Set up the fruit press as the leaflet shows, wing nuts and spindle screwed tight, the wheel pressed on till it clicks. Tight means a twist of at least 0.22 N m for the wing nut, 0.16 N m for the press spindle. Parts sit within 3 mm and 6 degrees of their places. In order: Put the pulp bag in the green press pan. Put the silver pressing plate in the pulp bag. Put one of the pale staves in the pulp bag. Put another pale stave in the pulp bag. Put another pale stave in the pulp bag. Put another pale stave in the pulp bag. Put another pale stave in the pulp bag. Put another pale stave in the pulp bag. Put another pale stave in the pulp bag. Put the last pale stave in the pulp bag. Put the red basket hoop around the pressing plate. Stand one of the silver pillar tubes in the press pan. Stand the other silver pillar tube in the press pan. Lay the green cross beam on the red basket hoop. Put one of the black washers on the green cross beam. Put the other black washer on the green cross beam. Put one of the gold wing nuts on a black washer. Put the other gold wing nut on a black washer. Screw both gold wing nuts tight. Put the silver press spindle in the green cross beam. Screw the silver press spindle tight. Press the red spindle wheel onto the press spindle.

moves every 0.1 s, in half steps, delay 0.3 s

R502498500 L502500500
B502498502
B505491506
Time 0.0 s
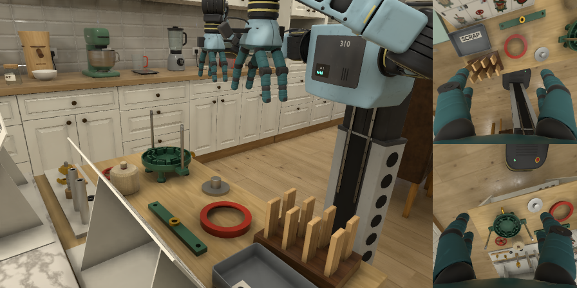C521 R498535504500600500539500408111t519434631i519566631m481566631r481434631e518513570 L522528402500600500461500592112t519566631i519434631m481434631r481566631e587503376

B511482512
L498498506 B517472518
B523464524
B527457529
B531451533
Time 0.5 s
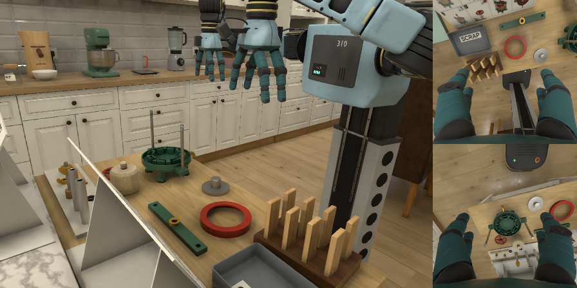C521 R494535503500600500541500409111t519434631i519566631m481566631r481434631e513513570 L520528402500600500459500591112t519566631i519434631m481434631r481566631e586503378

B534446536
B537443538
B538442539
B538442540
L502500500 B537443539
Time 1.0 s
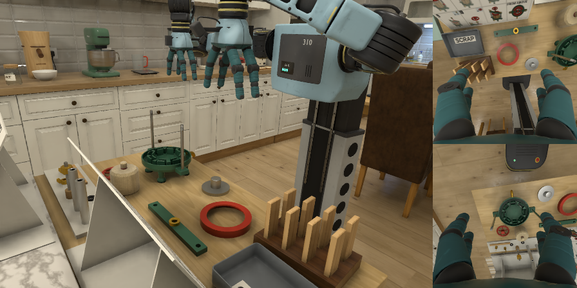C521 R468535505500600500552500414111t519434631i519566631m481566631r481434631e482513573 L506528408500600500448500586112t519566631i519434631m481434631r481566631e576503390

B535445537
R506498500 B532449534
B529455530
B524462525
B519470520
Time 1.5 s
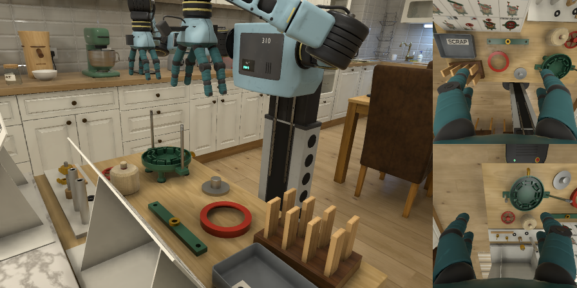C521 R437535503501600500563500422111t519434631i519566631m481566631r481434631e442513572 L488528412500600500437500578112t519566631i519434631m481434631r481566631e560503404

B513479515
B508488508
hold
hold
hold
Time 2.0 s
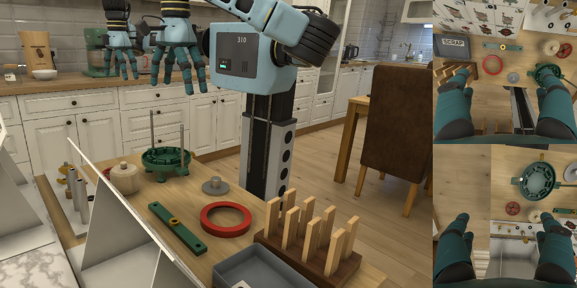C521 R421536500501600500569500427111t519434631i519566631m481566631r481434631e418513569 L479528412500600500431500573112t519566631i519434631m481434631r481566631e551503411

hold
hold
R503500488500472500500e496484492 L516492497t500495500i500505500m500505500r500495500e516490497
R509500472500444500500t500505500i500495500m500495500r500505500e499466484 L534486492t500488500i500512500m500512500r500488500e530480496
R517518449500414500500e500454470 L555490485t500488500i500512500m500512500r500488500e554478493
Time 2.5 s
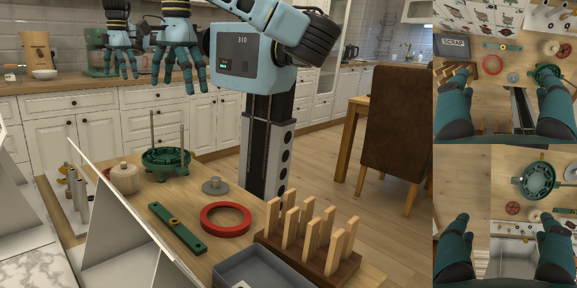C521 R421535499500600500569500427111t519434631i519566631m481566631r481434631e416513569 L479528412500600500431500573112t519566631i519434631m481434631r481566631e549503411

R522540429500398500500t500505500e498464454 L567500481t500489500i500511500m500511500r500489500e566480493
R525566411498388502500t500504500i500496500m500496500r500504500e501486434 L571512480t500489500i500511500m500511500r500489500e572488494
R525584401498384502500t500508502i500488503m500488503r500512503 L571518480t500489500i500511500m500511500r500489500e574492496
R525598397498384502500t500502500i500498500m500498500r500502500 L569524479t500489500i500511500m500511500r500489500e572502498
R527604397498386500500t500508501i500487502m500487502r500513502 L569526479t500489500i500511500m500511500r500489500
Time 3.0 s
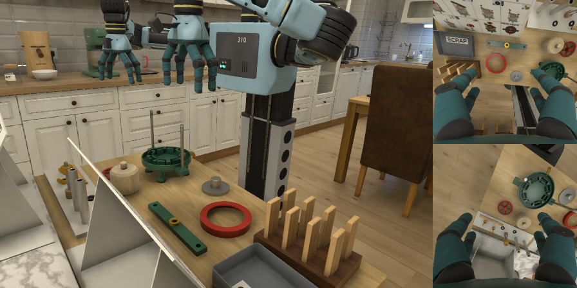C521 R423539491501600501594500465105t519440631i519561631m481561631r481439631e416507565 L487527410500600499431500573088t519552631i519447631m481447631r481553631e557500410

R527608401498388500500t500497499i500504499m500504499r500496499 L567528481t500489500i500511500m500511500r500489500
R529612403498390500500t500505501i500492501m500492501r500508501 L567530481t500495500i500511500m500511500r500489500
R527616407496392502500t500495499i500507498m500507498r500494498 L567530481t500495500i500505500m500505500r500495500
R525618411496394502500t500497499i500505498m500505498r500495498 L565532481t500499500i500501500m500501500r500499500
R522614423496400502500 L563534483t500493499i500508499m500508499r500492499
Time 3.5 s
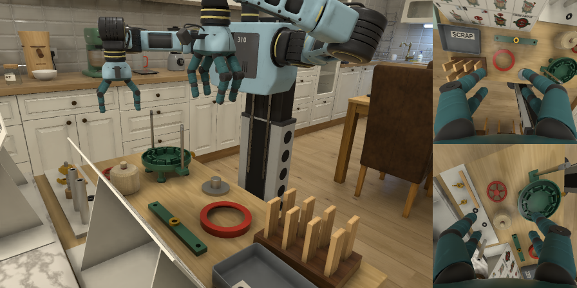C521 R427559471501600502591499542091t519445632i519553633m481553633r481447633e418511548 L500532405500600500431500573055t519535631i519463631m481463631r481537631e572501410

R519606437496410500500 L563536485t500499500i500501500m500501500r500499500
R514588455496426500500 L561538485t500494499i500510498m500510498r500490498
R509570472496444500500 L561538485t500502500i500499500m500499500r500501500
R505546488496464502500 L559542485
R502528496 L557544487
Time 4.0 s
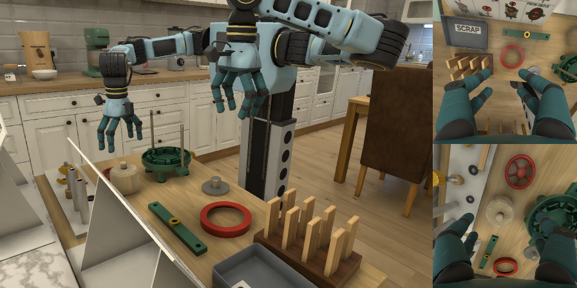C521 R432581454501600501543498590099t519442631i519558631m481558631r481443631e425520531 L513539401500600500431500573044t519530631i519470631m481470631r481530631e585505412

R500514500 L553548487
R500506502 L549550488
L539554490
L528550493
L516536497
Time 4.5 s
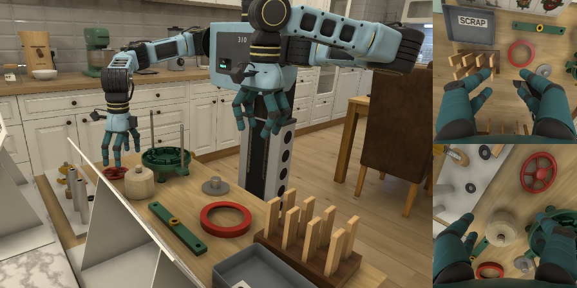C521 R432589452500600500523500597099t519442631i519558631m481558631r481442631e428524528 L524548398500600500431500573046t519531631i519470631m481470631r481530631e597508416

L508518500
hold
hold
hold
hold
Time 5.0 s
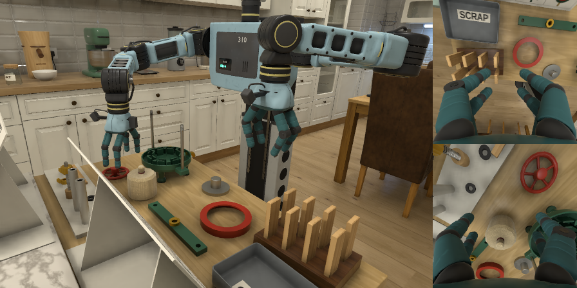C521 R432589452500600500523500597099t519442631i519558631m481558631r481442631e427524528 L529556396500600500431500573046t519531631i519469631m481469631r481531631e602510419

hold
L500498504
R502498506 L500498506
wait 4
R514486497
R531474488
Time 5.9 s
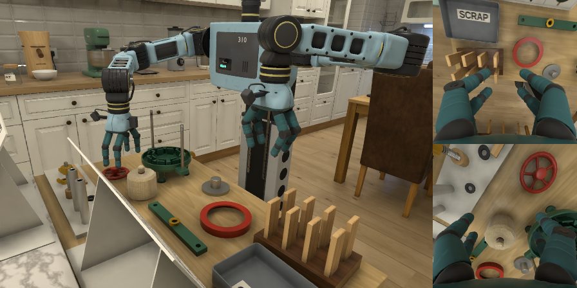C521 R433589452500600500524500597099t519442631i519558631m481558631r481442631e427524528 L529556397500600500431500573046t519531631i519469631m481469631r481531631e602510419

R557472477
R574482470
R572502470
R557516477
R535522488
R516518497
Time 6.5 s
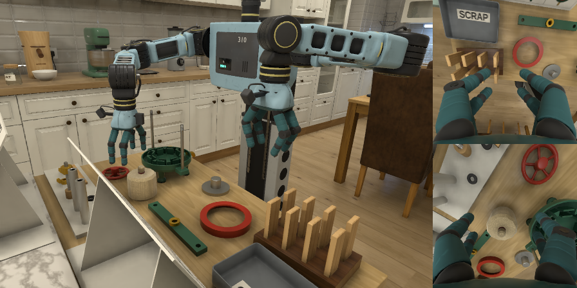C521 R440586449500600500523500597099t519442631i519558631m481558631r481442631e429523525 L529556397500600500431500573046t519531631i519469631m481469631r481531631e602510419

hold
R502504502
hold
hold
hold
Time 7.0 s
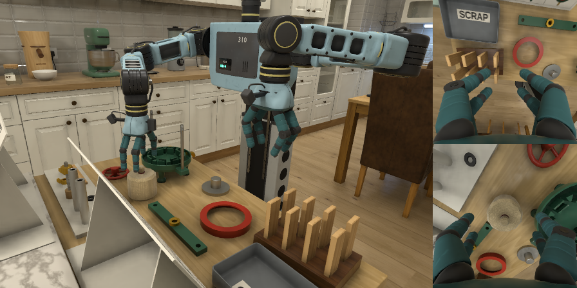C521 R447589445500600500523500597099t519442631i519558631m481558631r481442631e433524520 L529556397500600500431500573046t519531631i519469631m481469631r481531631e602510419

hold
R502504504
R504510502500500498500
R504524502
R502536502
R500548502
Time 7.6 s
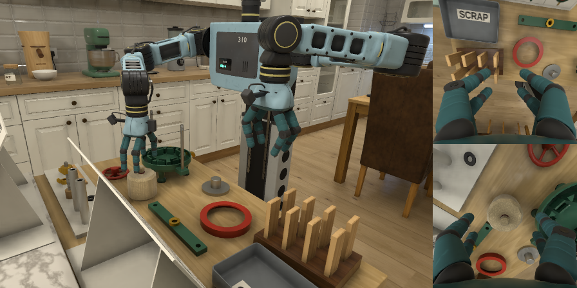C521 R447589445500600500523500597099t519442631i519558631m481558631r481442631e433525520 L529556397500600500431500573046t519531631i519469631m481469631r481531631e602510419

R500554502t500506500i500494500m500494500r500506500
R500554502t500512500i500488500m500488500r500512500
R500550504t500512500i500488500m500488500r500512500
R500534504t500511500i500488500m500488500r500512500
Rt500504500i500494500m500494500r500506500
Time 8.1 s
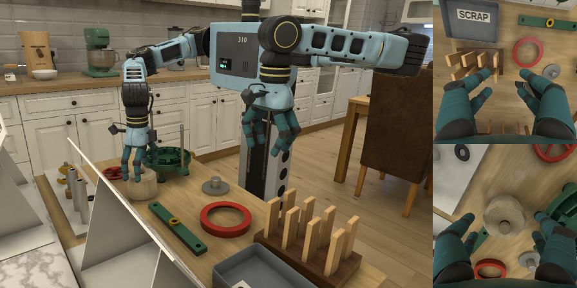C521 R447598445501600500523499597094t519445631i519555631m481555631r481445631e435528520 L529556397500600500431500573046t519531631i519469631m481469631r481531631e602510419

Rt500515500i500477499m500477499r500523499
Rt500528496i500458491m500458491r500543491
Rt500537492i500447483m500447483r500554483 L500498502
Rm500449483r500552483
Rt499532493i500451485m500452485r500549485
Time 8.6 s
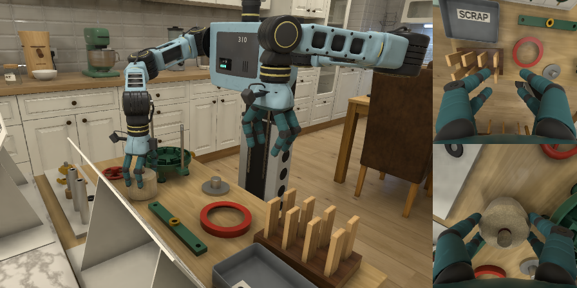C521 R447603445501600500524500597071t519456631i519544631m481543631r481456631e436531519 L529556397500600500431500573046t519531631i519469631m481469631r481531631e602510419

Rt499529495i500455488m500456488r500545488
Rt499526496i500459490m500459490r500541490
Rt499525497i500461492m500461492r500539492
Rt499523497i500463493m500463493r500537493
Ri500464493m500464493r500536493
hold
Rt499522497m500465493r500535493
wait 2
R500478504
R500448504t499522498i500465494m500466494
R502408506
R507382518
R517376553t500523497m500465493
R529390592i500464493r500536493
R540416628
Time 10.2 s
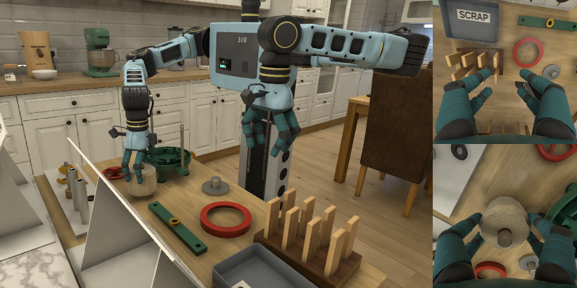C521 R447597445501600500524500597071t519457631i519544631m481544631r481456631e434528520 L529556396500600500431500573046t519531631i519469631m481469631r481531631e602510419

R545442648502500500500
R546468655
R545490646t499522498i501465494m501465494r501535494
R538512618
R528526586
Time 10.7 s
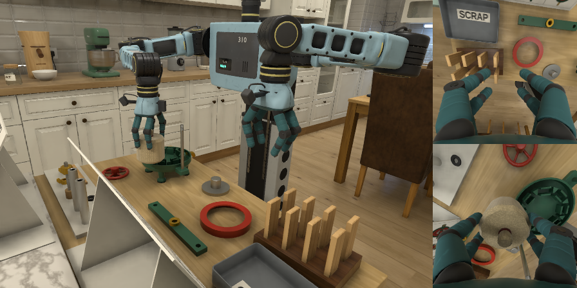C521 R453578462500600499524501597070t519457631i519544631m481543631r481457631e424521534 L529556397500600500431500573046t519531631i519469631m481469631r481531631e602510419

R515528551
R509520526
R503510510i501464493m501465493r501535493
hold
hold
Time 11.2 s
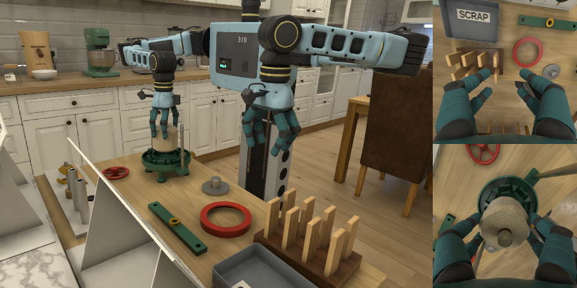C521 R460580483500600499524501597070t519457631i519544631m481544631r481457631e419522548 L529556397500600500431500573046t519531631i519469631m481469631r481531631e602510419

hold
hold
R500500502
R500502502
R500512502
R500522504i501465494m501465494r501535494
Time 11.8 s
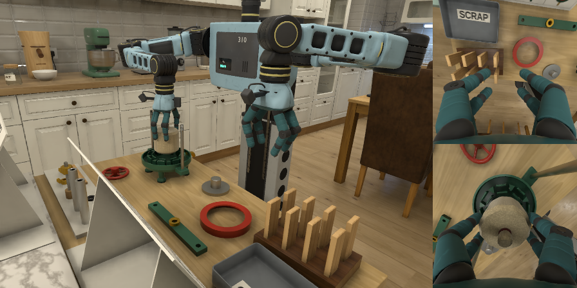C521 R460581484500600500524500597070t519457631i519544631m481544631r481457631e419523549 L529556397500600500431500573046t519531631i519469631m481469631r481531631e602510419

R500530504
R500532504i501465494m501465494r501535494
R500532502498500500500i501464493m501465493r501535493
R500530502i501464493m501464493r501536493
R500522502i501464493m501464493r501536493
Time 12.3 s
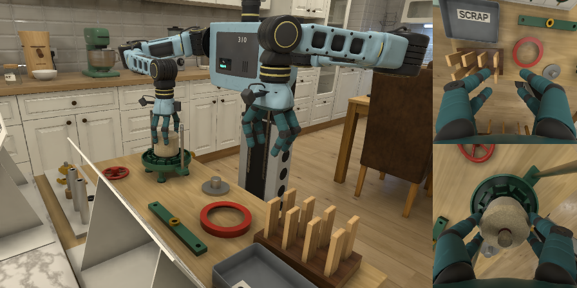C521 R460586484500600500524499597070t519457631i519544631m481544631r481457631e419524549 L529556397500600500431500573046t519531631i519469631m481469631r481531631e602510419

Ri501464493m501465493r501535493
Ri501464493m501465493r501535493
Ri501464493m501465493r501535493
Rt499523498i501465494m501465494r501535494
Ri501465494m501465494r501535494
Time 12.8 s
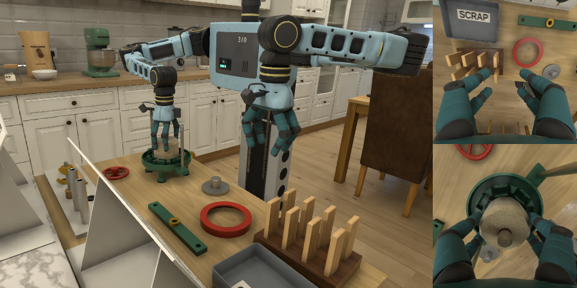C521 R460590484501600500524500597070t519457631i519544631m481544631r481457631e420527549 L529556397500600500431500573046t519531631i519469631m481469631r481531631e602510419

R502502502t499512500i501482499m501482499r501518499 L491498512500494500500
Rt501500500i500499500m500499500r500500499 L477496525500482500500
Rt500498500i500502500m500502500r500498500 L458506548500470500500
Rt500496500i500504500m500504500r500496500 L436528571500462500500
Rt499492500i500508500m500508500r500492500 L425550594500458500500
Rt499492500i500508500m500508500r500492500 L422568610500456500500
Rt499495500i500504500m500504500r500496500 L428578622500458500500
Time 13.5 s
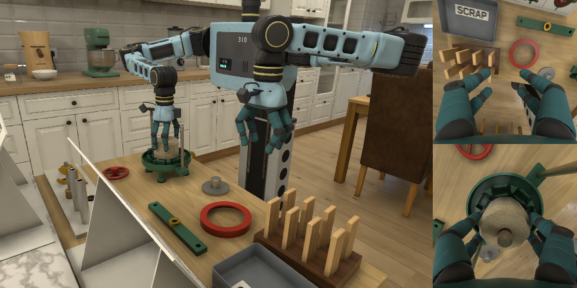C521 R460590484501600500524500597076t519454631i519547631m481546631r481454631e420527549 L524557402500600500422500563046t519531631i519469631m481469631r481531631e598510417

R500498504t500499500 L437584629500460502500
R500484504 L447586633500460502500e425526478
R500462504t500501500 L455588638500462502500
R500428504500498500500 L463592638502462502500
R496396504500494500500 L471594639502464502500
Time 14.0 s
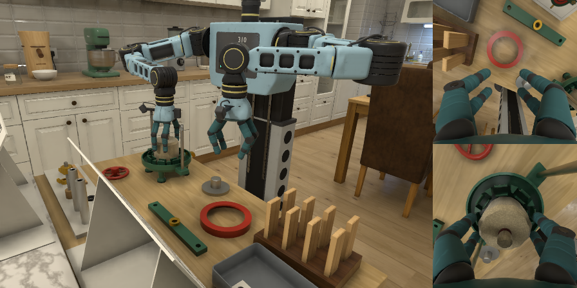C521 R460591484501600500524500597089t519447631i519553631m481552631r481448631e420527549 L510571422501600499409501541046t519531631i519469631m481469631r481531631e587513412

R483374515500486500500t500512500i500489500m500489500r500512500e487440517 L479596633502464502500
R464366534500478500500t500513500e486434541 L486596623500466502500
R441376555502470500500t500512500i500489500m500489500r500512500 L491590604500470502500
R418394576502464500500t500512500i500489500m500489500r500511500 L496578576500474502500
R401414589502462500500t500512500i500489500m500489500r500512500 L500560548500482502500
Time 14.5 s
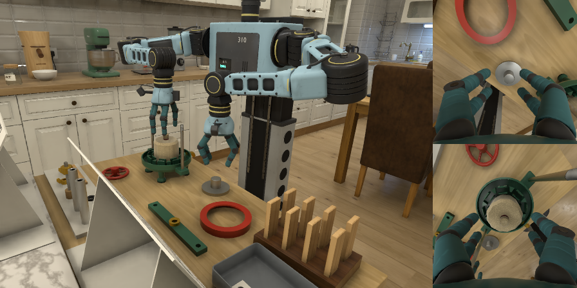C521 R458574485500600499520501598078t519454631i519548631m481548631r481452631e418521550 L504590449501600500401501516046t519531631i519469631m481469631r481531631e570522410

R389432596502460500500t500512500i500489500m500489500r500512500 L501538524
R385448602502460500500t500505500i500488500m500488500r500511500 L501522510
R380462606502460500500t500504500i500495500m500495500r500505500
R378472608502460502500i500494500m500495500r500504500
R376480608502460502500t500506499i500492498m500492498r500508498
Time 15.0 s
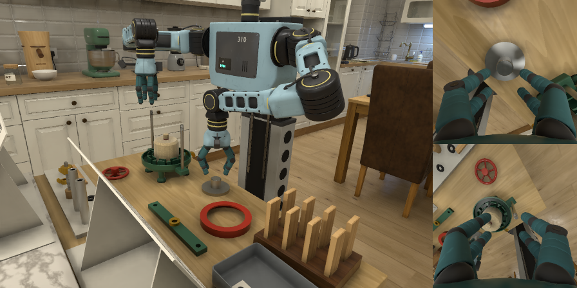C521 R441555501501600499495501600044t519472631i519532631m481532631r481469631e417511570 L503603461500600500400500502046t519531631i519469631m481469631r481531631e560532413

R376488608502460502500t500501500i500498500m500498500r500502500
R376494608502460502500i500499500m500499500
R376502610502460502500
R376506610502458502500
R380514608502458502500
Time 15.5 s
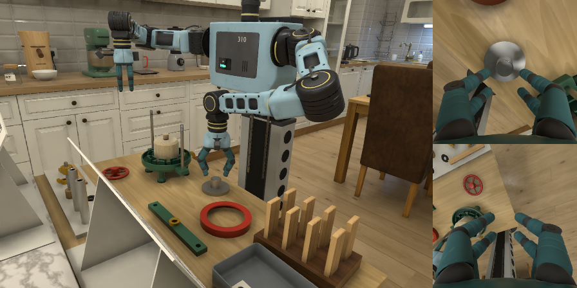C521 R416550521501600499468501595031t519476631i519524631m481524631r481477631e424510594 L503604461500600500400500501046t519531631i519469631m481469631r481531631e560533413

R389522602502458502500
R405528587502460504500
R427532566502464504500 L502500500
R454528544502472504500
R475518525
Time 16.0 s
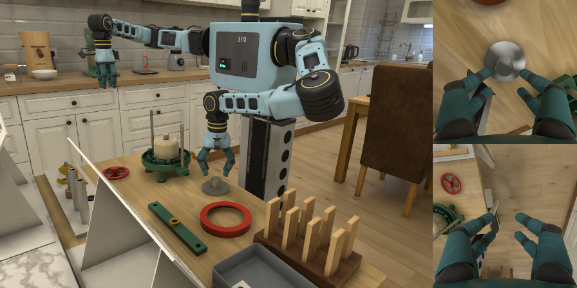C521 R392552542502600499443502582033t519475631i519525631m481525631r481475631e431509606 L503604461500600500400500501046t519531631i519469631m481469631r481531631e560533413

R491508512
hold
hold
hold
hold
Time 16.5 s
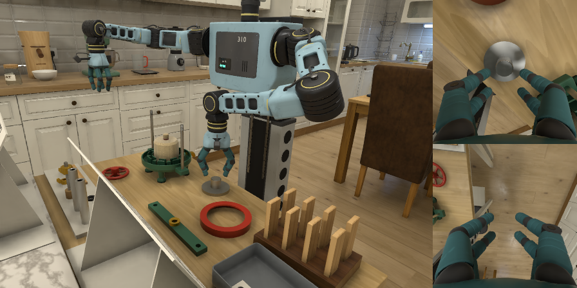C521 R384557549500600500431500573033t519475631i519525631m481525631r481475631e433509608 L502604461500600500400500501046t519531631i519469631m481469631r481531631e560533413

hold
R504498496 L504500498
hold
hold
R504498498
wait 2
L502504498502498500500
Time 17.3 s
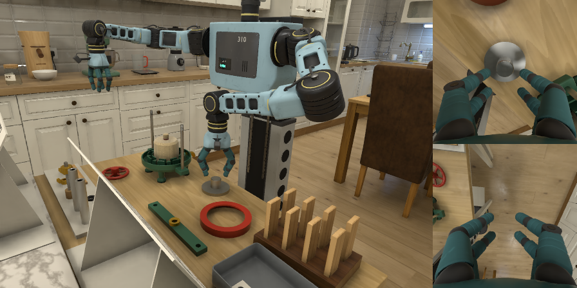C521 R384557549500600500431500573033t519475631i519525631m481525631r481475631e433509608 L503604461500600500400500502046t519531631i519469631m481469631r481531631e560533413

L502510498
L502520498
L502528500t500494500i500506500m500506500r500494500
L502532500t500488500i500512500m500512500r500488500
L502532500t500488500i500512500m500512500r500488500
L504522500t500497500i500502500m500503500r500497500
Lt500491497i500515495m500514495r500486495
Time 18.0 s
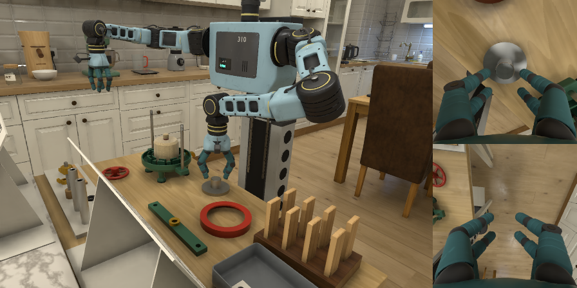C521 R385557549500600500431500573033t519475631i519525631m481525631r481475631e433509608 L503607461500600501400500501041t519528631i519472631m481472631r481528631e560534413

Lt500479491i500533484m500530485r500470485
Lt500469483i500546470m500542471r500458471
L502500500m500531477r500469477
Lt500468484i500546469m500528480r500473480
Lm500527480
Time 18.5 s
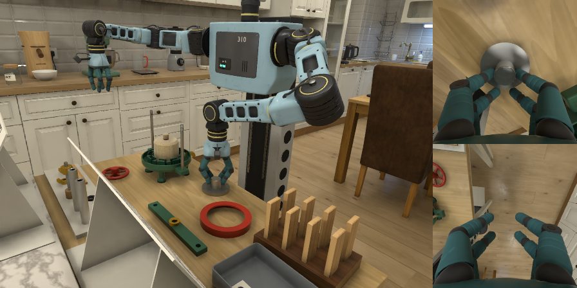C521 R384557549500600500431500573033t519475631i519525631m481525631r481475631e433509608 L503611461500600500400500501027t519521631i519479631m481490627r481510627e560535414

Li500547468r500473480
hold
Lt500469484i500546469m500527480r500473480
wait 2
L502476500
L502452500t500470485i500546470m500526481r500473481
L500416500
L502388500
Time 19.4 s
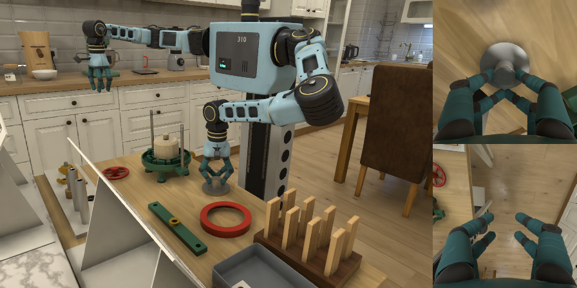C521 R384557549500600500431500573033t519475631i519525631m481525631r481475631e433509608 L503611461500600500400500501025t519520630i519479631m481495625r481505625e560536414

L502364500
L502352502
L496346506500500498500e479432487
L485348511
L465356524t500471486i500545471m500526481r500474481
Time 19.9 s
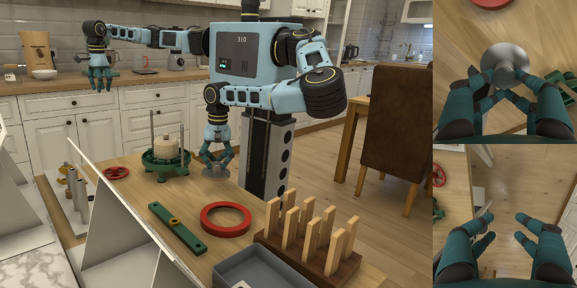C521 R384557549500600500431500573033t519475631i519525631m481525631r481475631e433509608 L503595461499600500400499500025t519520630i519479631m481495625r481505626e561529412

L444368539
L419390556
L402412569
L388442578
L382470584
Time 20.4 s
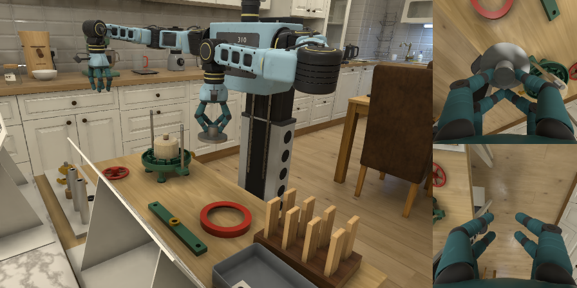C521 R385557549500600500431500573033t519475631i519525631m481525631r481475631e433510608 L498566464500600500400500500025t519520630i519479631m481495625r481505626e552517411

L380502584500498502500
L384528580
L400558569
L423578554
L452582534
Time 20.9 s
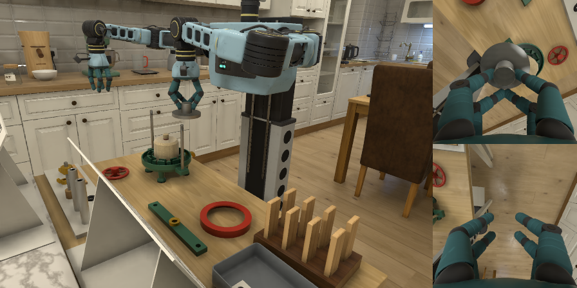C521 R384557549500600500431500573033t519475631i519525631m481525631r481475631e433510608 L476555479502600500400502500025t519520630i519479631m481495625r481505626e526511422

L477572517
L492550506
L500530502
L502514500
hold
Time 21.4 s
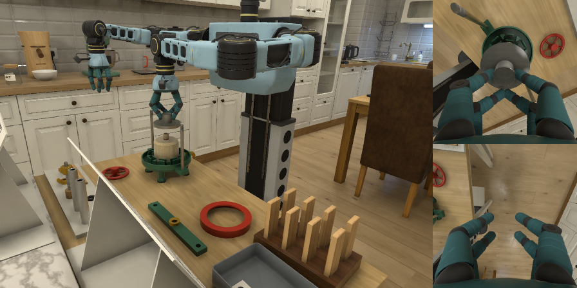C521 R384557549500600500431500573033t519475631i519525631m481525631r481475631e433510608 L461568489502600500400502500025t519520630i519479631m481495625r481505626e514516434

hold
hold
hold
hold
hold
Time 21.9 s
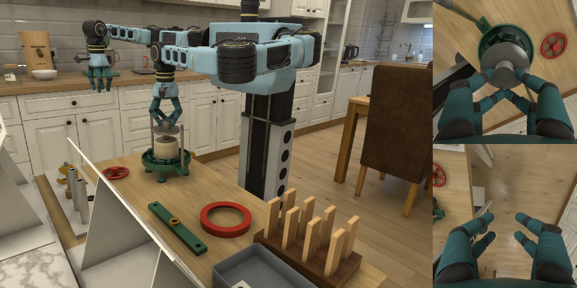C521 R384557549500600500431500573033t519475631i519525631m481525631r481475631e433510608 L460572489500600500400500500025t519520630i519479631m481495625r481505626e514518434

L500500500500500498500
L498504500500500496500
L498512500
L500520500
L502526500
L502528500
L502528500
L502526500
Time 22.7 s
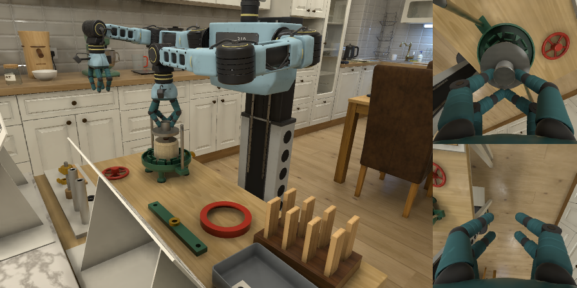C521 R384557549500600500431500573033t519475631i519525631m481525631r481475631e433510608 L459574489502600501400502500025t519520630i519479631m481495625r481505626e513519435

L504518500
hold
hold
hold
Lt500485495i500526489m500514492r500486492
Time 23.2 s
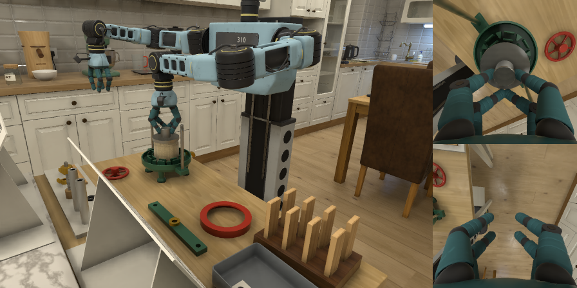C521 R384557549500600500431500573033t519475631i519525631m481525631r481475631e433510608 L459580489502600501400502500025t519520630i519479631m481495625r481505626e513521435

L502502498500498500500t500501500i500501500m500499500r500499500
Lt500502500i500498500m500498500r500502500
Lt500504500i500496500m500496500r500504500
Lt500508500i500492500m500487502r500515502
Lt500510501i500491500m500483504r500518504
L504498500t500505501i500496500m500484504r500517504
L504492500t500501501m500488503r500512503
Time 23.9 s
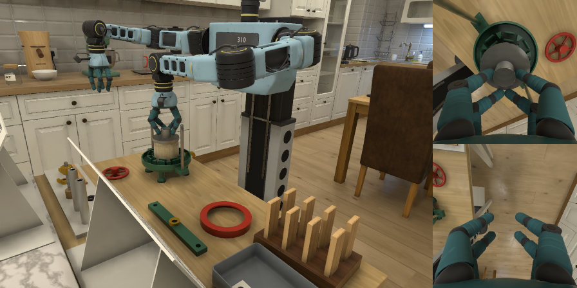C521 R384557549500600500431500573033t519475631i519525631m481525631r481475631e433510608 L459580489502600500400502499032t519524630i519475631m481491626r481508626e513521435

L504472500
L506448496500502500500t500495500i500506500m500503501r500497501
L519424481500510500500t500493500i500510500m500504500r500496500
L536410458500518500500t500495500i500505500r500495500
L562416427500526500500t500495500i500505500m500504500r500495500
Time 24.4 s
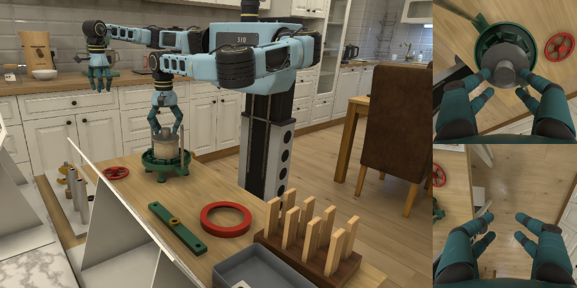C521 R384557549500600500431500573033t519475631i519525631m481525631r481475631e433510608 L459578489502600500400502499044t519530631i519470631m481473631r481527631e513521435

L583430402500530500500t500497499i500504499m500504499r500496499
L598450385500532500500t500488496i500518494m500518494r500483494
L608466377500532500500t500496499i500507498m500506498r500493498
L612480376500530498500t500489497i500516494m500516494r500484494
L616490376500530498500t500504502i500493503m500492503r500508503
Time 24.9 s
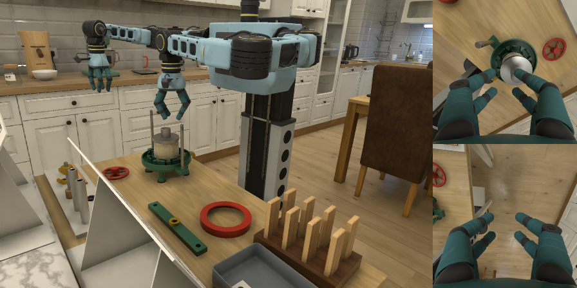C521 R384557549500600500431500573033t519475631i519525631m481525631r481475631e433510608 L469563477501600500401501513027t519522631i519479631m481479630r481520631e521514426

L618498378500528498500
L620504380498528498500i500489504
L622510382498528498500
L622516382498528498500
L624520384500528498500
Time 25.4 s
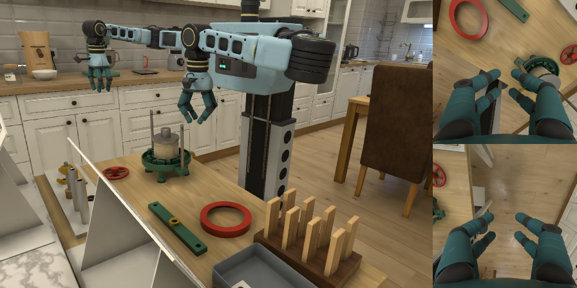C521 R384557549500600500431500573033t519475631i519525631m481525631r481475631e433510608 L490559453500600501406500533019t519518630i519484630m481483630r481517630e550513411

L624524386500528498500
L626530388498528498500
L628534390498528500500
L628542392498528500500
L625548396500528500500
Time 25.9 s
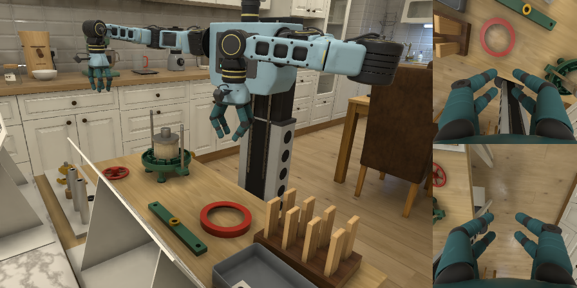C521 R385557549500600500431500573033t519475631i519525631m481525631r481475631e433510608 L514563430500600501414500550024t519520631i519480631m481480631r481520631e585513412

L619556406498528500500
L608564417498528500500
L583564438498524500500
L556560459498520498500
L529544479
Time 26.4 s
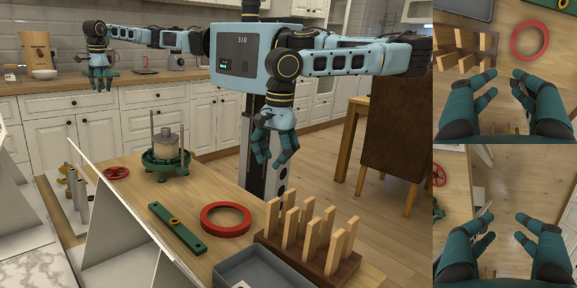C521 R385557549500600500431500573033t519475631i519525631m481525631r481475631e433510608 L537572409499600501425499566024t519520631i519480631m481480631r481520631e611510425

L514528491
L504514498
hold
L502502502
hold
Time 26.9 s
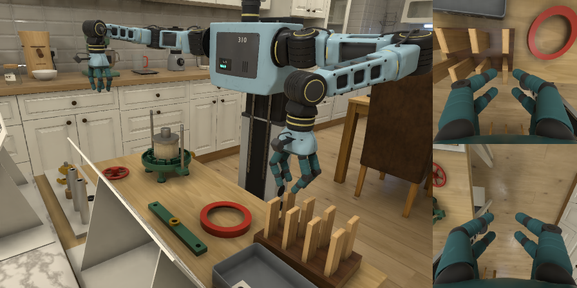C521 R385557548500600500431500573033t519475631i519525631m481525631r481475631e433510608 L546582402500600500432500574024t519520631i519480631m481480631r481520631e615509430

L502500500
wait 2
L500504502500500502500
L500508504
L502518504
L502524502t500496500i500505500m500504500r500496500
L502528500
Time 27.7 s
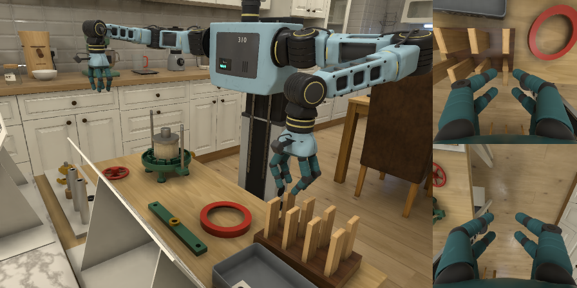C521 R385557549500600500431500573033t519475631i519525631m481525631r481475631e433510608 L546583402500600500432500574024t519520631i519480631m481480631r481520631e615509429

L502528500t500496500i500505500m500504500r500495500
L502520502t500496500i500505500m500504500r500495500
Lt500496500i500504500m500504500r500496500
Lm500504500r500496500
Lt500495498i500509497m500509497r500491497
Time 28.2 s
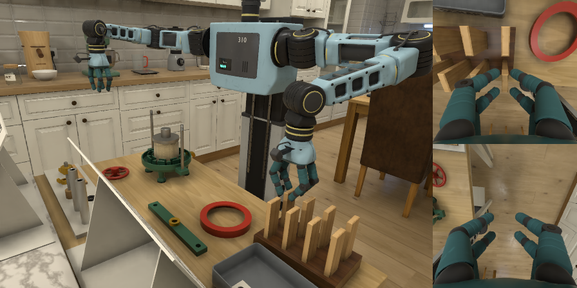C521 R385557548500600500431500573033t519475631i519525631m481525631r481475631e433510608 L546588402500600500432500574015t519516631i519485631m481484631r481516631e615510429

Lt500488494i500520490m500519491r500481491
Lt500484492i500525486m500524487r500476487
Lt500486494i500522488m500521489r500479489
Lm500520490
Lt500487494i500521489m500519490r500480490
hold
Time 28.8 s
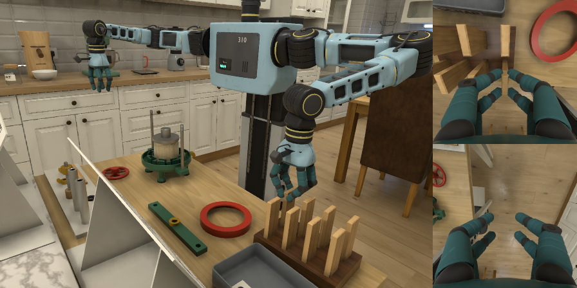C521 R385557549500600500431500573033t519475631i519525631m481525631r481475631e433510608 L546589402499600500432500574005t519511630i519490630m481490630r481510630e614510429

hold
L500474500t500490496i500517492m500515493r500485493
L500448500t500492497i500514494m500512495r500488494
L500412500e513496513
L498390504500496500500i500515493m500513494r500487494e511498511
L477388519500482500500t500490496i500517492m500515493r500485493
L452400540500466500500t500489495i500519490m500517491r500483491
L423416562502456498500i500520490m500518491r500482491
L402428579502450498500
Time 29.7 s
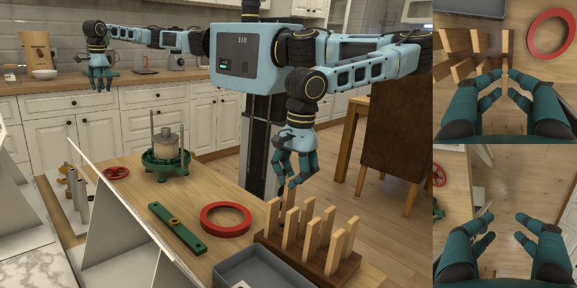C521 R385557548500600500431500573033t519475631i519525631m481525631r481475631e433510608 L546578402499600500432500573006t519511630i519489630m481489630r481510630e616509431

L389436592502450498500t500488495
L385442602500450500500
Re500500502 L384448608500450500500e373502429
L386452612500450500500e359496437
L388456614502450500500e344488448
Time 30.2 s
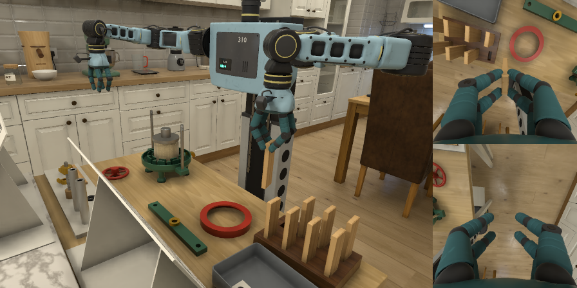C521 R385557548500600500431500573033t519475631i519525631m481525631r481475631e433510608 L531560413500600500415500552005t519511630i519490630m481490630r481510630e607510422

L392460619502452502500
L394464623502452502500
L397468627500452502500
L401472631502450502500
L403476633502450502500
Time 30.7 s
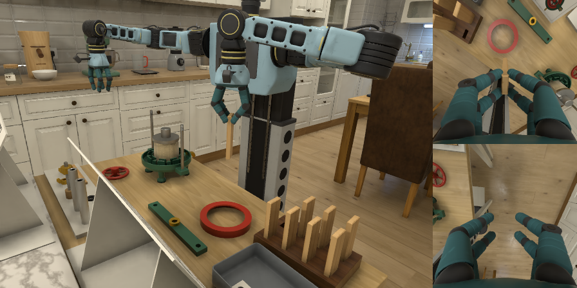C521 R385557549500600500431500573033t519475631i519525631m481525631r481475631e433510608 L509551435500600500402500520005t519511630i519490630m481490630r481510630e579510410

L407484637502448502500
L411490640502446502500
L417502644502444502500
L423512642502444502500
L433536631502444502500
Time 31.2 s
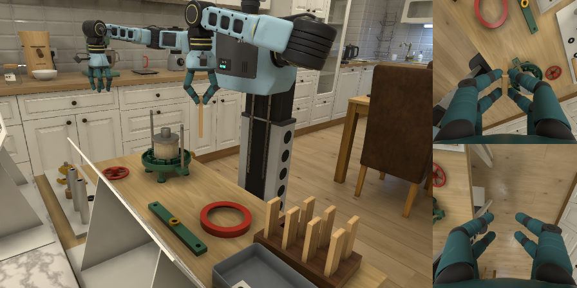C521 R384557549500600500431500573033t519475631i519525631m481525631r481475631e433510608 L488545461500600499401500486005t519511630i519490630m481490630r481510630e545505412

L446558611502446502500
L464588578502456502500
L482606545502470504500
L495602520
L500586506
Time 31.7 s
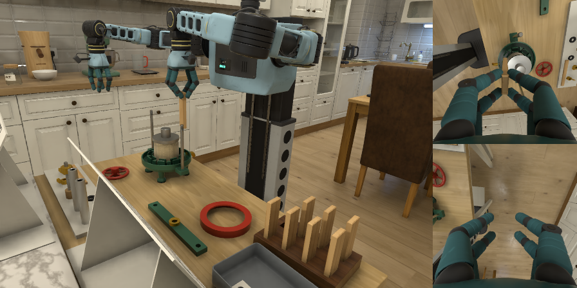C521 R384557549500600500431500573033t519475631i519525631m481525631r481475631e433510608 L473549487501600499413501450005t519511630i519490630m481490630r481510630e520503428

L502558500500498502500
L502534500
L502516500
Lt499493497i501513494m501511495r501489495
hold
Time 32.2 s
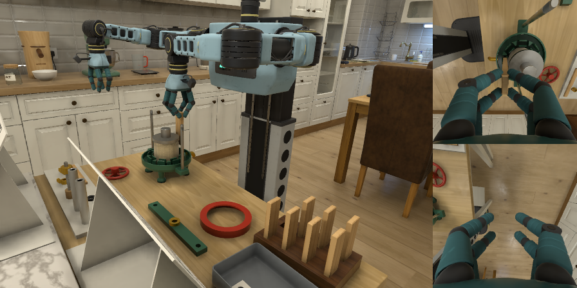C521 R385557549500600500431500573033t519475631i519525631m481525631r481475631e433510608 L470567493500600500421500439005t519511630i519490630m481490630r481510630e516510431

hold
Lt500492497i501514494r501488495
L504500500i501515493m501513494r501487494
Lt500491496
hold
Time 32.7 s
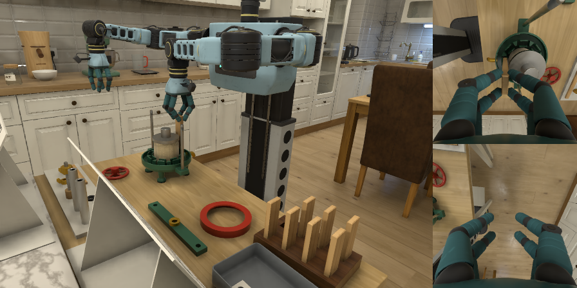C521 R384557549500600500431500573033t519475631i519525631m481525631r481475631e433510608 L470569493500600500421500439006t518512630i519490630m481489630r481510630e515511431

hold
L504500500500498500500
L504502500500496498500
L506512500
L504522500
L504528500500498500500
L504530500
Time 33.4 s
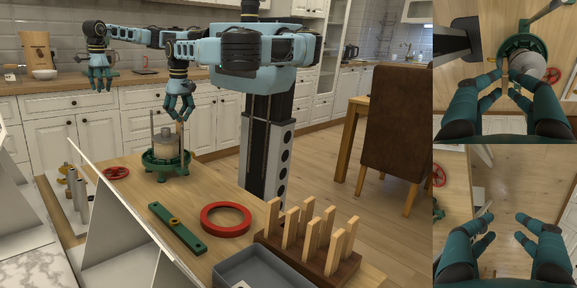C521 R384557549500600500431500573033t519475631i519525631m481525631r481475631e433510608 L470570493500600500421500438006t519511630i519489630m481489630r481510630e515511431

L504532500
L502530500
L502522500
hold
hold
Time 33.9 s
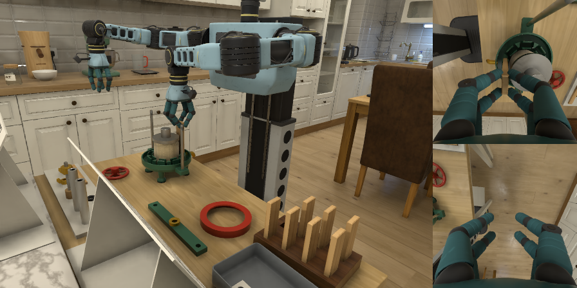C521 R384557549500600500431500573033t519475631i519525631m481525631r481475631e433510608 L471576493501600500422500437006t519511630i519489630m481489630r481510630e515514432

hold
Lt500493498i500512495m500510496r500490496
Lt500498500i500504499m500503499r500496499
L502498498t500501500i500499500m500499500r500501500
L502494498t500503500i500497500m500497500r500503500
L504474498i500497500m500497500r500503500
L506450496500504500500t500500499i500501500m500501500r500500499
L517428479500516500500t500503500i500495500m500496500r500505500
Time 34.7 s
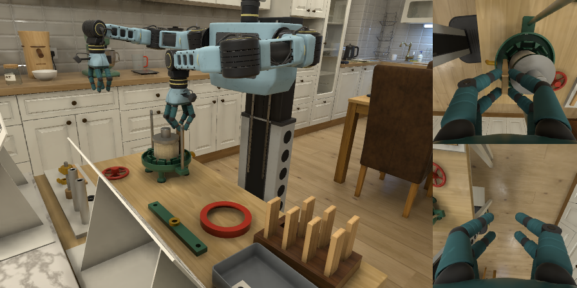C521 R384557549500600500431500573033t519475631i519525631m481525631r481475631e433510608 L470578493501600500422500437009t519513630i519488631m481488630r481512630e515515432

L532418456500532500500t500505501i500494500m500495501r500506501
L552426423500546500500m500494501
L569440393500552500500r500504501
L580460376500554500500t500502500i500498500
L589476366500554498500t500501500
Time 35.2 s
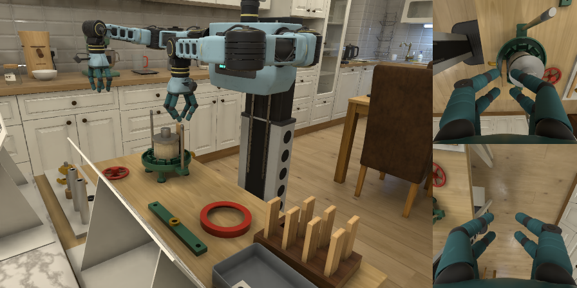C521 R384557549500600500431500573033t519475631i519525631m481525631r481475631e433510608 L473567489500600500416500445019t519517630i519483631m481483631r481517631e518510429

L589490364500554498500m500499500e649498435
L591498364500552498500e655500452
L591504364498552498500
L591510364498550498500
L591516364498550498500
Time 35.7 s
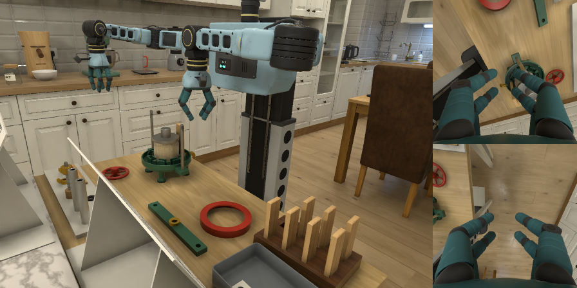C521 R385557549500600500431500573033t519475631i519525631m481525631r481475631e433510608 L488560464499600500402499479024t519520631i519480631m481480631r481520631e542508413

L591522364500548498500
L591524364498548500500
L591528364498548500500
L591532364498550500500
L589536364498550498500
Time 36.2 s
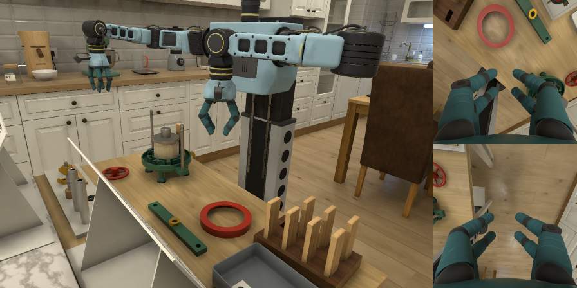C521 R385557549500600500431500573033t519475631i519525631m481525631r481475631e433510608 L505562437499600501401499513024t519520631i519480631m481480631r481520631e574510409

L589542366498552498500
L587546368498552500500
L582552376498552500500
L576556390498552500500
L560556415498546500500
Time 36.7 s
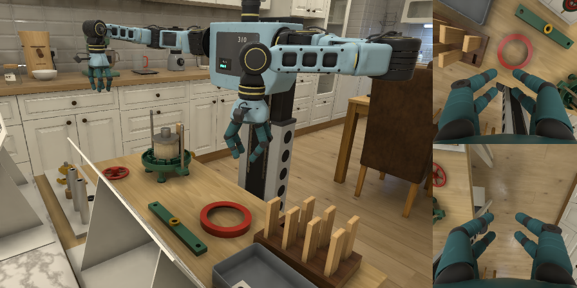C521 R385557549500600500431500573033t519475631i519525631m481525631r481475631e433510608 L522569411500600501411499546024t519520631i519480631m481480631r481520631e597512416

L543552442498538500500
L524540467498526500500
L513526487
L506514496
hold
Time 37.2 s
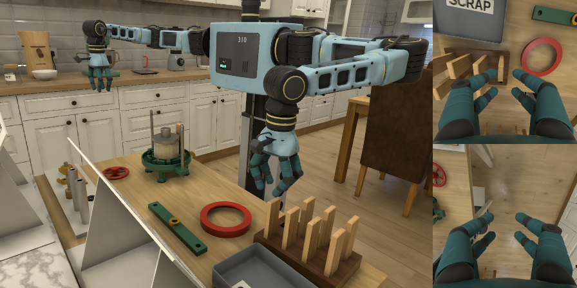C521 R385557548500600500431500573033t519475631i519525631m481525631r481475631e433510608 L534580392500600501430499571024t519520631i519480631m481480631r481520631e604512420

hold
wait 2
L500504502498498500500
L500510502
L500518502
L502526502t500496500i500504500m500505500r500495500
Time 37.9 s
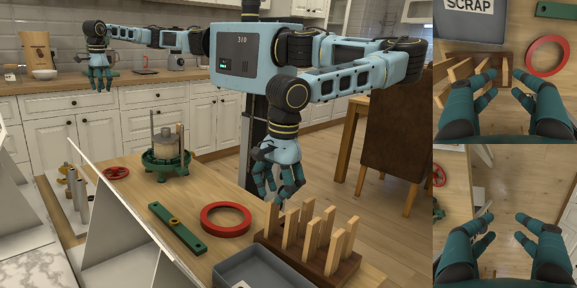C521 R385557549500600500431500573033t519475631i519525631m481525631r481475631e433510608 L535582391500600501433499574024t519520631i519480631m481480631r481520631e604513420

L502530502
L502530502t500496500i500504500m500505500r500495500
L502520502t500496500i500504500m500505500r500495500
Lt500496500i500504500m500504500
Lt500499500i500501500m500501500r500499500
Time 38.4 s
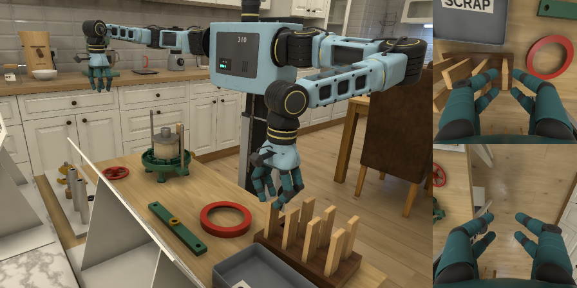C521 R385557549500600500431500573033t519475631i519525631m481525631r481475631e433510608 L534586391500600500432500573019t519517631i519482631m481483631r481517631e603514420

Lt500494498i500509497m500510496r500490496
Lt500489495i500517492m500518491r500482491
Lt500488495i500518492m500519491r500481491
Lt500490496
Lr500482491
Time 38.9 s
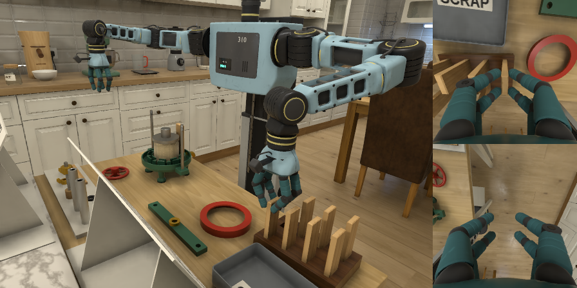C521 R385557549500600500431500573033t519475631i519525631m481525631r481475631e433510608 L534589391500600500432500573010t519513631i519487631m481488631r481512631e603514420

Lt500490495i500517492m500518491
Lr500481491
hold
Lt500489495i500518491m500520490r500480490
L502486500t500488495i500520490m500522489r500478489
L502464500r500478488
L500432500t500488494
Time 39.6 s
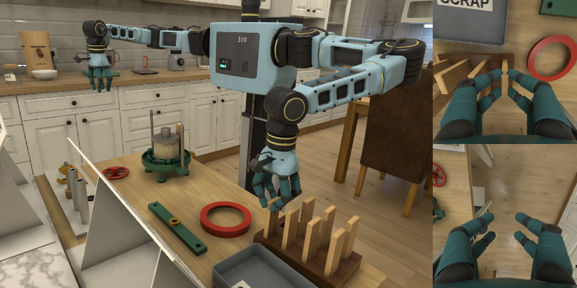C521 R385557549500600500431500573033t519475631i519525631m481525631r481475631e433510608 L534589391500600500432500573006t519511629i519489630m481489630r481510630e603514420

L500404502
L493392514500488500500
L478396533500466500500
L459410562500442498500
Re498500496 L439424589500428498500e465488478
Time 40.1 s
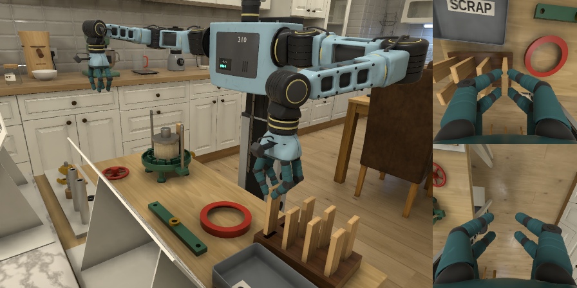C521 R385557548500600500431500573033t519475631i519525631m481525631r481475631e433510608 L534578391500600500432500573005t519511629i519489630m481489630r481510630e604513420

L426434610502424498500e451486471
L418442622500426500500
L415448628502428500500
L415454630502430500500
L413456630502430500500
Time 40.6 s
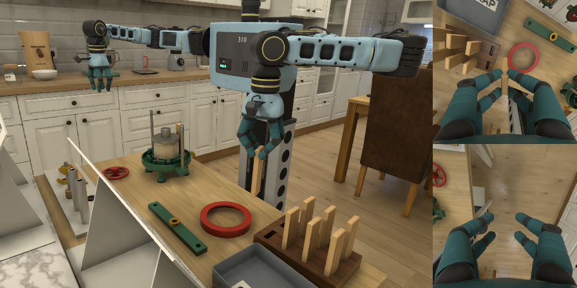C521 R385557548500600500431500573033t519475631i519525631m481525631r481475631e433510608 L524561405500600499409500541005t519510629i519489630m481490630r481510630e601510418

L413460632502430500500e377474468
L411462634502432500500
L411464634500432502500t500488495i500521489m500522488
L411466634500432502500
L413468636502432502500
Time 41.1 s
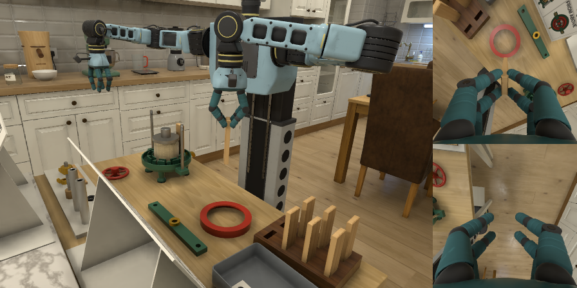C521 R385557548500600500431500573033t519475631i519525631m481525631r481475631e433510608 L507552431500600499400500494005t519510629i519489630m481490630r481510630e583507411

L413472636502432502500
L413474636502432502500e347462546
L411476636502430502500i500520490e355456561
L411480636502430502500
L411484636502426502500
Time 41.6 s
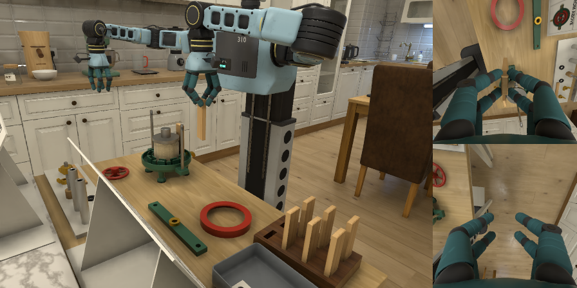C521 R384557549500600500431500573033t519475631i519525631m481525631r481475631e433510608 L489546457500600499413500450005t519511629i519489630m481490630r481510630e553501411

L411488636502424502500
L415496630502422502500t500489495i500519490m500521489r500479489
L424508620500420502500
L439532595500428504500
L461560564500444504500
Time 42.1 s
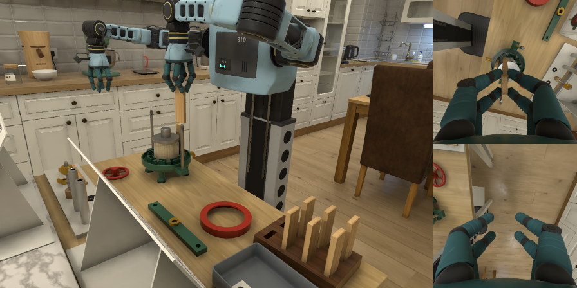C521 R384557549500600500431500573033t519475631i519525631m481525631r481475631e433510608 L471542483501600499447500415005t519511629i519489630m481490630r481510630e525492426

L480590535502464504500
L493612514
L500614504
L502600502
L504572502
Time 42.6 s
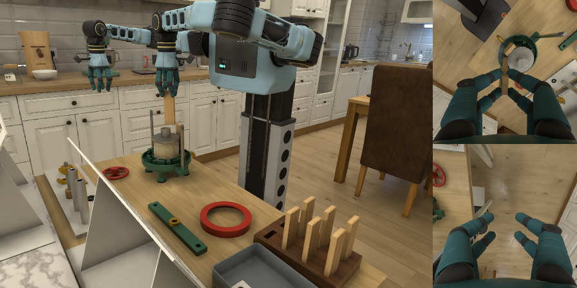C521 R384557549500600500431500573033t519475631i519525631m481525631r481475631e433510608 L461552498501600499485499401005t519511629i519489630m481490630r481510630e511493441

L504544502
L504522500
L504510500
hold
hold
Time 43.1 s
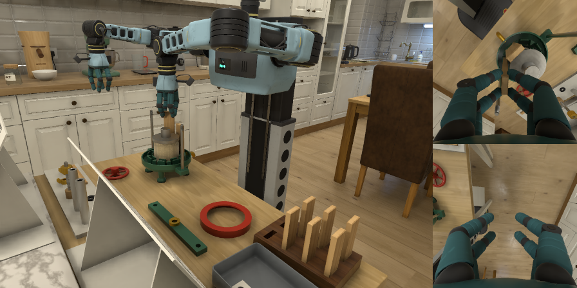C521 R384557549500600500431500573033t519475631i519525631m481525631r481475631e433510608 L460569499500600500487500401005t519511629i519489630m481490630r481510630e509500441

hold
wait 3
L506502496502498502500
L510504493
L510512493
L506520494
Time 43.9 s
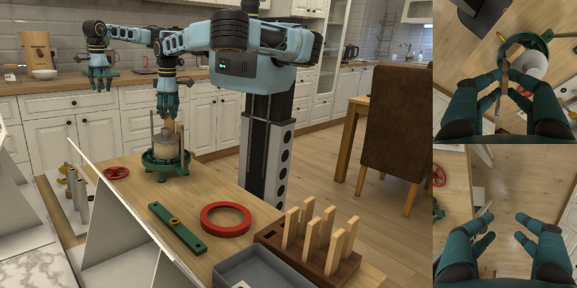C521 R384557549500600500431500573033t519475631i519525631m481525631r481475631e433510608 L460570499500600500487500401005t519511629i519489630m481490630r481510630e509501441

L504528500
L502530500
L504532500
L504530500
L504522500
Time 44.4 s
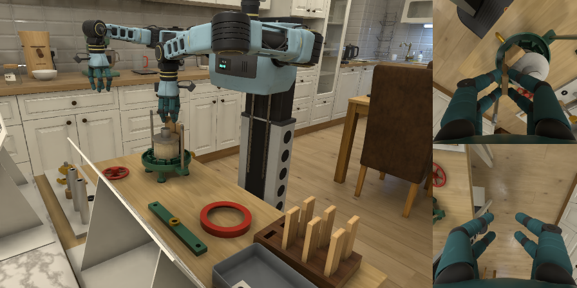C521 R385557549500600500431500573033t519475631i519525631m481525631r481475631e433510608 L461573498499600501488501401005t519511629i519489630m481490630r481510630e510502440

hold
hold
hold
Lt500492497i500515493m500517492r500483492
L502498500500498500500t500497499i500505498m500506498r500494498
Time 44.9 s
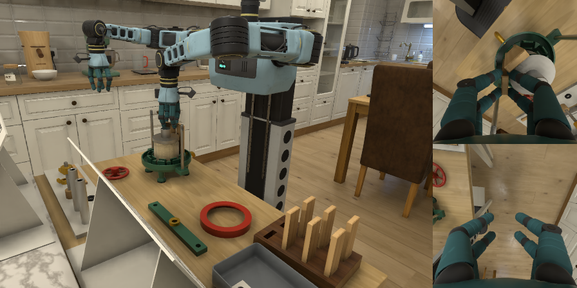C521 R384557549500600500431500573033t519475631i519525631m481525631r481475631e433510608 L461578498499600501488501401005t519511629i519489630m481490630r481510630e509505440

Lt500501500i500499500m500499500r500501500
L502494500t500503500i500497500m500497500r500503500
L502472498500502500500t500503500i500497500m500497500r500503500
L506448494500510500500t500500499i500500499m500500499r500500499
L519426473500528500500t500503500i500496500m500495500r500505500
L535418446502548500500t500504501i500495501m500495500r500506500
L555426411500566500500t500505502m500494501r500506501
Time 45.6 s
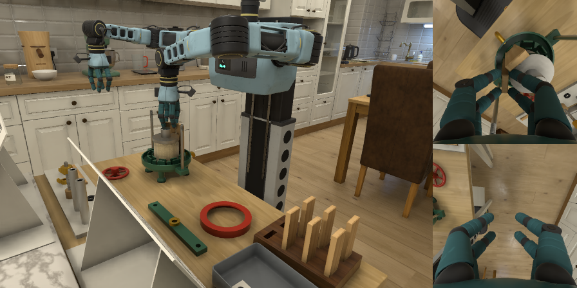C521 R384557549500600500431500573033t519475631i519525631m481525631r481475631e433510608 L461576498500600501488501401012t519514630i519486630m481486631r481513631e509504440

L572442384500576500500t500504501i500496501
L585462366500578500500
L595476361498576498500
L599488361498574498500
L603496363498572498500
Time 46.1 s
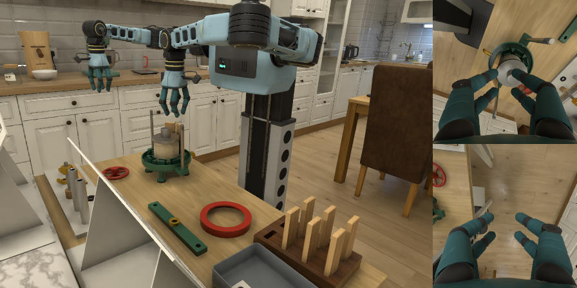C521 R384557549500600500431500573033t519475631i519525631m481525631r481475631e433510608 L469562484499600501453501412022t519519631i519481631m481481631r481519631e519498429

L607504365498570498500
L609508367498568498500
L613512370498568498500
L615516374498566498500
L618520376498566498500
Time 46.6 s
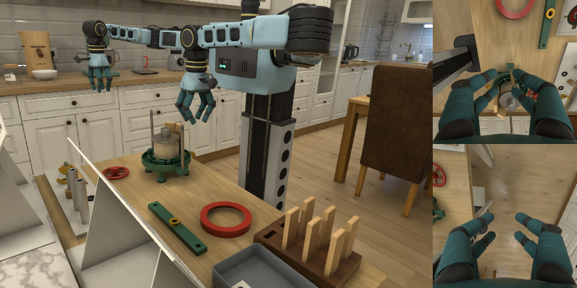C521 R384557549500600500431500573033t519475631i519525631m481525631r481475631e433510608 L488560456499600501417500445023t519520631i519480631m481480631r481519631e548500412

L620524378498566498500
L624526380498566498500
L624528382498566498500
L626532384496566498500
L628536388498568498500
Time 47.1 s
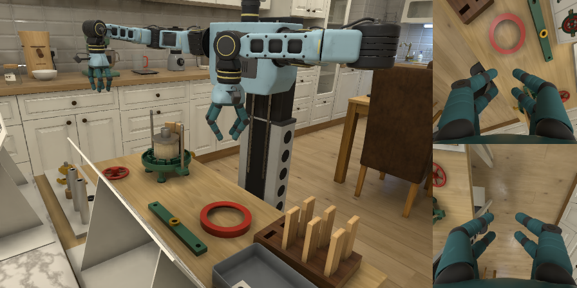C521 R385557549500600500431500573033t519475631i519525631m481525631r481475631e433510608 L510563431499600501401499487023t519520631i519480631m481480631r481519631e582506411

L630540390498568498500
L631542397498570500500
L627548402498570500500e567514563
L617552414498570500500e551514555
L592552433496564500500
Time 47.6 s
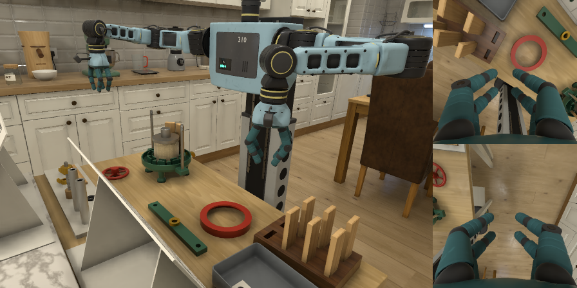C521 R385557549500600500431500573033t519475631i519525631m481525631r481475631e433510608 L537571406500600501407499537023t519520631i519480631m481480631r481519631e611511425

L564548455498554500500
L537538474498536498500
L519526489
hold
L504506500498502500500
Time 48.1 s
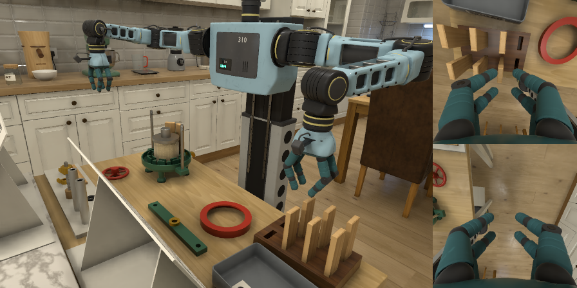C521 R385557548500600500431500573033t519475631i519525631m481525631r481475631e433510608 L553580393499600501428499570023t519520631i519480631m481480631r481519631e618513432

hold
hold
hold
L502504504
L502508506
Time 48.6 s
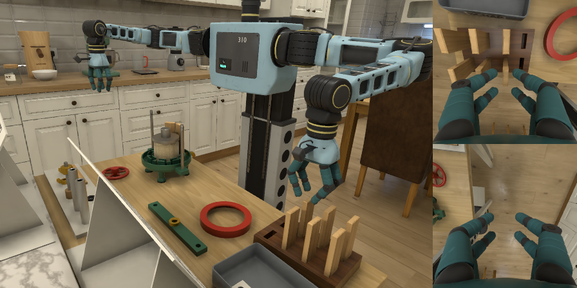C521 R385557548500600500431500573033t519475631i519525631m481525631r481475631e433510608 L555582392500600500432500573023t519520631i519480631m481480631r481519631e618513433

L502518506500502500500
L502526504t500496500i500504500m500505500r500495500
L502530502
L500528500t500496500i500504500m500505500r500495500
L502520500t500496500i500504500m500505500r500495500
Lt500496500i500504500
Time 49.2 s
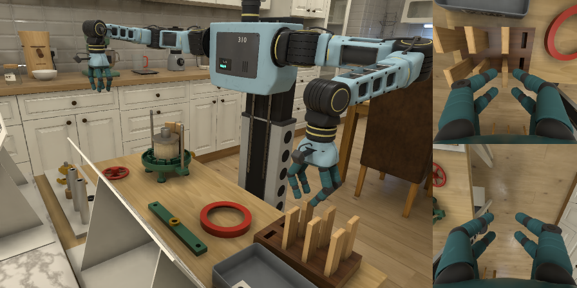C521 R385557549500600500431500573033t519475631i519525631m481525631r481475631e433510608 L555585393500600500433500574022t519519631i519481631m481481631r481519631e618513433

Lt500498500i500504499m500504499r500496499
Lt500491496i500515494m500516493r500484493
Lt500489495i500518492m500519491r500481491
Lt500492497i500512495m500514494r500486494
hold
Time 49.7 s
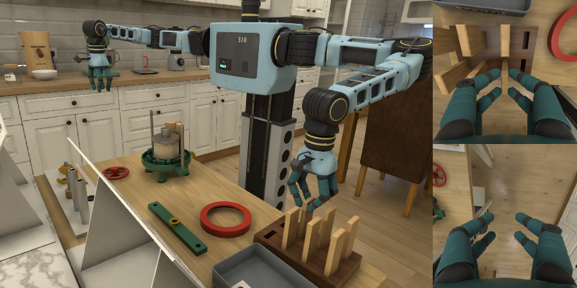C521 R385557548500600500431500573033t519475631i519525631m481525631r481475631e433510608 L555589393500600500433500574010t519513631i519487631m481487631r481512631e618513432

hold
Lt500492497i500512495
L500498502
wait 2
L500498502
hold
Li500513494r500486493
hold
Lm500514493r500485493
L502486502t500491496m500515493
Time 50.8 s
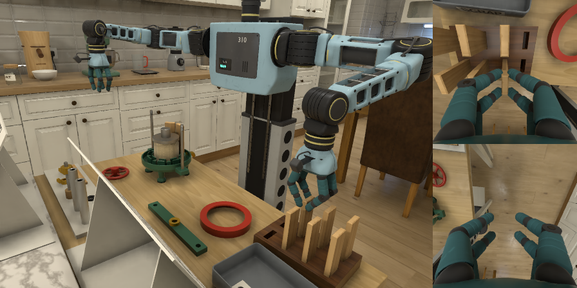C521 R385557548500600500431500573033t519475631i519525631m481525631r481475631e433510608 L555589393500600500433500574006t519511630i519489630m481490630r481510630e618513432

L502462502i500514494
L502428502i500514493r500484492
L500396502i500515493m500516492
L489378511t499491496r500483492
L469374526t499490496i500516493m500517492
L444384547
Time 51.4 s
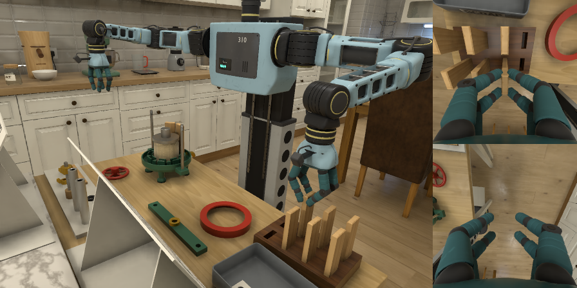C521 R385557548500600500431500573033t519475631i519525631m481525631r481475631e433510608 L555584393500600500433500574006t519511630i519489630m481490630r481510630e618513433

L419396566502502500500
L402410583
L391422595502504500500
L387432600
Re500500502 L385440604e399464431
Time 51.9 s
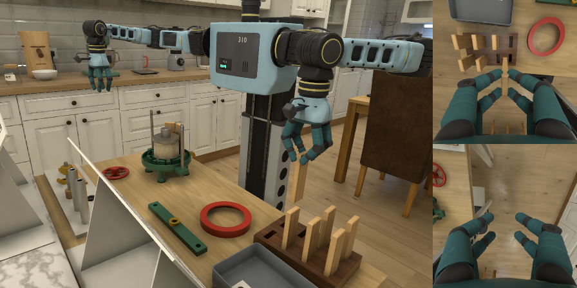C521 R385557548500600500431500573033t519475631i519525631m481525631r481475631e433510608 L547561399500600499433500574006t519511630i519489630m481490630r481510630e617512431

L384446606500502500500e387454434
L384450608500502500500
L384454610
L384460614502502500500
L384464616t500491496i500515493m500516493r500484493e345444478
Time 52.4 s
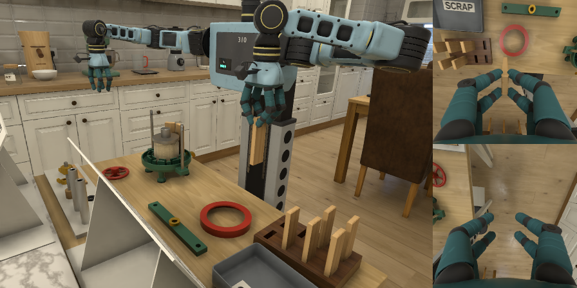C521 R385557548500600500431500573033t519475631i519525631m481525631r481475631e433510608 L525547418500600499434500575006t519511630i519489630m481490630r481510630e600506418

L384468616502504502500
L384470618
L384474620
L386478622502502502500
L388482622
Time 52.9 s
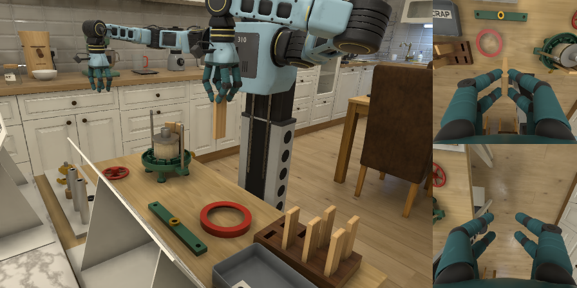C521 R385557549500600500431500573033t519475631i519525631m481525631r481475631e433510608 L502539439501600499435501576006t519511630i519489630m481490630r481510630e571495411

L390488625502502502500e354470569
L390492625t500492497i500514494m500515493r500485493e362474581
L391500627502504502500
L391508627
L398524623
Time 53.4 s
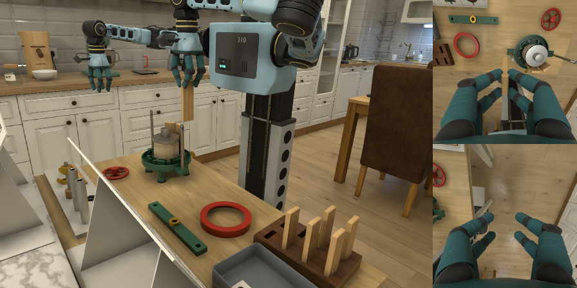C521 R384557549500600500431500573033t519475631i519525631m481525631r481475631e433510608 L478535463501600499437501577006t519511630i519489630m481490630r481510630e540488419

L406542615502502504500
L425566596i500513494m500514494r500486494
L451594568500502504500
L474616539500502504500
L489632515t500493497
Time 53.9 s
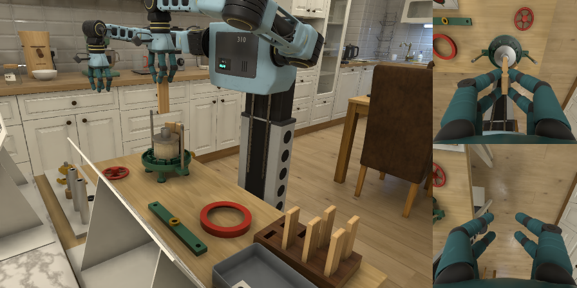C521 R384557549500600500431500573033t519475631i519525631m481525631r481475631e433510608 L457537487502600500438502578006t519511630i519489630m481490630r481510630e515487438

L498626506
L502606502
L504576502
L504546502
L504524500
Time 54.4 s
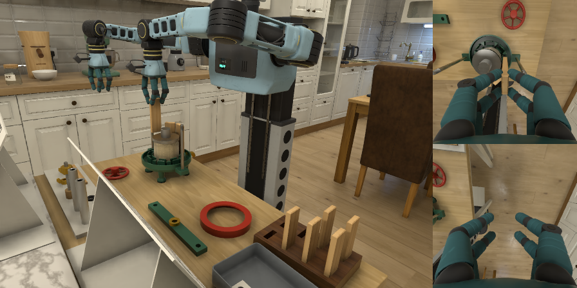C521 R385557549500600500431500573033t519475631i519525631m481525631r481475631e433510608 L450559495501600499439501579006t519511630i519489630m481490630r481510631e507496446

L504510500
hold
hold
hold
hold
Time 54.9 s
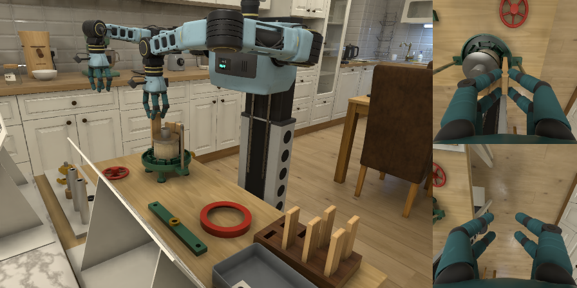C521 R384557549500600500431500573033t519475631i519525631m481525631r481475631e433510608 L450569496500600500439500579006t519511630i519489630m481490630r481510631e506501445

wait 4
L504500498
hold
hold
L504498500
L504498500
hold
hold
L508500500
L514500503
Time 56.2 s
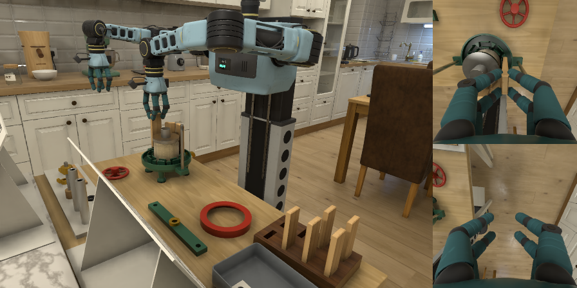C521 R384557549500600500431500573033t519475631i519525631m481525631r481475631e433510608 L450570496500600500439500579006t519511630i519489630m481490630r481510631e506501445

L516500503
L512502503
L508510500
L506520500
L504528500
L504532500
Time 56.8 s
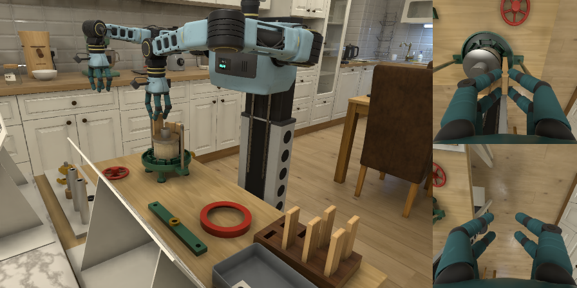C521 R385557549500600500431500573033t519475631i519525631m481525631r481475631e433510608 L452570496500600500439500579006t519511630i519489630m481490630r481510631e507501444

L502532500
L504530500
L504520500500500502500
hold
hold
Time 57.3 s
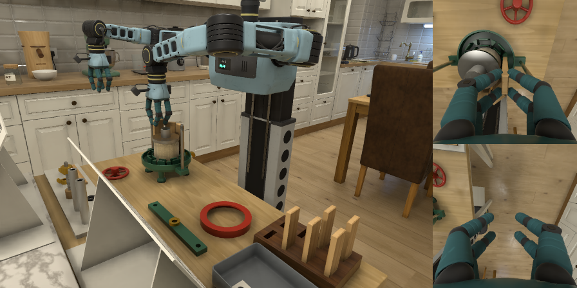C521 R384557549500600500431500573033t519475631i519525631m481525631r481475631e433510608 L452576496500600500439500579006t519511630i519489630m481490631r481510631e506503445

hold
L502500500500498500500t499495498i500509496m500510495r500490495
Lt500498500i500503499m500504499r500496499
L502498500t500501500i500499500m500499500r500501500
L504494500t500503500i500497500m500497500r500503500
L504474500t500504500i500496500m500496500r500504500
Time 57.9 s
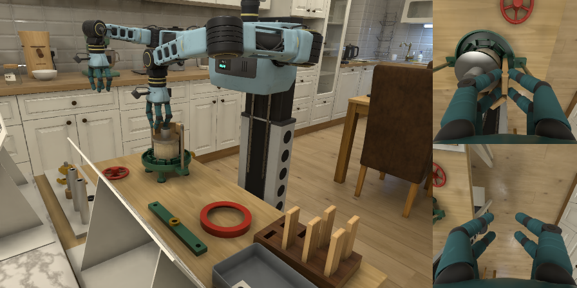C521 R384557549500600500431500573033t519475631i519525631m481525631r481475631e433510608 L452578496500600500439500579007t519512630i519489630m481489631r481510631e506504445

L506450498
L515430483t500501500
L532422464500498500500t500503500i500496500m500495500r500505500
L555430433t500503500r500505500
L579444406t500503500i500496500e578458414
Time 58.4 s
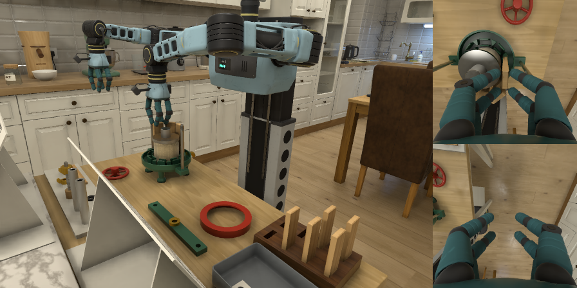C521 R384557549500600500431500573033t519475631i519525631m481525631r481475631e433510608 L452573496500600500438500579015t519516631i519485630m481485631r481514631e507503444

L594460387500498498500i500498501m500498500r500503500
L602472377500498498500i500498501
L605482373500496498500t500501500
L607490373
L607496373
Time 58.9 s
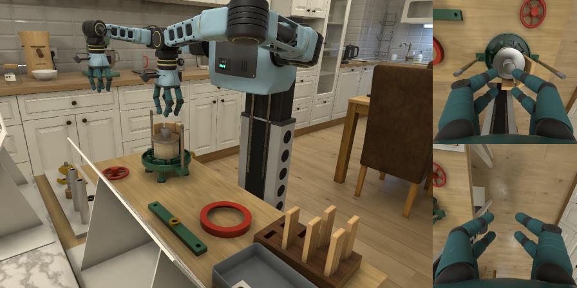C521 R385557549500600500431500573033t519475631i519525631m481525631r481475631e433510608 L464561480499600500437499578022t519519631i519481631m481481631r481519631e518495431

L607500373
L607504373e648514457
L607508371498498496500e652520470
L607510373e651524484
L607512373500496498500e650530498
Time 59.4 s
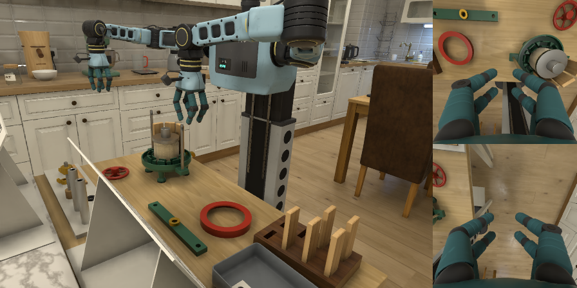C521 R384557549500600500431500573033t519475631i519525631m481525631r481475631e433510608 L484560455498600500436499577024t519520631i519480631m481480631r481520631e546495414

L607516373
L607518373
L607522373
L607524373498498498500
L606528375
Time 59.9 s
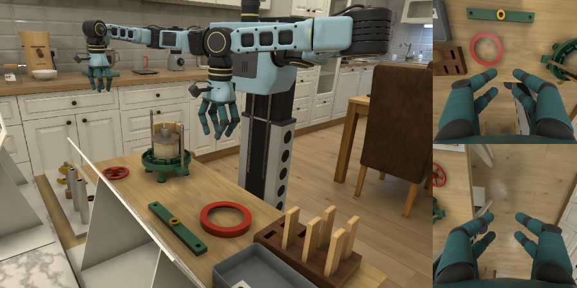C521 R385557549500600500431500573033t519475631i519525631m481525631r481475631e433510608 L504562430498600501435499576024t519520631i519480631m481480631r481520631e577500411

L606532375
L606538375498498498500
L604544379
L598552385498496498500
L587560398
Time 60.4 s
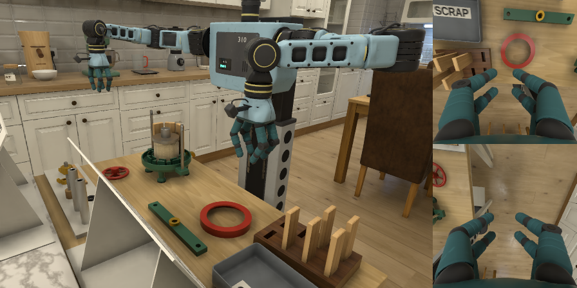C521 R385557549500600500431500573033t519475631i519525631m481525631r481475631e433510608 L524567405499600501434498575024t519520631i519480631m481480631r481520631e599508417

L566562423
L547558448
L527544473
L515528489
L506514496
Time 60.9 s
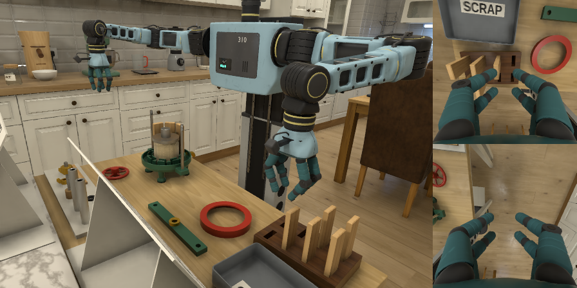C521 R385557548500600500431500573033t519475631i519525631m481525631r481475631e433510608 L541577384499600501433499574024t519520631i519480631m481480631r481520631e607511422

hold
hold
hold
hold
hold
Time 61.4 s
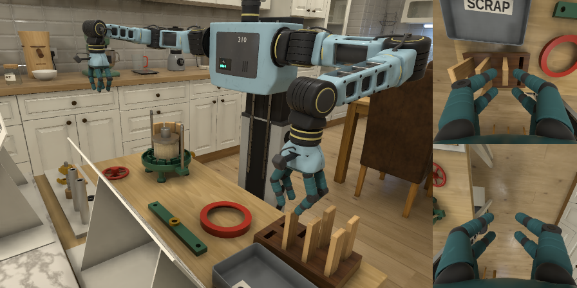C521 R385557549500600500431500573033t519475631i519525631m481525631r481475631e433510608 L543582382499600500433499574024t519520631i519480631m481480631r481520631e607512422

hold
L500500502
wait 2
L500504504
L500508506500498498500
L500518506
L500524504t500496501i500506500m500505500r500495500
L502530502500500500500
L502528500t500496500m500505500r500495500
L502520500t500494500i500505500m500505500r500495500
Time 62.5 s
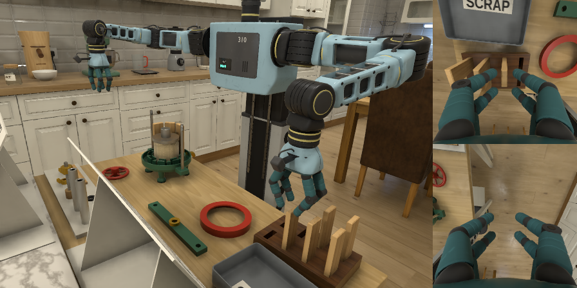C521 R385557549500600500431500573033t519475631i519525631m481525631r481475631e433510608 L543584382500600500432500574024t519520631i519480631m481480631r481520631e606512422

Lt500496499i500505499m500504499r500496499
Lt500488495i500517492m500516493r500484493
Lt500497499i500505498m500504499r500496499
Lt500494498i500510496m500509497r500491497
Lt500489496i500517492m500516493r500484493
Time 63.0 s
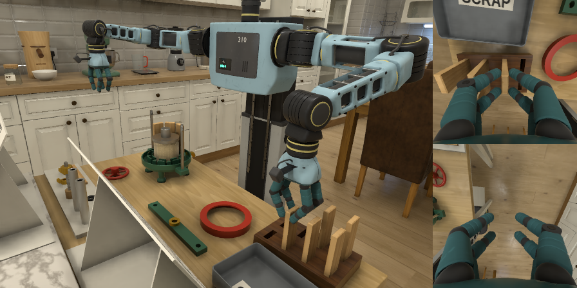C521 R385557548500600500431500573033t519475631i519525631m481525631r481475631e433510608 L543589382500600500432500574010t519513631i519487631m481487631r481514631e605512421

Lt500486494i500521490m500520490r500480490
Lt500487494i500520490m500518491r500482491
Lt499489495i500518492m500516492r500484492
Lt499494498i500511496m500509496r500491496
Li500510496
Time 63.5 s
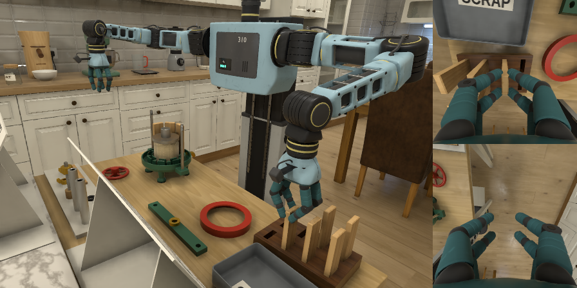C521 R385557548500600500431500573033t519475631i519525631m481525631r481475631e433510608 L543589382500600500432500574006t519511630i519489630m481490630r481511630e605512421

Lt500495498m500508497r500492497
L500486502i500509496m500508497r500492497
L500462502m500507497r500493497
L500430504t500495498
L498398506500496500500
L483380521500492500500t500494498i500510496m500509497r500491497
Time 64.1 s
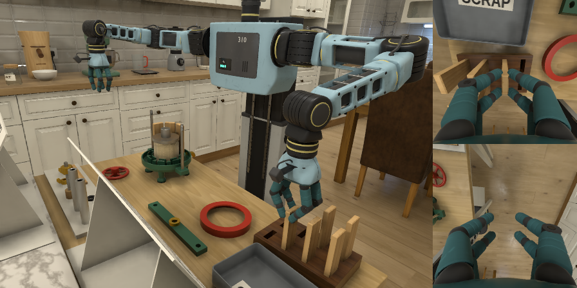C521 R385557548500600500431500573033t519475631i519525631m481525631r481475631e433510608 L543588382500600500432500574007t519512631i519489631m481489630r481511630e605512421

L460376544500486500500t500493497i500512495m500510496r500490496
L438384569500482500500t500492497i500513495m500512495r500488495
Re498500496 L419398588502480498500e463472476
L409410600502480498500m500511495e448466467
L402420607502480498500i500512495r500489495e436456465
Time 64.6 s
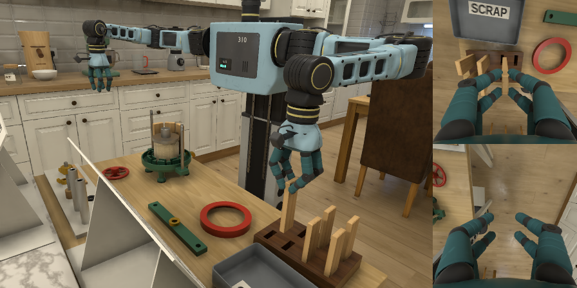C521 R385557548500600500431500573033t519475631i519525631m481525631r481475631e433510608 L540570385500600500430500571007t519512631i519489631m481489630r481511630e607511422

L398428611500480498500t500493497m500510495
L396436615500480500500i500511495m500510496r500490496
L394442617502480500500m500509496
L394448619502480500500m500510496
L392452621502480500500e379442482
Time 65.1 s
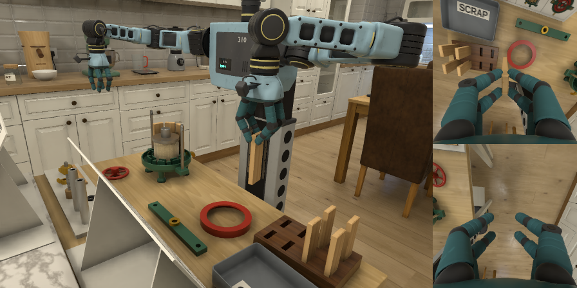C521 R385557548500600500431500573033t519475631i519525631m481525631r481475631e433510608 L522552403500600499421501561006t519512630i519489631m481490630r481511630e597504417

L392456621502480502500e370440493
L390462623502480502500e366440505
L390466623502480502500e361444517
L390470625502482502500e356450531
L388476624502480502500
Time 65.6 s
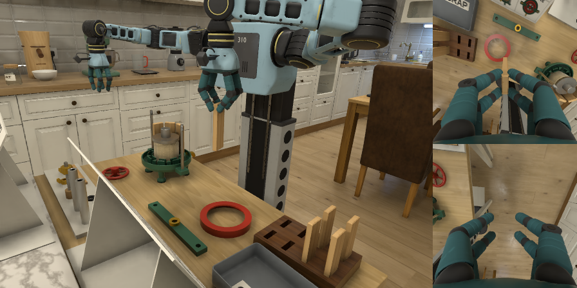C521 R385557548500600500431500573033t519475631i519525631m481525631r481475631e433510608 L501541426501600499413501550006t519511630i519489631m481490630r481511630e575493412

L388482624502480502500
L388488624502480502500
L388496624502480502500
L390504625500478502500
L390518625500478504500
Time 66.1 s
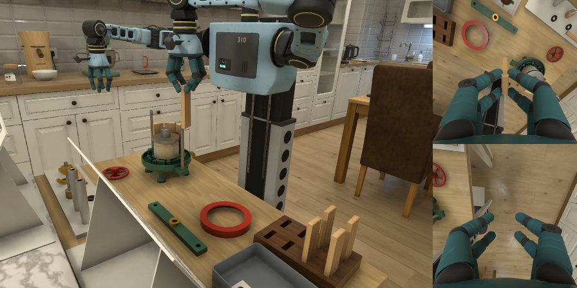C521 R384557549500600500431500573033t519475631i519525631m481525631r481475631e433510608 L478536450501600500407501538006t519511630i519489631m481490630r481511630e547483418

L392536621500476504500e384510606
L404562607502476504500
L424594586502478504500
L449620559500482504500
L474634533
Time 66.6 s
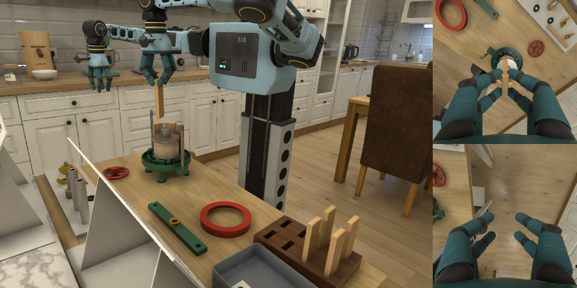C521 R384557549500600500431500573033t519475631i519525631m481525631r481475631e433510608 L456537474502600499403502524006t519511630i519489631m481490630r481511630e521482435

L491628516
L500608506
L502578502
L504548500
L504524500
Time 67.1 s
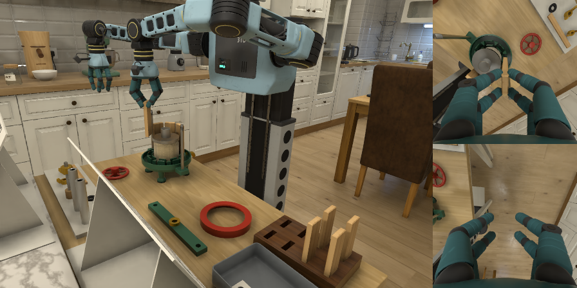C521 R384557549500600500431500573033t519475631i519525631m481525631r481475631e433510608 L445559486501600500401502513006t519511630i519489631m481490630r481511630e509491446

Lt499494498i500510495m500509496r500491496
Lt499496498i500508496m500507497r500493497
L502500500
hold
Lt500494498i500510496m500510496r500491496
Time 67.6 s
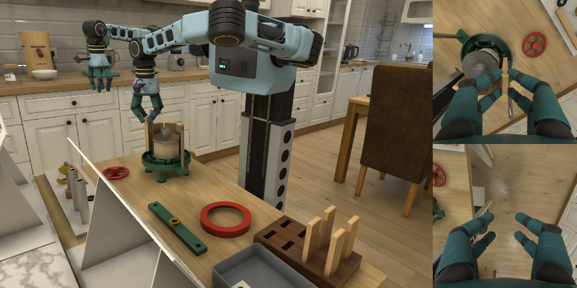C521 R384557549500600500431500573033t519475631i519525631m481525631r481475631e433510608 L445569486500600500401501513006t519511630i519489631m481490630r481511630e507496446

Lt500492498i500512495m500512495r500489495
Li500513495r500488495
Lt500492497
Lt500493497i500512495m500511495r500489495
Lt500494498i500510496m500509496r500491496
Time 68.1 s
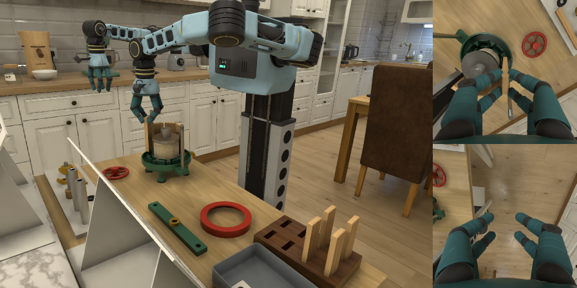C521 R384557549500600500431500573033t519475631i519525631m481525631r481475631e433510608 L445570486500600500401500513006t519512630i519489630m481489630r481511630e507496446

Lt500495498i500509496m500508496r500493497
Lt500496499i500508497m500507497
Lr500494497
Li500507497m500506497
L506498498m500506498r500494498
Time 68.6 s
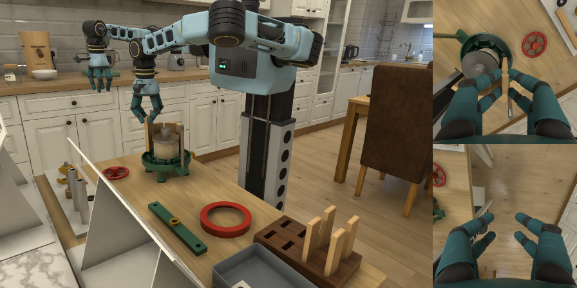C521 R384557549500600500431500573033t519475631i519525631m481525631r481475631e433510608 L445570486500600500401500513007t519512631i519489631m481490630r481511630e507496446

Lt500496498m500505498
hold
Lr500494498
hold
L502500500t500495498i500509497m500508497r500492497
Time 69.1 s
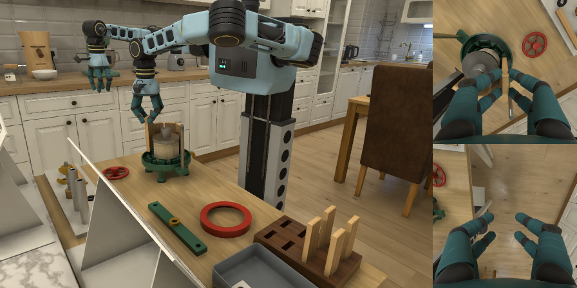C521 R384557549500600500431500573033t519475631i519525631m481525631r481475631e433510608 L445570486500600500401500513007t519512631i519489631m481489630r481511630e507496445

Lt500494498i500510496m500509496r500491496
L506500502502500502500
L512502503
L512512503
L508522500
L506530500
L502532500
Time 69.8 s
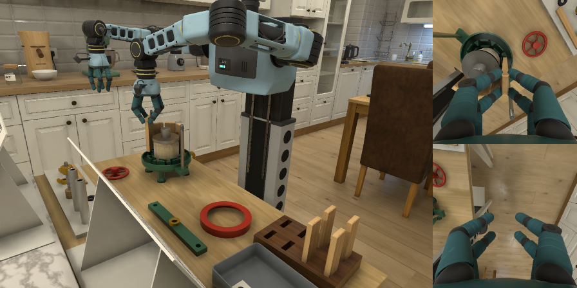C521 R384557549500600500431500573033t519475631i519525631m481525631r481475631e433510608 L446570487499600500401499513007t519512631i519489631m481490630r481511630e508496445

L504532500
L504530500
L504522500
hold
Li500509496m500508497r500492497
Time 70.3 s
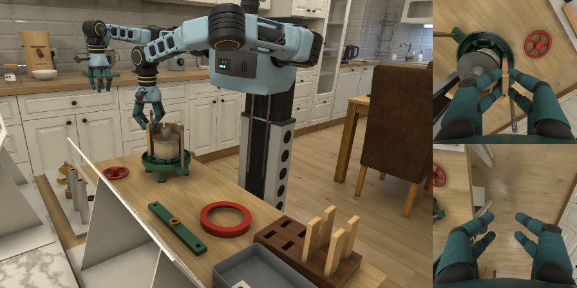C521 R384557549500600500431500573033t519475631i519525631m481525631r481475631e433510608 L446576487500600501401500513007t519512631i519489631m481490630r481511630e507498445

Li500510496
Lt500493497i500511495m500510496r500490496
Lt500492497i500513495m500512495r500488495
Lt500496499i500506498m500506498r500494498
L502500500500498500500t500501500i500499500m500499500r500501500
Lt500503500i500498500m500498500r500502500
Lt500504500i500496500m500496500r500504500
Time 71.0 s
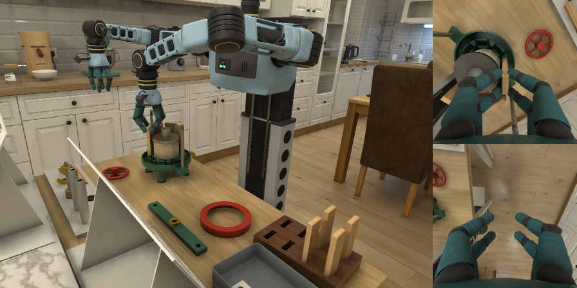C521 R385557549500600500431500573033t519475631i519525631m481525631r481475631e433510608 L446578487499600501401499513006t519512630i519489631m481490630r481511630e507500445

L504486500t500504500m500496500r500504500
L504462500i500497500r500503500
L512440493500502502500i500497500m500497500r500502500
L527426479500508502500r500502500
L550426456500514500500t500503500i500496500m500496500r500504500
L577436434500518500500m500496501r500504501
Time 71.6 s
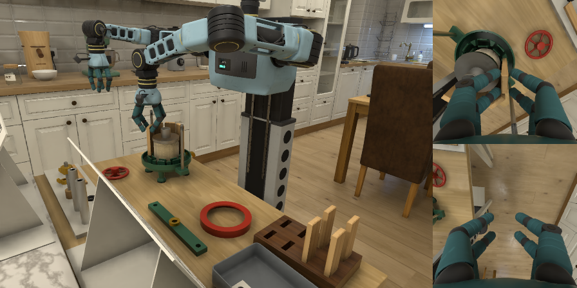C521 R384557549500600500431500573033t519475631i519525631m481525631r481475631e433510608 L446576487499600501401499512016t519517631i519485631m481485630r481515630e507499445

L601450413500520498500i500497500
L615466402500522498500e607468407
L621478396500522498500e619476412
L623486396500520498500e626484420
L626490394500518496500
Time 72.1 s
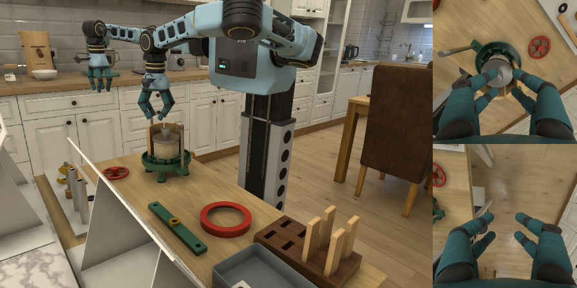C521 R384557549500600500431500573033t519475631i519525631m481525631r481475631e433510608 L458563476498600501402498522023t519520631i519481631m481480631r481520631e522489430

L626494394500518496500
L626498394500518496500
L626502394498518498500
L625506396498518498500
L625508396498518498500e661536490
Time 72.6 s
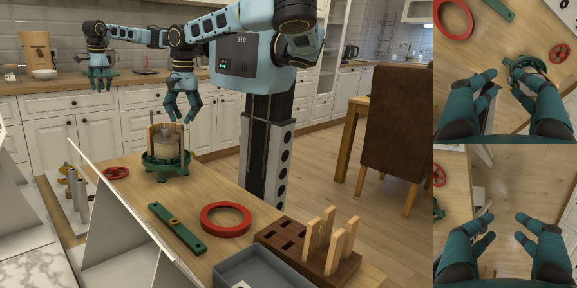C521 R384557549500600500431500573033t519475631i519525631m481525631r481475631e433510608 L479560457498600501406498533024t519520631i519480631m481480631r481520631e544487417

L625512396500518496500
L626512394500518496500
L626516394500518496500
L623518396498518498500
L623522396498518498500
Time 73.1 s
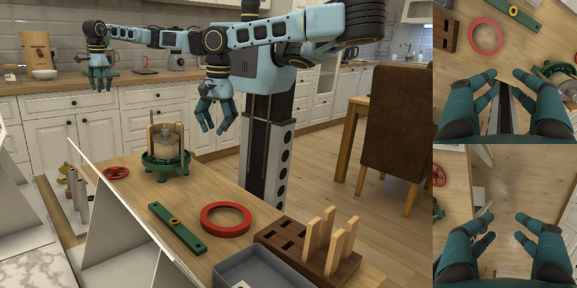C521 R385557549500600500431500573033t519475631i519525631m481525631r481475631e433510608 L503561436498600501411498545024t519520631i519480631m481480631r481520631e576494412

L623524396498518498500
L625526396498518496500
L625528396498518496500
L623534396498520496500e561554559
L623540398498520498500e551544555
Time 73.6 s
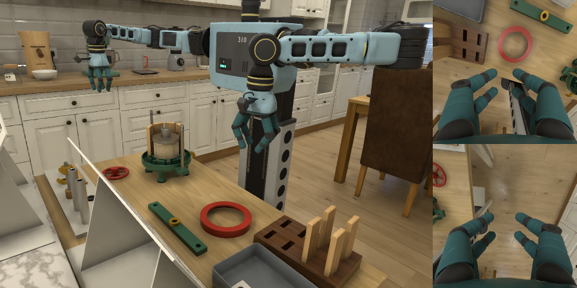C521 R385557549500600500431500573033t519475631i519525631m481525631r481475631e433510608 L527564415498600501417498556024t519520631i519480631m481480631r481520631e604508420

L617548404498520498500e540536546
L609554411498520498500e526522533
L592558427498518498500e515516521
L567558447498516498500
L542550468498512498500
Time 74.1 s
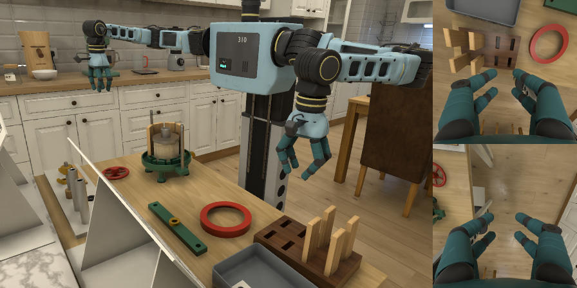C521 R385557549500600500431500573033t519475631i519525631m481525631r481475631e433510608 L550571394499600501425498566024t519520631i519480631m481480631r481520631e617518432

L523534485
L510520495
hold
hold
hold
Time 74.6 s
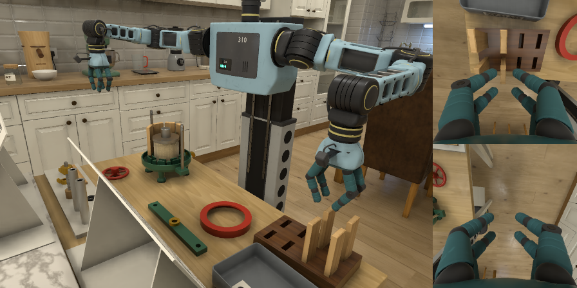C521 R385557548500600500431500573033t519475631i519525631m481525631r481475631e433510608 L563581383500600501432499573024t519520631i519480631m481480631r481520631e619520435

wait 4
L500500502
hold
hold
L500504504498502500500
L500508504
L502516504
L502524504t500496500i500505500m500505500r500495500
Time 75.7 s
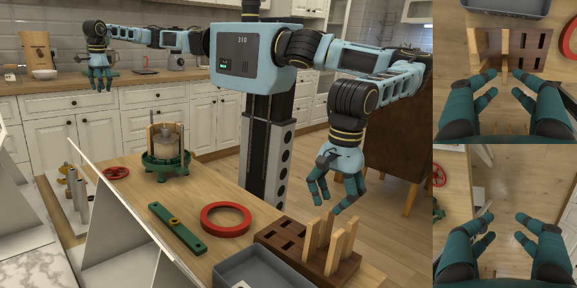C521 R385557548500600500431500573033t519475631i519525631m481525631r481475631e433510608 L563583383500600501432499574024t519520631i519480631m481480631r481520631e619520435

L502528502
L502528502t500496500m500505500r500495500e496490494
L502520502t500496500i500505500m500506500r500495500e498490496
Lt500496500i500504500r500496500
Lt500498500i500504499m500504499r500496499
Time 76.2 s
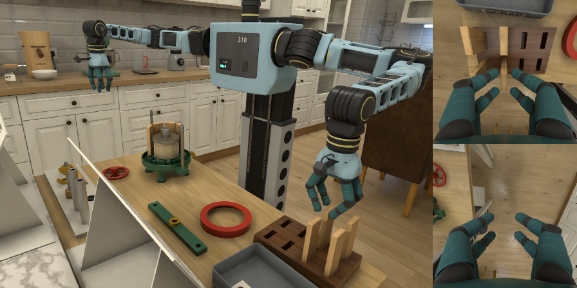C521 R385557548500600500431500573033t519475631i519525631m481525631r481475631e433510608 L563587384500600500433500574016t519516631i519484631m481484631r481516631e619519434

Lt500490496i500515493m500516493r500484493
Lt500489495i500518492m500519491r500481491
Lt500492497i500513495m500514494r500486494
Li500512495m500513494
Lr500486494
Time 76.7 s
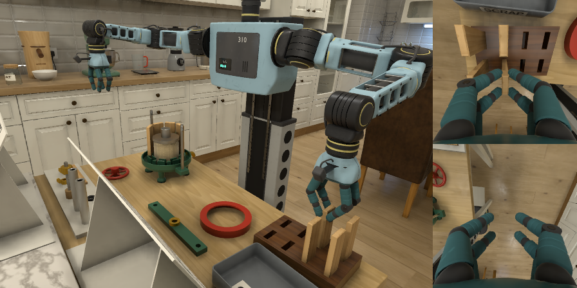C521 R385557548500600500431500573033t519475631i519525631m481525631r481475631e433510608 L563589384500600500433500574007t519512630i519489630m481489631r481511630e619518434

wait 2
L502476500
L500450500
L500416500t499492496i500513494m500514493r500485493
L496396504500498500500i500514494m500515493r500484493
L479396517500492500500t500490496i500516493m500517492r500483492
L456408536500486500500t500490496i500517492m500518491r500482491
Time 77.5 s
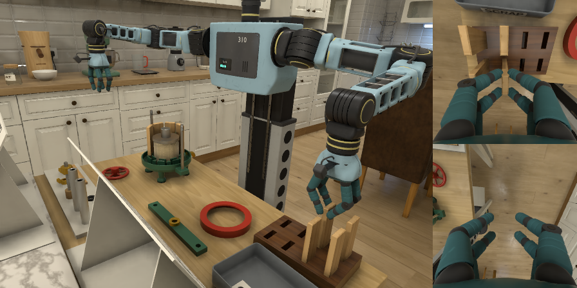C521 R385557548500600500431500573033t519475631i519525631m481525631r481475631e433510608 L563586384500600500433500574006t519512630i519489630m481490630r481511630e619518434

L427428560500480498500t500488495i500518491m500519490r500480490
L404444579500478498500
L391456595500476498500t500489495r500481490
L385464602502478500500i500517491
L384472608502478502500
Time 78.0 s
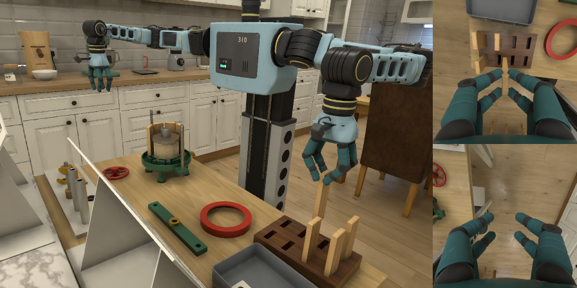C521 R385557548500600500431500573033t519475631i519525631m481525631r481475631e433510608 L557567388500600499428500570006t519511630i519490630m481490630r481511630e619517434

L384476610502478502500
L384480614502478502500e413450440
L386482616502478502500e399442439
L388486616502480502500e385436444
L392490619502480502500e372432453
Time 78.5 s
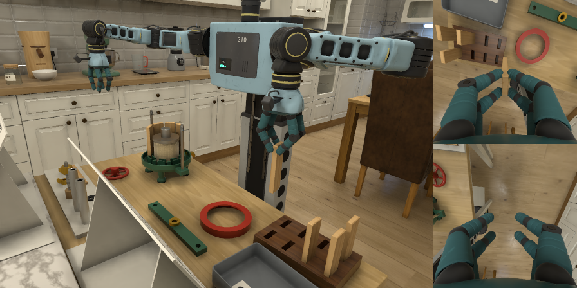C521 R385557548500600500431500573033t519475631i519525631m481525631r481475631e433510608 L535560407501600499419501558006t519511630i519490630m481490630r481510630e609511424

L394492623502480502500
L396494625502478502500
L397496627502478502500
L397500629502478502500
L399504629502480502500e335462518
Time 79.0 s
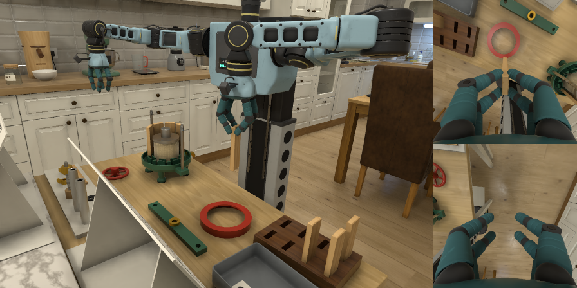C521 R385557549500600500431500573033t519475631i519525631m481525631r481475631e433510608 L512558430501600499411501546006t519511630i519490630m481490630r481510630e586498413

L403510631502480502500e336468534
L405514633502478502500
L409522634502476504500
L418532626502476504500
L428540615502478504500
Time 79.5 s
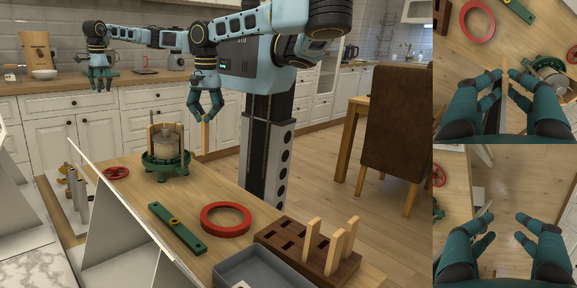C521 R384557549500600500431500573033t519475631i519525631m481525631r481475631e433510608 L492558455501600498406502533006t519511630i519490630m481490630r481510630e554489414

L447548587502480504500
L467548558502484502500
L482540531
L493526514
L500514506
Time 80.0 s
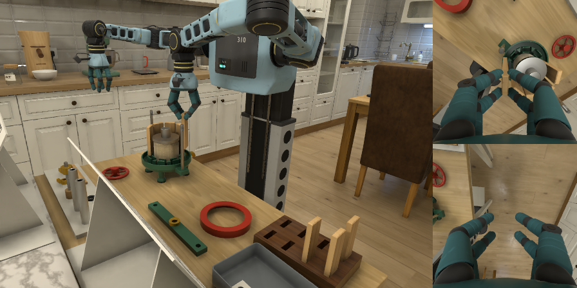C521 R384557549500600500431500573033t519475631i519525631m481525631r481475631e433510608 L476564478501600499402501518006t519511630i519490630m481490630r481510630e527489426

hold
hold
L502500500500500502500
hold
hold
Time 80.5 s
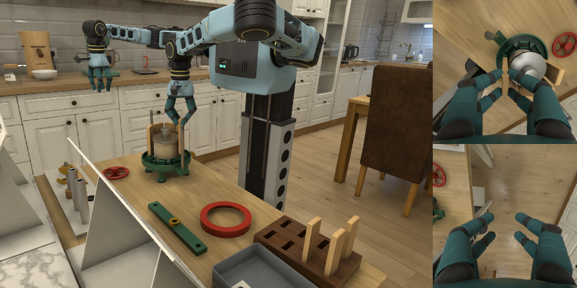C521 R385557549500600500431500573033t519475631i519525631m481525631r481475631e433510608 L473570482501600499401501514006t519511630i519490630m481490630r481510630e522492429

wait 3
L504500498
hold
hold
L504498500
hold
hold
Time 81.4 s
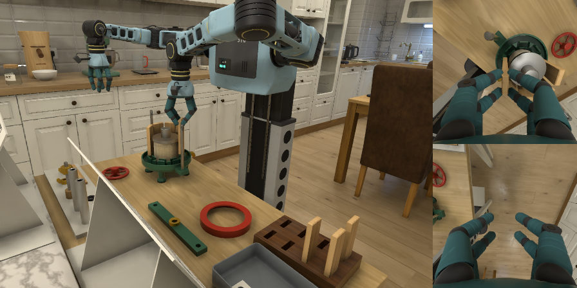C521 R384557549500600500431500573033t519475631i519525631m481525631r481475631e433510608 L473570482500600499401500514006t519511630i519490630m481490630r481510630e522492428

L506500502502498500500
L506504504502496500500
L506512504
L506520502502496500500
L504528502
L504530500
L504532500
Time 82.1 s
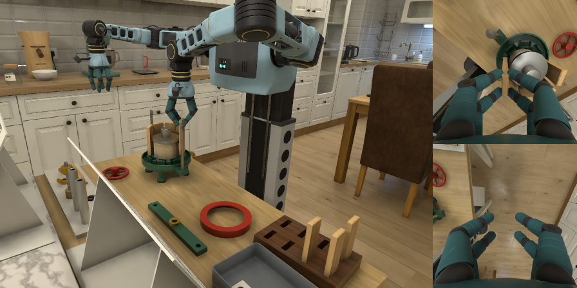C521 R385557549500600500431500573033t519475631i519525631m481525631r481475631e433510608 L474571483500600500401500512006t519511630i519490630m481490630r481510630e522492428

L502530500
L502520500
hold
hold
L504500500
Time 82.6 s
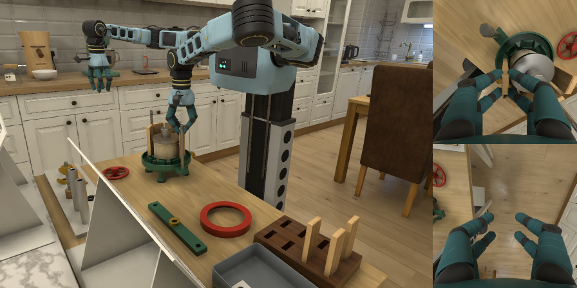C521 R384557549500600500431500573033t519475631i519525631m481525631r481475631e433510608 L474577483500600501401500511006t519511630i519490630m481490630r481510630e521495428

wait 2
Lt500495498i500509496m500510496r500490496
Lt500501500i500500499m500501500r500501500
Lt500502500i500498500m500498500r500502500
L502494500t500504500i500496500m500496500r500504500
L502472500e504482502
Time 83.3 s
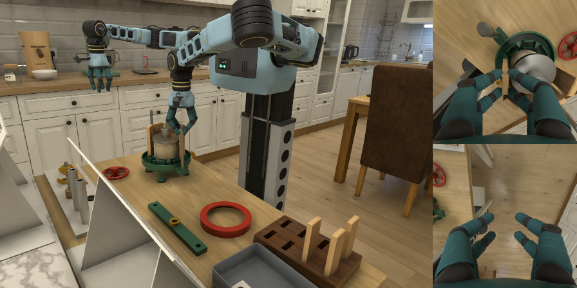C521 R384557549500600500431500573033t519475631i519525631m481525631r481475631e433510608 L474578483500600501401500511006t519512630i519489630m481490631r481511630e521496428

L504448498i500498500
L515424485500506500500i500498500m500497500r500503500
L528410467500512500500t500503501i500495501m500495500r500505500
L549416434500518500500t500504501m500495500
L569432405500522500500
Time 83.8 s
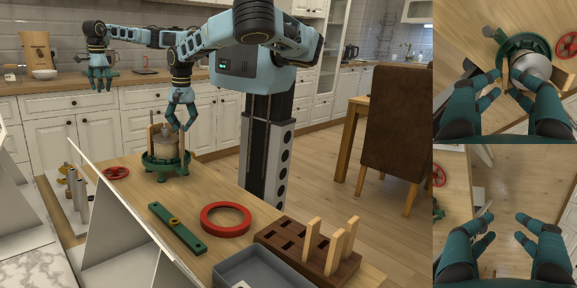C521 R384557549500600500431500573033t519475631i519525631m481525631r481475631e433510608 L474573483500600501401500511015t519516630i519485630m481486631r481515631e522493428

L586454382500524500500
L595472371500524498500
L599486367498524498500i500499500e657516450
L599496365498522498500e660524464
L601502365498522498500
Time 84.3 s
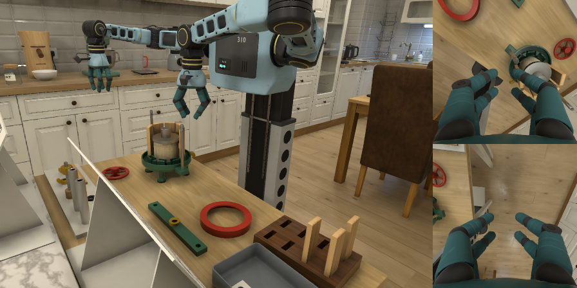C521 R384557549500600500431500573033t519475631i519525631m481525631r481475631e433510608 L485559467499600501403499524023t519520631i519481631m481481631r481519631e539488419

L601508367498522498500
L601514367498522498500
L601518365498522498500
L601522365498522498500
L601526365498522498500
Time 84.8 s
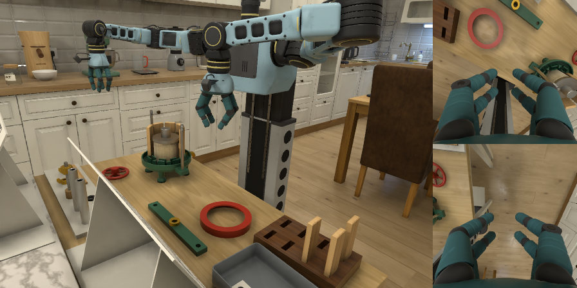C521 R385557549500600500431500573033t519475631i519525631m481525631r481475631e433510608 L503558440499600501408499539024t519520631i519480631m481480631r481520631e572493411

L601530367498520498500
L601532367498520498500
L599536369498522498500
L599538369496522498500
L599544369496522498500
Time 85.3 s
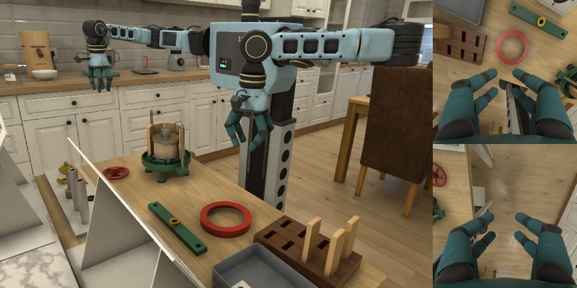C521 R385557549500600500431500573033t519475631i519525631m481525631r481475631e433510608 L524564411499600501415498553024t519520631i519480631m481480631r481520631e601507418

L597548371496522498500
L592552377498524498500
L584556388498524498500
L566556413496520500500
L549552440496518500500
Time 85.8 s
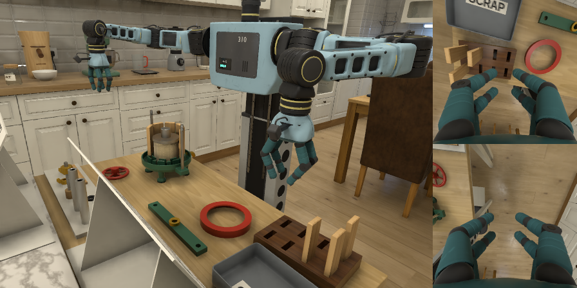C521 R385557549500600500431500573033t519475631i519525631m481525631r481475631e433510608 L541571388499600501423499564024t519520631i519480631m481480631r481520631e608511423

L530540467
L515526485
L506514494
hold
hold
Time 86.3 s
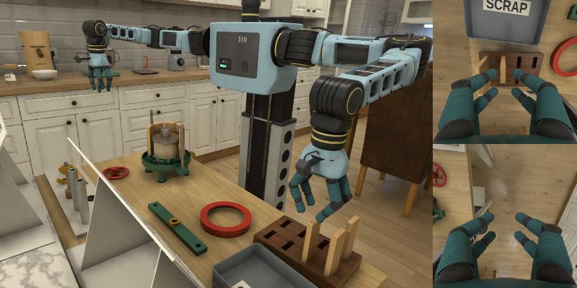C521 R385557548500600500431500573033t519475631i519525631m481525631r481475631e433510608 L551581373500600501432499573024t519520631i519480631m481480631r481520631e608511423

hold
hold
L502500502
hold
hold
L500500504
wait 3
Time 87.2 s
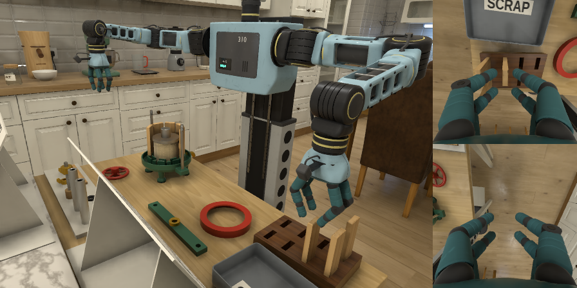C521 R385557548500600500431500573033t519475631i519525631m481525631r481475631e433510608 L552582373500600500432500573024t519520631i519480631m481480631r481520631e608512423

hold
L502504500
L502508502500502500500
L502518502
L502524502t500496500i500505500m500504500r500496500
L502528502
L500526502t500496500m500504500
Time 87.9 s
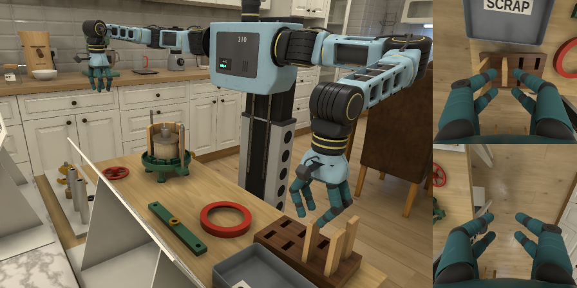C521 R385557548500600500431500573033t519475631i519525631m481525631r481475631e433510608 L551583373500600500432500573024t519520631i519480631m481480631r481520631e608512423

L500518502t500496500i500505500m500504500r500496500
Lt500496500i500504500m500504500
L502504500m500504500r500496500
Lt500498499i500504499m500504499r500496499
Lt500491496i500515493m500514494r500486494
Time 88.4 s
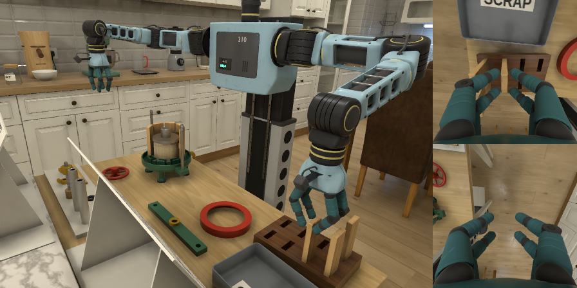C521 R385557548500600500431500573033t519475631i519525631m481525631r481475631e433510608 L551588373500600500433500574014t519515631i519485631m481485631r481516631e607512422

Lt499484493i500525487m500523488r500477488
Lt500485493i500524487m500523488
Li500522488m500521489
Lt500487494i500521489m500520490r500481490
Lt499492497i500514494m500512495r500488495
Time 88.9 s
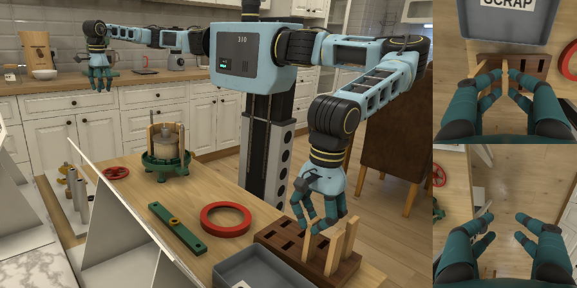C521 R385557548500600500431500573033t519475631i519525631m481525631r481475631e433510608 L551589373500600500433500574006t519511630i519489630m481490630r481511630e606512422

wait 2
Li500514494r500488495
hold
L500498502t500493497i500513494m500511495r500489495
Li500512494
hold
Li500512495r500490496
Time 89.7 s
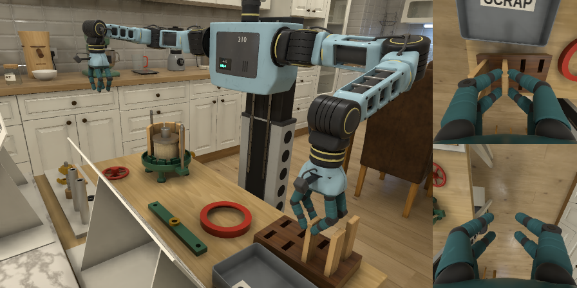C521 R385557548500600500431500573033t519475631i519525631m481525631r481475631e433510608 L551589373500600500433500574006t519511630i519489630m481490630r481511630e606512422

hold
Lt500492497i500513494r500489495
hold
L502484500
L502460500
L500428502
L500400502
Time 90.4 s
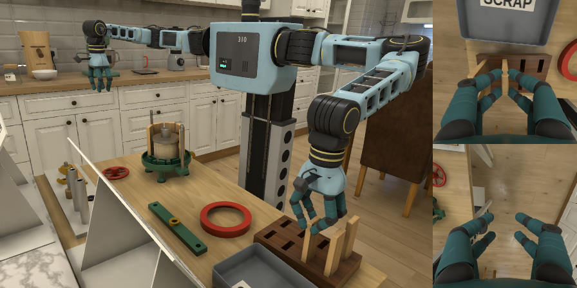C521 R385557548500600500431500573033t519475631i519525631m481525631r481475631e433510608 L551589373500600500433500574006t519511630i519489630m481490630r481511630e606512422

L489388515t500491496i500515493m500513494r500487494
L472390537t500490496i500517492m500515493r500485493
L447402565502502498500t500489495i500519491m500517491r500483492
L427414588
L413424606502504498500
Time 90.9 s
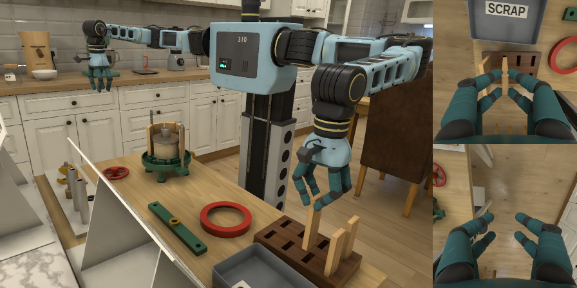C521 R385557548500600500431500573033t519475631i519525631m481525631r481475631e433510608 L551573374499600500433500574006t519511630i519489630m481490630r481511630e609511423

L406430615
L404436619500504500500
L402442623e445466469
L400446625t500488495i500519490r500482491
L400448625502502500500
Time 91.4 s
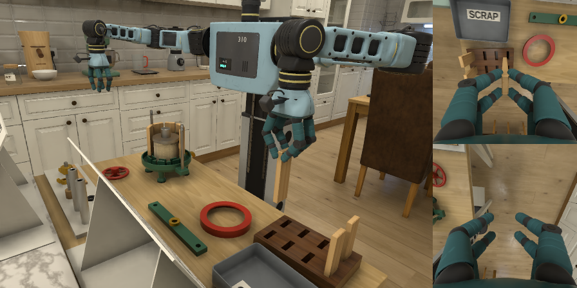C521 R385557548500600500431500573033t519475631i519525631m481525631r481475631e433510608 L535556392500600500434501575006t519511630i519490630m481490630r481511630e606509422

L400452625
L400454625502504500500r500483491
L399458627
L397460629e377442484
L397462629504502502500e368442495
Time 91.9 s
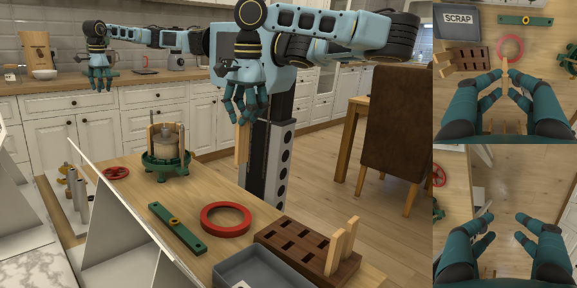C521 R385557549500600500431500573033t519475631i519525631m481525631r481475631e433510608 L515546416501600499435501576005t519511630i519490630m481490630r481511630e593501415

L397466629504502502500e361442509
L397470629504504502500
L397474631
L395480631502504502500
L395490631
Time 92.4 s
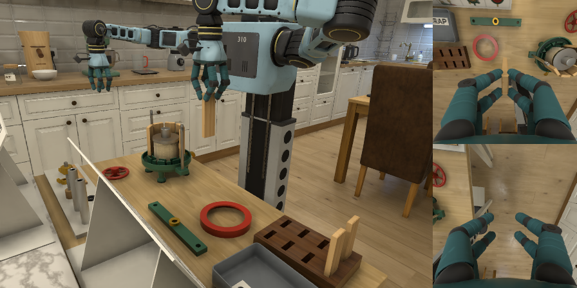C521 R385557549500600500431500573033t519475631i519525631m481525631r481475631e433509608 L494538440501600499437501577005t519511630i519490630m481490630r481510630e568490412

L406506621e371480564
L421528604502502502500
L442558575
L468594544
L487622521
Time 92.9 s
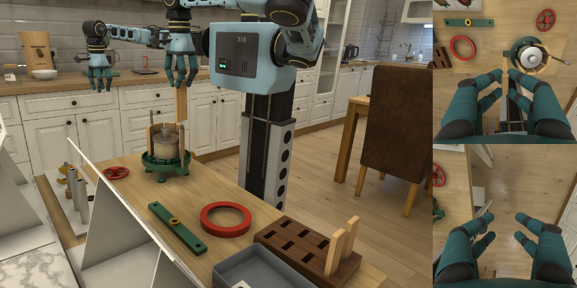C521 R384557549500600500431500573033t519475631i519525631m481525631r481475631e433510608 L474536465501600500438501579005t519511630i519490630m481490630r481510630e539483421

L498638508
L502630502
L504608502500502502500
L504576502
L504548502
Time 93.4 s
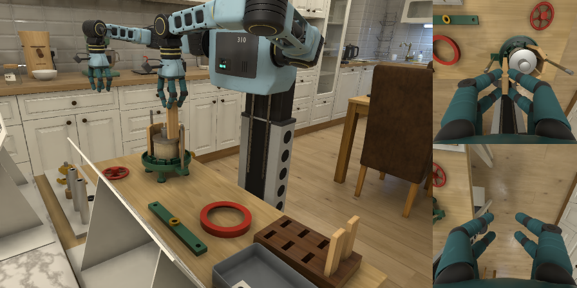C521 R385557549500600500431500573033t519475631i519525631m481525631r481475631e433510608 L468556472501600500439501579005t519511630i519490630m481490630r481510630e527489425

L504524500
Lt499491496i500516492m500514493r500486493
Lt499493497i500513494m500511495r500489495
hold
L504500500t500492497
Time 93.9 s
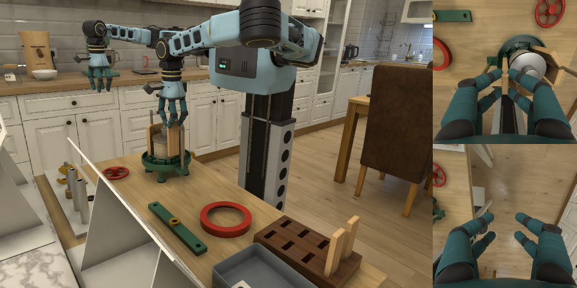C521 R384557549500600500431500573033t519475631i519525631m481525631r481475631e433510608 L468569473500600500439500579005t519511630i519490630m481490630r481510630e525496425

Li500514494r500488495
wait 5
L504500498
hold
hold
hold
hold
L506500504
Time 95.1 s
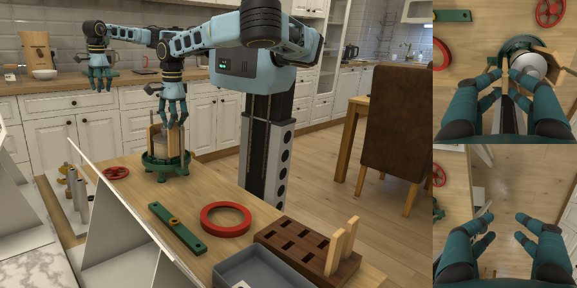C521 R384557549500600500431500573033t519475631i519525631m481525631r481475631e433510608 L468569472500600500439500579006t519512630i519489630m481490630r481511630e525496425

L508502508500498502500
L508512508
L506520504
L504528502
L502532500e492510504
L502534500
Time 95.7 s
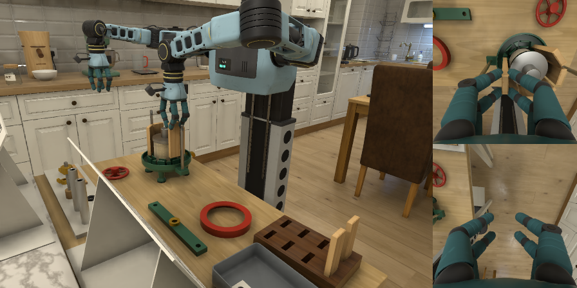C521 R385557549500600500431500573033t519475631i519525631m481525631r481475631e433510608 L469571473500600500439500579006t519512630i519489630m481490630r481511630e525497425

L502532500
L504522500
hold
hold
hold
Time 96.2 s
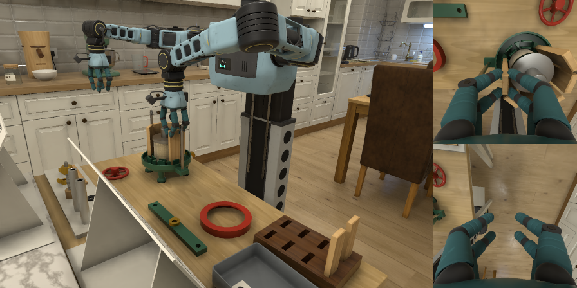C521 R384557549500600500431500573033t519475631i519525631m481525631r481475631e433510608 L468577473500600500439500579006t519512630i519489630m481490630r481511630e524498425

Lt500494497i500510495m500509496r500491496
L502498500t500498499i500504499m500503499r500497499
Lt500501500i500499500m500499500r500501500
L502494500t500503500i500497500m500497500r500503500
L502474500t500503500i500497500m500497500r500503500
L504446500
L506418496i500497500m500497500r500502500
L512400491500498500500t500504501i500495501m500495501r500504501
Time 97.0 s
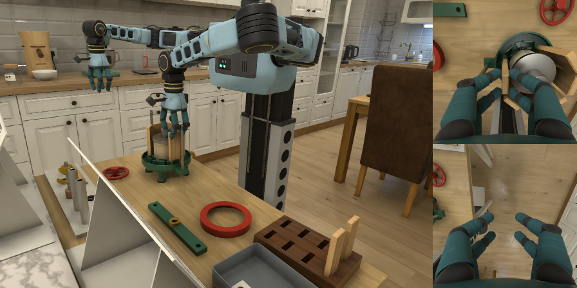C521 R384557549500600500431500573033t519475631i519525631m481525631r481475631e433510608 L469577473500600500439500579011t519514630i519487631m481487630r481513630e524499425

L536408468i500495501m500495501r500505501
L563424443t500504501i500496500m500496501
L590450416500498498500m500497500
L609470397e635492443
L620486390500496498500i500499500m500499500r500501500e651504450
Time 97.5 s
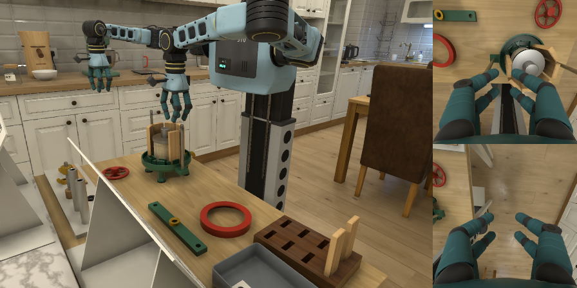C521 R384557549500600500431500573033t519475631i519525631m481525631r481475631e433510608 L471562471499600500438499579020t519518631i519482631m481482631r481518631e528492423

L624496386e662514460
L624504386
L624508386500498498500
L624514386
L624516386500498496500
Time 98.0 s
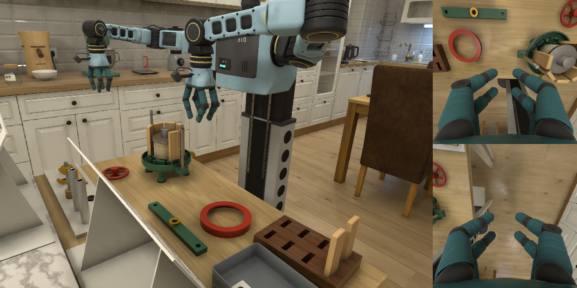C521 R385557549500600500431500573033t519475631i519525631m481525631r481475631e433510608 L492556450498600500437499577024t519520631i519480631m481480631r481520631e555491413

L626520386
L626524386498496496500
L626526386
L624528388
L624530388498498498500
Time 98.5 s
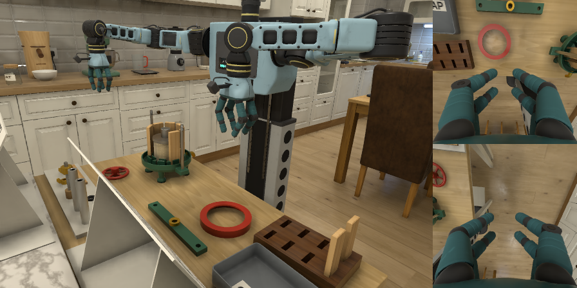C521 R385557549500600500431500573033t519475631i519525631m481525631r481475631e433509608 L516559427499600501436498577024t519520631i519480631m481480631r481520631e589501413

L624534388
L624536386498498498500e563540561
L624538388e548534550
L622542388498498498500e534528540
L622548392500498498500e525516529
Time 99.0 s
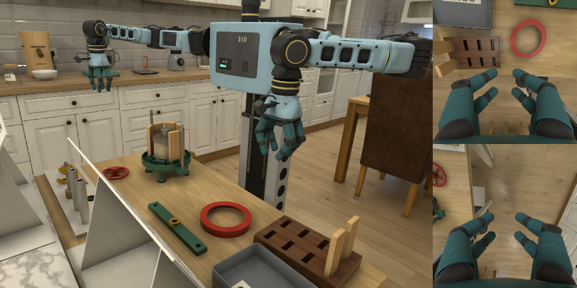C521 R385557549500600500431500573033t519475631i519525631m481525631r481475631e433510608 L539565405499600501435499576024t519520631i519480631m481480631r481520631e612512426

L615552396498496498500e515508519
L607556405e506506508
L584554426
L561552447498498498500
L535540472
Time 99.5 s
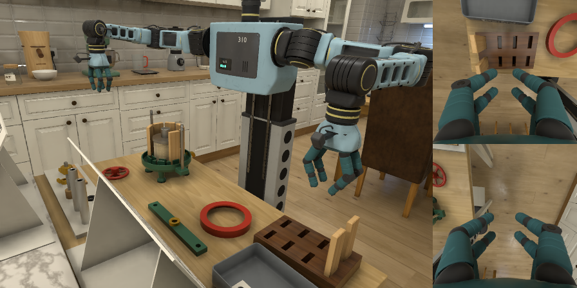C521 R385557548500600500431500573033t519475631i519525631m481525631r481475631e433510608 L562573383499600501433498574024t519520631i519480631m481480631r481520631e619517434

L519526487
L508514496
hold
hold
hold
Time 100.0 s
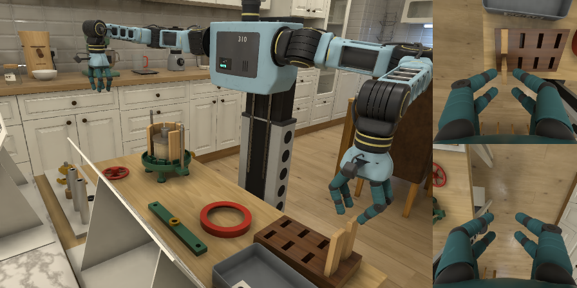C521 R385557548500600500431500573033t519475631i519525631m481525631r481475631e433509608 L572582374499600501433499574024t519520631i519480631m481480631r481520631e619517433

hold
hold
hold
L500500504
hold
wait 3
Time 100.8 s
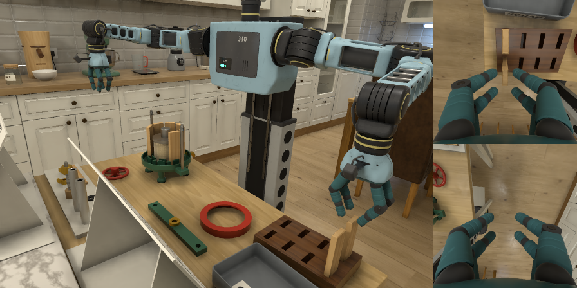C521 R385557548500600500431500573033t519475631i519525631m481525631r481475631e433509608 L572582374500600501433499574024t519520631i519480631m481480631r481520631e619517434

L502502502498500500500
L502508504
L502516504
L502524504t500495500i500505500m500505500r500495500
L500528502
L502528500t500495500m500505500
L500520500t500495500i500505500m500505500r500495500
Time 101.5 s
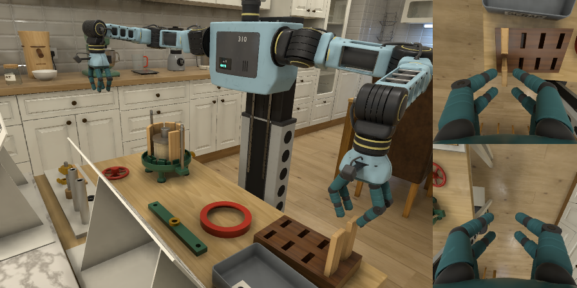C521 R385557548500600500431500573033t519475631i519525631m481525631r481475631e433509608 L572584374500600500432500574024t519520631i519480631m481480631r481520631e619517434

Lt500497499i500504499m500504499r500496499
Lt499489495i500516493m500516493r500484493
Lt499497499i500504499m500504499r500496499
Lt500493497i500510496m500510496r500490496
Lt500488495i500518492m500518492r500482492
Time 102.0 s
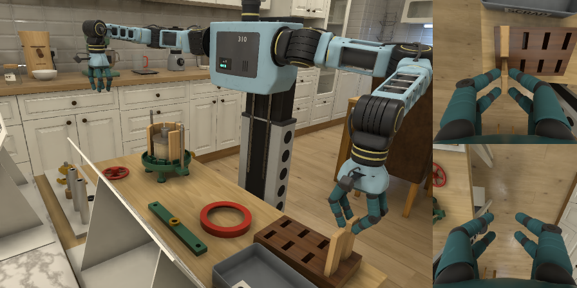C521 R385557548500600500431500573033t519475631i519525631m481525631r481475631e433509608 L572588374500600500432500574010t519513631i519487631m481487631r481513631e618516433

Lt500484493i500523488m500523488r500478488
Lt500486494i500522489m500522489r500479489
Lt500487494i500521489m500520489r500481490
Lt500488495i500519491m500518491r500482491
Lt500489495i500518491m500517491r500483492
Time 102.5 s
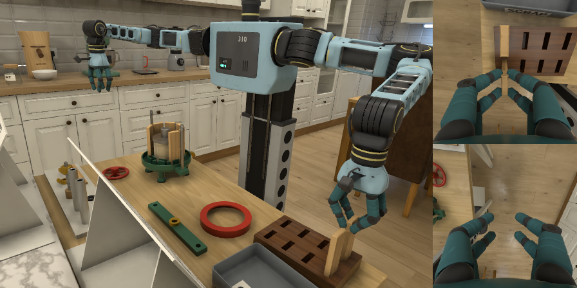C521 R385557548500600500431500573033t519475631i519525631m481525631r481475631e433509608 L572589374500600500433500574005t519510630i519489630m481490630r481510630e618516433

Li500517492m500517492
L502486502t500490496m500516492r500485493
L502462502
L502430502i500516493m500515493
L500400502500498500500
L487390511500486500500r500486493e502502502
L467398528500464500500t500491496i500515493m500514493e498504498
L439414551502446498500e492504492
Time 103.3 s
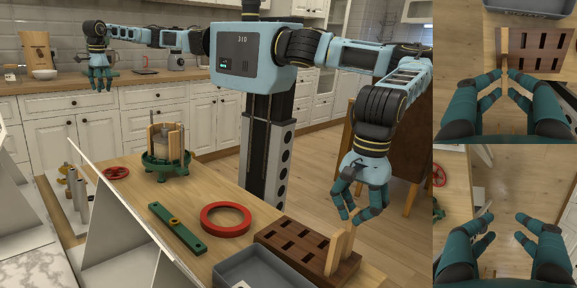C521 R385557548500600500431500573033t519475631i519525631m481525631r481475631e433509608 L572582374500600500432500574006t519510630i519489630m481490630r481511630e619516434

L414428574502434498500
L393438589502430500500
L385446600502430500500
L379450604500432500500
L378456606502436500500
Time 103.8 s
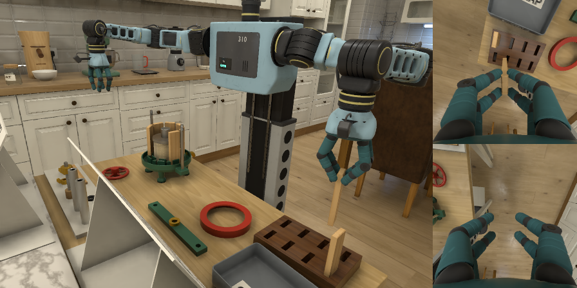C521 R385556548500600500431500573033t519475631i519525631m481525631r481475631e433509608 L562564382500600499414500552006t519510630i519489630m481489630r481511630e619517434

L376460606502438502500
L376462608502438502500
L376464608502438502500
L376466610502438502500
L376468608502440502500i500516492m500515493e382432448
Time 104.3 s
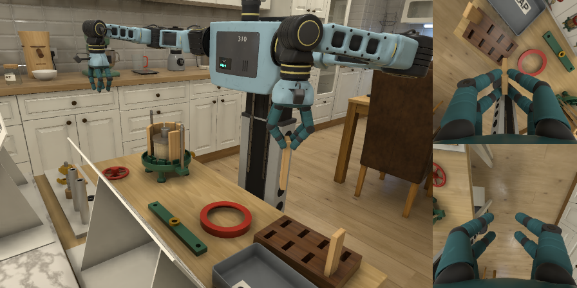C521 R385557548500600500431500573033t519475631i519525631m481525631r481475631e433509608 L538555402501600499400501509006t519510630i519489630m481489630r481511630e612511426

L374470610502440502500e370430455
L376472608502440502500e361430467
L376474608502438502500e353432481
L376476610502438502500
L374478610502438502500
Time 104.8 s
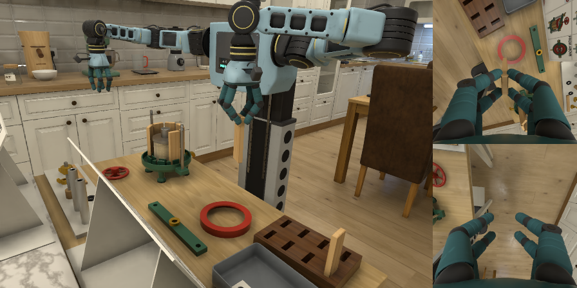C521 R385557549500600500431500573033t519475631i519525631m481525631r481475631e433510608 L513548423501600499405500468006t519510630i519489630m481490630r481511630e591499414

L374480610502438502500
L374482610502436504500
L374486610502434504500e349460554
L374490610502430504500
L378498606500428504500
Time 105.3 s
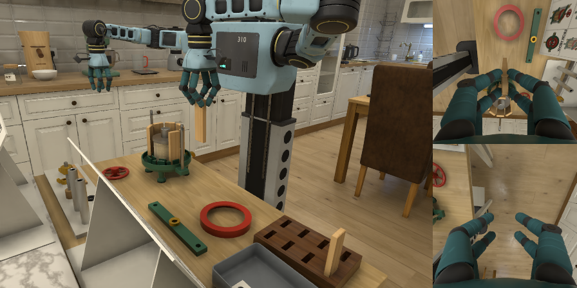C521 R384557549500600500431500573033t519475631i519525631m481525631r481475631e433510608 L488543444501600499427500432006t519511630i519489630m481490630r481511630e561487413

L387508600500426502500
L408530583500432504500
L437558557502444504500
L466588532502462504500
L487612513
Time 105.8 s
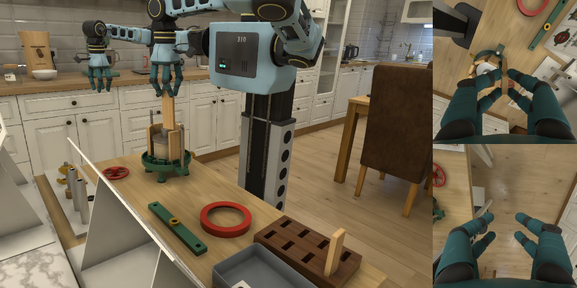C521 R384557549500600500431500573033t519475631i519525631m481525631r481475631e433509608 L463543465502600499466500406006t519511630i519489630m481490630r481511630e532480426

L498616504
L502602502
L504576502
L504546502
L504524500
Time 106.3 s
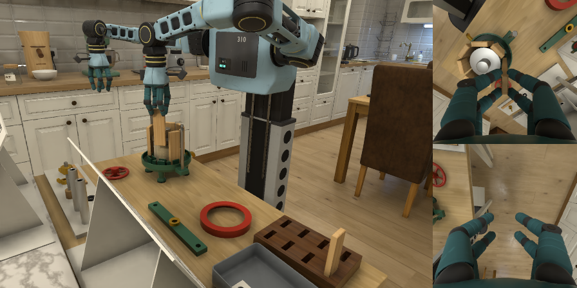C521 R385557549500600500431500573033t519475631i519525631m481525631r481475631e433509608 L457561470501600500487500401006t519511630i519489630m481490630r481511630e521486432

hold
hold
hold
L502500500
hold
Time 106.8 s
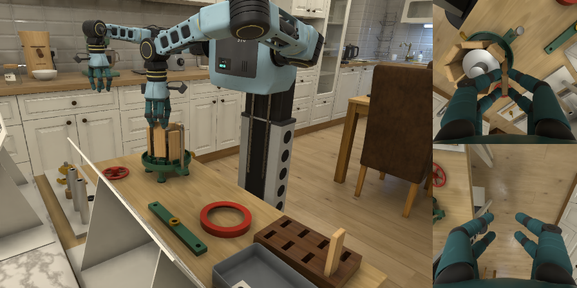C521 R385557549500600500431500573033t519475631i519525631m481525631r481475631e433509608 L457569470500600500487500401006t519511630i519489630m481490630r481511630e519491432

L504500500
L504500500
hold
hold
hold
hold
L504498498
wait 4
L506500500
L508504500500502500500
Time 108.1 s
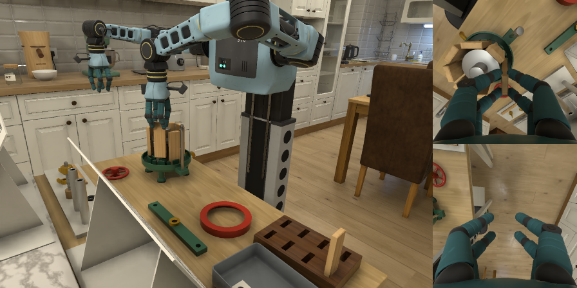C521 R384557549500600500431500573033t519475631i519525631m481525631r481475631e433509608 L457569470500600500487500401006t519511630i519489630m481490630r481511630e519491431

L508512500
L508522500
L506528500
L504532500
L502532500
L502530500
L504522500
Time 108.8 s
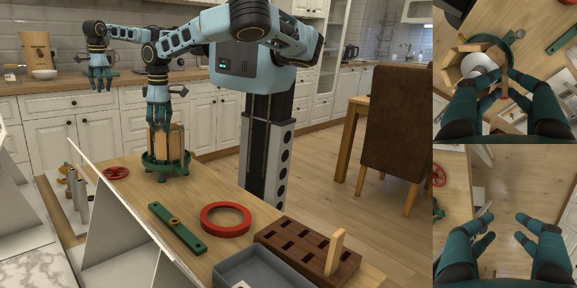C521 R384557549500600500431500573033t519475631i519525631m481525631r481475631e433509608 L458572470500600500486500401006t519511630i519489630m481490630r481511630e519492431

hold
hold
hold
hold
Lt500493497i500513494m500512495r500489495
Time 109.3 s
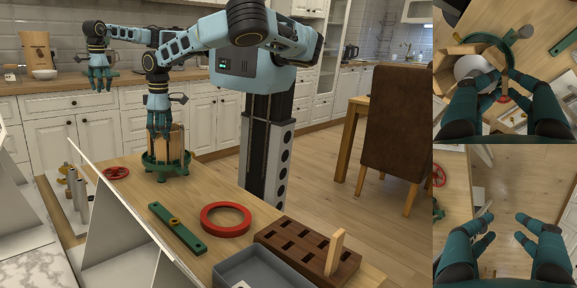C521 R384557549500600500431500573033t519475631i519525631m481525631r481475631e433509608 L458578470500600500486500401006t519511630i519489630m481490630r481511630e518495431

L502498500500498500500t500498499i500504498m500504498r500496498
Lt500501500i500499500m500499500r500501500
L502494500t500503500i500497500m500497500r500503500
L502474500t500504500i500496500m500496500r500504500
L504448498500502500500
L517424487500518500500m500497500
L534410470500536500500t500504501i500496501m500495501r500504501
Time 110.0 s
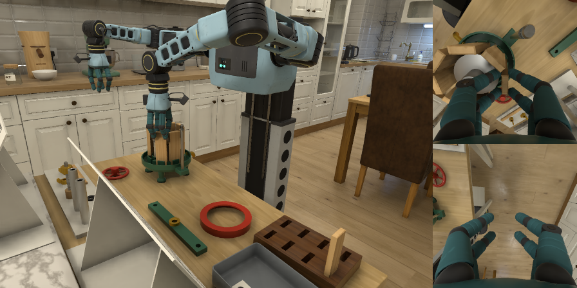C521 R384557549500600500431500573033t519475631i519525631m481525631r481475631e433509608 L458577470500600500487500401011t519513630i519486630m481487630r481513630e518494431

L559416441500554500500t500504501r500504501
L584428414500566500500e601470439
L604448393500572498500i500498500m500498500e624482432
L614464386500572498500e635494435
L618478382500570498500r500501500
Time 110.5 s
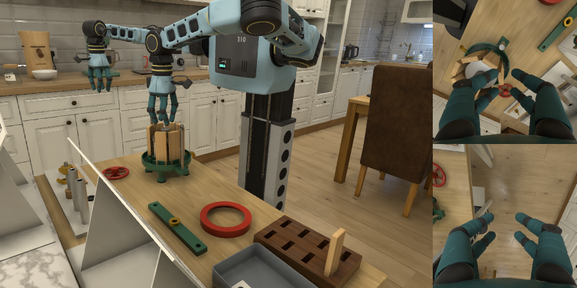C521 R384557549500600500431500573033t519475631i519525631m481525631r481475631e433509608 L463563465500600500468500405021t519518631i519482631m481482631r481518631e525488427

L620488382498568498500
L620496380498566498500
L620502380498564498500
L620506380500564498500
L620510380500562498500
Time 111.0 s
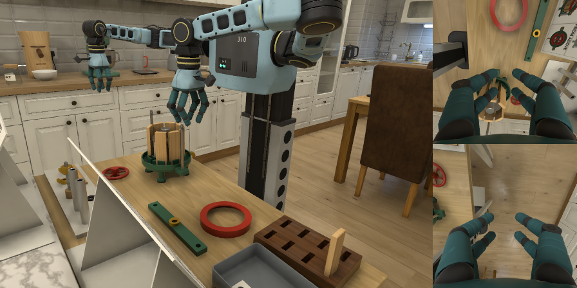C521 R385557549500600500431500573033t519475631i519525631m481525631r481475631e433509608 L485556442499600500428499431023t519519631i519480631m481480631r481520631e552487414

L622514380498562496500t500501500e631546515
L622518380498562498500e621544526
L620520380498562498500
L620524382498562498500
L618528382498562498500
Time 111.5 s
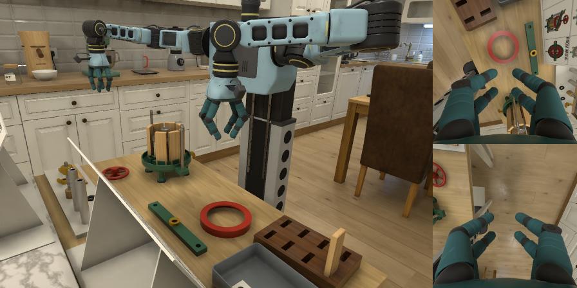C521 R385557549500600500431500573033t519475631i519525631m481525631r481475631e433509608 L508558418499600500405499468023t519520631i519480631m481480631r481520631e582497412

L618530382498562498500
L618534382498564498500
L618538382498564498500
L618546384498566498500
L616552386498568498500
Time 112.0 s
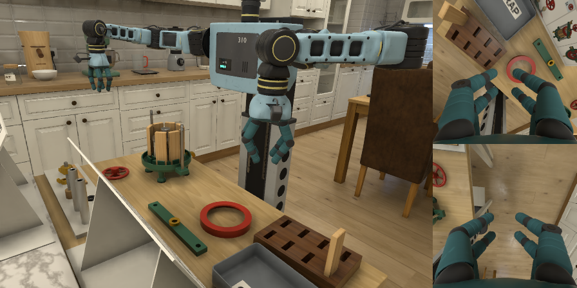C521 R385557549500600500431500573033t519475631i519525631m481525631r481475631e433510608 L530563394499600500400499510024t519520631i519480631m481480631r481520631e602506419

L610560393496570498500
L599564405496568498500
L576564430496560500500
L550558452498548500500
L527544475498530500500
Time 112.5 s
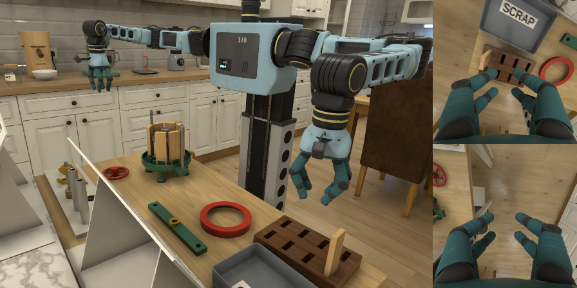C521 R385557548500600500431500573033t519475631i519525631m481525631r481475631e433510608 L552572371499600501415499553024t519520631i519480631m481480631r481520631e608511423

L514528491498516498500
L506514498
hold
hold
hold
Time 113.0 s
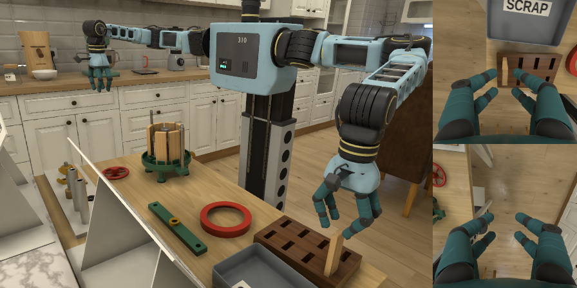C521 R385557548500600500431500573033t519475631i519525631m481525631r481475631e433510608 L560582363500600501432500573024t519520631i519480631m481480631r481520631e607512422

hold
hold
L500500502
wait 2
L498502504
L498508504
L500516504
L502524504t500495500i500505500m500504500r500495500
L502528504500500502500
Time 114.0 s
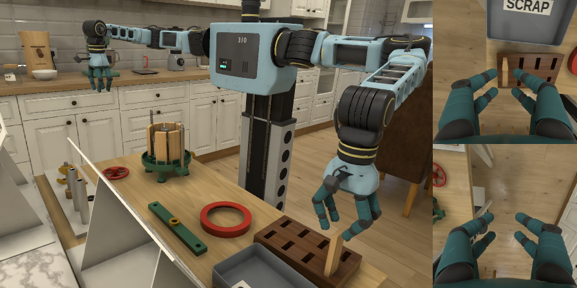C521 R385557548500600500431500573033t519475631i519525631m481525631r481475631e433510608 L560583363500600500432500574024t519520631i519480631m481480631r481520631e607512422

L502528502t500495500m500504500
L502520502t499495500i500505500m500504500r500495500
Lm500504500r500496500
Lt500497499i500504499m500504499r500496499
Lt500491496i500513495m500513495r500487495
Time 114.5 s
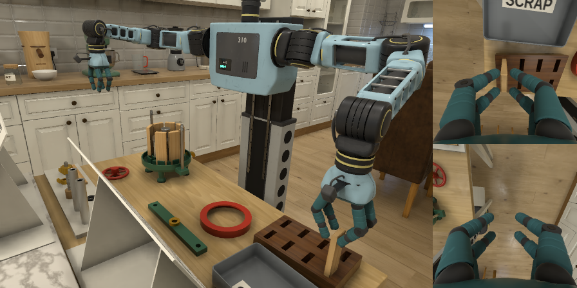C521 R385557548500600500431500573033t519475631i519525631m481525631r481475631e433510608 L560588364500600500432500574014t519515631i519485631m481484631r481515631e606512421

Lt500487494i500520491m500519491r500481491
Li500518492m500517492r500483492
Lt500490496i500516492m500515493r500485493
Lt500494497i500510495m500509496r500491496
Lt500494498i500510496m500509497
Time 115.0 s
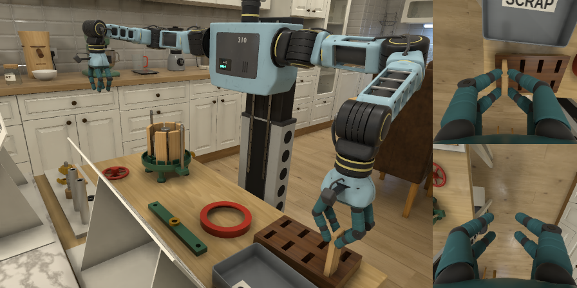C521 R385557548500600500431500573033t519475631i519525631m481525631r481475631e433510608 L560589364500600500432500574006t519511630i519489630m481489630r481510630e606512421

hold
Lt500493498m500510496r500490496
hold
L500486502
L500464502t500494498i500510496m500508497r500492497
L500432502t500495498i500509496m500507497r500493497
L502404502t500496498i500508497r500494497
L491392512500492500500t500495498r500493497
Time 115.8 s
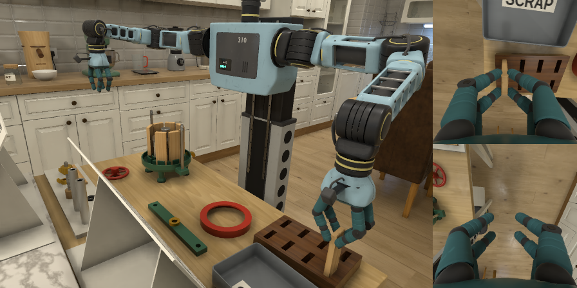C521 R385557548500600500431500573033t519475631i519525631m481525631r481475631e433510608 L560588364499600500432500574006t519511631i519488631m481488630r481511630e606512421

L473400529500480498500i500509496m500508497r500492497
L447416553500466498500t500493497i500512495m500510496r500489496
L422430576500460498500t500492497i500513494m500511495r500488495
L403440595502456500500
L394446607502458500500r500489495
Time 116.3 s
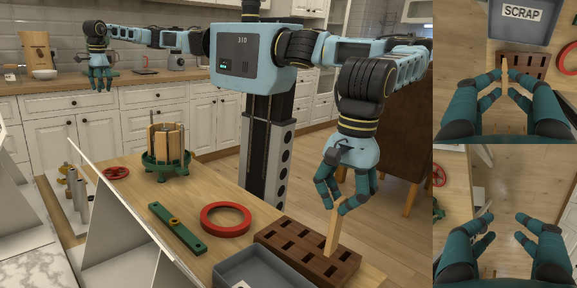C521 R385557548500600500431500573033t519475631i519525631m481525631r481475631e433510608 L557570366499600499428500570007t519511631i519488631m481489630r481511630e609511423

L390452611502458500500e467476480
L388456612502460500500e457468474
L388460612502462500500e446462467
L388464614502462500500e432460464
L388466614502462500500e426452466
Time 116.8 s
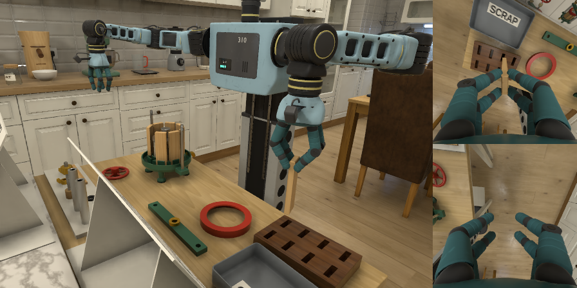C521 R385557548500600500431500573033t519475631i519525631m481525631r481475631e433510608 L538559385500600499411501546006t519511630i519489630m481489630r481511630e606509422

L386468616502462502500e414448468
L386468616502462502500e401446471
L386470616502464502500
L386472616502464502500
L386474616502464502500
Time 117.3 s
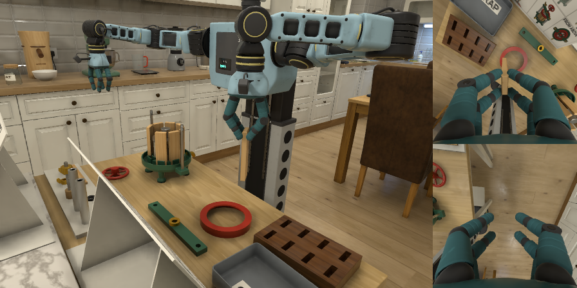C521 R385557548500600500431500573033t519475631i519525631m481525631r481475631e433510608 L515552407500600499402501522006t519511630i519489630m481489630r481511630e593501415

L386476616502462502500
L386478616502462502500e361456513
L386480616502462502500e358456527
L386480616502462502500e360460539
L386482618502462502500e361466551
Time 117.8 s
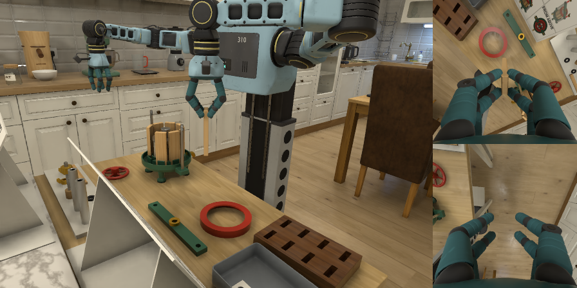C521 R385557549500600500431500573033t519475631i519525631m481525631r481475631e433510608 L492546429500600499400500497006t519511630i519489630m481489630r481511630e570491412

L386486618502460502500
L386490618502460502500
L386494616500458504500
L390500613500456504500
L399510605500454504500
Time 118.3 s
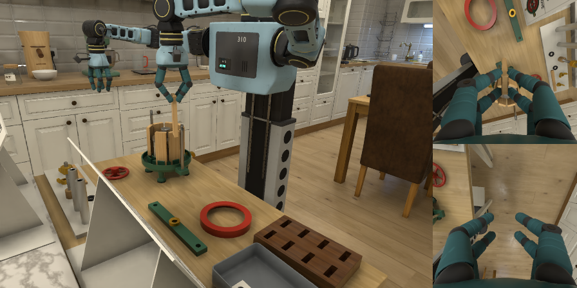C521 R384557549500600500431500573033t519475631i519525631m481525631r481475631e433509608 L469543452501600499404501471006t519511630i519489630m481489630r481511630e542483420

L420532586502458504500
L447560557502468504500
L472590531500478504500
L491612512500488502500
L500614506
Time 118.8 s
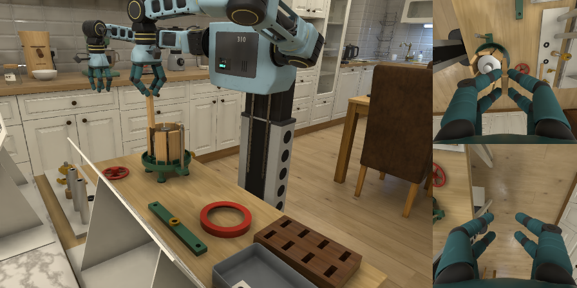C521 R384557549500600500431500573033t519475631i519525631m481525631r481475631e433509608 L449545472501600499417500445006t519511630i519489630m481489630r481511630e519483437

L502600504
L502574502
L504544502
L504522500
L504510500t500494498i501510496m501509497r501491496
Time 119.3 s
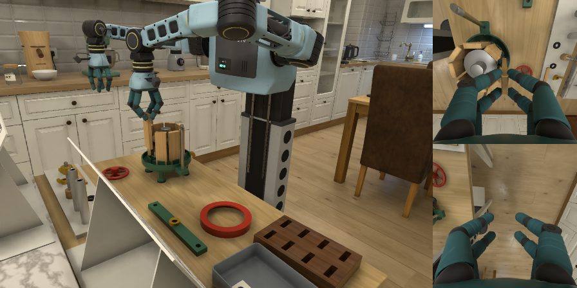C521 R384557549500600500431500573033t519475631i519525631m481525631r481475631e433509608 L446566474501600499421500439006t519511630i519489630m481489630r481511630e512493439

Lt500496499i501508497m501506498r501493497
hold
Lt500495498
Li501507497r501494497
Lt500496498i501507497
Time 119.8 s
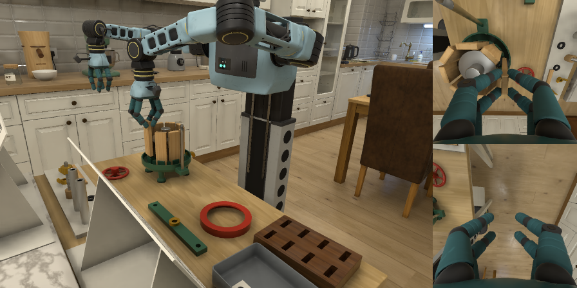C521 R385557549500600500431500573033t519475631i519525631m481525631r481475631e433509608 L446570475500600500421500439007t519511631i519489630m481488630r481511630e512494439

Lm501506498r501494498
Li501508497
Lt500495498i501509496m501508497r501492497
Lt500494498i501510496m501509496r501491496
Li501510496m501509496r501491496
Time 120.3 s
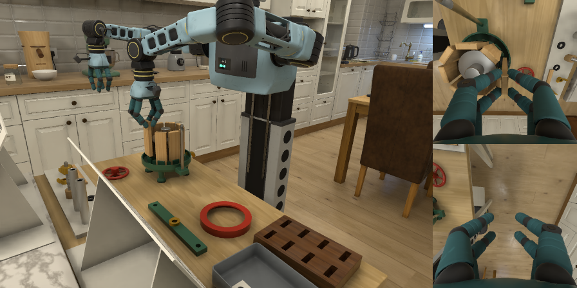C521 R384557549500600500431500573033t519475631i519525631m481525631r481475631e433509608 L446570475500600499421500439007t519511630i519488630m481488630r481511630e512494439

Li501510496m501509496r501491496
hold
L504498498
L506498498
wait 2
Li501510496m501508497r501491496
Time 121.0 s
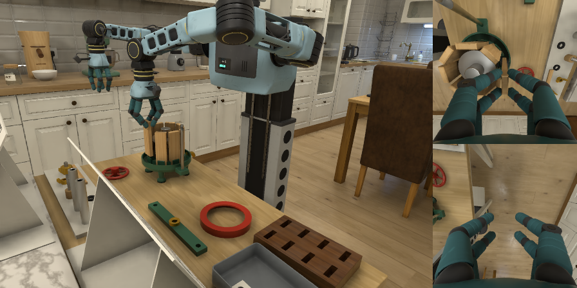C521 R384557549500600500431500573033t519475631i519525631m481525631r481475631e433509608 L446570475500600499421500439007t519511630i519489630m481489630r481511630e512494439

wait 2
L508500504
L512500507500500502500
L514500509
L512500507
hold
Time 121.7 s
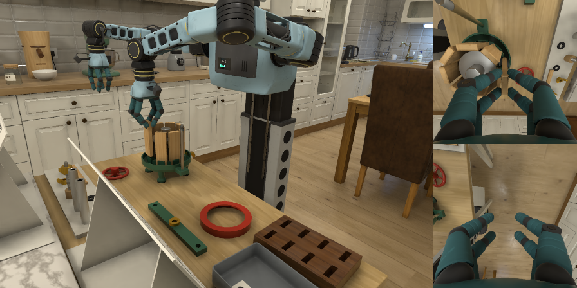C521 R384557549500600500431500573033t519475631i519525631m481525631r481475631e433509608 L447570474500600500421500439007t519511630i519489630m481489630r481511630e512494439

L506502504
L504510502e496500506
L504522502i501509496m501508497r501492497
L504528500
L504532500
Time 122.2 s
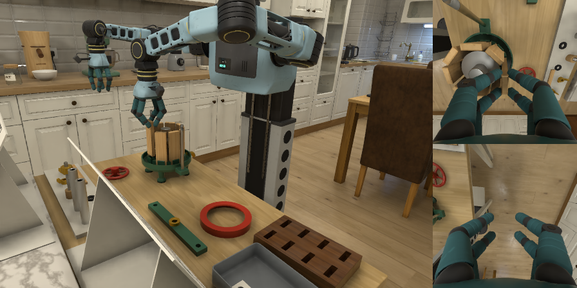C521 R384557549500600500431500573033t519475631i519525631m481525631r481475631e433509608 L448570476499600499421499439007t519511630i519489630m481489630r481511630e512493438

L504532498
L504530500
L504522500
hold
hold
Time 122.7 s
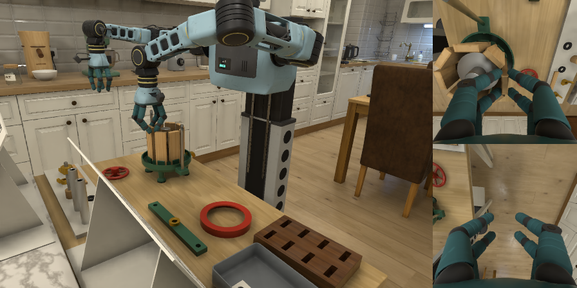C521 R384557549500600500431500573033t519475631i519525631m481525631r481475631e433509608 L448575476499600499421499439007t519511630i519489630m481489630r481511630e511495439

Li501510496m501509496r501491496
Lt499493497i501512495m501510495r501489495
Lt499492497i501513494m501512494r501488494
Lt500496499i501507498m501506498r501494498
L502500500t501500500i500499500m500500501r500501500
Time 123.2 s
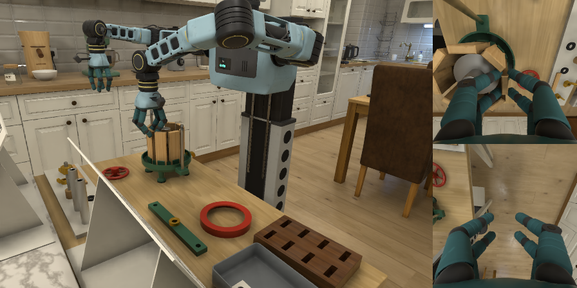C521 R385557549500600500431500573033t519475631i519525631m481525631r481475631e433509608 L449578476499600499421499439006t518511630i519489630m481489630r481511630e511496439

Lt501502500i500498500m500498500r500503500
L502498500500498500500t500504500i500496500m500496500r500504500
L502486500t500504500m500496500r500504500
L504460500m500497500
L512432495t500503500i500498500m500498500r500503500
L525406483500502500500i500498500m500498500
L550402464t500509501i500491501m500491501r500509501
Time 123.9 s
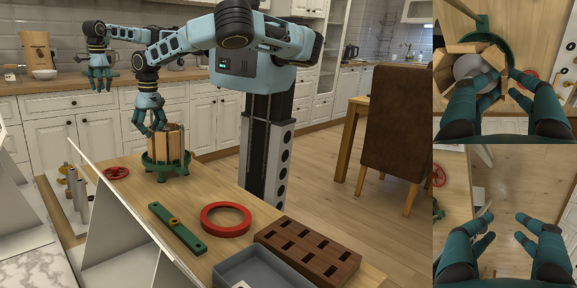C521 R384557549500600500431500573033t519475631i519525631m481525631r481475631e433509608 L448578476499600499421499438013t519515631i519485630m481485630r481514630e511496439

L579416442500504500500
L606446423t500506500
L623476410
L629504406500504498500
L631524407e628502430
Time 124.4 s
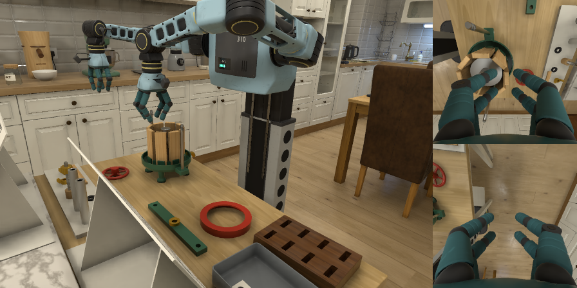C521 R384557549500600500431500573033t519475631i519525631m481525631r481475631e433509608 L454562471499600499421498439028t519523631i519479631m481478631r481522631e519487433

L631540407500504496500e627514440
L629554408e629524448
L627564410e630534457
L625572412500502498500e630544467
L620580416500504498500e629562475
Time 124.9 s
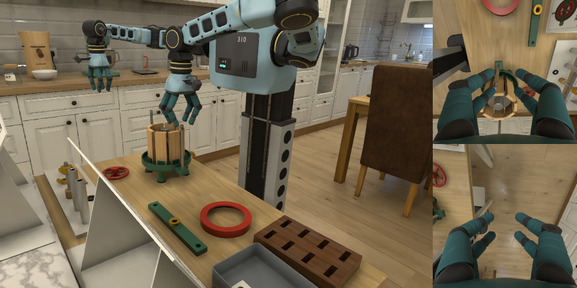C521 R385557549500600500431500573033t519475631i519525631m481525631r481475631e433510608 L478562453498600499419498441033t519525631i519476631m481475631r481525631e544485418

L616588420e631582483
L612598424500504498500e626594494
L606606425e618592506
L595616435500502498500e593584513
Re498500498 L581620444498502498500e563570513
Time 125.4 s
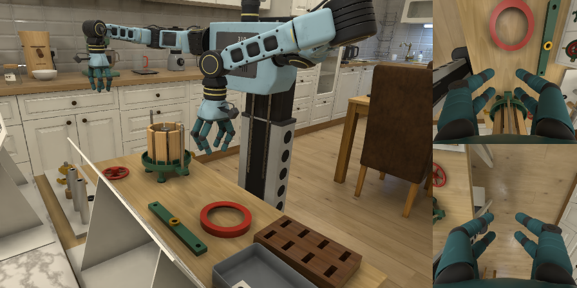C521 R385557549500600500431500573033t519475631i519525631m481525631r481475631e433510608 L502576436498600500418499442033t519525631i519476631m481475631r481525631e570495411

L560614461498502498500
L539598476
L521574489
L510546497
L506524498e496514500
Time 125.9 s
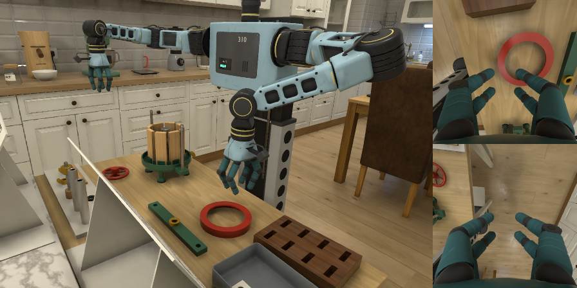C521 R385556549500600500431500573033t519475631i519525631m481525631r481475631e433509608 L519598423499600501417500444033t519525631i519475631m481475631r481525631e588511412

L504510500e504514502
L502504500
hold
hold
hold
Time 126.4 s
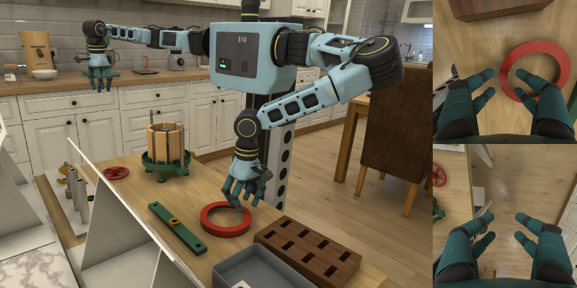C521 R385557549500600500431500573033t519475631i519525631m481525631r481475631e433510608 L521608421500600500417500444033t519525631i519476631m481475631r481525631e587515412

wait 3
L502504502
L502510502t500494500i500507500m500506500r500494500
L502522502t500488500i500513500m500513500r500488500
L502532500t500488500i500513500r500488500
L502528500t500497499i500506498m500506498r500494498
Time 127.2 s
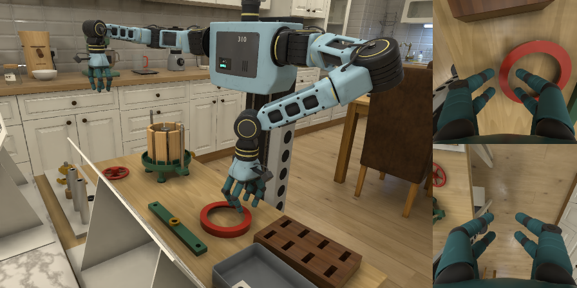C521 R385557549500600500431500573033t519475631i519525631m481525631r481475631e433509608 L521608421500600500417500444033t519525631i519476631m481475631r481525631e587515412

Lt500489495i500519492m500518492r500481492
L502512500500500500500t500491496i500516493m500517493r500485494
L502508500t500490496i500516493r500485494
Lt500490497i500517493m500518493r500484494
Lt500489496i500518492m500519492r500483493
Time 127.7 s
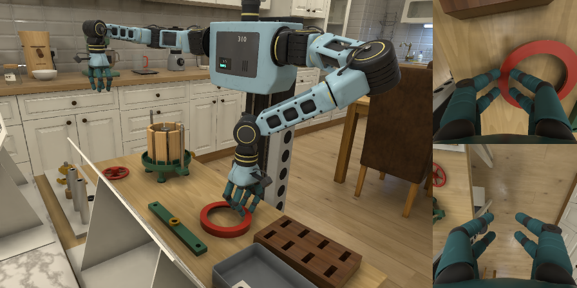C521 R385557549500600500431500573033t519475631i519525631m481525631r481475631e433509608 L521612422500600500417500444013t519515630i519486631m481485631r481515630e585517412

Lt500488496i500519491m500520491r500482492
Li500520491r500482492
hold
Lt500492497i500515494m500516494r500487495
Lt500496499i500509497m500510497r500493498
Lt500497499i500508497m500509497r500495499
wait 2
Lt500497500i500507498m500508498r500495499
Lt500499500i500502500m500503500r500498500
Lt500501500i500499500m500499500r500501500
Lt500503500i500497500m500497500r500503500
Lt500505500i500495500m500495500r500505500
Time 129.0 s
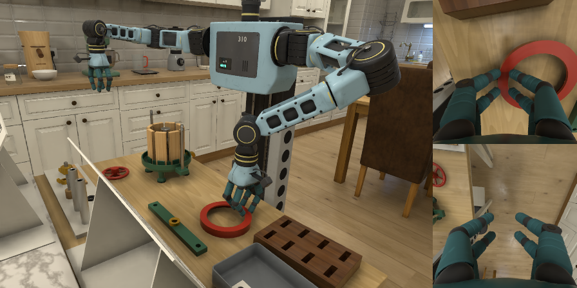C521 R385557549500600500431500573033t519475631i519525631m481525631r481475631e433509608 L521612421500600500417500444013t518514630i519486631m481484631r481514630e585517412

Lt500507500i500492499m500494499r500507500
L502498502
Li500496500m500497500
Lm500499500
hold
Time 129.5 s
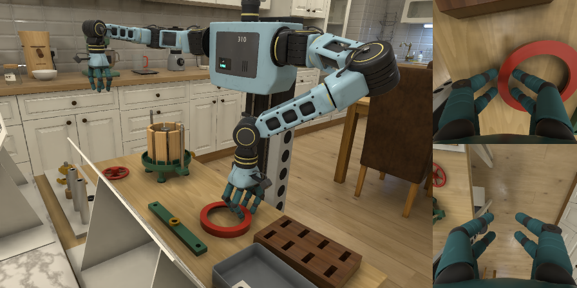C521 R385557549500600500431500573033t519475631i519525631m481525631r481475631e433509608 L521613421500600500417500444026t518521630i519479631m481479631r481520631e585517412

L502502500
Lt500500501
hold
hold
Lt501494500i500506500m500506500r500495500
Lt501488500i500512500m500512500r500489500
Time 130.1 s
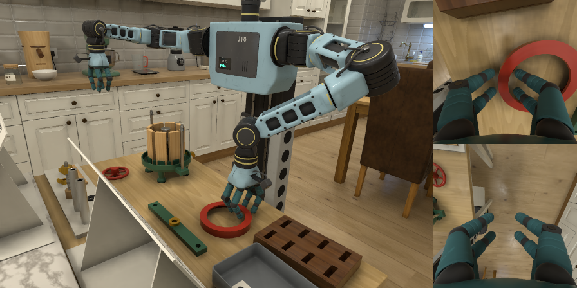C521 R385557549500600500431500573033t519475631i519525631m481525631r481475631e433509608 L521613422500600500417500444031t518523631i519476631m481477631r481523631e585517412

Li500512500r500489500
Lt500495498i500507498m500506498r500493498
Lt500487493i500519490m500520490r500481491
Lt500477487i500533479m500534479r500467480
Lt500473483i500539472m500540471r500461472
Lt500472483i500539471m500540470r500460470
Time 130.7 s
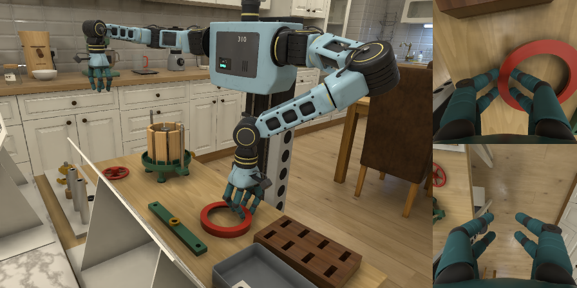C521 R385557549500600500431500573033t519475631i519525631m481525631r481475631e433509608 L521613422500600500417500444014t519515632i519484632m481484632r481516631e585517412

Lt500481488i500527479m500530477r500469475
Li500525482m500526482r500468476
Li500524483
Lt500479488i500524483m500524483r500468476
Lt500483491i500519489m500519488r500473482
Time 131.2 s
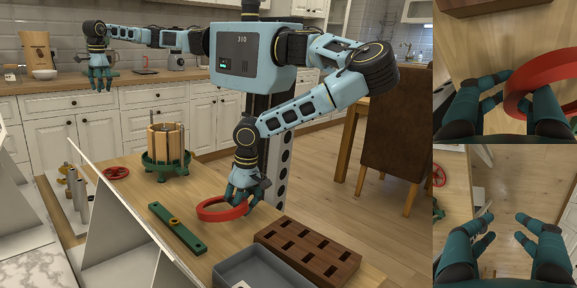C521 R385557549500600500431500573033t519475631i519525631m481525631r481475631e433509608 L521614422500600500417500444000t519506627i519500623m481499624r481507627e585517412

Lt500487494i500513494m500513493r500479488
hold
Lt500487494i500513494m500512494r500480489
Li500512494r500481490
Lt500488495i500511495m500511495r500482491
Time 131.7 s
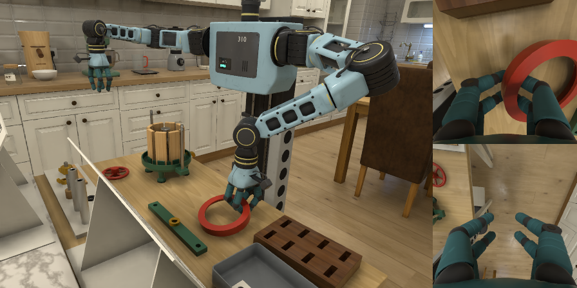C521 R385557549500600500431500573033t519475631i519525631m481525631r481475631e433509608 L521614422500600500417500444000t519508629i519499625m481499625r481508629e585517412

Lt500489495i500510495m500510495r500483491
Lt500490496i500509496m500508496r500485492
L502500500t500491496i500507497m500507497r500487493
L502504500t500492497i500506498m500505498r500488494
L502506500i500505498r500489495
Lt500495498i500502500m500502500r500492497
Lt500502500i500494502m500494503r500501500
Lt500506501i500489504m500489504r500505501
L502500502t500506501m500490503r500506501
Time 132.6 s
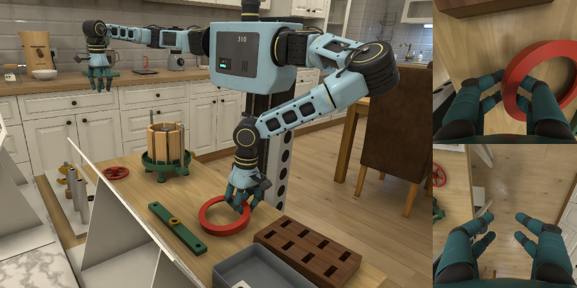C521 R385557549500600500431500573033t519475631i519525631m481525631r481475631e433509608 L521614421500600500417500444000t519508630i519497627m481497627r481508629e585517412

Li500493502r500506501
Lt500504501i500494501m500494501r500505501
Lt500503500m500497500r500504500
Lt500504500i500496500m500496500r500505500
Lr500503500
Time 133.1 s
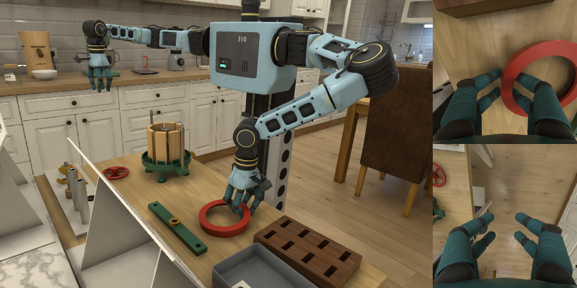C521 R385557549500600500431500573033t519475631i519525631m481525631r481475631e433509608 L521615422500600500417500444011t519514631i519487631m481487631r481514631e585518412

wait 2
Lt500502500i500498500m500497500r500502500
hold
Lt500503500i500496500m500496500r500503500
hold
L500500500r500502500
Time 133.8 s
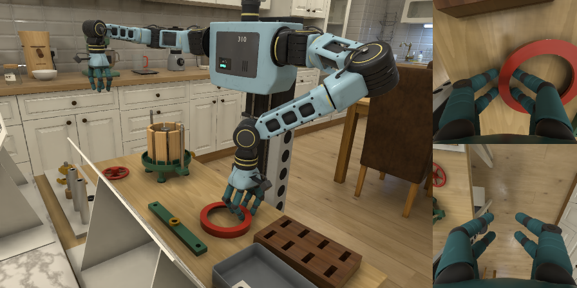C521 R385557549500600500431500573033t519475631i519525631m481525631r481475631e433509608 L521615422500600500417500444022t519519631i519481631m481481631r481519631e585518412

Lt500501500
Lt500503500i500497500m500497500r500503500
hold
hold
hold
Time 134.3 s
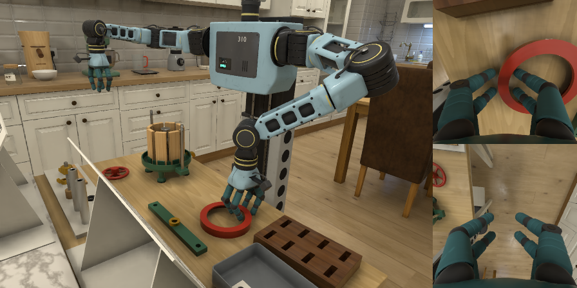C521 R385557549500600500431500573033t519475631i519525631m481525631r481475631e433509608 L521615422500600500417500444030t519523631i519477631m481477631r481523631e584518412

hold
L502494500
L502490500
L502490500
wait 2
L502498500
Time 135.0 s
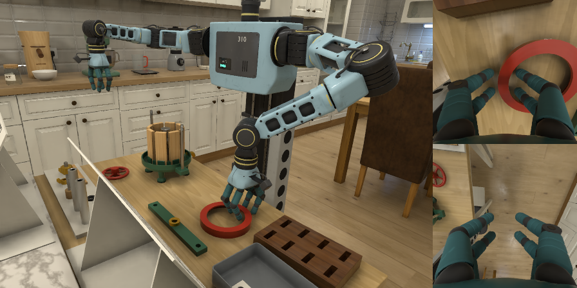C521 R385557549500600500431500573033t519475631i519525631m481525631r481475631e433509608 L521614422500600500417500444034t519525631i519475631m481475631r481525631e585517412

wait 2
L502498500
L502496498t500494500i500507500m500506500r500494500
Lt500488500i500513500m500512500r500488500
Lt500488500i500513500m500512500r500488500
Lt500497499i500503499m500503499r500497499
Lt500491496i500514494m500513495r500487495
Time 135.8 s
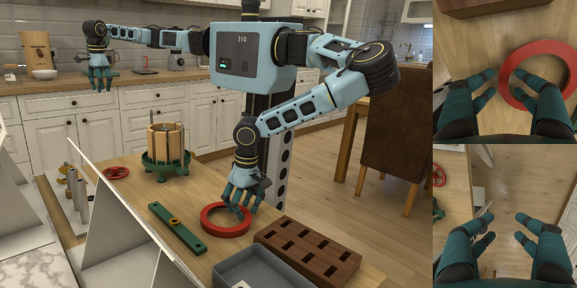C521 R385557549500600500431500573033t519475631i519525631m481525631r481475631e433509608 L521613421500600500417500444029t519522631i519477631m481477631r481523631e585517412

Lt500482490i500528484m500527485r500474485
Lt500473485i500539474m500537475r500463475
Lt500474485i500539473m500537475r500463474
hold
hold
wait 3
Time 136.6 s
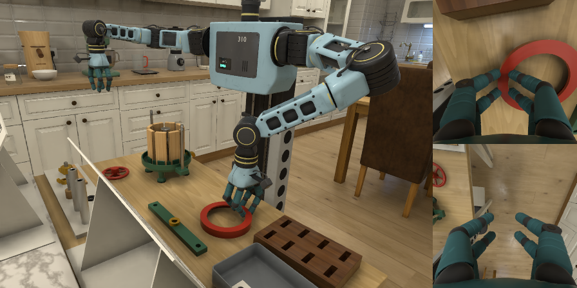C521 R385557549500600500431500573033t519475631i519525631m481525631r481475631e433509608 L521613421500600500417500444010t518513629i519486630m481487630r481513630e585517412

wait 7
L500474502t501476487
L500446502
L498406506
L493378514500502500500t501475486i499540471m499537473r499461472
L479360529t501473484i499541468m499539471r499460469
Re498502498 L464354546m499539471r499460469e488460495
L449360565500504498500i499541468m499539471r499460469e455456486
L438370579e429452480
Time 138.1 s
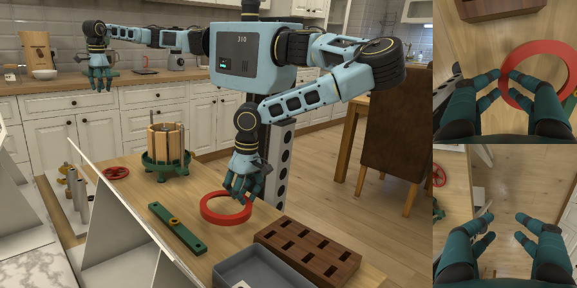C521 R385557548500600500431500573033t519475631i519525631m481525631r481475631e433509608 L520601422500600500417500444010t518513629i519487630m481487629r481513630e590514413

L431382593500504498500e407450479
L425392602500504500500e387448484
L420402610502504500500e374444492
L418412616502504500500
L414422622502504500500
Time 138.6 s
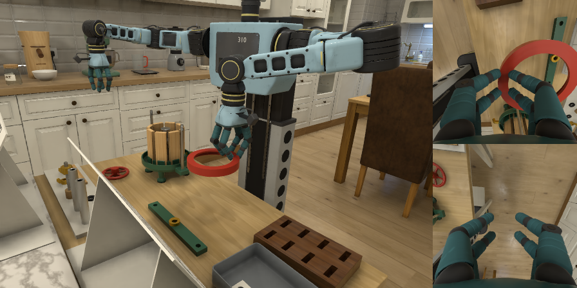C521 R385557549500600500431500573033t519475631i519525631m481525631r481475631e433510608 L510574434500600500416500445010t518513629i519487630m481487629r481513630e582506411

L413432628502506502500
L411446636
L413460640502504502500
L415482642502504502500e350474576
L419508638502504502500
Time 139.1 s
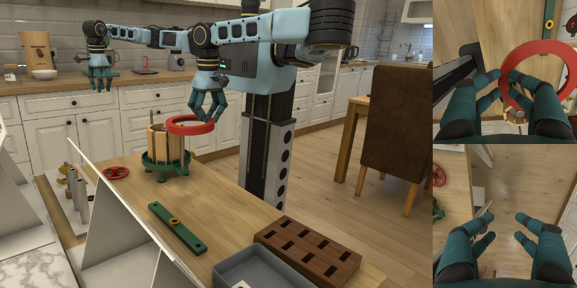C521 R384557549500600500431500573033t519475631i519525631m481525631r481475631e433510608 L494557456501600499415500448010t518513629i519487630m481487629r481513630e555495412

L430544621502504502500
L445572597502504502500
L467580564t502474485i499541468m499539471r499460469
L484574537i499541468m499539471r499459469
L495554518i499541468m499539471r499459469
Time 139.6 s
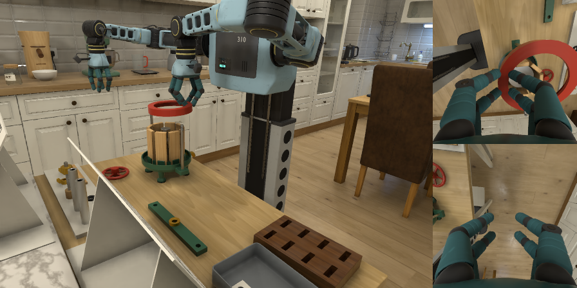C521 R384557549500600500431500573033t519475631i519525631m481525631r481475631e433510608 L476555483501600500413501450010t518513629i519487630m481487629r481513630e526491426

L500534506i499541468m499539471r499459469
Li499541468m499539471r499459469
Li499541468m499539471r499459469
Li499541468m499539471r499459469
L502500500i499541468m499539471r499459469
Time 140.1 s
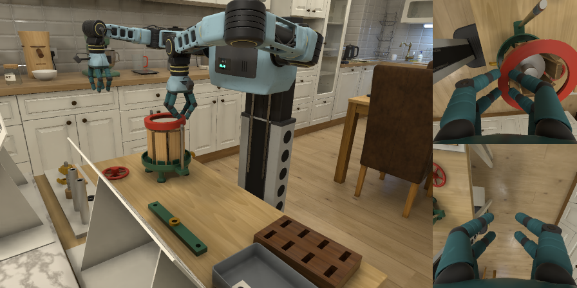C521 R385557549500600500431500573033t519475631i519525631m481525631r481475631e433510608 L472568491501600500413501451010t518513629i519487630m481487629r481513630e517497432

Li499541467m499539470r499459468
Li499541467m499539470r499459468
Li499541467m499539470r499459468
Li499541468m499539471r499459468
Li499541468m499539471r499459468
Li499541467m499539470r499459468
Li499541467m499539470r499459468
Li499541467m499539470r499459468
L504500500498500504500i499541467m499539470r499459468
L506500502498500506500i499541467m499539470r499459468
L506504502498500508500i499541467m499539470r499459468
L504512500i499541467m499539470r499459468
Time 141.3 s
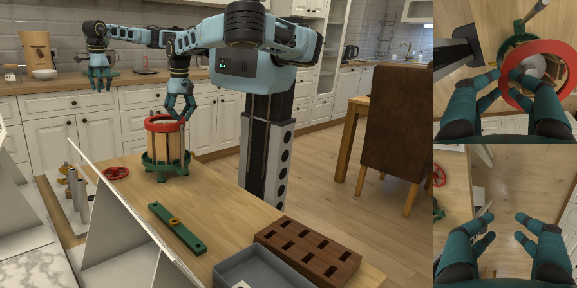C521 R384557549500600500431500573033t519475631i519525631m481525631r481475631e433510608 L471569491501600500413501451010t518513629i519487630m481487629r481513630e517497432

L504518500i499541468m499539471r499459468
L504522500i499541468m499539471r499459468
L502522500i499541468m499539471r499459468
L502522500t501474486i499541468m499539471r499459468
L502518500i499541468m499539471r499459468
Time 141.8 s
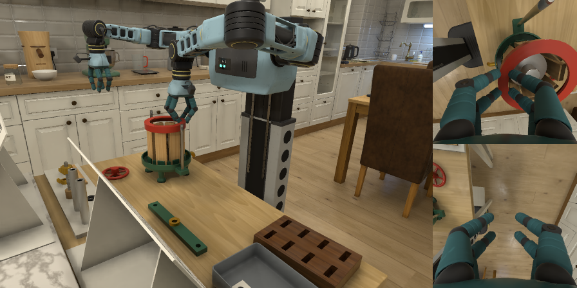C521 R385557549500600500431500573033t519475631i519525631m481525631r481475631e433510608 L472571491497600499413497451010t518513629i519487630m481487629r481513630e517497432

L504512500i499541468m499539471r499459468
Lt501474485i499541468m499539471r499459468
Li499541468m498539471r499459468
Li499541468m498539471r499459468
Li499541468m498539471r499459468
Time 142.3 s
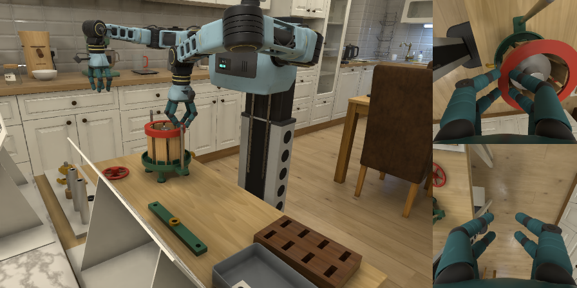C521 R384557549500600500431500573033t519475631i519525631m481525631r481475631e433510608 L472575492497600499413497451010t518513629i519487630m481487629r481513630e516499432

Lt501480490i499534478m499531480r499467478
Lt500493497i499513495m499512495r499487495
Lt500501500i500499500m500499500r500501500
Lt500503500i500497500m500497500r500503500
Lt500504500i500496500m500496500r500504500
Lm500497500
L502498500i500498500
Lt500502500i500497500m500497500r500502500
L502494500t500502501m500497501r500503501
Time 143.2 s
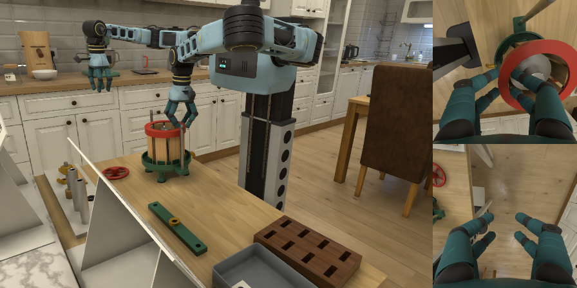C521 R384557549500600500431500573033t519475631i519525631m481525631r481475631e433510608 L472575492497600499413497451017t518517630i519483630m481484630r481517630e516499432

L504478500t500503501i500497500m500497501
L504456496t500505501i500495501m500494501r500505501
L503430478500500498500r500505500
L502416456
L502416430500500496500t500502500i500498500
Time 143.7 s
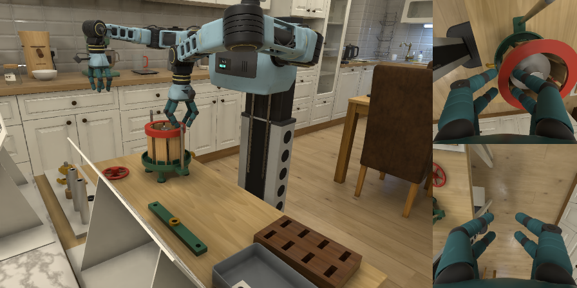C521 R384557549500600500431500573033t519475631i519525631m481525631r481475631e433510608 L472574492497600499413497451025t518521630i519479630m481480631r481521631e516499432

L502428414
L502456418502500496500
L501480434
L502496460
L503500480498500498500
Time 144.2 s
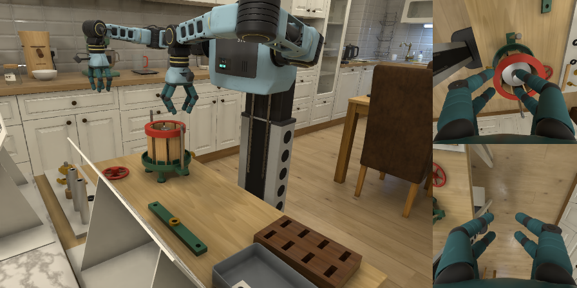C521 R385557549500600500431500573033t519475631i519525631m481525631r481475631e433510608 L472559481499600500413499451033t518525631i519475631m481475631r481525631e524493427

hold
hold
hold
hold
hold
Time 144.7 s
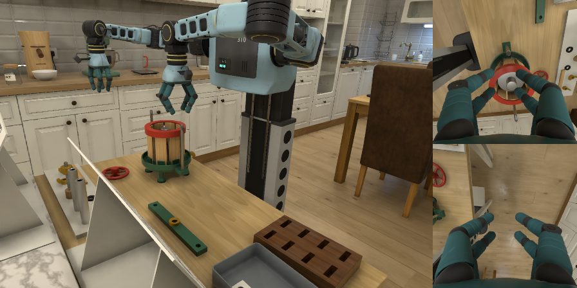C521 R384557549500600500431500573033t519475631i519525631m481525631r481475631e433510608 L472557474500600500413500451034t518525631i519475631m481475631r481525631e528493423

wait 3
B501502496
B503506485
L504500498 B507512468
B511517452
B514522440
B516525432
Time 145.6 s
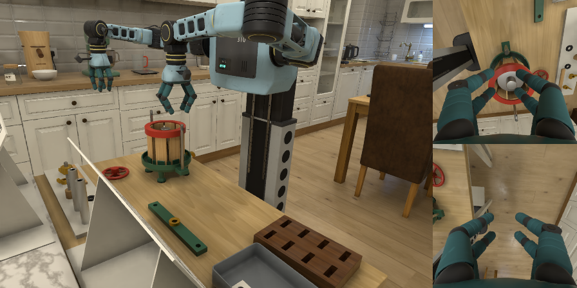C521 R385557552500600500433500575033t519475631i519525631m481525631r481475631e434510609 L470557474500600500411500454034t518525631i519475631m481475631r481525631e527493422

B517526429
B516525430
B515523437
B512519447
B509514462
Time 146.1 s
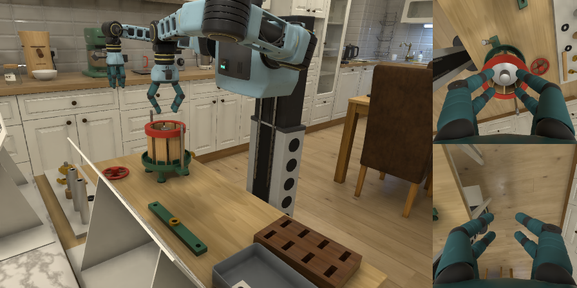C521 R396557571500600500452500588033t519475631i519525631m481525631r481475631e455510616 L461558477500600500403500475034t518525631i519475631m481475631r481525631e505493414

B504508479
hold
hold
hold
hold
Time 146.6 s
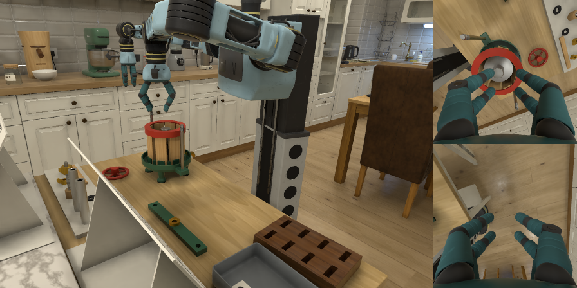C521 R404557583500600500465500594033t519475631i519525631m481525631r481475631e472510618 L455558480500600500401500490034t518525631i519475631m481475631r481525631e487493411

hold
hold
hold
hold
L495490482500508500500
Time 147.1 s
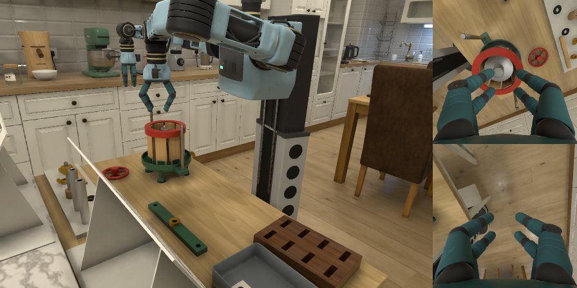C521 R404557583500600500465500594033t519475631i519525631m481525631r481475631e472510618 L455558480500600500401500489034t518525631i519475631m481475631r481525631e488493411

L484484459500516500500
L468486424500524500500
L457496396500530500500
L446510375500532500500
L443520363500532500500
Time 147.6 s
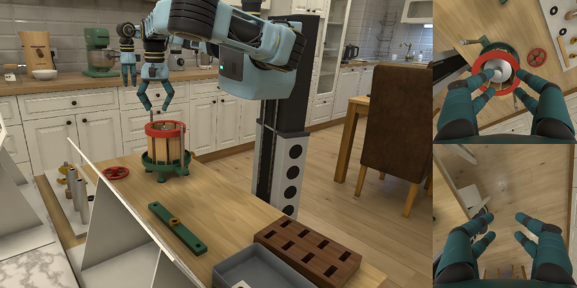C521 R404557583500600500465500594033t519475631i519525631m481525631r481475631e472510618 L454556477500600500400500494034t518525631i519475631m481475631r481525631e489493409

L439528359500532502500
L439534357498532502500
L439540357498532502500
L439544359498530502500
L441550361498530502500
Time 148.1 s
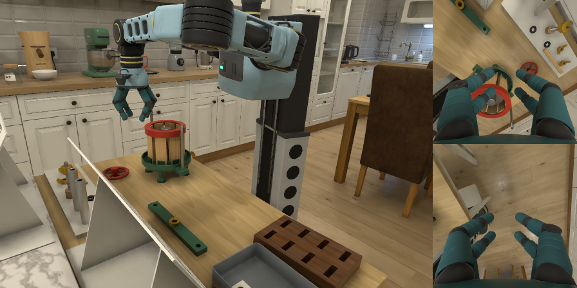C521 R404557583500600500465500594033t519475631i519525631m481525631r481475631e472510618 L442559452500600501401500516034t518525631i519475631m481475631r481525631e496497399

L441556363498530502500
L446564373498530502500
L452568387498530502500
L464566414498526504500
L477558443498520504500
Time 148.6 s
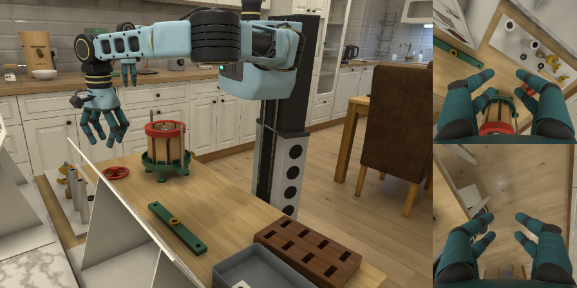C521 R404557583500600500465500594033t519475631i519525631m481525631r481475631e472510618 L430568424501600501407500537034t518525631i519475631m481475631r481525631e500504394

L490542469
L497528486498506502500
hold
hold
L502502500
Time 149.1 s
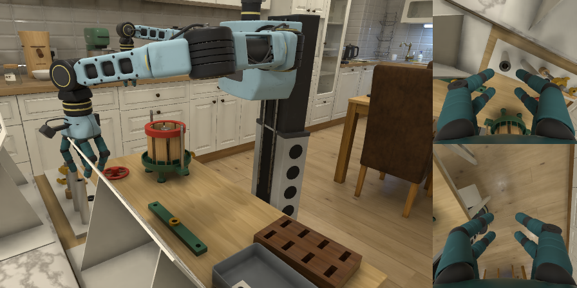C521 R404557583500600500465500594033t519475631i519525631m481525631r481475631e472510618 L423580410500600500413500550034t518525631i519475631m481475631r481525631e498511395

hold
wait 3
L502504500502500500500
L502508500
L502518500
L502526498t500496500i500505500m500505500r500495500
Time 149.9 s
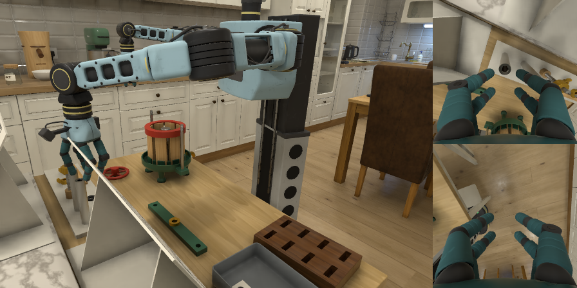C521 R404557583500600500465500594033t519475631i519525631m481525631r481475631e472510618 L423581410500600499414500550034t518525631i519475631m481475631r481525631e498511396

L502530498
L502528498t500496500i500505500
L504520500t500496500i500505500m500505500r500495500
Lt500496500i500505500m500504500r500495500
Lt500496500i500505500m500504500
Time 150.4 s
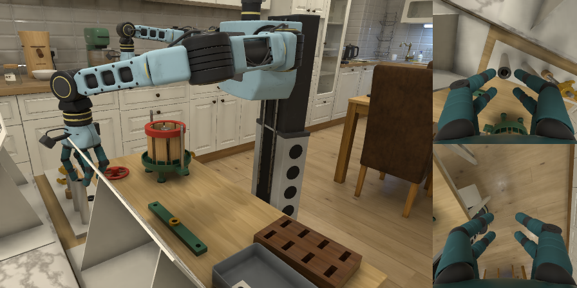C521 R404557583500600500465500594033t519475631i519525631m481525631r481475631e472510618 L423585410500600500414500550027t518522631i519479631m481479631r481521631e497513396

L502500498t500496500i500505500m500504500r500495500
L502500498t500501500i500501500m500504500r500495500
Li500500499m500504500
Lm500504500r500495500
Lm500504500r500495500
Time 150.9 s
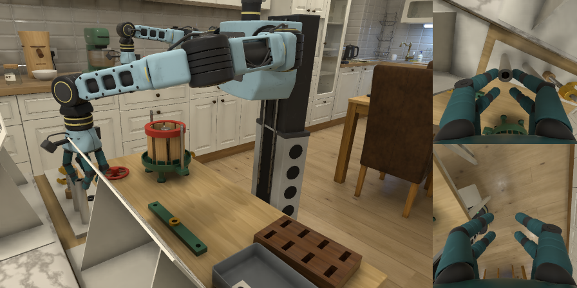C521 R404557583500600500465500594033t519475631i519525631m481525631r481475631e472510618 L423587410500600500414500550018t518517631i519484632m481485631r481515631e497514396

Lm500504500
Li500499500m500504500r500495500
Lm500504500r500495500
Lm500504500
Lt500498499i500503499m500503498r500497498
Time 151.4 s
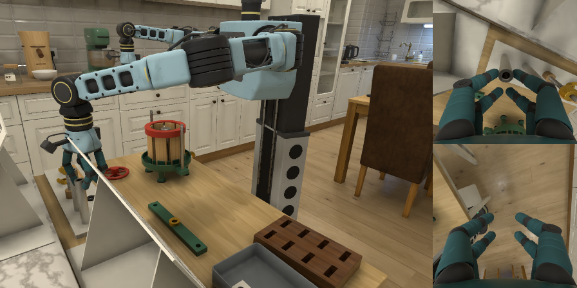C521 R404557583500600500465500594033t519475631i519525631m481525631r481475631e472510618 L423588410500600500414500550020t518519631i519483631m481490631r481509631e497515396

Lt500492498i500511497m500510495r500490495
Lt500496501i500504501m500504500r500498500
Lt501500500i500501500m500503499r500497499
L502486500t500496498i500509496m500510495r500490495
L502462500t500491495i500517492m500517491r500482490
L510432506500518500500t500489495i500518492m500518490r500481489e506464490
L525404519500550500500t500488496r500481490e519452483
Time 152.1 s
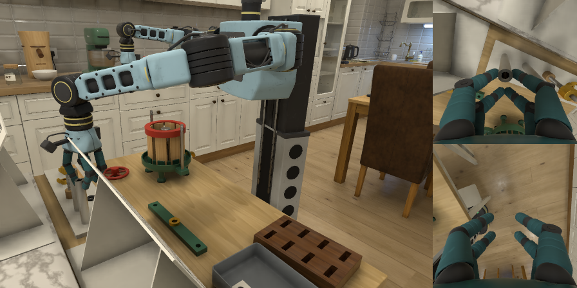C521 R404557583500600500465500594033t519475631i519525631m481525631r481475631e472510618 L423587410500600500414500550018t519518631i519484631m481493631r481506631e497514396

L548388540500582500500t500489496e533444474
L571384560500606500500
L586386576500616500500
L598392585500620498500
L604398589500620498500
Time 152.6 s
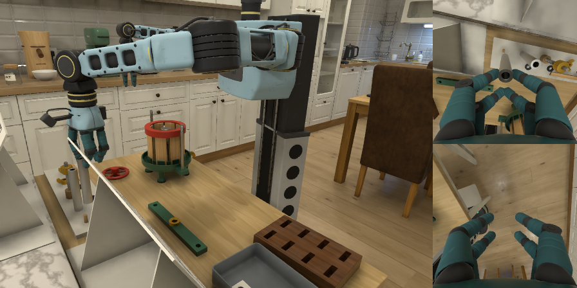C521 R404557583500600500465500594033t519475631i519525631m481525631r481475631e472509618 L427572414499600500431499572015t518516630i519485630m481494630r481505630e500508394

L605402593500622498500
L607408596500622498500
L609412598500624498500e518462499
L613416598500626496500
L613422600500630496500
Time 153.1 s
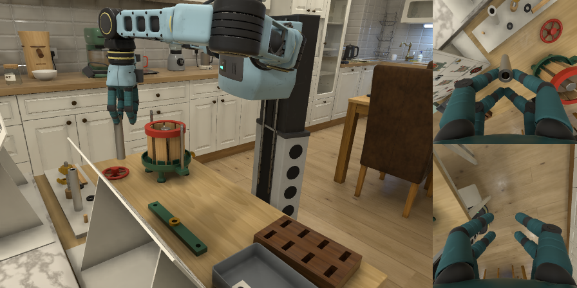C521 R404557583500600500465500594033t519475631i519525631m481525631r481475631e472509618 L448550433498600500513501599015t518516630i519485630m481494630r481505631e510498387

L609432596500632496500
L602446589500632498500
L583470570500616498500e481488515
L558500547502592498500e486500509
L535520526502560496500
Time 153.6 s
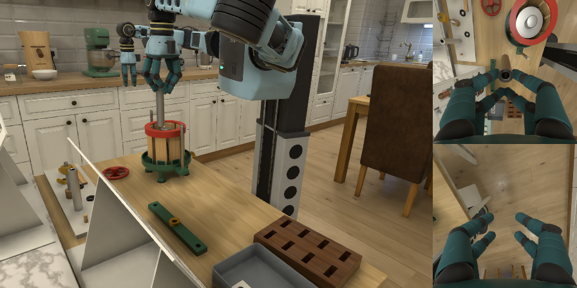C521 R404557583500600500465500594033t519475631i519525631m481525631r481475631e472510618 L467536451499600500580501560015t518516630i519485630m481494630r481505631e512493388

L517522511502534496500
L508516504
hold
L504504500
hold
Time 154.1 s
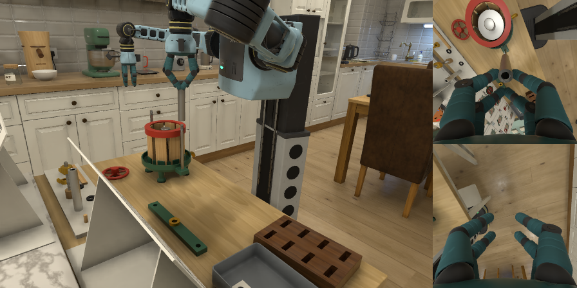C521 R404557583500600500465500594033t519475631i519525631m481525631r481475631e472510618 L476536459500600500599500513015t518516630i519485630m481494630r481505631e509492390

hold
hold
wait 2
L502500498500500502500
L500502496
L502510496
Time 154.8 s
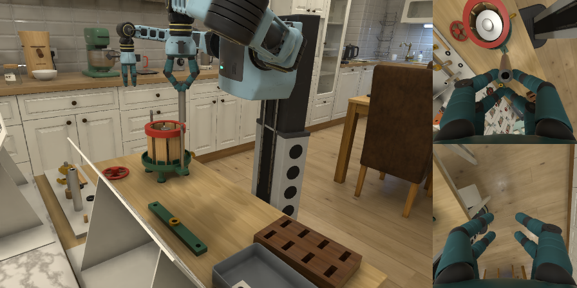C521 R404557583500600500465500594033t519475631i519525631m481525631r481475631e472510618 L476537459500600501599500511015t518516630i519485630m481494630r481505631e509493390

L502520498
L504528498
L502534498
L502550498
L502568498
L504586498
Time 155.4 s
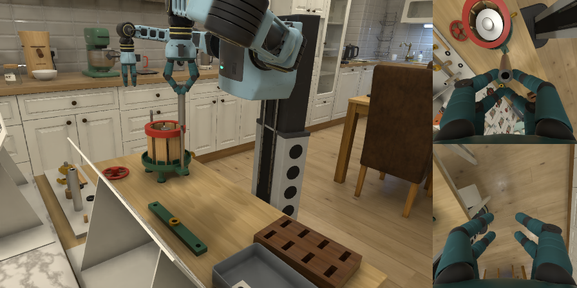C521 R404557583500600500465500594033t519475631i519525631m481525631r481475631e472510618 L476540459500600500599500511015t518516630i519485630m481494630r481505631e509494390

L504594498
L504598500e496540494
L504600500e496538496
L504596500
L504592500
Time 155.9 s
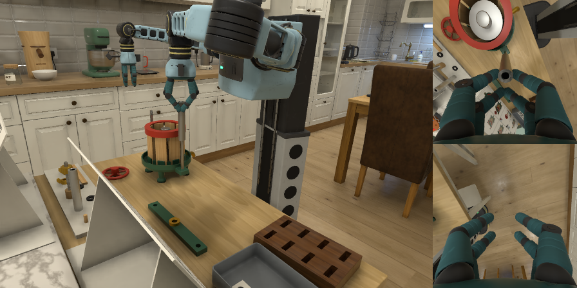C521 R404557583500600500465500594033t519475631i519525631m481525631r481475631e472510618 L476554458500600500599500512015t518516630i519485630m481494630r481505631e508501389

L504574498
L504556498
L504532498
hold
hold
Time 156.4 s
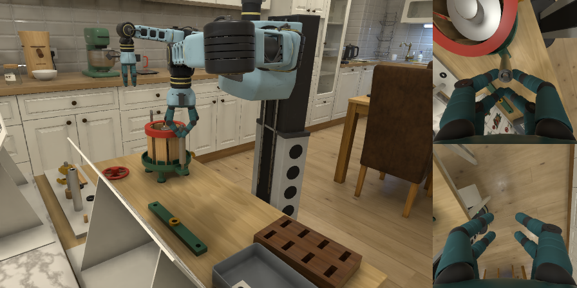C521 R404557583500600500465500594033t519475631i519525631m481525631r481475631e472510618 L476573459500600500599500511015t518516630i519485630m481494630r481505631e506508389

hold
Lt500492498i501513495m500514493r500486493
Lt500497499i500505498m500505498r500495498
Lt500501500i500499500m500499500r500501500
Lt500503500i500497500m500497500r500503500
Lt500505500i500495500m500495500r500505500
Lt500509500i500491500m500486500r500516500
Lt500506501i500493500m500486500
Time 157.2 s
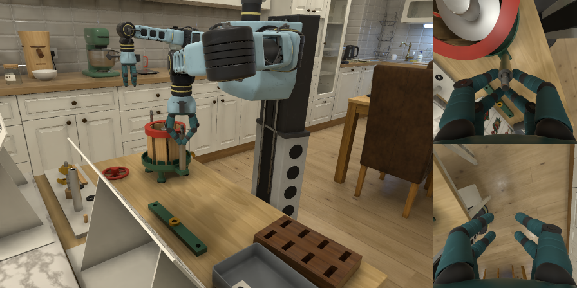C521 R404557583500600500465500594033t519475631i519525631m481525631r481475631e472510618 L476577459500600501599500511018t518518630i519484630m481492631r481506631e507510389

Lt500501501i500497501
L502496500
L502474500
L500448498500498500500
L498420498500486500500
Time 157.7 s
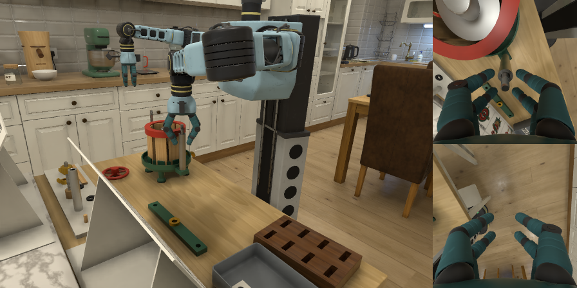C521 R404557583500600500465500594033t519475631i519525631m481525631r481475631e472510618 L476577458500600501599500511032t518524631i519476631m481478631r481521631e506510389

L494404494500470500500t500502500i500498500m500498500r500503500
L475414485500436500500
L453436474500404500500r500502500e504468500
L430464462500380500500e498478504
L412482453500370500500e492484508
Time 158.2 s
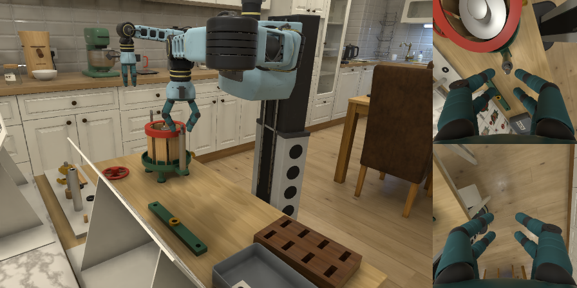C521 R404557583500600500465500594033t519475631i519525631m481525631r481475631e472510618 L475565458499600501598501521032t518524631i519476631m481476631r481524631e507506388

L402496449500368500500
L397506445500366500500
L393514442500366500500
L391520440498364502500
L389524440498364502500
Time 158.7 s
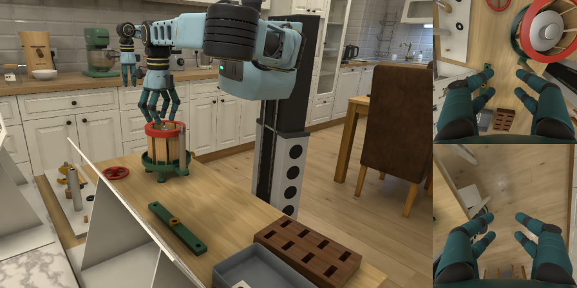C521 R404557583500600500465500594033t519475631i519525631m481525631r481475631e472510618 L460558450500600500552500586034t518525631i519475631m481475631r481525631e507502389

L389528438498364502500
L389534440498366502500
L391538440498366502500e450516546
L393544442498364504500e447518551
L397548445498364504500e445520559
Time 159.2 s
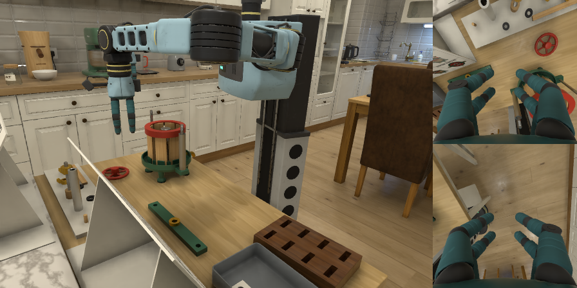C521 R404557583500600500465500594033t519475631i519525631m481525631r481475631e472510618 L437563439501600500462500592034t518525631i519475631m481475631r481525631e500504394

L404554449498366504500
L414558454498370504500
L438558465498388504500
L459554476498410504500
L481540487498442504500
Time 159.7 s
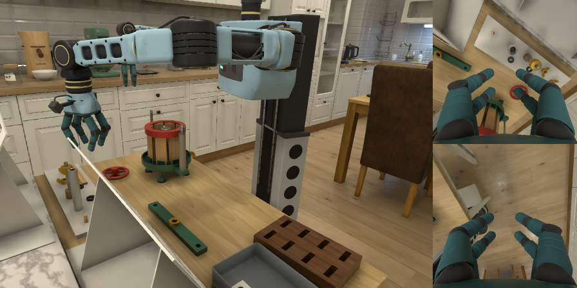C521 R404557583500600500465500594033t519475631i519525631m481525631r481475631e472509618 L416572428501600501403501524034t518525631i519475631m481475631r481525631e490507404

L492526494
L500514496498488502500
hold
hold
hold
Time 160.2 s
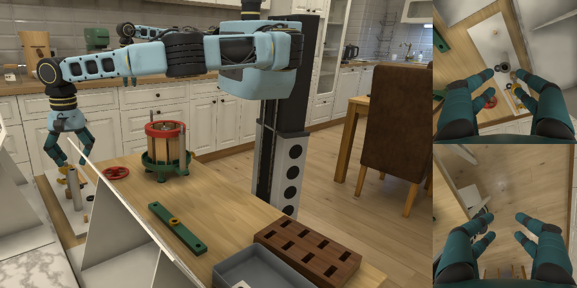C521 R404557583500600500465500594033t519475631i519525631m481525631r481475631e472509619 L409580425500600500403500475034t518525631i519475631m481475631r481525631e484513413

L502500500
hold
hold
hold
L504502498
L504508496
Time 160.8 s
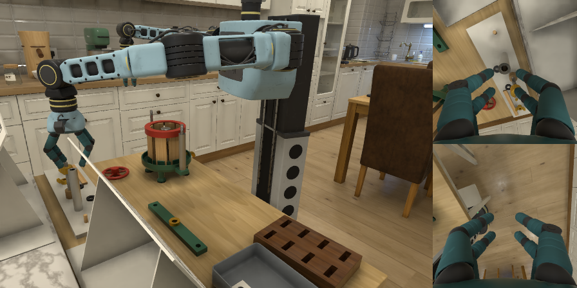C521 R404557583500600500465500594033t519475631i519525631m481525631r481475631e472509618 L408581425500600500403500474034t518525631i519475631m481475631r481525631e484514413

L504518496
L504526496t500495500i500506500m500504500r500495500
L504530498
L504528498502500500500t500495500i500506500m500504500r500495500
L504520498t500495500i500506500m500504500r500495500
Lt500495500i500506500m500504500r500495500
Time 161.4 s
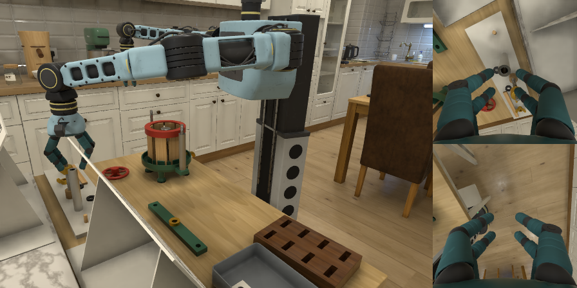C521 R404557583500600500465500594033t519475631i519525631m481525631r481475631e472509618 L408584424500600500403500474033t518524631i519475631m481476631r481524631e484515413

L504504500500500500500t500495500i500506500m500504500r500495500
Lt500499500i500501500m500504500r500495500
Lm500504500r500495500
Lt500501500m500504500r500495500
Li500501499m500504500r500495500
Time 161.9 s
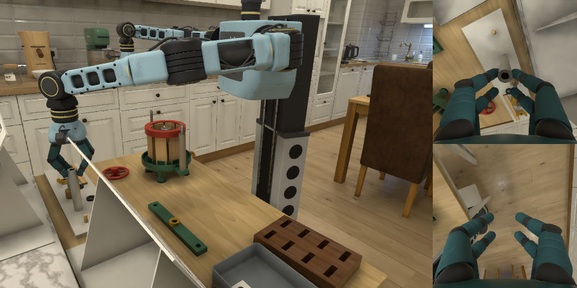C521 R404557583500600500465500594033t519475631i519525631m481525631r481475631e472509618 L409587424500600501403500474018t518517631i519483632m481482631r481517631e484517414

Lm500504500r500495500
Lm500504501r500495500
Lm500499501r500495500
Lt500496498i500506498m500503498r500496498
Lt500491496i500513495m500510494r500490494
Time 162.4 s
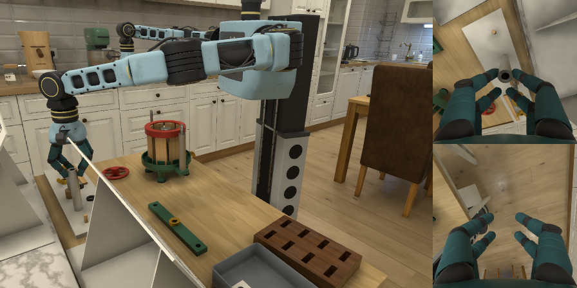C521 R404557583500600500465500594033t519475631i519525631m481525631r481475631e472509618 L409588424500600500403500474019t518518631i519483631m481487631r481510631e484517414

Lt500487495i500520492m500518491r500485491
Lt500487495i500520491r500486491
Lt500488496r500487493
hold
hold
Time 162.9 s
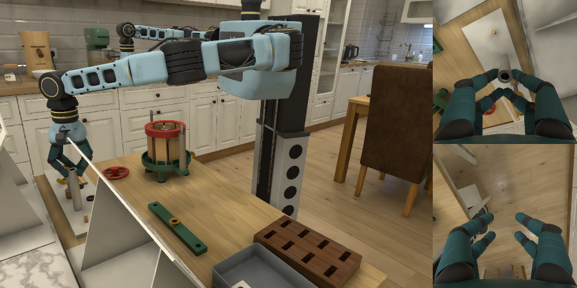C521 R404557583500600500465500594033t519475631i519525631m481525631r481475631e472509618 L409588424500600500403500474015t518516630i519485631m481492629r481503629e484517414

L502474498
L504450502
L509422514
L518408535
L529400564
L540402588
L547406607
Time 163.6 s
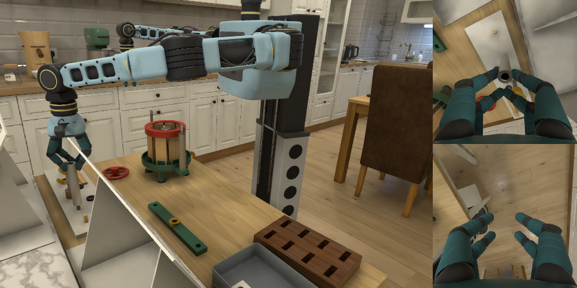C521 R404557583500600500465500594033t519475631i519525631m481525631r481475631e472509619 L409582425500600500403500474015t518516630i519485631m481492629r481503629e484514413

L552412617
L554418621
L556422625
L556426627
L558428629
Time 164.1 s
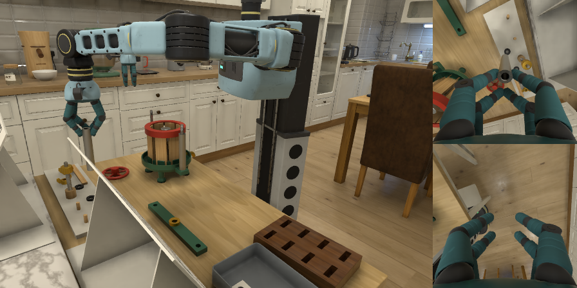C521 R404557583500600500465500594033t519475631i519525631m481525631r481475631e472509618 L415563441499600500403499474015t518516630i519485631m481492629r481503629e486504410

L557430631
L557432631
L557434633
L557438633
L559442633
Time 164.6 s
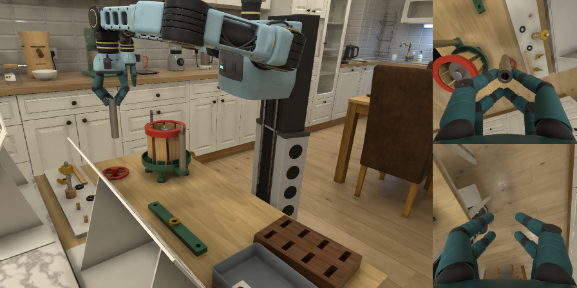C521 R404557583500600500465500594033t519475631i519525631m481525631r481475631e472509618 L426549467499600500403499474015t518516630i519485631m481492629r481503629e484496416

L557446633
L556458625
L548470611
L538496580
L524516549
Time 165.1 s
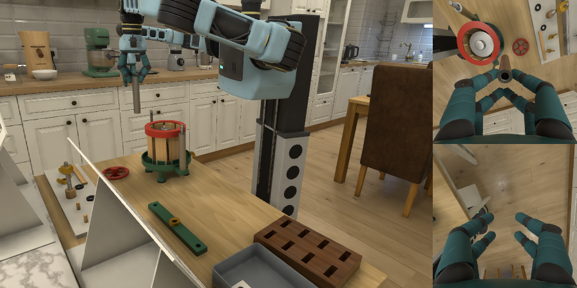C521 R404557583500600500465500594033t519475631i519525631m481525631r481475631e472509618 L438535496500600500403500474015t518516630i519485631m481492629r481503629e480488434

L513524523
L508520508
L504510500
L504504498
hold
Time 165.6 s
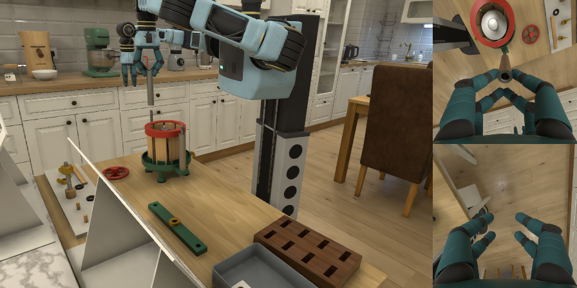C521 R404557583500600500465500594033t519475631i519525631m481525631r481475631e472509618 L443536509500600500403500474015t518516630i519485631m481492629r481503629e479488442

hold
hold
hold
hold
L500500500
L498504500
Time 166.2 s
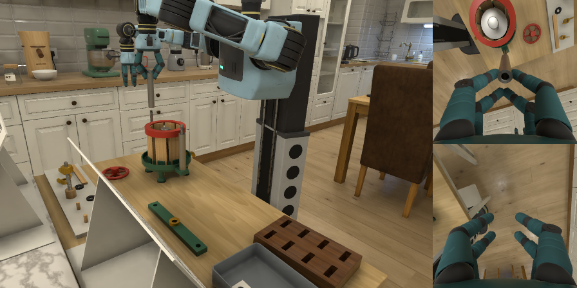C521 R404557583500600500465500594033t519475631i519525631m481525631r481475631e472509618 L443537509500600500403500474015t518516630i519485631m481492629r481503629e479488441

L498512500
L500520500
L500526500
L502534498
L502550498
L504568498500500500500
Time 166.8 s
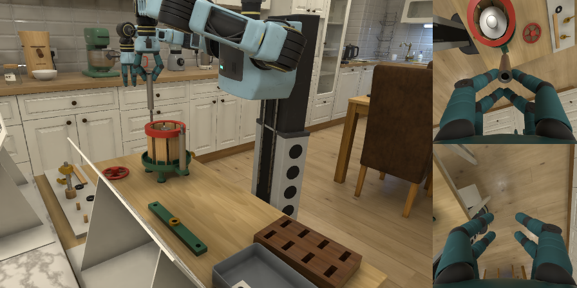C521 R404557583500600500465500594033t519475631i519525631m481525631r481475631e472509618 L442539510500600500403500474015t518516630i519485631m481492629r481503629e479489442

L504584498
L504594498
L502600498
L502600498
L502598498
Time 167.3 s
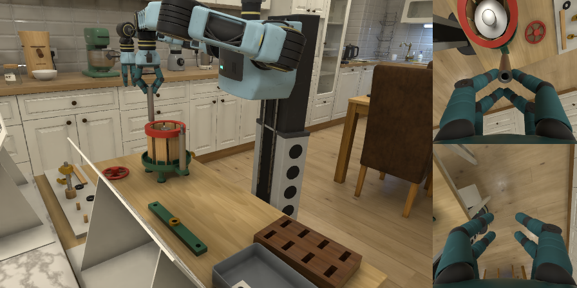C521 R404557583500600500465500594033t519475631i519525631m481525631r481475631e472509618 L442552510500600500403500474015t518516630i519485631m481492629r481503629e477494441

L504592498
L504576500
L504554500
L502532498
hold
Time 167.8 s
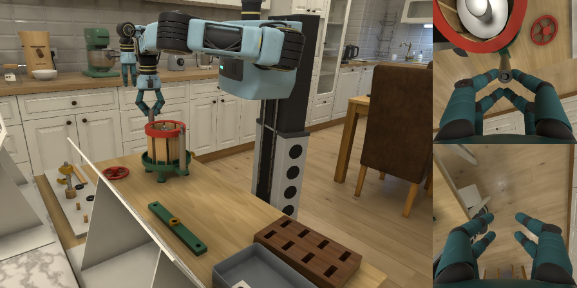C521 R404557583500600500465500594033t519475631i519525631m481525631r481475631e472509618 L442571510501600500403501474015t518515630i519485631m481492629r481503629e476503441

L502504498
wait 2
Lt500494498i500510496m500507497r500493497
Lt500501500i500501500m500499500r500499500
Lt500502500i500498500m500498500r500502500
Lt500504500i500496500m500496500r500504500
Lt500508500i500492499m500490500r500514500
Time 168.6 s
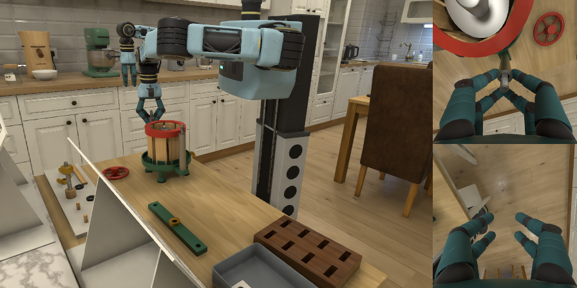C521 R404557583500600500465500594033t519475631i519525631m481525631r481475631e472509618 L442577510500600500403500474017t518517631i519483631m481491630r481504630e476506442

Lt500508500i500492500m500489501r500516501
Lt500503500i500497500m500490501r500514501
Lm500494501
L504486498r500504501
L502462498
L504436494500508500500
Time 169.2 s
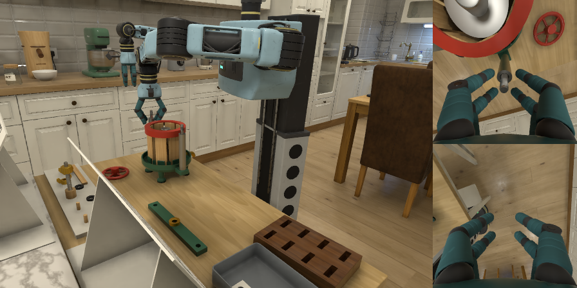C521 R404557583500600500465500594033t519475631i519525631m481525631r481475631e472509618 L442577510500600500403500474032t518524631i519476631m481480630r481520630e476506442

L507418488500524500500r500501500
L516420465500550500500t500512500i500487500m500487500r500513500
L528436429500580500500t500521500i500479500m500478500r500521500
L540462392500602500500
L549484364500614500500t500511500
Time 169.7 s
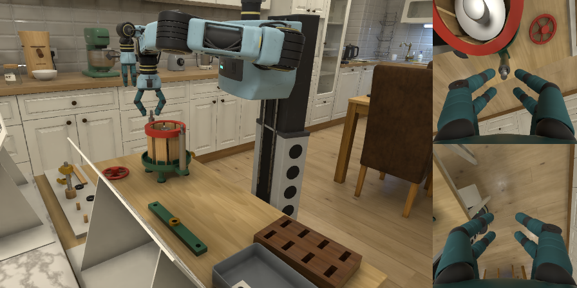C521 R404557583500600500465500594033t519475631i519525631m481525631r481475631e472509618 L443568509500600500402500481031t518523631i519477631m481477631r481523631e476502440

L554500351498616498500
L556512345498614498500m500498500e567504363
L558522345498612498500
L558530345498608498500r500501500
L558538347498606498500
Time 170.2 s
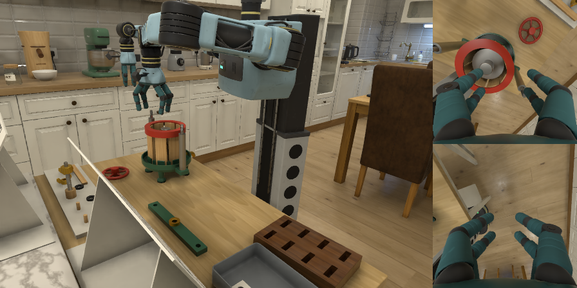C521 R404557583500600500465500594033t519475631i519525631m481525631r481475631e472509618 L451562483500600501416499555071t518544631i519457631m481456631r481543631e484499414

L558544347498604500500
L558552349498604498500
L558558351498604498500
L555568355498602498500
L553576361498602500500e627528446
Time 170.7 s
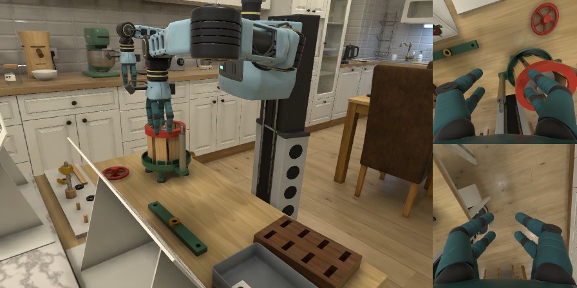C521 R404557583500600500465500594033t519475631i519525631m481525631r481475631e472510618 L461568456499600501468499595072t518544631i519456631m481456631r481544631e500502394

L551588366498600500500e616526460
L548600376500600500500
L542610392500594500500
L534620414498586500500
L525614441498568500500
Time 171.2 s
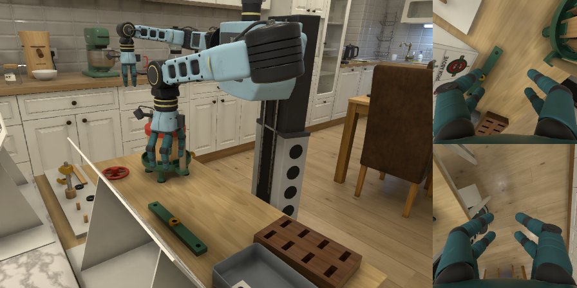C521 R405557583500600500465500594033t519475631i519525631m481525631r481475631e472510618 L470582428499600500537500593072t518544631i519456631m481456631r481544631e525509380

L516598467498546500500
L509572486498526500500
L504544496
L502524500
hold
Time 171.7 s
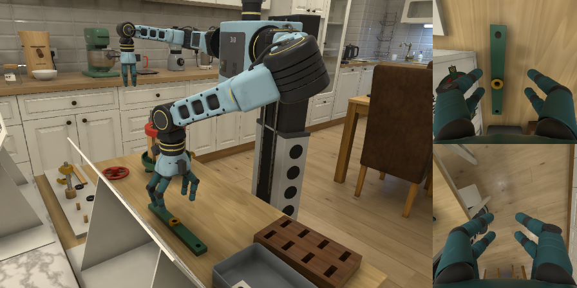C521 R404557583500600500465500594033t519475631i519525631m481525631r481475631e472510618 L475606413501600500578499563072t518544631i519456631m481456631r481544631e534516378

hold
hold
hold
hold
hold
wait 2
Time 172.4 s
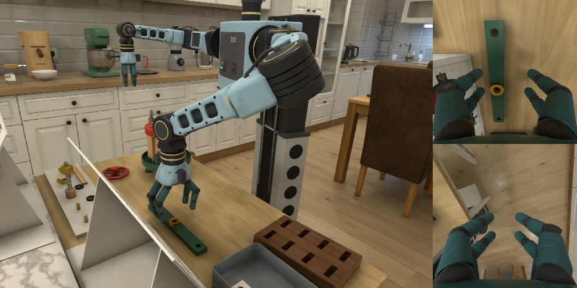C521 R404557583500600500465500594033t519475631i519525631m481525631r481475631e472510618 L475609414500600500579500561072t518544631i519456631m481456631r481544631e533517379

hold
L502504500
L504508502
L504520502500500502500
L504528500t500494500i500507500m500506500r500494500
L504534500t500488500i500513500m500512500r500488500
L502534500t500488500m500512500
L502524500t500488500i500512500m500512500r500488500
Lt500488500i500497500m500498500r500488500
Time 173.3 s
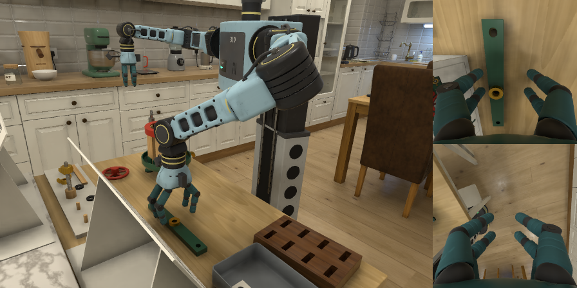C521 R404557583500600500465500594033t519475631i519525631m481525631r481475631e472510618 L476612414500600500579500562066t518541631i519459631m481458631r481541631e532518379

Lt500488500i500495500m500495500r500488500
Lt500488500r500488500
Lt500495500r500487500
Lt500495500r500488499
Lt500494498i500512499m500512499r500489497
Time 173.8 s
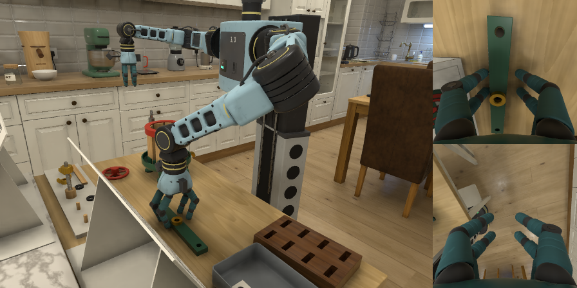C521 R405557583500600500465500594033t519475631i519525631m481525631r481475631e472510618 L476615414500600500579500561042t518522631i519464631m481464631r481528632e531520379

Lt500482492i500533491m500533491r500472487
Lt500472484i500549479m500549479r500459474
Lt500472483i500545476m500546476r500464474
Li500544477m500544477r500466476
hold
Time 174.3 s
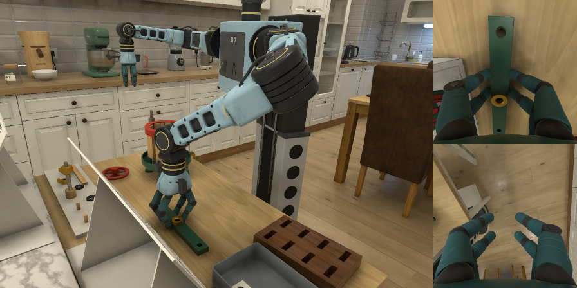C521 R404557583500600500465500594033t519475631i519525631m481525631r481475631e472510618 L475615414500600500579500561024t518513629i519472630m481471630r481512628e531520379

hold
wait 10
L504478500
L502452502
L497414510e518466493
L493386524e512460495
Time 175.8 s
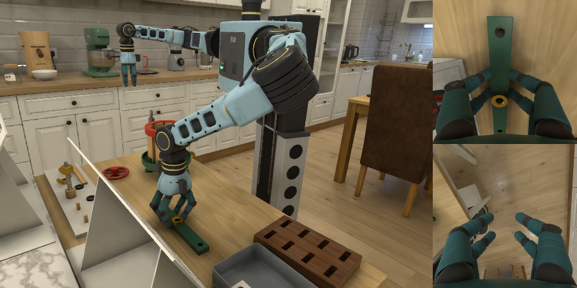C521 R404557583500600500465500594033t519475631i519525631m481525631r481475631e472510618 L476615414499600499579501561023t518512629i519473630m481472630r481511628e531520379

L486372545e496460498
L481368565e476460501
L474374583500500498500
L469380597
L466390608
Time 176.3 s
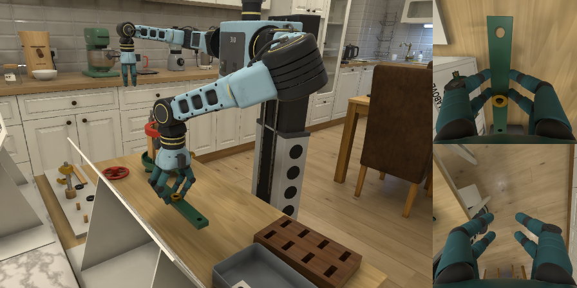C521 R405557583500600500465500594033t519475631i519525631m481525631r481475631e472510618 L474597418499600500579501562023t518512629i519473630m481472630r481511628e534514378

L464398616
L464408624
L461416628e385456562
L459424634e384456574
L457430638e388462584
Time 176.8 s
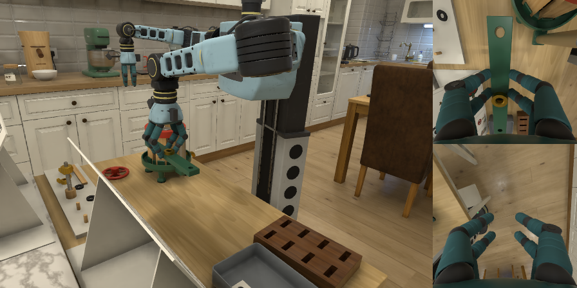C521 R404557583500600500465500594033t519475631i519525631m481525631r481475631e472510618 L467575438500600500579500562023t518512629i519473630m481472630r481511628e521507382

L457438642e393464597
L457448642502502500500i500544476r500467477
L459462638
L461478628
L471500601
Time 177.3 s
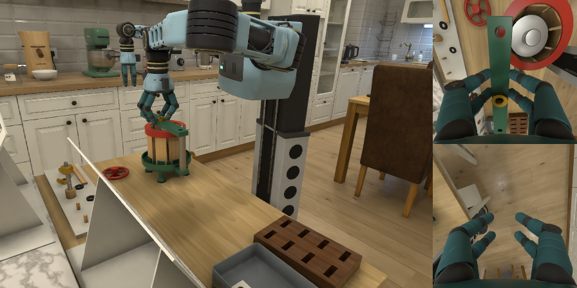C521 R404557583500600500465500594033t519475631i519525631m481525631r481475631e472510618 L459561465500600500579500562023t518512629i519473630m481472630r481511628e498499396

L480518571
L490522538
L497518516
hold
L502504500500500502500
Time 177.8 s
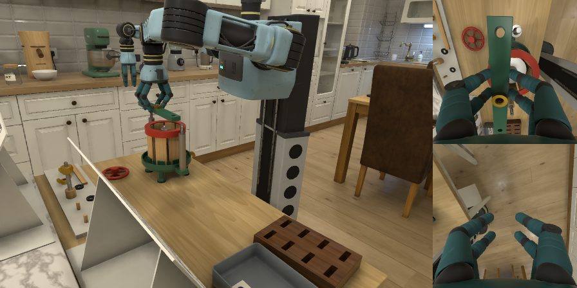C521 R404557583500600500465500594033t519475631i519525631m481525631r481475631e472509618 L452560486501600500579499561023t518512629i519473630m481472630r481511628e484497416

hold
hold
hold
hold
hold
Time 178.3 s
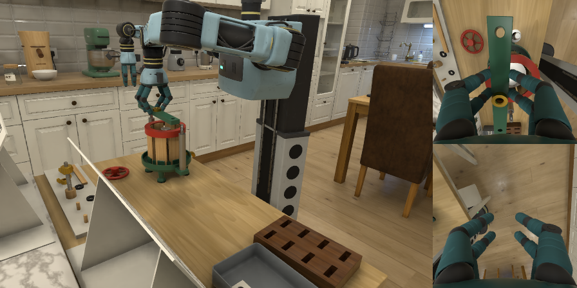C521 R404557583500600500465500594033t519475631i519525631m481525631r481475631e472509618 L451562487500600500579500561023t518512629i519473630m481472630r481511628e483499418

hold
hold
L504498498
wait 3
L512496505498500500500
L522496509
L525496513496498502500
L525498513
L523498511
L520500509
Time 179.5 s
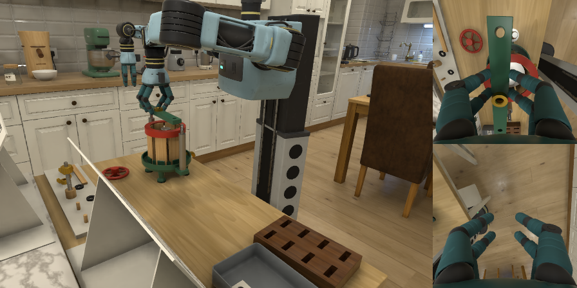C521 R404557583500600500465500594033t519475631i519525631m481525631r481475631e472509618 L453562488499600499579501561023t518512629i519473630m481472630r481511628e483498418

L516500507
L514500505
L510498505498500500500
L508500502
L504508500
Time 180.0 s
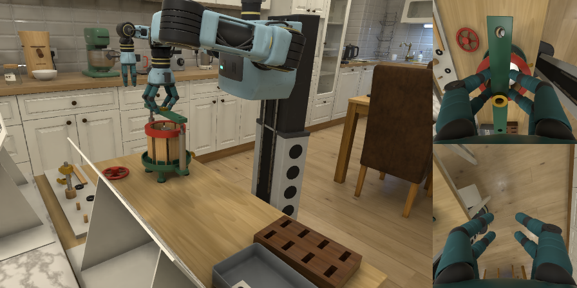C521 R404557583500600500465500594033t519475631i519525631m481525631r481475631e472510618 L457562490499600498579502562023t518512629i519473630m481472630r481511628e482498419

L504516498
L502524498
L504526498r500467479
L504528498
L504526500
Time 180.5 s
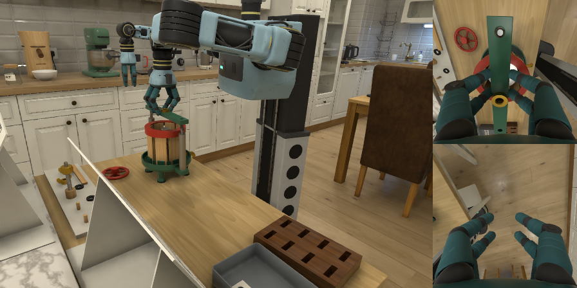C521 R404557583500600500465500594033t519475631i519525631m481525631r481475631e472510618 L457564491499600498579502562023t518512629i519473630m481472630r481511628e482498420

L502528500r500467477
L502526498
L502518498
L502508498500500502500
hold
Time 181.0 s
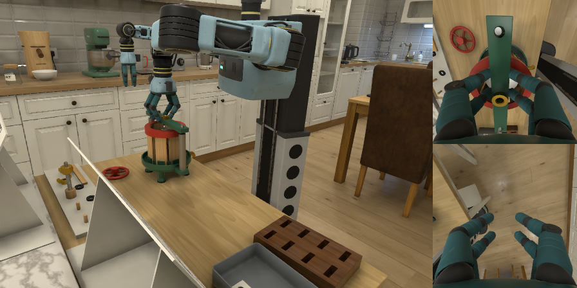C521 R404557583500600500465500594033t519475631i519525631m481525631r481475631e472509618 L457570491499600498579502562023t518512629i519473630m481472630r481512628e481501420

hold
hold
Ri500501500r500499500
Rt500494502i500506502m500506502r500494502
Rt500481503i500520503m500520503r500480503
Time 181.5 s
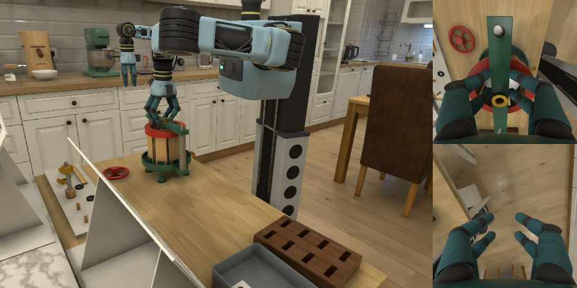C521 R404557583500600500465500594033t519475631i519525631m481525631r481475631e472509618 L457572491498600498579503562023t518512629i519473630m481472630r481512628e481502420

Rt500471502i500532502m500533502r500467502
Rt500466498i500535498m500535498r500465498
Rm500525497
Ri500514497
Rm500506498r500494498
hold
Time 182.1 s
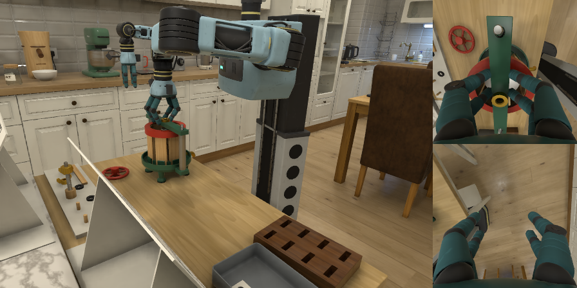C521 R404557583500600500465500594089t519447634i519552634m481552634r481448634e472510618 L457572491498600498579503562023t518512629i519473630m481472630r481512628e481502420

R502496496t500505500i500495500m500495500r500505500 L504500500t500480489i500535484m500535485r500474484
R503484486t500512500i500488500m500488500r500512500 L504500500500498500500t500493497i500513497m500513497r500490496
R503470472t500512500r500512500 Lt500501500i500499500m500499500r500501500
R504462458t500511499i500490499m500490499r500511499 Lt500503500i500497500m500497500r500503500
R505462446t500511499i500490499m500490499r500511499 L502500498t500505500i500496500m500496500r500505500
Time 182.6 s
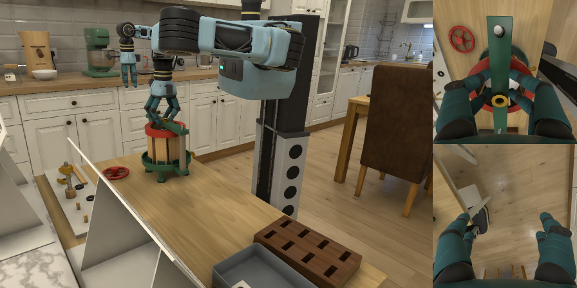C521 R404557583500600500465500594109t519437631i519563632m481563632r481437631e472510618 L457572491498600498579503562023t518512629i519473630m481472630r481512628e481502420

R503466440500502500500t500511494i500489498m500489498r500511496 Lt500522501i500484500m500485500r500523501
R503470436t500513487i500488491m500488491r500512489 Lt500522501m500485500r500522502
R503474434t500517483i500486486m500485486r500518483 Lt500516502i500491501m500491501
R503476432t500514486i500484483m500484483r500515484 Lt500506501i500501500m500501500r500508501
R503478432t500510490i500487486m500487486r500512488 Lt500503501i500506501m500506501
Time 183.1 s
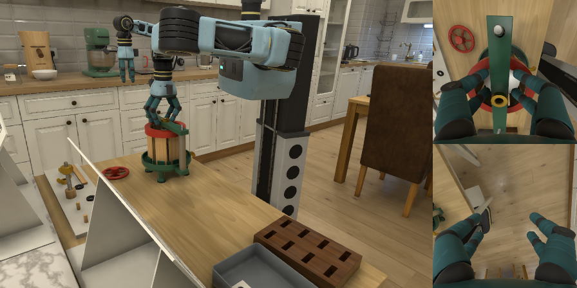C521 R404550574500600500466500594073t519457628i519546630m481546630r481455629e468510616 L457572491499600498578503562047t518526630i519463631m481463631r481524630e481502420

R504478430t500503496i500490490m500491490r500507492 Li500506500m500506500
R504480430t500502498i500497496m500497496r500502497
R504482430t500501499i500498498m500498498r500502498
R503482432t500502498i500498499m500498499r500502499
R503484432t500505497i500492497m500492497r500508497 Lm500501500
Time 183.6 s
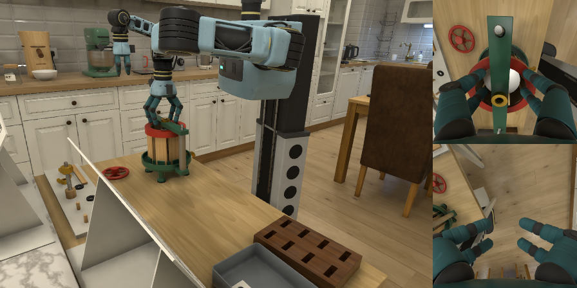C521 R405546560500600500466500594036t519474611i519526611m481526611r481474611e460510611 L457571491499600498578503562058t518537631i519462631m481462631r481536631e481502420

R504484430500502500500t500502499i500497499m500498499r500502499
R506486430t500499501i500501500m500501500r500499500 L504496498
R506488430 L504476498
R504490430 L502454494500494500500t500496500i500505500m500506500r500495500
R504492428i500501500m500501500e466492454 L505434474500466500500t500490500m500505500e506484494
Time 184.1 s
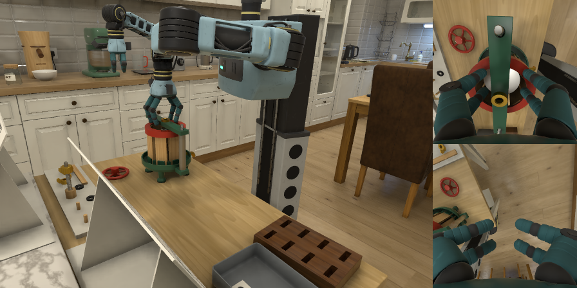C521 R405543547500600501467499594028t519478608i519522609m481522609r481479609e452510603 L457571491499600498578502562058t518537631i519463631m481463631r481536631e481502420

R504494428 L509426446500434500500t500493500i500505500m500505500r500495500e530460453
R504496428 L517428411502408500500t500495500i500505500m500505500r500495500e552454425
R506502430e474492453 L522434381502394500500t500497500i500505500m500505500r500495500
R505508436498502500500e480486461 L527440363502392500500t500499500i500501500m500501500r500499500
R505516446 L533448356500392500500t500493498i500509498m500509498r500491498
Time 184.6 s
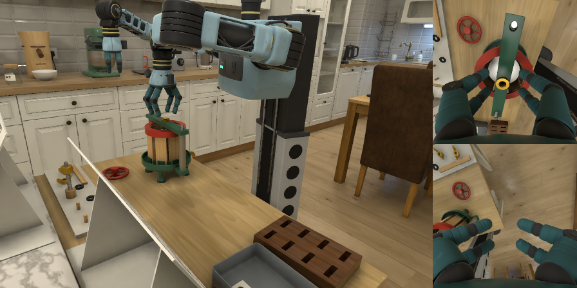C521 R405541533500600501467499594033t519475610i519525610m481525610r481476609e445510594 L458562486499600497564503577046t518530631i519468631m481468631r481532631e483498417

R504516466 L537454354500396498500t500499500i500502500m500502500r500498500
L542458352500398498500t500495499i500508499m500508499r500492499
L548464352500400498500t500502501i500499501m500498501r500502501e630498417
L552468352498400498500
L556470353498400498500
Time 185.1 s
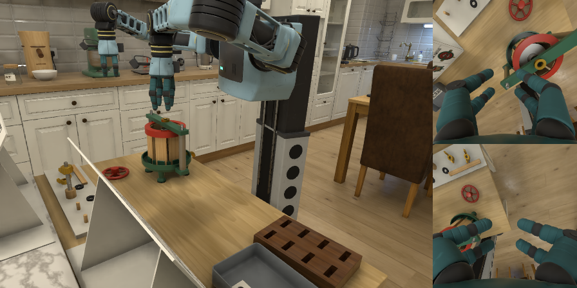C521 R405544522501600500468500595033t519475610i519525610m481525610r481476609e441508587 L463551459500600499496501600035t518525631i519474630m481474631r481525630e501492397

L560474353498402498500
L564476353500402498500
L567480355500400498500
L569484357498398498500
L573488362498396498500
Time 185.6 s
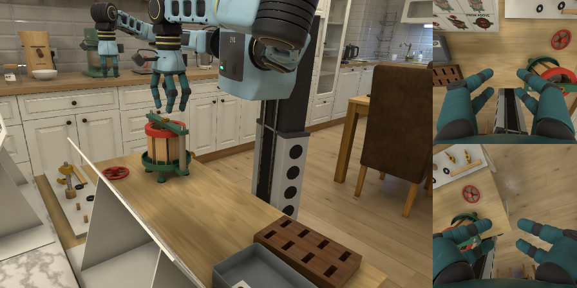C521 R405544522501600500468500595033t519475610i519525610m481525610r481476609e441508587 L473544430500600500434500575037t518527631i519474631m481473631r481527631e528494381

L571494369498396498500
L568500383498400498500
L555510411496410498500
L539516438496424498500
L524514465498448498500
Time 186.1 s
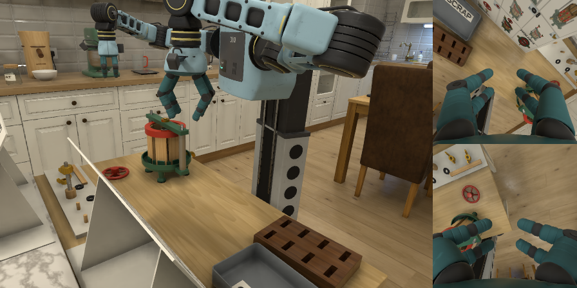C521 R405544522501600500468500595033t519475610i519525610m481525610r481476609e441508587 L486541402499600502401499515037t518527631i519473631m481473631r481527631e555505379

hold
hold
hold
hold
L502500500498500500500
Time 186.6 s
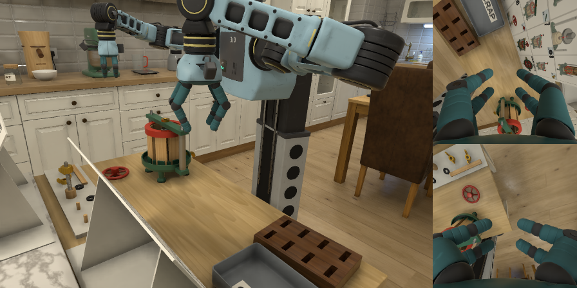C521 R405544522500600500468500595033t519475610i519525610m481525610r481476609e441508587 L492544392500600501404500473037t518527631i519473631m481473631r481527631e565510381

hold
hold
R500500504 L502498502
hold
hold
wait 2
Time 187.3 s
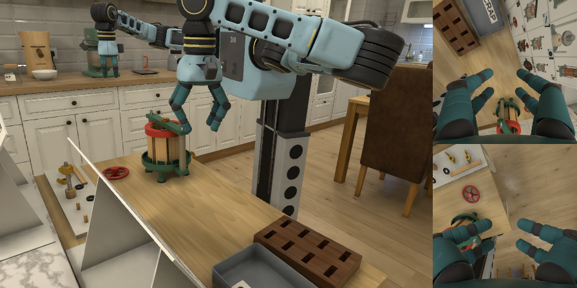C521 R405544522500600500468500595033t519475610i519525610m481525610r481476609e441508587 L492544391500600500404500473037t518527631i519473631m481473631r481527631e565510381

B500500504
B501500517
B501500534
B502500550
B503500561
R504498500 B503500567
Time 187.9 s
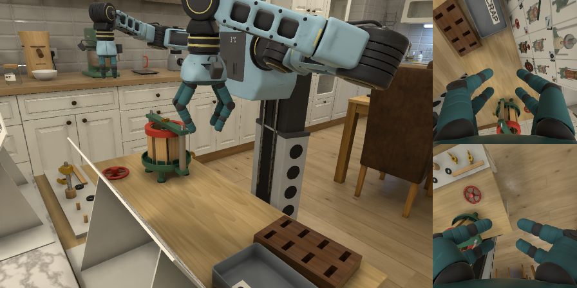C521 R404544518500600500465500594033t519475610i519525610m481525610r481476609e439508585 L496544390500600500405500470037t518527631i519473631m481473631r481527631e567510381

B503499566
B502499559
B502500547
B501500530
B501500513
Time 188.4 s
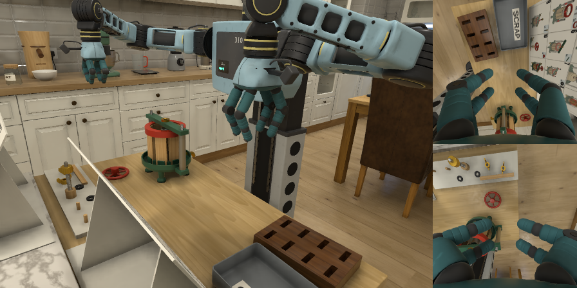C521 R404544487500600500445500583033t519475610i519525610m481525610r481476609e424508561 L522544382500600500414500450037t518527631i519473631m481473631r481527631e592510390

hold
hold
hold
hold
hold
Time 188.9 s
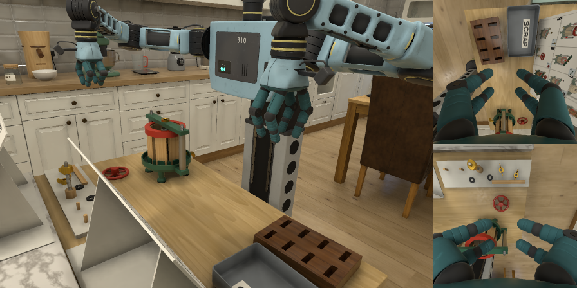C521 R406544477500600500439500579033t519475610i519525610m481525610r481476609e418508550 L530544382500600500418500443037t518527631i519473631m481473631r481527631e603510395

R502504502 L502504502
R500514502e500516498 L500514502e498514498
R500530502e500532498 L500530502e498530498
R500548502e500548498 L500546502e498546498
R502562502e500558500 L502562502e500556500
R502566502e500560500 L502566502e500558500
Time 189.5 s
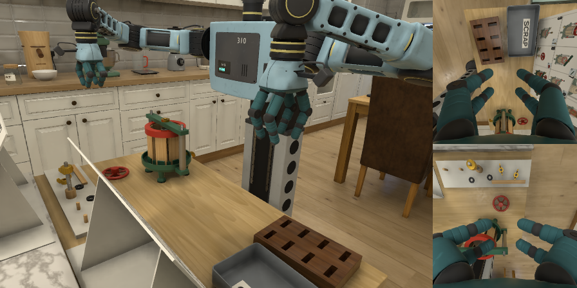C521 R406545477500600500439500579033t519475610i519525610m481525610r481476609e419508550 L530545382500600500418500443037t518527631i519473631m481473631r481527631e603510395

R502564502e500560500 L502564502e500558500
R502560502e500558498 L502558502e500556500
R502556502e500558498 L502556502e498556498
R502556502e500558498 L500556502e498556498
R500556502e500558498 L500556502e498556498
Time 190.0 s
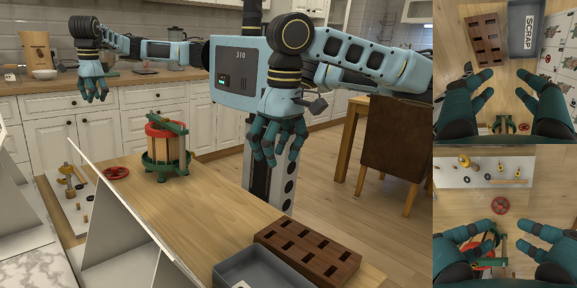C521 R406557477500600500439500579033t519475610i519525610m481525610r481476609e419519550 L530557382500600500418500443037t518527631i519473631m481473631r481527631e603521395

R500554502e500556498 L500554502e498556498
R500556502e500558498 L502554502e498556498
R502550502e500556498 L502550502e498556498
R502540502e500550496 L502540502e496552498
R502524502e500534496 L502524502e496536498
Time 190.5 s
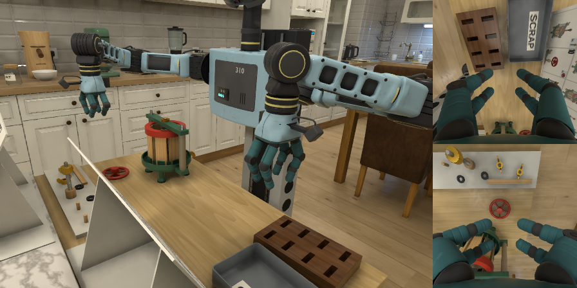C521 R406569477500600500439500579033t519475610i519525610m481525610r481476609e419531550 L530569382500600500418500443037t518527631i519473631m481473631r481527631e603532395

hold
hold
hold
hold
R507498482
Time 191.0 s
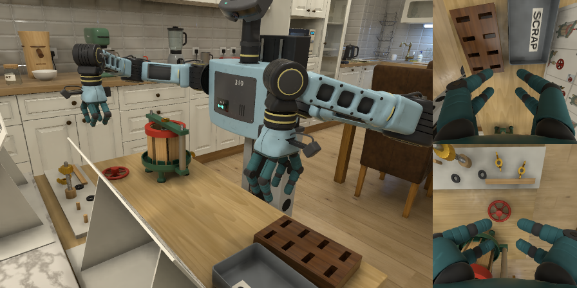C521 R406575477500600500439500579033t519475610i519525610m481525610r481476609e419539550 L530575382500600500418500443037t518527631i519473631m481473631r481527631e603541395

R512498461 L500500502
R522516429
R527540403
R534568388
R536584382
R536598382
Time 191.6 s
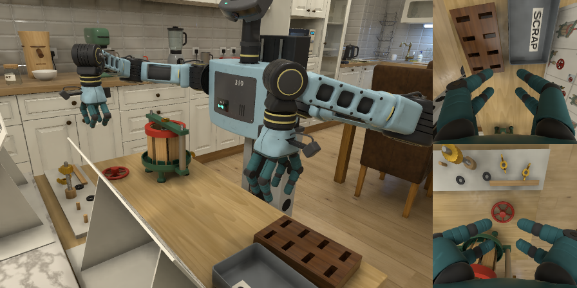C521 R407575472501600500439500579033t519475610i519525610m481525610r481476609e418539545 L530575382500600500418500443037t518527631i519473631m481473631r481527631e603541395

R534604388
R531610399
R526608413
R519596439
R512578461
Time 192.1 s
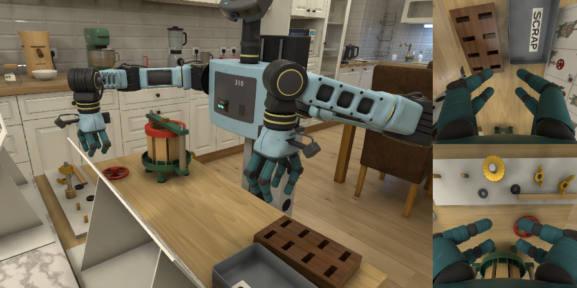C521 R413591449501600501439499579033t519475610i519525610m481525610r481476609e420544524 L530575382500600500418500443037t518527631i519473631m481473631r481527631e603541395

R507554482
R502532494
R502516500498500502500
hold
hold
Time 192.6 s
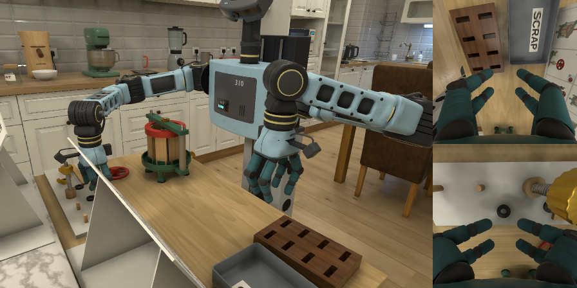C521 R417610436501600501439500579033t519475610i519525610m481525610r481476609e426552512 L530575382500600500418500443037t518527631i519473631m481473631r481527631e603541395

hold
R500500504
hold
hold
R500500502
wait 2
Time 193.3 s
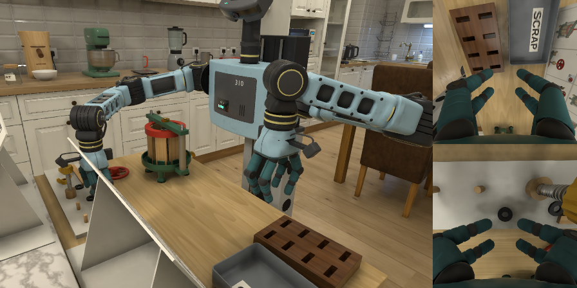C521 R417611436500600500439500579033t519475610i519525610m481525610r481476609e426553512 L530575382500600500418500443037t518527631i519473631m481473631r481527631e603541395

R500502504500494500500
R500508506498488500500
R500518506498488500500
R500526504t500504500i500496500m500496500r500505500
R500530502
R500528502t500505500i500495500m500495500r500505500
R500520502t500505500i500495500m500495500r500505500
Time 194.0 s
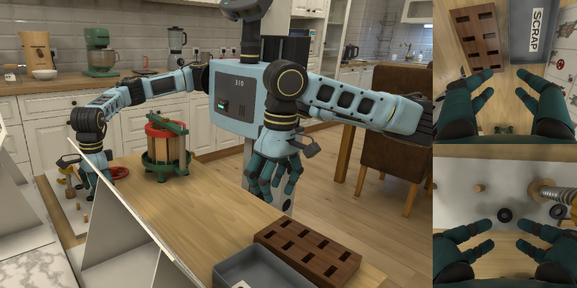C521 R417614436500600500435500576032t519476610i519524610m481524610r481476609e426554512 L530575382500600500418500443037t518527631i519473631m481473631r481527631e603541395

Rt500505500i500495500m500495500r500505500
Rt500505500i500495500m500495500r500505500
Rt500505500i500495500m500495500r500505500
Rt500500499i500500499m500495500r500505500
Rt500499499m500495500r500505500
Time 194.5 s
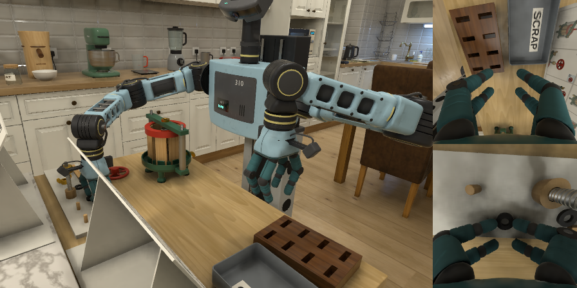C521 R417618436500600500435500576018t519483610i519518609m481518609r481483609e426555512 L530575382500600500418500443037t518527631i519473631m481473631r481527631e603541395

Rm500495500r500505500
Rm500495500r500505500
Rm500495500r500505500
Rm500495500r500505500
Rt500501500i500498500m500499499r500501499
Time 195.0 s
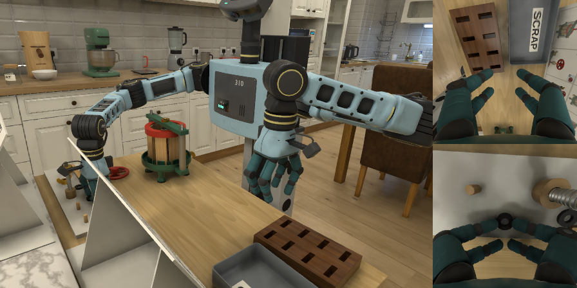C521 R417618436500600499435500576018t519483609i519517609m481511609r481490609e426555512 L530575382500600500418500443037t518527631i519473631m481473631r481527631e603541395

Rt500503499i500496498m500497497r500502497
hold
Ri500496498r500503497
Rt500502499m500497498
Ri500497499
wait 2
R500498502
hold
R500496502
R500494502
R502490502
R502488504
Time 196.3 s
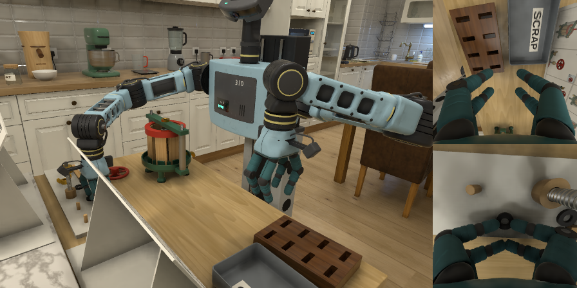C521 R417617436500600500435500576013t519485608i519515608m481507608r481494608e426555512 L530575382500600500418500443037t518527631i519473631m481473631r481527631e603541395

R500488504
hold
R500494502
hold
hold
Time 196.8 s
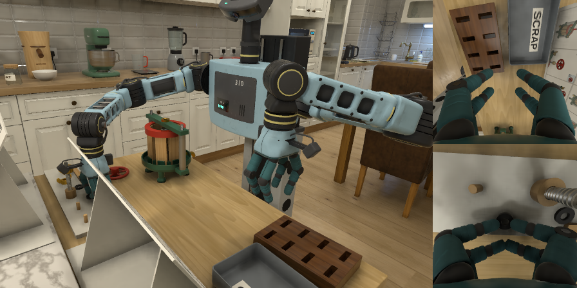C521 R417616436500600499435500576013t519485608i519515608m481507608r481494608e426555512 L530575382500600500418500443037t518527631i519473631m481473631r481527631e603541395

hold
R506474504500510500500
R514448507500520500500
R537416516500538500500
R561398523500552500500
R586386532500566500500
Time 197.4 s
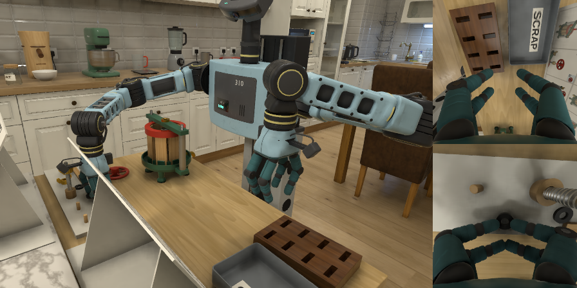C521 R417615436500600500435500576013t519485608i519515608m481507608r481494608e426554512 L530575382500600500418500443037t518527631i519473631m481473631r481527631e603541395

R604384539500572498500
R618390544502576498500
R624394546502576498500e496456504
R630402549502578498500e502440494
R634406549502580496500e506424490
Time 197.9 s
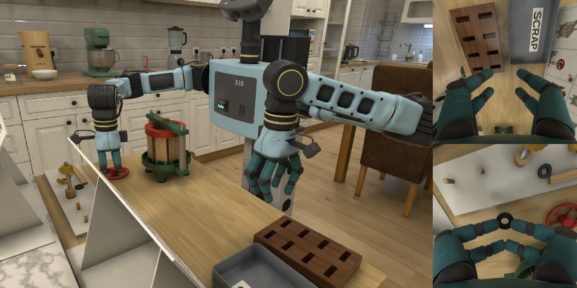C521 R431593441499600498470501595013t519485608i519515608m481507608r481494608e422546517 L530575382500600500418500443037t518527631i519473631m481473631r481527631e603541395

R640412551502582496500e513412487
R641418553502584496500
R637430553502586496500
R630442549502586496500
R606466539502580496500
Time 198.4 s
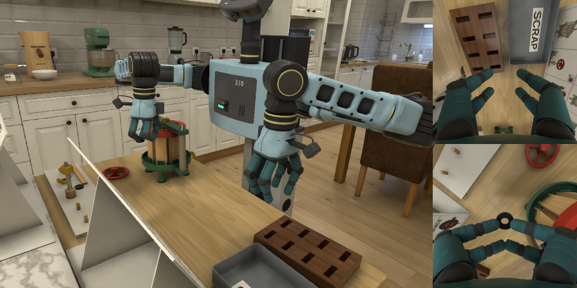C521 R454576448499600498519502598013t519485608i519515608m481507608r481494608e423535517 L530575382500600500418500443037t518527631i519473631m481473631r481527631e603541395

R579486530502568496500
R547502520502546496500
R523508511
R510508506500510498500
hold
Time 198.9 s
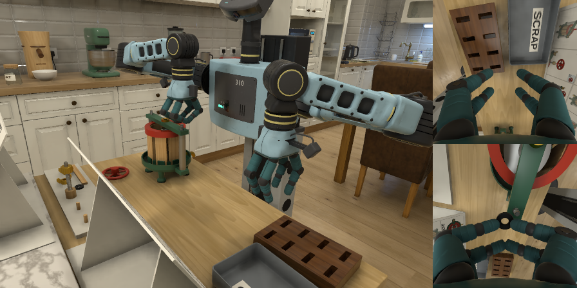C521 R478566457499600499568501573013t519485608i519515608m481507608r481494608e427524512 L531575382500600500418500443037t518527631i519473631m481473631r481527631e603541395

hold
hold
hold
R494500508502500500500
R489500513
R487500517502500502500
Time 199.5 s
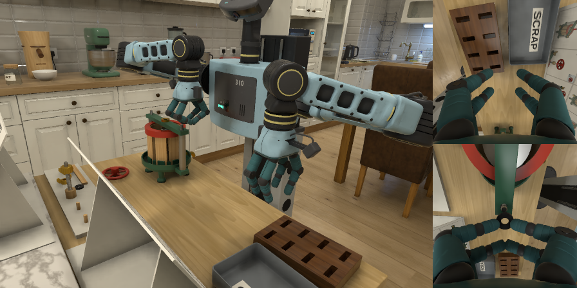C521 R481567458500600500576500565013t519485608i519515608m481507608r481494608e428524511 L530575382500600500418500443037t518527631i519473631m481473631r481527631e603541395

R489500515502500502500
R491500512
R496504508
R498512506
R500522504
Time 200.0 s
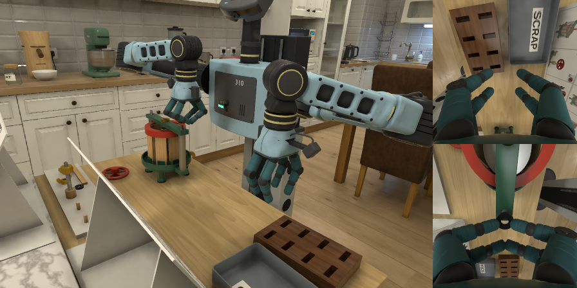C521 R479567460499600501576500565013t519485608i519515608m481507608r481494608e427524513 L530575382500600500418500443037t518527631i519473631m481473631r481527631e603541395

R500528504
R500530504
R500522504
hold
hold
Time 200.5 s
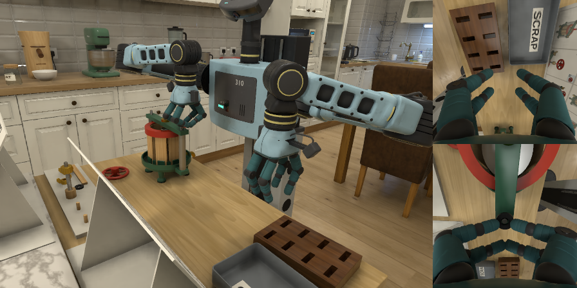C521 R479570460499600501576500565013t519485608i519515608m481507608r481494608e426525513 L530575382500600500418500443037t518527631i519473631m481473631r481527631e603541395

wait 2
Rt500501500i500498499m500498499r500502499
Rt500499500i500499500m500499500r500499500
Rt500498500i500502500m500502500r500498500
Rt500496500i500505500m500505500r500496500
Rt500492500i500509501m500514500r500486500
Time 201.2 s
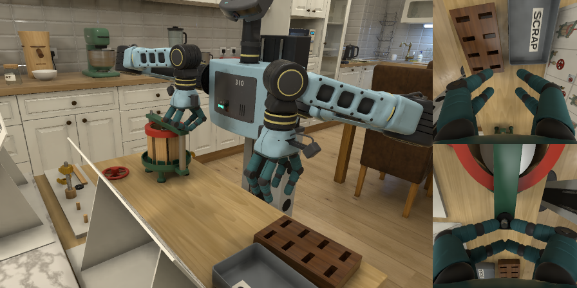C521 R479573460499600501576500565013t519485608i519515608m481507608r481494608e426526514 L530575382500600500418500443037t518527631i519473631m481473631r481527631e603541395

Rt500495500i500505500m500513500
Ri500503500m500510500
Ri500501500m500505500r500495500
R500488502500498500500t500500501
R498464502500494500500r500499501
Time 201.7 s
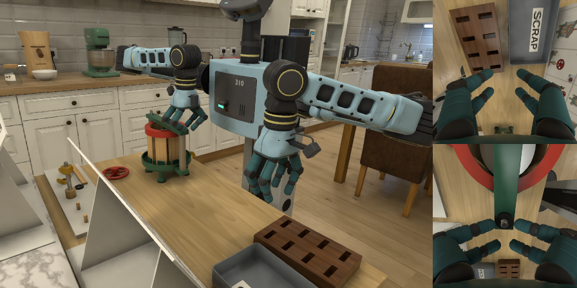C521 R479573460499600501576500565026t519479608i519521609m481517609r481483608e426526514 L530575382500600500418500443037t518527631i519473631m481473631r481527631e603541395

R480452499500480500500t500497501i500503501m500503501r500496501
R450456497500460500500
R412478494500440500500
R376506490498428500500r500499500
R354532487498424500500m500501500
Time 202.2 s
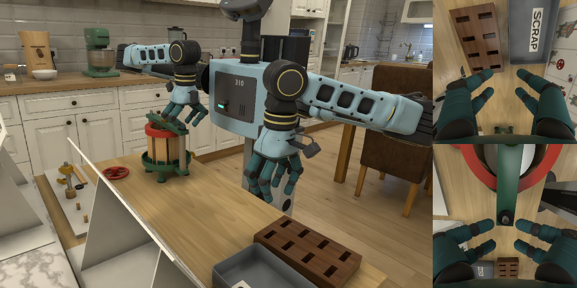C521 R478569460499600501574500568028t519478609i519522609m481522609r481478609e426525514 L530575382500600500418500443037t518527631i519473631m481473631r481527631e603541395

R345550486498424502500
R343560486500424502500
R345568486500426502500
R347576486500428502500
R350584486498430502500
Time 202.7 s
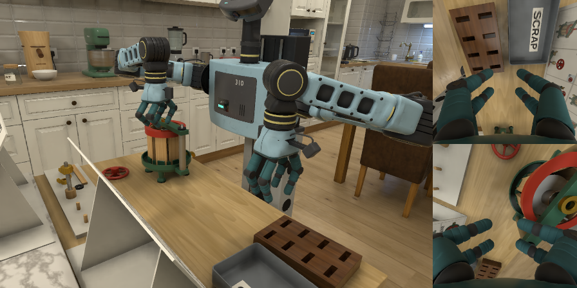C521 R455570457500600500536500593033t519475610i519525609m481524610r481475609e421531524 L530575382500600500418500443037t518527631i519473631m481473631r481527631e603541395

R354590489498432502500
R358596489498432502500
R368602489498434504500
R382608490498436504500
R406604493498442504500
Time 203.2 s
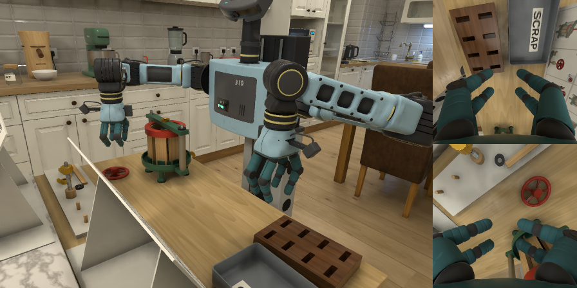C521 R425584454501600501487500599033t519475610i519525609m481525610r481475609e419540529 L530575382500600500418500443037t518527631i519473631m481473631r481527631e603541395

R436590497498454504500
R464568500498468504500
R484544499
R496524500498492502500
hold
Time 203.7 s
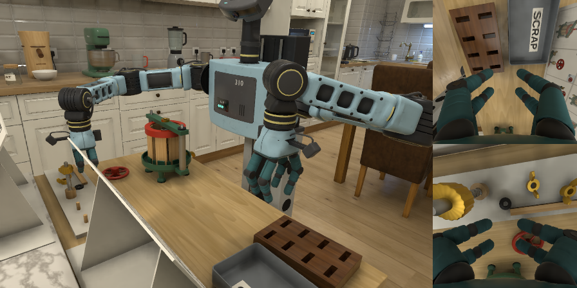C521 R403605452501600501447500585033t519475610i519525609m481525610r481475609e420548526 L530575382500600500418500443037t518527631i519473631m481473631r481527631e603541395

R500504502
hold
hold
hold
R502504500500504500500
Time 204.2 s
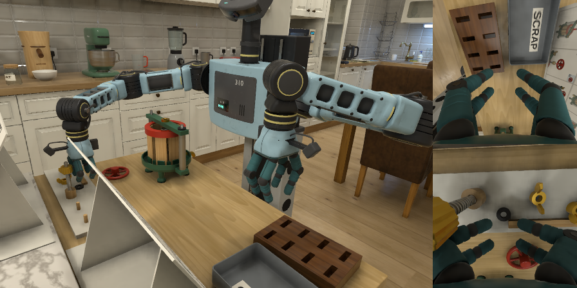C521 R401610452500600500441500581033t519475610i519525609m481525610r481475609e420550526 L530575382500600500418500443037t518527631i519473631m481473631r481527631e603541395

R504508498500506500500
R504518498
R504526500t500505500i500495500m500496500r500505500
R502534502
R502534502t500505500i500495500m500495500r500505500
R502524502t500505500i500495500m500494500r500505500
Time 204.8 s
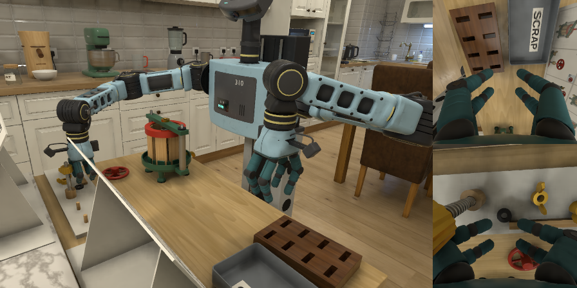C521 R401612451500600500443500582033t519475610i519525609m481525610r481475609e420551525 L530575382500600500418500443037t518527631i519473631m481473631r481527631e603541395

Rt500505500i500495500m500494500r500505500
Rt500505500i500495500m500494500r500505500
Rt500505500i500495500m500494500r500505500
Rt500500499i500500499m500494500r500505500
Rm500494500r500505500
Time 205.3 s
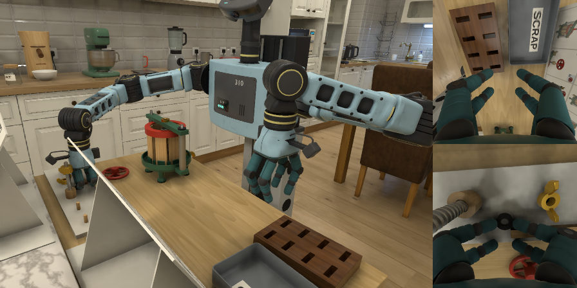C521 R402617451500600500443500582018t519483610i519518609m481518610r481482609e421553525 L530575382500600500418500443037t518527631i519473631m481473631r481527631e603541395

Rm500494500r500505500
Rt500499500m500494499r500505500
Ri500501501m500495500r500505500
Rr500505500
Rt500501499i500498499m500498498r500501498
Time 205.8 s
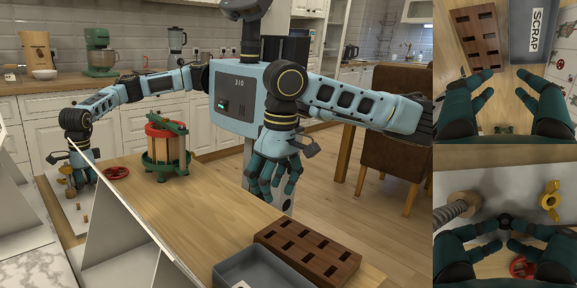C521 R402617451500600500443500582015t519485609i519516608m481509610r481489609e421553525 L530575382500600500418500443037t518527631i519473631m481473631r481527631e603541395

Rt500503498i500496498m500497496r500503496
Rt500503499
Rm500497497
Rr500503498
hold
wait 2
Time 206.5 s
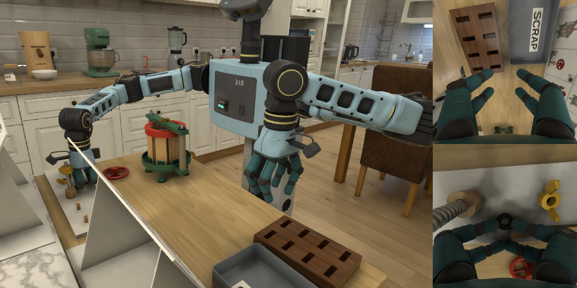C521 R402617451500600500443500582014t519485608i519516608m481505608r481493608e421553525 L530575382500600500418500443037t518527631i519473631m481473631r481527631e603541395

R500498502
R500496502
R500494502
R500490502
R500488502
R502488502
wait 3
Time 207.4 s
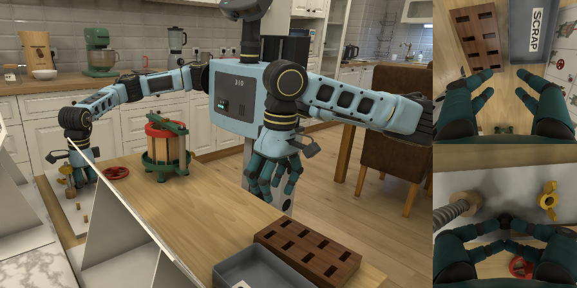C521 R401616451500600500443500582013t519486608i519515608m481505608r481493608e421552525 L530575382500600500418500443037t518527631i519473631m481473631r481527631e603541395

R500498502
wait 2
R500476504
R500450504500502500500
R502414504500510500500
R507390510500524500500
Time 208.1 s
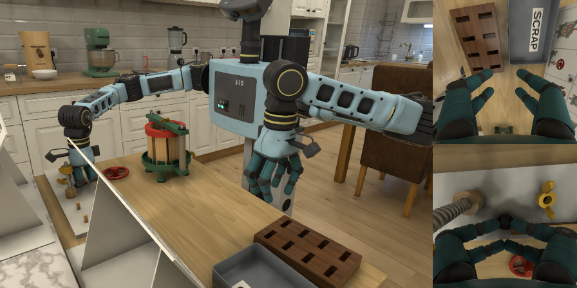C521 R402615451500600500443500582013t519486608i519515608m481505608r481493608e421552525 L530575382500600500418500443037t518527631i519473631m481473631r481527631e603541395

R523376525500552500500e490446530
R540374546500582500500
R559382569500606500500
R572392584500618498500
R581402594500624498500
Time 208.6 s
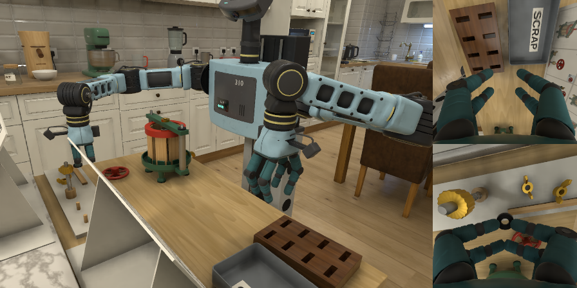C521 R403597453500600499458500591013t519486608i519515608m481505608r481493608e420546527 L530575381500600500418500443037t518527631i519473631m481473631r481527631e603541395

R585412600502626496500
R589422603502628496500
R591430605502628496500
R591440605502628496500e514474577
R589448603502628496500e518474577
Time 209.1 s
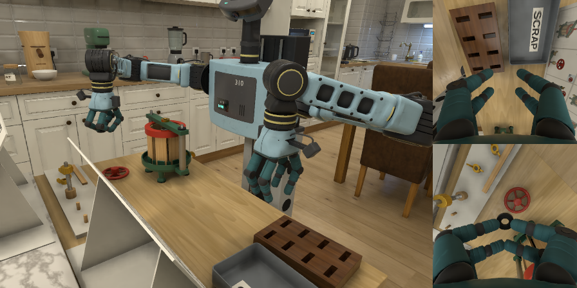C521 R418576469499600498536502593013t519486608i519515608m481505608r481493608e418538543 L530575382500600500418500443037t518527631i519473631m481473631r481527631e603541395

R583460596502626496500e520478573
R576474588502622494500e523484569
R561492569502610496500e517496553
R544506550502592496500e514500539
R525512529502562496500
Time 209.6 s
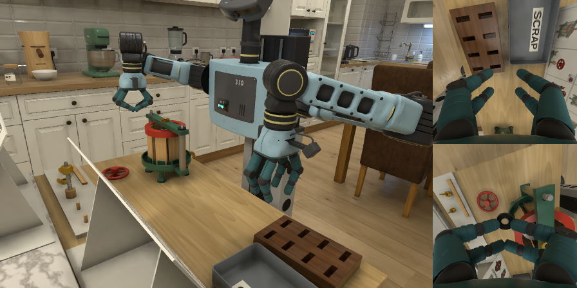C521 R435565489498600499595502532013t519486608i519515608m481505608r481493608e421533560 L530575382500600500418500443037t518527631i519473631m481473631r481527631e603541395

R513512515
R506510506
hold
hold
hold
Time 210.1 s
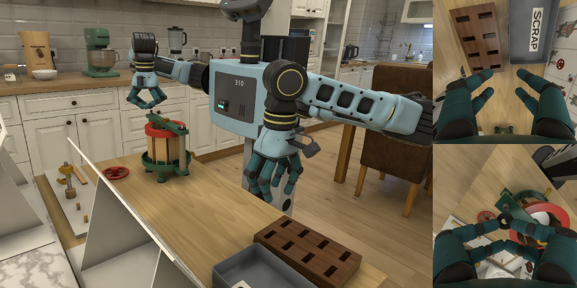C521 R442566497500600500598500482013t519486608i519515608m481505608r481493608e424532568 L530575382500600500418500443037t518527631i519473631m481473631r481527631e603541395

hold
R503500510
R505500518
R505500522
R505500520
R503500514
R503502510
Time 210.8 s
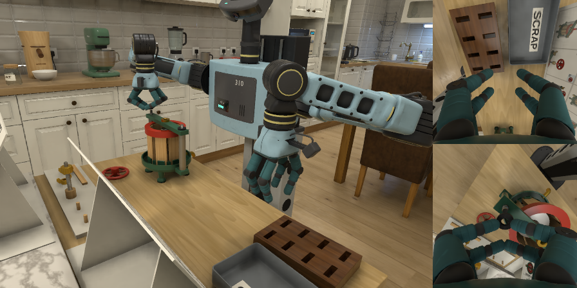C521 R442567498500600500598500482013t519486608i519515608m481505608r481493608e424533569 L530575382500600500418500443037t518527631i519473631m481473631r481527631e603541395

R502512506
R502522504
R502530504
R502530502
R502522502
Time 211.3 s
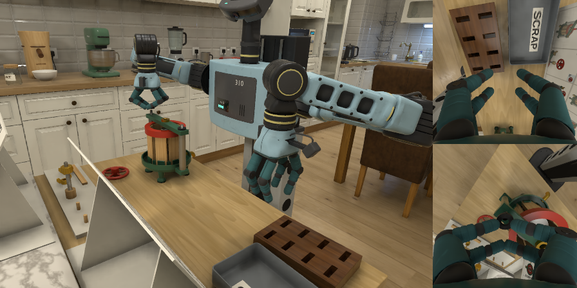C521 R443567500500600500598500482013t519486608i519515608m481505608r481493608e426533572 L530575382500600500418500443037t518527631i519473631m481473631r481527631e603541395

hold
hold
hold
hold
Ri500498499m500498499r500502499
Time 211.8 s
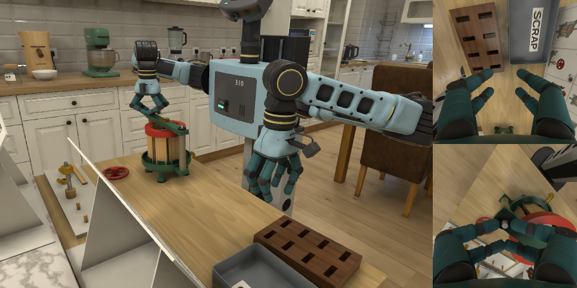C521 R443572501500600500598500482013t519486608i519515608m481505608r481493608e426535573 L530575382500600500418500443037t518527631i519473631m481473631r481527631e603541395

Rt500499500i500499500m500499500r500499500
Rt500498500i500502500m500502500r500498500
Rt500495500i500505500m500505500r500496500
Rt500492500i500509501m500515500r500487500
Rt500495500i500505500m500514500
Ri500503500m500511500
Ri500500501m500506500r500495500
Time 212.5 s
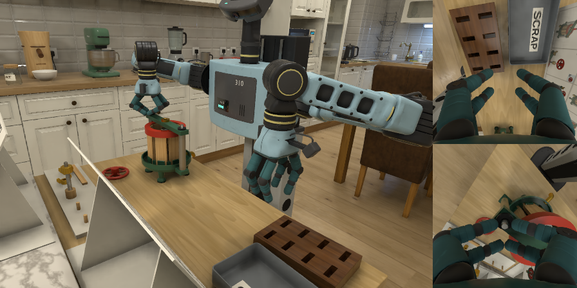C521 R443573501500600500598500482019t519482608i519518608m481508608r481490608e426535573 L530575382500600500418500443037t518527631i519473631m481473631r481527631e603541395

R500486502i500500501
R498464500
R483438487
R458422468
R429418444t500499501
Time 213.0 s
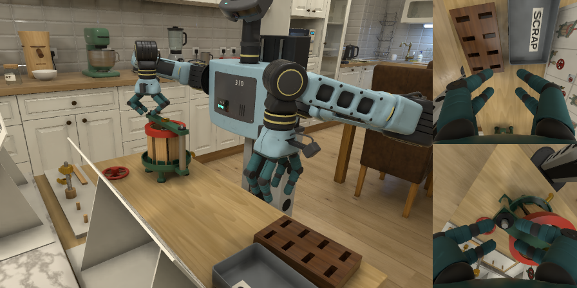C521 R443572501500600500598500482027t519478609i519522609m481522609r481478609e426535573 L530575382500600500418500443037t518527631i519473631m481473631r481527631e603541395

R404426425e476468421
R390442412e482456417
R384460410e490448421
R398482421e495456432
R419504442
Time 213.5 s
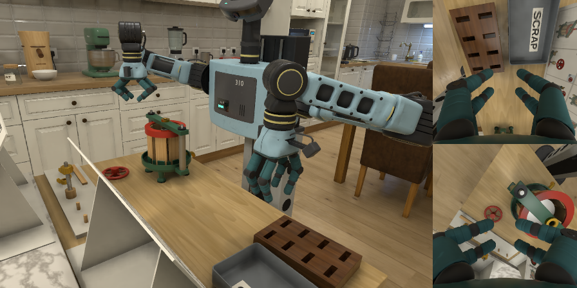C521 R431557492501600500598499482028t519478609i519522609m481522609r481478609e423531564 L530575382500600500418500443037t518527631i519473631m481473631r481527631e603541395

R448516463
R471514482
hold
hold
hold
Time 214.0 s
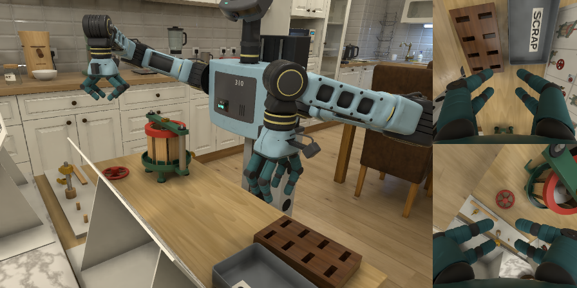C521 R414555478501600501598499482028t519478609i519522609m481522609r481478609e421524551 L530575382500600500418500443037t518527631i519473631m481473631r481527631e603541395

hold
Rt500499502i500502502m500502503r500498503
R500500502t500490512i500511512m500511513r500489513
Rt500475520i500527521m500527521r500473521
Rt500462518i500536519m500535519r500464519
Rt500468510i500533511m500532511r500467511
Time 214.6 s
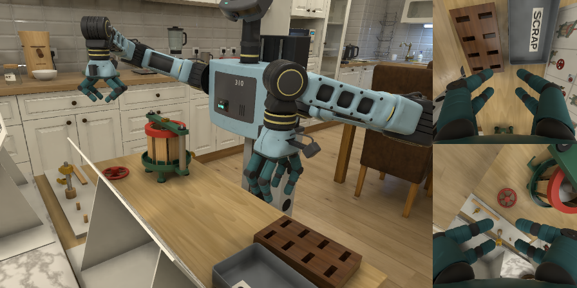C521 R413556478500600500598500482029t519477611i519523610m481523610r481477610e421524550 L530575382500600500418500443037t518527631i519473631m481473631r481527631e603541395

Ri500519504m500519504r500481504
Rt500493500i500511500m500511500r500489500
hold
hold
R494496496500468500500t500512500i500488500m500489500r500511500
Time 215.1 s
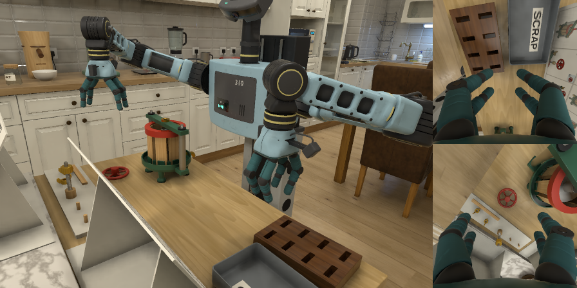C521 R413556478500600500598500482111t519435631i519564631m481564631r481435632e421524550 L530575382500600500418500443037t518527631i519473631m481473631r481527631e603541395

R487496489500434500500i500488500r500512500
R475506481500406500500i500489500m500489500r500511500
R467522474500394502500t500510499i500490499m500490499r500510499
R461536472500396502500t500510499i500489499m500490499r500510499
R461542470498400502500t500511500i500489500m500489500r500511500
R461546472498406502500t500512500i500488500m500488500r500512500
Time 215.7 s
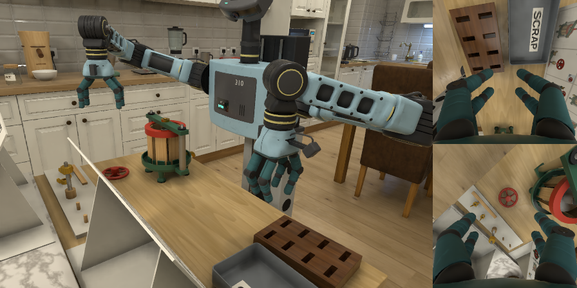C521 R411556476500600500600500509093t519446632i519555632m481555632r481445632e421524548 L530575382500600500418500443037t518527631i519473631m481473631r481527631e603541395

R461548472500412502500t500512500i500488500m500488500r500512500
R463550472500416502500t500512500i500488500m500488500r500512500
R463552474500418502500t500512500i500488500m500488500r500512500
R465552474498420502500t500512500i500488500m500488500r500512500
R465552474498422502500t500512500i500488500m500488500r500512500
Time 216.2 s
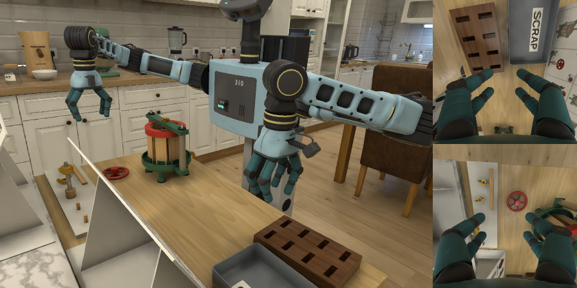C521 R404564470500600500572500570060t519463631i519539631m481540631r481460631e419528542 L530575382500600500418500443037t518527631i519473631m481473631r481527631e603541395

R467554476498424502500t500505500i500489500m500489500r500512500e498516468
R467554476500426502500t500505500i500495500m500494500r500506500e501514472
R467556476500426502500t500501500
R467556476500428502500t500505498i500495498m500495498r500505498
R469558476498428502500t500501500i500499500m500499500r500501500
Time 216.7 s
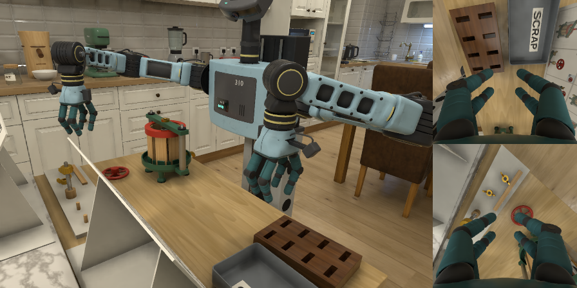C521 R396574464500600500524500597026t519479631i519522631m481523631r481477631e419533536 L530575382500600500418500443037t518527631i519473631m481473631r481527631e603541395

R471558479498428500500t500503499i500494498m500494498r500506498
R471558481498428502500t500504499i500493498m500493498r500507498
R473560481498428502500t500499501i500500501m500500501r500500501
R475560483498430502500t500498501m500503501
R479562485500432502500
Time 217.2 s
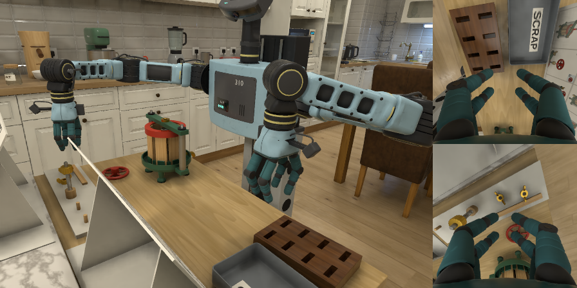C521 R390586459500600500474500597019t519483631i519518630m481518631r481482631e419536530 L530575382500600500418500443037t518527631i519473631m481473631r481527631e603541395

R483560489500436502500
R486554493500444502500i500501500r500499500
R494540496498462502500
R498524500
R500512502498492500500
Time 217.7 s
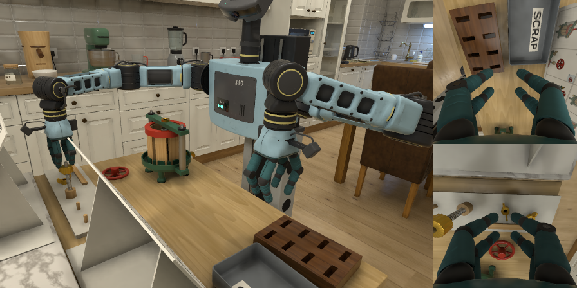C521 R385598455500600500432500574019t519482631i519517631m481518631r481483631e420542523 L530575382500600500418500443037t518527631i519473631m481473631r481527631e603541395

hold
R500502502
hold
hold
hold
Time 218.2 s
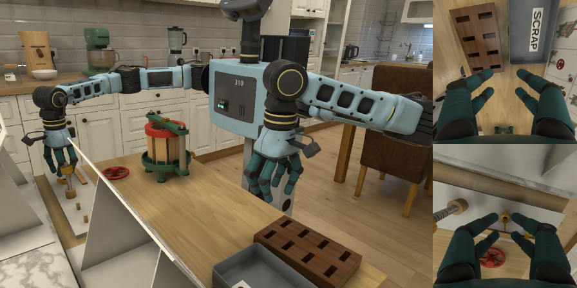C521 R384603455500600500421500561019t519482631i519518631m481518631r481482631e421544522 L530575382500600500418500443037t518527631i519473631m481473631r481527631e603541395

R502502502500502500500
R502508502502504500500
R500516502
R500524502t500505500i500495500m500496500r500506500
R500528502
R502528504t500505500i500495500m500496500
R502520504t500505500i500495500m500496500r500506500
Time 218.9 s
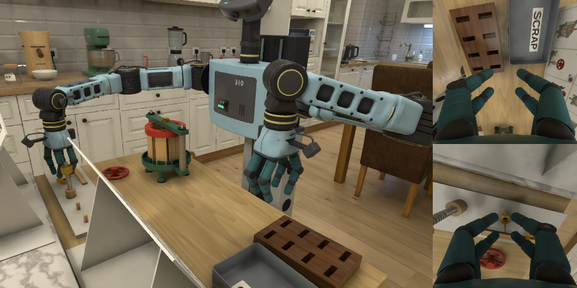C521 R384605455500600500422500562019t519482631i519518631m481518631r481482631e421545522 L530575382500600500418500443037t518527631i519473631m481473631r481527631e603541395

Rt500505500i500495500m500496500r500506500
Rt500505500i500495500m500496500r500506500
Rt500505500i500495500m500496500r500506500
Rt500501500i500499500m500496500
R500500502t500506497i500491496m500492497r500509496
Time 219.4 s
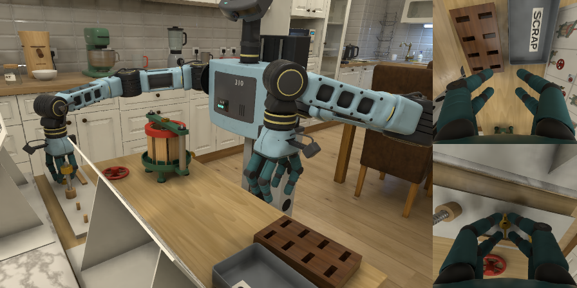C521 R384610455500600501422500562005t519490631i519511631m481513631r481490631e421547521 L530575382500600500418500443037t518527631i519473631m481473631r481527631e603541395

Rt500518490i500473483m500474485r500526483
Rt500527481i500460468m500462470r500539467
Rt500529479i500458463m500459465r500541462
Rr500540464
Rt500527481
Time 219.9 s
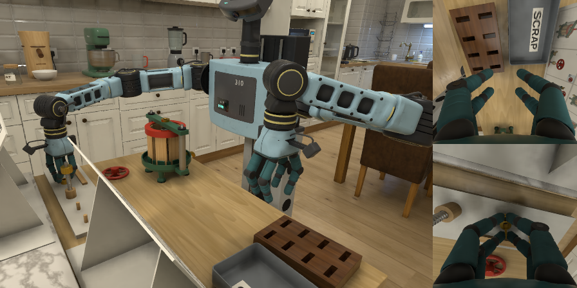C521 R384610455500600501422500562000t519493630i519508631m481509631r481495631e421547521 L530575382500600500418500443037t518527631i519473631m481473631r481527631e603541395

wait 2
R506478502500488502500
R516456503500472502500
R540430506498446500500
R566416507500422500500
R594408511500404498500
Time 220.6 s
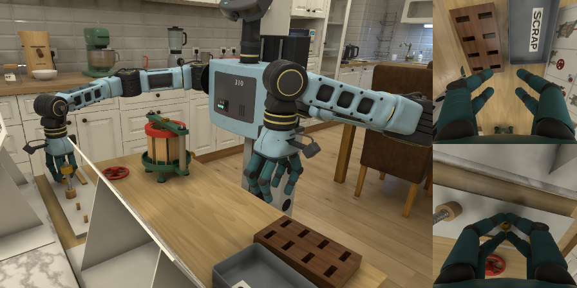C521 R384608455500600501420499560000t519494630i519508631m481509630r481495631e421547521 L530575382500600500418500443037t518527631i519473631m481473631r481527631e603541395

R614406512500396498500
R625408514502394498500
R631412515502394498500
R635416515502394498500
R637418515502394498500e502466506
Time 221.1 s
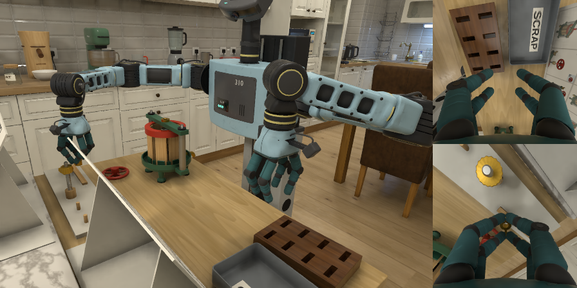C521 R399592456499600499400499508000t519494630i519508631m481509630r481495631e419540529 L530575382500600500418500443037t518527631i519473631m481473631r481527631e603541395

R639420515502394498500e504466496
R641424515502394498500e507464486
R643428515502392498500
R643430515502390498500
R646432513502388498500e514464459
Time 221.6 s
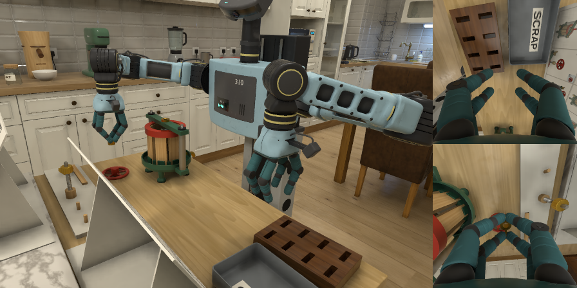C521 R426575458499600499420498440000t519494630i519508631m481509630r481495631e419533534 L530575382500600500418500443037t518527631i519473631m481473631r481527631e603541395

R645436515502384498500e520452455
R639446515502384498500e525452449
R627458514504386498500
R600476511504398498500
R572494510502412498500
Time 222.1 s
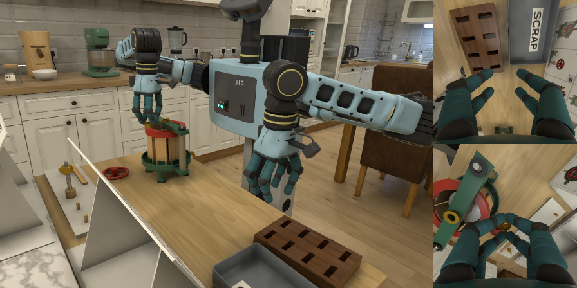C521 R454562460499600499484499401000t519494630i519508631m481509630r481495631e421526528 L530575382500600500418500443037t518527631i519473631m481473631r481527631e603541395

R542504506500440498500
R520508505500468498500
R508506504
hold
R502502502
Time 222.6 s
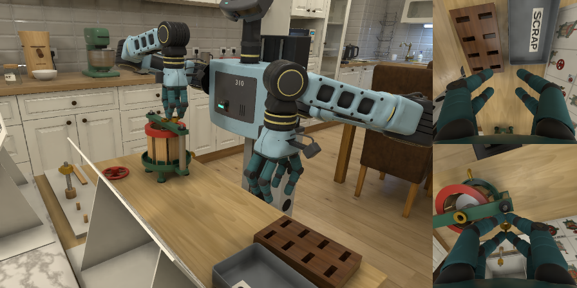C521 R471559461499600500544500410000t519494630i519508631m481509630r481495631e425523519 L530575381500600500418500443037t518527631i519473631m481473631r481527631e603541395

Rt500526482i500458463m500459465r500540463
R500500502
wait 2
R508500508
R515500513
R519500515498500500500
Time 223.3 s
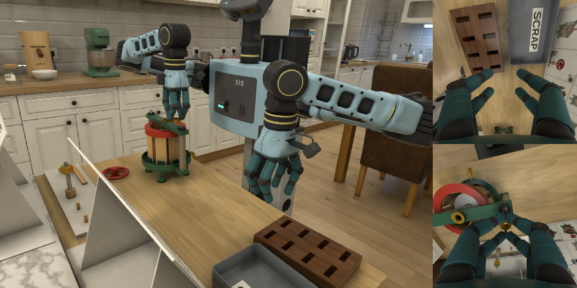C521 R471559461500600500546500411000t519494630i519508631m481509630r481495631e425523519 L530575382500600500418500443037t518527631i519473631m481473631r481527631e603541395

R519500515
R515500513
R512500509
R508500506
R506502506
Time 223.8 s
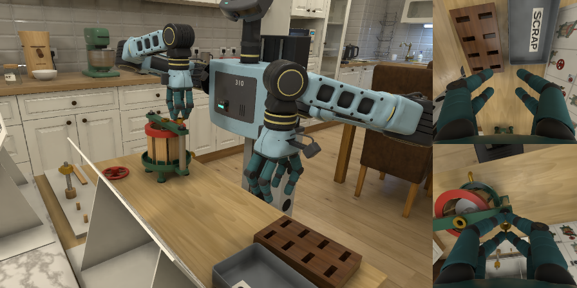C521 R475560464500600499546500411000t519494630i519508631m481509630r481495631e425523518 L530575382500600500418500443037t518527631i519473631m481473631r481527631e603541395

R504510504
R502516504500506500500
R500516502500534500500e500496504
R500512502498568498500e501486510
R502506502498606498500e503476512
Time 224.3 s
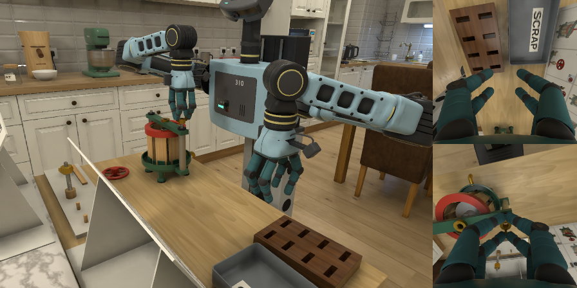C521 R476561464500600499546500411000t519494630i519508631m481509630r481495631e425523518 L530575382500600500418500443037t518527631i519473631m481473631r481527631e603541395

R502504504498632498500
R502502502500648498500
R502502502500654498500e509464512
R502502502500656498500
R502502500498656498500
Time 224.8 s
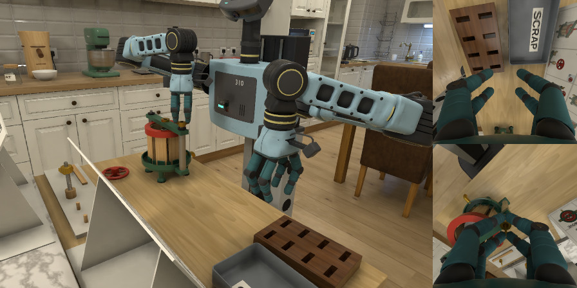C521 R476563464500600499490499401000t519494630i519507631m481509630r481495631e425521520 L530575382500600500418500443037t518527631i519473631m481473631r481527631e603541395

R500502500498656498500e513462515
R500502500498656498500
R500502500498656498500
R500502500498656498500t500526483m500459464e517460515
R500502502498658498500
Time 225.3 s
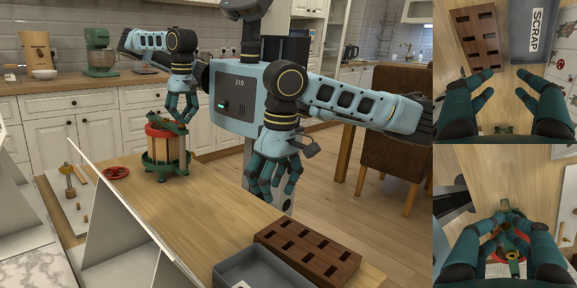C521 R476563464500600499408500462000t518494630i519507631m481509630r481496630e427514522 L530575382500600500418500443037t518527631i519473631m481473631r481527631e603541395

R498500502498658498500
R498502502498658498500e525458515
R498502502498656500500
R498502502500656500500
R498502504500656500500e533456516
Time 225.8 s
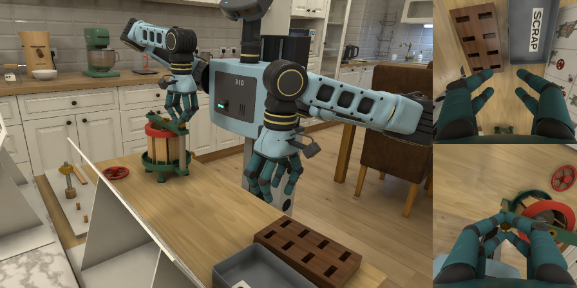C521 R476563463500600499423500564000t518494630i519507631m481509630r481495630e430506525 L530575381500600500418500443037t518527631i519473631m481473631r481527631e603541395

R498502504498658498500
R498502504498654500500
R500502504498642500500
R500502504500622500500e536462510
R500502504500584500500
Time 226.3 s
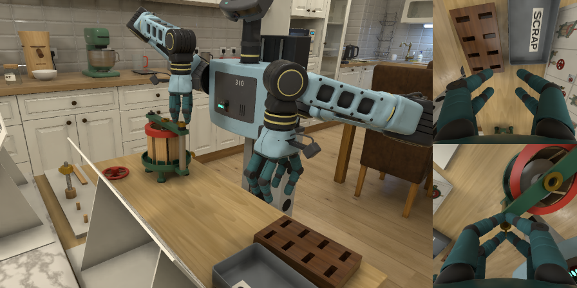C521 R475563463500600499520501598000t518494630i519507631m481509630r481495630e436497529 L530575382500600500418500443037t518527631i519473631m481473631r481527631e603541395

R500500504500546500500
hold
hold
hold
hold
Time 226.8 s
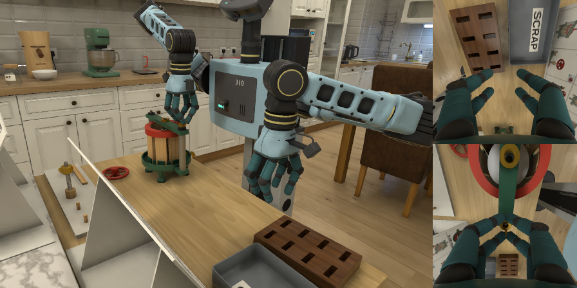C521 R475563464500600499576500565000t518494630i519507630m481509630r481495630e442491531 L531575382500600500418500443037t518527631i519473631m481473631r481527631e603541395

Rt500514493i500475485m500476485r500524485
Rt500500499i500499500m500501500r500501500
Rt500498500i500502500m500502500r500498500
R500496502t500496500i500504500m500504500r500496500
R500476502t500494500i500506499m500506500r500491499
R496454504500496500500t500497500i500502499m500503500r500495499
R478446505500484500500t500494500i500506500m500505500r500492500
R452456508500470500500t500495501
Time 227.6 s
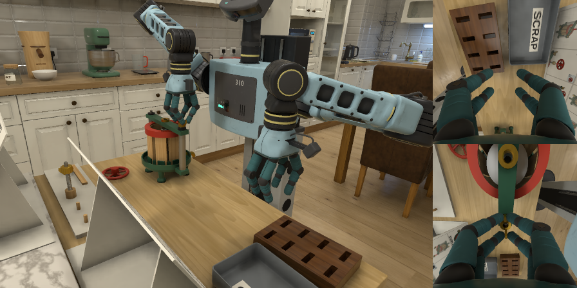C521 R475563464500600499577500564004t518490630i519511631m481512630r481492631e442490531 L530575382500600500418500443037t518527631i519473631m481473631r481527631e603541395

R411482510500458500500
R379508512500450500500
R359530513500448502500t500499500i500501500r500499500
R351544514500448502500r500499500
R349554516500450502500e456558534
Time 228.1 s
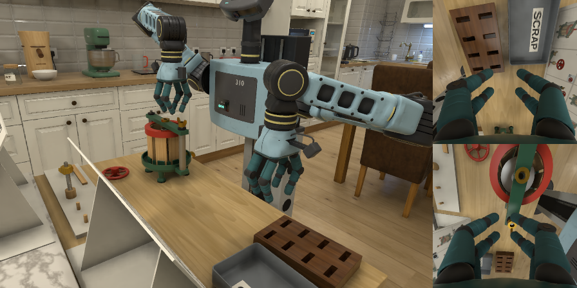C521 R467555464500600499565500576018t518483631i519517631m481518630r481483631e439492535 L531575382500600500418500443037t518527631i519473631m481473631r481527631e603541395

R349560516500452502500
R349564516500454502500
R351568516500454504500
R351570516500456504500
R353574517500456504500
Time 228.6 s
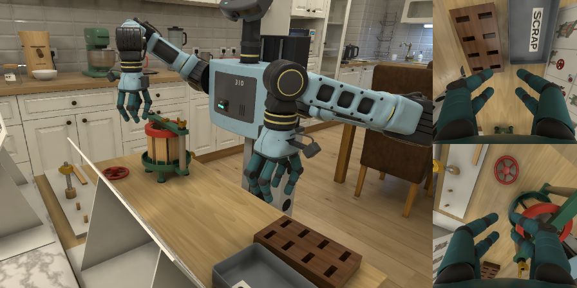C521 R437564466502600499535500594019t518482631i519518631m481518630r481482631e429504543 L530575382500600500418500443037t518527631i519473631m481473631r481527631e603541395

R355576515500456504500
R357580515500454504500
R359584515500454504500
R361586513500454504500
R371588513500454504500e486550455
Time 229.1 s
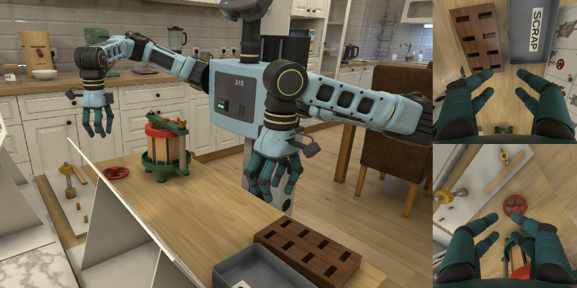C521 R408578469502600500505500600019t518482631i519518631m481518630r481482631e423516544 L530575382500600500418500443037t518527631i519473631m481473631r481527631e603541395

R387588510500456504500
R415580510498460504500
R442568507498468504500
R468546504498478504500
R486528501
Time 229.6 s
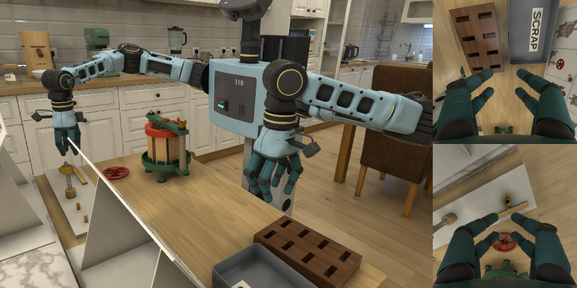C521 R382595471502600501474500597019t518482631i519518631m481518630r481482631e420526537 L530575382500600500418500443037t518527631i519473631m481473631r481527631e603541395

R496514500
hold
hold
hold
hold
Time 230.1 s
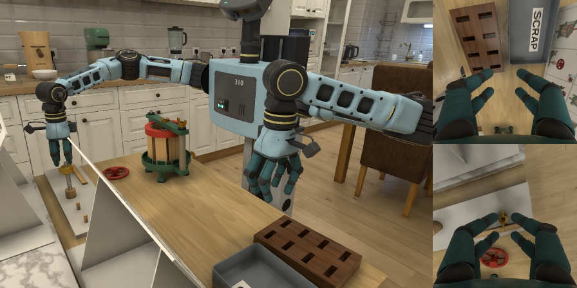C521 R376603472500600500463500593019t518482631i519518631m481518630r481482631e419532534 L530575382500600500418500443037t518527631i519473631m481473631r481527631e603541395

R506504500
R508508498500502500500
R508518498
R506524500t500504500i500496500m500496500r500505500
R504528502
R502528502t500504500i500496500r500505500
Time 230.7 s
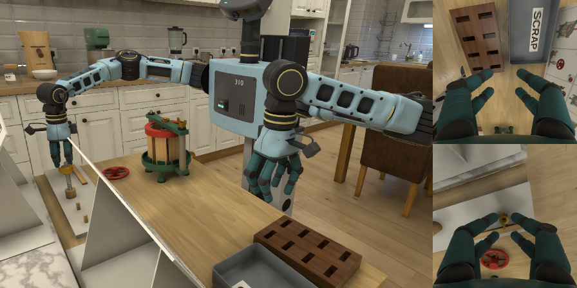C521 R377604471500600500463500593019t518482631i519518631m481518630r481482631e419532534 L530575382500600500418500443037t518527631i519473631m481473631r481527631e603541395

Rt500505500i500496500m500496500r500505500
Ri500496500r500505500
Rt500505500i500496500m500496500r500505500
R500500502t500505500i500496500m500496500r500505500
Rt500505500i500496500r500505500
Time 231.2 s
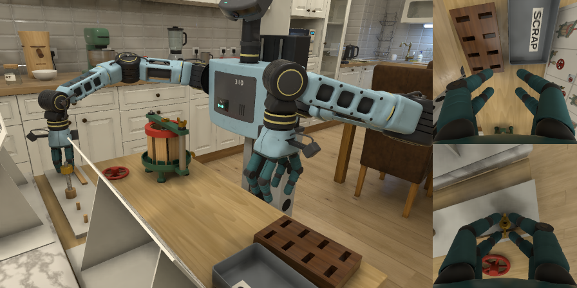C521 R377609471500600500464500593008t518488631i519513631m481513630r481488631e419534533 L530575382500600500418500443037t518527631i519473631m481473631r481527631e603541395

Rt500499500i500498500m500496500r500502500
Rt500506497i500490496m500491496r500510495
Rt500518490i500473484m500474485r500527483
Rt500528481i500461469m500462470r500539468
Rt500529479i500459465m500460466r500540464
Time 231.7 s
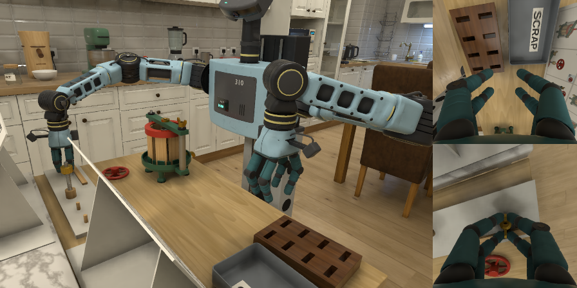C521 R377610471500600500464500593002t518492631i519510631m481510631r481492632e419535533 L530575382500600500418500443037t518527631i519473631m481473631r481527631e603541395

Rt500528480i500460465
R502498502t500527481r500539465
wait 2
R502476502500494500500 L492482510
R506452504500484500500 L477466523500498500500t500494500i500506500m500507500r500494500
R523424513500456500500 L454450544t500496499i500505499m500505499r500495499
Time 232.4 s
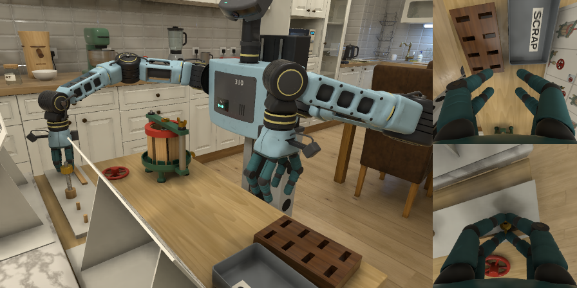C521 R377610471500600500464500593000t518494630i519508630m481508630r481495630e419535533 L530575382500600500418500443037t518527631i519473631m481473631r481527631e603541395

R545408526500426500500 L431446565500498500500t500486495i500521493m500521493r500479493
R568398542500398500500 L414448584500498500500t500495500i500505500m500506500r500495500
R587394553500384500500e513452591 L403452597500496500500i500502501m500503501r500498501e398438459
R601396559502378500500 L400458607t500500503i500498503m500499503r500501503e387430468
R609400564502378500500 L402462613t500496499i500506499m500507498r500494499
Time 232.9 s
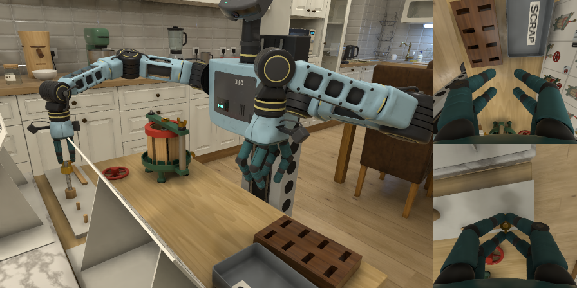C521 R380600472500600500447500585000t518494630i519508630m481508630r481495630e419530537 L524569387500600500418500443024t518520630i519481630m481480630r481520630e597537391

R615406566502378498500 L406466617502496502500t500483493i500525489m500525488r500475489
R617410568502378498500 L408470621502496502500t500494498i500508497m500508497r500493497
R619414568504376498500 L412472626502496502500t500503502i500494503m500493503r500506503
R621416568504374498500 L415474628502496502500
R621422568504372498500e527500561 L421478632t500505502e374442534
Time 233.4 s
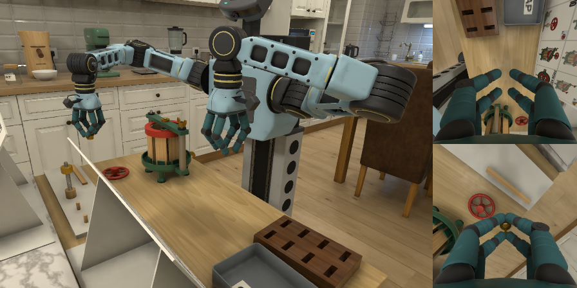C521 R399580483499600499402499520000t518494630i519508630m481508630r481495630e423523557 L505560407501600499419500441005t518512629i519491629m481492628r481509629e575524385

R619428568504372498500e525500555 L427482636502496502500i500496501r500503501e378444546
R613440566504374498500e524502547 L433486639e381448556
R603452559504376498500 L439490641502496502500e385454564
R582474546504388498500 L445496635502496502500e394462569
R558492533504404496500 L453502628
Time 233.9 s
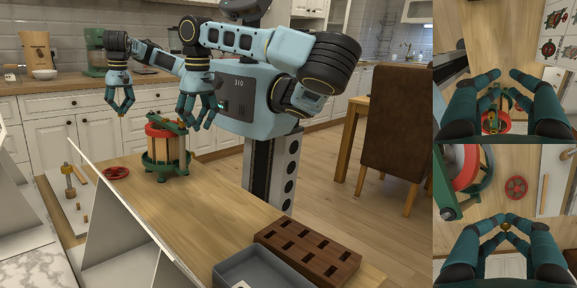C521 R422564496499600499421498438000t518494629i519508630m481508630r481495630e428523572 L488555432501600499421500439013t518515631i519486631m481486631r481514631e549512389

R535504518502436496500 L467512602502496502500
R520508509 L478518575
R510506503 L490520544
L497516520
Rt500526483m500460466
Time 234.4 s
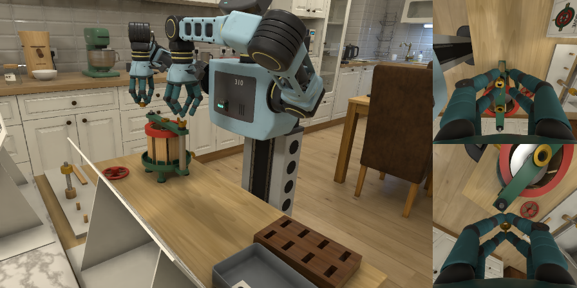C521 R437559505499600500482499402000t518494629i519508630m481508630r481495630e431525578 L477555458501600499422500437014t518515631i519485631m481485631r481515631e529504403

L502504502
hold
R502500500
hold
hold
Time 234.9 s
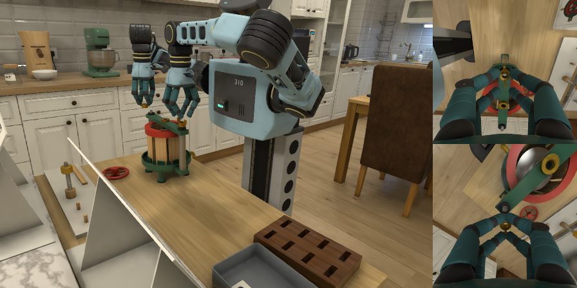C521 R438559505500600500488500401000t518494630i519508630m481508630r481495630e431526578 L476558464500600500423500436014t518515631i519485631m481485631r481515631e525504406

hold
hold
R504498496
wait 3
R504498500
hold
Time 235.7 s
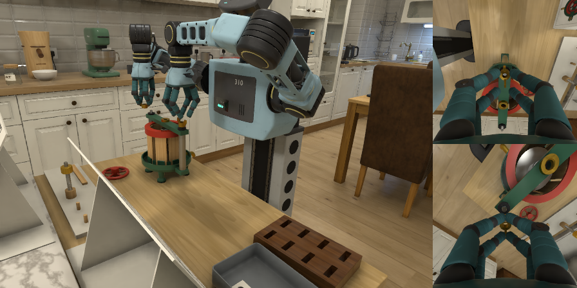C521 R438560505500600500487500401000t518494630i519508630m481508630r481495630e431525578 L475558464500600500423500436014t518515631i519485631m481485631r481515631e525504406

hold
R514498499
R522500499502500502500
R528500499i500460464m500460465r500539466
R528500499
R524498499
R518500501
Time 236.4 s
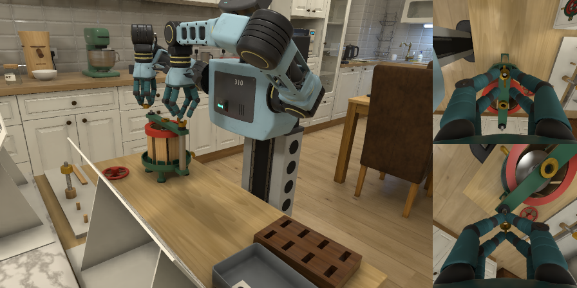C521 R441560505500600500488500401000t518494630i519508630m481508630r481495630e431525578 L475558464500600500423500436014t518515631i519485631m481485631r481515631e525504406

R512500501
R510502501
R506508500
R506514500500504500500
R504516498500532500500
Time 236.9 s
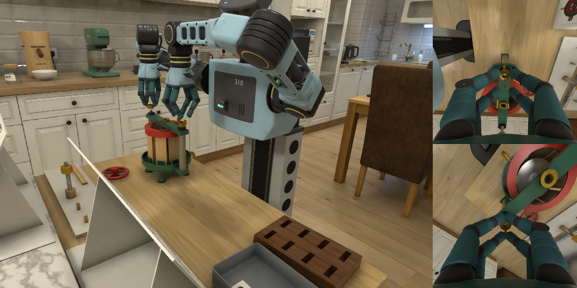C521 R444560505499600501488501401000t518494630i519508630m481508630r481495630e431524577 L475558464500600500423500436014t518515631i519485631m481485631r481515631e525504406

R504512498500568500500
R504506498500606500500
R504502498498632502500e504494502
R504500498498648502500
R504500498498654502500
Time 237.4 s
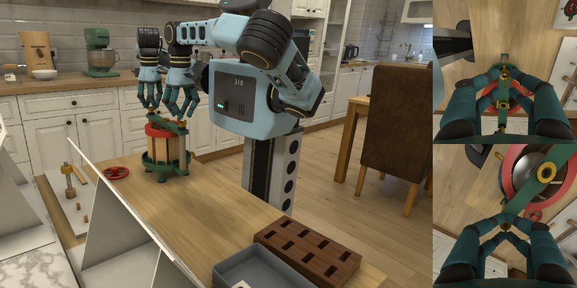C521 R444563505500600501460501408000t518494630i519507630m481508630r481495630e430525577 L475558464500600500423500436014t518515631i519485631m481485631r481515631e525504406

R504500498500656500500e504488500
R502500498500656500500
R502500498500658500500
R502500498498658502500
R502500500498658502500
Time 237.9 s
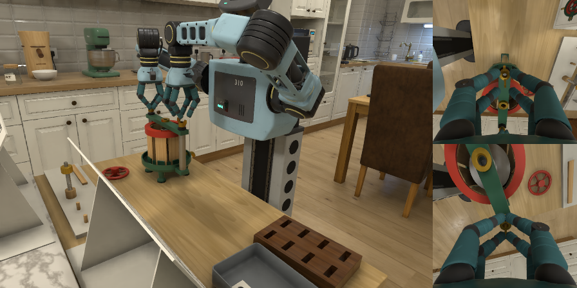C521 R444563505500600501403500478000t518494630i519507630m481508630r481495630e431524578 L475558464500600500423500436014t518515631i519485631m481485631r481515631e525504406

R502500500498656502500e506492502
R502500500500656502500
R502500500500656500500
R502500500500658500500
R502500500498658502500e506490502
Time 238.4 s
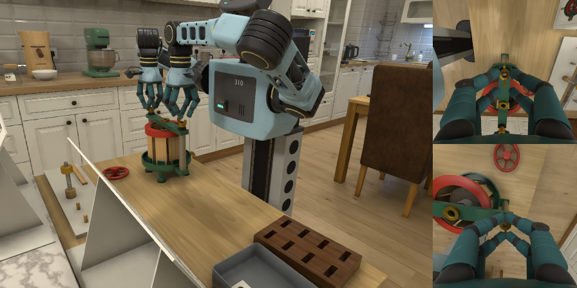C521 R444563504500600500435499576000t518494630i519507630m481508630r481495630e432523578 L475558464500600500423500436014t518515631i519485631m481485631r481515631e525504406

R504500500500658502500
R504500502500656502500
R504500502500656502500
R504500502500654502500e506490502
R504500502500642502500
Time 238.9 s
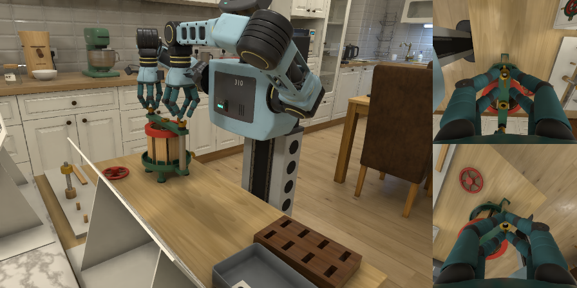C521 R444563505500600501536500593000t518494630i519507630m481508630r481495630e433521578 L475558464500600500423500436014t518515631i519485631m481485631r481515631e525504406

R504500500500624502500
R504500500500584500500
R504500500500546500500
hold
hold
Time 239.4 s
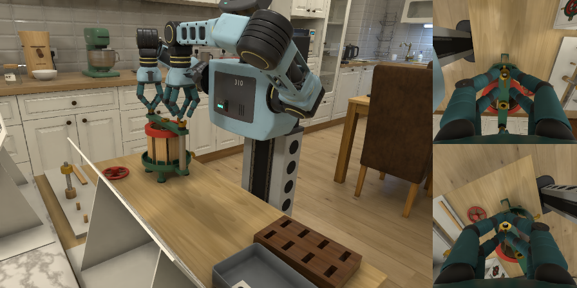C521 R444563505499600501598500522000t518494630i519507630m481508630r481495630e434520579 L475558464500600500423500436014t518515631i519485631m481485631r481515631e525504406

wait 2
Rt500514493i500476486m500476486r500523486
R504496500t500499500i500499500m500501500r500501500
R506484500t500498500i500502500m500502500r500498500
R506474498500494500500t500497500i500503500m500503500r500497500
R506472498500468500500
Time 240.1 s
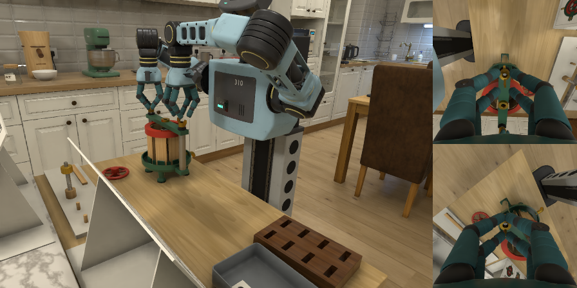C521 R444563505500600501600500509000t518493630i519508630m481508630r481494630e434520579 L475558464500600500423500436014t518515631i519485631m481485631r481515631e525504406

R504476498500432500500r500500499
R504486500500396500500t500499500i500501500m500499500r500498500
R502494500500370500500t500498500i500501500m500501500r500497500
R502498500500356500500t500498501i500502501m500501501e496506498
R502498500500350500500t500498501m500502501
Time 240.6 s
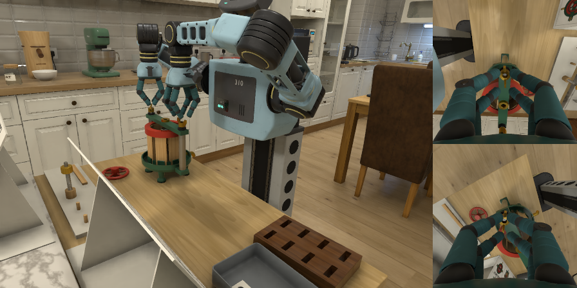C521 R444559505500600501595500530004t518490630i519511630m481511630r481491631e434518579 L476558464500600500423500436014t518515631i519485631m481485631r481515631e525504406

R504498500500348500500
R504498500500346500500i500501500r500499500
R502500500500346500500
R502500500500346500500e498504498 Lt500499500i500501500m500502500r500498500
R502500500500346500500 L502502498500498500500m500501500r500499500
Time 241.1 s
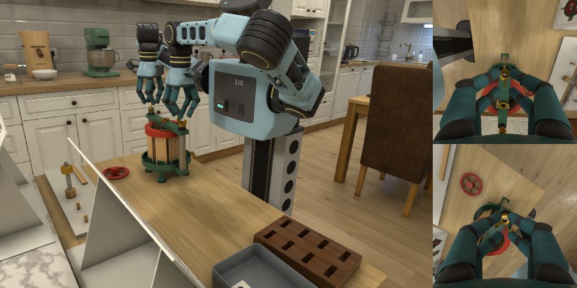C521 R444558505500600500527500596008t518487631i519512631m481513631r481488631e433520578 L475558464500600500423500436014t518515631i519485631m481485631r481515631e525504406

R502498500500346500500 L504504498500496502500
R504498500500346500500 L504504498
R502498498500348500500 L504504498500496502500i500501500m500501500r500499500
R502502500500360500500e498504498 L504504498500494500500t500496499i500506498m500506498r500494498
R502506500502380500500 L504506498t500499500i500501500m500501500r500499500
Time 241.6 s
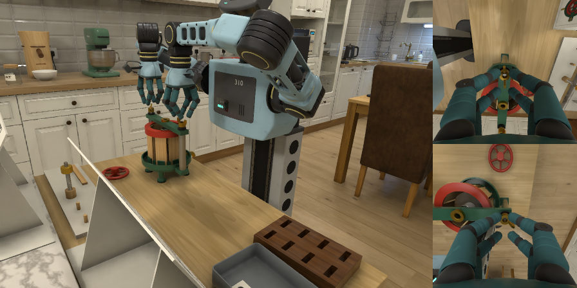C521 R444558505500600500429500571009t518487631i519513631m481513631r481487631e432522578 L475558464500600500424500435012t518514631i519486631m481486631r481514631e525504406

R504516500500418502500 L504514500
R504524500500460500500 L504524500500504500500
R504524500500518500500 L502524500500534500500
R502516500500566500500 L502516500500570500500r500501500
R502508500500610500500 L502508498500610500500
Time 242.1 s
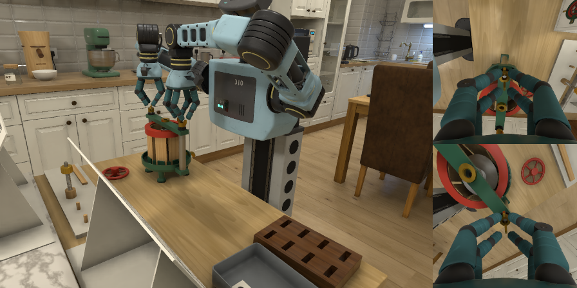C521 R444560505500600500400500495009t518487631i519513631m481513631r481487631e431523577 L476560463500600500425500433009t518513631i519488631m481488631r481512631e525505405

R502502500498636502500 L504502500500636500500
R504500500498652502500e504494500 L504500498500652500500
R504500500500658502500 L502500500500658500500
R504500500500662500500 L502500500500660500500e484538491
R502500498498662500500e506488502 L502500500500662500500i500502500
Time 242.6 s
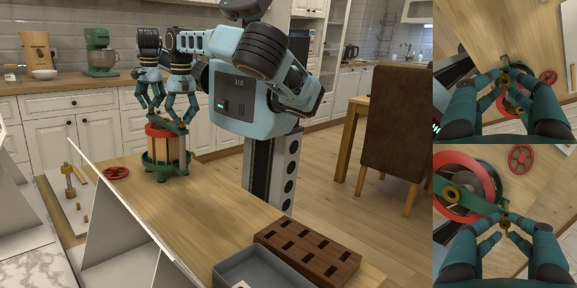C521 R444563505500600500413500549010t518487631i519513631m481514631r481487631e431524578 L476563464500600500401500487011t518513631i519486631m481487631r481514631e523510403

R502498498498662500500m500498500 L502500500500662500500r500498500
R502498500498662500500 L504500500500662500500
R502498500500662500500 L504502498500662500500
R502500500500662500500t501501499e504490500 L504502498502662500500i500502499
R504500500500662500500m500498499 L502500500502662500500i500502499r500497499e496514498
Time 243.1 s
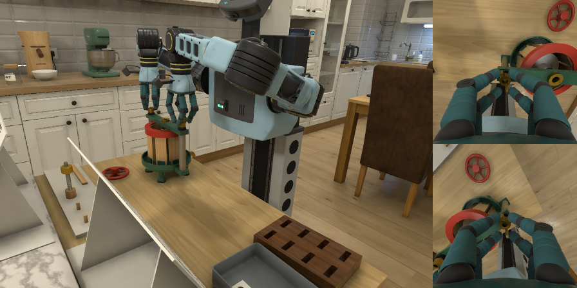C521 R444563505500600500505500600010t518486631i519513631m481514631r481487631e432523578 L476563464500600499444500583011t518513631i519486632m481487631r481514631e519518402

R504500500500660502500 L502500500500658500500
R504498500500648502500m500498499 L502500500500646502500e498506500
R502496500500626500500 L504498500500626500500e500500500
R502486500500586500500t500502499 L504486498500586500500e508482500
R502476500500542500500m500499500 L504476498500542500500e510472503
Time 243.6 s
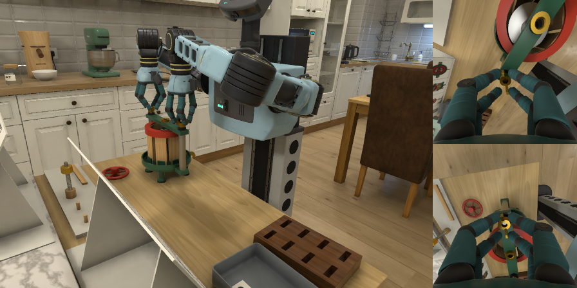C521 R444563505500600500592500540010t519486631i519513631m481513631r481487631e433521579 L476563464500600500549500587010t518513631i519487631m481487631r481514632e517523401

R504472500500484500500t499502500 L502472500500484500500r500497498e510468505
R504476498500434500500m500499500 L502478500500436500500e510468505
R504486498502392500500t499500500m500501500 L502488500500392500500i500499500r500499499e514466505
R502494500502364500500t500499500m500501500 L502494500500364500500i500499500r500501501
R502498500502348500500 L502496500500348502500r500502501
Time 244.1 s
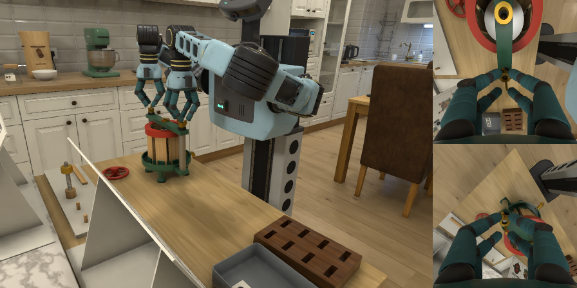C521 R444559505500600500600500508008t519488631i519513631m481512631r481487631e433519579 L476559464500600500575500566009t518513631i519488631m481487631r481511630e518519402

R502498500500342500500e496508498 L504498500500340502500
R504498500500338500500 L504498500500338502500
R504498500500338500500 L504498500500338500500
R504500500500338500500 L504498498502338500500
R502500500502338500500e496506498 L502498500502338500500
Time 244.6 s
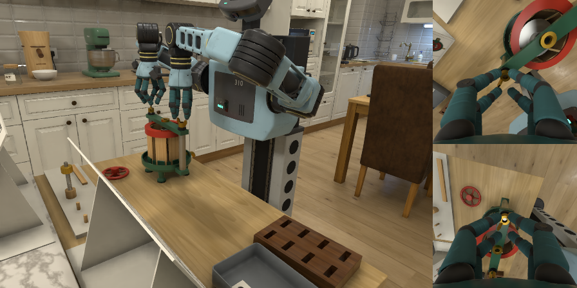C521 R444559505500600501556500583009t518487631i519513631m481513631r481487631e432521578 L475559464500600500495500600010t518513631i519487631m481487631r481513631e521513403

R502500500502338500500 L502498500500338500500
R502498500502338500500 L502498500500340500500
R502498500500340500500e496508500 L504500500500340500500
R502498500500342500500 L502500500500342500500
R504502500500354500500 L502502498500352500500
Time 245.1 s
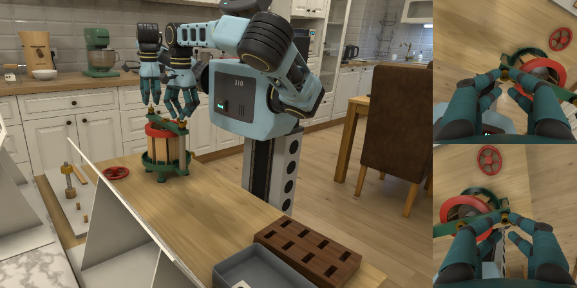C521 R444559505499600501450499587009t519487631i519513631m481513631r481487631e432522577 L476559464500600500408500539010t518513631i519487631m481487631r481513631e525505405

R504506500500372500500 L502506498500372500500
R504516500500414500500 L504516498500414500500
R502524500500458500500 L504524500500460500500
R502524500500516500500e504502506 L504522500500516500500
R502516500500566500500 L502516500500566500500
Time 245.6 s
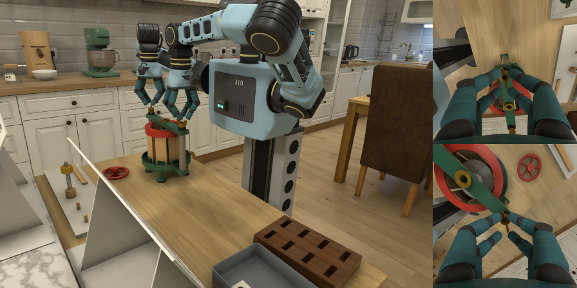C521 R444559505499600500400499504009t519487631i519513631m481513631r481487631e431524577 L475559463500600500418500443010t518513631i519487631m481487631r481513631e529497409

R502506498500608500500 L502508500500608500500
R504502498500636500500 L502502500500636500500
R504500498500652500500 L502502498500652502500e481542477
R502500500498660500500 L502500498500658502500r500499500
R502500500498662502500e504494502 L504500500500662502500i500502500
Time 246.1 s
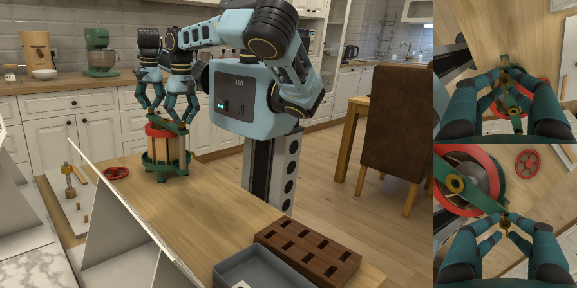C521 R444563505500600500405500530010t519487631i519513631m481514631r481487631e431525578 L476563464500600500406500467011t518513631i519486631m481487631r481514631e528499408

R502500500500662502500m500498499 L504500500500662500500
R504500500500662500500t500501500 L502500500500662500500e485534489
R504500500500662500500m500497499e504490502 L502500500500662500500i500502500r500498500
R504498500498662500500t500501501 L502500500500662500500
R504498500500662502500 L504500500500662500500i500502499
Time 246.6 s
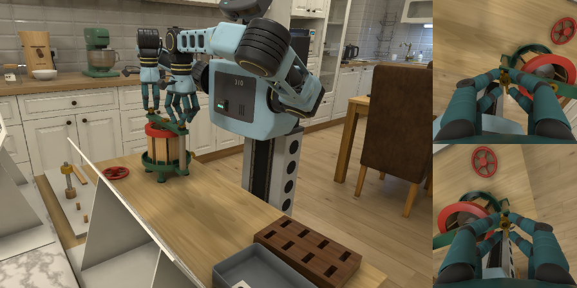C521 R444563505500600500483500598010t519486631i519513631m481514631r481487631e431524578 L476563464500600500427500568011t518513631i519486631m481487631r481514631e524508404

R502500500500662500500m500498500e504490500 L504502498500662500500r500497499
R502500500500660500500 L504502498500660500500
R502500500500646500500t500502499 L502500498500646502500i500502499e488532495
R504498500500626500500 L502500500500626500500i500501500
R504498498500586500500 L502500500500586500500
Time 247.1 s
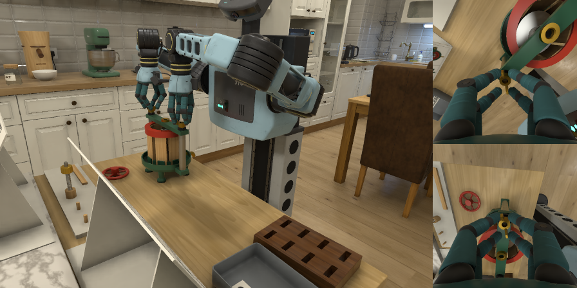C521 R444563505500600500587500550010t518486632i519513631m481513631r481487631e432522579 L476563463500600500540500592010t518513631i519487631m481487631r481514632e520517402

R504498498500548500500t500502499 L504500500500548500500i500499500r500497499
hold
hold
R502498500
Rm500501500
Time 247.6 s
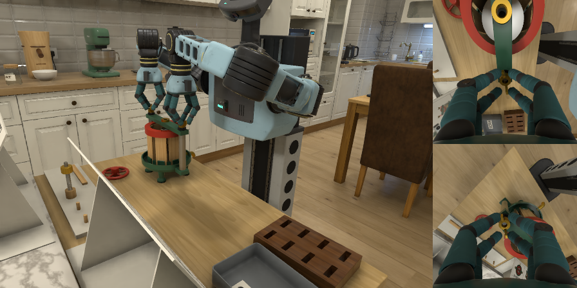C521 R444563505500600500600500494010t518487632i519513631m481512631r481487631e433522579 L476563464500600500583500555010t518513631i519487631m481487631r481513631e518520401

R502492500 L502492500
R504480500t500502499 L502480500
R504472500500482502500 L502472500500482500500
R504474500500448502500e502488498 L504474500500448500500
R504482500500408500500t500500499e502492498 L504482500500408500500
R502490500500376500500t500499500 L504492500500374500500r500501500
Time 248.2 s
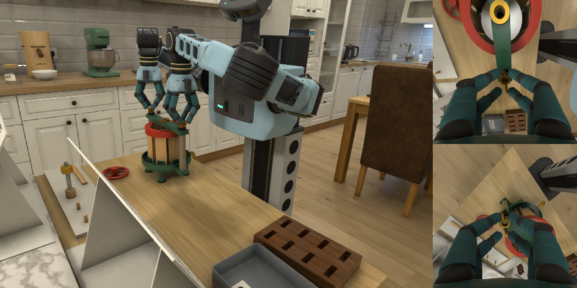C521 R444562505500600500600500493009t518487631i519513631m481513631r481487631e433521579 L476562464500600500584500555011t518513631i519486631m481487631r481513631e518520401

R502496500502354500500t500498501 L502496500500354500500
R502498500502344500500 L502498498500344500500e522458507
R502500500502340500500 L502498500500340502500
R504498500500340500500e496506498 L504498498500340502500
R504498500500338500500 L504498500500338502500
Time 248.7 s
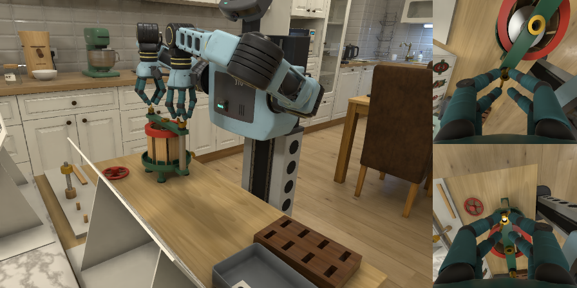C521 R444559505500600500580500560009t518487631i519513631m481513631r481487631e433521578 L476559464500600500528500596010t518513631i519486631m481487631r481512631e520515402

R504498500500338500500 L504498500500338500500
R502500500500338500500 L502498500500338500500
R502500500500338500500e496506498 L502498500500338500500e525454521
R502500500502338500500 L502500500500338500500
R504498500502338500500 L504498500500338500500
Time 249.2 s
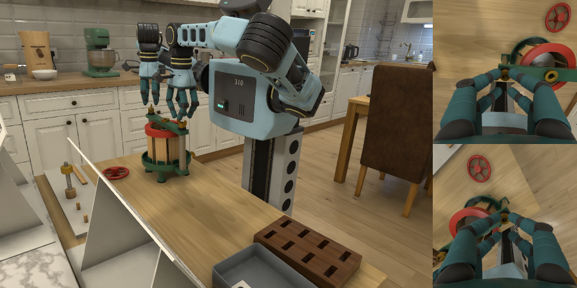C521 R444559505500600500482499598010t518487631i519513631m481513631r481487631e431522577 L476559464500600500426500568010t518513631i519486631m481487631r481513631e525506405

R504500500502348500500 L504500498500348500500
R502502498500362500500e498506500 L502502498500362502500e525458529
R502512498500394500500 L502512500500394502500
R502522500500434500500 L502522500500434500500
R502524500500488500500 L502524500500488500500
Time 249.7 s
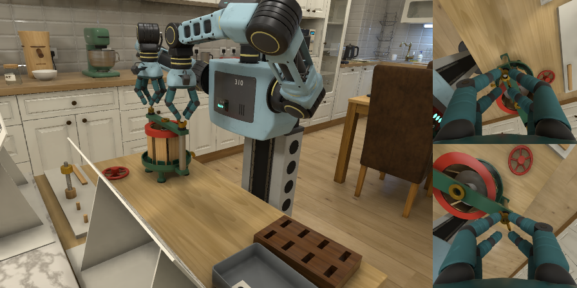C521 R444559505499600501404499529010t518487631i519513631m481513631r481487631e431524577 L476559464500600500406500465010t518513631i519486631m481487631r481513631e529497409

R502520500500540500500 L502518498500542500500
R502510500500588500500 L502512498500588500500
R504504500498624500500 L504504500500624500500
R504500500498646500500e504494504 L504502500500646500500i500501500e479544471
R504500500498656500500 L502500500500656500500
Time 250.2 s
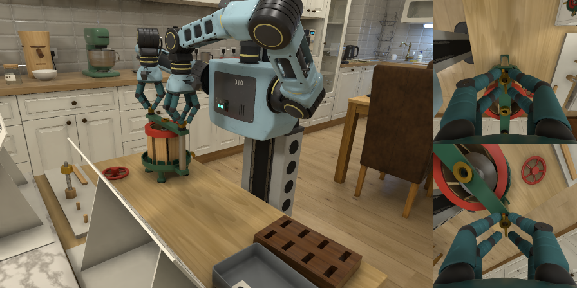C521 R444563505500600501400499505010t518487631i519513631m481513631r481487631e430525577 L476563463500600500417500445011t518513631i519486631m481487631r481513631e530494412

R504500500500660500500 L502500500500660500500i500502500
R504500500500662502500 L504500500500662500500r500499500
R502500500500662502500t500501499m500498499e504490500 L504500500500662500500e481546479
R502500500500662502500 L504502500500662500500i500502500
R502498500500662500500t500502499 L504500500500662500500r500498500
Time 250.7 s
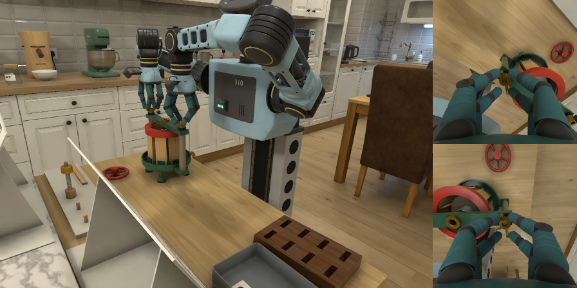C521 R444563505500600500451500587010t518486631i519513631m481514631r481487631e431525578 L476563464500600500409500541011t518513631i519486631m481487631r481514631e526503406

R504498500498662500500m500498500 L502500500500662500500e483542485
R502498498498662500500 L502500500502662500500i500502499
R504498500500662500500m500498500e504488500 L502500500500662500500r500497499
R504500500500654500500 L504500500500652500500
R504500500500640500500t501502500 L502500500500638500500i500502499
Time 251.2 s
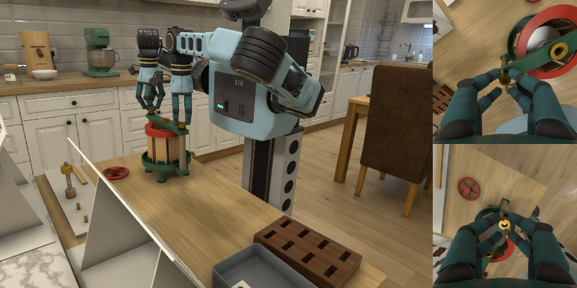C521 R444563505500600500557500582010t518486631i519513631m481513631r481487631e432524578 L476563464500600500497500600010t518513631i519487632m481487631r481514632e522512403

R502492500500608500500 L504494500500606500500
R502480500500566500500 L502482498500566500500
R502472500500512500500t500502500 L504474500500514500500
R504474500500458500500 L504474500500460500500r500497499e510474505
R504482500502412500500m500500499e500492496 L502482500500412500500
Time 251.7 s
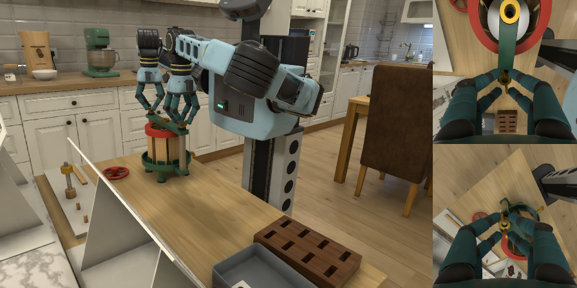C521 R444563505500600500600500501010t519487631i519513631m481513631r481487631e432522579 L476563464500600500579500561010t518513631i519487631m481487631r481513631e519519401

R504490500502376500500t500499500m500501500e498496496 L502490500500374500500i500499500r500501500
R502496500502354500500e498498496 L502496498500354500500
R502498498500344500500 L504498500500344502500
R502500500500340500500 L504498500500340502500
R502498500500340500500 L504498500500338502500
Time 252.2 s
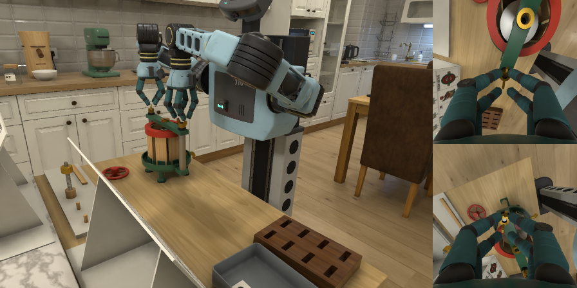C521 R444559505500600501591500542008t519488631i519513631m481512631r481487631e432521578 L476559464500600500548500588009t518513631i519488631m481487631r481512631e520515402

R504498500500338500500 L502498500502338500500e523456513
R504498500500338500500 L502498498500338500500
R504500500500338500500e498504498 L502498498500338500500
R502500500500338500500 L502498500500338500500
R502500500500338500500 L502498500500338500500
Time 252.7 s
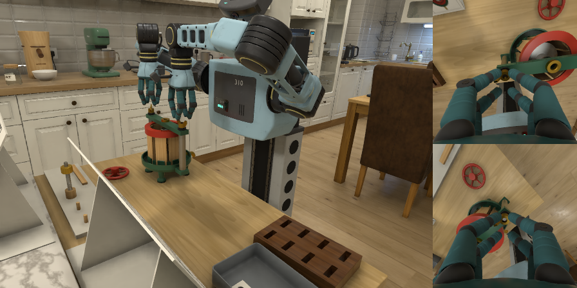C521 R444559505500600501504499600009t519487631i519513631m481513631r481487631e431523577 L476559464500600500443500582010t518513631i519487631m481487631r481513631e524507404

R502498500500338500500 L502498500500340500500e527452529
R502500500500346500500 L502500500500348500500
R502502500500362500500 L504504500500362502500
R504510500500394500500e500504500 L504510500500392502500
R504522500500434500500 L504522500500434500500
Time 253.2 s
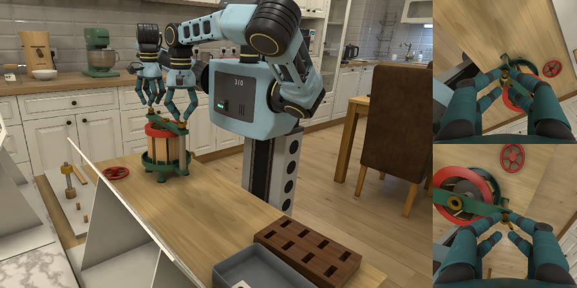C521 R444559505500600500412500547009t519487631i519513631m481513631r481487631e431524577 L476559464500600500401500485010t518513631i519487631m481487631r481513631e529498409

R502524498500488500500 L502524498500488500500
R502520498500542500500 L502520498500542500500
R502512500500590500500 L502510498500588500500
R504504500500624502500 L504504500500624500500
R504502500500646502500e504494502 L504502500500646500500i500501500e477544471
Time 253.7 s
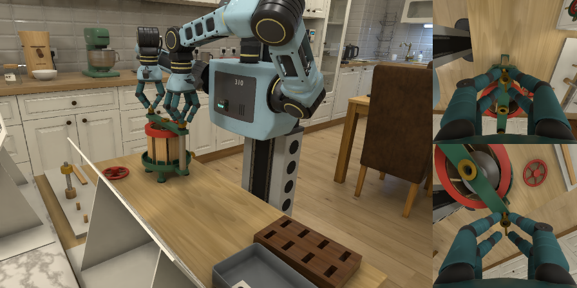C521 R444562505500600500400500496009t519487631i519513631m481513631r481487631e430526577 L476562464500600500423500437010t518513631i519487631m481487631r481513631e532492413

R504500500500656502500t499500500 L502502500500656500500
R502500500498660500500 L502502500500660500500
R502498500498662500500 L502500500500662502500r500498500
R502498500498662500500e504492502 L502500500500662502500i500502500e481544479
R504498500500662500500t500501499m500498499 L504500500500662502500
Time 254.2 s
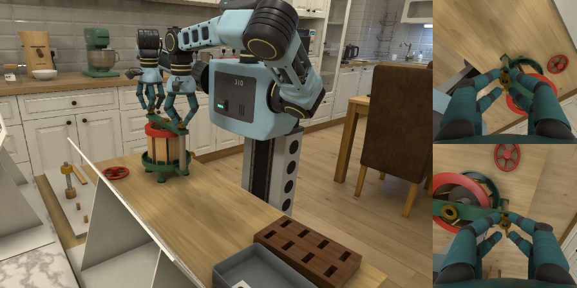C521 R444563505499600500433499575010t519486631i519513631m481514631r481487631e431525578 L476563464500600500402500519011t518513631i519486631m481487631r481514631e528500408

R504500500500662500500t500502499 L504500498500662500500
R504500500500662500500 L504500498500662500500r500498499
R502500498500662500500m500498500e502490500 L502500500500662500500i500502500e483542487
R504498498500662502500t501502499 L502502500500662500500r500497499
R504498500500654502500t501502499m500498500 L504500500500652500500i500502499
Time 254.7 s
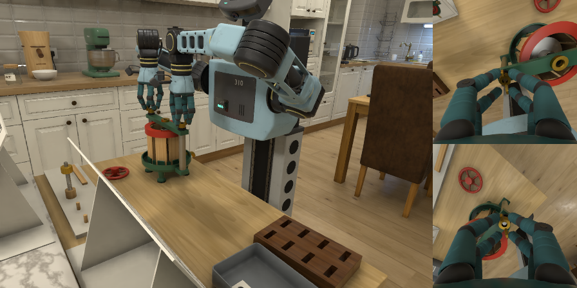C521 R444563505500600500538500593011t518486631i519513631m481514631r481487631e431525578 L476563464500600500475500597011t518513631i519486631m481487631r481514632e523509404

R504498500500640500500 L504500500500638500500r500497499
R502498500500608500500 L502500500500606500500
R502498500500566500500t500502500 L502500500500566500500
hold
Rt500502500
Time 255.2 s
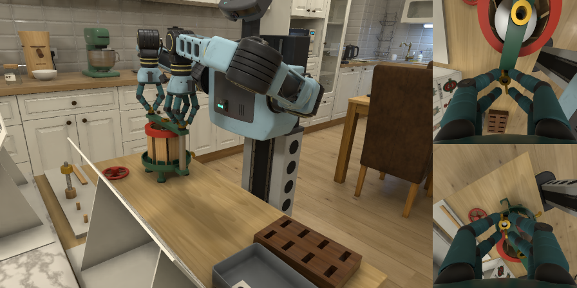C521 R444563505499600500599500513010t519486631i519513631m481513631r481487631e432523578 L476563464500600500571500571010t518513631i519487631m481487631r481513631e520517402

hold
hold
R504486500 L504486500
R504476500500494500500m500499499 L504476500500494500500
R504472500500466500500e504486498 L504472500500466500500e508476504
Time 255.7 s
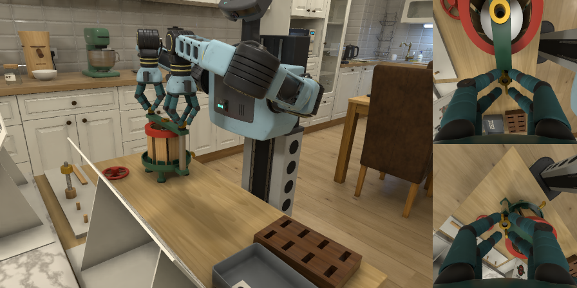C521 R444563505499600500600501493009t519487631i519513631m481513631r481487631e432523578 L476564464500600500584500555010t518513631i519487631m481487631r481513631e519519401

R504478500500430500500e502490498 L504478500500430500500e512468507
R502486500500390500500t499500500m500501500e500496498 L502486500500390500500i500499500r500501500
R502494500502364500500t500499500e496502496 L502492500500364502500
R502496500502348500500 L502496500500348500500
R502498500502342500500 L502498498500342502500
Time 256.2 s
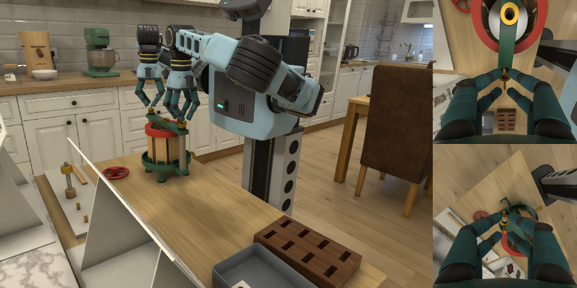C521 R444560505500600500599500515008t519488631i519513631m481512630r481487631e432522578 L476560464500600500570500571009t518513631i519488631m481487631r481511631e520516402

R504498498500338500500 L504498498500340500500
R504500500500338500500e498506498 L504500498500338500500e523456515
R504500500500338500500 L504498500500338500500
R502500500500338500500 L502498500500338500500
R502498500500338500500 L502498500500338500500
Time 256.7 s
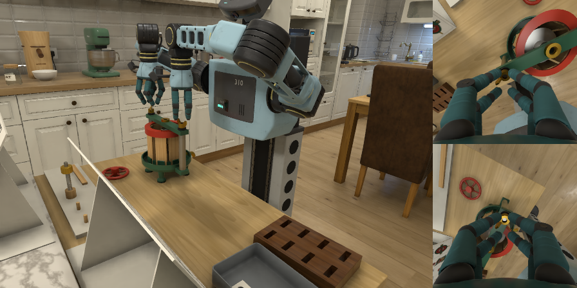C521 R444559505500600501537500593009t519487631i519513631m481513631r481487631e431523577 L476559464500600500474500596010t518513631i519487631m481487631r481513631e523509404

R502498500502338500500e496504498 L502500500500338500500e525452527
R502498500502338500500 L502500500500338500500
R504500500502342500500 L504498500500342502500
R504502500500354500500 L504500500500354502500
R502506500500374500500 L502506500500374500500
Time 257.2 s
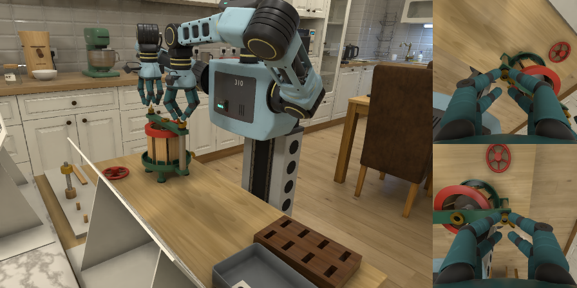C521 R444559505500600501432499574009t519487631i519513631m481513631r481487631e430524577 L476559464500600500402500518010t518513631i519487631m481487631r481513631e528500408

R502516500500414500500 L502516500500414500500
R502524500500458500500 L502524500500458500500
R502522498500516500500e502502506 L502522498500516500500e492506498
R504516498500566500500e504498504 L504516498500566500500e487520485
R502506498500610500500e504494504 L504508498500610500500e481532475
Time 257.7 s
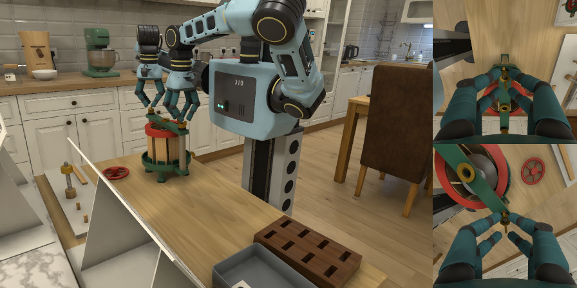C521 R444561505499600500400499496009t519487631i519513631m481513631r481487631e430526576 L476561464500600500423500436010t518513631i519487631m481487631r481513631e532492413

R504502500498636500500 L504502500500638500500e478542469
R504500500498652500500 L502500500500652500500
R504500500498658502500m500499500 L502500500500658502500i500501500r500499500
R502500500500660500500 L502500500500660502500
R502500500500662500500e502492500 L504502500500662502500r500498500e479546475
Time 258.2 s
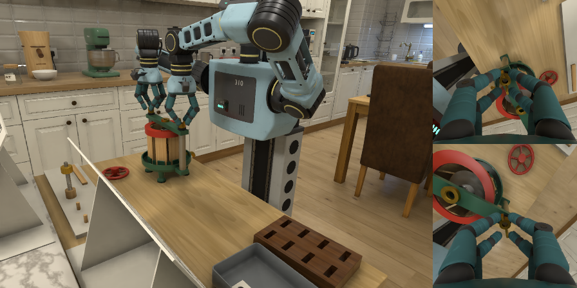C521 R444563505500600500413500549010t519487631i519513631m481514631r481487631e430526577 L476563464500600500401500487011t518513631i519486631m481487631r481514631e530495411

R502500500500662500500m500498500 L502502500500662500500i500502500
R504500500500662502500t499500500 L502500500500662500500
R504500500500662502500 L502500500500662500500i500502500r500497500
R504498500500662500500t499501500e504490500 L504500500500662500500r500497499e483542485
R502498500498662500500 L504500500500662500500i500503499
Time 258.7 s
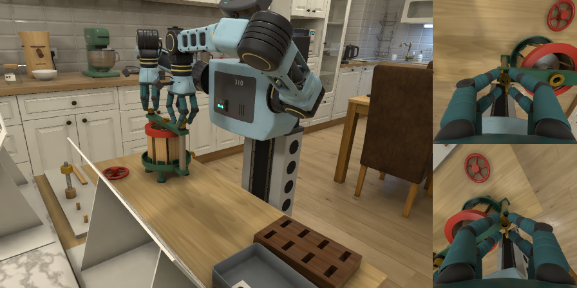C521 R444564505500600500505500600010t519486631i519513631m481514631r481487631e431525578 L476564464500600500444500583011t518513631i519486631m481487631r481514632e525505405

R502500500498660500500t500502500m500498500 L504500500500658500500
R502500500500648500500 L504500498500646500500
R504498500500626500500 L502498498500626500500
R504486500500586500500t501502499 L502488500500586500500
R504476500500542500500m500498499 L502476500500542500500
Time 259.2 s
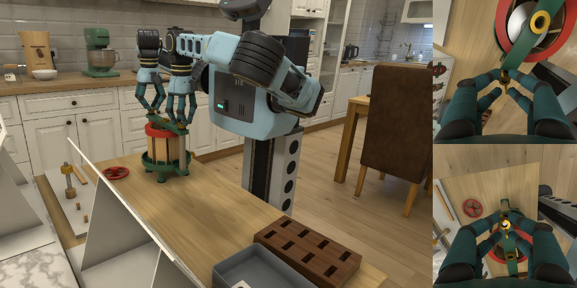C521 R444564505500600500592500540010t518486632i519513631m481513632r481487631e431524578 L476564464500600500549500587010t518513631i519487631m481487631r481513631e521514402

R504472500500484500500e502484496 L504474500500484500500e506482506
R504476500500436500500e502488496 L504478500500436500500e512468507
R502486500502392500500m500501500e500492496 L504486500500392500500i500500499r500499500
R502494500502364500500t500499500 L502492500500364500500i500499500r500501500
R502498498502348500500 L502496500500346502500
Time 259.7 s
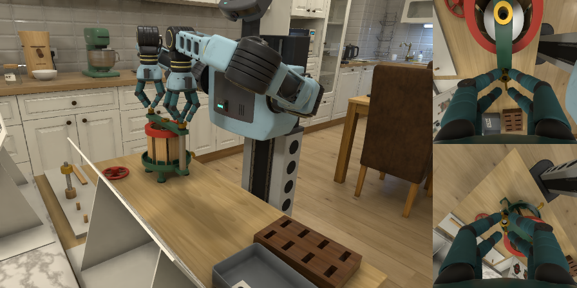C521 R444560505500600500600500502009t519488631i519513631m481512631r481487631e432523578 L476561464500600500579500562009t518513631i519488631m481487631r481512631e519517402

R502498498500340500500 L502498498500340502500
R504498498500338500500 L502498498500338502500e523456513
R504498500500338500500 L504498500500338500500
R504500500500338500500e498504500 L504500500500338500500
R502500502500338500500 L502500500500340500500
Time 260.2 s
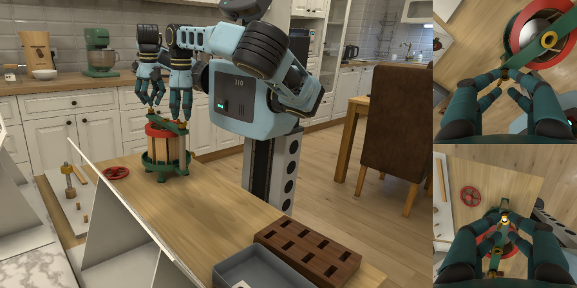C521 R444559505500600501556500583009t519487631i519513631m481513631r481487631e431523577 L476560464500600500495500600009t518513631i519488631m481487631r481513631e523509404

R502498500500338500500 L502500500500340500500e525452525
R502498500502338500500 L502498500500338500500
R502498500502340500500 L502498500500338500500
R502500500500342500500e498506498 L502498500500340502500
R502502500500354500500 L504502498500354502500
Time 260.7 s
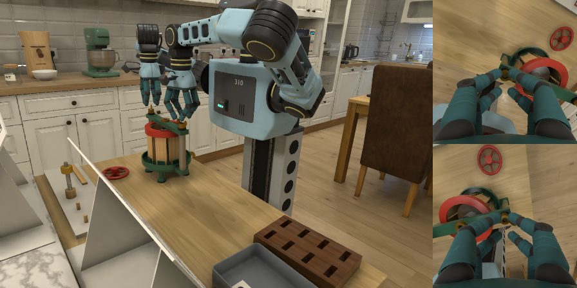C521 R444559505500600500450500587009t519487631i519513631m481513631r481487631e430524577 L476560464500600500408500540009t518513631i519488631m481487631r481513631e527500407

R502506500500374500500 L504506500500374500500
R504516500500414500500 L504516500500414500500e511476525
R504524498500458500500 L502524500500458500500
R504524500500516500500 L502522498500516500500
R502516500500564500500 L502516498500566500500
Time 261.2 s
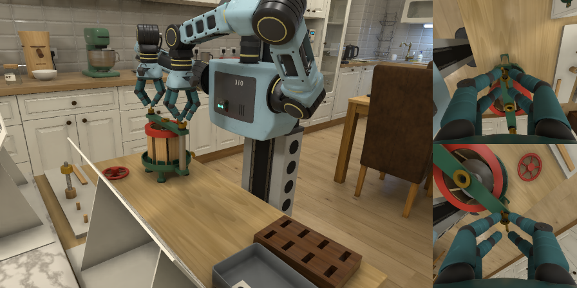C521 R444560505499600500400499499009t519487631i519513631m481513631r481487631e430526576 L476561464500600500421500439009t518513631i519488631m481487631r481513631e533491415

R502506500500608500500e504494502 L502508498500610500500
R504502500500636500500 L504502500500636500500
R504500500498652502500 L504500500500652500500
R504500500498660502500 L504500500500658500500e478546467
R502500500498662502500m500498499 L502502500500662500500r500499500
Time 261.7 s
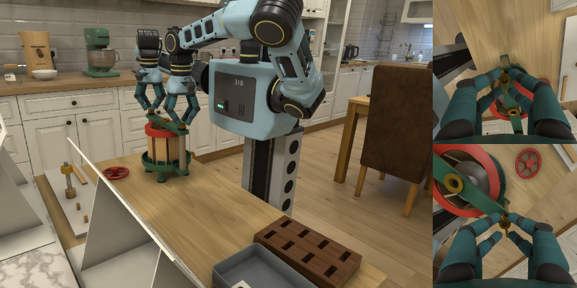C521 R444564505500600501405500530010t519487631i519513631m481514631r481487631e430527577 L476564464500600500406500467010t518513631i519486631m481487631r481513631e531493413

R502500500500662500500t500501500 L502500500500662502500
R502500500500662500500e502492500 L502500500500662500500r500498500e481546477
R502500498500662500500 L504500498500662500500
R504498498500662500500 L504500500500662500500
R504498500500662500500 L502500500500660500500i500502500
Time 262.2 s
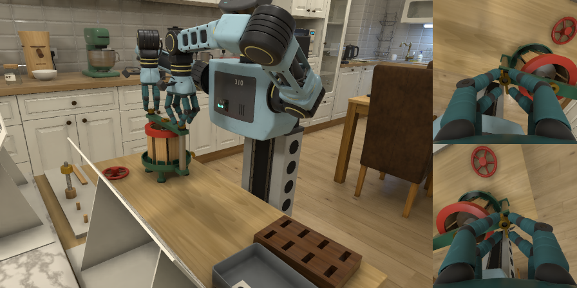C521 R444564505500600500483500598010t519486631i519513631m481513631r481487631e430526578 L476564464500600500427500569011t518513631i519486631m481487631r481514631e526502407

R502498500500662502500e504492502 L502502498500660500500r500497499e483542485
R502500500500660502500t499502500m500498500 L502502498500658500500
R502500500500646502500 L504500500500648500500
R504500500498626500500 L502500500500628500500
R502500500498586500500t500502500 L502500500500586500500
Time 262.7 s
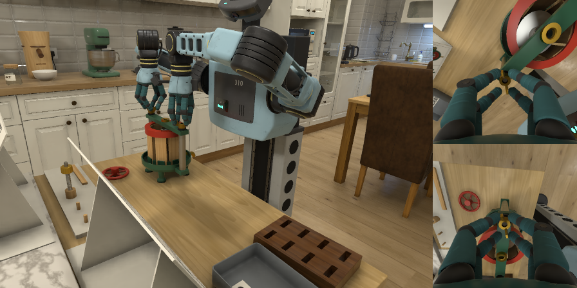C521 R444564505500600500581500559010t519486631i519513631m481513631r481487631e431525578 L476564464500600500529500596010t518513631i519487631m481487631r481514632e522511403

R504498500500548500500 L502500500500546500500i500502499
L504500500500518500500
Rt501501499
hold
hold
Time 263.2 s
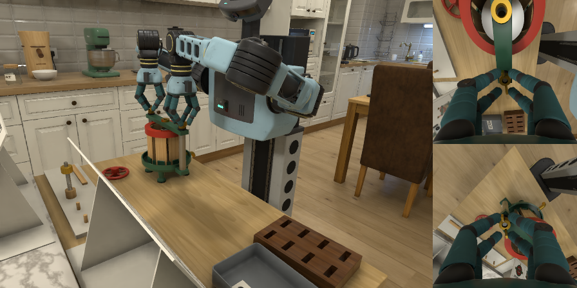C521 R444564505500600500600501494009t518487632i519513631m481513631r481487631e431525578 L476564464500600500583500556010t518513631i519487631m481487631r481513631e520517402

R504486500 L504486500
R504476500500494500500 L504474500500494500500r500498499
R502472500500466500500t500502499m500500499 L504472500500466500500e508476504
R502476500500430500500 L504478500500430500500e512468507
R502486500500390500500t499500500m500501500 L502486500500390500500i500500499r500501500e516462507
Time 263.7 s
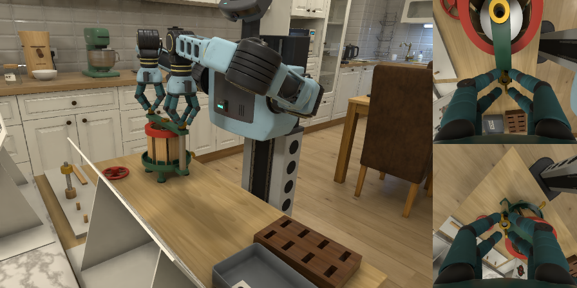C521 R444563505500600501600500493010t519487631i519513631m481512631r481487631e431524578 L476563464500600500584500555010t518513631i519487631m481487631r481513631e520517402

R502494498500364500500t500499500 L502492500500364500500i500499500e518462509
R504498498500348500500 L502496498500348502500e519460511
R504498500502342500500 L502498498500342502500
R504498500502338500500e498500498 L502500498500340502500
R502498500502338500500 L502500500500338500500e523454517
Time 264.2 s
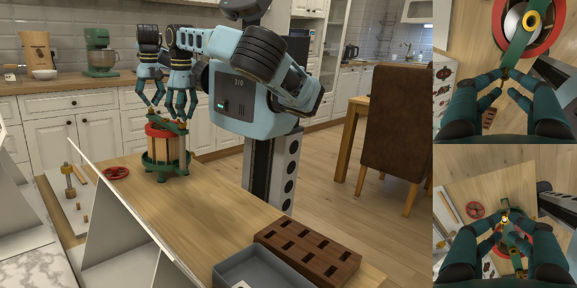C521 R444560505500600500586500551009t518488631i519513631m481513631r481487631e431523577 L476560464500600500538500592009t518513631i519488630m481487631r481512631e522511403

R502498500500338500500 L502498500502338500500
R502500500500338500500 L504498500502338500500
R504500500500338500500 L504498500500338500500
R504500500500338500500 L504498500500338500500e526450531
R502498500500340500500 L502498500500338500500
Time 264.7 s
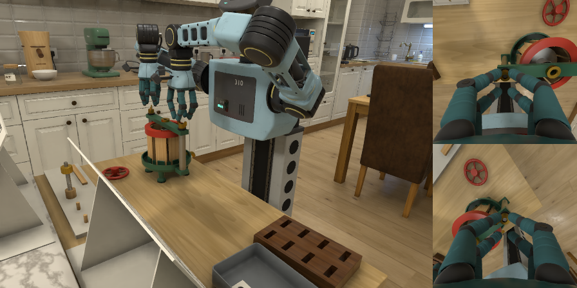C521 R444559505500600501493499600009t519487630i519513631m481513631r481487631e430524577 L476560464500600500434500575010t518513631i519487631m481487631r481513631e526503406

R502500500500342500500e498506498 L502498500500342500500
R502502500500354500500 L502502500500354500500
R504506500502374500500t500504500i500495500m500495500r500504500 L502506500500374500500t500495500i500504500m500505500r500496500
R504516500502414500500 L502516500500414500500
R502524500500452500500i500495500r500504500 L502524498500452500500t500495500i500504500m500505500
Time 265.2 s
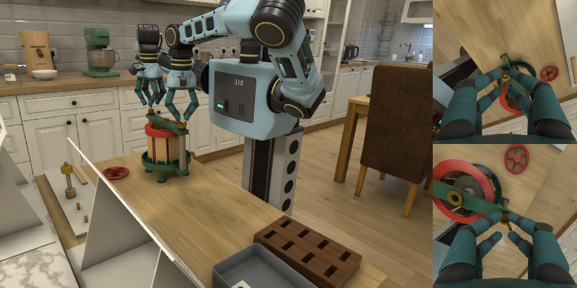C521 R444560505499600500408499538009t519487630i519513631m481513631r481487631e430526576 L476560464500600500403500475010t518513631i519487631m481487631r481513631e531493412

R502524500t500504500i500495500m500495500r500504500 L504524498t500495500i500504500m500505500r500496500
R502516500500500500500i500498500m500501500r500504500 L502516500500500500500t500498500i500504500m500504500r500501500
R504508498500532500500t500499500m500499499r500501500 L504508500500532500500t500489494i500517492m500517491r500484492
R504504498500568500500t500511495i500480490m500481490r500517491e502494502 L504504500500566500500t500478486i500532478m500533477r500468479
R502502498500604500500t500522486i500465475m500464475r500531477 L502504500500602500500t500471478i500542463m500541463r500458464e485528475
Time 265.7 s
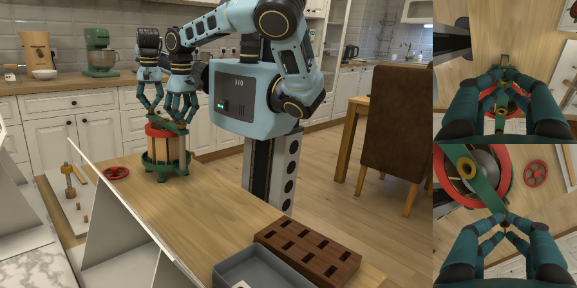C521 R444563505500600500400500491001t519491631i519509632m481509632r481491631e429528577 L476563464500600500426500433001t518508632i519491631m481492632r481509631e533489416

R504500500498630500500t500529479i500458463m500456463r500539466 L502502500500626502500t500472480i500541464m500539465
R504500500498644500500m500458464 L504502500500640502500r500459465
R504500500498650500500t500528481 L504502500500646502500r500460466
R504498500500650500500t500527481e502492500 L504502500500648500500
R504498500500650502500 L504502500500650500500
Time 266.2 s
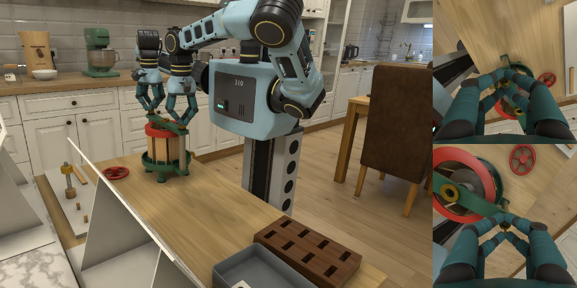C521 R444564505500600500411500546000t519493630i519506631m481508630r481494630e430527577 L476564464500600500402500481000t519506630i519492631m481495630r481508630e531493413

R504500500500650502500 L504502500500650500500e479542477
R504498500500652502500 L504502500500650502500
R504498500498652502500 L504502500500650502500
R504500500498652502500e504492502 L504502500500650502500
R504500500498652502500 L504502500500650500500
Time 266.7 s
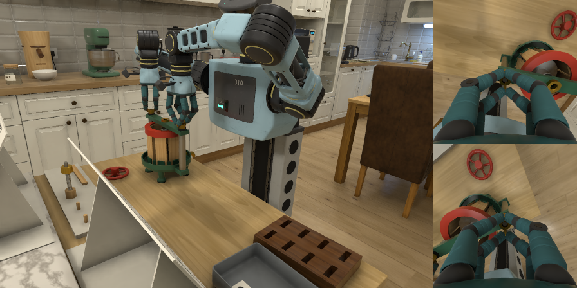C521 R444564505500600501494499600000t519493629i519506631m481508630r481494630e430527577 L476564464500600500432500573000t519506630i519492630m481495630r481508630e526502407

R504498500500652500500 L504502500500650500500
R504498500500652500500 L504502500500650500500e485540487
R504498500500650500500 L504502500500650500500
R504498500500638502500e504488500 L504502500500650500500
R504498500500620502500 L504502500500648500500
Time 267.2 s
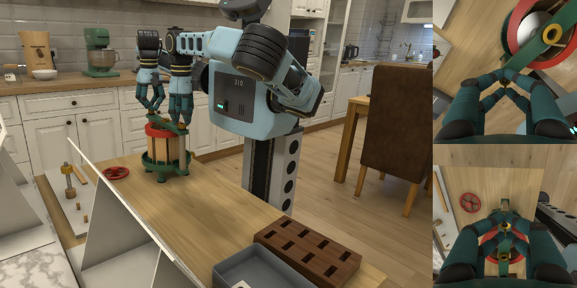C521 R444564505500600500583500555000t519492630i519506631m481508630r481494630e431526578 L476564464500600500526500596000t519506630i519492631m481495630r481508630e522510403

R504498500500582502500i500461465r500538467 L504502500500636500500
L504502500500618500500t500474482m500538466
Ri500463467r500537468 L504502500500582500500
L504502500500548500500
Lt500477484i500543463m500536468r500458465
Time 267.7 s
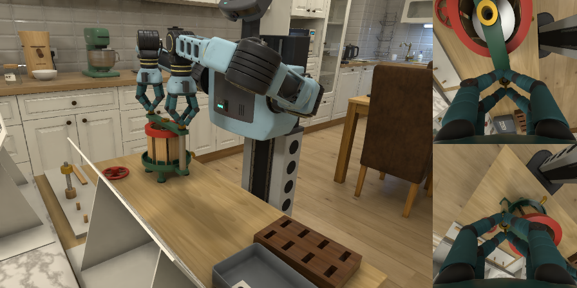C521 R444564505500600500597500478000t518490630i519504630m481508631r481495630e431524578 L476564464500600500594500533000t519505629i519491631m481496630r481509630e520517402

hold
hold
hold
R502498500500518500500
R502498500500532500500
R502498500500544500500
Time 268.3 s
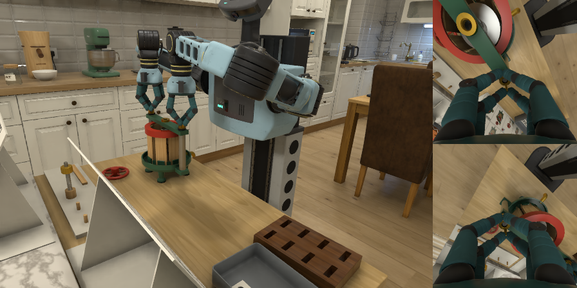C521 R444564505499600500597500474000t518490630i519504630m481509631r481495630e431524578 L476564464499600500600501508000t519503629i519490631m481497629r481511631e518520401

R502498500500546500500 Lt499478485i500544462m500535469r500457464
R502498500500536500500t501530480i500464468m500457463r500536470
hold
hold
Ri500465469r500534471
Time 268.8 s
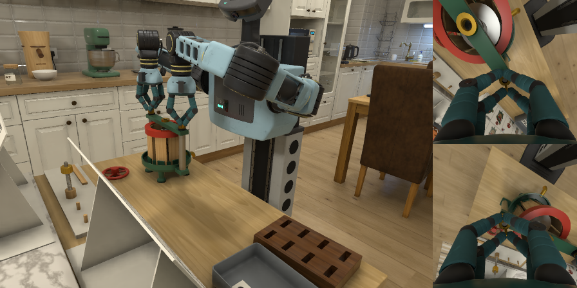C521 R444564505500600500590500456000t518490630i519503630m481509631r481496629e431524578 L476564464499600500600501508000t519503629i519490631m481497629r481511631e518520401

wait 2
R504498500502498500500t500517492i500480487m500474485r500519488 L504500500500500500500t500488493i500527484m500520487r500474485
R504498500502494500500t500499500i500499500m500501500r500501500 L504500500500496500500t500501500i500501500m500499500r500499500
R504498500502494500500t500498500i500502500m500502500r500498500 L504500500502496500500t500502500i500498500m500498500r500502500
R504494500t500496500i500504500m500504500r500496500 L504496500t500504500i500496500m500496500r500504500
R504474500t500496500i500504499m500504500r500496499 L504474500500500500500t500507501i500494500m500492500r500506500e506484502
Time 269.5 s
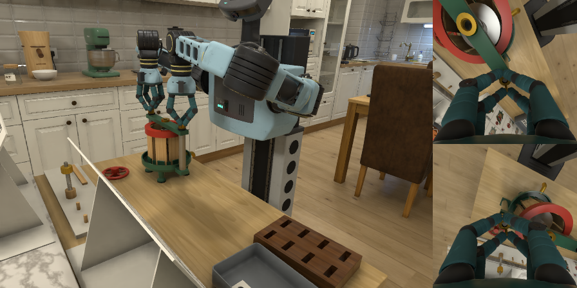C521 R444564505500600500588500452000t518489630i519503630m481510631r481496629e431524578 L476564464499600500600501509000t519504629i519490631m481497629r481511631e518520401

R502452498500494502500 L504450496500494500500t500509501i500495499m500490500r500507500
R495446488500460502500t501500500i500507500r500495500 L509434478500458500500t500507501i500498499r500502500
R485456473500422500500t501498500i500510501m500504500r500491501 L516432453500418500500t500504501m500496501r500499500
R472474453500390500500t500497501e486472457 L526442423500386500500i500501500
R461488436500376500500r500494502 L535452398500370500500m500499501
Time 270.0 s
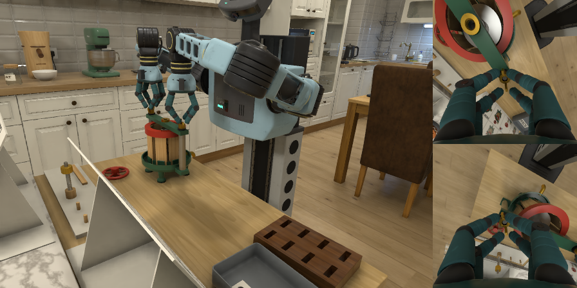C521 R444561505500600500589500455008t518484631i519508630m481515631r481491629e431523578 L476561464500600500599500512012t519512630i519483631m481489630r481517631e519518402

R452498423500370500500t500498500i500503500r500496501 L546464382500364500500e607478451
R448506415500366502500 L554472375500362500500e616486454
R442512411498366502500i500501500 L563480371498362498500e622494458
R441518407498366502500 L569484369498362498500
R439522405498366502500 L577488368498362498500
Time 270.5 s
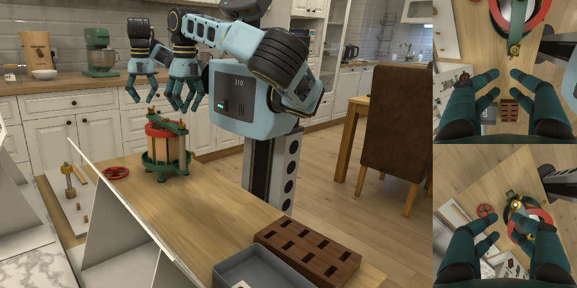C521 R438555496500600501598500521020t518481631i519518631m481519631r481482631e428518569 L480550449499600500568500574016t519516631i519484631m481484631r481516631e533512395

R439526403498366502500 L581492370500364500500
R437528403498366502500e485508407 L589498370500364498500
R437530403498366502500e489512405 L592502375498362498500
R435532403498366502500e493516402 L598504379498362498500
R437536403498366502500e497522402 L600508383498362498500
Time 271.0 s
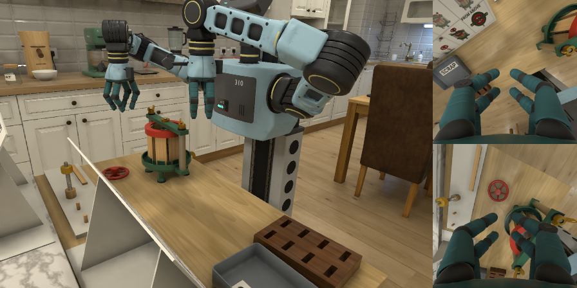C521 R426559477501600501542499591021t519481631i519519631m481519631r481481631e423518552 L493546423499600500479500598016t519516631i519484631m481484631r481516631e558514388

R437538405498366502500e503524400 L604514389498362498500
R439542407496366502500 L603520395498362498500
R439544409496366502500 L601528405498364498500
R440548413498366502500 L592534419498368496500
R444552421498366504500 L573538440500384496500
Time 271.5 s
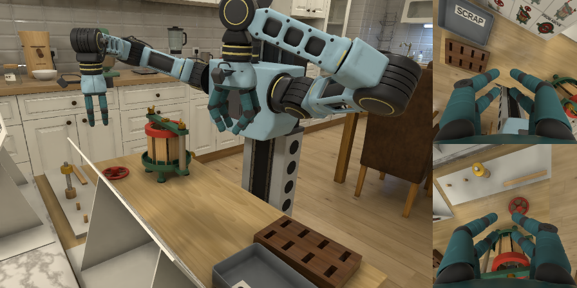C521 R413565458501600501453499588021t519481631i519519631m481519631r481481631e422521532 L512548398499600501408499540016t519516631i519484631m481484631r481516631e582523387

R452556429498368504500 L550540460500404496500
R463556448498384504500 L527530479498438498500
R474550467498404504500 L512516493
R485538483498438502500
R492524494498466502500
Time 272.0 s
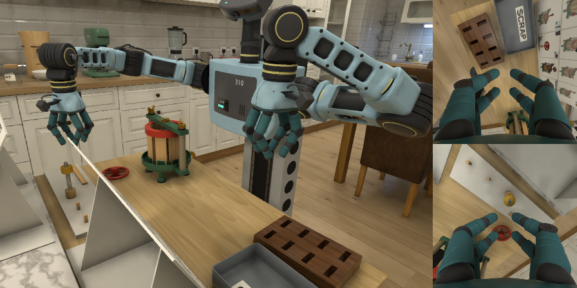C521 R401574440501600501401501515021t519481631i519519631m481519631r481481631e426527512 L529554382499600501410500456016t519516631i519484631m481484631r481516631e596534391

R498512500
R500506502
hold
hold
hold
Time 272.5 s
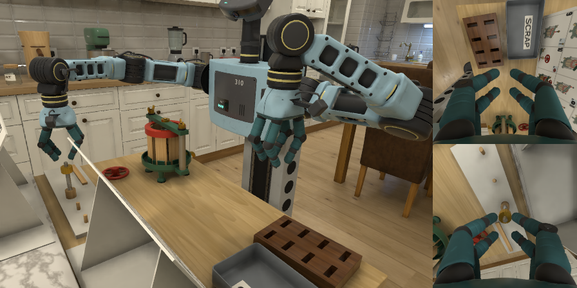C521 R398582435500600501404500471021t519481631i519519631m481519631r481481631e429532505 L530556381500600500417500444016t519516631i519484631m481484631r481516631e598536392

hold
hold
R500498506 L500498504
L498498506
hold
R500500506
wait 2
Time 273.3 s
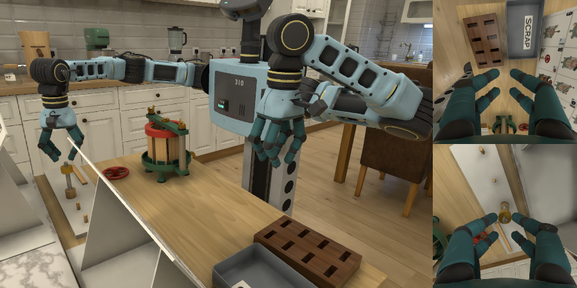C521 R398582435500600500404500471021t519481631i519519631m481519631r481481631e429532506 L530556381500600500417500444016t519516631i519484631m481484631r481516631e598536392

hold
R502502500
R502508500
R502524500
R502540502t500504500i500496500m500494500r500505500
R500550502
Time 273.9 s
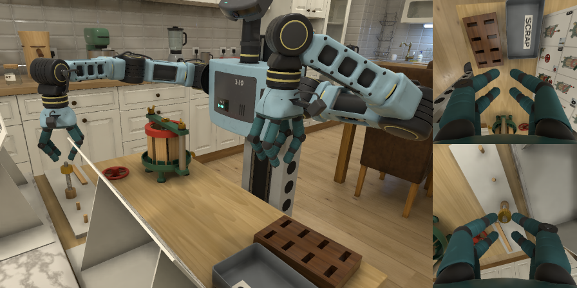C521 R398582436500600500404500471021t519481631i519519631m481519631r481481631e429532506 L530556381500600500417500444016t519516631i519484631m481484631r481516631e598536392

R500552502t500504500i500495500m500494500r500505500
R502538502t500504500i500495500m500494500r500505500
Rt500504500i500495500m500494500r500505500
Rt500504500i500495500m500494500r500505500
Rt500504500i500495500m500494500r500506500
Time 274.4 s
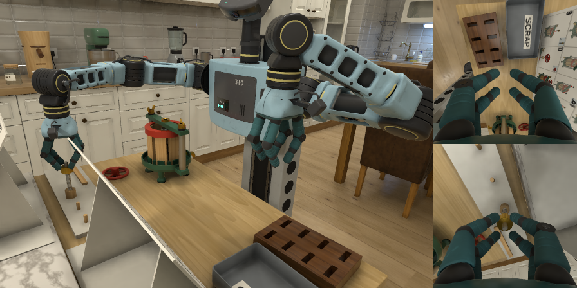C521 R398590435500600501404500471014t519485631i519515631m481514631r481485631e428535506 L530556381500600500417500444016t519516631i519484631m481484631r481516631e598536392

Rt500499500i500495500m500499499
Ri500495500r500506499
Rt500501500m500498499r500504499
Rt500514494i500482491m500479490r500519490
Rt500525486i500467477m500464476r500534476
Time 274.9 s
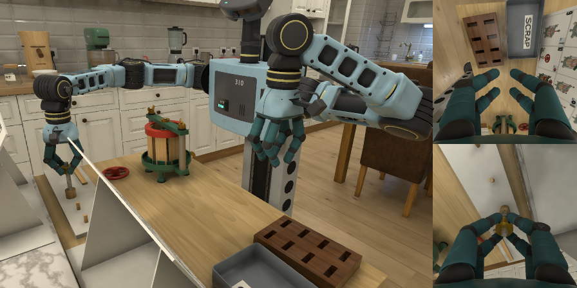C521 R398592435500600501404500471005t519488631i519510632m481509632r481490632e428536506 L530556381500600500417500444016t519516631i519484631m481484631r481516631e598536392

Rt500530479i500458462m500457462r500543462
Rt499526482i500461465m500460464r500541463
Rt499524484
Ri500462466
Rt499497503i500500501m500501501r500502500
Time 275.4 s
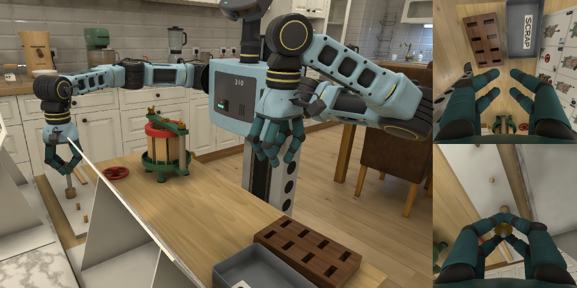C521 R398593435500600501404500471000t520495628i519505630m481504630r481494631e428537506 L530556381500600500417500444016t519516631i519484631m481484631r481516631e598536392

hold
Rt499499503i500499501
Rt499501501
R500498502t499503501
Rt499510495i500479489m500480490r500521489
Rt499521487i500464474m500465475r500536474
Rt498528479i500455459m500458461r500545460
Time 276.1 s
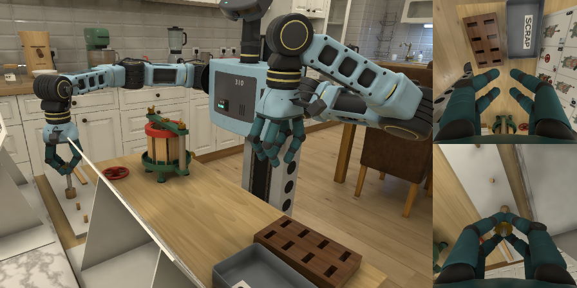C521 R398592435500600500404500471000t520494630i519507632m481505631r481492632e428536506 L530556381500600500417500444016t519516631i519484631m481484631r481516631e598536392

R502498504
Ri500457460r500544460
R502486504m500459462
R502464504
R502436504498498498500
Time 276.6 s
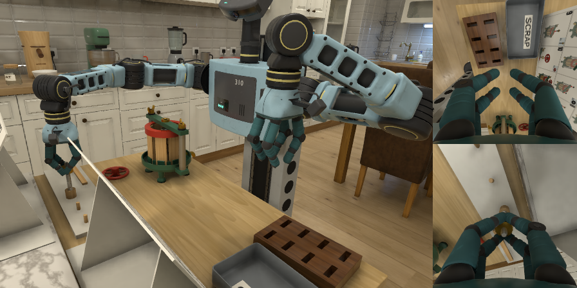C521 R398592435500600501404500471000t520497629i519506632m481504631r481494632e428536506 L530556381500600500417500444016t519516631i519484631m481484631r481516631e598536392

R506408506498492498500
R519394517500478500500
R540390536500460500500
R565396555500446500500
R584404572500438500500
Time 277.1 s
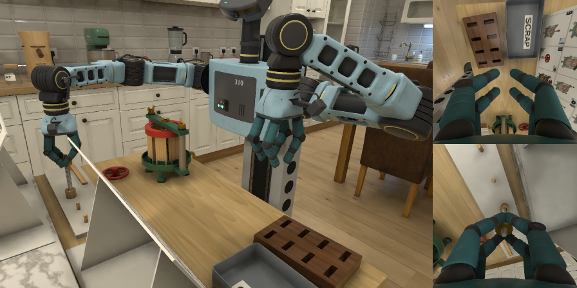C521 R398584435500600500405500470000t520497629i519506632m481503631r481494632e428533506 L530556381500600500417500444016t519516631i519484631m481484631r481516631e598536392

R596414583502434500500
R604420587502434498500
R608426590502434498500
R609430592502434498500e492474572
R609436592502434498500e497476566
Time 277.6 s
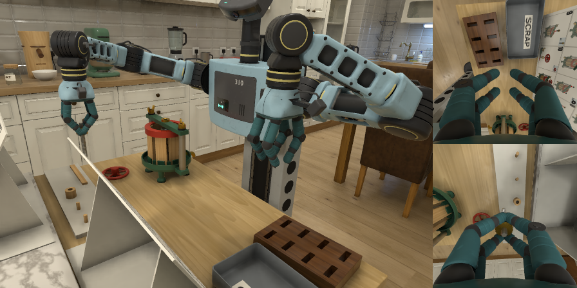C521 R410565445499600499420499440000t520497629i519506632m481503631r481494632e424524520 L530556381500600500417500444016t519516631i519484631m481484631r481516631e598536392

R611438594502432498500e503468564
R611442594504432498500e509464561
R613446596504430498500e509468555
R611454594504430498500e510476547
R606462589504430498500e506486536
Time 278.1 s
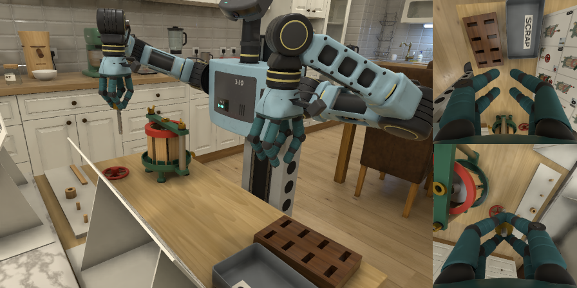C521 R432551462499600499455498411000t520497629i519506632m481503631r481494632e422519535 L530556381500600500417500444016t519516631i519484631m481484631r481516631e598535392

R590478575502434498500e505494526
R569494558502440498500e499502518
R546506538502454496500e497506510
R525512523502472496500
R511510513502486498500
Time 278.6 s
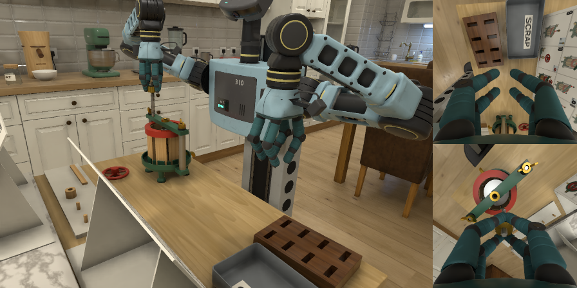C521 R453542479499600499501499400000t520497629i519506632m481503631r481494632e424514545 L530556381500600500417500444016t519516631i519484631m481484631r481516631e597535392

R504506506
hold
R502500502
hold
hold
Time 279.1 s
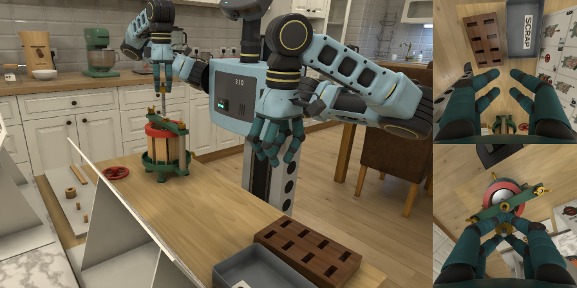C521 R459543484500600500521500402000t520497629i519506632m481503631r481494632e424515546 L530556381500600500417500444016t519516631i519484631m481484631r481516631e597535392

hold
hold
R500500502
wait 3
R504500502
R508504502498500498500
R508512502
R506522502
R502530504
R502530504
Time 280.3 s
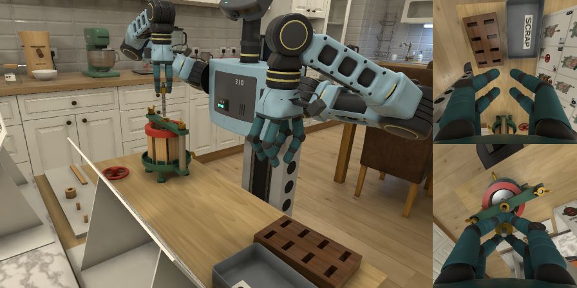C521 R459544484500600500522500402000t520497629i519506632m481503631r481494632e423515546 L530556381500600500417500444016t519516631i519484631m481484631r481516631e597535392

R502522504
hold
hold
R500506502
hold
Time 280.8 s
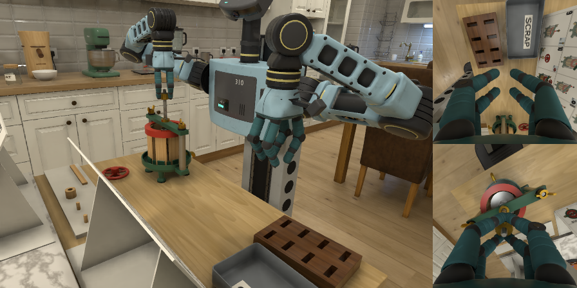C521 R460549484500600499521499402000t520497629i519506632m481503631r481494631e423517547 L530556381500600500417500444016t519516631i519484631m481484631r481516631e597535392

hold
R500506502500532500500
R498506502500566500500e506488508
R498506504500606498500
R498506504500630498500e513476517
R498506504500644498500
R498506504500650498500
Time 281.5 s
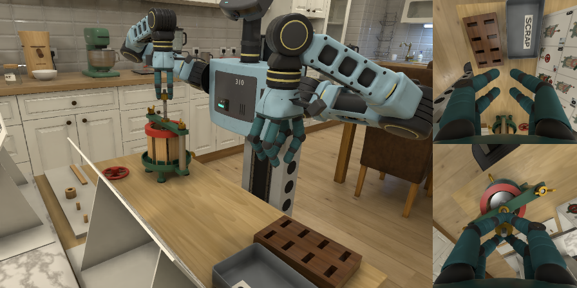C521 R460549484500600499509499400000t520497629i519506632m481503631r481494631e423517547 L530556381500600500417500444016t519516631i519484631m481484631r481516631e597535392

R500506506500652498500e515476519
R500506506500652498500
R500506506500652498500e517472519
R500506506500652498500
R502506506498654498500
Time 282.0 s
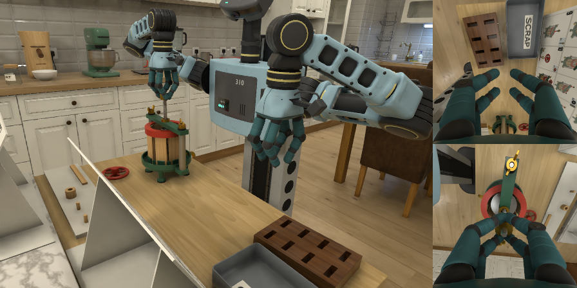C521 R459549484500600499418499443000t520497629i519506632m481503631r481494631e426511551 L530556381500600500417500444016t519516631i519484631m481484631r481516631e597535392

R502506506498654498500e519476517
R502506504500654498500
R502506504500652498500e523470515
R504506504500652498500
R504506504500652500500
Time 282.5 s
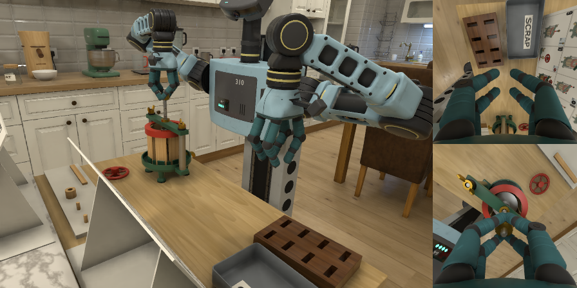C521 R460549484500600499405500533000t520497629i519506632m481503631r481494631e428507554 L530556381500600500417500444016t519516631i519484631m481484631r481516631e597535392

R504506502500652500500e525470511
R504506502500654498500
R504506502500654498500e531468512
R502506502500654498500e522476507
R502506500500652498500
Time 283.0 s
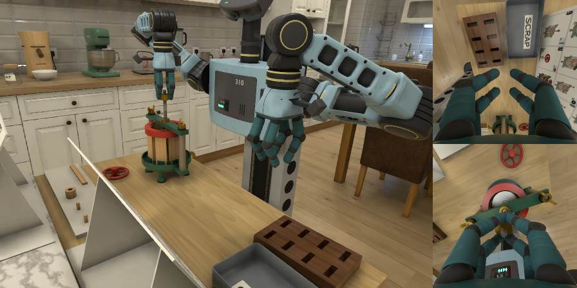C521 R460550484500600499480501598000t520497629i519506632m481503631r481494631e433501556 L530556381500600500417500444016t519516631i519484631m481484631r481516631e597535392

R502506500500652498500e506492498
R502506500500652498500e504496496
R500506500500654498500e498500496
R500506500500654498500e498500496
R500506500500650498500
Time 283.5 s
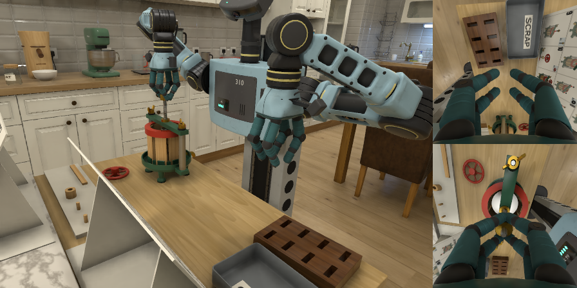C521 R460550484500600499575500566000t520497629i519506632m481503631r481494631e437496558 L530556381500600500417500444016t519516631i519484631m481484631r481516631e597535392

R500506500500638498500
R500506500500620498500
R500506502500582500500
R500506502500546500500
hold
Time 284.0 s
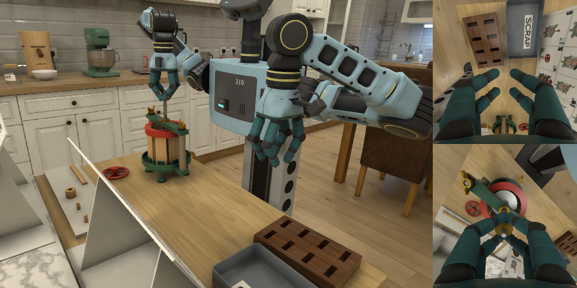C521 R460550484500600499595499470000t520497629i519506632m481503631r481494631e438495558 L530556381500600500417500444016t519516631i519484631m481484631r481516631e597535392

hold
hold
hold
R500504504502500500500t499522484i500460465m500462467r500540466
R500502504t499509494i500477484m500479485r500524484
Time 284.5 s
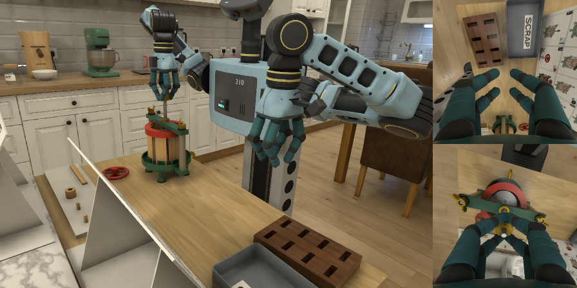C521 R460550484500600499579499438000t520497629i519506632m481503631r481494631e440494558 L530556381500600500417500444016t519516631i519484631m481484631r481516631e597535392

Rt499493501i500501497m500503498r500499497
R498500506502498500500t499487502i500511499m500513500r500490499
R498500506502492500500t499488503i500512500m500513501r500490500
R500498504500482498500t499489503i500512501m500513502r500489501
R504498502500454500500t499496501i500509501m500512502r500494501
R504500502500422500500t499499500i500504501m500505501r500498500
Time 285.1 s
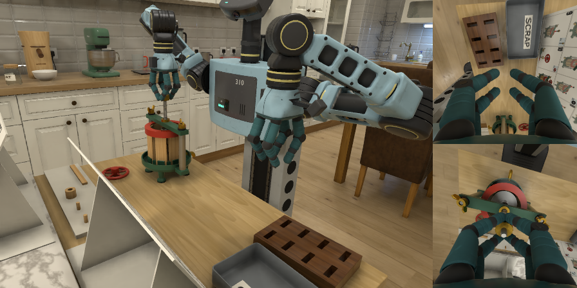C521 R460550484500600500579500438000t520492629i519508630m481506629r481492630e440494558 L530556381500600500417500444016t519516631i519484631m481484631r481516631e597535392

R500500502500386500500i500499500m500501500r500501500
R500500502500362500500t500501500m500498500
R500500502500348500500i500497500
R500500502500342500500m500498500e473532489
R500500504500340500500
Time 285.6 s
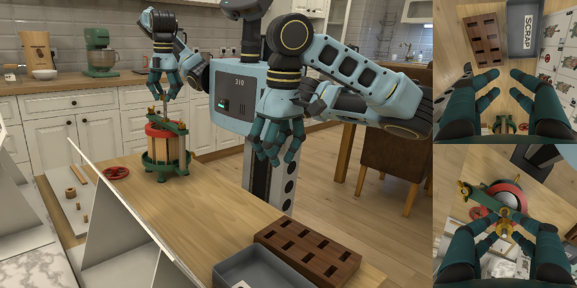C521 R460550484500600500596500470020t518483631i519519631m481519631r481482631e437496557 L530556381500600500417500444016t519516631i519484631m481484631r481516631e597535392

R500500502500340500500
R500500504500338500500e477530487
R500500502500338498500
R502500502500338498500
R502500502498338498500e479530487
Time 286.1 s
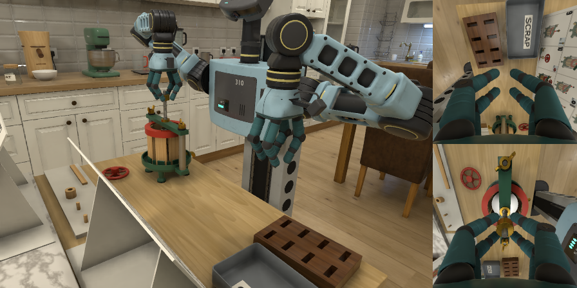C521 R460550484500600501572500570017t519483631i519517631m481517631r481483631e431503555 L530556381500600500417500444016t519516631i519484631m481484631r481516631e597536392

R500500502498340500500
R500500504498340500500
R500500504500338500500e483530485
R500500502500338500500
R502500502500338500500
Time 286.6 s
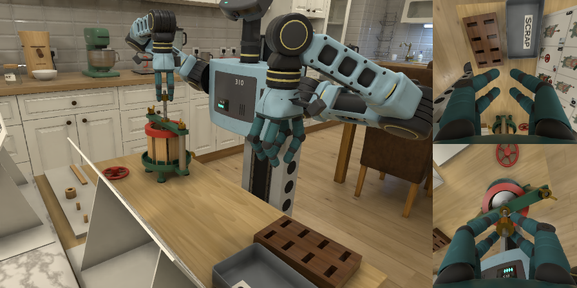C521 R460550484501600500468500595017t519483631i519516631m481517631r481483631e427509552 L530556381500600500417500444016t519516631i519484631m481484631r481516631e597535392

R502500502500338500500e487526483
R502500502500338500500
R500500504500338500500
R500500502500340498500e489526485
R500500502500340498500e494514492
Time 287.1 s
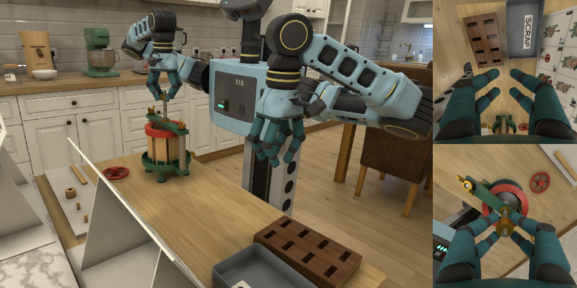C521 R460550484500600500401500513017t519483631i519516631m481517631r481483631e424515548 L530556381500600500417500444016t519516631i519484631m481484631r481516631e597535392

R500500502500340498500e496510496
R502500502500340500500t500506500i500495500m500495500r500505500e498502500
R502500504500352500500
R500500502500372500500t500506500i500495500m500495500r500505500e496510494
R500500502500414500500t500506500i500495500m500495500r500505500
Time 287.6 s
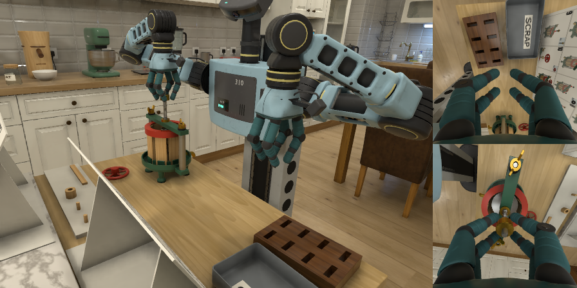C521 R460550484500600500454501411016t519483631i519516631m481517631r481483631e422519546 L530556381500600500417500444016t519516631i519484631m481484631r481516631e597535392

R500500502500460500500t500506500i500495500m500495500r500505500
R500500502500514500500t500506500i500499500m500495500r500505500
R500500502500562500500m500494500r500500499
R500500502500602500500t500508496i500489495m500490495r500510495e507480512
R500502502500628500500t500519488i500471483m500473483r500527484
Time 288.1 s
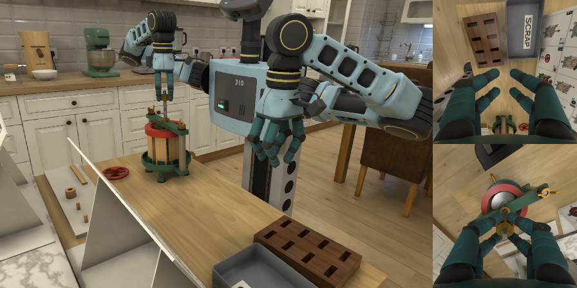C521 R460550484500600501519500402003t519492632i519511632m481510631r481489631e421520545 L530556381500600500417500444016t519516631i519484631m481484631r481516631e597536392

R500500502500642500500t499528480i500459469m500461468r500540470
R500498502500648500500t499529478i500458464m500460464r500541465e513470519
R502498504500650500500t499527480m500462466r500539466
R504498504500652502500t499526481
R504498504500652502500e515472517
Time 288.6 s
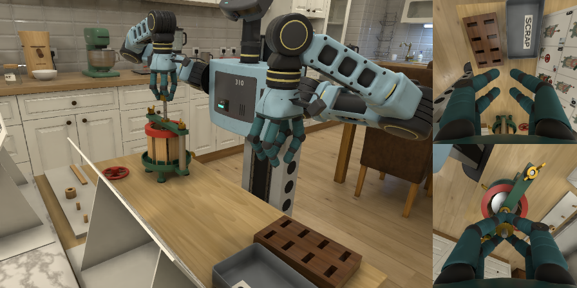C521 R460551484501600501457501410000t520497629i519507630m481505630r481494630e423517547 L530556381500600500417500444016t519516631i519484631m481484631r481516631e597535392

R502498502500652502500
R502498502500652502500
R502498502500652500500e517470515
R502498502500652500500
R502498502500650500500
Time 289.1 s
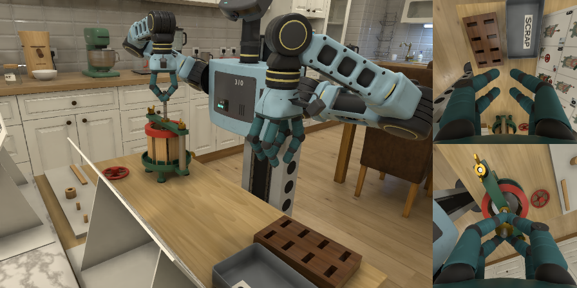C521 R460551484500600501400501492000t520498629i519507630m481505630r481495629e425512550 L530556381500600500417500444016t519516631i519484631m481484631r481516631e597536392

R502498500500650500500e521470513
R502498500500650500500
R502498500500652500500
R500498500500652502500e523470511
R500498500500652500500
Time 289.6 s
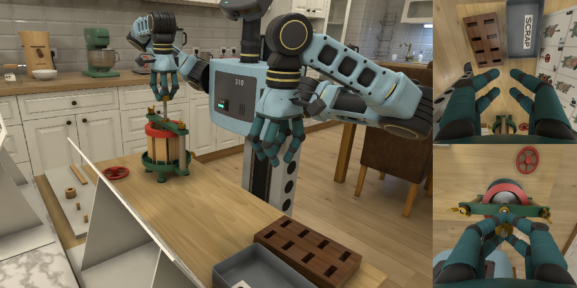C521 R460551484501600500443500582000t520498629i519507630m481505630r481495629e429506553 L530556381500600500417500444016t519516631i519484631m481484631r481516631e597535392

R500498502500652500500e529466512
R500498502500652500500
R498498502502652500500
R498498502500652500500e520480505
R498498502500652500500e514486503
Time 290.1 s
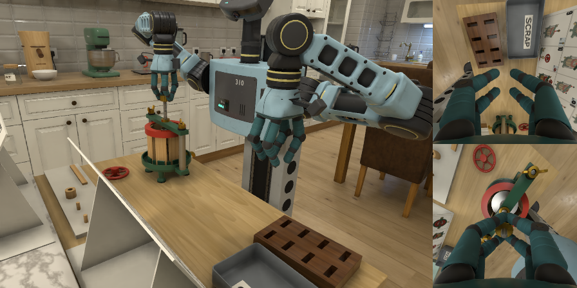C521 R460551484501600500542500591000t520498629i519507630m481505630r481495629e433501556 L530556381500600500417500444016t519516631i519484631m481484631r481516631e597535392

R498498504500650500500e506494502
R498498504500648500500e502498500
R498498504500636500500e500500498
R500498504500618500500
R500498504500582500500
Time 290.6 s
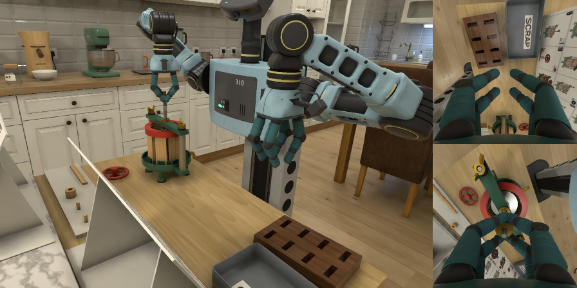C521 R460551484501600500600499509000t520498629i519507630m481505630r481495629e437496557 L530556381500600500417500444016t519516631i519484631m481484631r481516631e597535392

hold
hold
hold
hold
hold
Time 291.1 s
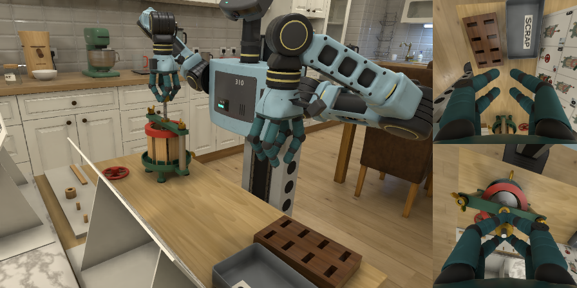C521 R460551484501600500580500440000t520498629i519507630m481505630r481495629e438495557 L530556381500600500417500444016t519516631i519484631m481484631r481516631e597535392

Rt499522484i500462469m500465471r500535471
Rt499509494i500478486m500481487r500519487
Rt499492501i500500498m500503499r500497499
R500498506500496500500t499485503i500509501m500512502r500489502
R500498506500492500500i500509501m500511502r500489502
R500498506500480500500t499490502i500509501m500510502r500489502
R500498504500452500500r500492501
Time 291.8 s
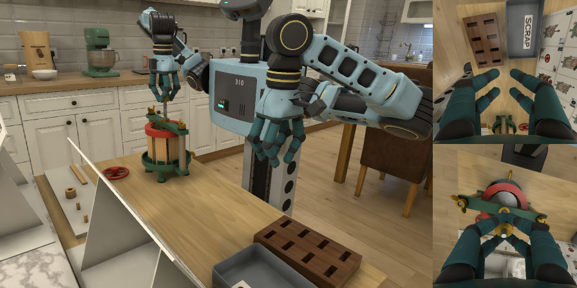C521 R460551484501600500578500438000t520496629i519508630m481506629r481494629e438495557 L530556381500600500417500444016t519516631i519484631m481484631r481516631e597535392

R500500502500420500500t500499500i500502500m500502500r500497500
R500500502500386500500i500499500r500501500
R500500502500362500500t500501500i500499500m500499500e475528489
R500500502500348500500
R502500502498342500500
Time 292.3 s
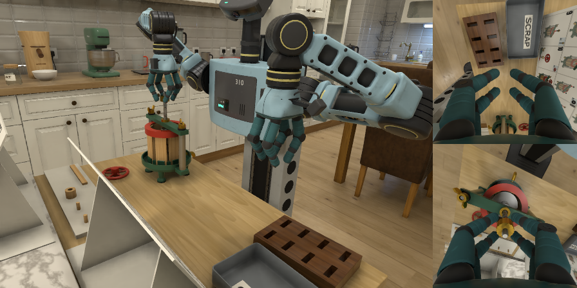C521 R460551484501600500590500456019t519483631i519518631m481517631r481482631e437497557 L530556381500600500417500444016t519516631i519484631m481484631r481516631e597535392

R502500502498340500500e475530487
R502500504498340500500
R500500504500338500500
R500500504500338500500e481528487
R500498502500338500500
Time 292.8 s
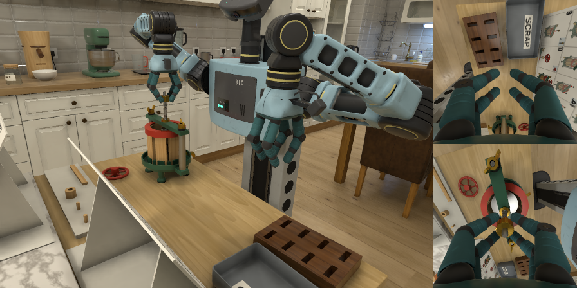C521 R460551484501600500585499552017t519484631i519517631m481516631r481484631e431503555 L530556381500600500417500444016t519516631i519484631m481484631r481516631e597535392

R500498502500340500500
R502498502498340500500
R500500502498338500500e483530487
R500500502500338498500
R500500504500338500500
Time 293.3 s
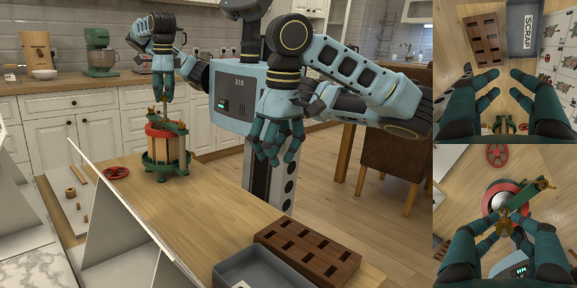C521 R460551484500600501490499600017t519484631i519517631m481516631r481484631e427509552 L530556381500600500417500444016t519516631i519484631m481484631r481516631e597535392

R502500502500338500500e487526483
R502500502500338500500
R500500502500338500500
R500500502500340498500e487530483
R500500502500340498500e491522490
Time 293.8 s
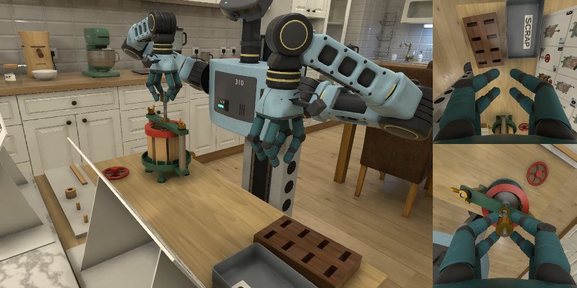C521 R460551484500600501406500535017t519484631i519517631m481516631r481484631e424515549 L530556381500600500417500444016t519516631i519484631m481484631r481516631e597535392

R500500504500340498500e496512494
R502500504500338500500e498504498
R502500502498340500500t500505500i500495500m500495500r500505500e500502498
R502500502498352500500
R500500502500374500500t500505500i500495500m500495500r500505500
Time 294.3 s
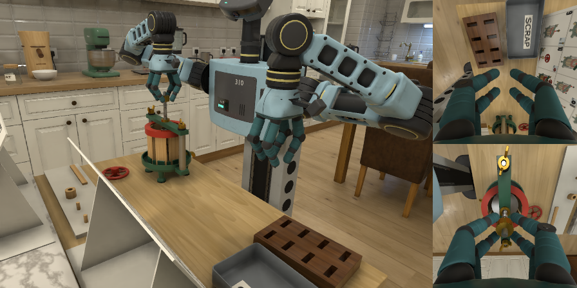C521 R460551484501600501435501424017t519484631i519517631m481516631r481484631e422520546 L530556381500600500417500444016t519516631i519484631m481484631r481516631e597536392

R500500502500414500500t500506500i500495500m500494500r500505500
R500500502500458500500t500505500i500495500m500500499r500501500
R502500502500514500500t500501500i500495500m500501500e502492504
R502500502500560500500t500502499i500499499m500498499r500502499
R500500502500602500500t500513494i500482491m500480491r500520491
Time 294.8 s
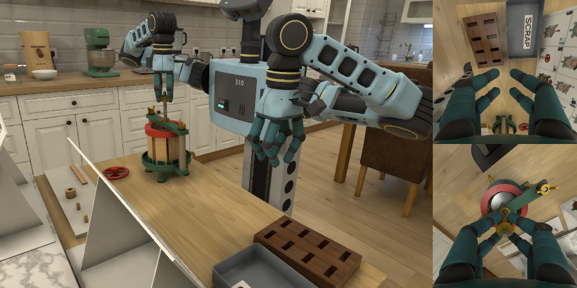C521 R460551484500600500514500401006t519489631i519512631m481511631r481489631e421522545 L530556381500600500417500444016t519516631i519484631m481484631r481516631e597535392

R500500502500628500500t500525485i500468477m500464476r500535477e509476516
R500500504500644500500t499530478i500460465m500457464r500542464
R502498504500650500500t499527480i500461467m500461466r500539466
R502498504500650500500t499526481i500462467m500462467e513472517
R502498502500650500500
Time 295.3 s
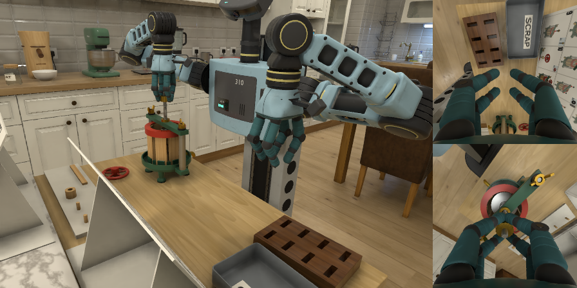C521 R460551484500600501476501403000t520495630i519506630m481506630r481494630e422519546 L530556381500600500417500444016t519516631i519484631m481484631r481516631e597535392

R502498502500652500500e515468517
R502498502500652502500
R502498502500652502500
R502498502500652502500e517472515
R502498502500652500500
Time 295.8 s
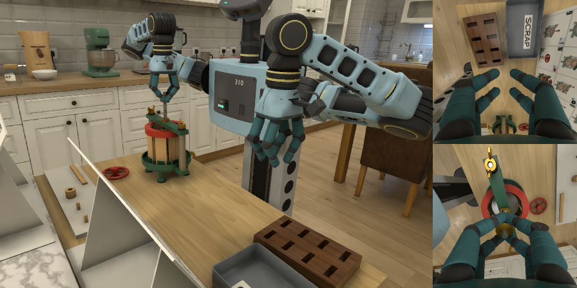C521 R460552484501600501404501471000t520496629i519506629m481505629r481495629e424514549 L530556381500600500417500444016t519516631i519484631m481484631r481516631e597535392

R502498502500652500500
R500498502500652500500e519470515
R500498502500650502500
R500498502500650502500
R500498502500650502500e523470513
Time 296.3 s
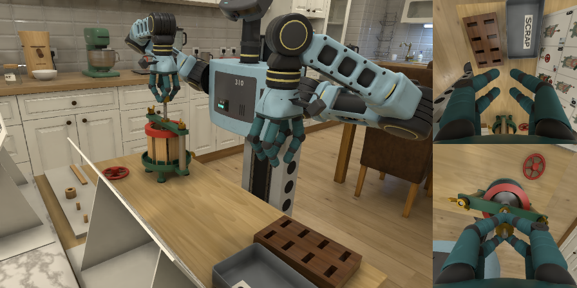C521 R460552484501600501427500569000t520496629i519506629m481504629r481495629e427509552 L530556381500600500417500444016t519516631i519484631m481484631r481516631e597536392

R500498502500652500500
R500498502500652500500
R500498502500652500500e527468511
R500498502500652500500
R500498502500652500500
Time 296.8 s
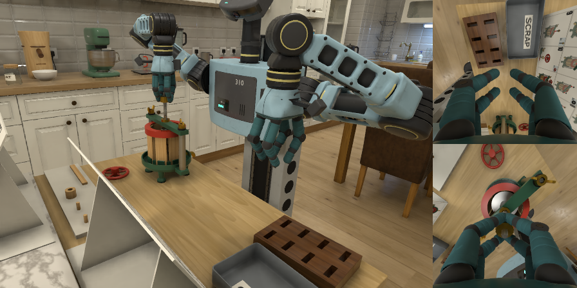C521 R460552484500600500522500597000t520496629i519506629m481504629r481495629e432503555 L530556381500600500417500444016t519516631i519484631m481484631r481516631e597535392

R500498504500652500500e520478507
R500498504500652500500e510490503
R500498504502648500500e506494500
R500498504502636500500
R500498504500618500500
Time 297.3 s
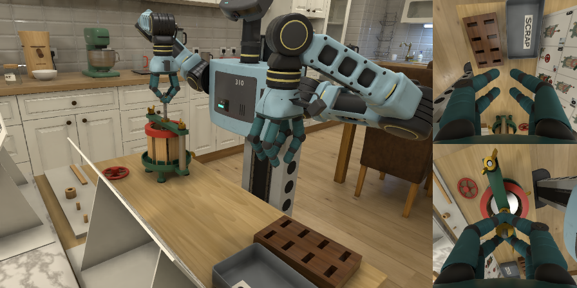C521 R460552484501600500596499529000t520496629i519506629m481504629r481495629e437497557 L530556381500600500417500444016t519516631i519484631m481484631r481516631e597535392

R500498504500582500500
hold
hold
Rt499523484i500465471m500465471r500535471
Rt499526482i500462467m500462467r500538467
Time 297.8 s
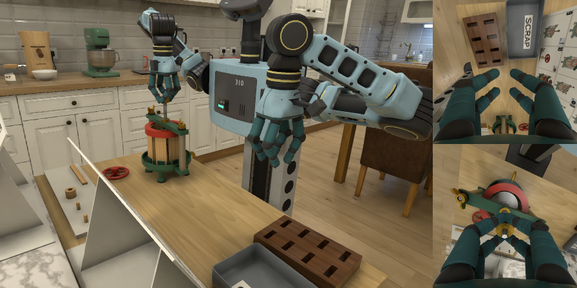C521 R460552484501600500583500444000t520496629i519506629m481504629r481495629e439495558 L530556381500600500417500444016t519516631i519484631m481484631r481516631e597536392

Rt499522486i500467475m500467475r500533474
Rt499519488i500470478m500470478r500530478
Rt499507495i500484490m500485490r500516490
Rt499493501i500503500m500504500r500497500
Rt499488503i500510502m500512502r500489502
R500496504500496500500t499488503i500512502m500513502r500488502
R502496502500490500500t499490502i500512502m500513502r500488502
R504498500500468500500t499496500i500510502m500512502r500494501
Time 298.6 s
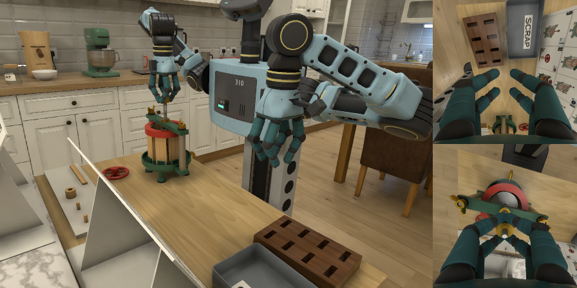C521 R460552484501600500578500438000t520495629i519507629m481506629r481494630e439495558 L530556381500600500417500444016t519516631i519484631m481484631r481516631e597536392

R502500500500438500500t500500499i500504501m500504501r500499500
R500500502500404500500t500501500i500499500m500499500
R500500504498374500500t500501500m500497500r500502500e474526491
R500500504498354500500i500497499
R502500502498344500500m500498500
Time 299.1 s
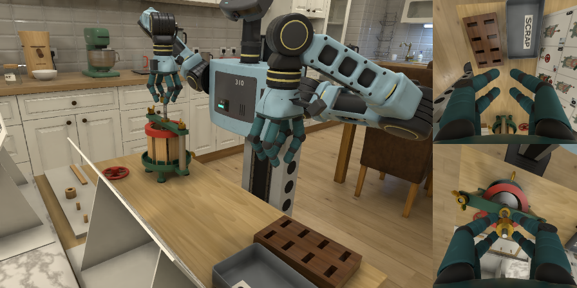C521 R460552484501600501587500450021t518482631i519520632m481520631r481482631e438496557 L530556381500600500417500444016t519516631i519484631m481484631r481516631e597536392

R502500502500340500500e473532487
R500500502500338500500
R500500502500338500500
R500500502500338500500e479528487
R502500504500338500500
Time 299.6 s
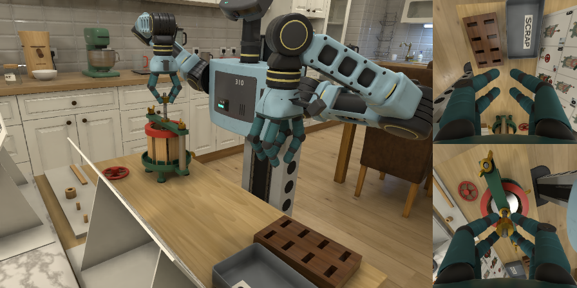C521 R460552484500600500591500542017t518483631i519517631m481517631r481483631e432502555 L530556381500600500417500444016t519516631i519484631m481484631r481516631e597535392

R500500504498340500500
R502500502498338500500e481528487
R500500502500338500500
R500500502500338500500
R500500504500340500500e485528485
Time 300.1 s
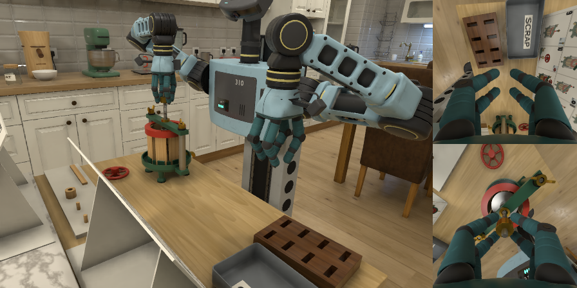C521 R460552484500600501501499600017t518483631i519517631m481517631r481484631e428508553 L530556381500600500417500444016t519516631i519484631m481484631r481516631e597536392

R500500502500340498500
R500498504500338498500
R502498502500338498500e487528485
R500500502498338500500
R502500502498338500500
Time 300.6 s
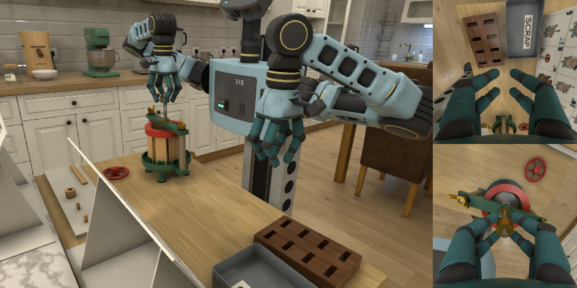C521 R460552484500600500411500546017t518483631i519517631m481517631r481484631e424513550 L530556381500600500417500444016t519516631i519484631m481484631r481516631e597535392

R502500502500338500500e487530483
R500500502500338500500e495514490
R500500502500340500500
R500500502500348500500t500505500i500496500m500494500r500506500e496512492
R502500502500362500500
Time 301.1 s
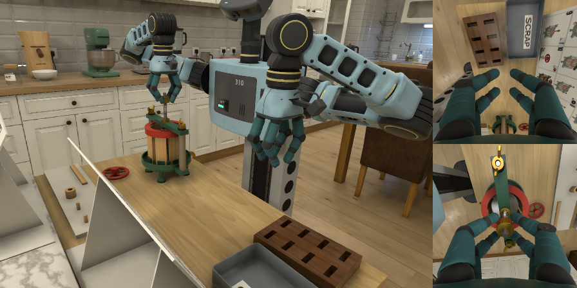C521 R460552484500600500420500440017t518483631i519517631m481517631r481484631e422520546 L530556381500600500417500444016t519516631i519484631m481484631r481516631e597535392

R500500502500392500500t500505500i500496501r500506500
R500500502500434500500t500505500i500496501m500494500r500506500
R500500502500486500500t500505500i500495500m500494500r500506500
R502500504500538500500t500505500i500494500m500494500r500501500
R502500502500584500500i500498499m500496499r500503498e505482510
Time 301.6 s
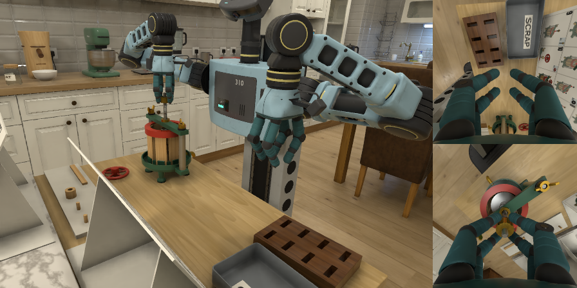C521 R460552484500600500508500400009t518488631i519513631m481512631r481488632e421523545 L530556381500600500417500444016t519516631i519484631m481484631r481516631e597536392

R502500502500616500500t500512493i500481490m500481489r500520489
R500500502500636500500t500523485i500466476m500466475r500535475
R500500504500646500500t500530478i500458464m500458462r500543462e511472519
R502498502500650500500t499527481i500461466m500460464r500541464
R502496504500652500500m500461466
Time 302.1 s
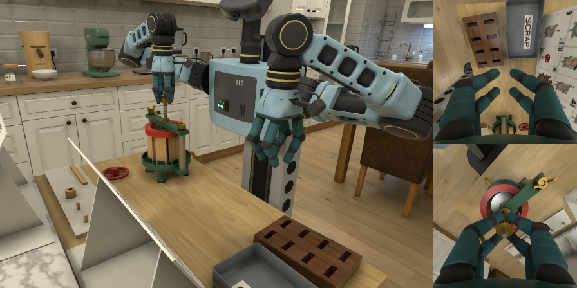C521 R460552484500600500485500401001t519492631i519509631m481508632r481492631e421521545 L530556381500600500417500444016t519516631i519484631m481484631r481516631e597535392

R502496502500652500500e513470517
R502496502500652500500t499524483
R502496502500652502500
R502496502500652502500e515470517
R502496502500652502500
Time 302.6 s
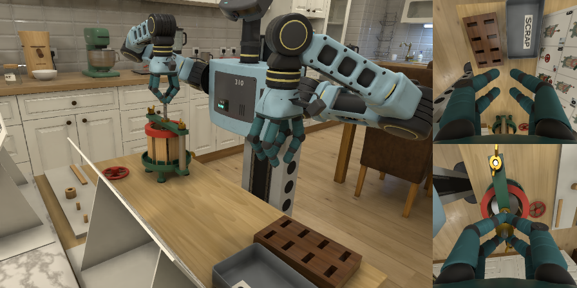C521 R460553484501600501408501462000t520497628i519506629m481505630r481495630e423516548 L530556381500600500417500444016t519516631i519484631m481484631r481516631e597535392

R500496502500652500500
R500496502500650500500e517472515
R500496502500650502500
R500496502500652502500
R500496502500652502500e521470513
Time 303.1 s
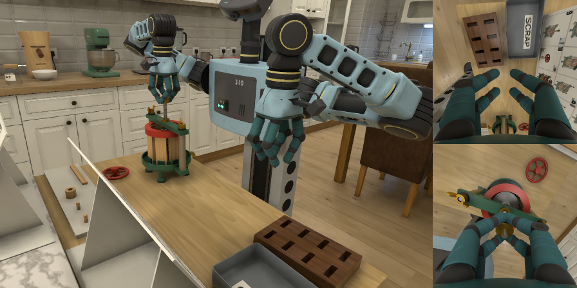C521 R460553484501600501421500561000t520496628i519506629m481505630r481495630e426511551 L530556381500600500417500444016t519516631i519484631m481484631r481516631e597536392

R500496502500652500500
R500496502500652500500
R500496502500652502500e523468511
R500496502500652502500
R500496502500650502500
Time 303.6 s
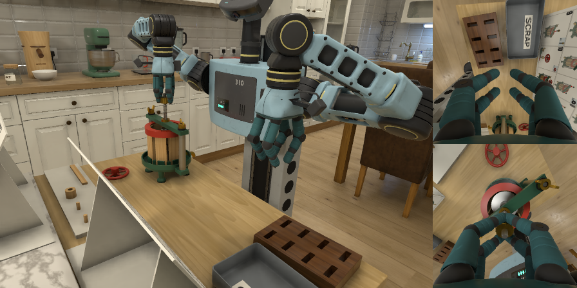C521 R460553484501600501512499599000t520496628i519506629m481505630r481495630e430505554 L530556381500600500417500444016t519516631i519484631m481484631r481516631e597536392

R500496504500650500500e529466512
R500498504500650500500
R500496504500652500500e522478507
R500496504500644500500
R500496504500632500500
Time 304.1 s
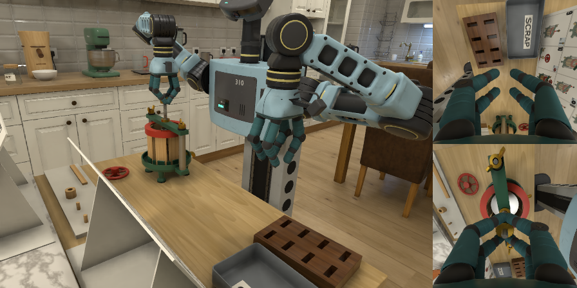C521 R460553484500600500596499529000t520497628i519506629m481505630r481495630e436498557 L530556381500600500417500444016t519516631i519484631m481484631r481516631e597535392

R500496504500600500500
R500496504500562500500
hold
R500496504500510500500
hold
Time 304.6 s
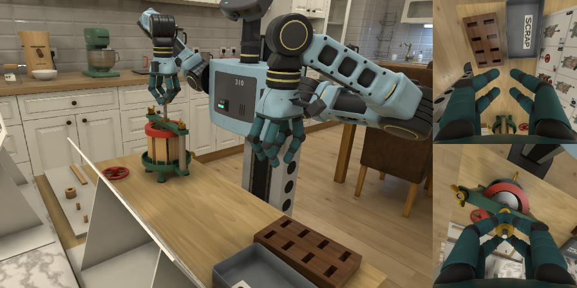C521 R460553484500600500586500448000t520497628i519506629m481505630r481495630e439495558 L530556381500600500417500444016t519516631i519484631m481484631r481516631e597535392

hold
Ri500462467m500462466r500539465
R502496504500498500500t499516490i500471479m500470478r500530478
Rt499500498i500491494m500492494r500509494
R502496504500498500500t499489503i500508501m500510501r500491501
R500496504500494500500t499488503i500511502m500512501r500488501
R500496504500482500500t499489503i500513502m500513502r500487501
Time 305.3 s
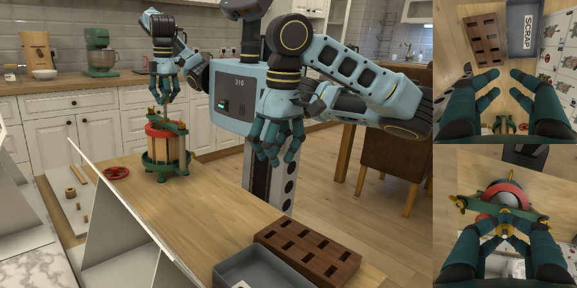C521 R460553484500600500578500438000t520496628i519506629m481505630r481495630e439495558 L530556381500600500417500444016t519516631i519484631m481484631r481516631e597535392

R502496502500454500500t499494501i500511502m500512502r500489501
R502498502500422500500i500505501m500505501r500497501
R500500502500386500500t499500500i500499500m500500501r500501500
R500500502500362500500t500501500m500498500e472528491
R500500502500348500500
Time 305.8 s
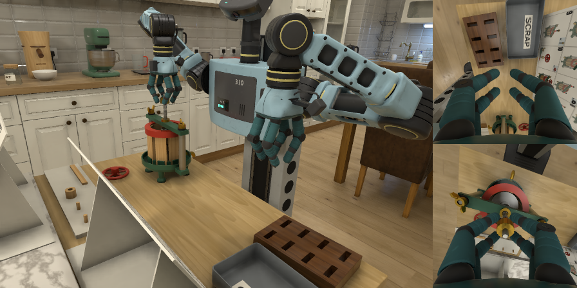C521 R460553484500600500584500446018t519483631i519518631m481517631r481482631e439495558 L530556381500600500417500444016t519516631i519484631m481484631r481516631e597535392

R502500502500342500500
R502500502500340500500e473532489
R500500502500338500500m500499500
R500500504500338500500
R500500504500338498500e479528489
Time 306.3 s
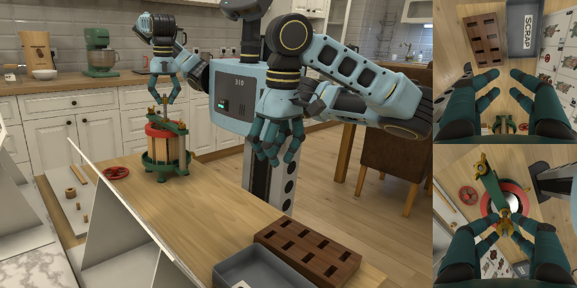C521 R460553484500600500595500532017t518484631i519517631m481518631r481483631e433501556 L530556381500600500417500444016t519516631i519484631m481484631r481516631e597535392

R500500502500338498500
R500500502500340500500
R502500502498340500500
R502500502498340500500e485528489
R502500504500338498500
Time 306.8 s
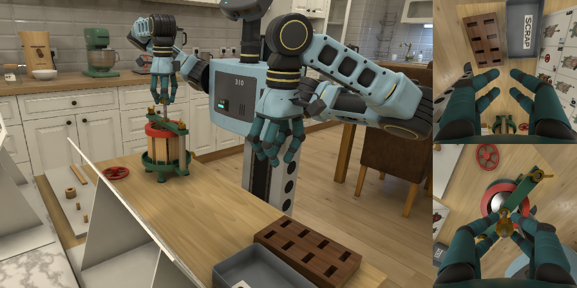C521 R460553484500600501512499599017t518484631i519517631m481517631r481483631e428507553 L530556381500600500417500444016t519516631i519484631m481484631r481516631e597535392

R500498504500338500500
R500500502500338500500e485528485
R500500502500338500500
R500500502500338498500
R500500502500338498500e487530485
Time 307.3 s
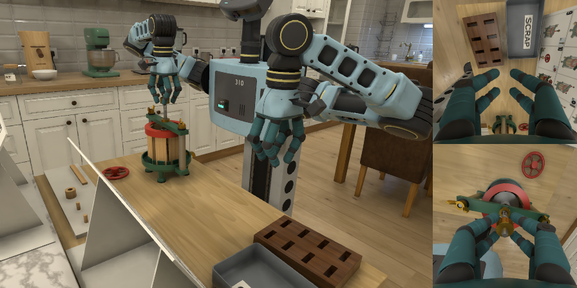C521 R460553484500600501417500555017t518484631i519517631m481517631r481483631e425513550 L530556381500600500417500444016t519516631i519484631m481484631r481516631e597536392

R500500502500338498500
R500500502498338500500
R502500502498340500500e493520488
R502500502500342500500t500505500i500495500m500494500r500505500e496508492
R502498502500354500500
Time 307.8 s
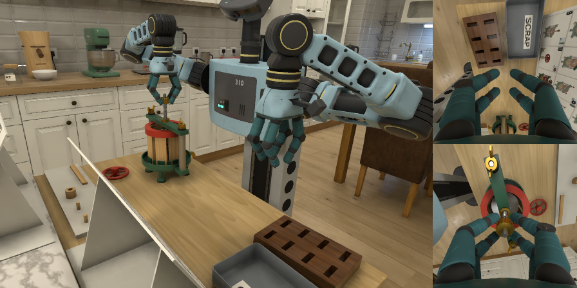C521 R460553484500600501414501449017t518484631i519517631m481517631r481483631e422519547 L530556381500600500417500444016t519516631i519484631m481484631r481516631e597536392

R502498504500374500500t500505500i500495500m500494500
R500500502500414500500t500505500i500495500m500494500r500505500
R500500502500458500500t500505500i500495500m500499500r500505500
R500500502500514500500t500505500i500497500r500505500e502494504
R502500502500560500500t500506497i500491496m500491496r500508497
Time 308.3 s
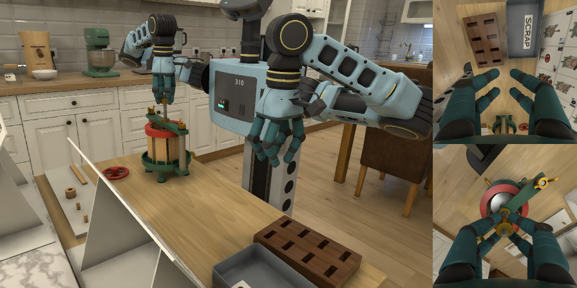C521 R460553484500600500508500400007t518489631i519512631m481511631r481487631e421523545 L530556381500600500417500444016t519516631i519484631m481484631r481516631e597535392

R500500502500602500500t500517490i500474484m500473484r500525485
R500500502500628500500t500526482i500461470m500460469r500537471e509474516
R500500502500642500500t499528480i500460465m500459464r500539466
R502498504500648500500t499525482i500461467m500461466
R502498504500650500500e513470517
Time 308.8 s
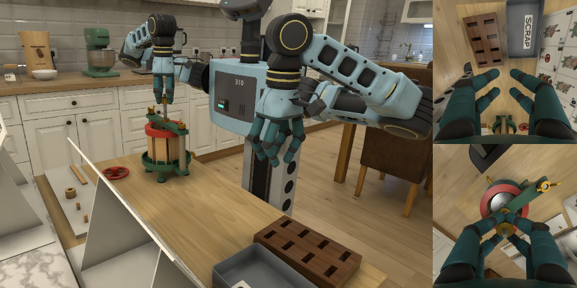C521 R460553484500600500494500400000t519494630i519508630m481507630r481492630e421522545 L530556381500600500417500444016t519516631i519484631m481484631r481516631e597535392

R502498504500652500500r500537468
R502498504500652500500t499499503i500499502m500500502r500501502
R502498502500652500500e515472515
R502498502500652502500i500498501
R502500502500652502500t499508496i500486493m500486493r500513493
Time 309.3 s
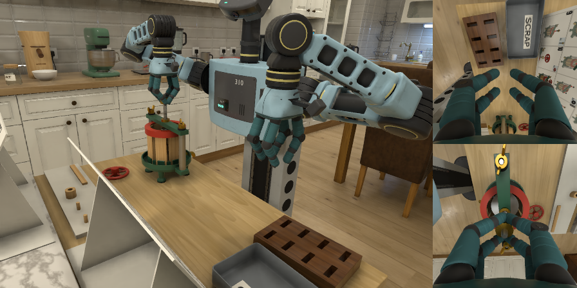C521 R460553484501600501412501452000t520496628i519506629m481504629r481494629e423516549 L530556381500600500417500444016t519516631i519484631m481484631r481516631e597535392

R500502502500652502500t499521488i500469479m500469479r500530480e515472513
R500502502500652500500t498530478i500457462m500457462r500542463
R500500502500650500500i500457461m500457461r500542462
R502500502500650500500m500458462e517472513
R500500502500650500500
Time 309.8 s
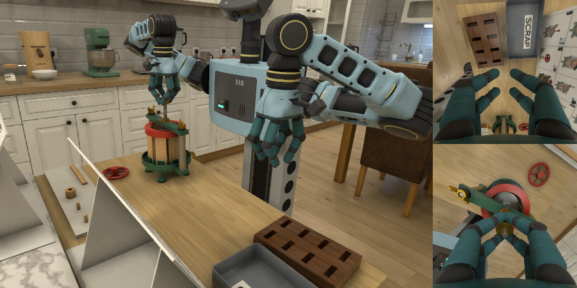C521 R460553484500600500415500552000t520496631i519506631m481505631r481494631e426511551 L530556381500600500417500444016t519516631i519484631m481484631r481516631e597536392

R500500502500652500500m500459462
R500500502500652500500e523470511
R500500502500652500500
R500500502502652502500
R500500502502652500500e528468509
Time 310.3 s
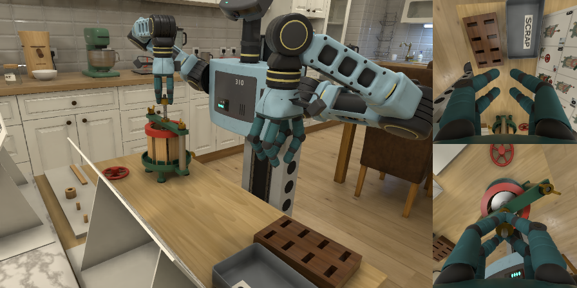C521 R460553484501600500502500600000t520497630i519506631m481504631r481495631e429506554 L530556381500600500417500444016t519516631i519484631m481484631r481516631e597535392

R500500502500652500500
R500500504500652500500
R500500504500652500500e518480507
R500500504500648500500
R500500504500636500500e502496498
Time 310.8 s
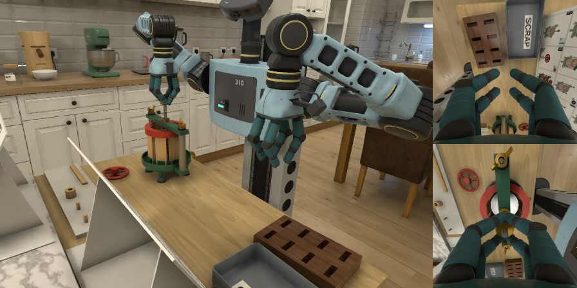C521 R460553484501600500588499548000t520497630i519506631m481504631r481495631e434499556 L530556381500600500417500444016t519516631i519484631m481484631r481516631e597536392

R500500504500618500500
R500500504500582500500
hold
hold
hold
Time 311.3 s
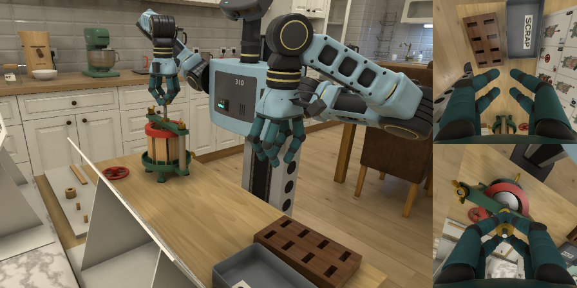C521 R460554484501600500589500454000t520497630i519506631m481504631r481495631e437497557 L530556381500600500417500444016t519516631i519484631m481484631r481516631e597535392

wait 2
Rt499525482i500461466m500462467r500538467
Rt499511492i500477484m500479485r500522485
Rt499493500i500501498m500503498r500498498
R500498504500498500500t499487501i500510500m500512500r500489500
R500498504500492500500i500512501m500512501r500488501
R502498502500482500500t499490502i500513501m500512502r500488502
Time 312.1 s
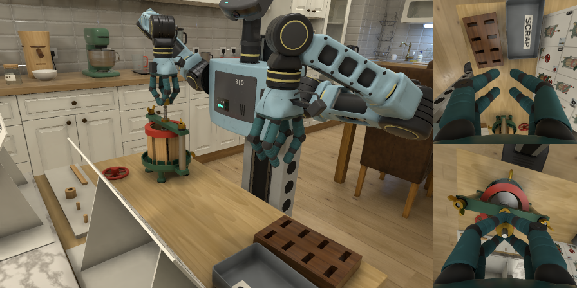C521 R460554484500600500578500438000t520496630i519506631m481504631r481494631e437496558 L530556381500600500417500444016t519516631i519484631m481484631r481516631e597535392

R504498502500454500500t499497501i500510501m500511502r500494501
R502500500500422500500i500504500m500505501r500499500
R500500502500386500500i500499500m500501500
R500500502500362500500i500497500m500498500
R500500504500348500500i500497500r500501500e475530489
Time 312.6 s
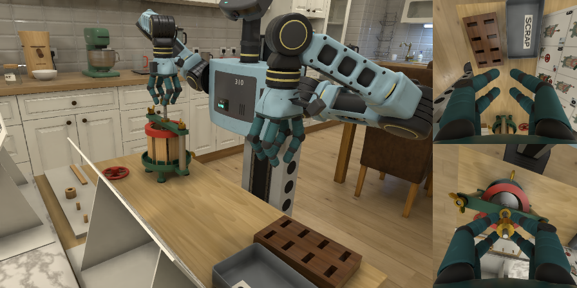C521 R460554484500600500584500445019t519483631i519519631m481517631r481482631e437497557 L530556381500600500417500444016t519516631i519484631m481484631r481516631e597535392

R502500502500342500500
R502500502500340500500
R502498502500338500500e479530489
R500498502498338500500
R500500504498338500500
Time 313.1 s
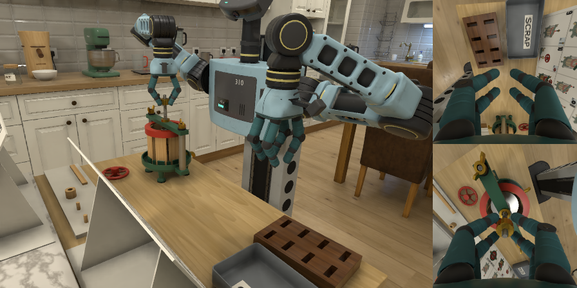C521 R460554484500600501595500532018t518483631i519517631m481517631r481483631e432502555 L530556381500600500417500444016t519516631i519484631m481484631r481516631e597535392

R500500504500338498500e481528489
R500500504500338500500
R500500502500338500500
R502500502500340500500
R500500502500340500500e485528485
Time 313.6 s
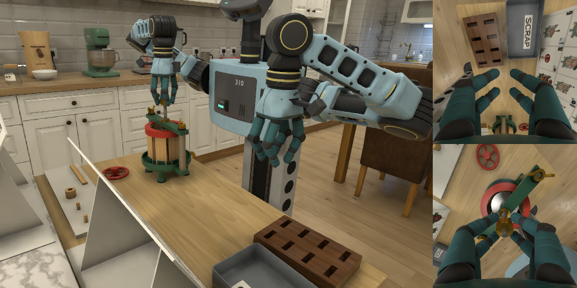C521 R460554484500600500501500600017t518483631i519517631m481517631r481483631e427510552 L530556381500600500417500444016t519516631i519484631m481484631r481516631e597535392

R500500502500340500500
R500500502500338498500
R502500502500338498500e487528487
R502500502500338498500
R500500502498338500500
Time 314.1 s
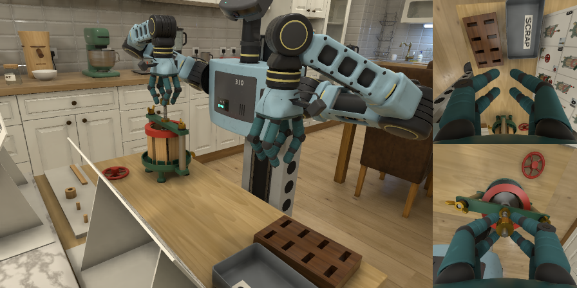C521 R460554484500600501417500555017t518483631i519517631m481517631r481483631e424514550 L530556381500600500417500444016t519516631i519484631m481484631r481516631e597535392

R500500502498338500500e489530485
R500500502498338500500
R500500504500338500500e496512494
R500500502500342500500t500506500i500495500m500494500r500505500
R502500502500354500500e496510492
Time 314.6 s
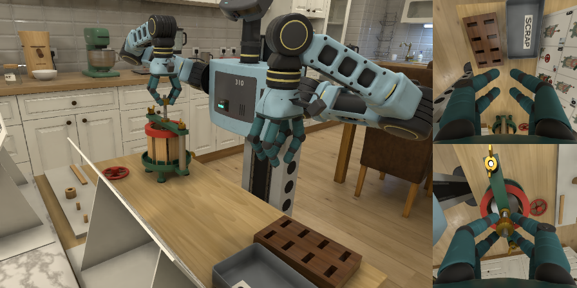C521 R460554484500600500414500449017t518483631i519517631m481517631r481483631e422520547 L530556381500600500417500444016t519516631i519484631m481484631r481516631e597536392

R502498502500374500500t500506500i500495500m500494500r500505500
R500500502500414500500t500506500i500495500m500494500r500505500
R500500502500458500500t500501500i500495500m500494500r500505500
R500500502500516500500i500495500m500500499r500505500
R500500504500566500500t500507497i500490496m500490496r500510496e506484508
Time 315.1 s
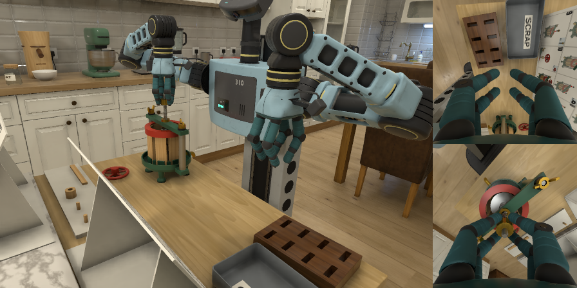C521 R460554484500600500501500400008t518489631i519513631m481512631r481487631e420524545 L530556381500600500417500444016t519516631i519484631m481484631r481516631e597535392

R500500504500610500500t500520490i500474484m500473484r500527484
R502500504500636500500t500529481i500462469m500460469r500538469
R502500502500652500500t500529479i500460465m500459464r500539465e511470517
R502498504500658500500r500538466
R502496502500662500500t499526482m500462466r500538467
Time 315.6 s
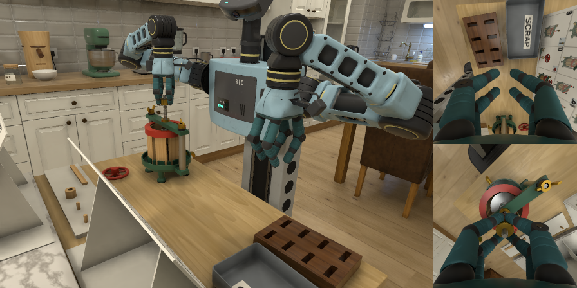C521 R460554484500600500482500402000t519494630i519507630m481507630r481493630e421522546 L530556381500600500417500444016t519516631i519484631m481484631r481516631e597535392

R502496502500662500500e513470517
R502498502500662500500
R502498502500662500500
R502498502500662500500e515468517
R500498502500662500500
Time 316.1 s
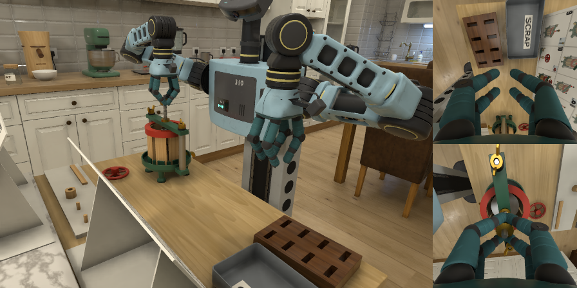C521 R460554484501600501408501460000t520497628i519506630m481504629r481495629e423517548 L530556381500600500417500444016t519516631i519484631m481484631r481516631e597536392

R500498502500662502500
R502498502500662502500e517470513
R500496502500660500500
R500496502500660500500
R500496502500662500500e521468511
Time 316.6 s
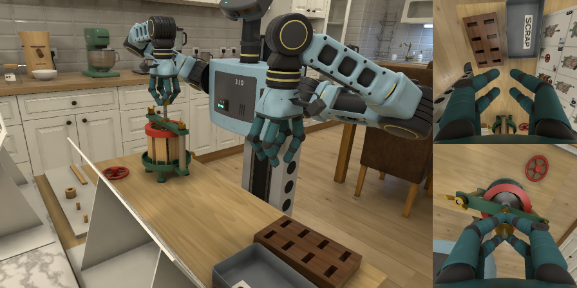C521 R460554484501600500424500565000t520497628i519506630m481504629r481495629e426512551 L530556381500600500417500444016t519516631i519484631m481484631r481516631e597535392

R500498502502662500500
R500498502500662500500
R500496502500660500500e525466511
R500496502500646500500
R500496504500626500500
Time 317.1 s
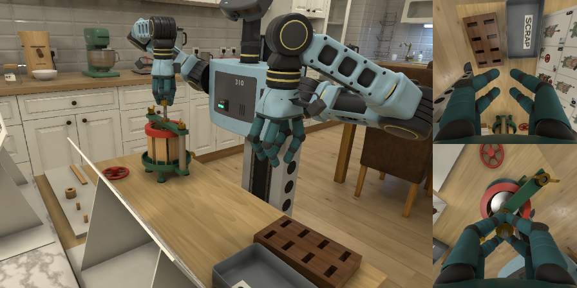C521 R460555484500600500524500597000t520497628i519506630m481504629r481495629e429506554 L530556381500600500417500444016t519516631i519484631m481484631r481516631e597535392

R500496504500586500500
R500496504500548500500t498523485i500465472m500464471r500534472
Rt498526482i500462467m500462466r500537468
hold
hold
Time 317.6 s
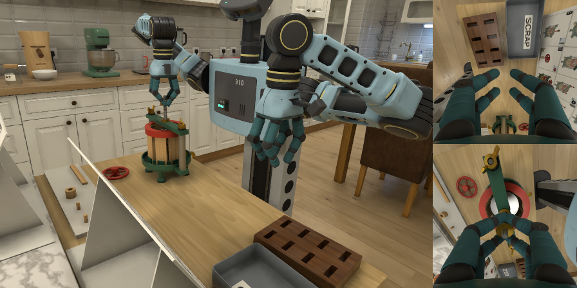C521 R460555484501600500593499537000t520497629i519506629m481505630r481495629e433501556 L530556381500600500417500444016t519516631i519484631m481484631r481516631e597535392

hold
R500496504500512500500
R500496504500524500500
R500496504500534500500
R500496504500534500500
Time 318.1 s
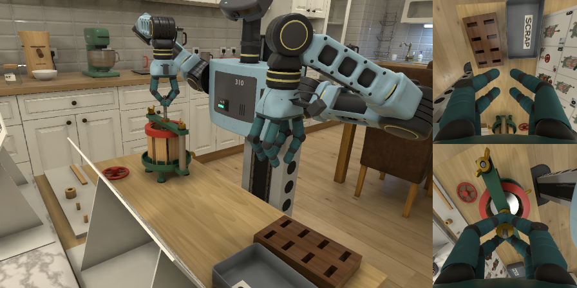C521 R460555484501600500596499529000t519496629i519505629m481505630r481495629e434500556 L530556381500600500417500444016t519516631i519484631m481484631r481516631e597535392

R500496504500526500500
hold
hold
Rt499526481m500461465
Rr500536468
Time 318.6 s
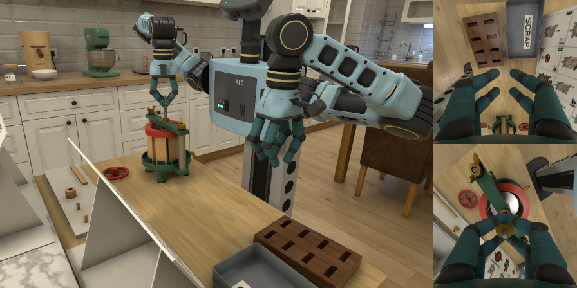C521 R460555484501600501599499512000t519496629i519505629m481505630r481496629e434500556 L530556381500600500417500444016t519516631i519484631m481484631r481516631e597535392

hold
R502496504500492500500
R502496504500470500500e500500498
R500496504500462500500t499523484i500466471m500464470r500533472
R500496504498468500500t499510494i500481488m500480487r500518488
Rt499492501i500503499m500504499r500496499
Rt499485503i500512502m500514502r500488502
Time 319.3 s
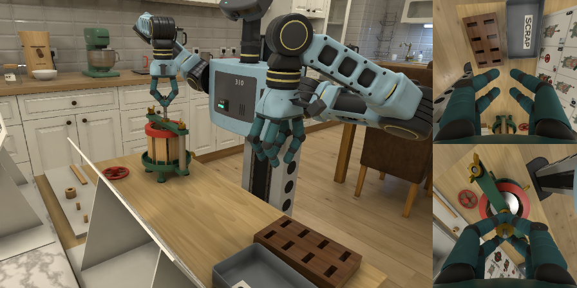C521 R460555484501600501599499515000t520496629i519505629m481505630r481496629e434500556 L530556381500600500417500444016t519516631i519484631m481484631r481516631e597535392

Ri500512502m500515502r500489502
R502496504500500500500t499488502i500512502m500516502r500489502
Rt500496501i500509501m500513502r500495501
Rt500499500i500503500m500504501r500498500
Rt500501500i500499500m500499500
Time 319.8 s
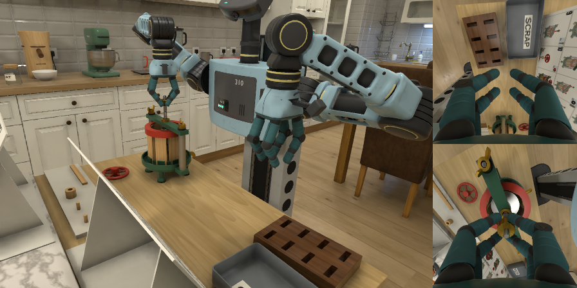C521 R459555484501600500596499529012t519485631i519514631m481511630r481486631e434500556 L530556381500600500417500444016t519516631i519484631m481484631r481516631e597535392

R500498502m500497500
R502498502t500501500
hold
R502484502
R500462502
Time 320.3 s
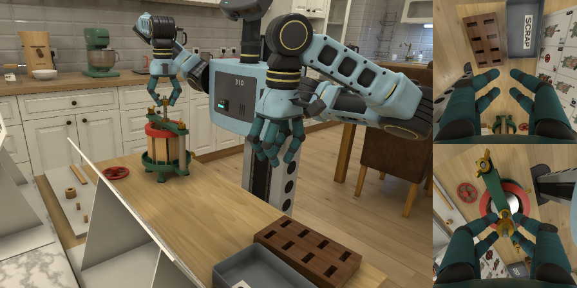C521 R460554484501600500596499529022t519481631i519519632m481520631r481482631e434500556 L530556381500600500417500444016t519516631i519484631m481484631r481516631e597535392

R492440500500502500500
R478428495500508500500
R455444488500512500500t500491500i500508500m500508500r500491500
R423482478500518500500
R397528471500522500500e483518487
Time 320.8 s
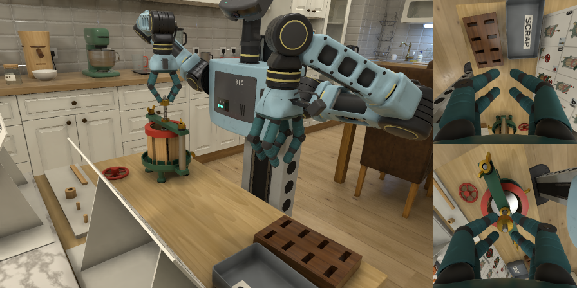C521 R460550484501600500596499528020t519482631i519519632m481519631r481482631e435499556 L530556381500600500417500444016t519516631i519484631m481484631r481516631e597535392

R383570468500524502500
R381598472500524502500
R389616476500522502500
R399628481500520504500
R409638483500520504500
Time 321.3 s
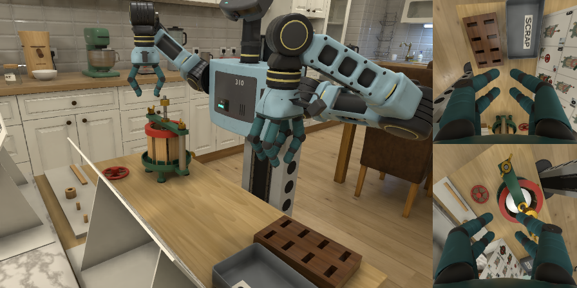C521 R445547479502600500599498517036t519473631i519526632m481526631r481473631e433501554 L530556381500600500417500444016t519516631i519484631m481484631r481516631e597535392

R419646488500518504500e471546479
R430652490498516502500
R442652495498514502500e469562478
R456650498498512502500e471566479
R470634500498510502500
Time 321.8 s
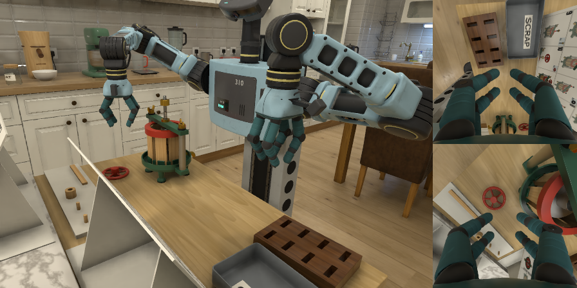C521 R425572475501600501600499503037t519473631i519527632m481527631r481473631e426510550 L530556381500600500417500444016t519516631i519484631m481484631r481516631e597536392

R484610501498508502500
R494578502e486542491
R500548502e490534497
R500526502e494524504
Re496516502
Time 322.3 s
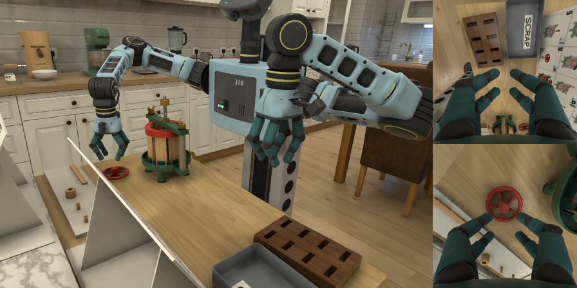C521 R416600473501600501600499494037t519473631i519527632m481527631r481473631e421521545 L530556381500600500417500444016t519516631i519484631m481484631r481516631e597536392

hold
hold
R502500502
hold
hold
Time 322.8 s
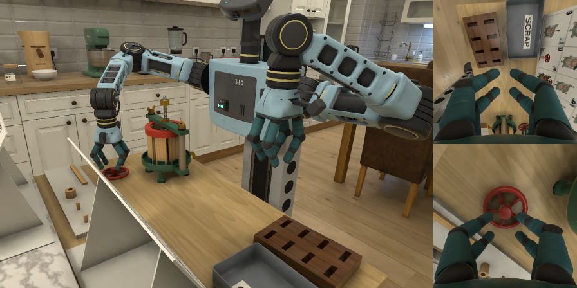C521 R415607473501600500600499493037t519473631i519527632m481527631r481473631e420526545 L530556381500600500417500444016t519516631i519484631m481484631r481516631e597535392

R504500502500486502500
R508500502500470502500
R510500503500462502500
R508500500498464500500
R506502500498470500500
R506502502500476500500
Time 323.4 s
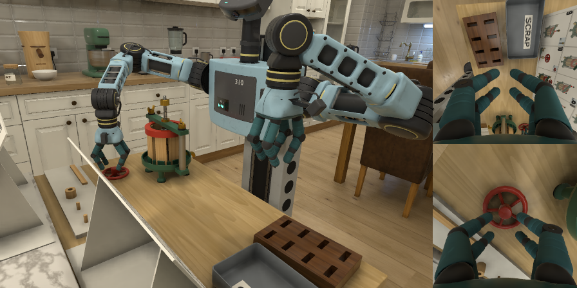C521 R416607473500600500600500502037t519473631i519527632m481527631r481473631e420526545 L530556381500600500417500444016t519516631i519484631m481484631r481516631e598535392

R504504502500484500500
R504506502500490500500
R502514502
R502522502t500506500i500493500m500493500r500506500
R500526502t500512500i500487500m500487500r500512500
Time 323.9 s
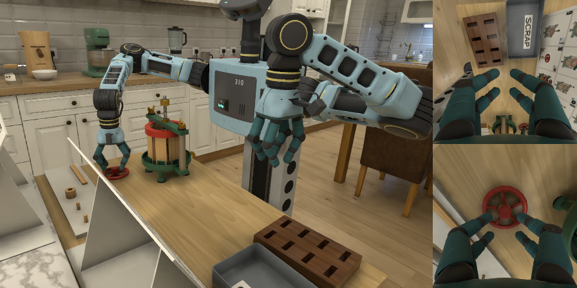C521 R417607473500600500598500521037t519473631i519527632m481527631r481473631e420527546 L530556381500600500417500444016t519516631i519484631m481484631r481516631e598535392

R500526502t500513500i500487500m500487500r500512500
R500518502t500504499i500497499m500497499r500504499
R502510502t500509496i500484493m500486494r500514494
Rt500521489i500467481m500471483r500529484
Rt500530483i500456469m500460471r500539472
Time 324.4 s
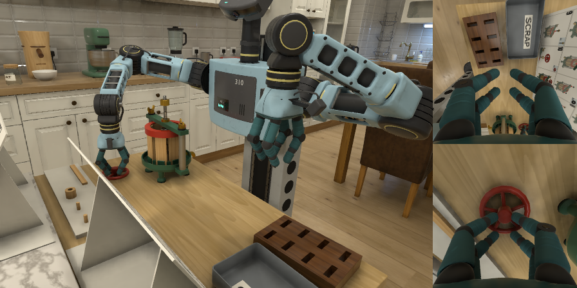C521 R417612473500600500598500522020t519482632i519518632m481516632r481483631e419528545 L530556381500600500417500444016t519516631i519484631m481484631r481516631e598535392

Rt500530483i500456468m500469476r500530477
Rt500530483i500455467m500470476r500530477
hold
hold
hold
hold
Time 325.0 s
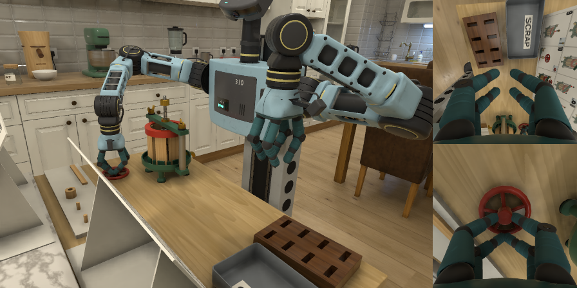C521 R417612473500600500598500522016t519484630i519517631m481504626r481495626e419529544 L530556381500600500417500444016t519516631i519484631m481484631r481516631e598535392

hold
R502478502
R502450502
R500408502
R502376502e513454519
R504352502e517446521
R510340503e519442517
R522336503e521444513
R536338504e524442507
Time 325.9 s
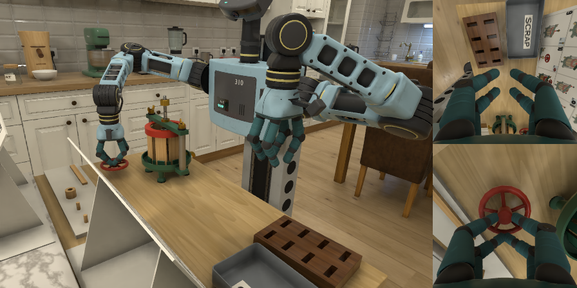C521 R417601473500600500598500522016t519484630i519517631m481504626r481495626e420525547 L530556381500600500417500444016t519516631i519484631m481484631r481516631e598535392

R556344505
R572350506
R590358507
R604368507
R618380508
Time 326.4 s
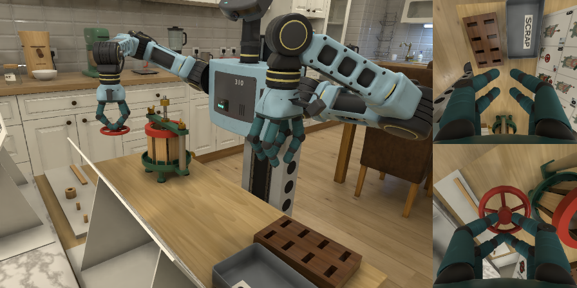C521 R422570473500600499598500522016t519484630i519517631m481504626r481495626e425514551 L530556381500600500417500444016t519516631i519484631m481484631r481516631e597535392

R628394508
R634416509e539442480
R630442509
R606478507
R576508506
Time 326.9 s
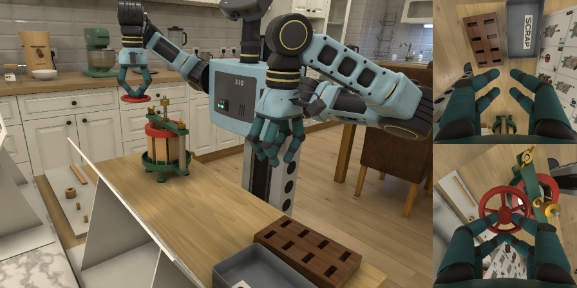C521 R442544474499600499598501522016t519484630i519517631m481504626r481495626e430503549 L530556381500600500417500444016t519516631i519484631m481484631r481516631e597535392

R542520506
R520520505
R508512504
hold
R502502502
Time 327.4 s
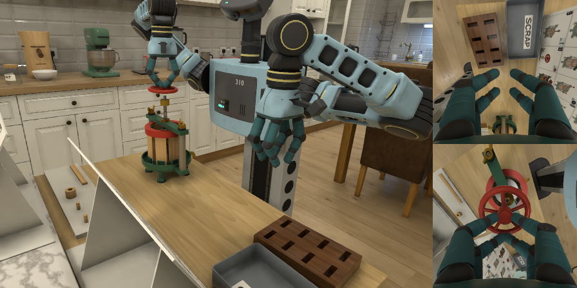C521 R461539475499600500598501522016t519484630i519517631m481504626r481495626e435496546 L530556381500600500417500444016t519516631i519484631m481484631r481516631e597535392

hold
hold
hold
R497498512
R497498520
R495498524
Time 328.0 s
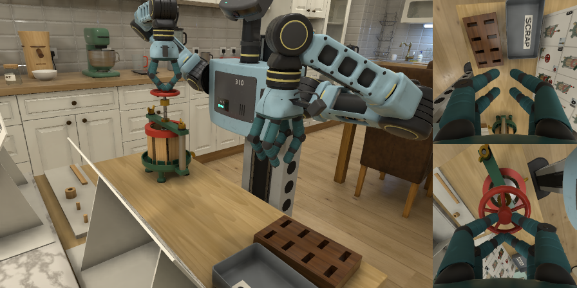C521 R462541475500600500598500522016t519484630i519517631m481504626r481495626e435496546 L530556381500600500417500444016t519516631i519484631m481484631r481516631e597535392

R495500522
R495500518
R497500516
R497500512
R500502508
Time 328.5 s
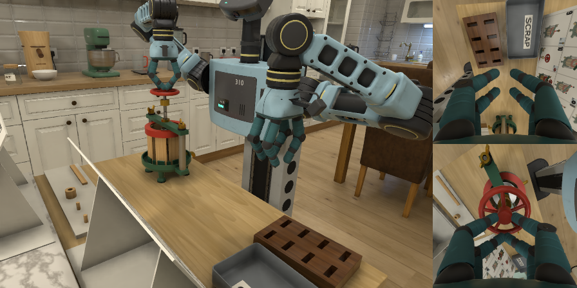C521 R461541478500600500598500522016t519484630i519517631m481504626r481495626e435497549 L530556381500600500417500444016t519516631i519484631m481484631r481516631e597535392

R500508506
R500518504
R500524504
R500526502
R502520502i501455466
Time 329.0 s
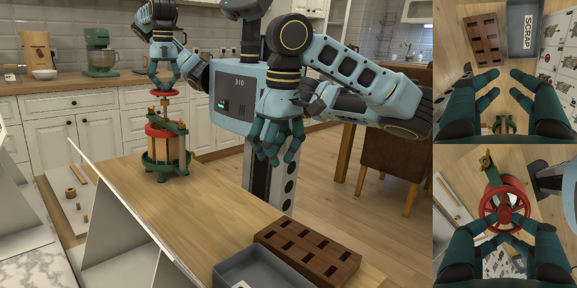C521 R461542480500600500598500522016t519484630i519517631m481504626r481495626e434498550 L530556381500600500417500444016t519516631i519484631m481484631r481516631e597535392

R502516502
hold
hold
hold
R500498504
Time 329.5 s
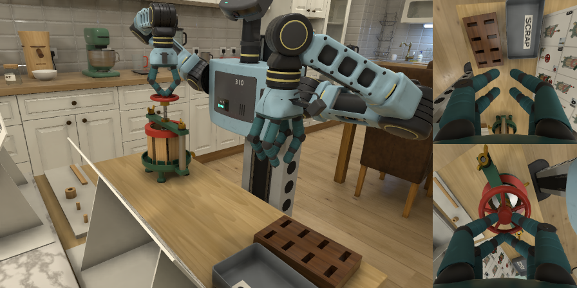C521 R461546479500600500598500522016t519484630i519517631m481504626r481495626e433499550 L530556381500600500417500444016t519516631i519484631m481484631r481516631e597535392

R500494504
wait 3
R500498502t500516494i500473487m500483490r500517491
R500500502498498500500t500501500i500501500m500499500r500499500
Rt500498500i500502500m500502500r500498500
Rt500496500i500504500m500504500r500496500
Rt500493500i500506500m500512502r500491502
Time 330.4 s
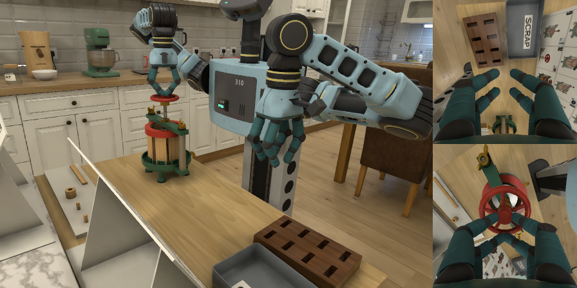C521 R461546479500600500598500522017t519483630i519517631m481504626r481494626e433500551 L530556381500600500417500444016t519516631i519484631m481484631r481516631e597535392

Rt500492501i500506500m500514503r500488503
Rt500496500m500514503r500488503
R502498504i500501500m500510503r500491503
Rr500494502
R502494504t500500501m500504501r500496501
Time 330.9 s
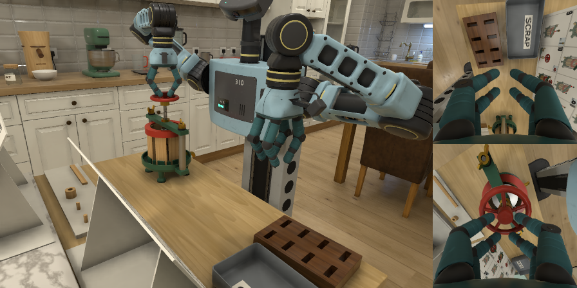C521 R461546479500600499597500523033t519475631i519524631m481516629r481484629e433500551 L530556381500600500417500444016t519516631i519484631m481484631r481516631e597535392

R500476504
R494456508t500494501i500506500m500507500r500492500
R473444527t500492500i500508500m500509500r500491500e509496526
R447442551
R422452582
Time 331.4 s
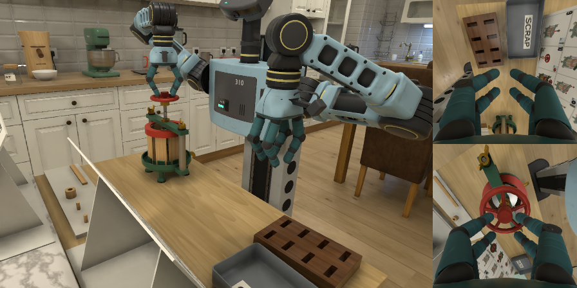C521 R461544480500600499597500523034t519475631i519525631m481525631r481476631e433500551 L530556381500600500417500444016t519516631i519484631m481484631r481516631e597535392

R409466605502502502500
R408480623
R415492632
R429504631e513576599
R444514623e535560600
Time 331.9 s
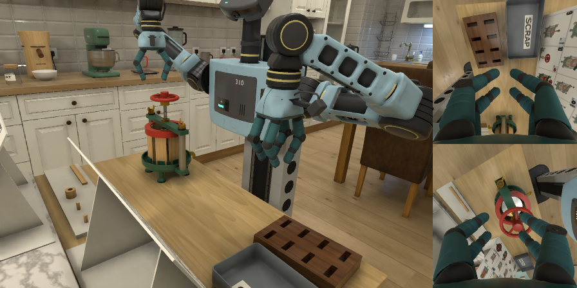C521 R448535492501600498597500522049t519467631i519532631m481533631r481468631e433503562 L530556381500600500417500444016t519516631i519484631m481484631r481516631e597535392

R461524602e542544584
R474532575e535538564
R488530545e520528537
R493524524
R499514510
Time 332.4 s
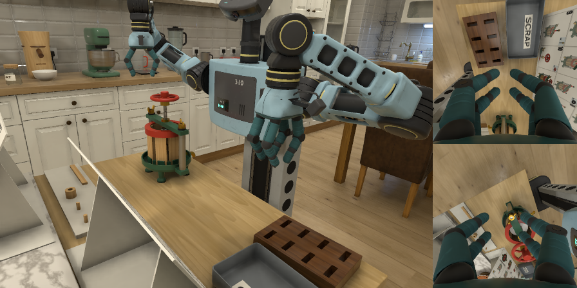C521 R436536516500600499598500522049t519467631i519533631m481533631r481467631e437517582 L530556382500600500417500444016t519516631i519484631m481484631r481516631e597536392

hold
R502502502
hold
hold
hold
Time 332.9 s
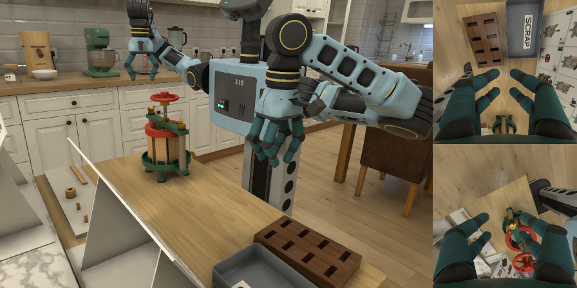C521 R434540520500600500598500522049t519467631i519533631m481533631r481467631e439522587 L530556381500600500417500444016t519516631i519484631m481484631r481516631e597535392

hold
hold
hold
hold
hold
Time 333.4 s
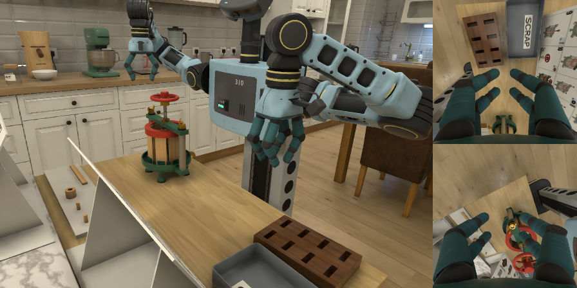C521 R434540520500600500598500522049t519467631i519533631m481533631r481467631e439522587 L530556381500600500417500444016t519516631i519484631m481484631r481516631e597535392

hold
hold
hold
hold
hold
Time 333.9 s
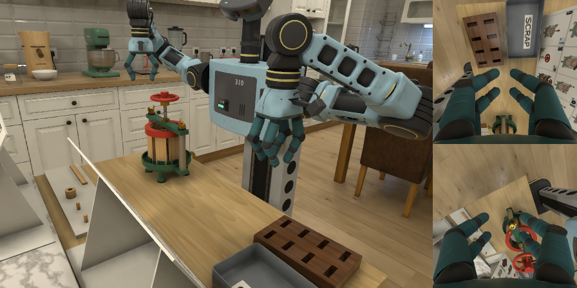C521 R434540520500600500598500522049t519467631i519533631m481533631r481467631e439522587 L530556381500600500417500444016t519516631i519484631m481484631r481516631e597535392

done
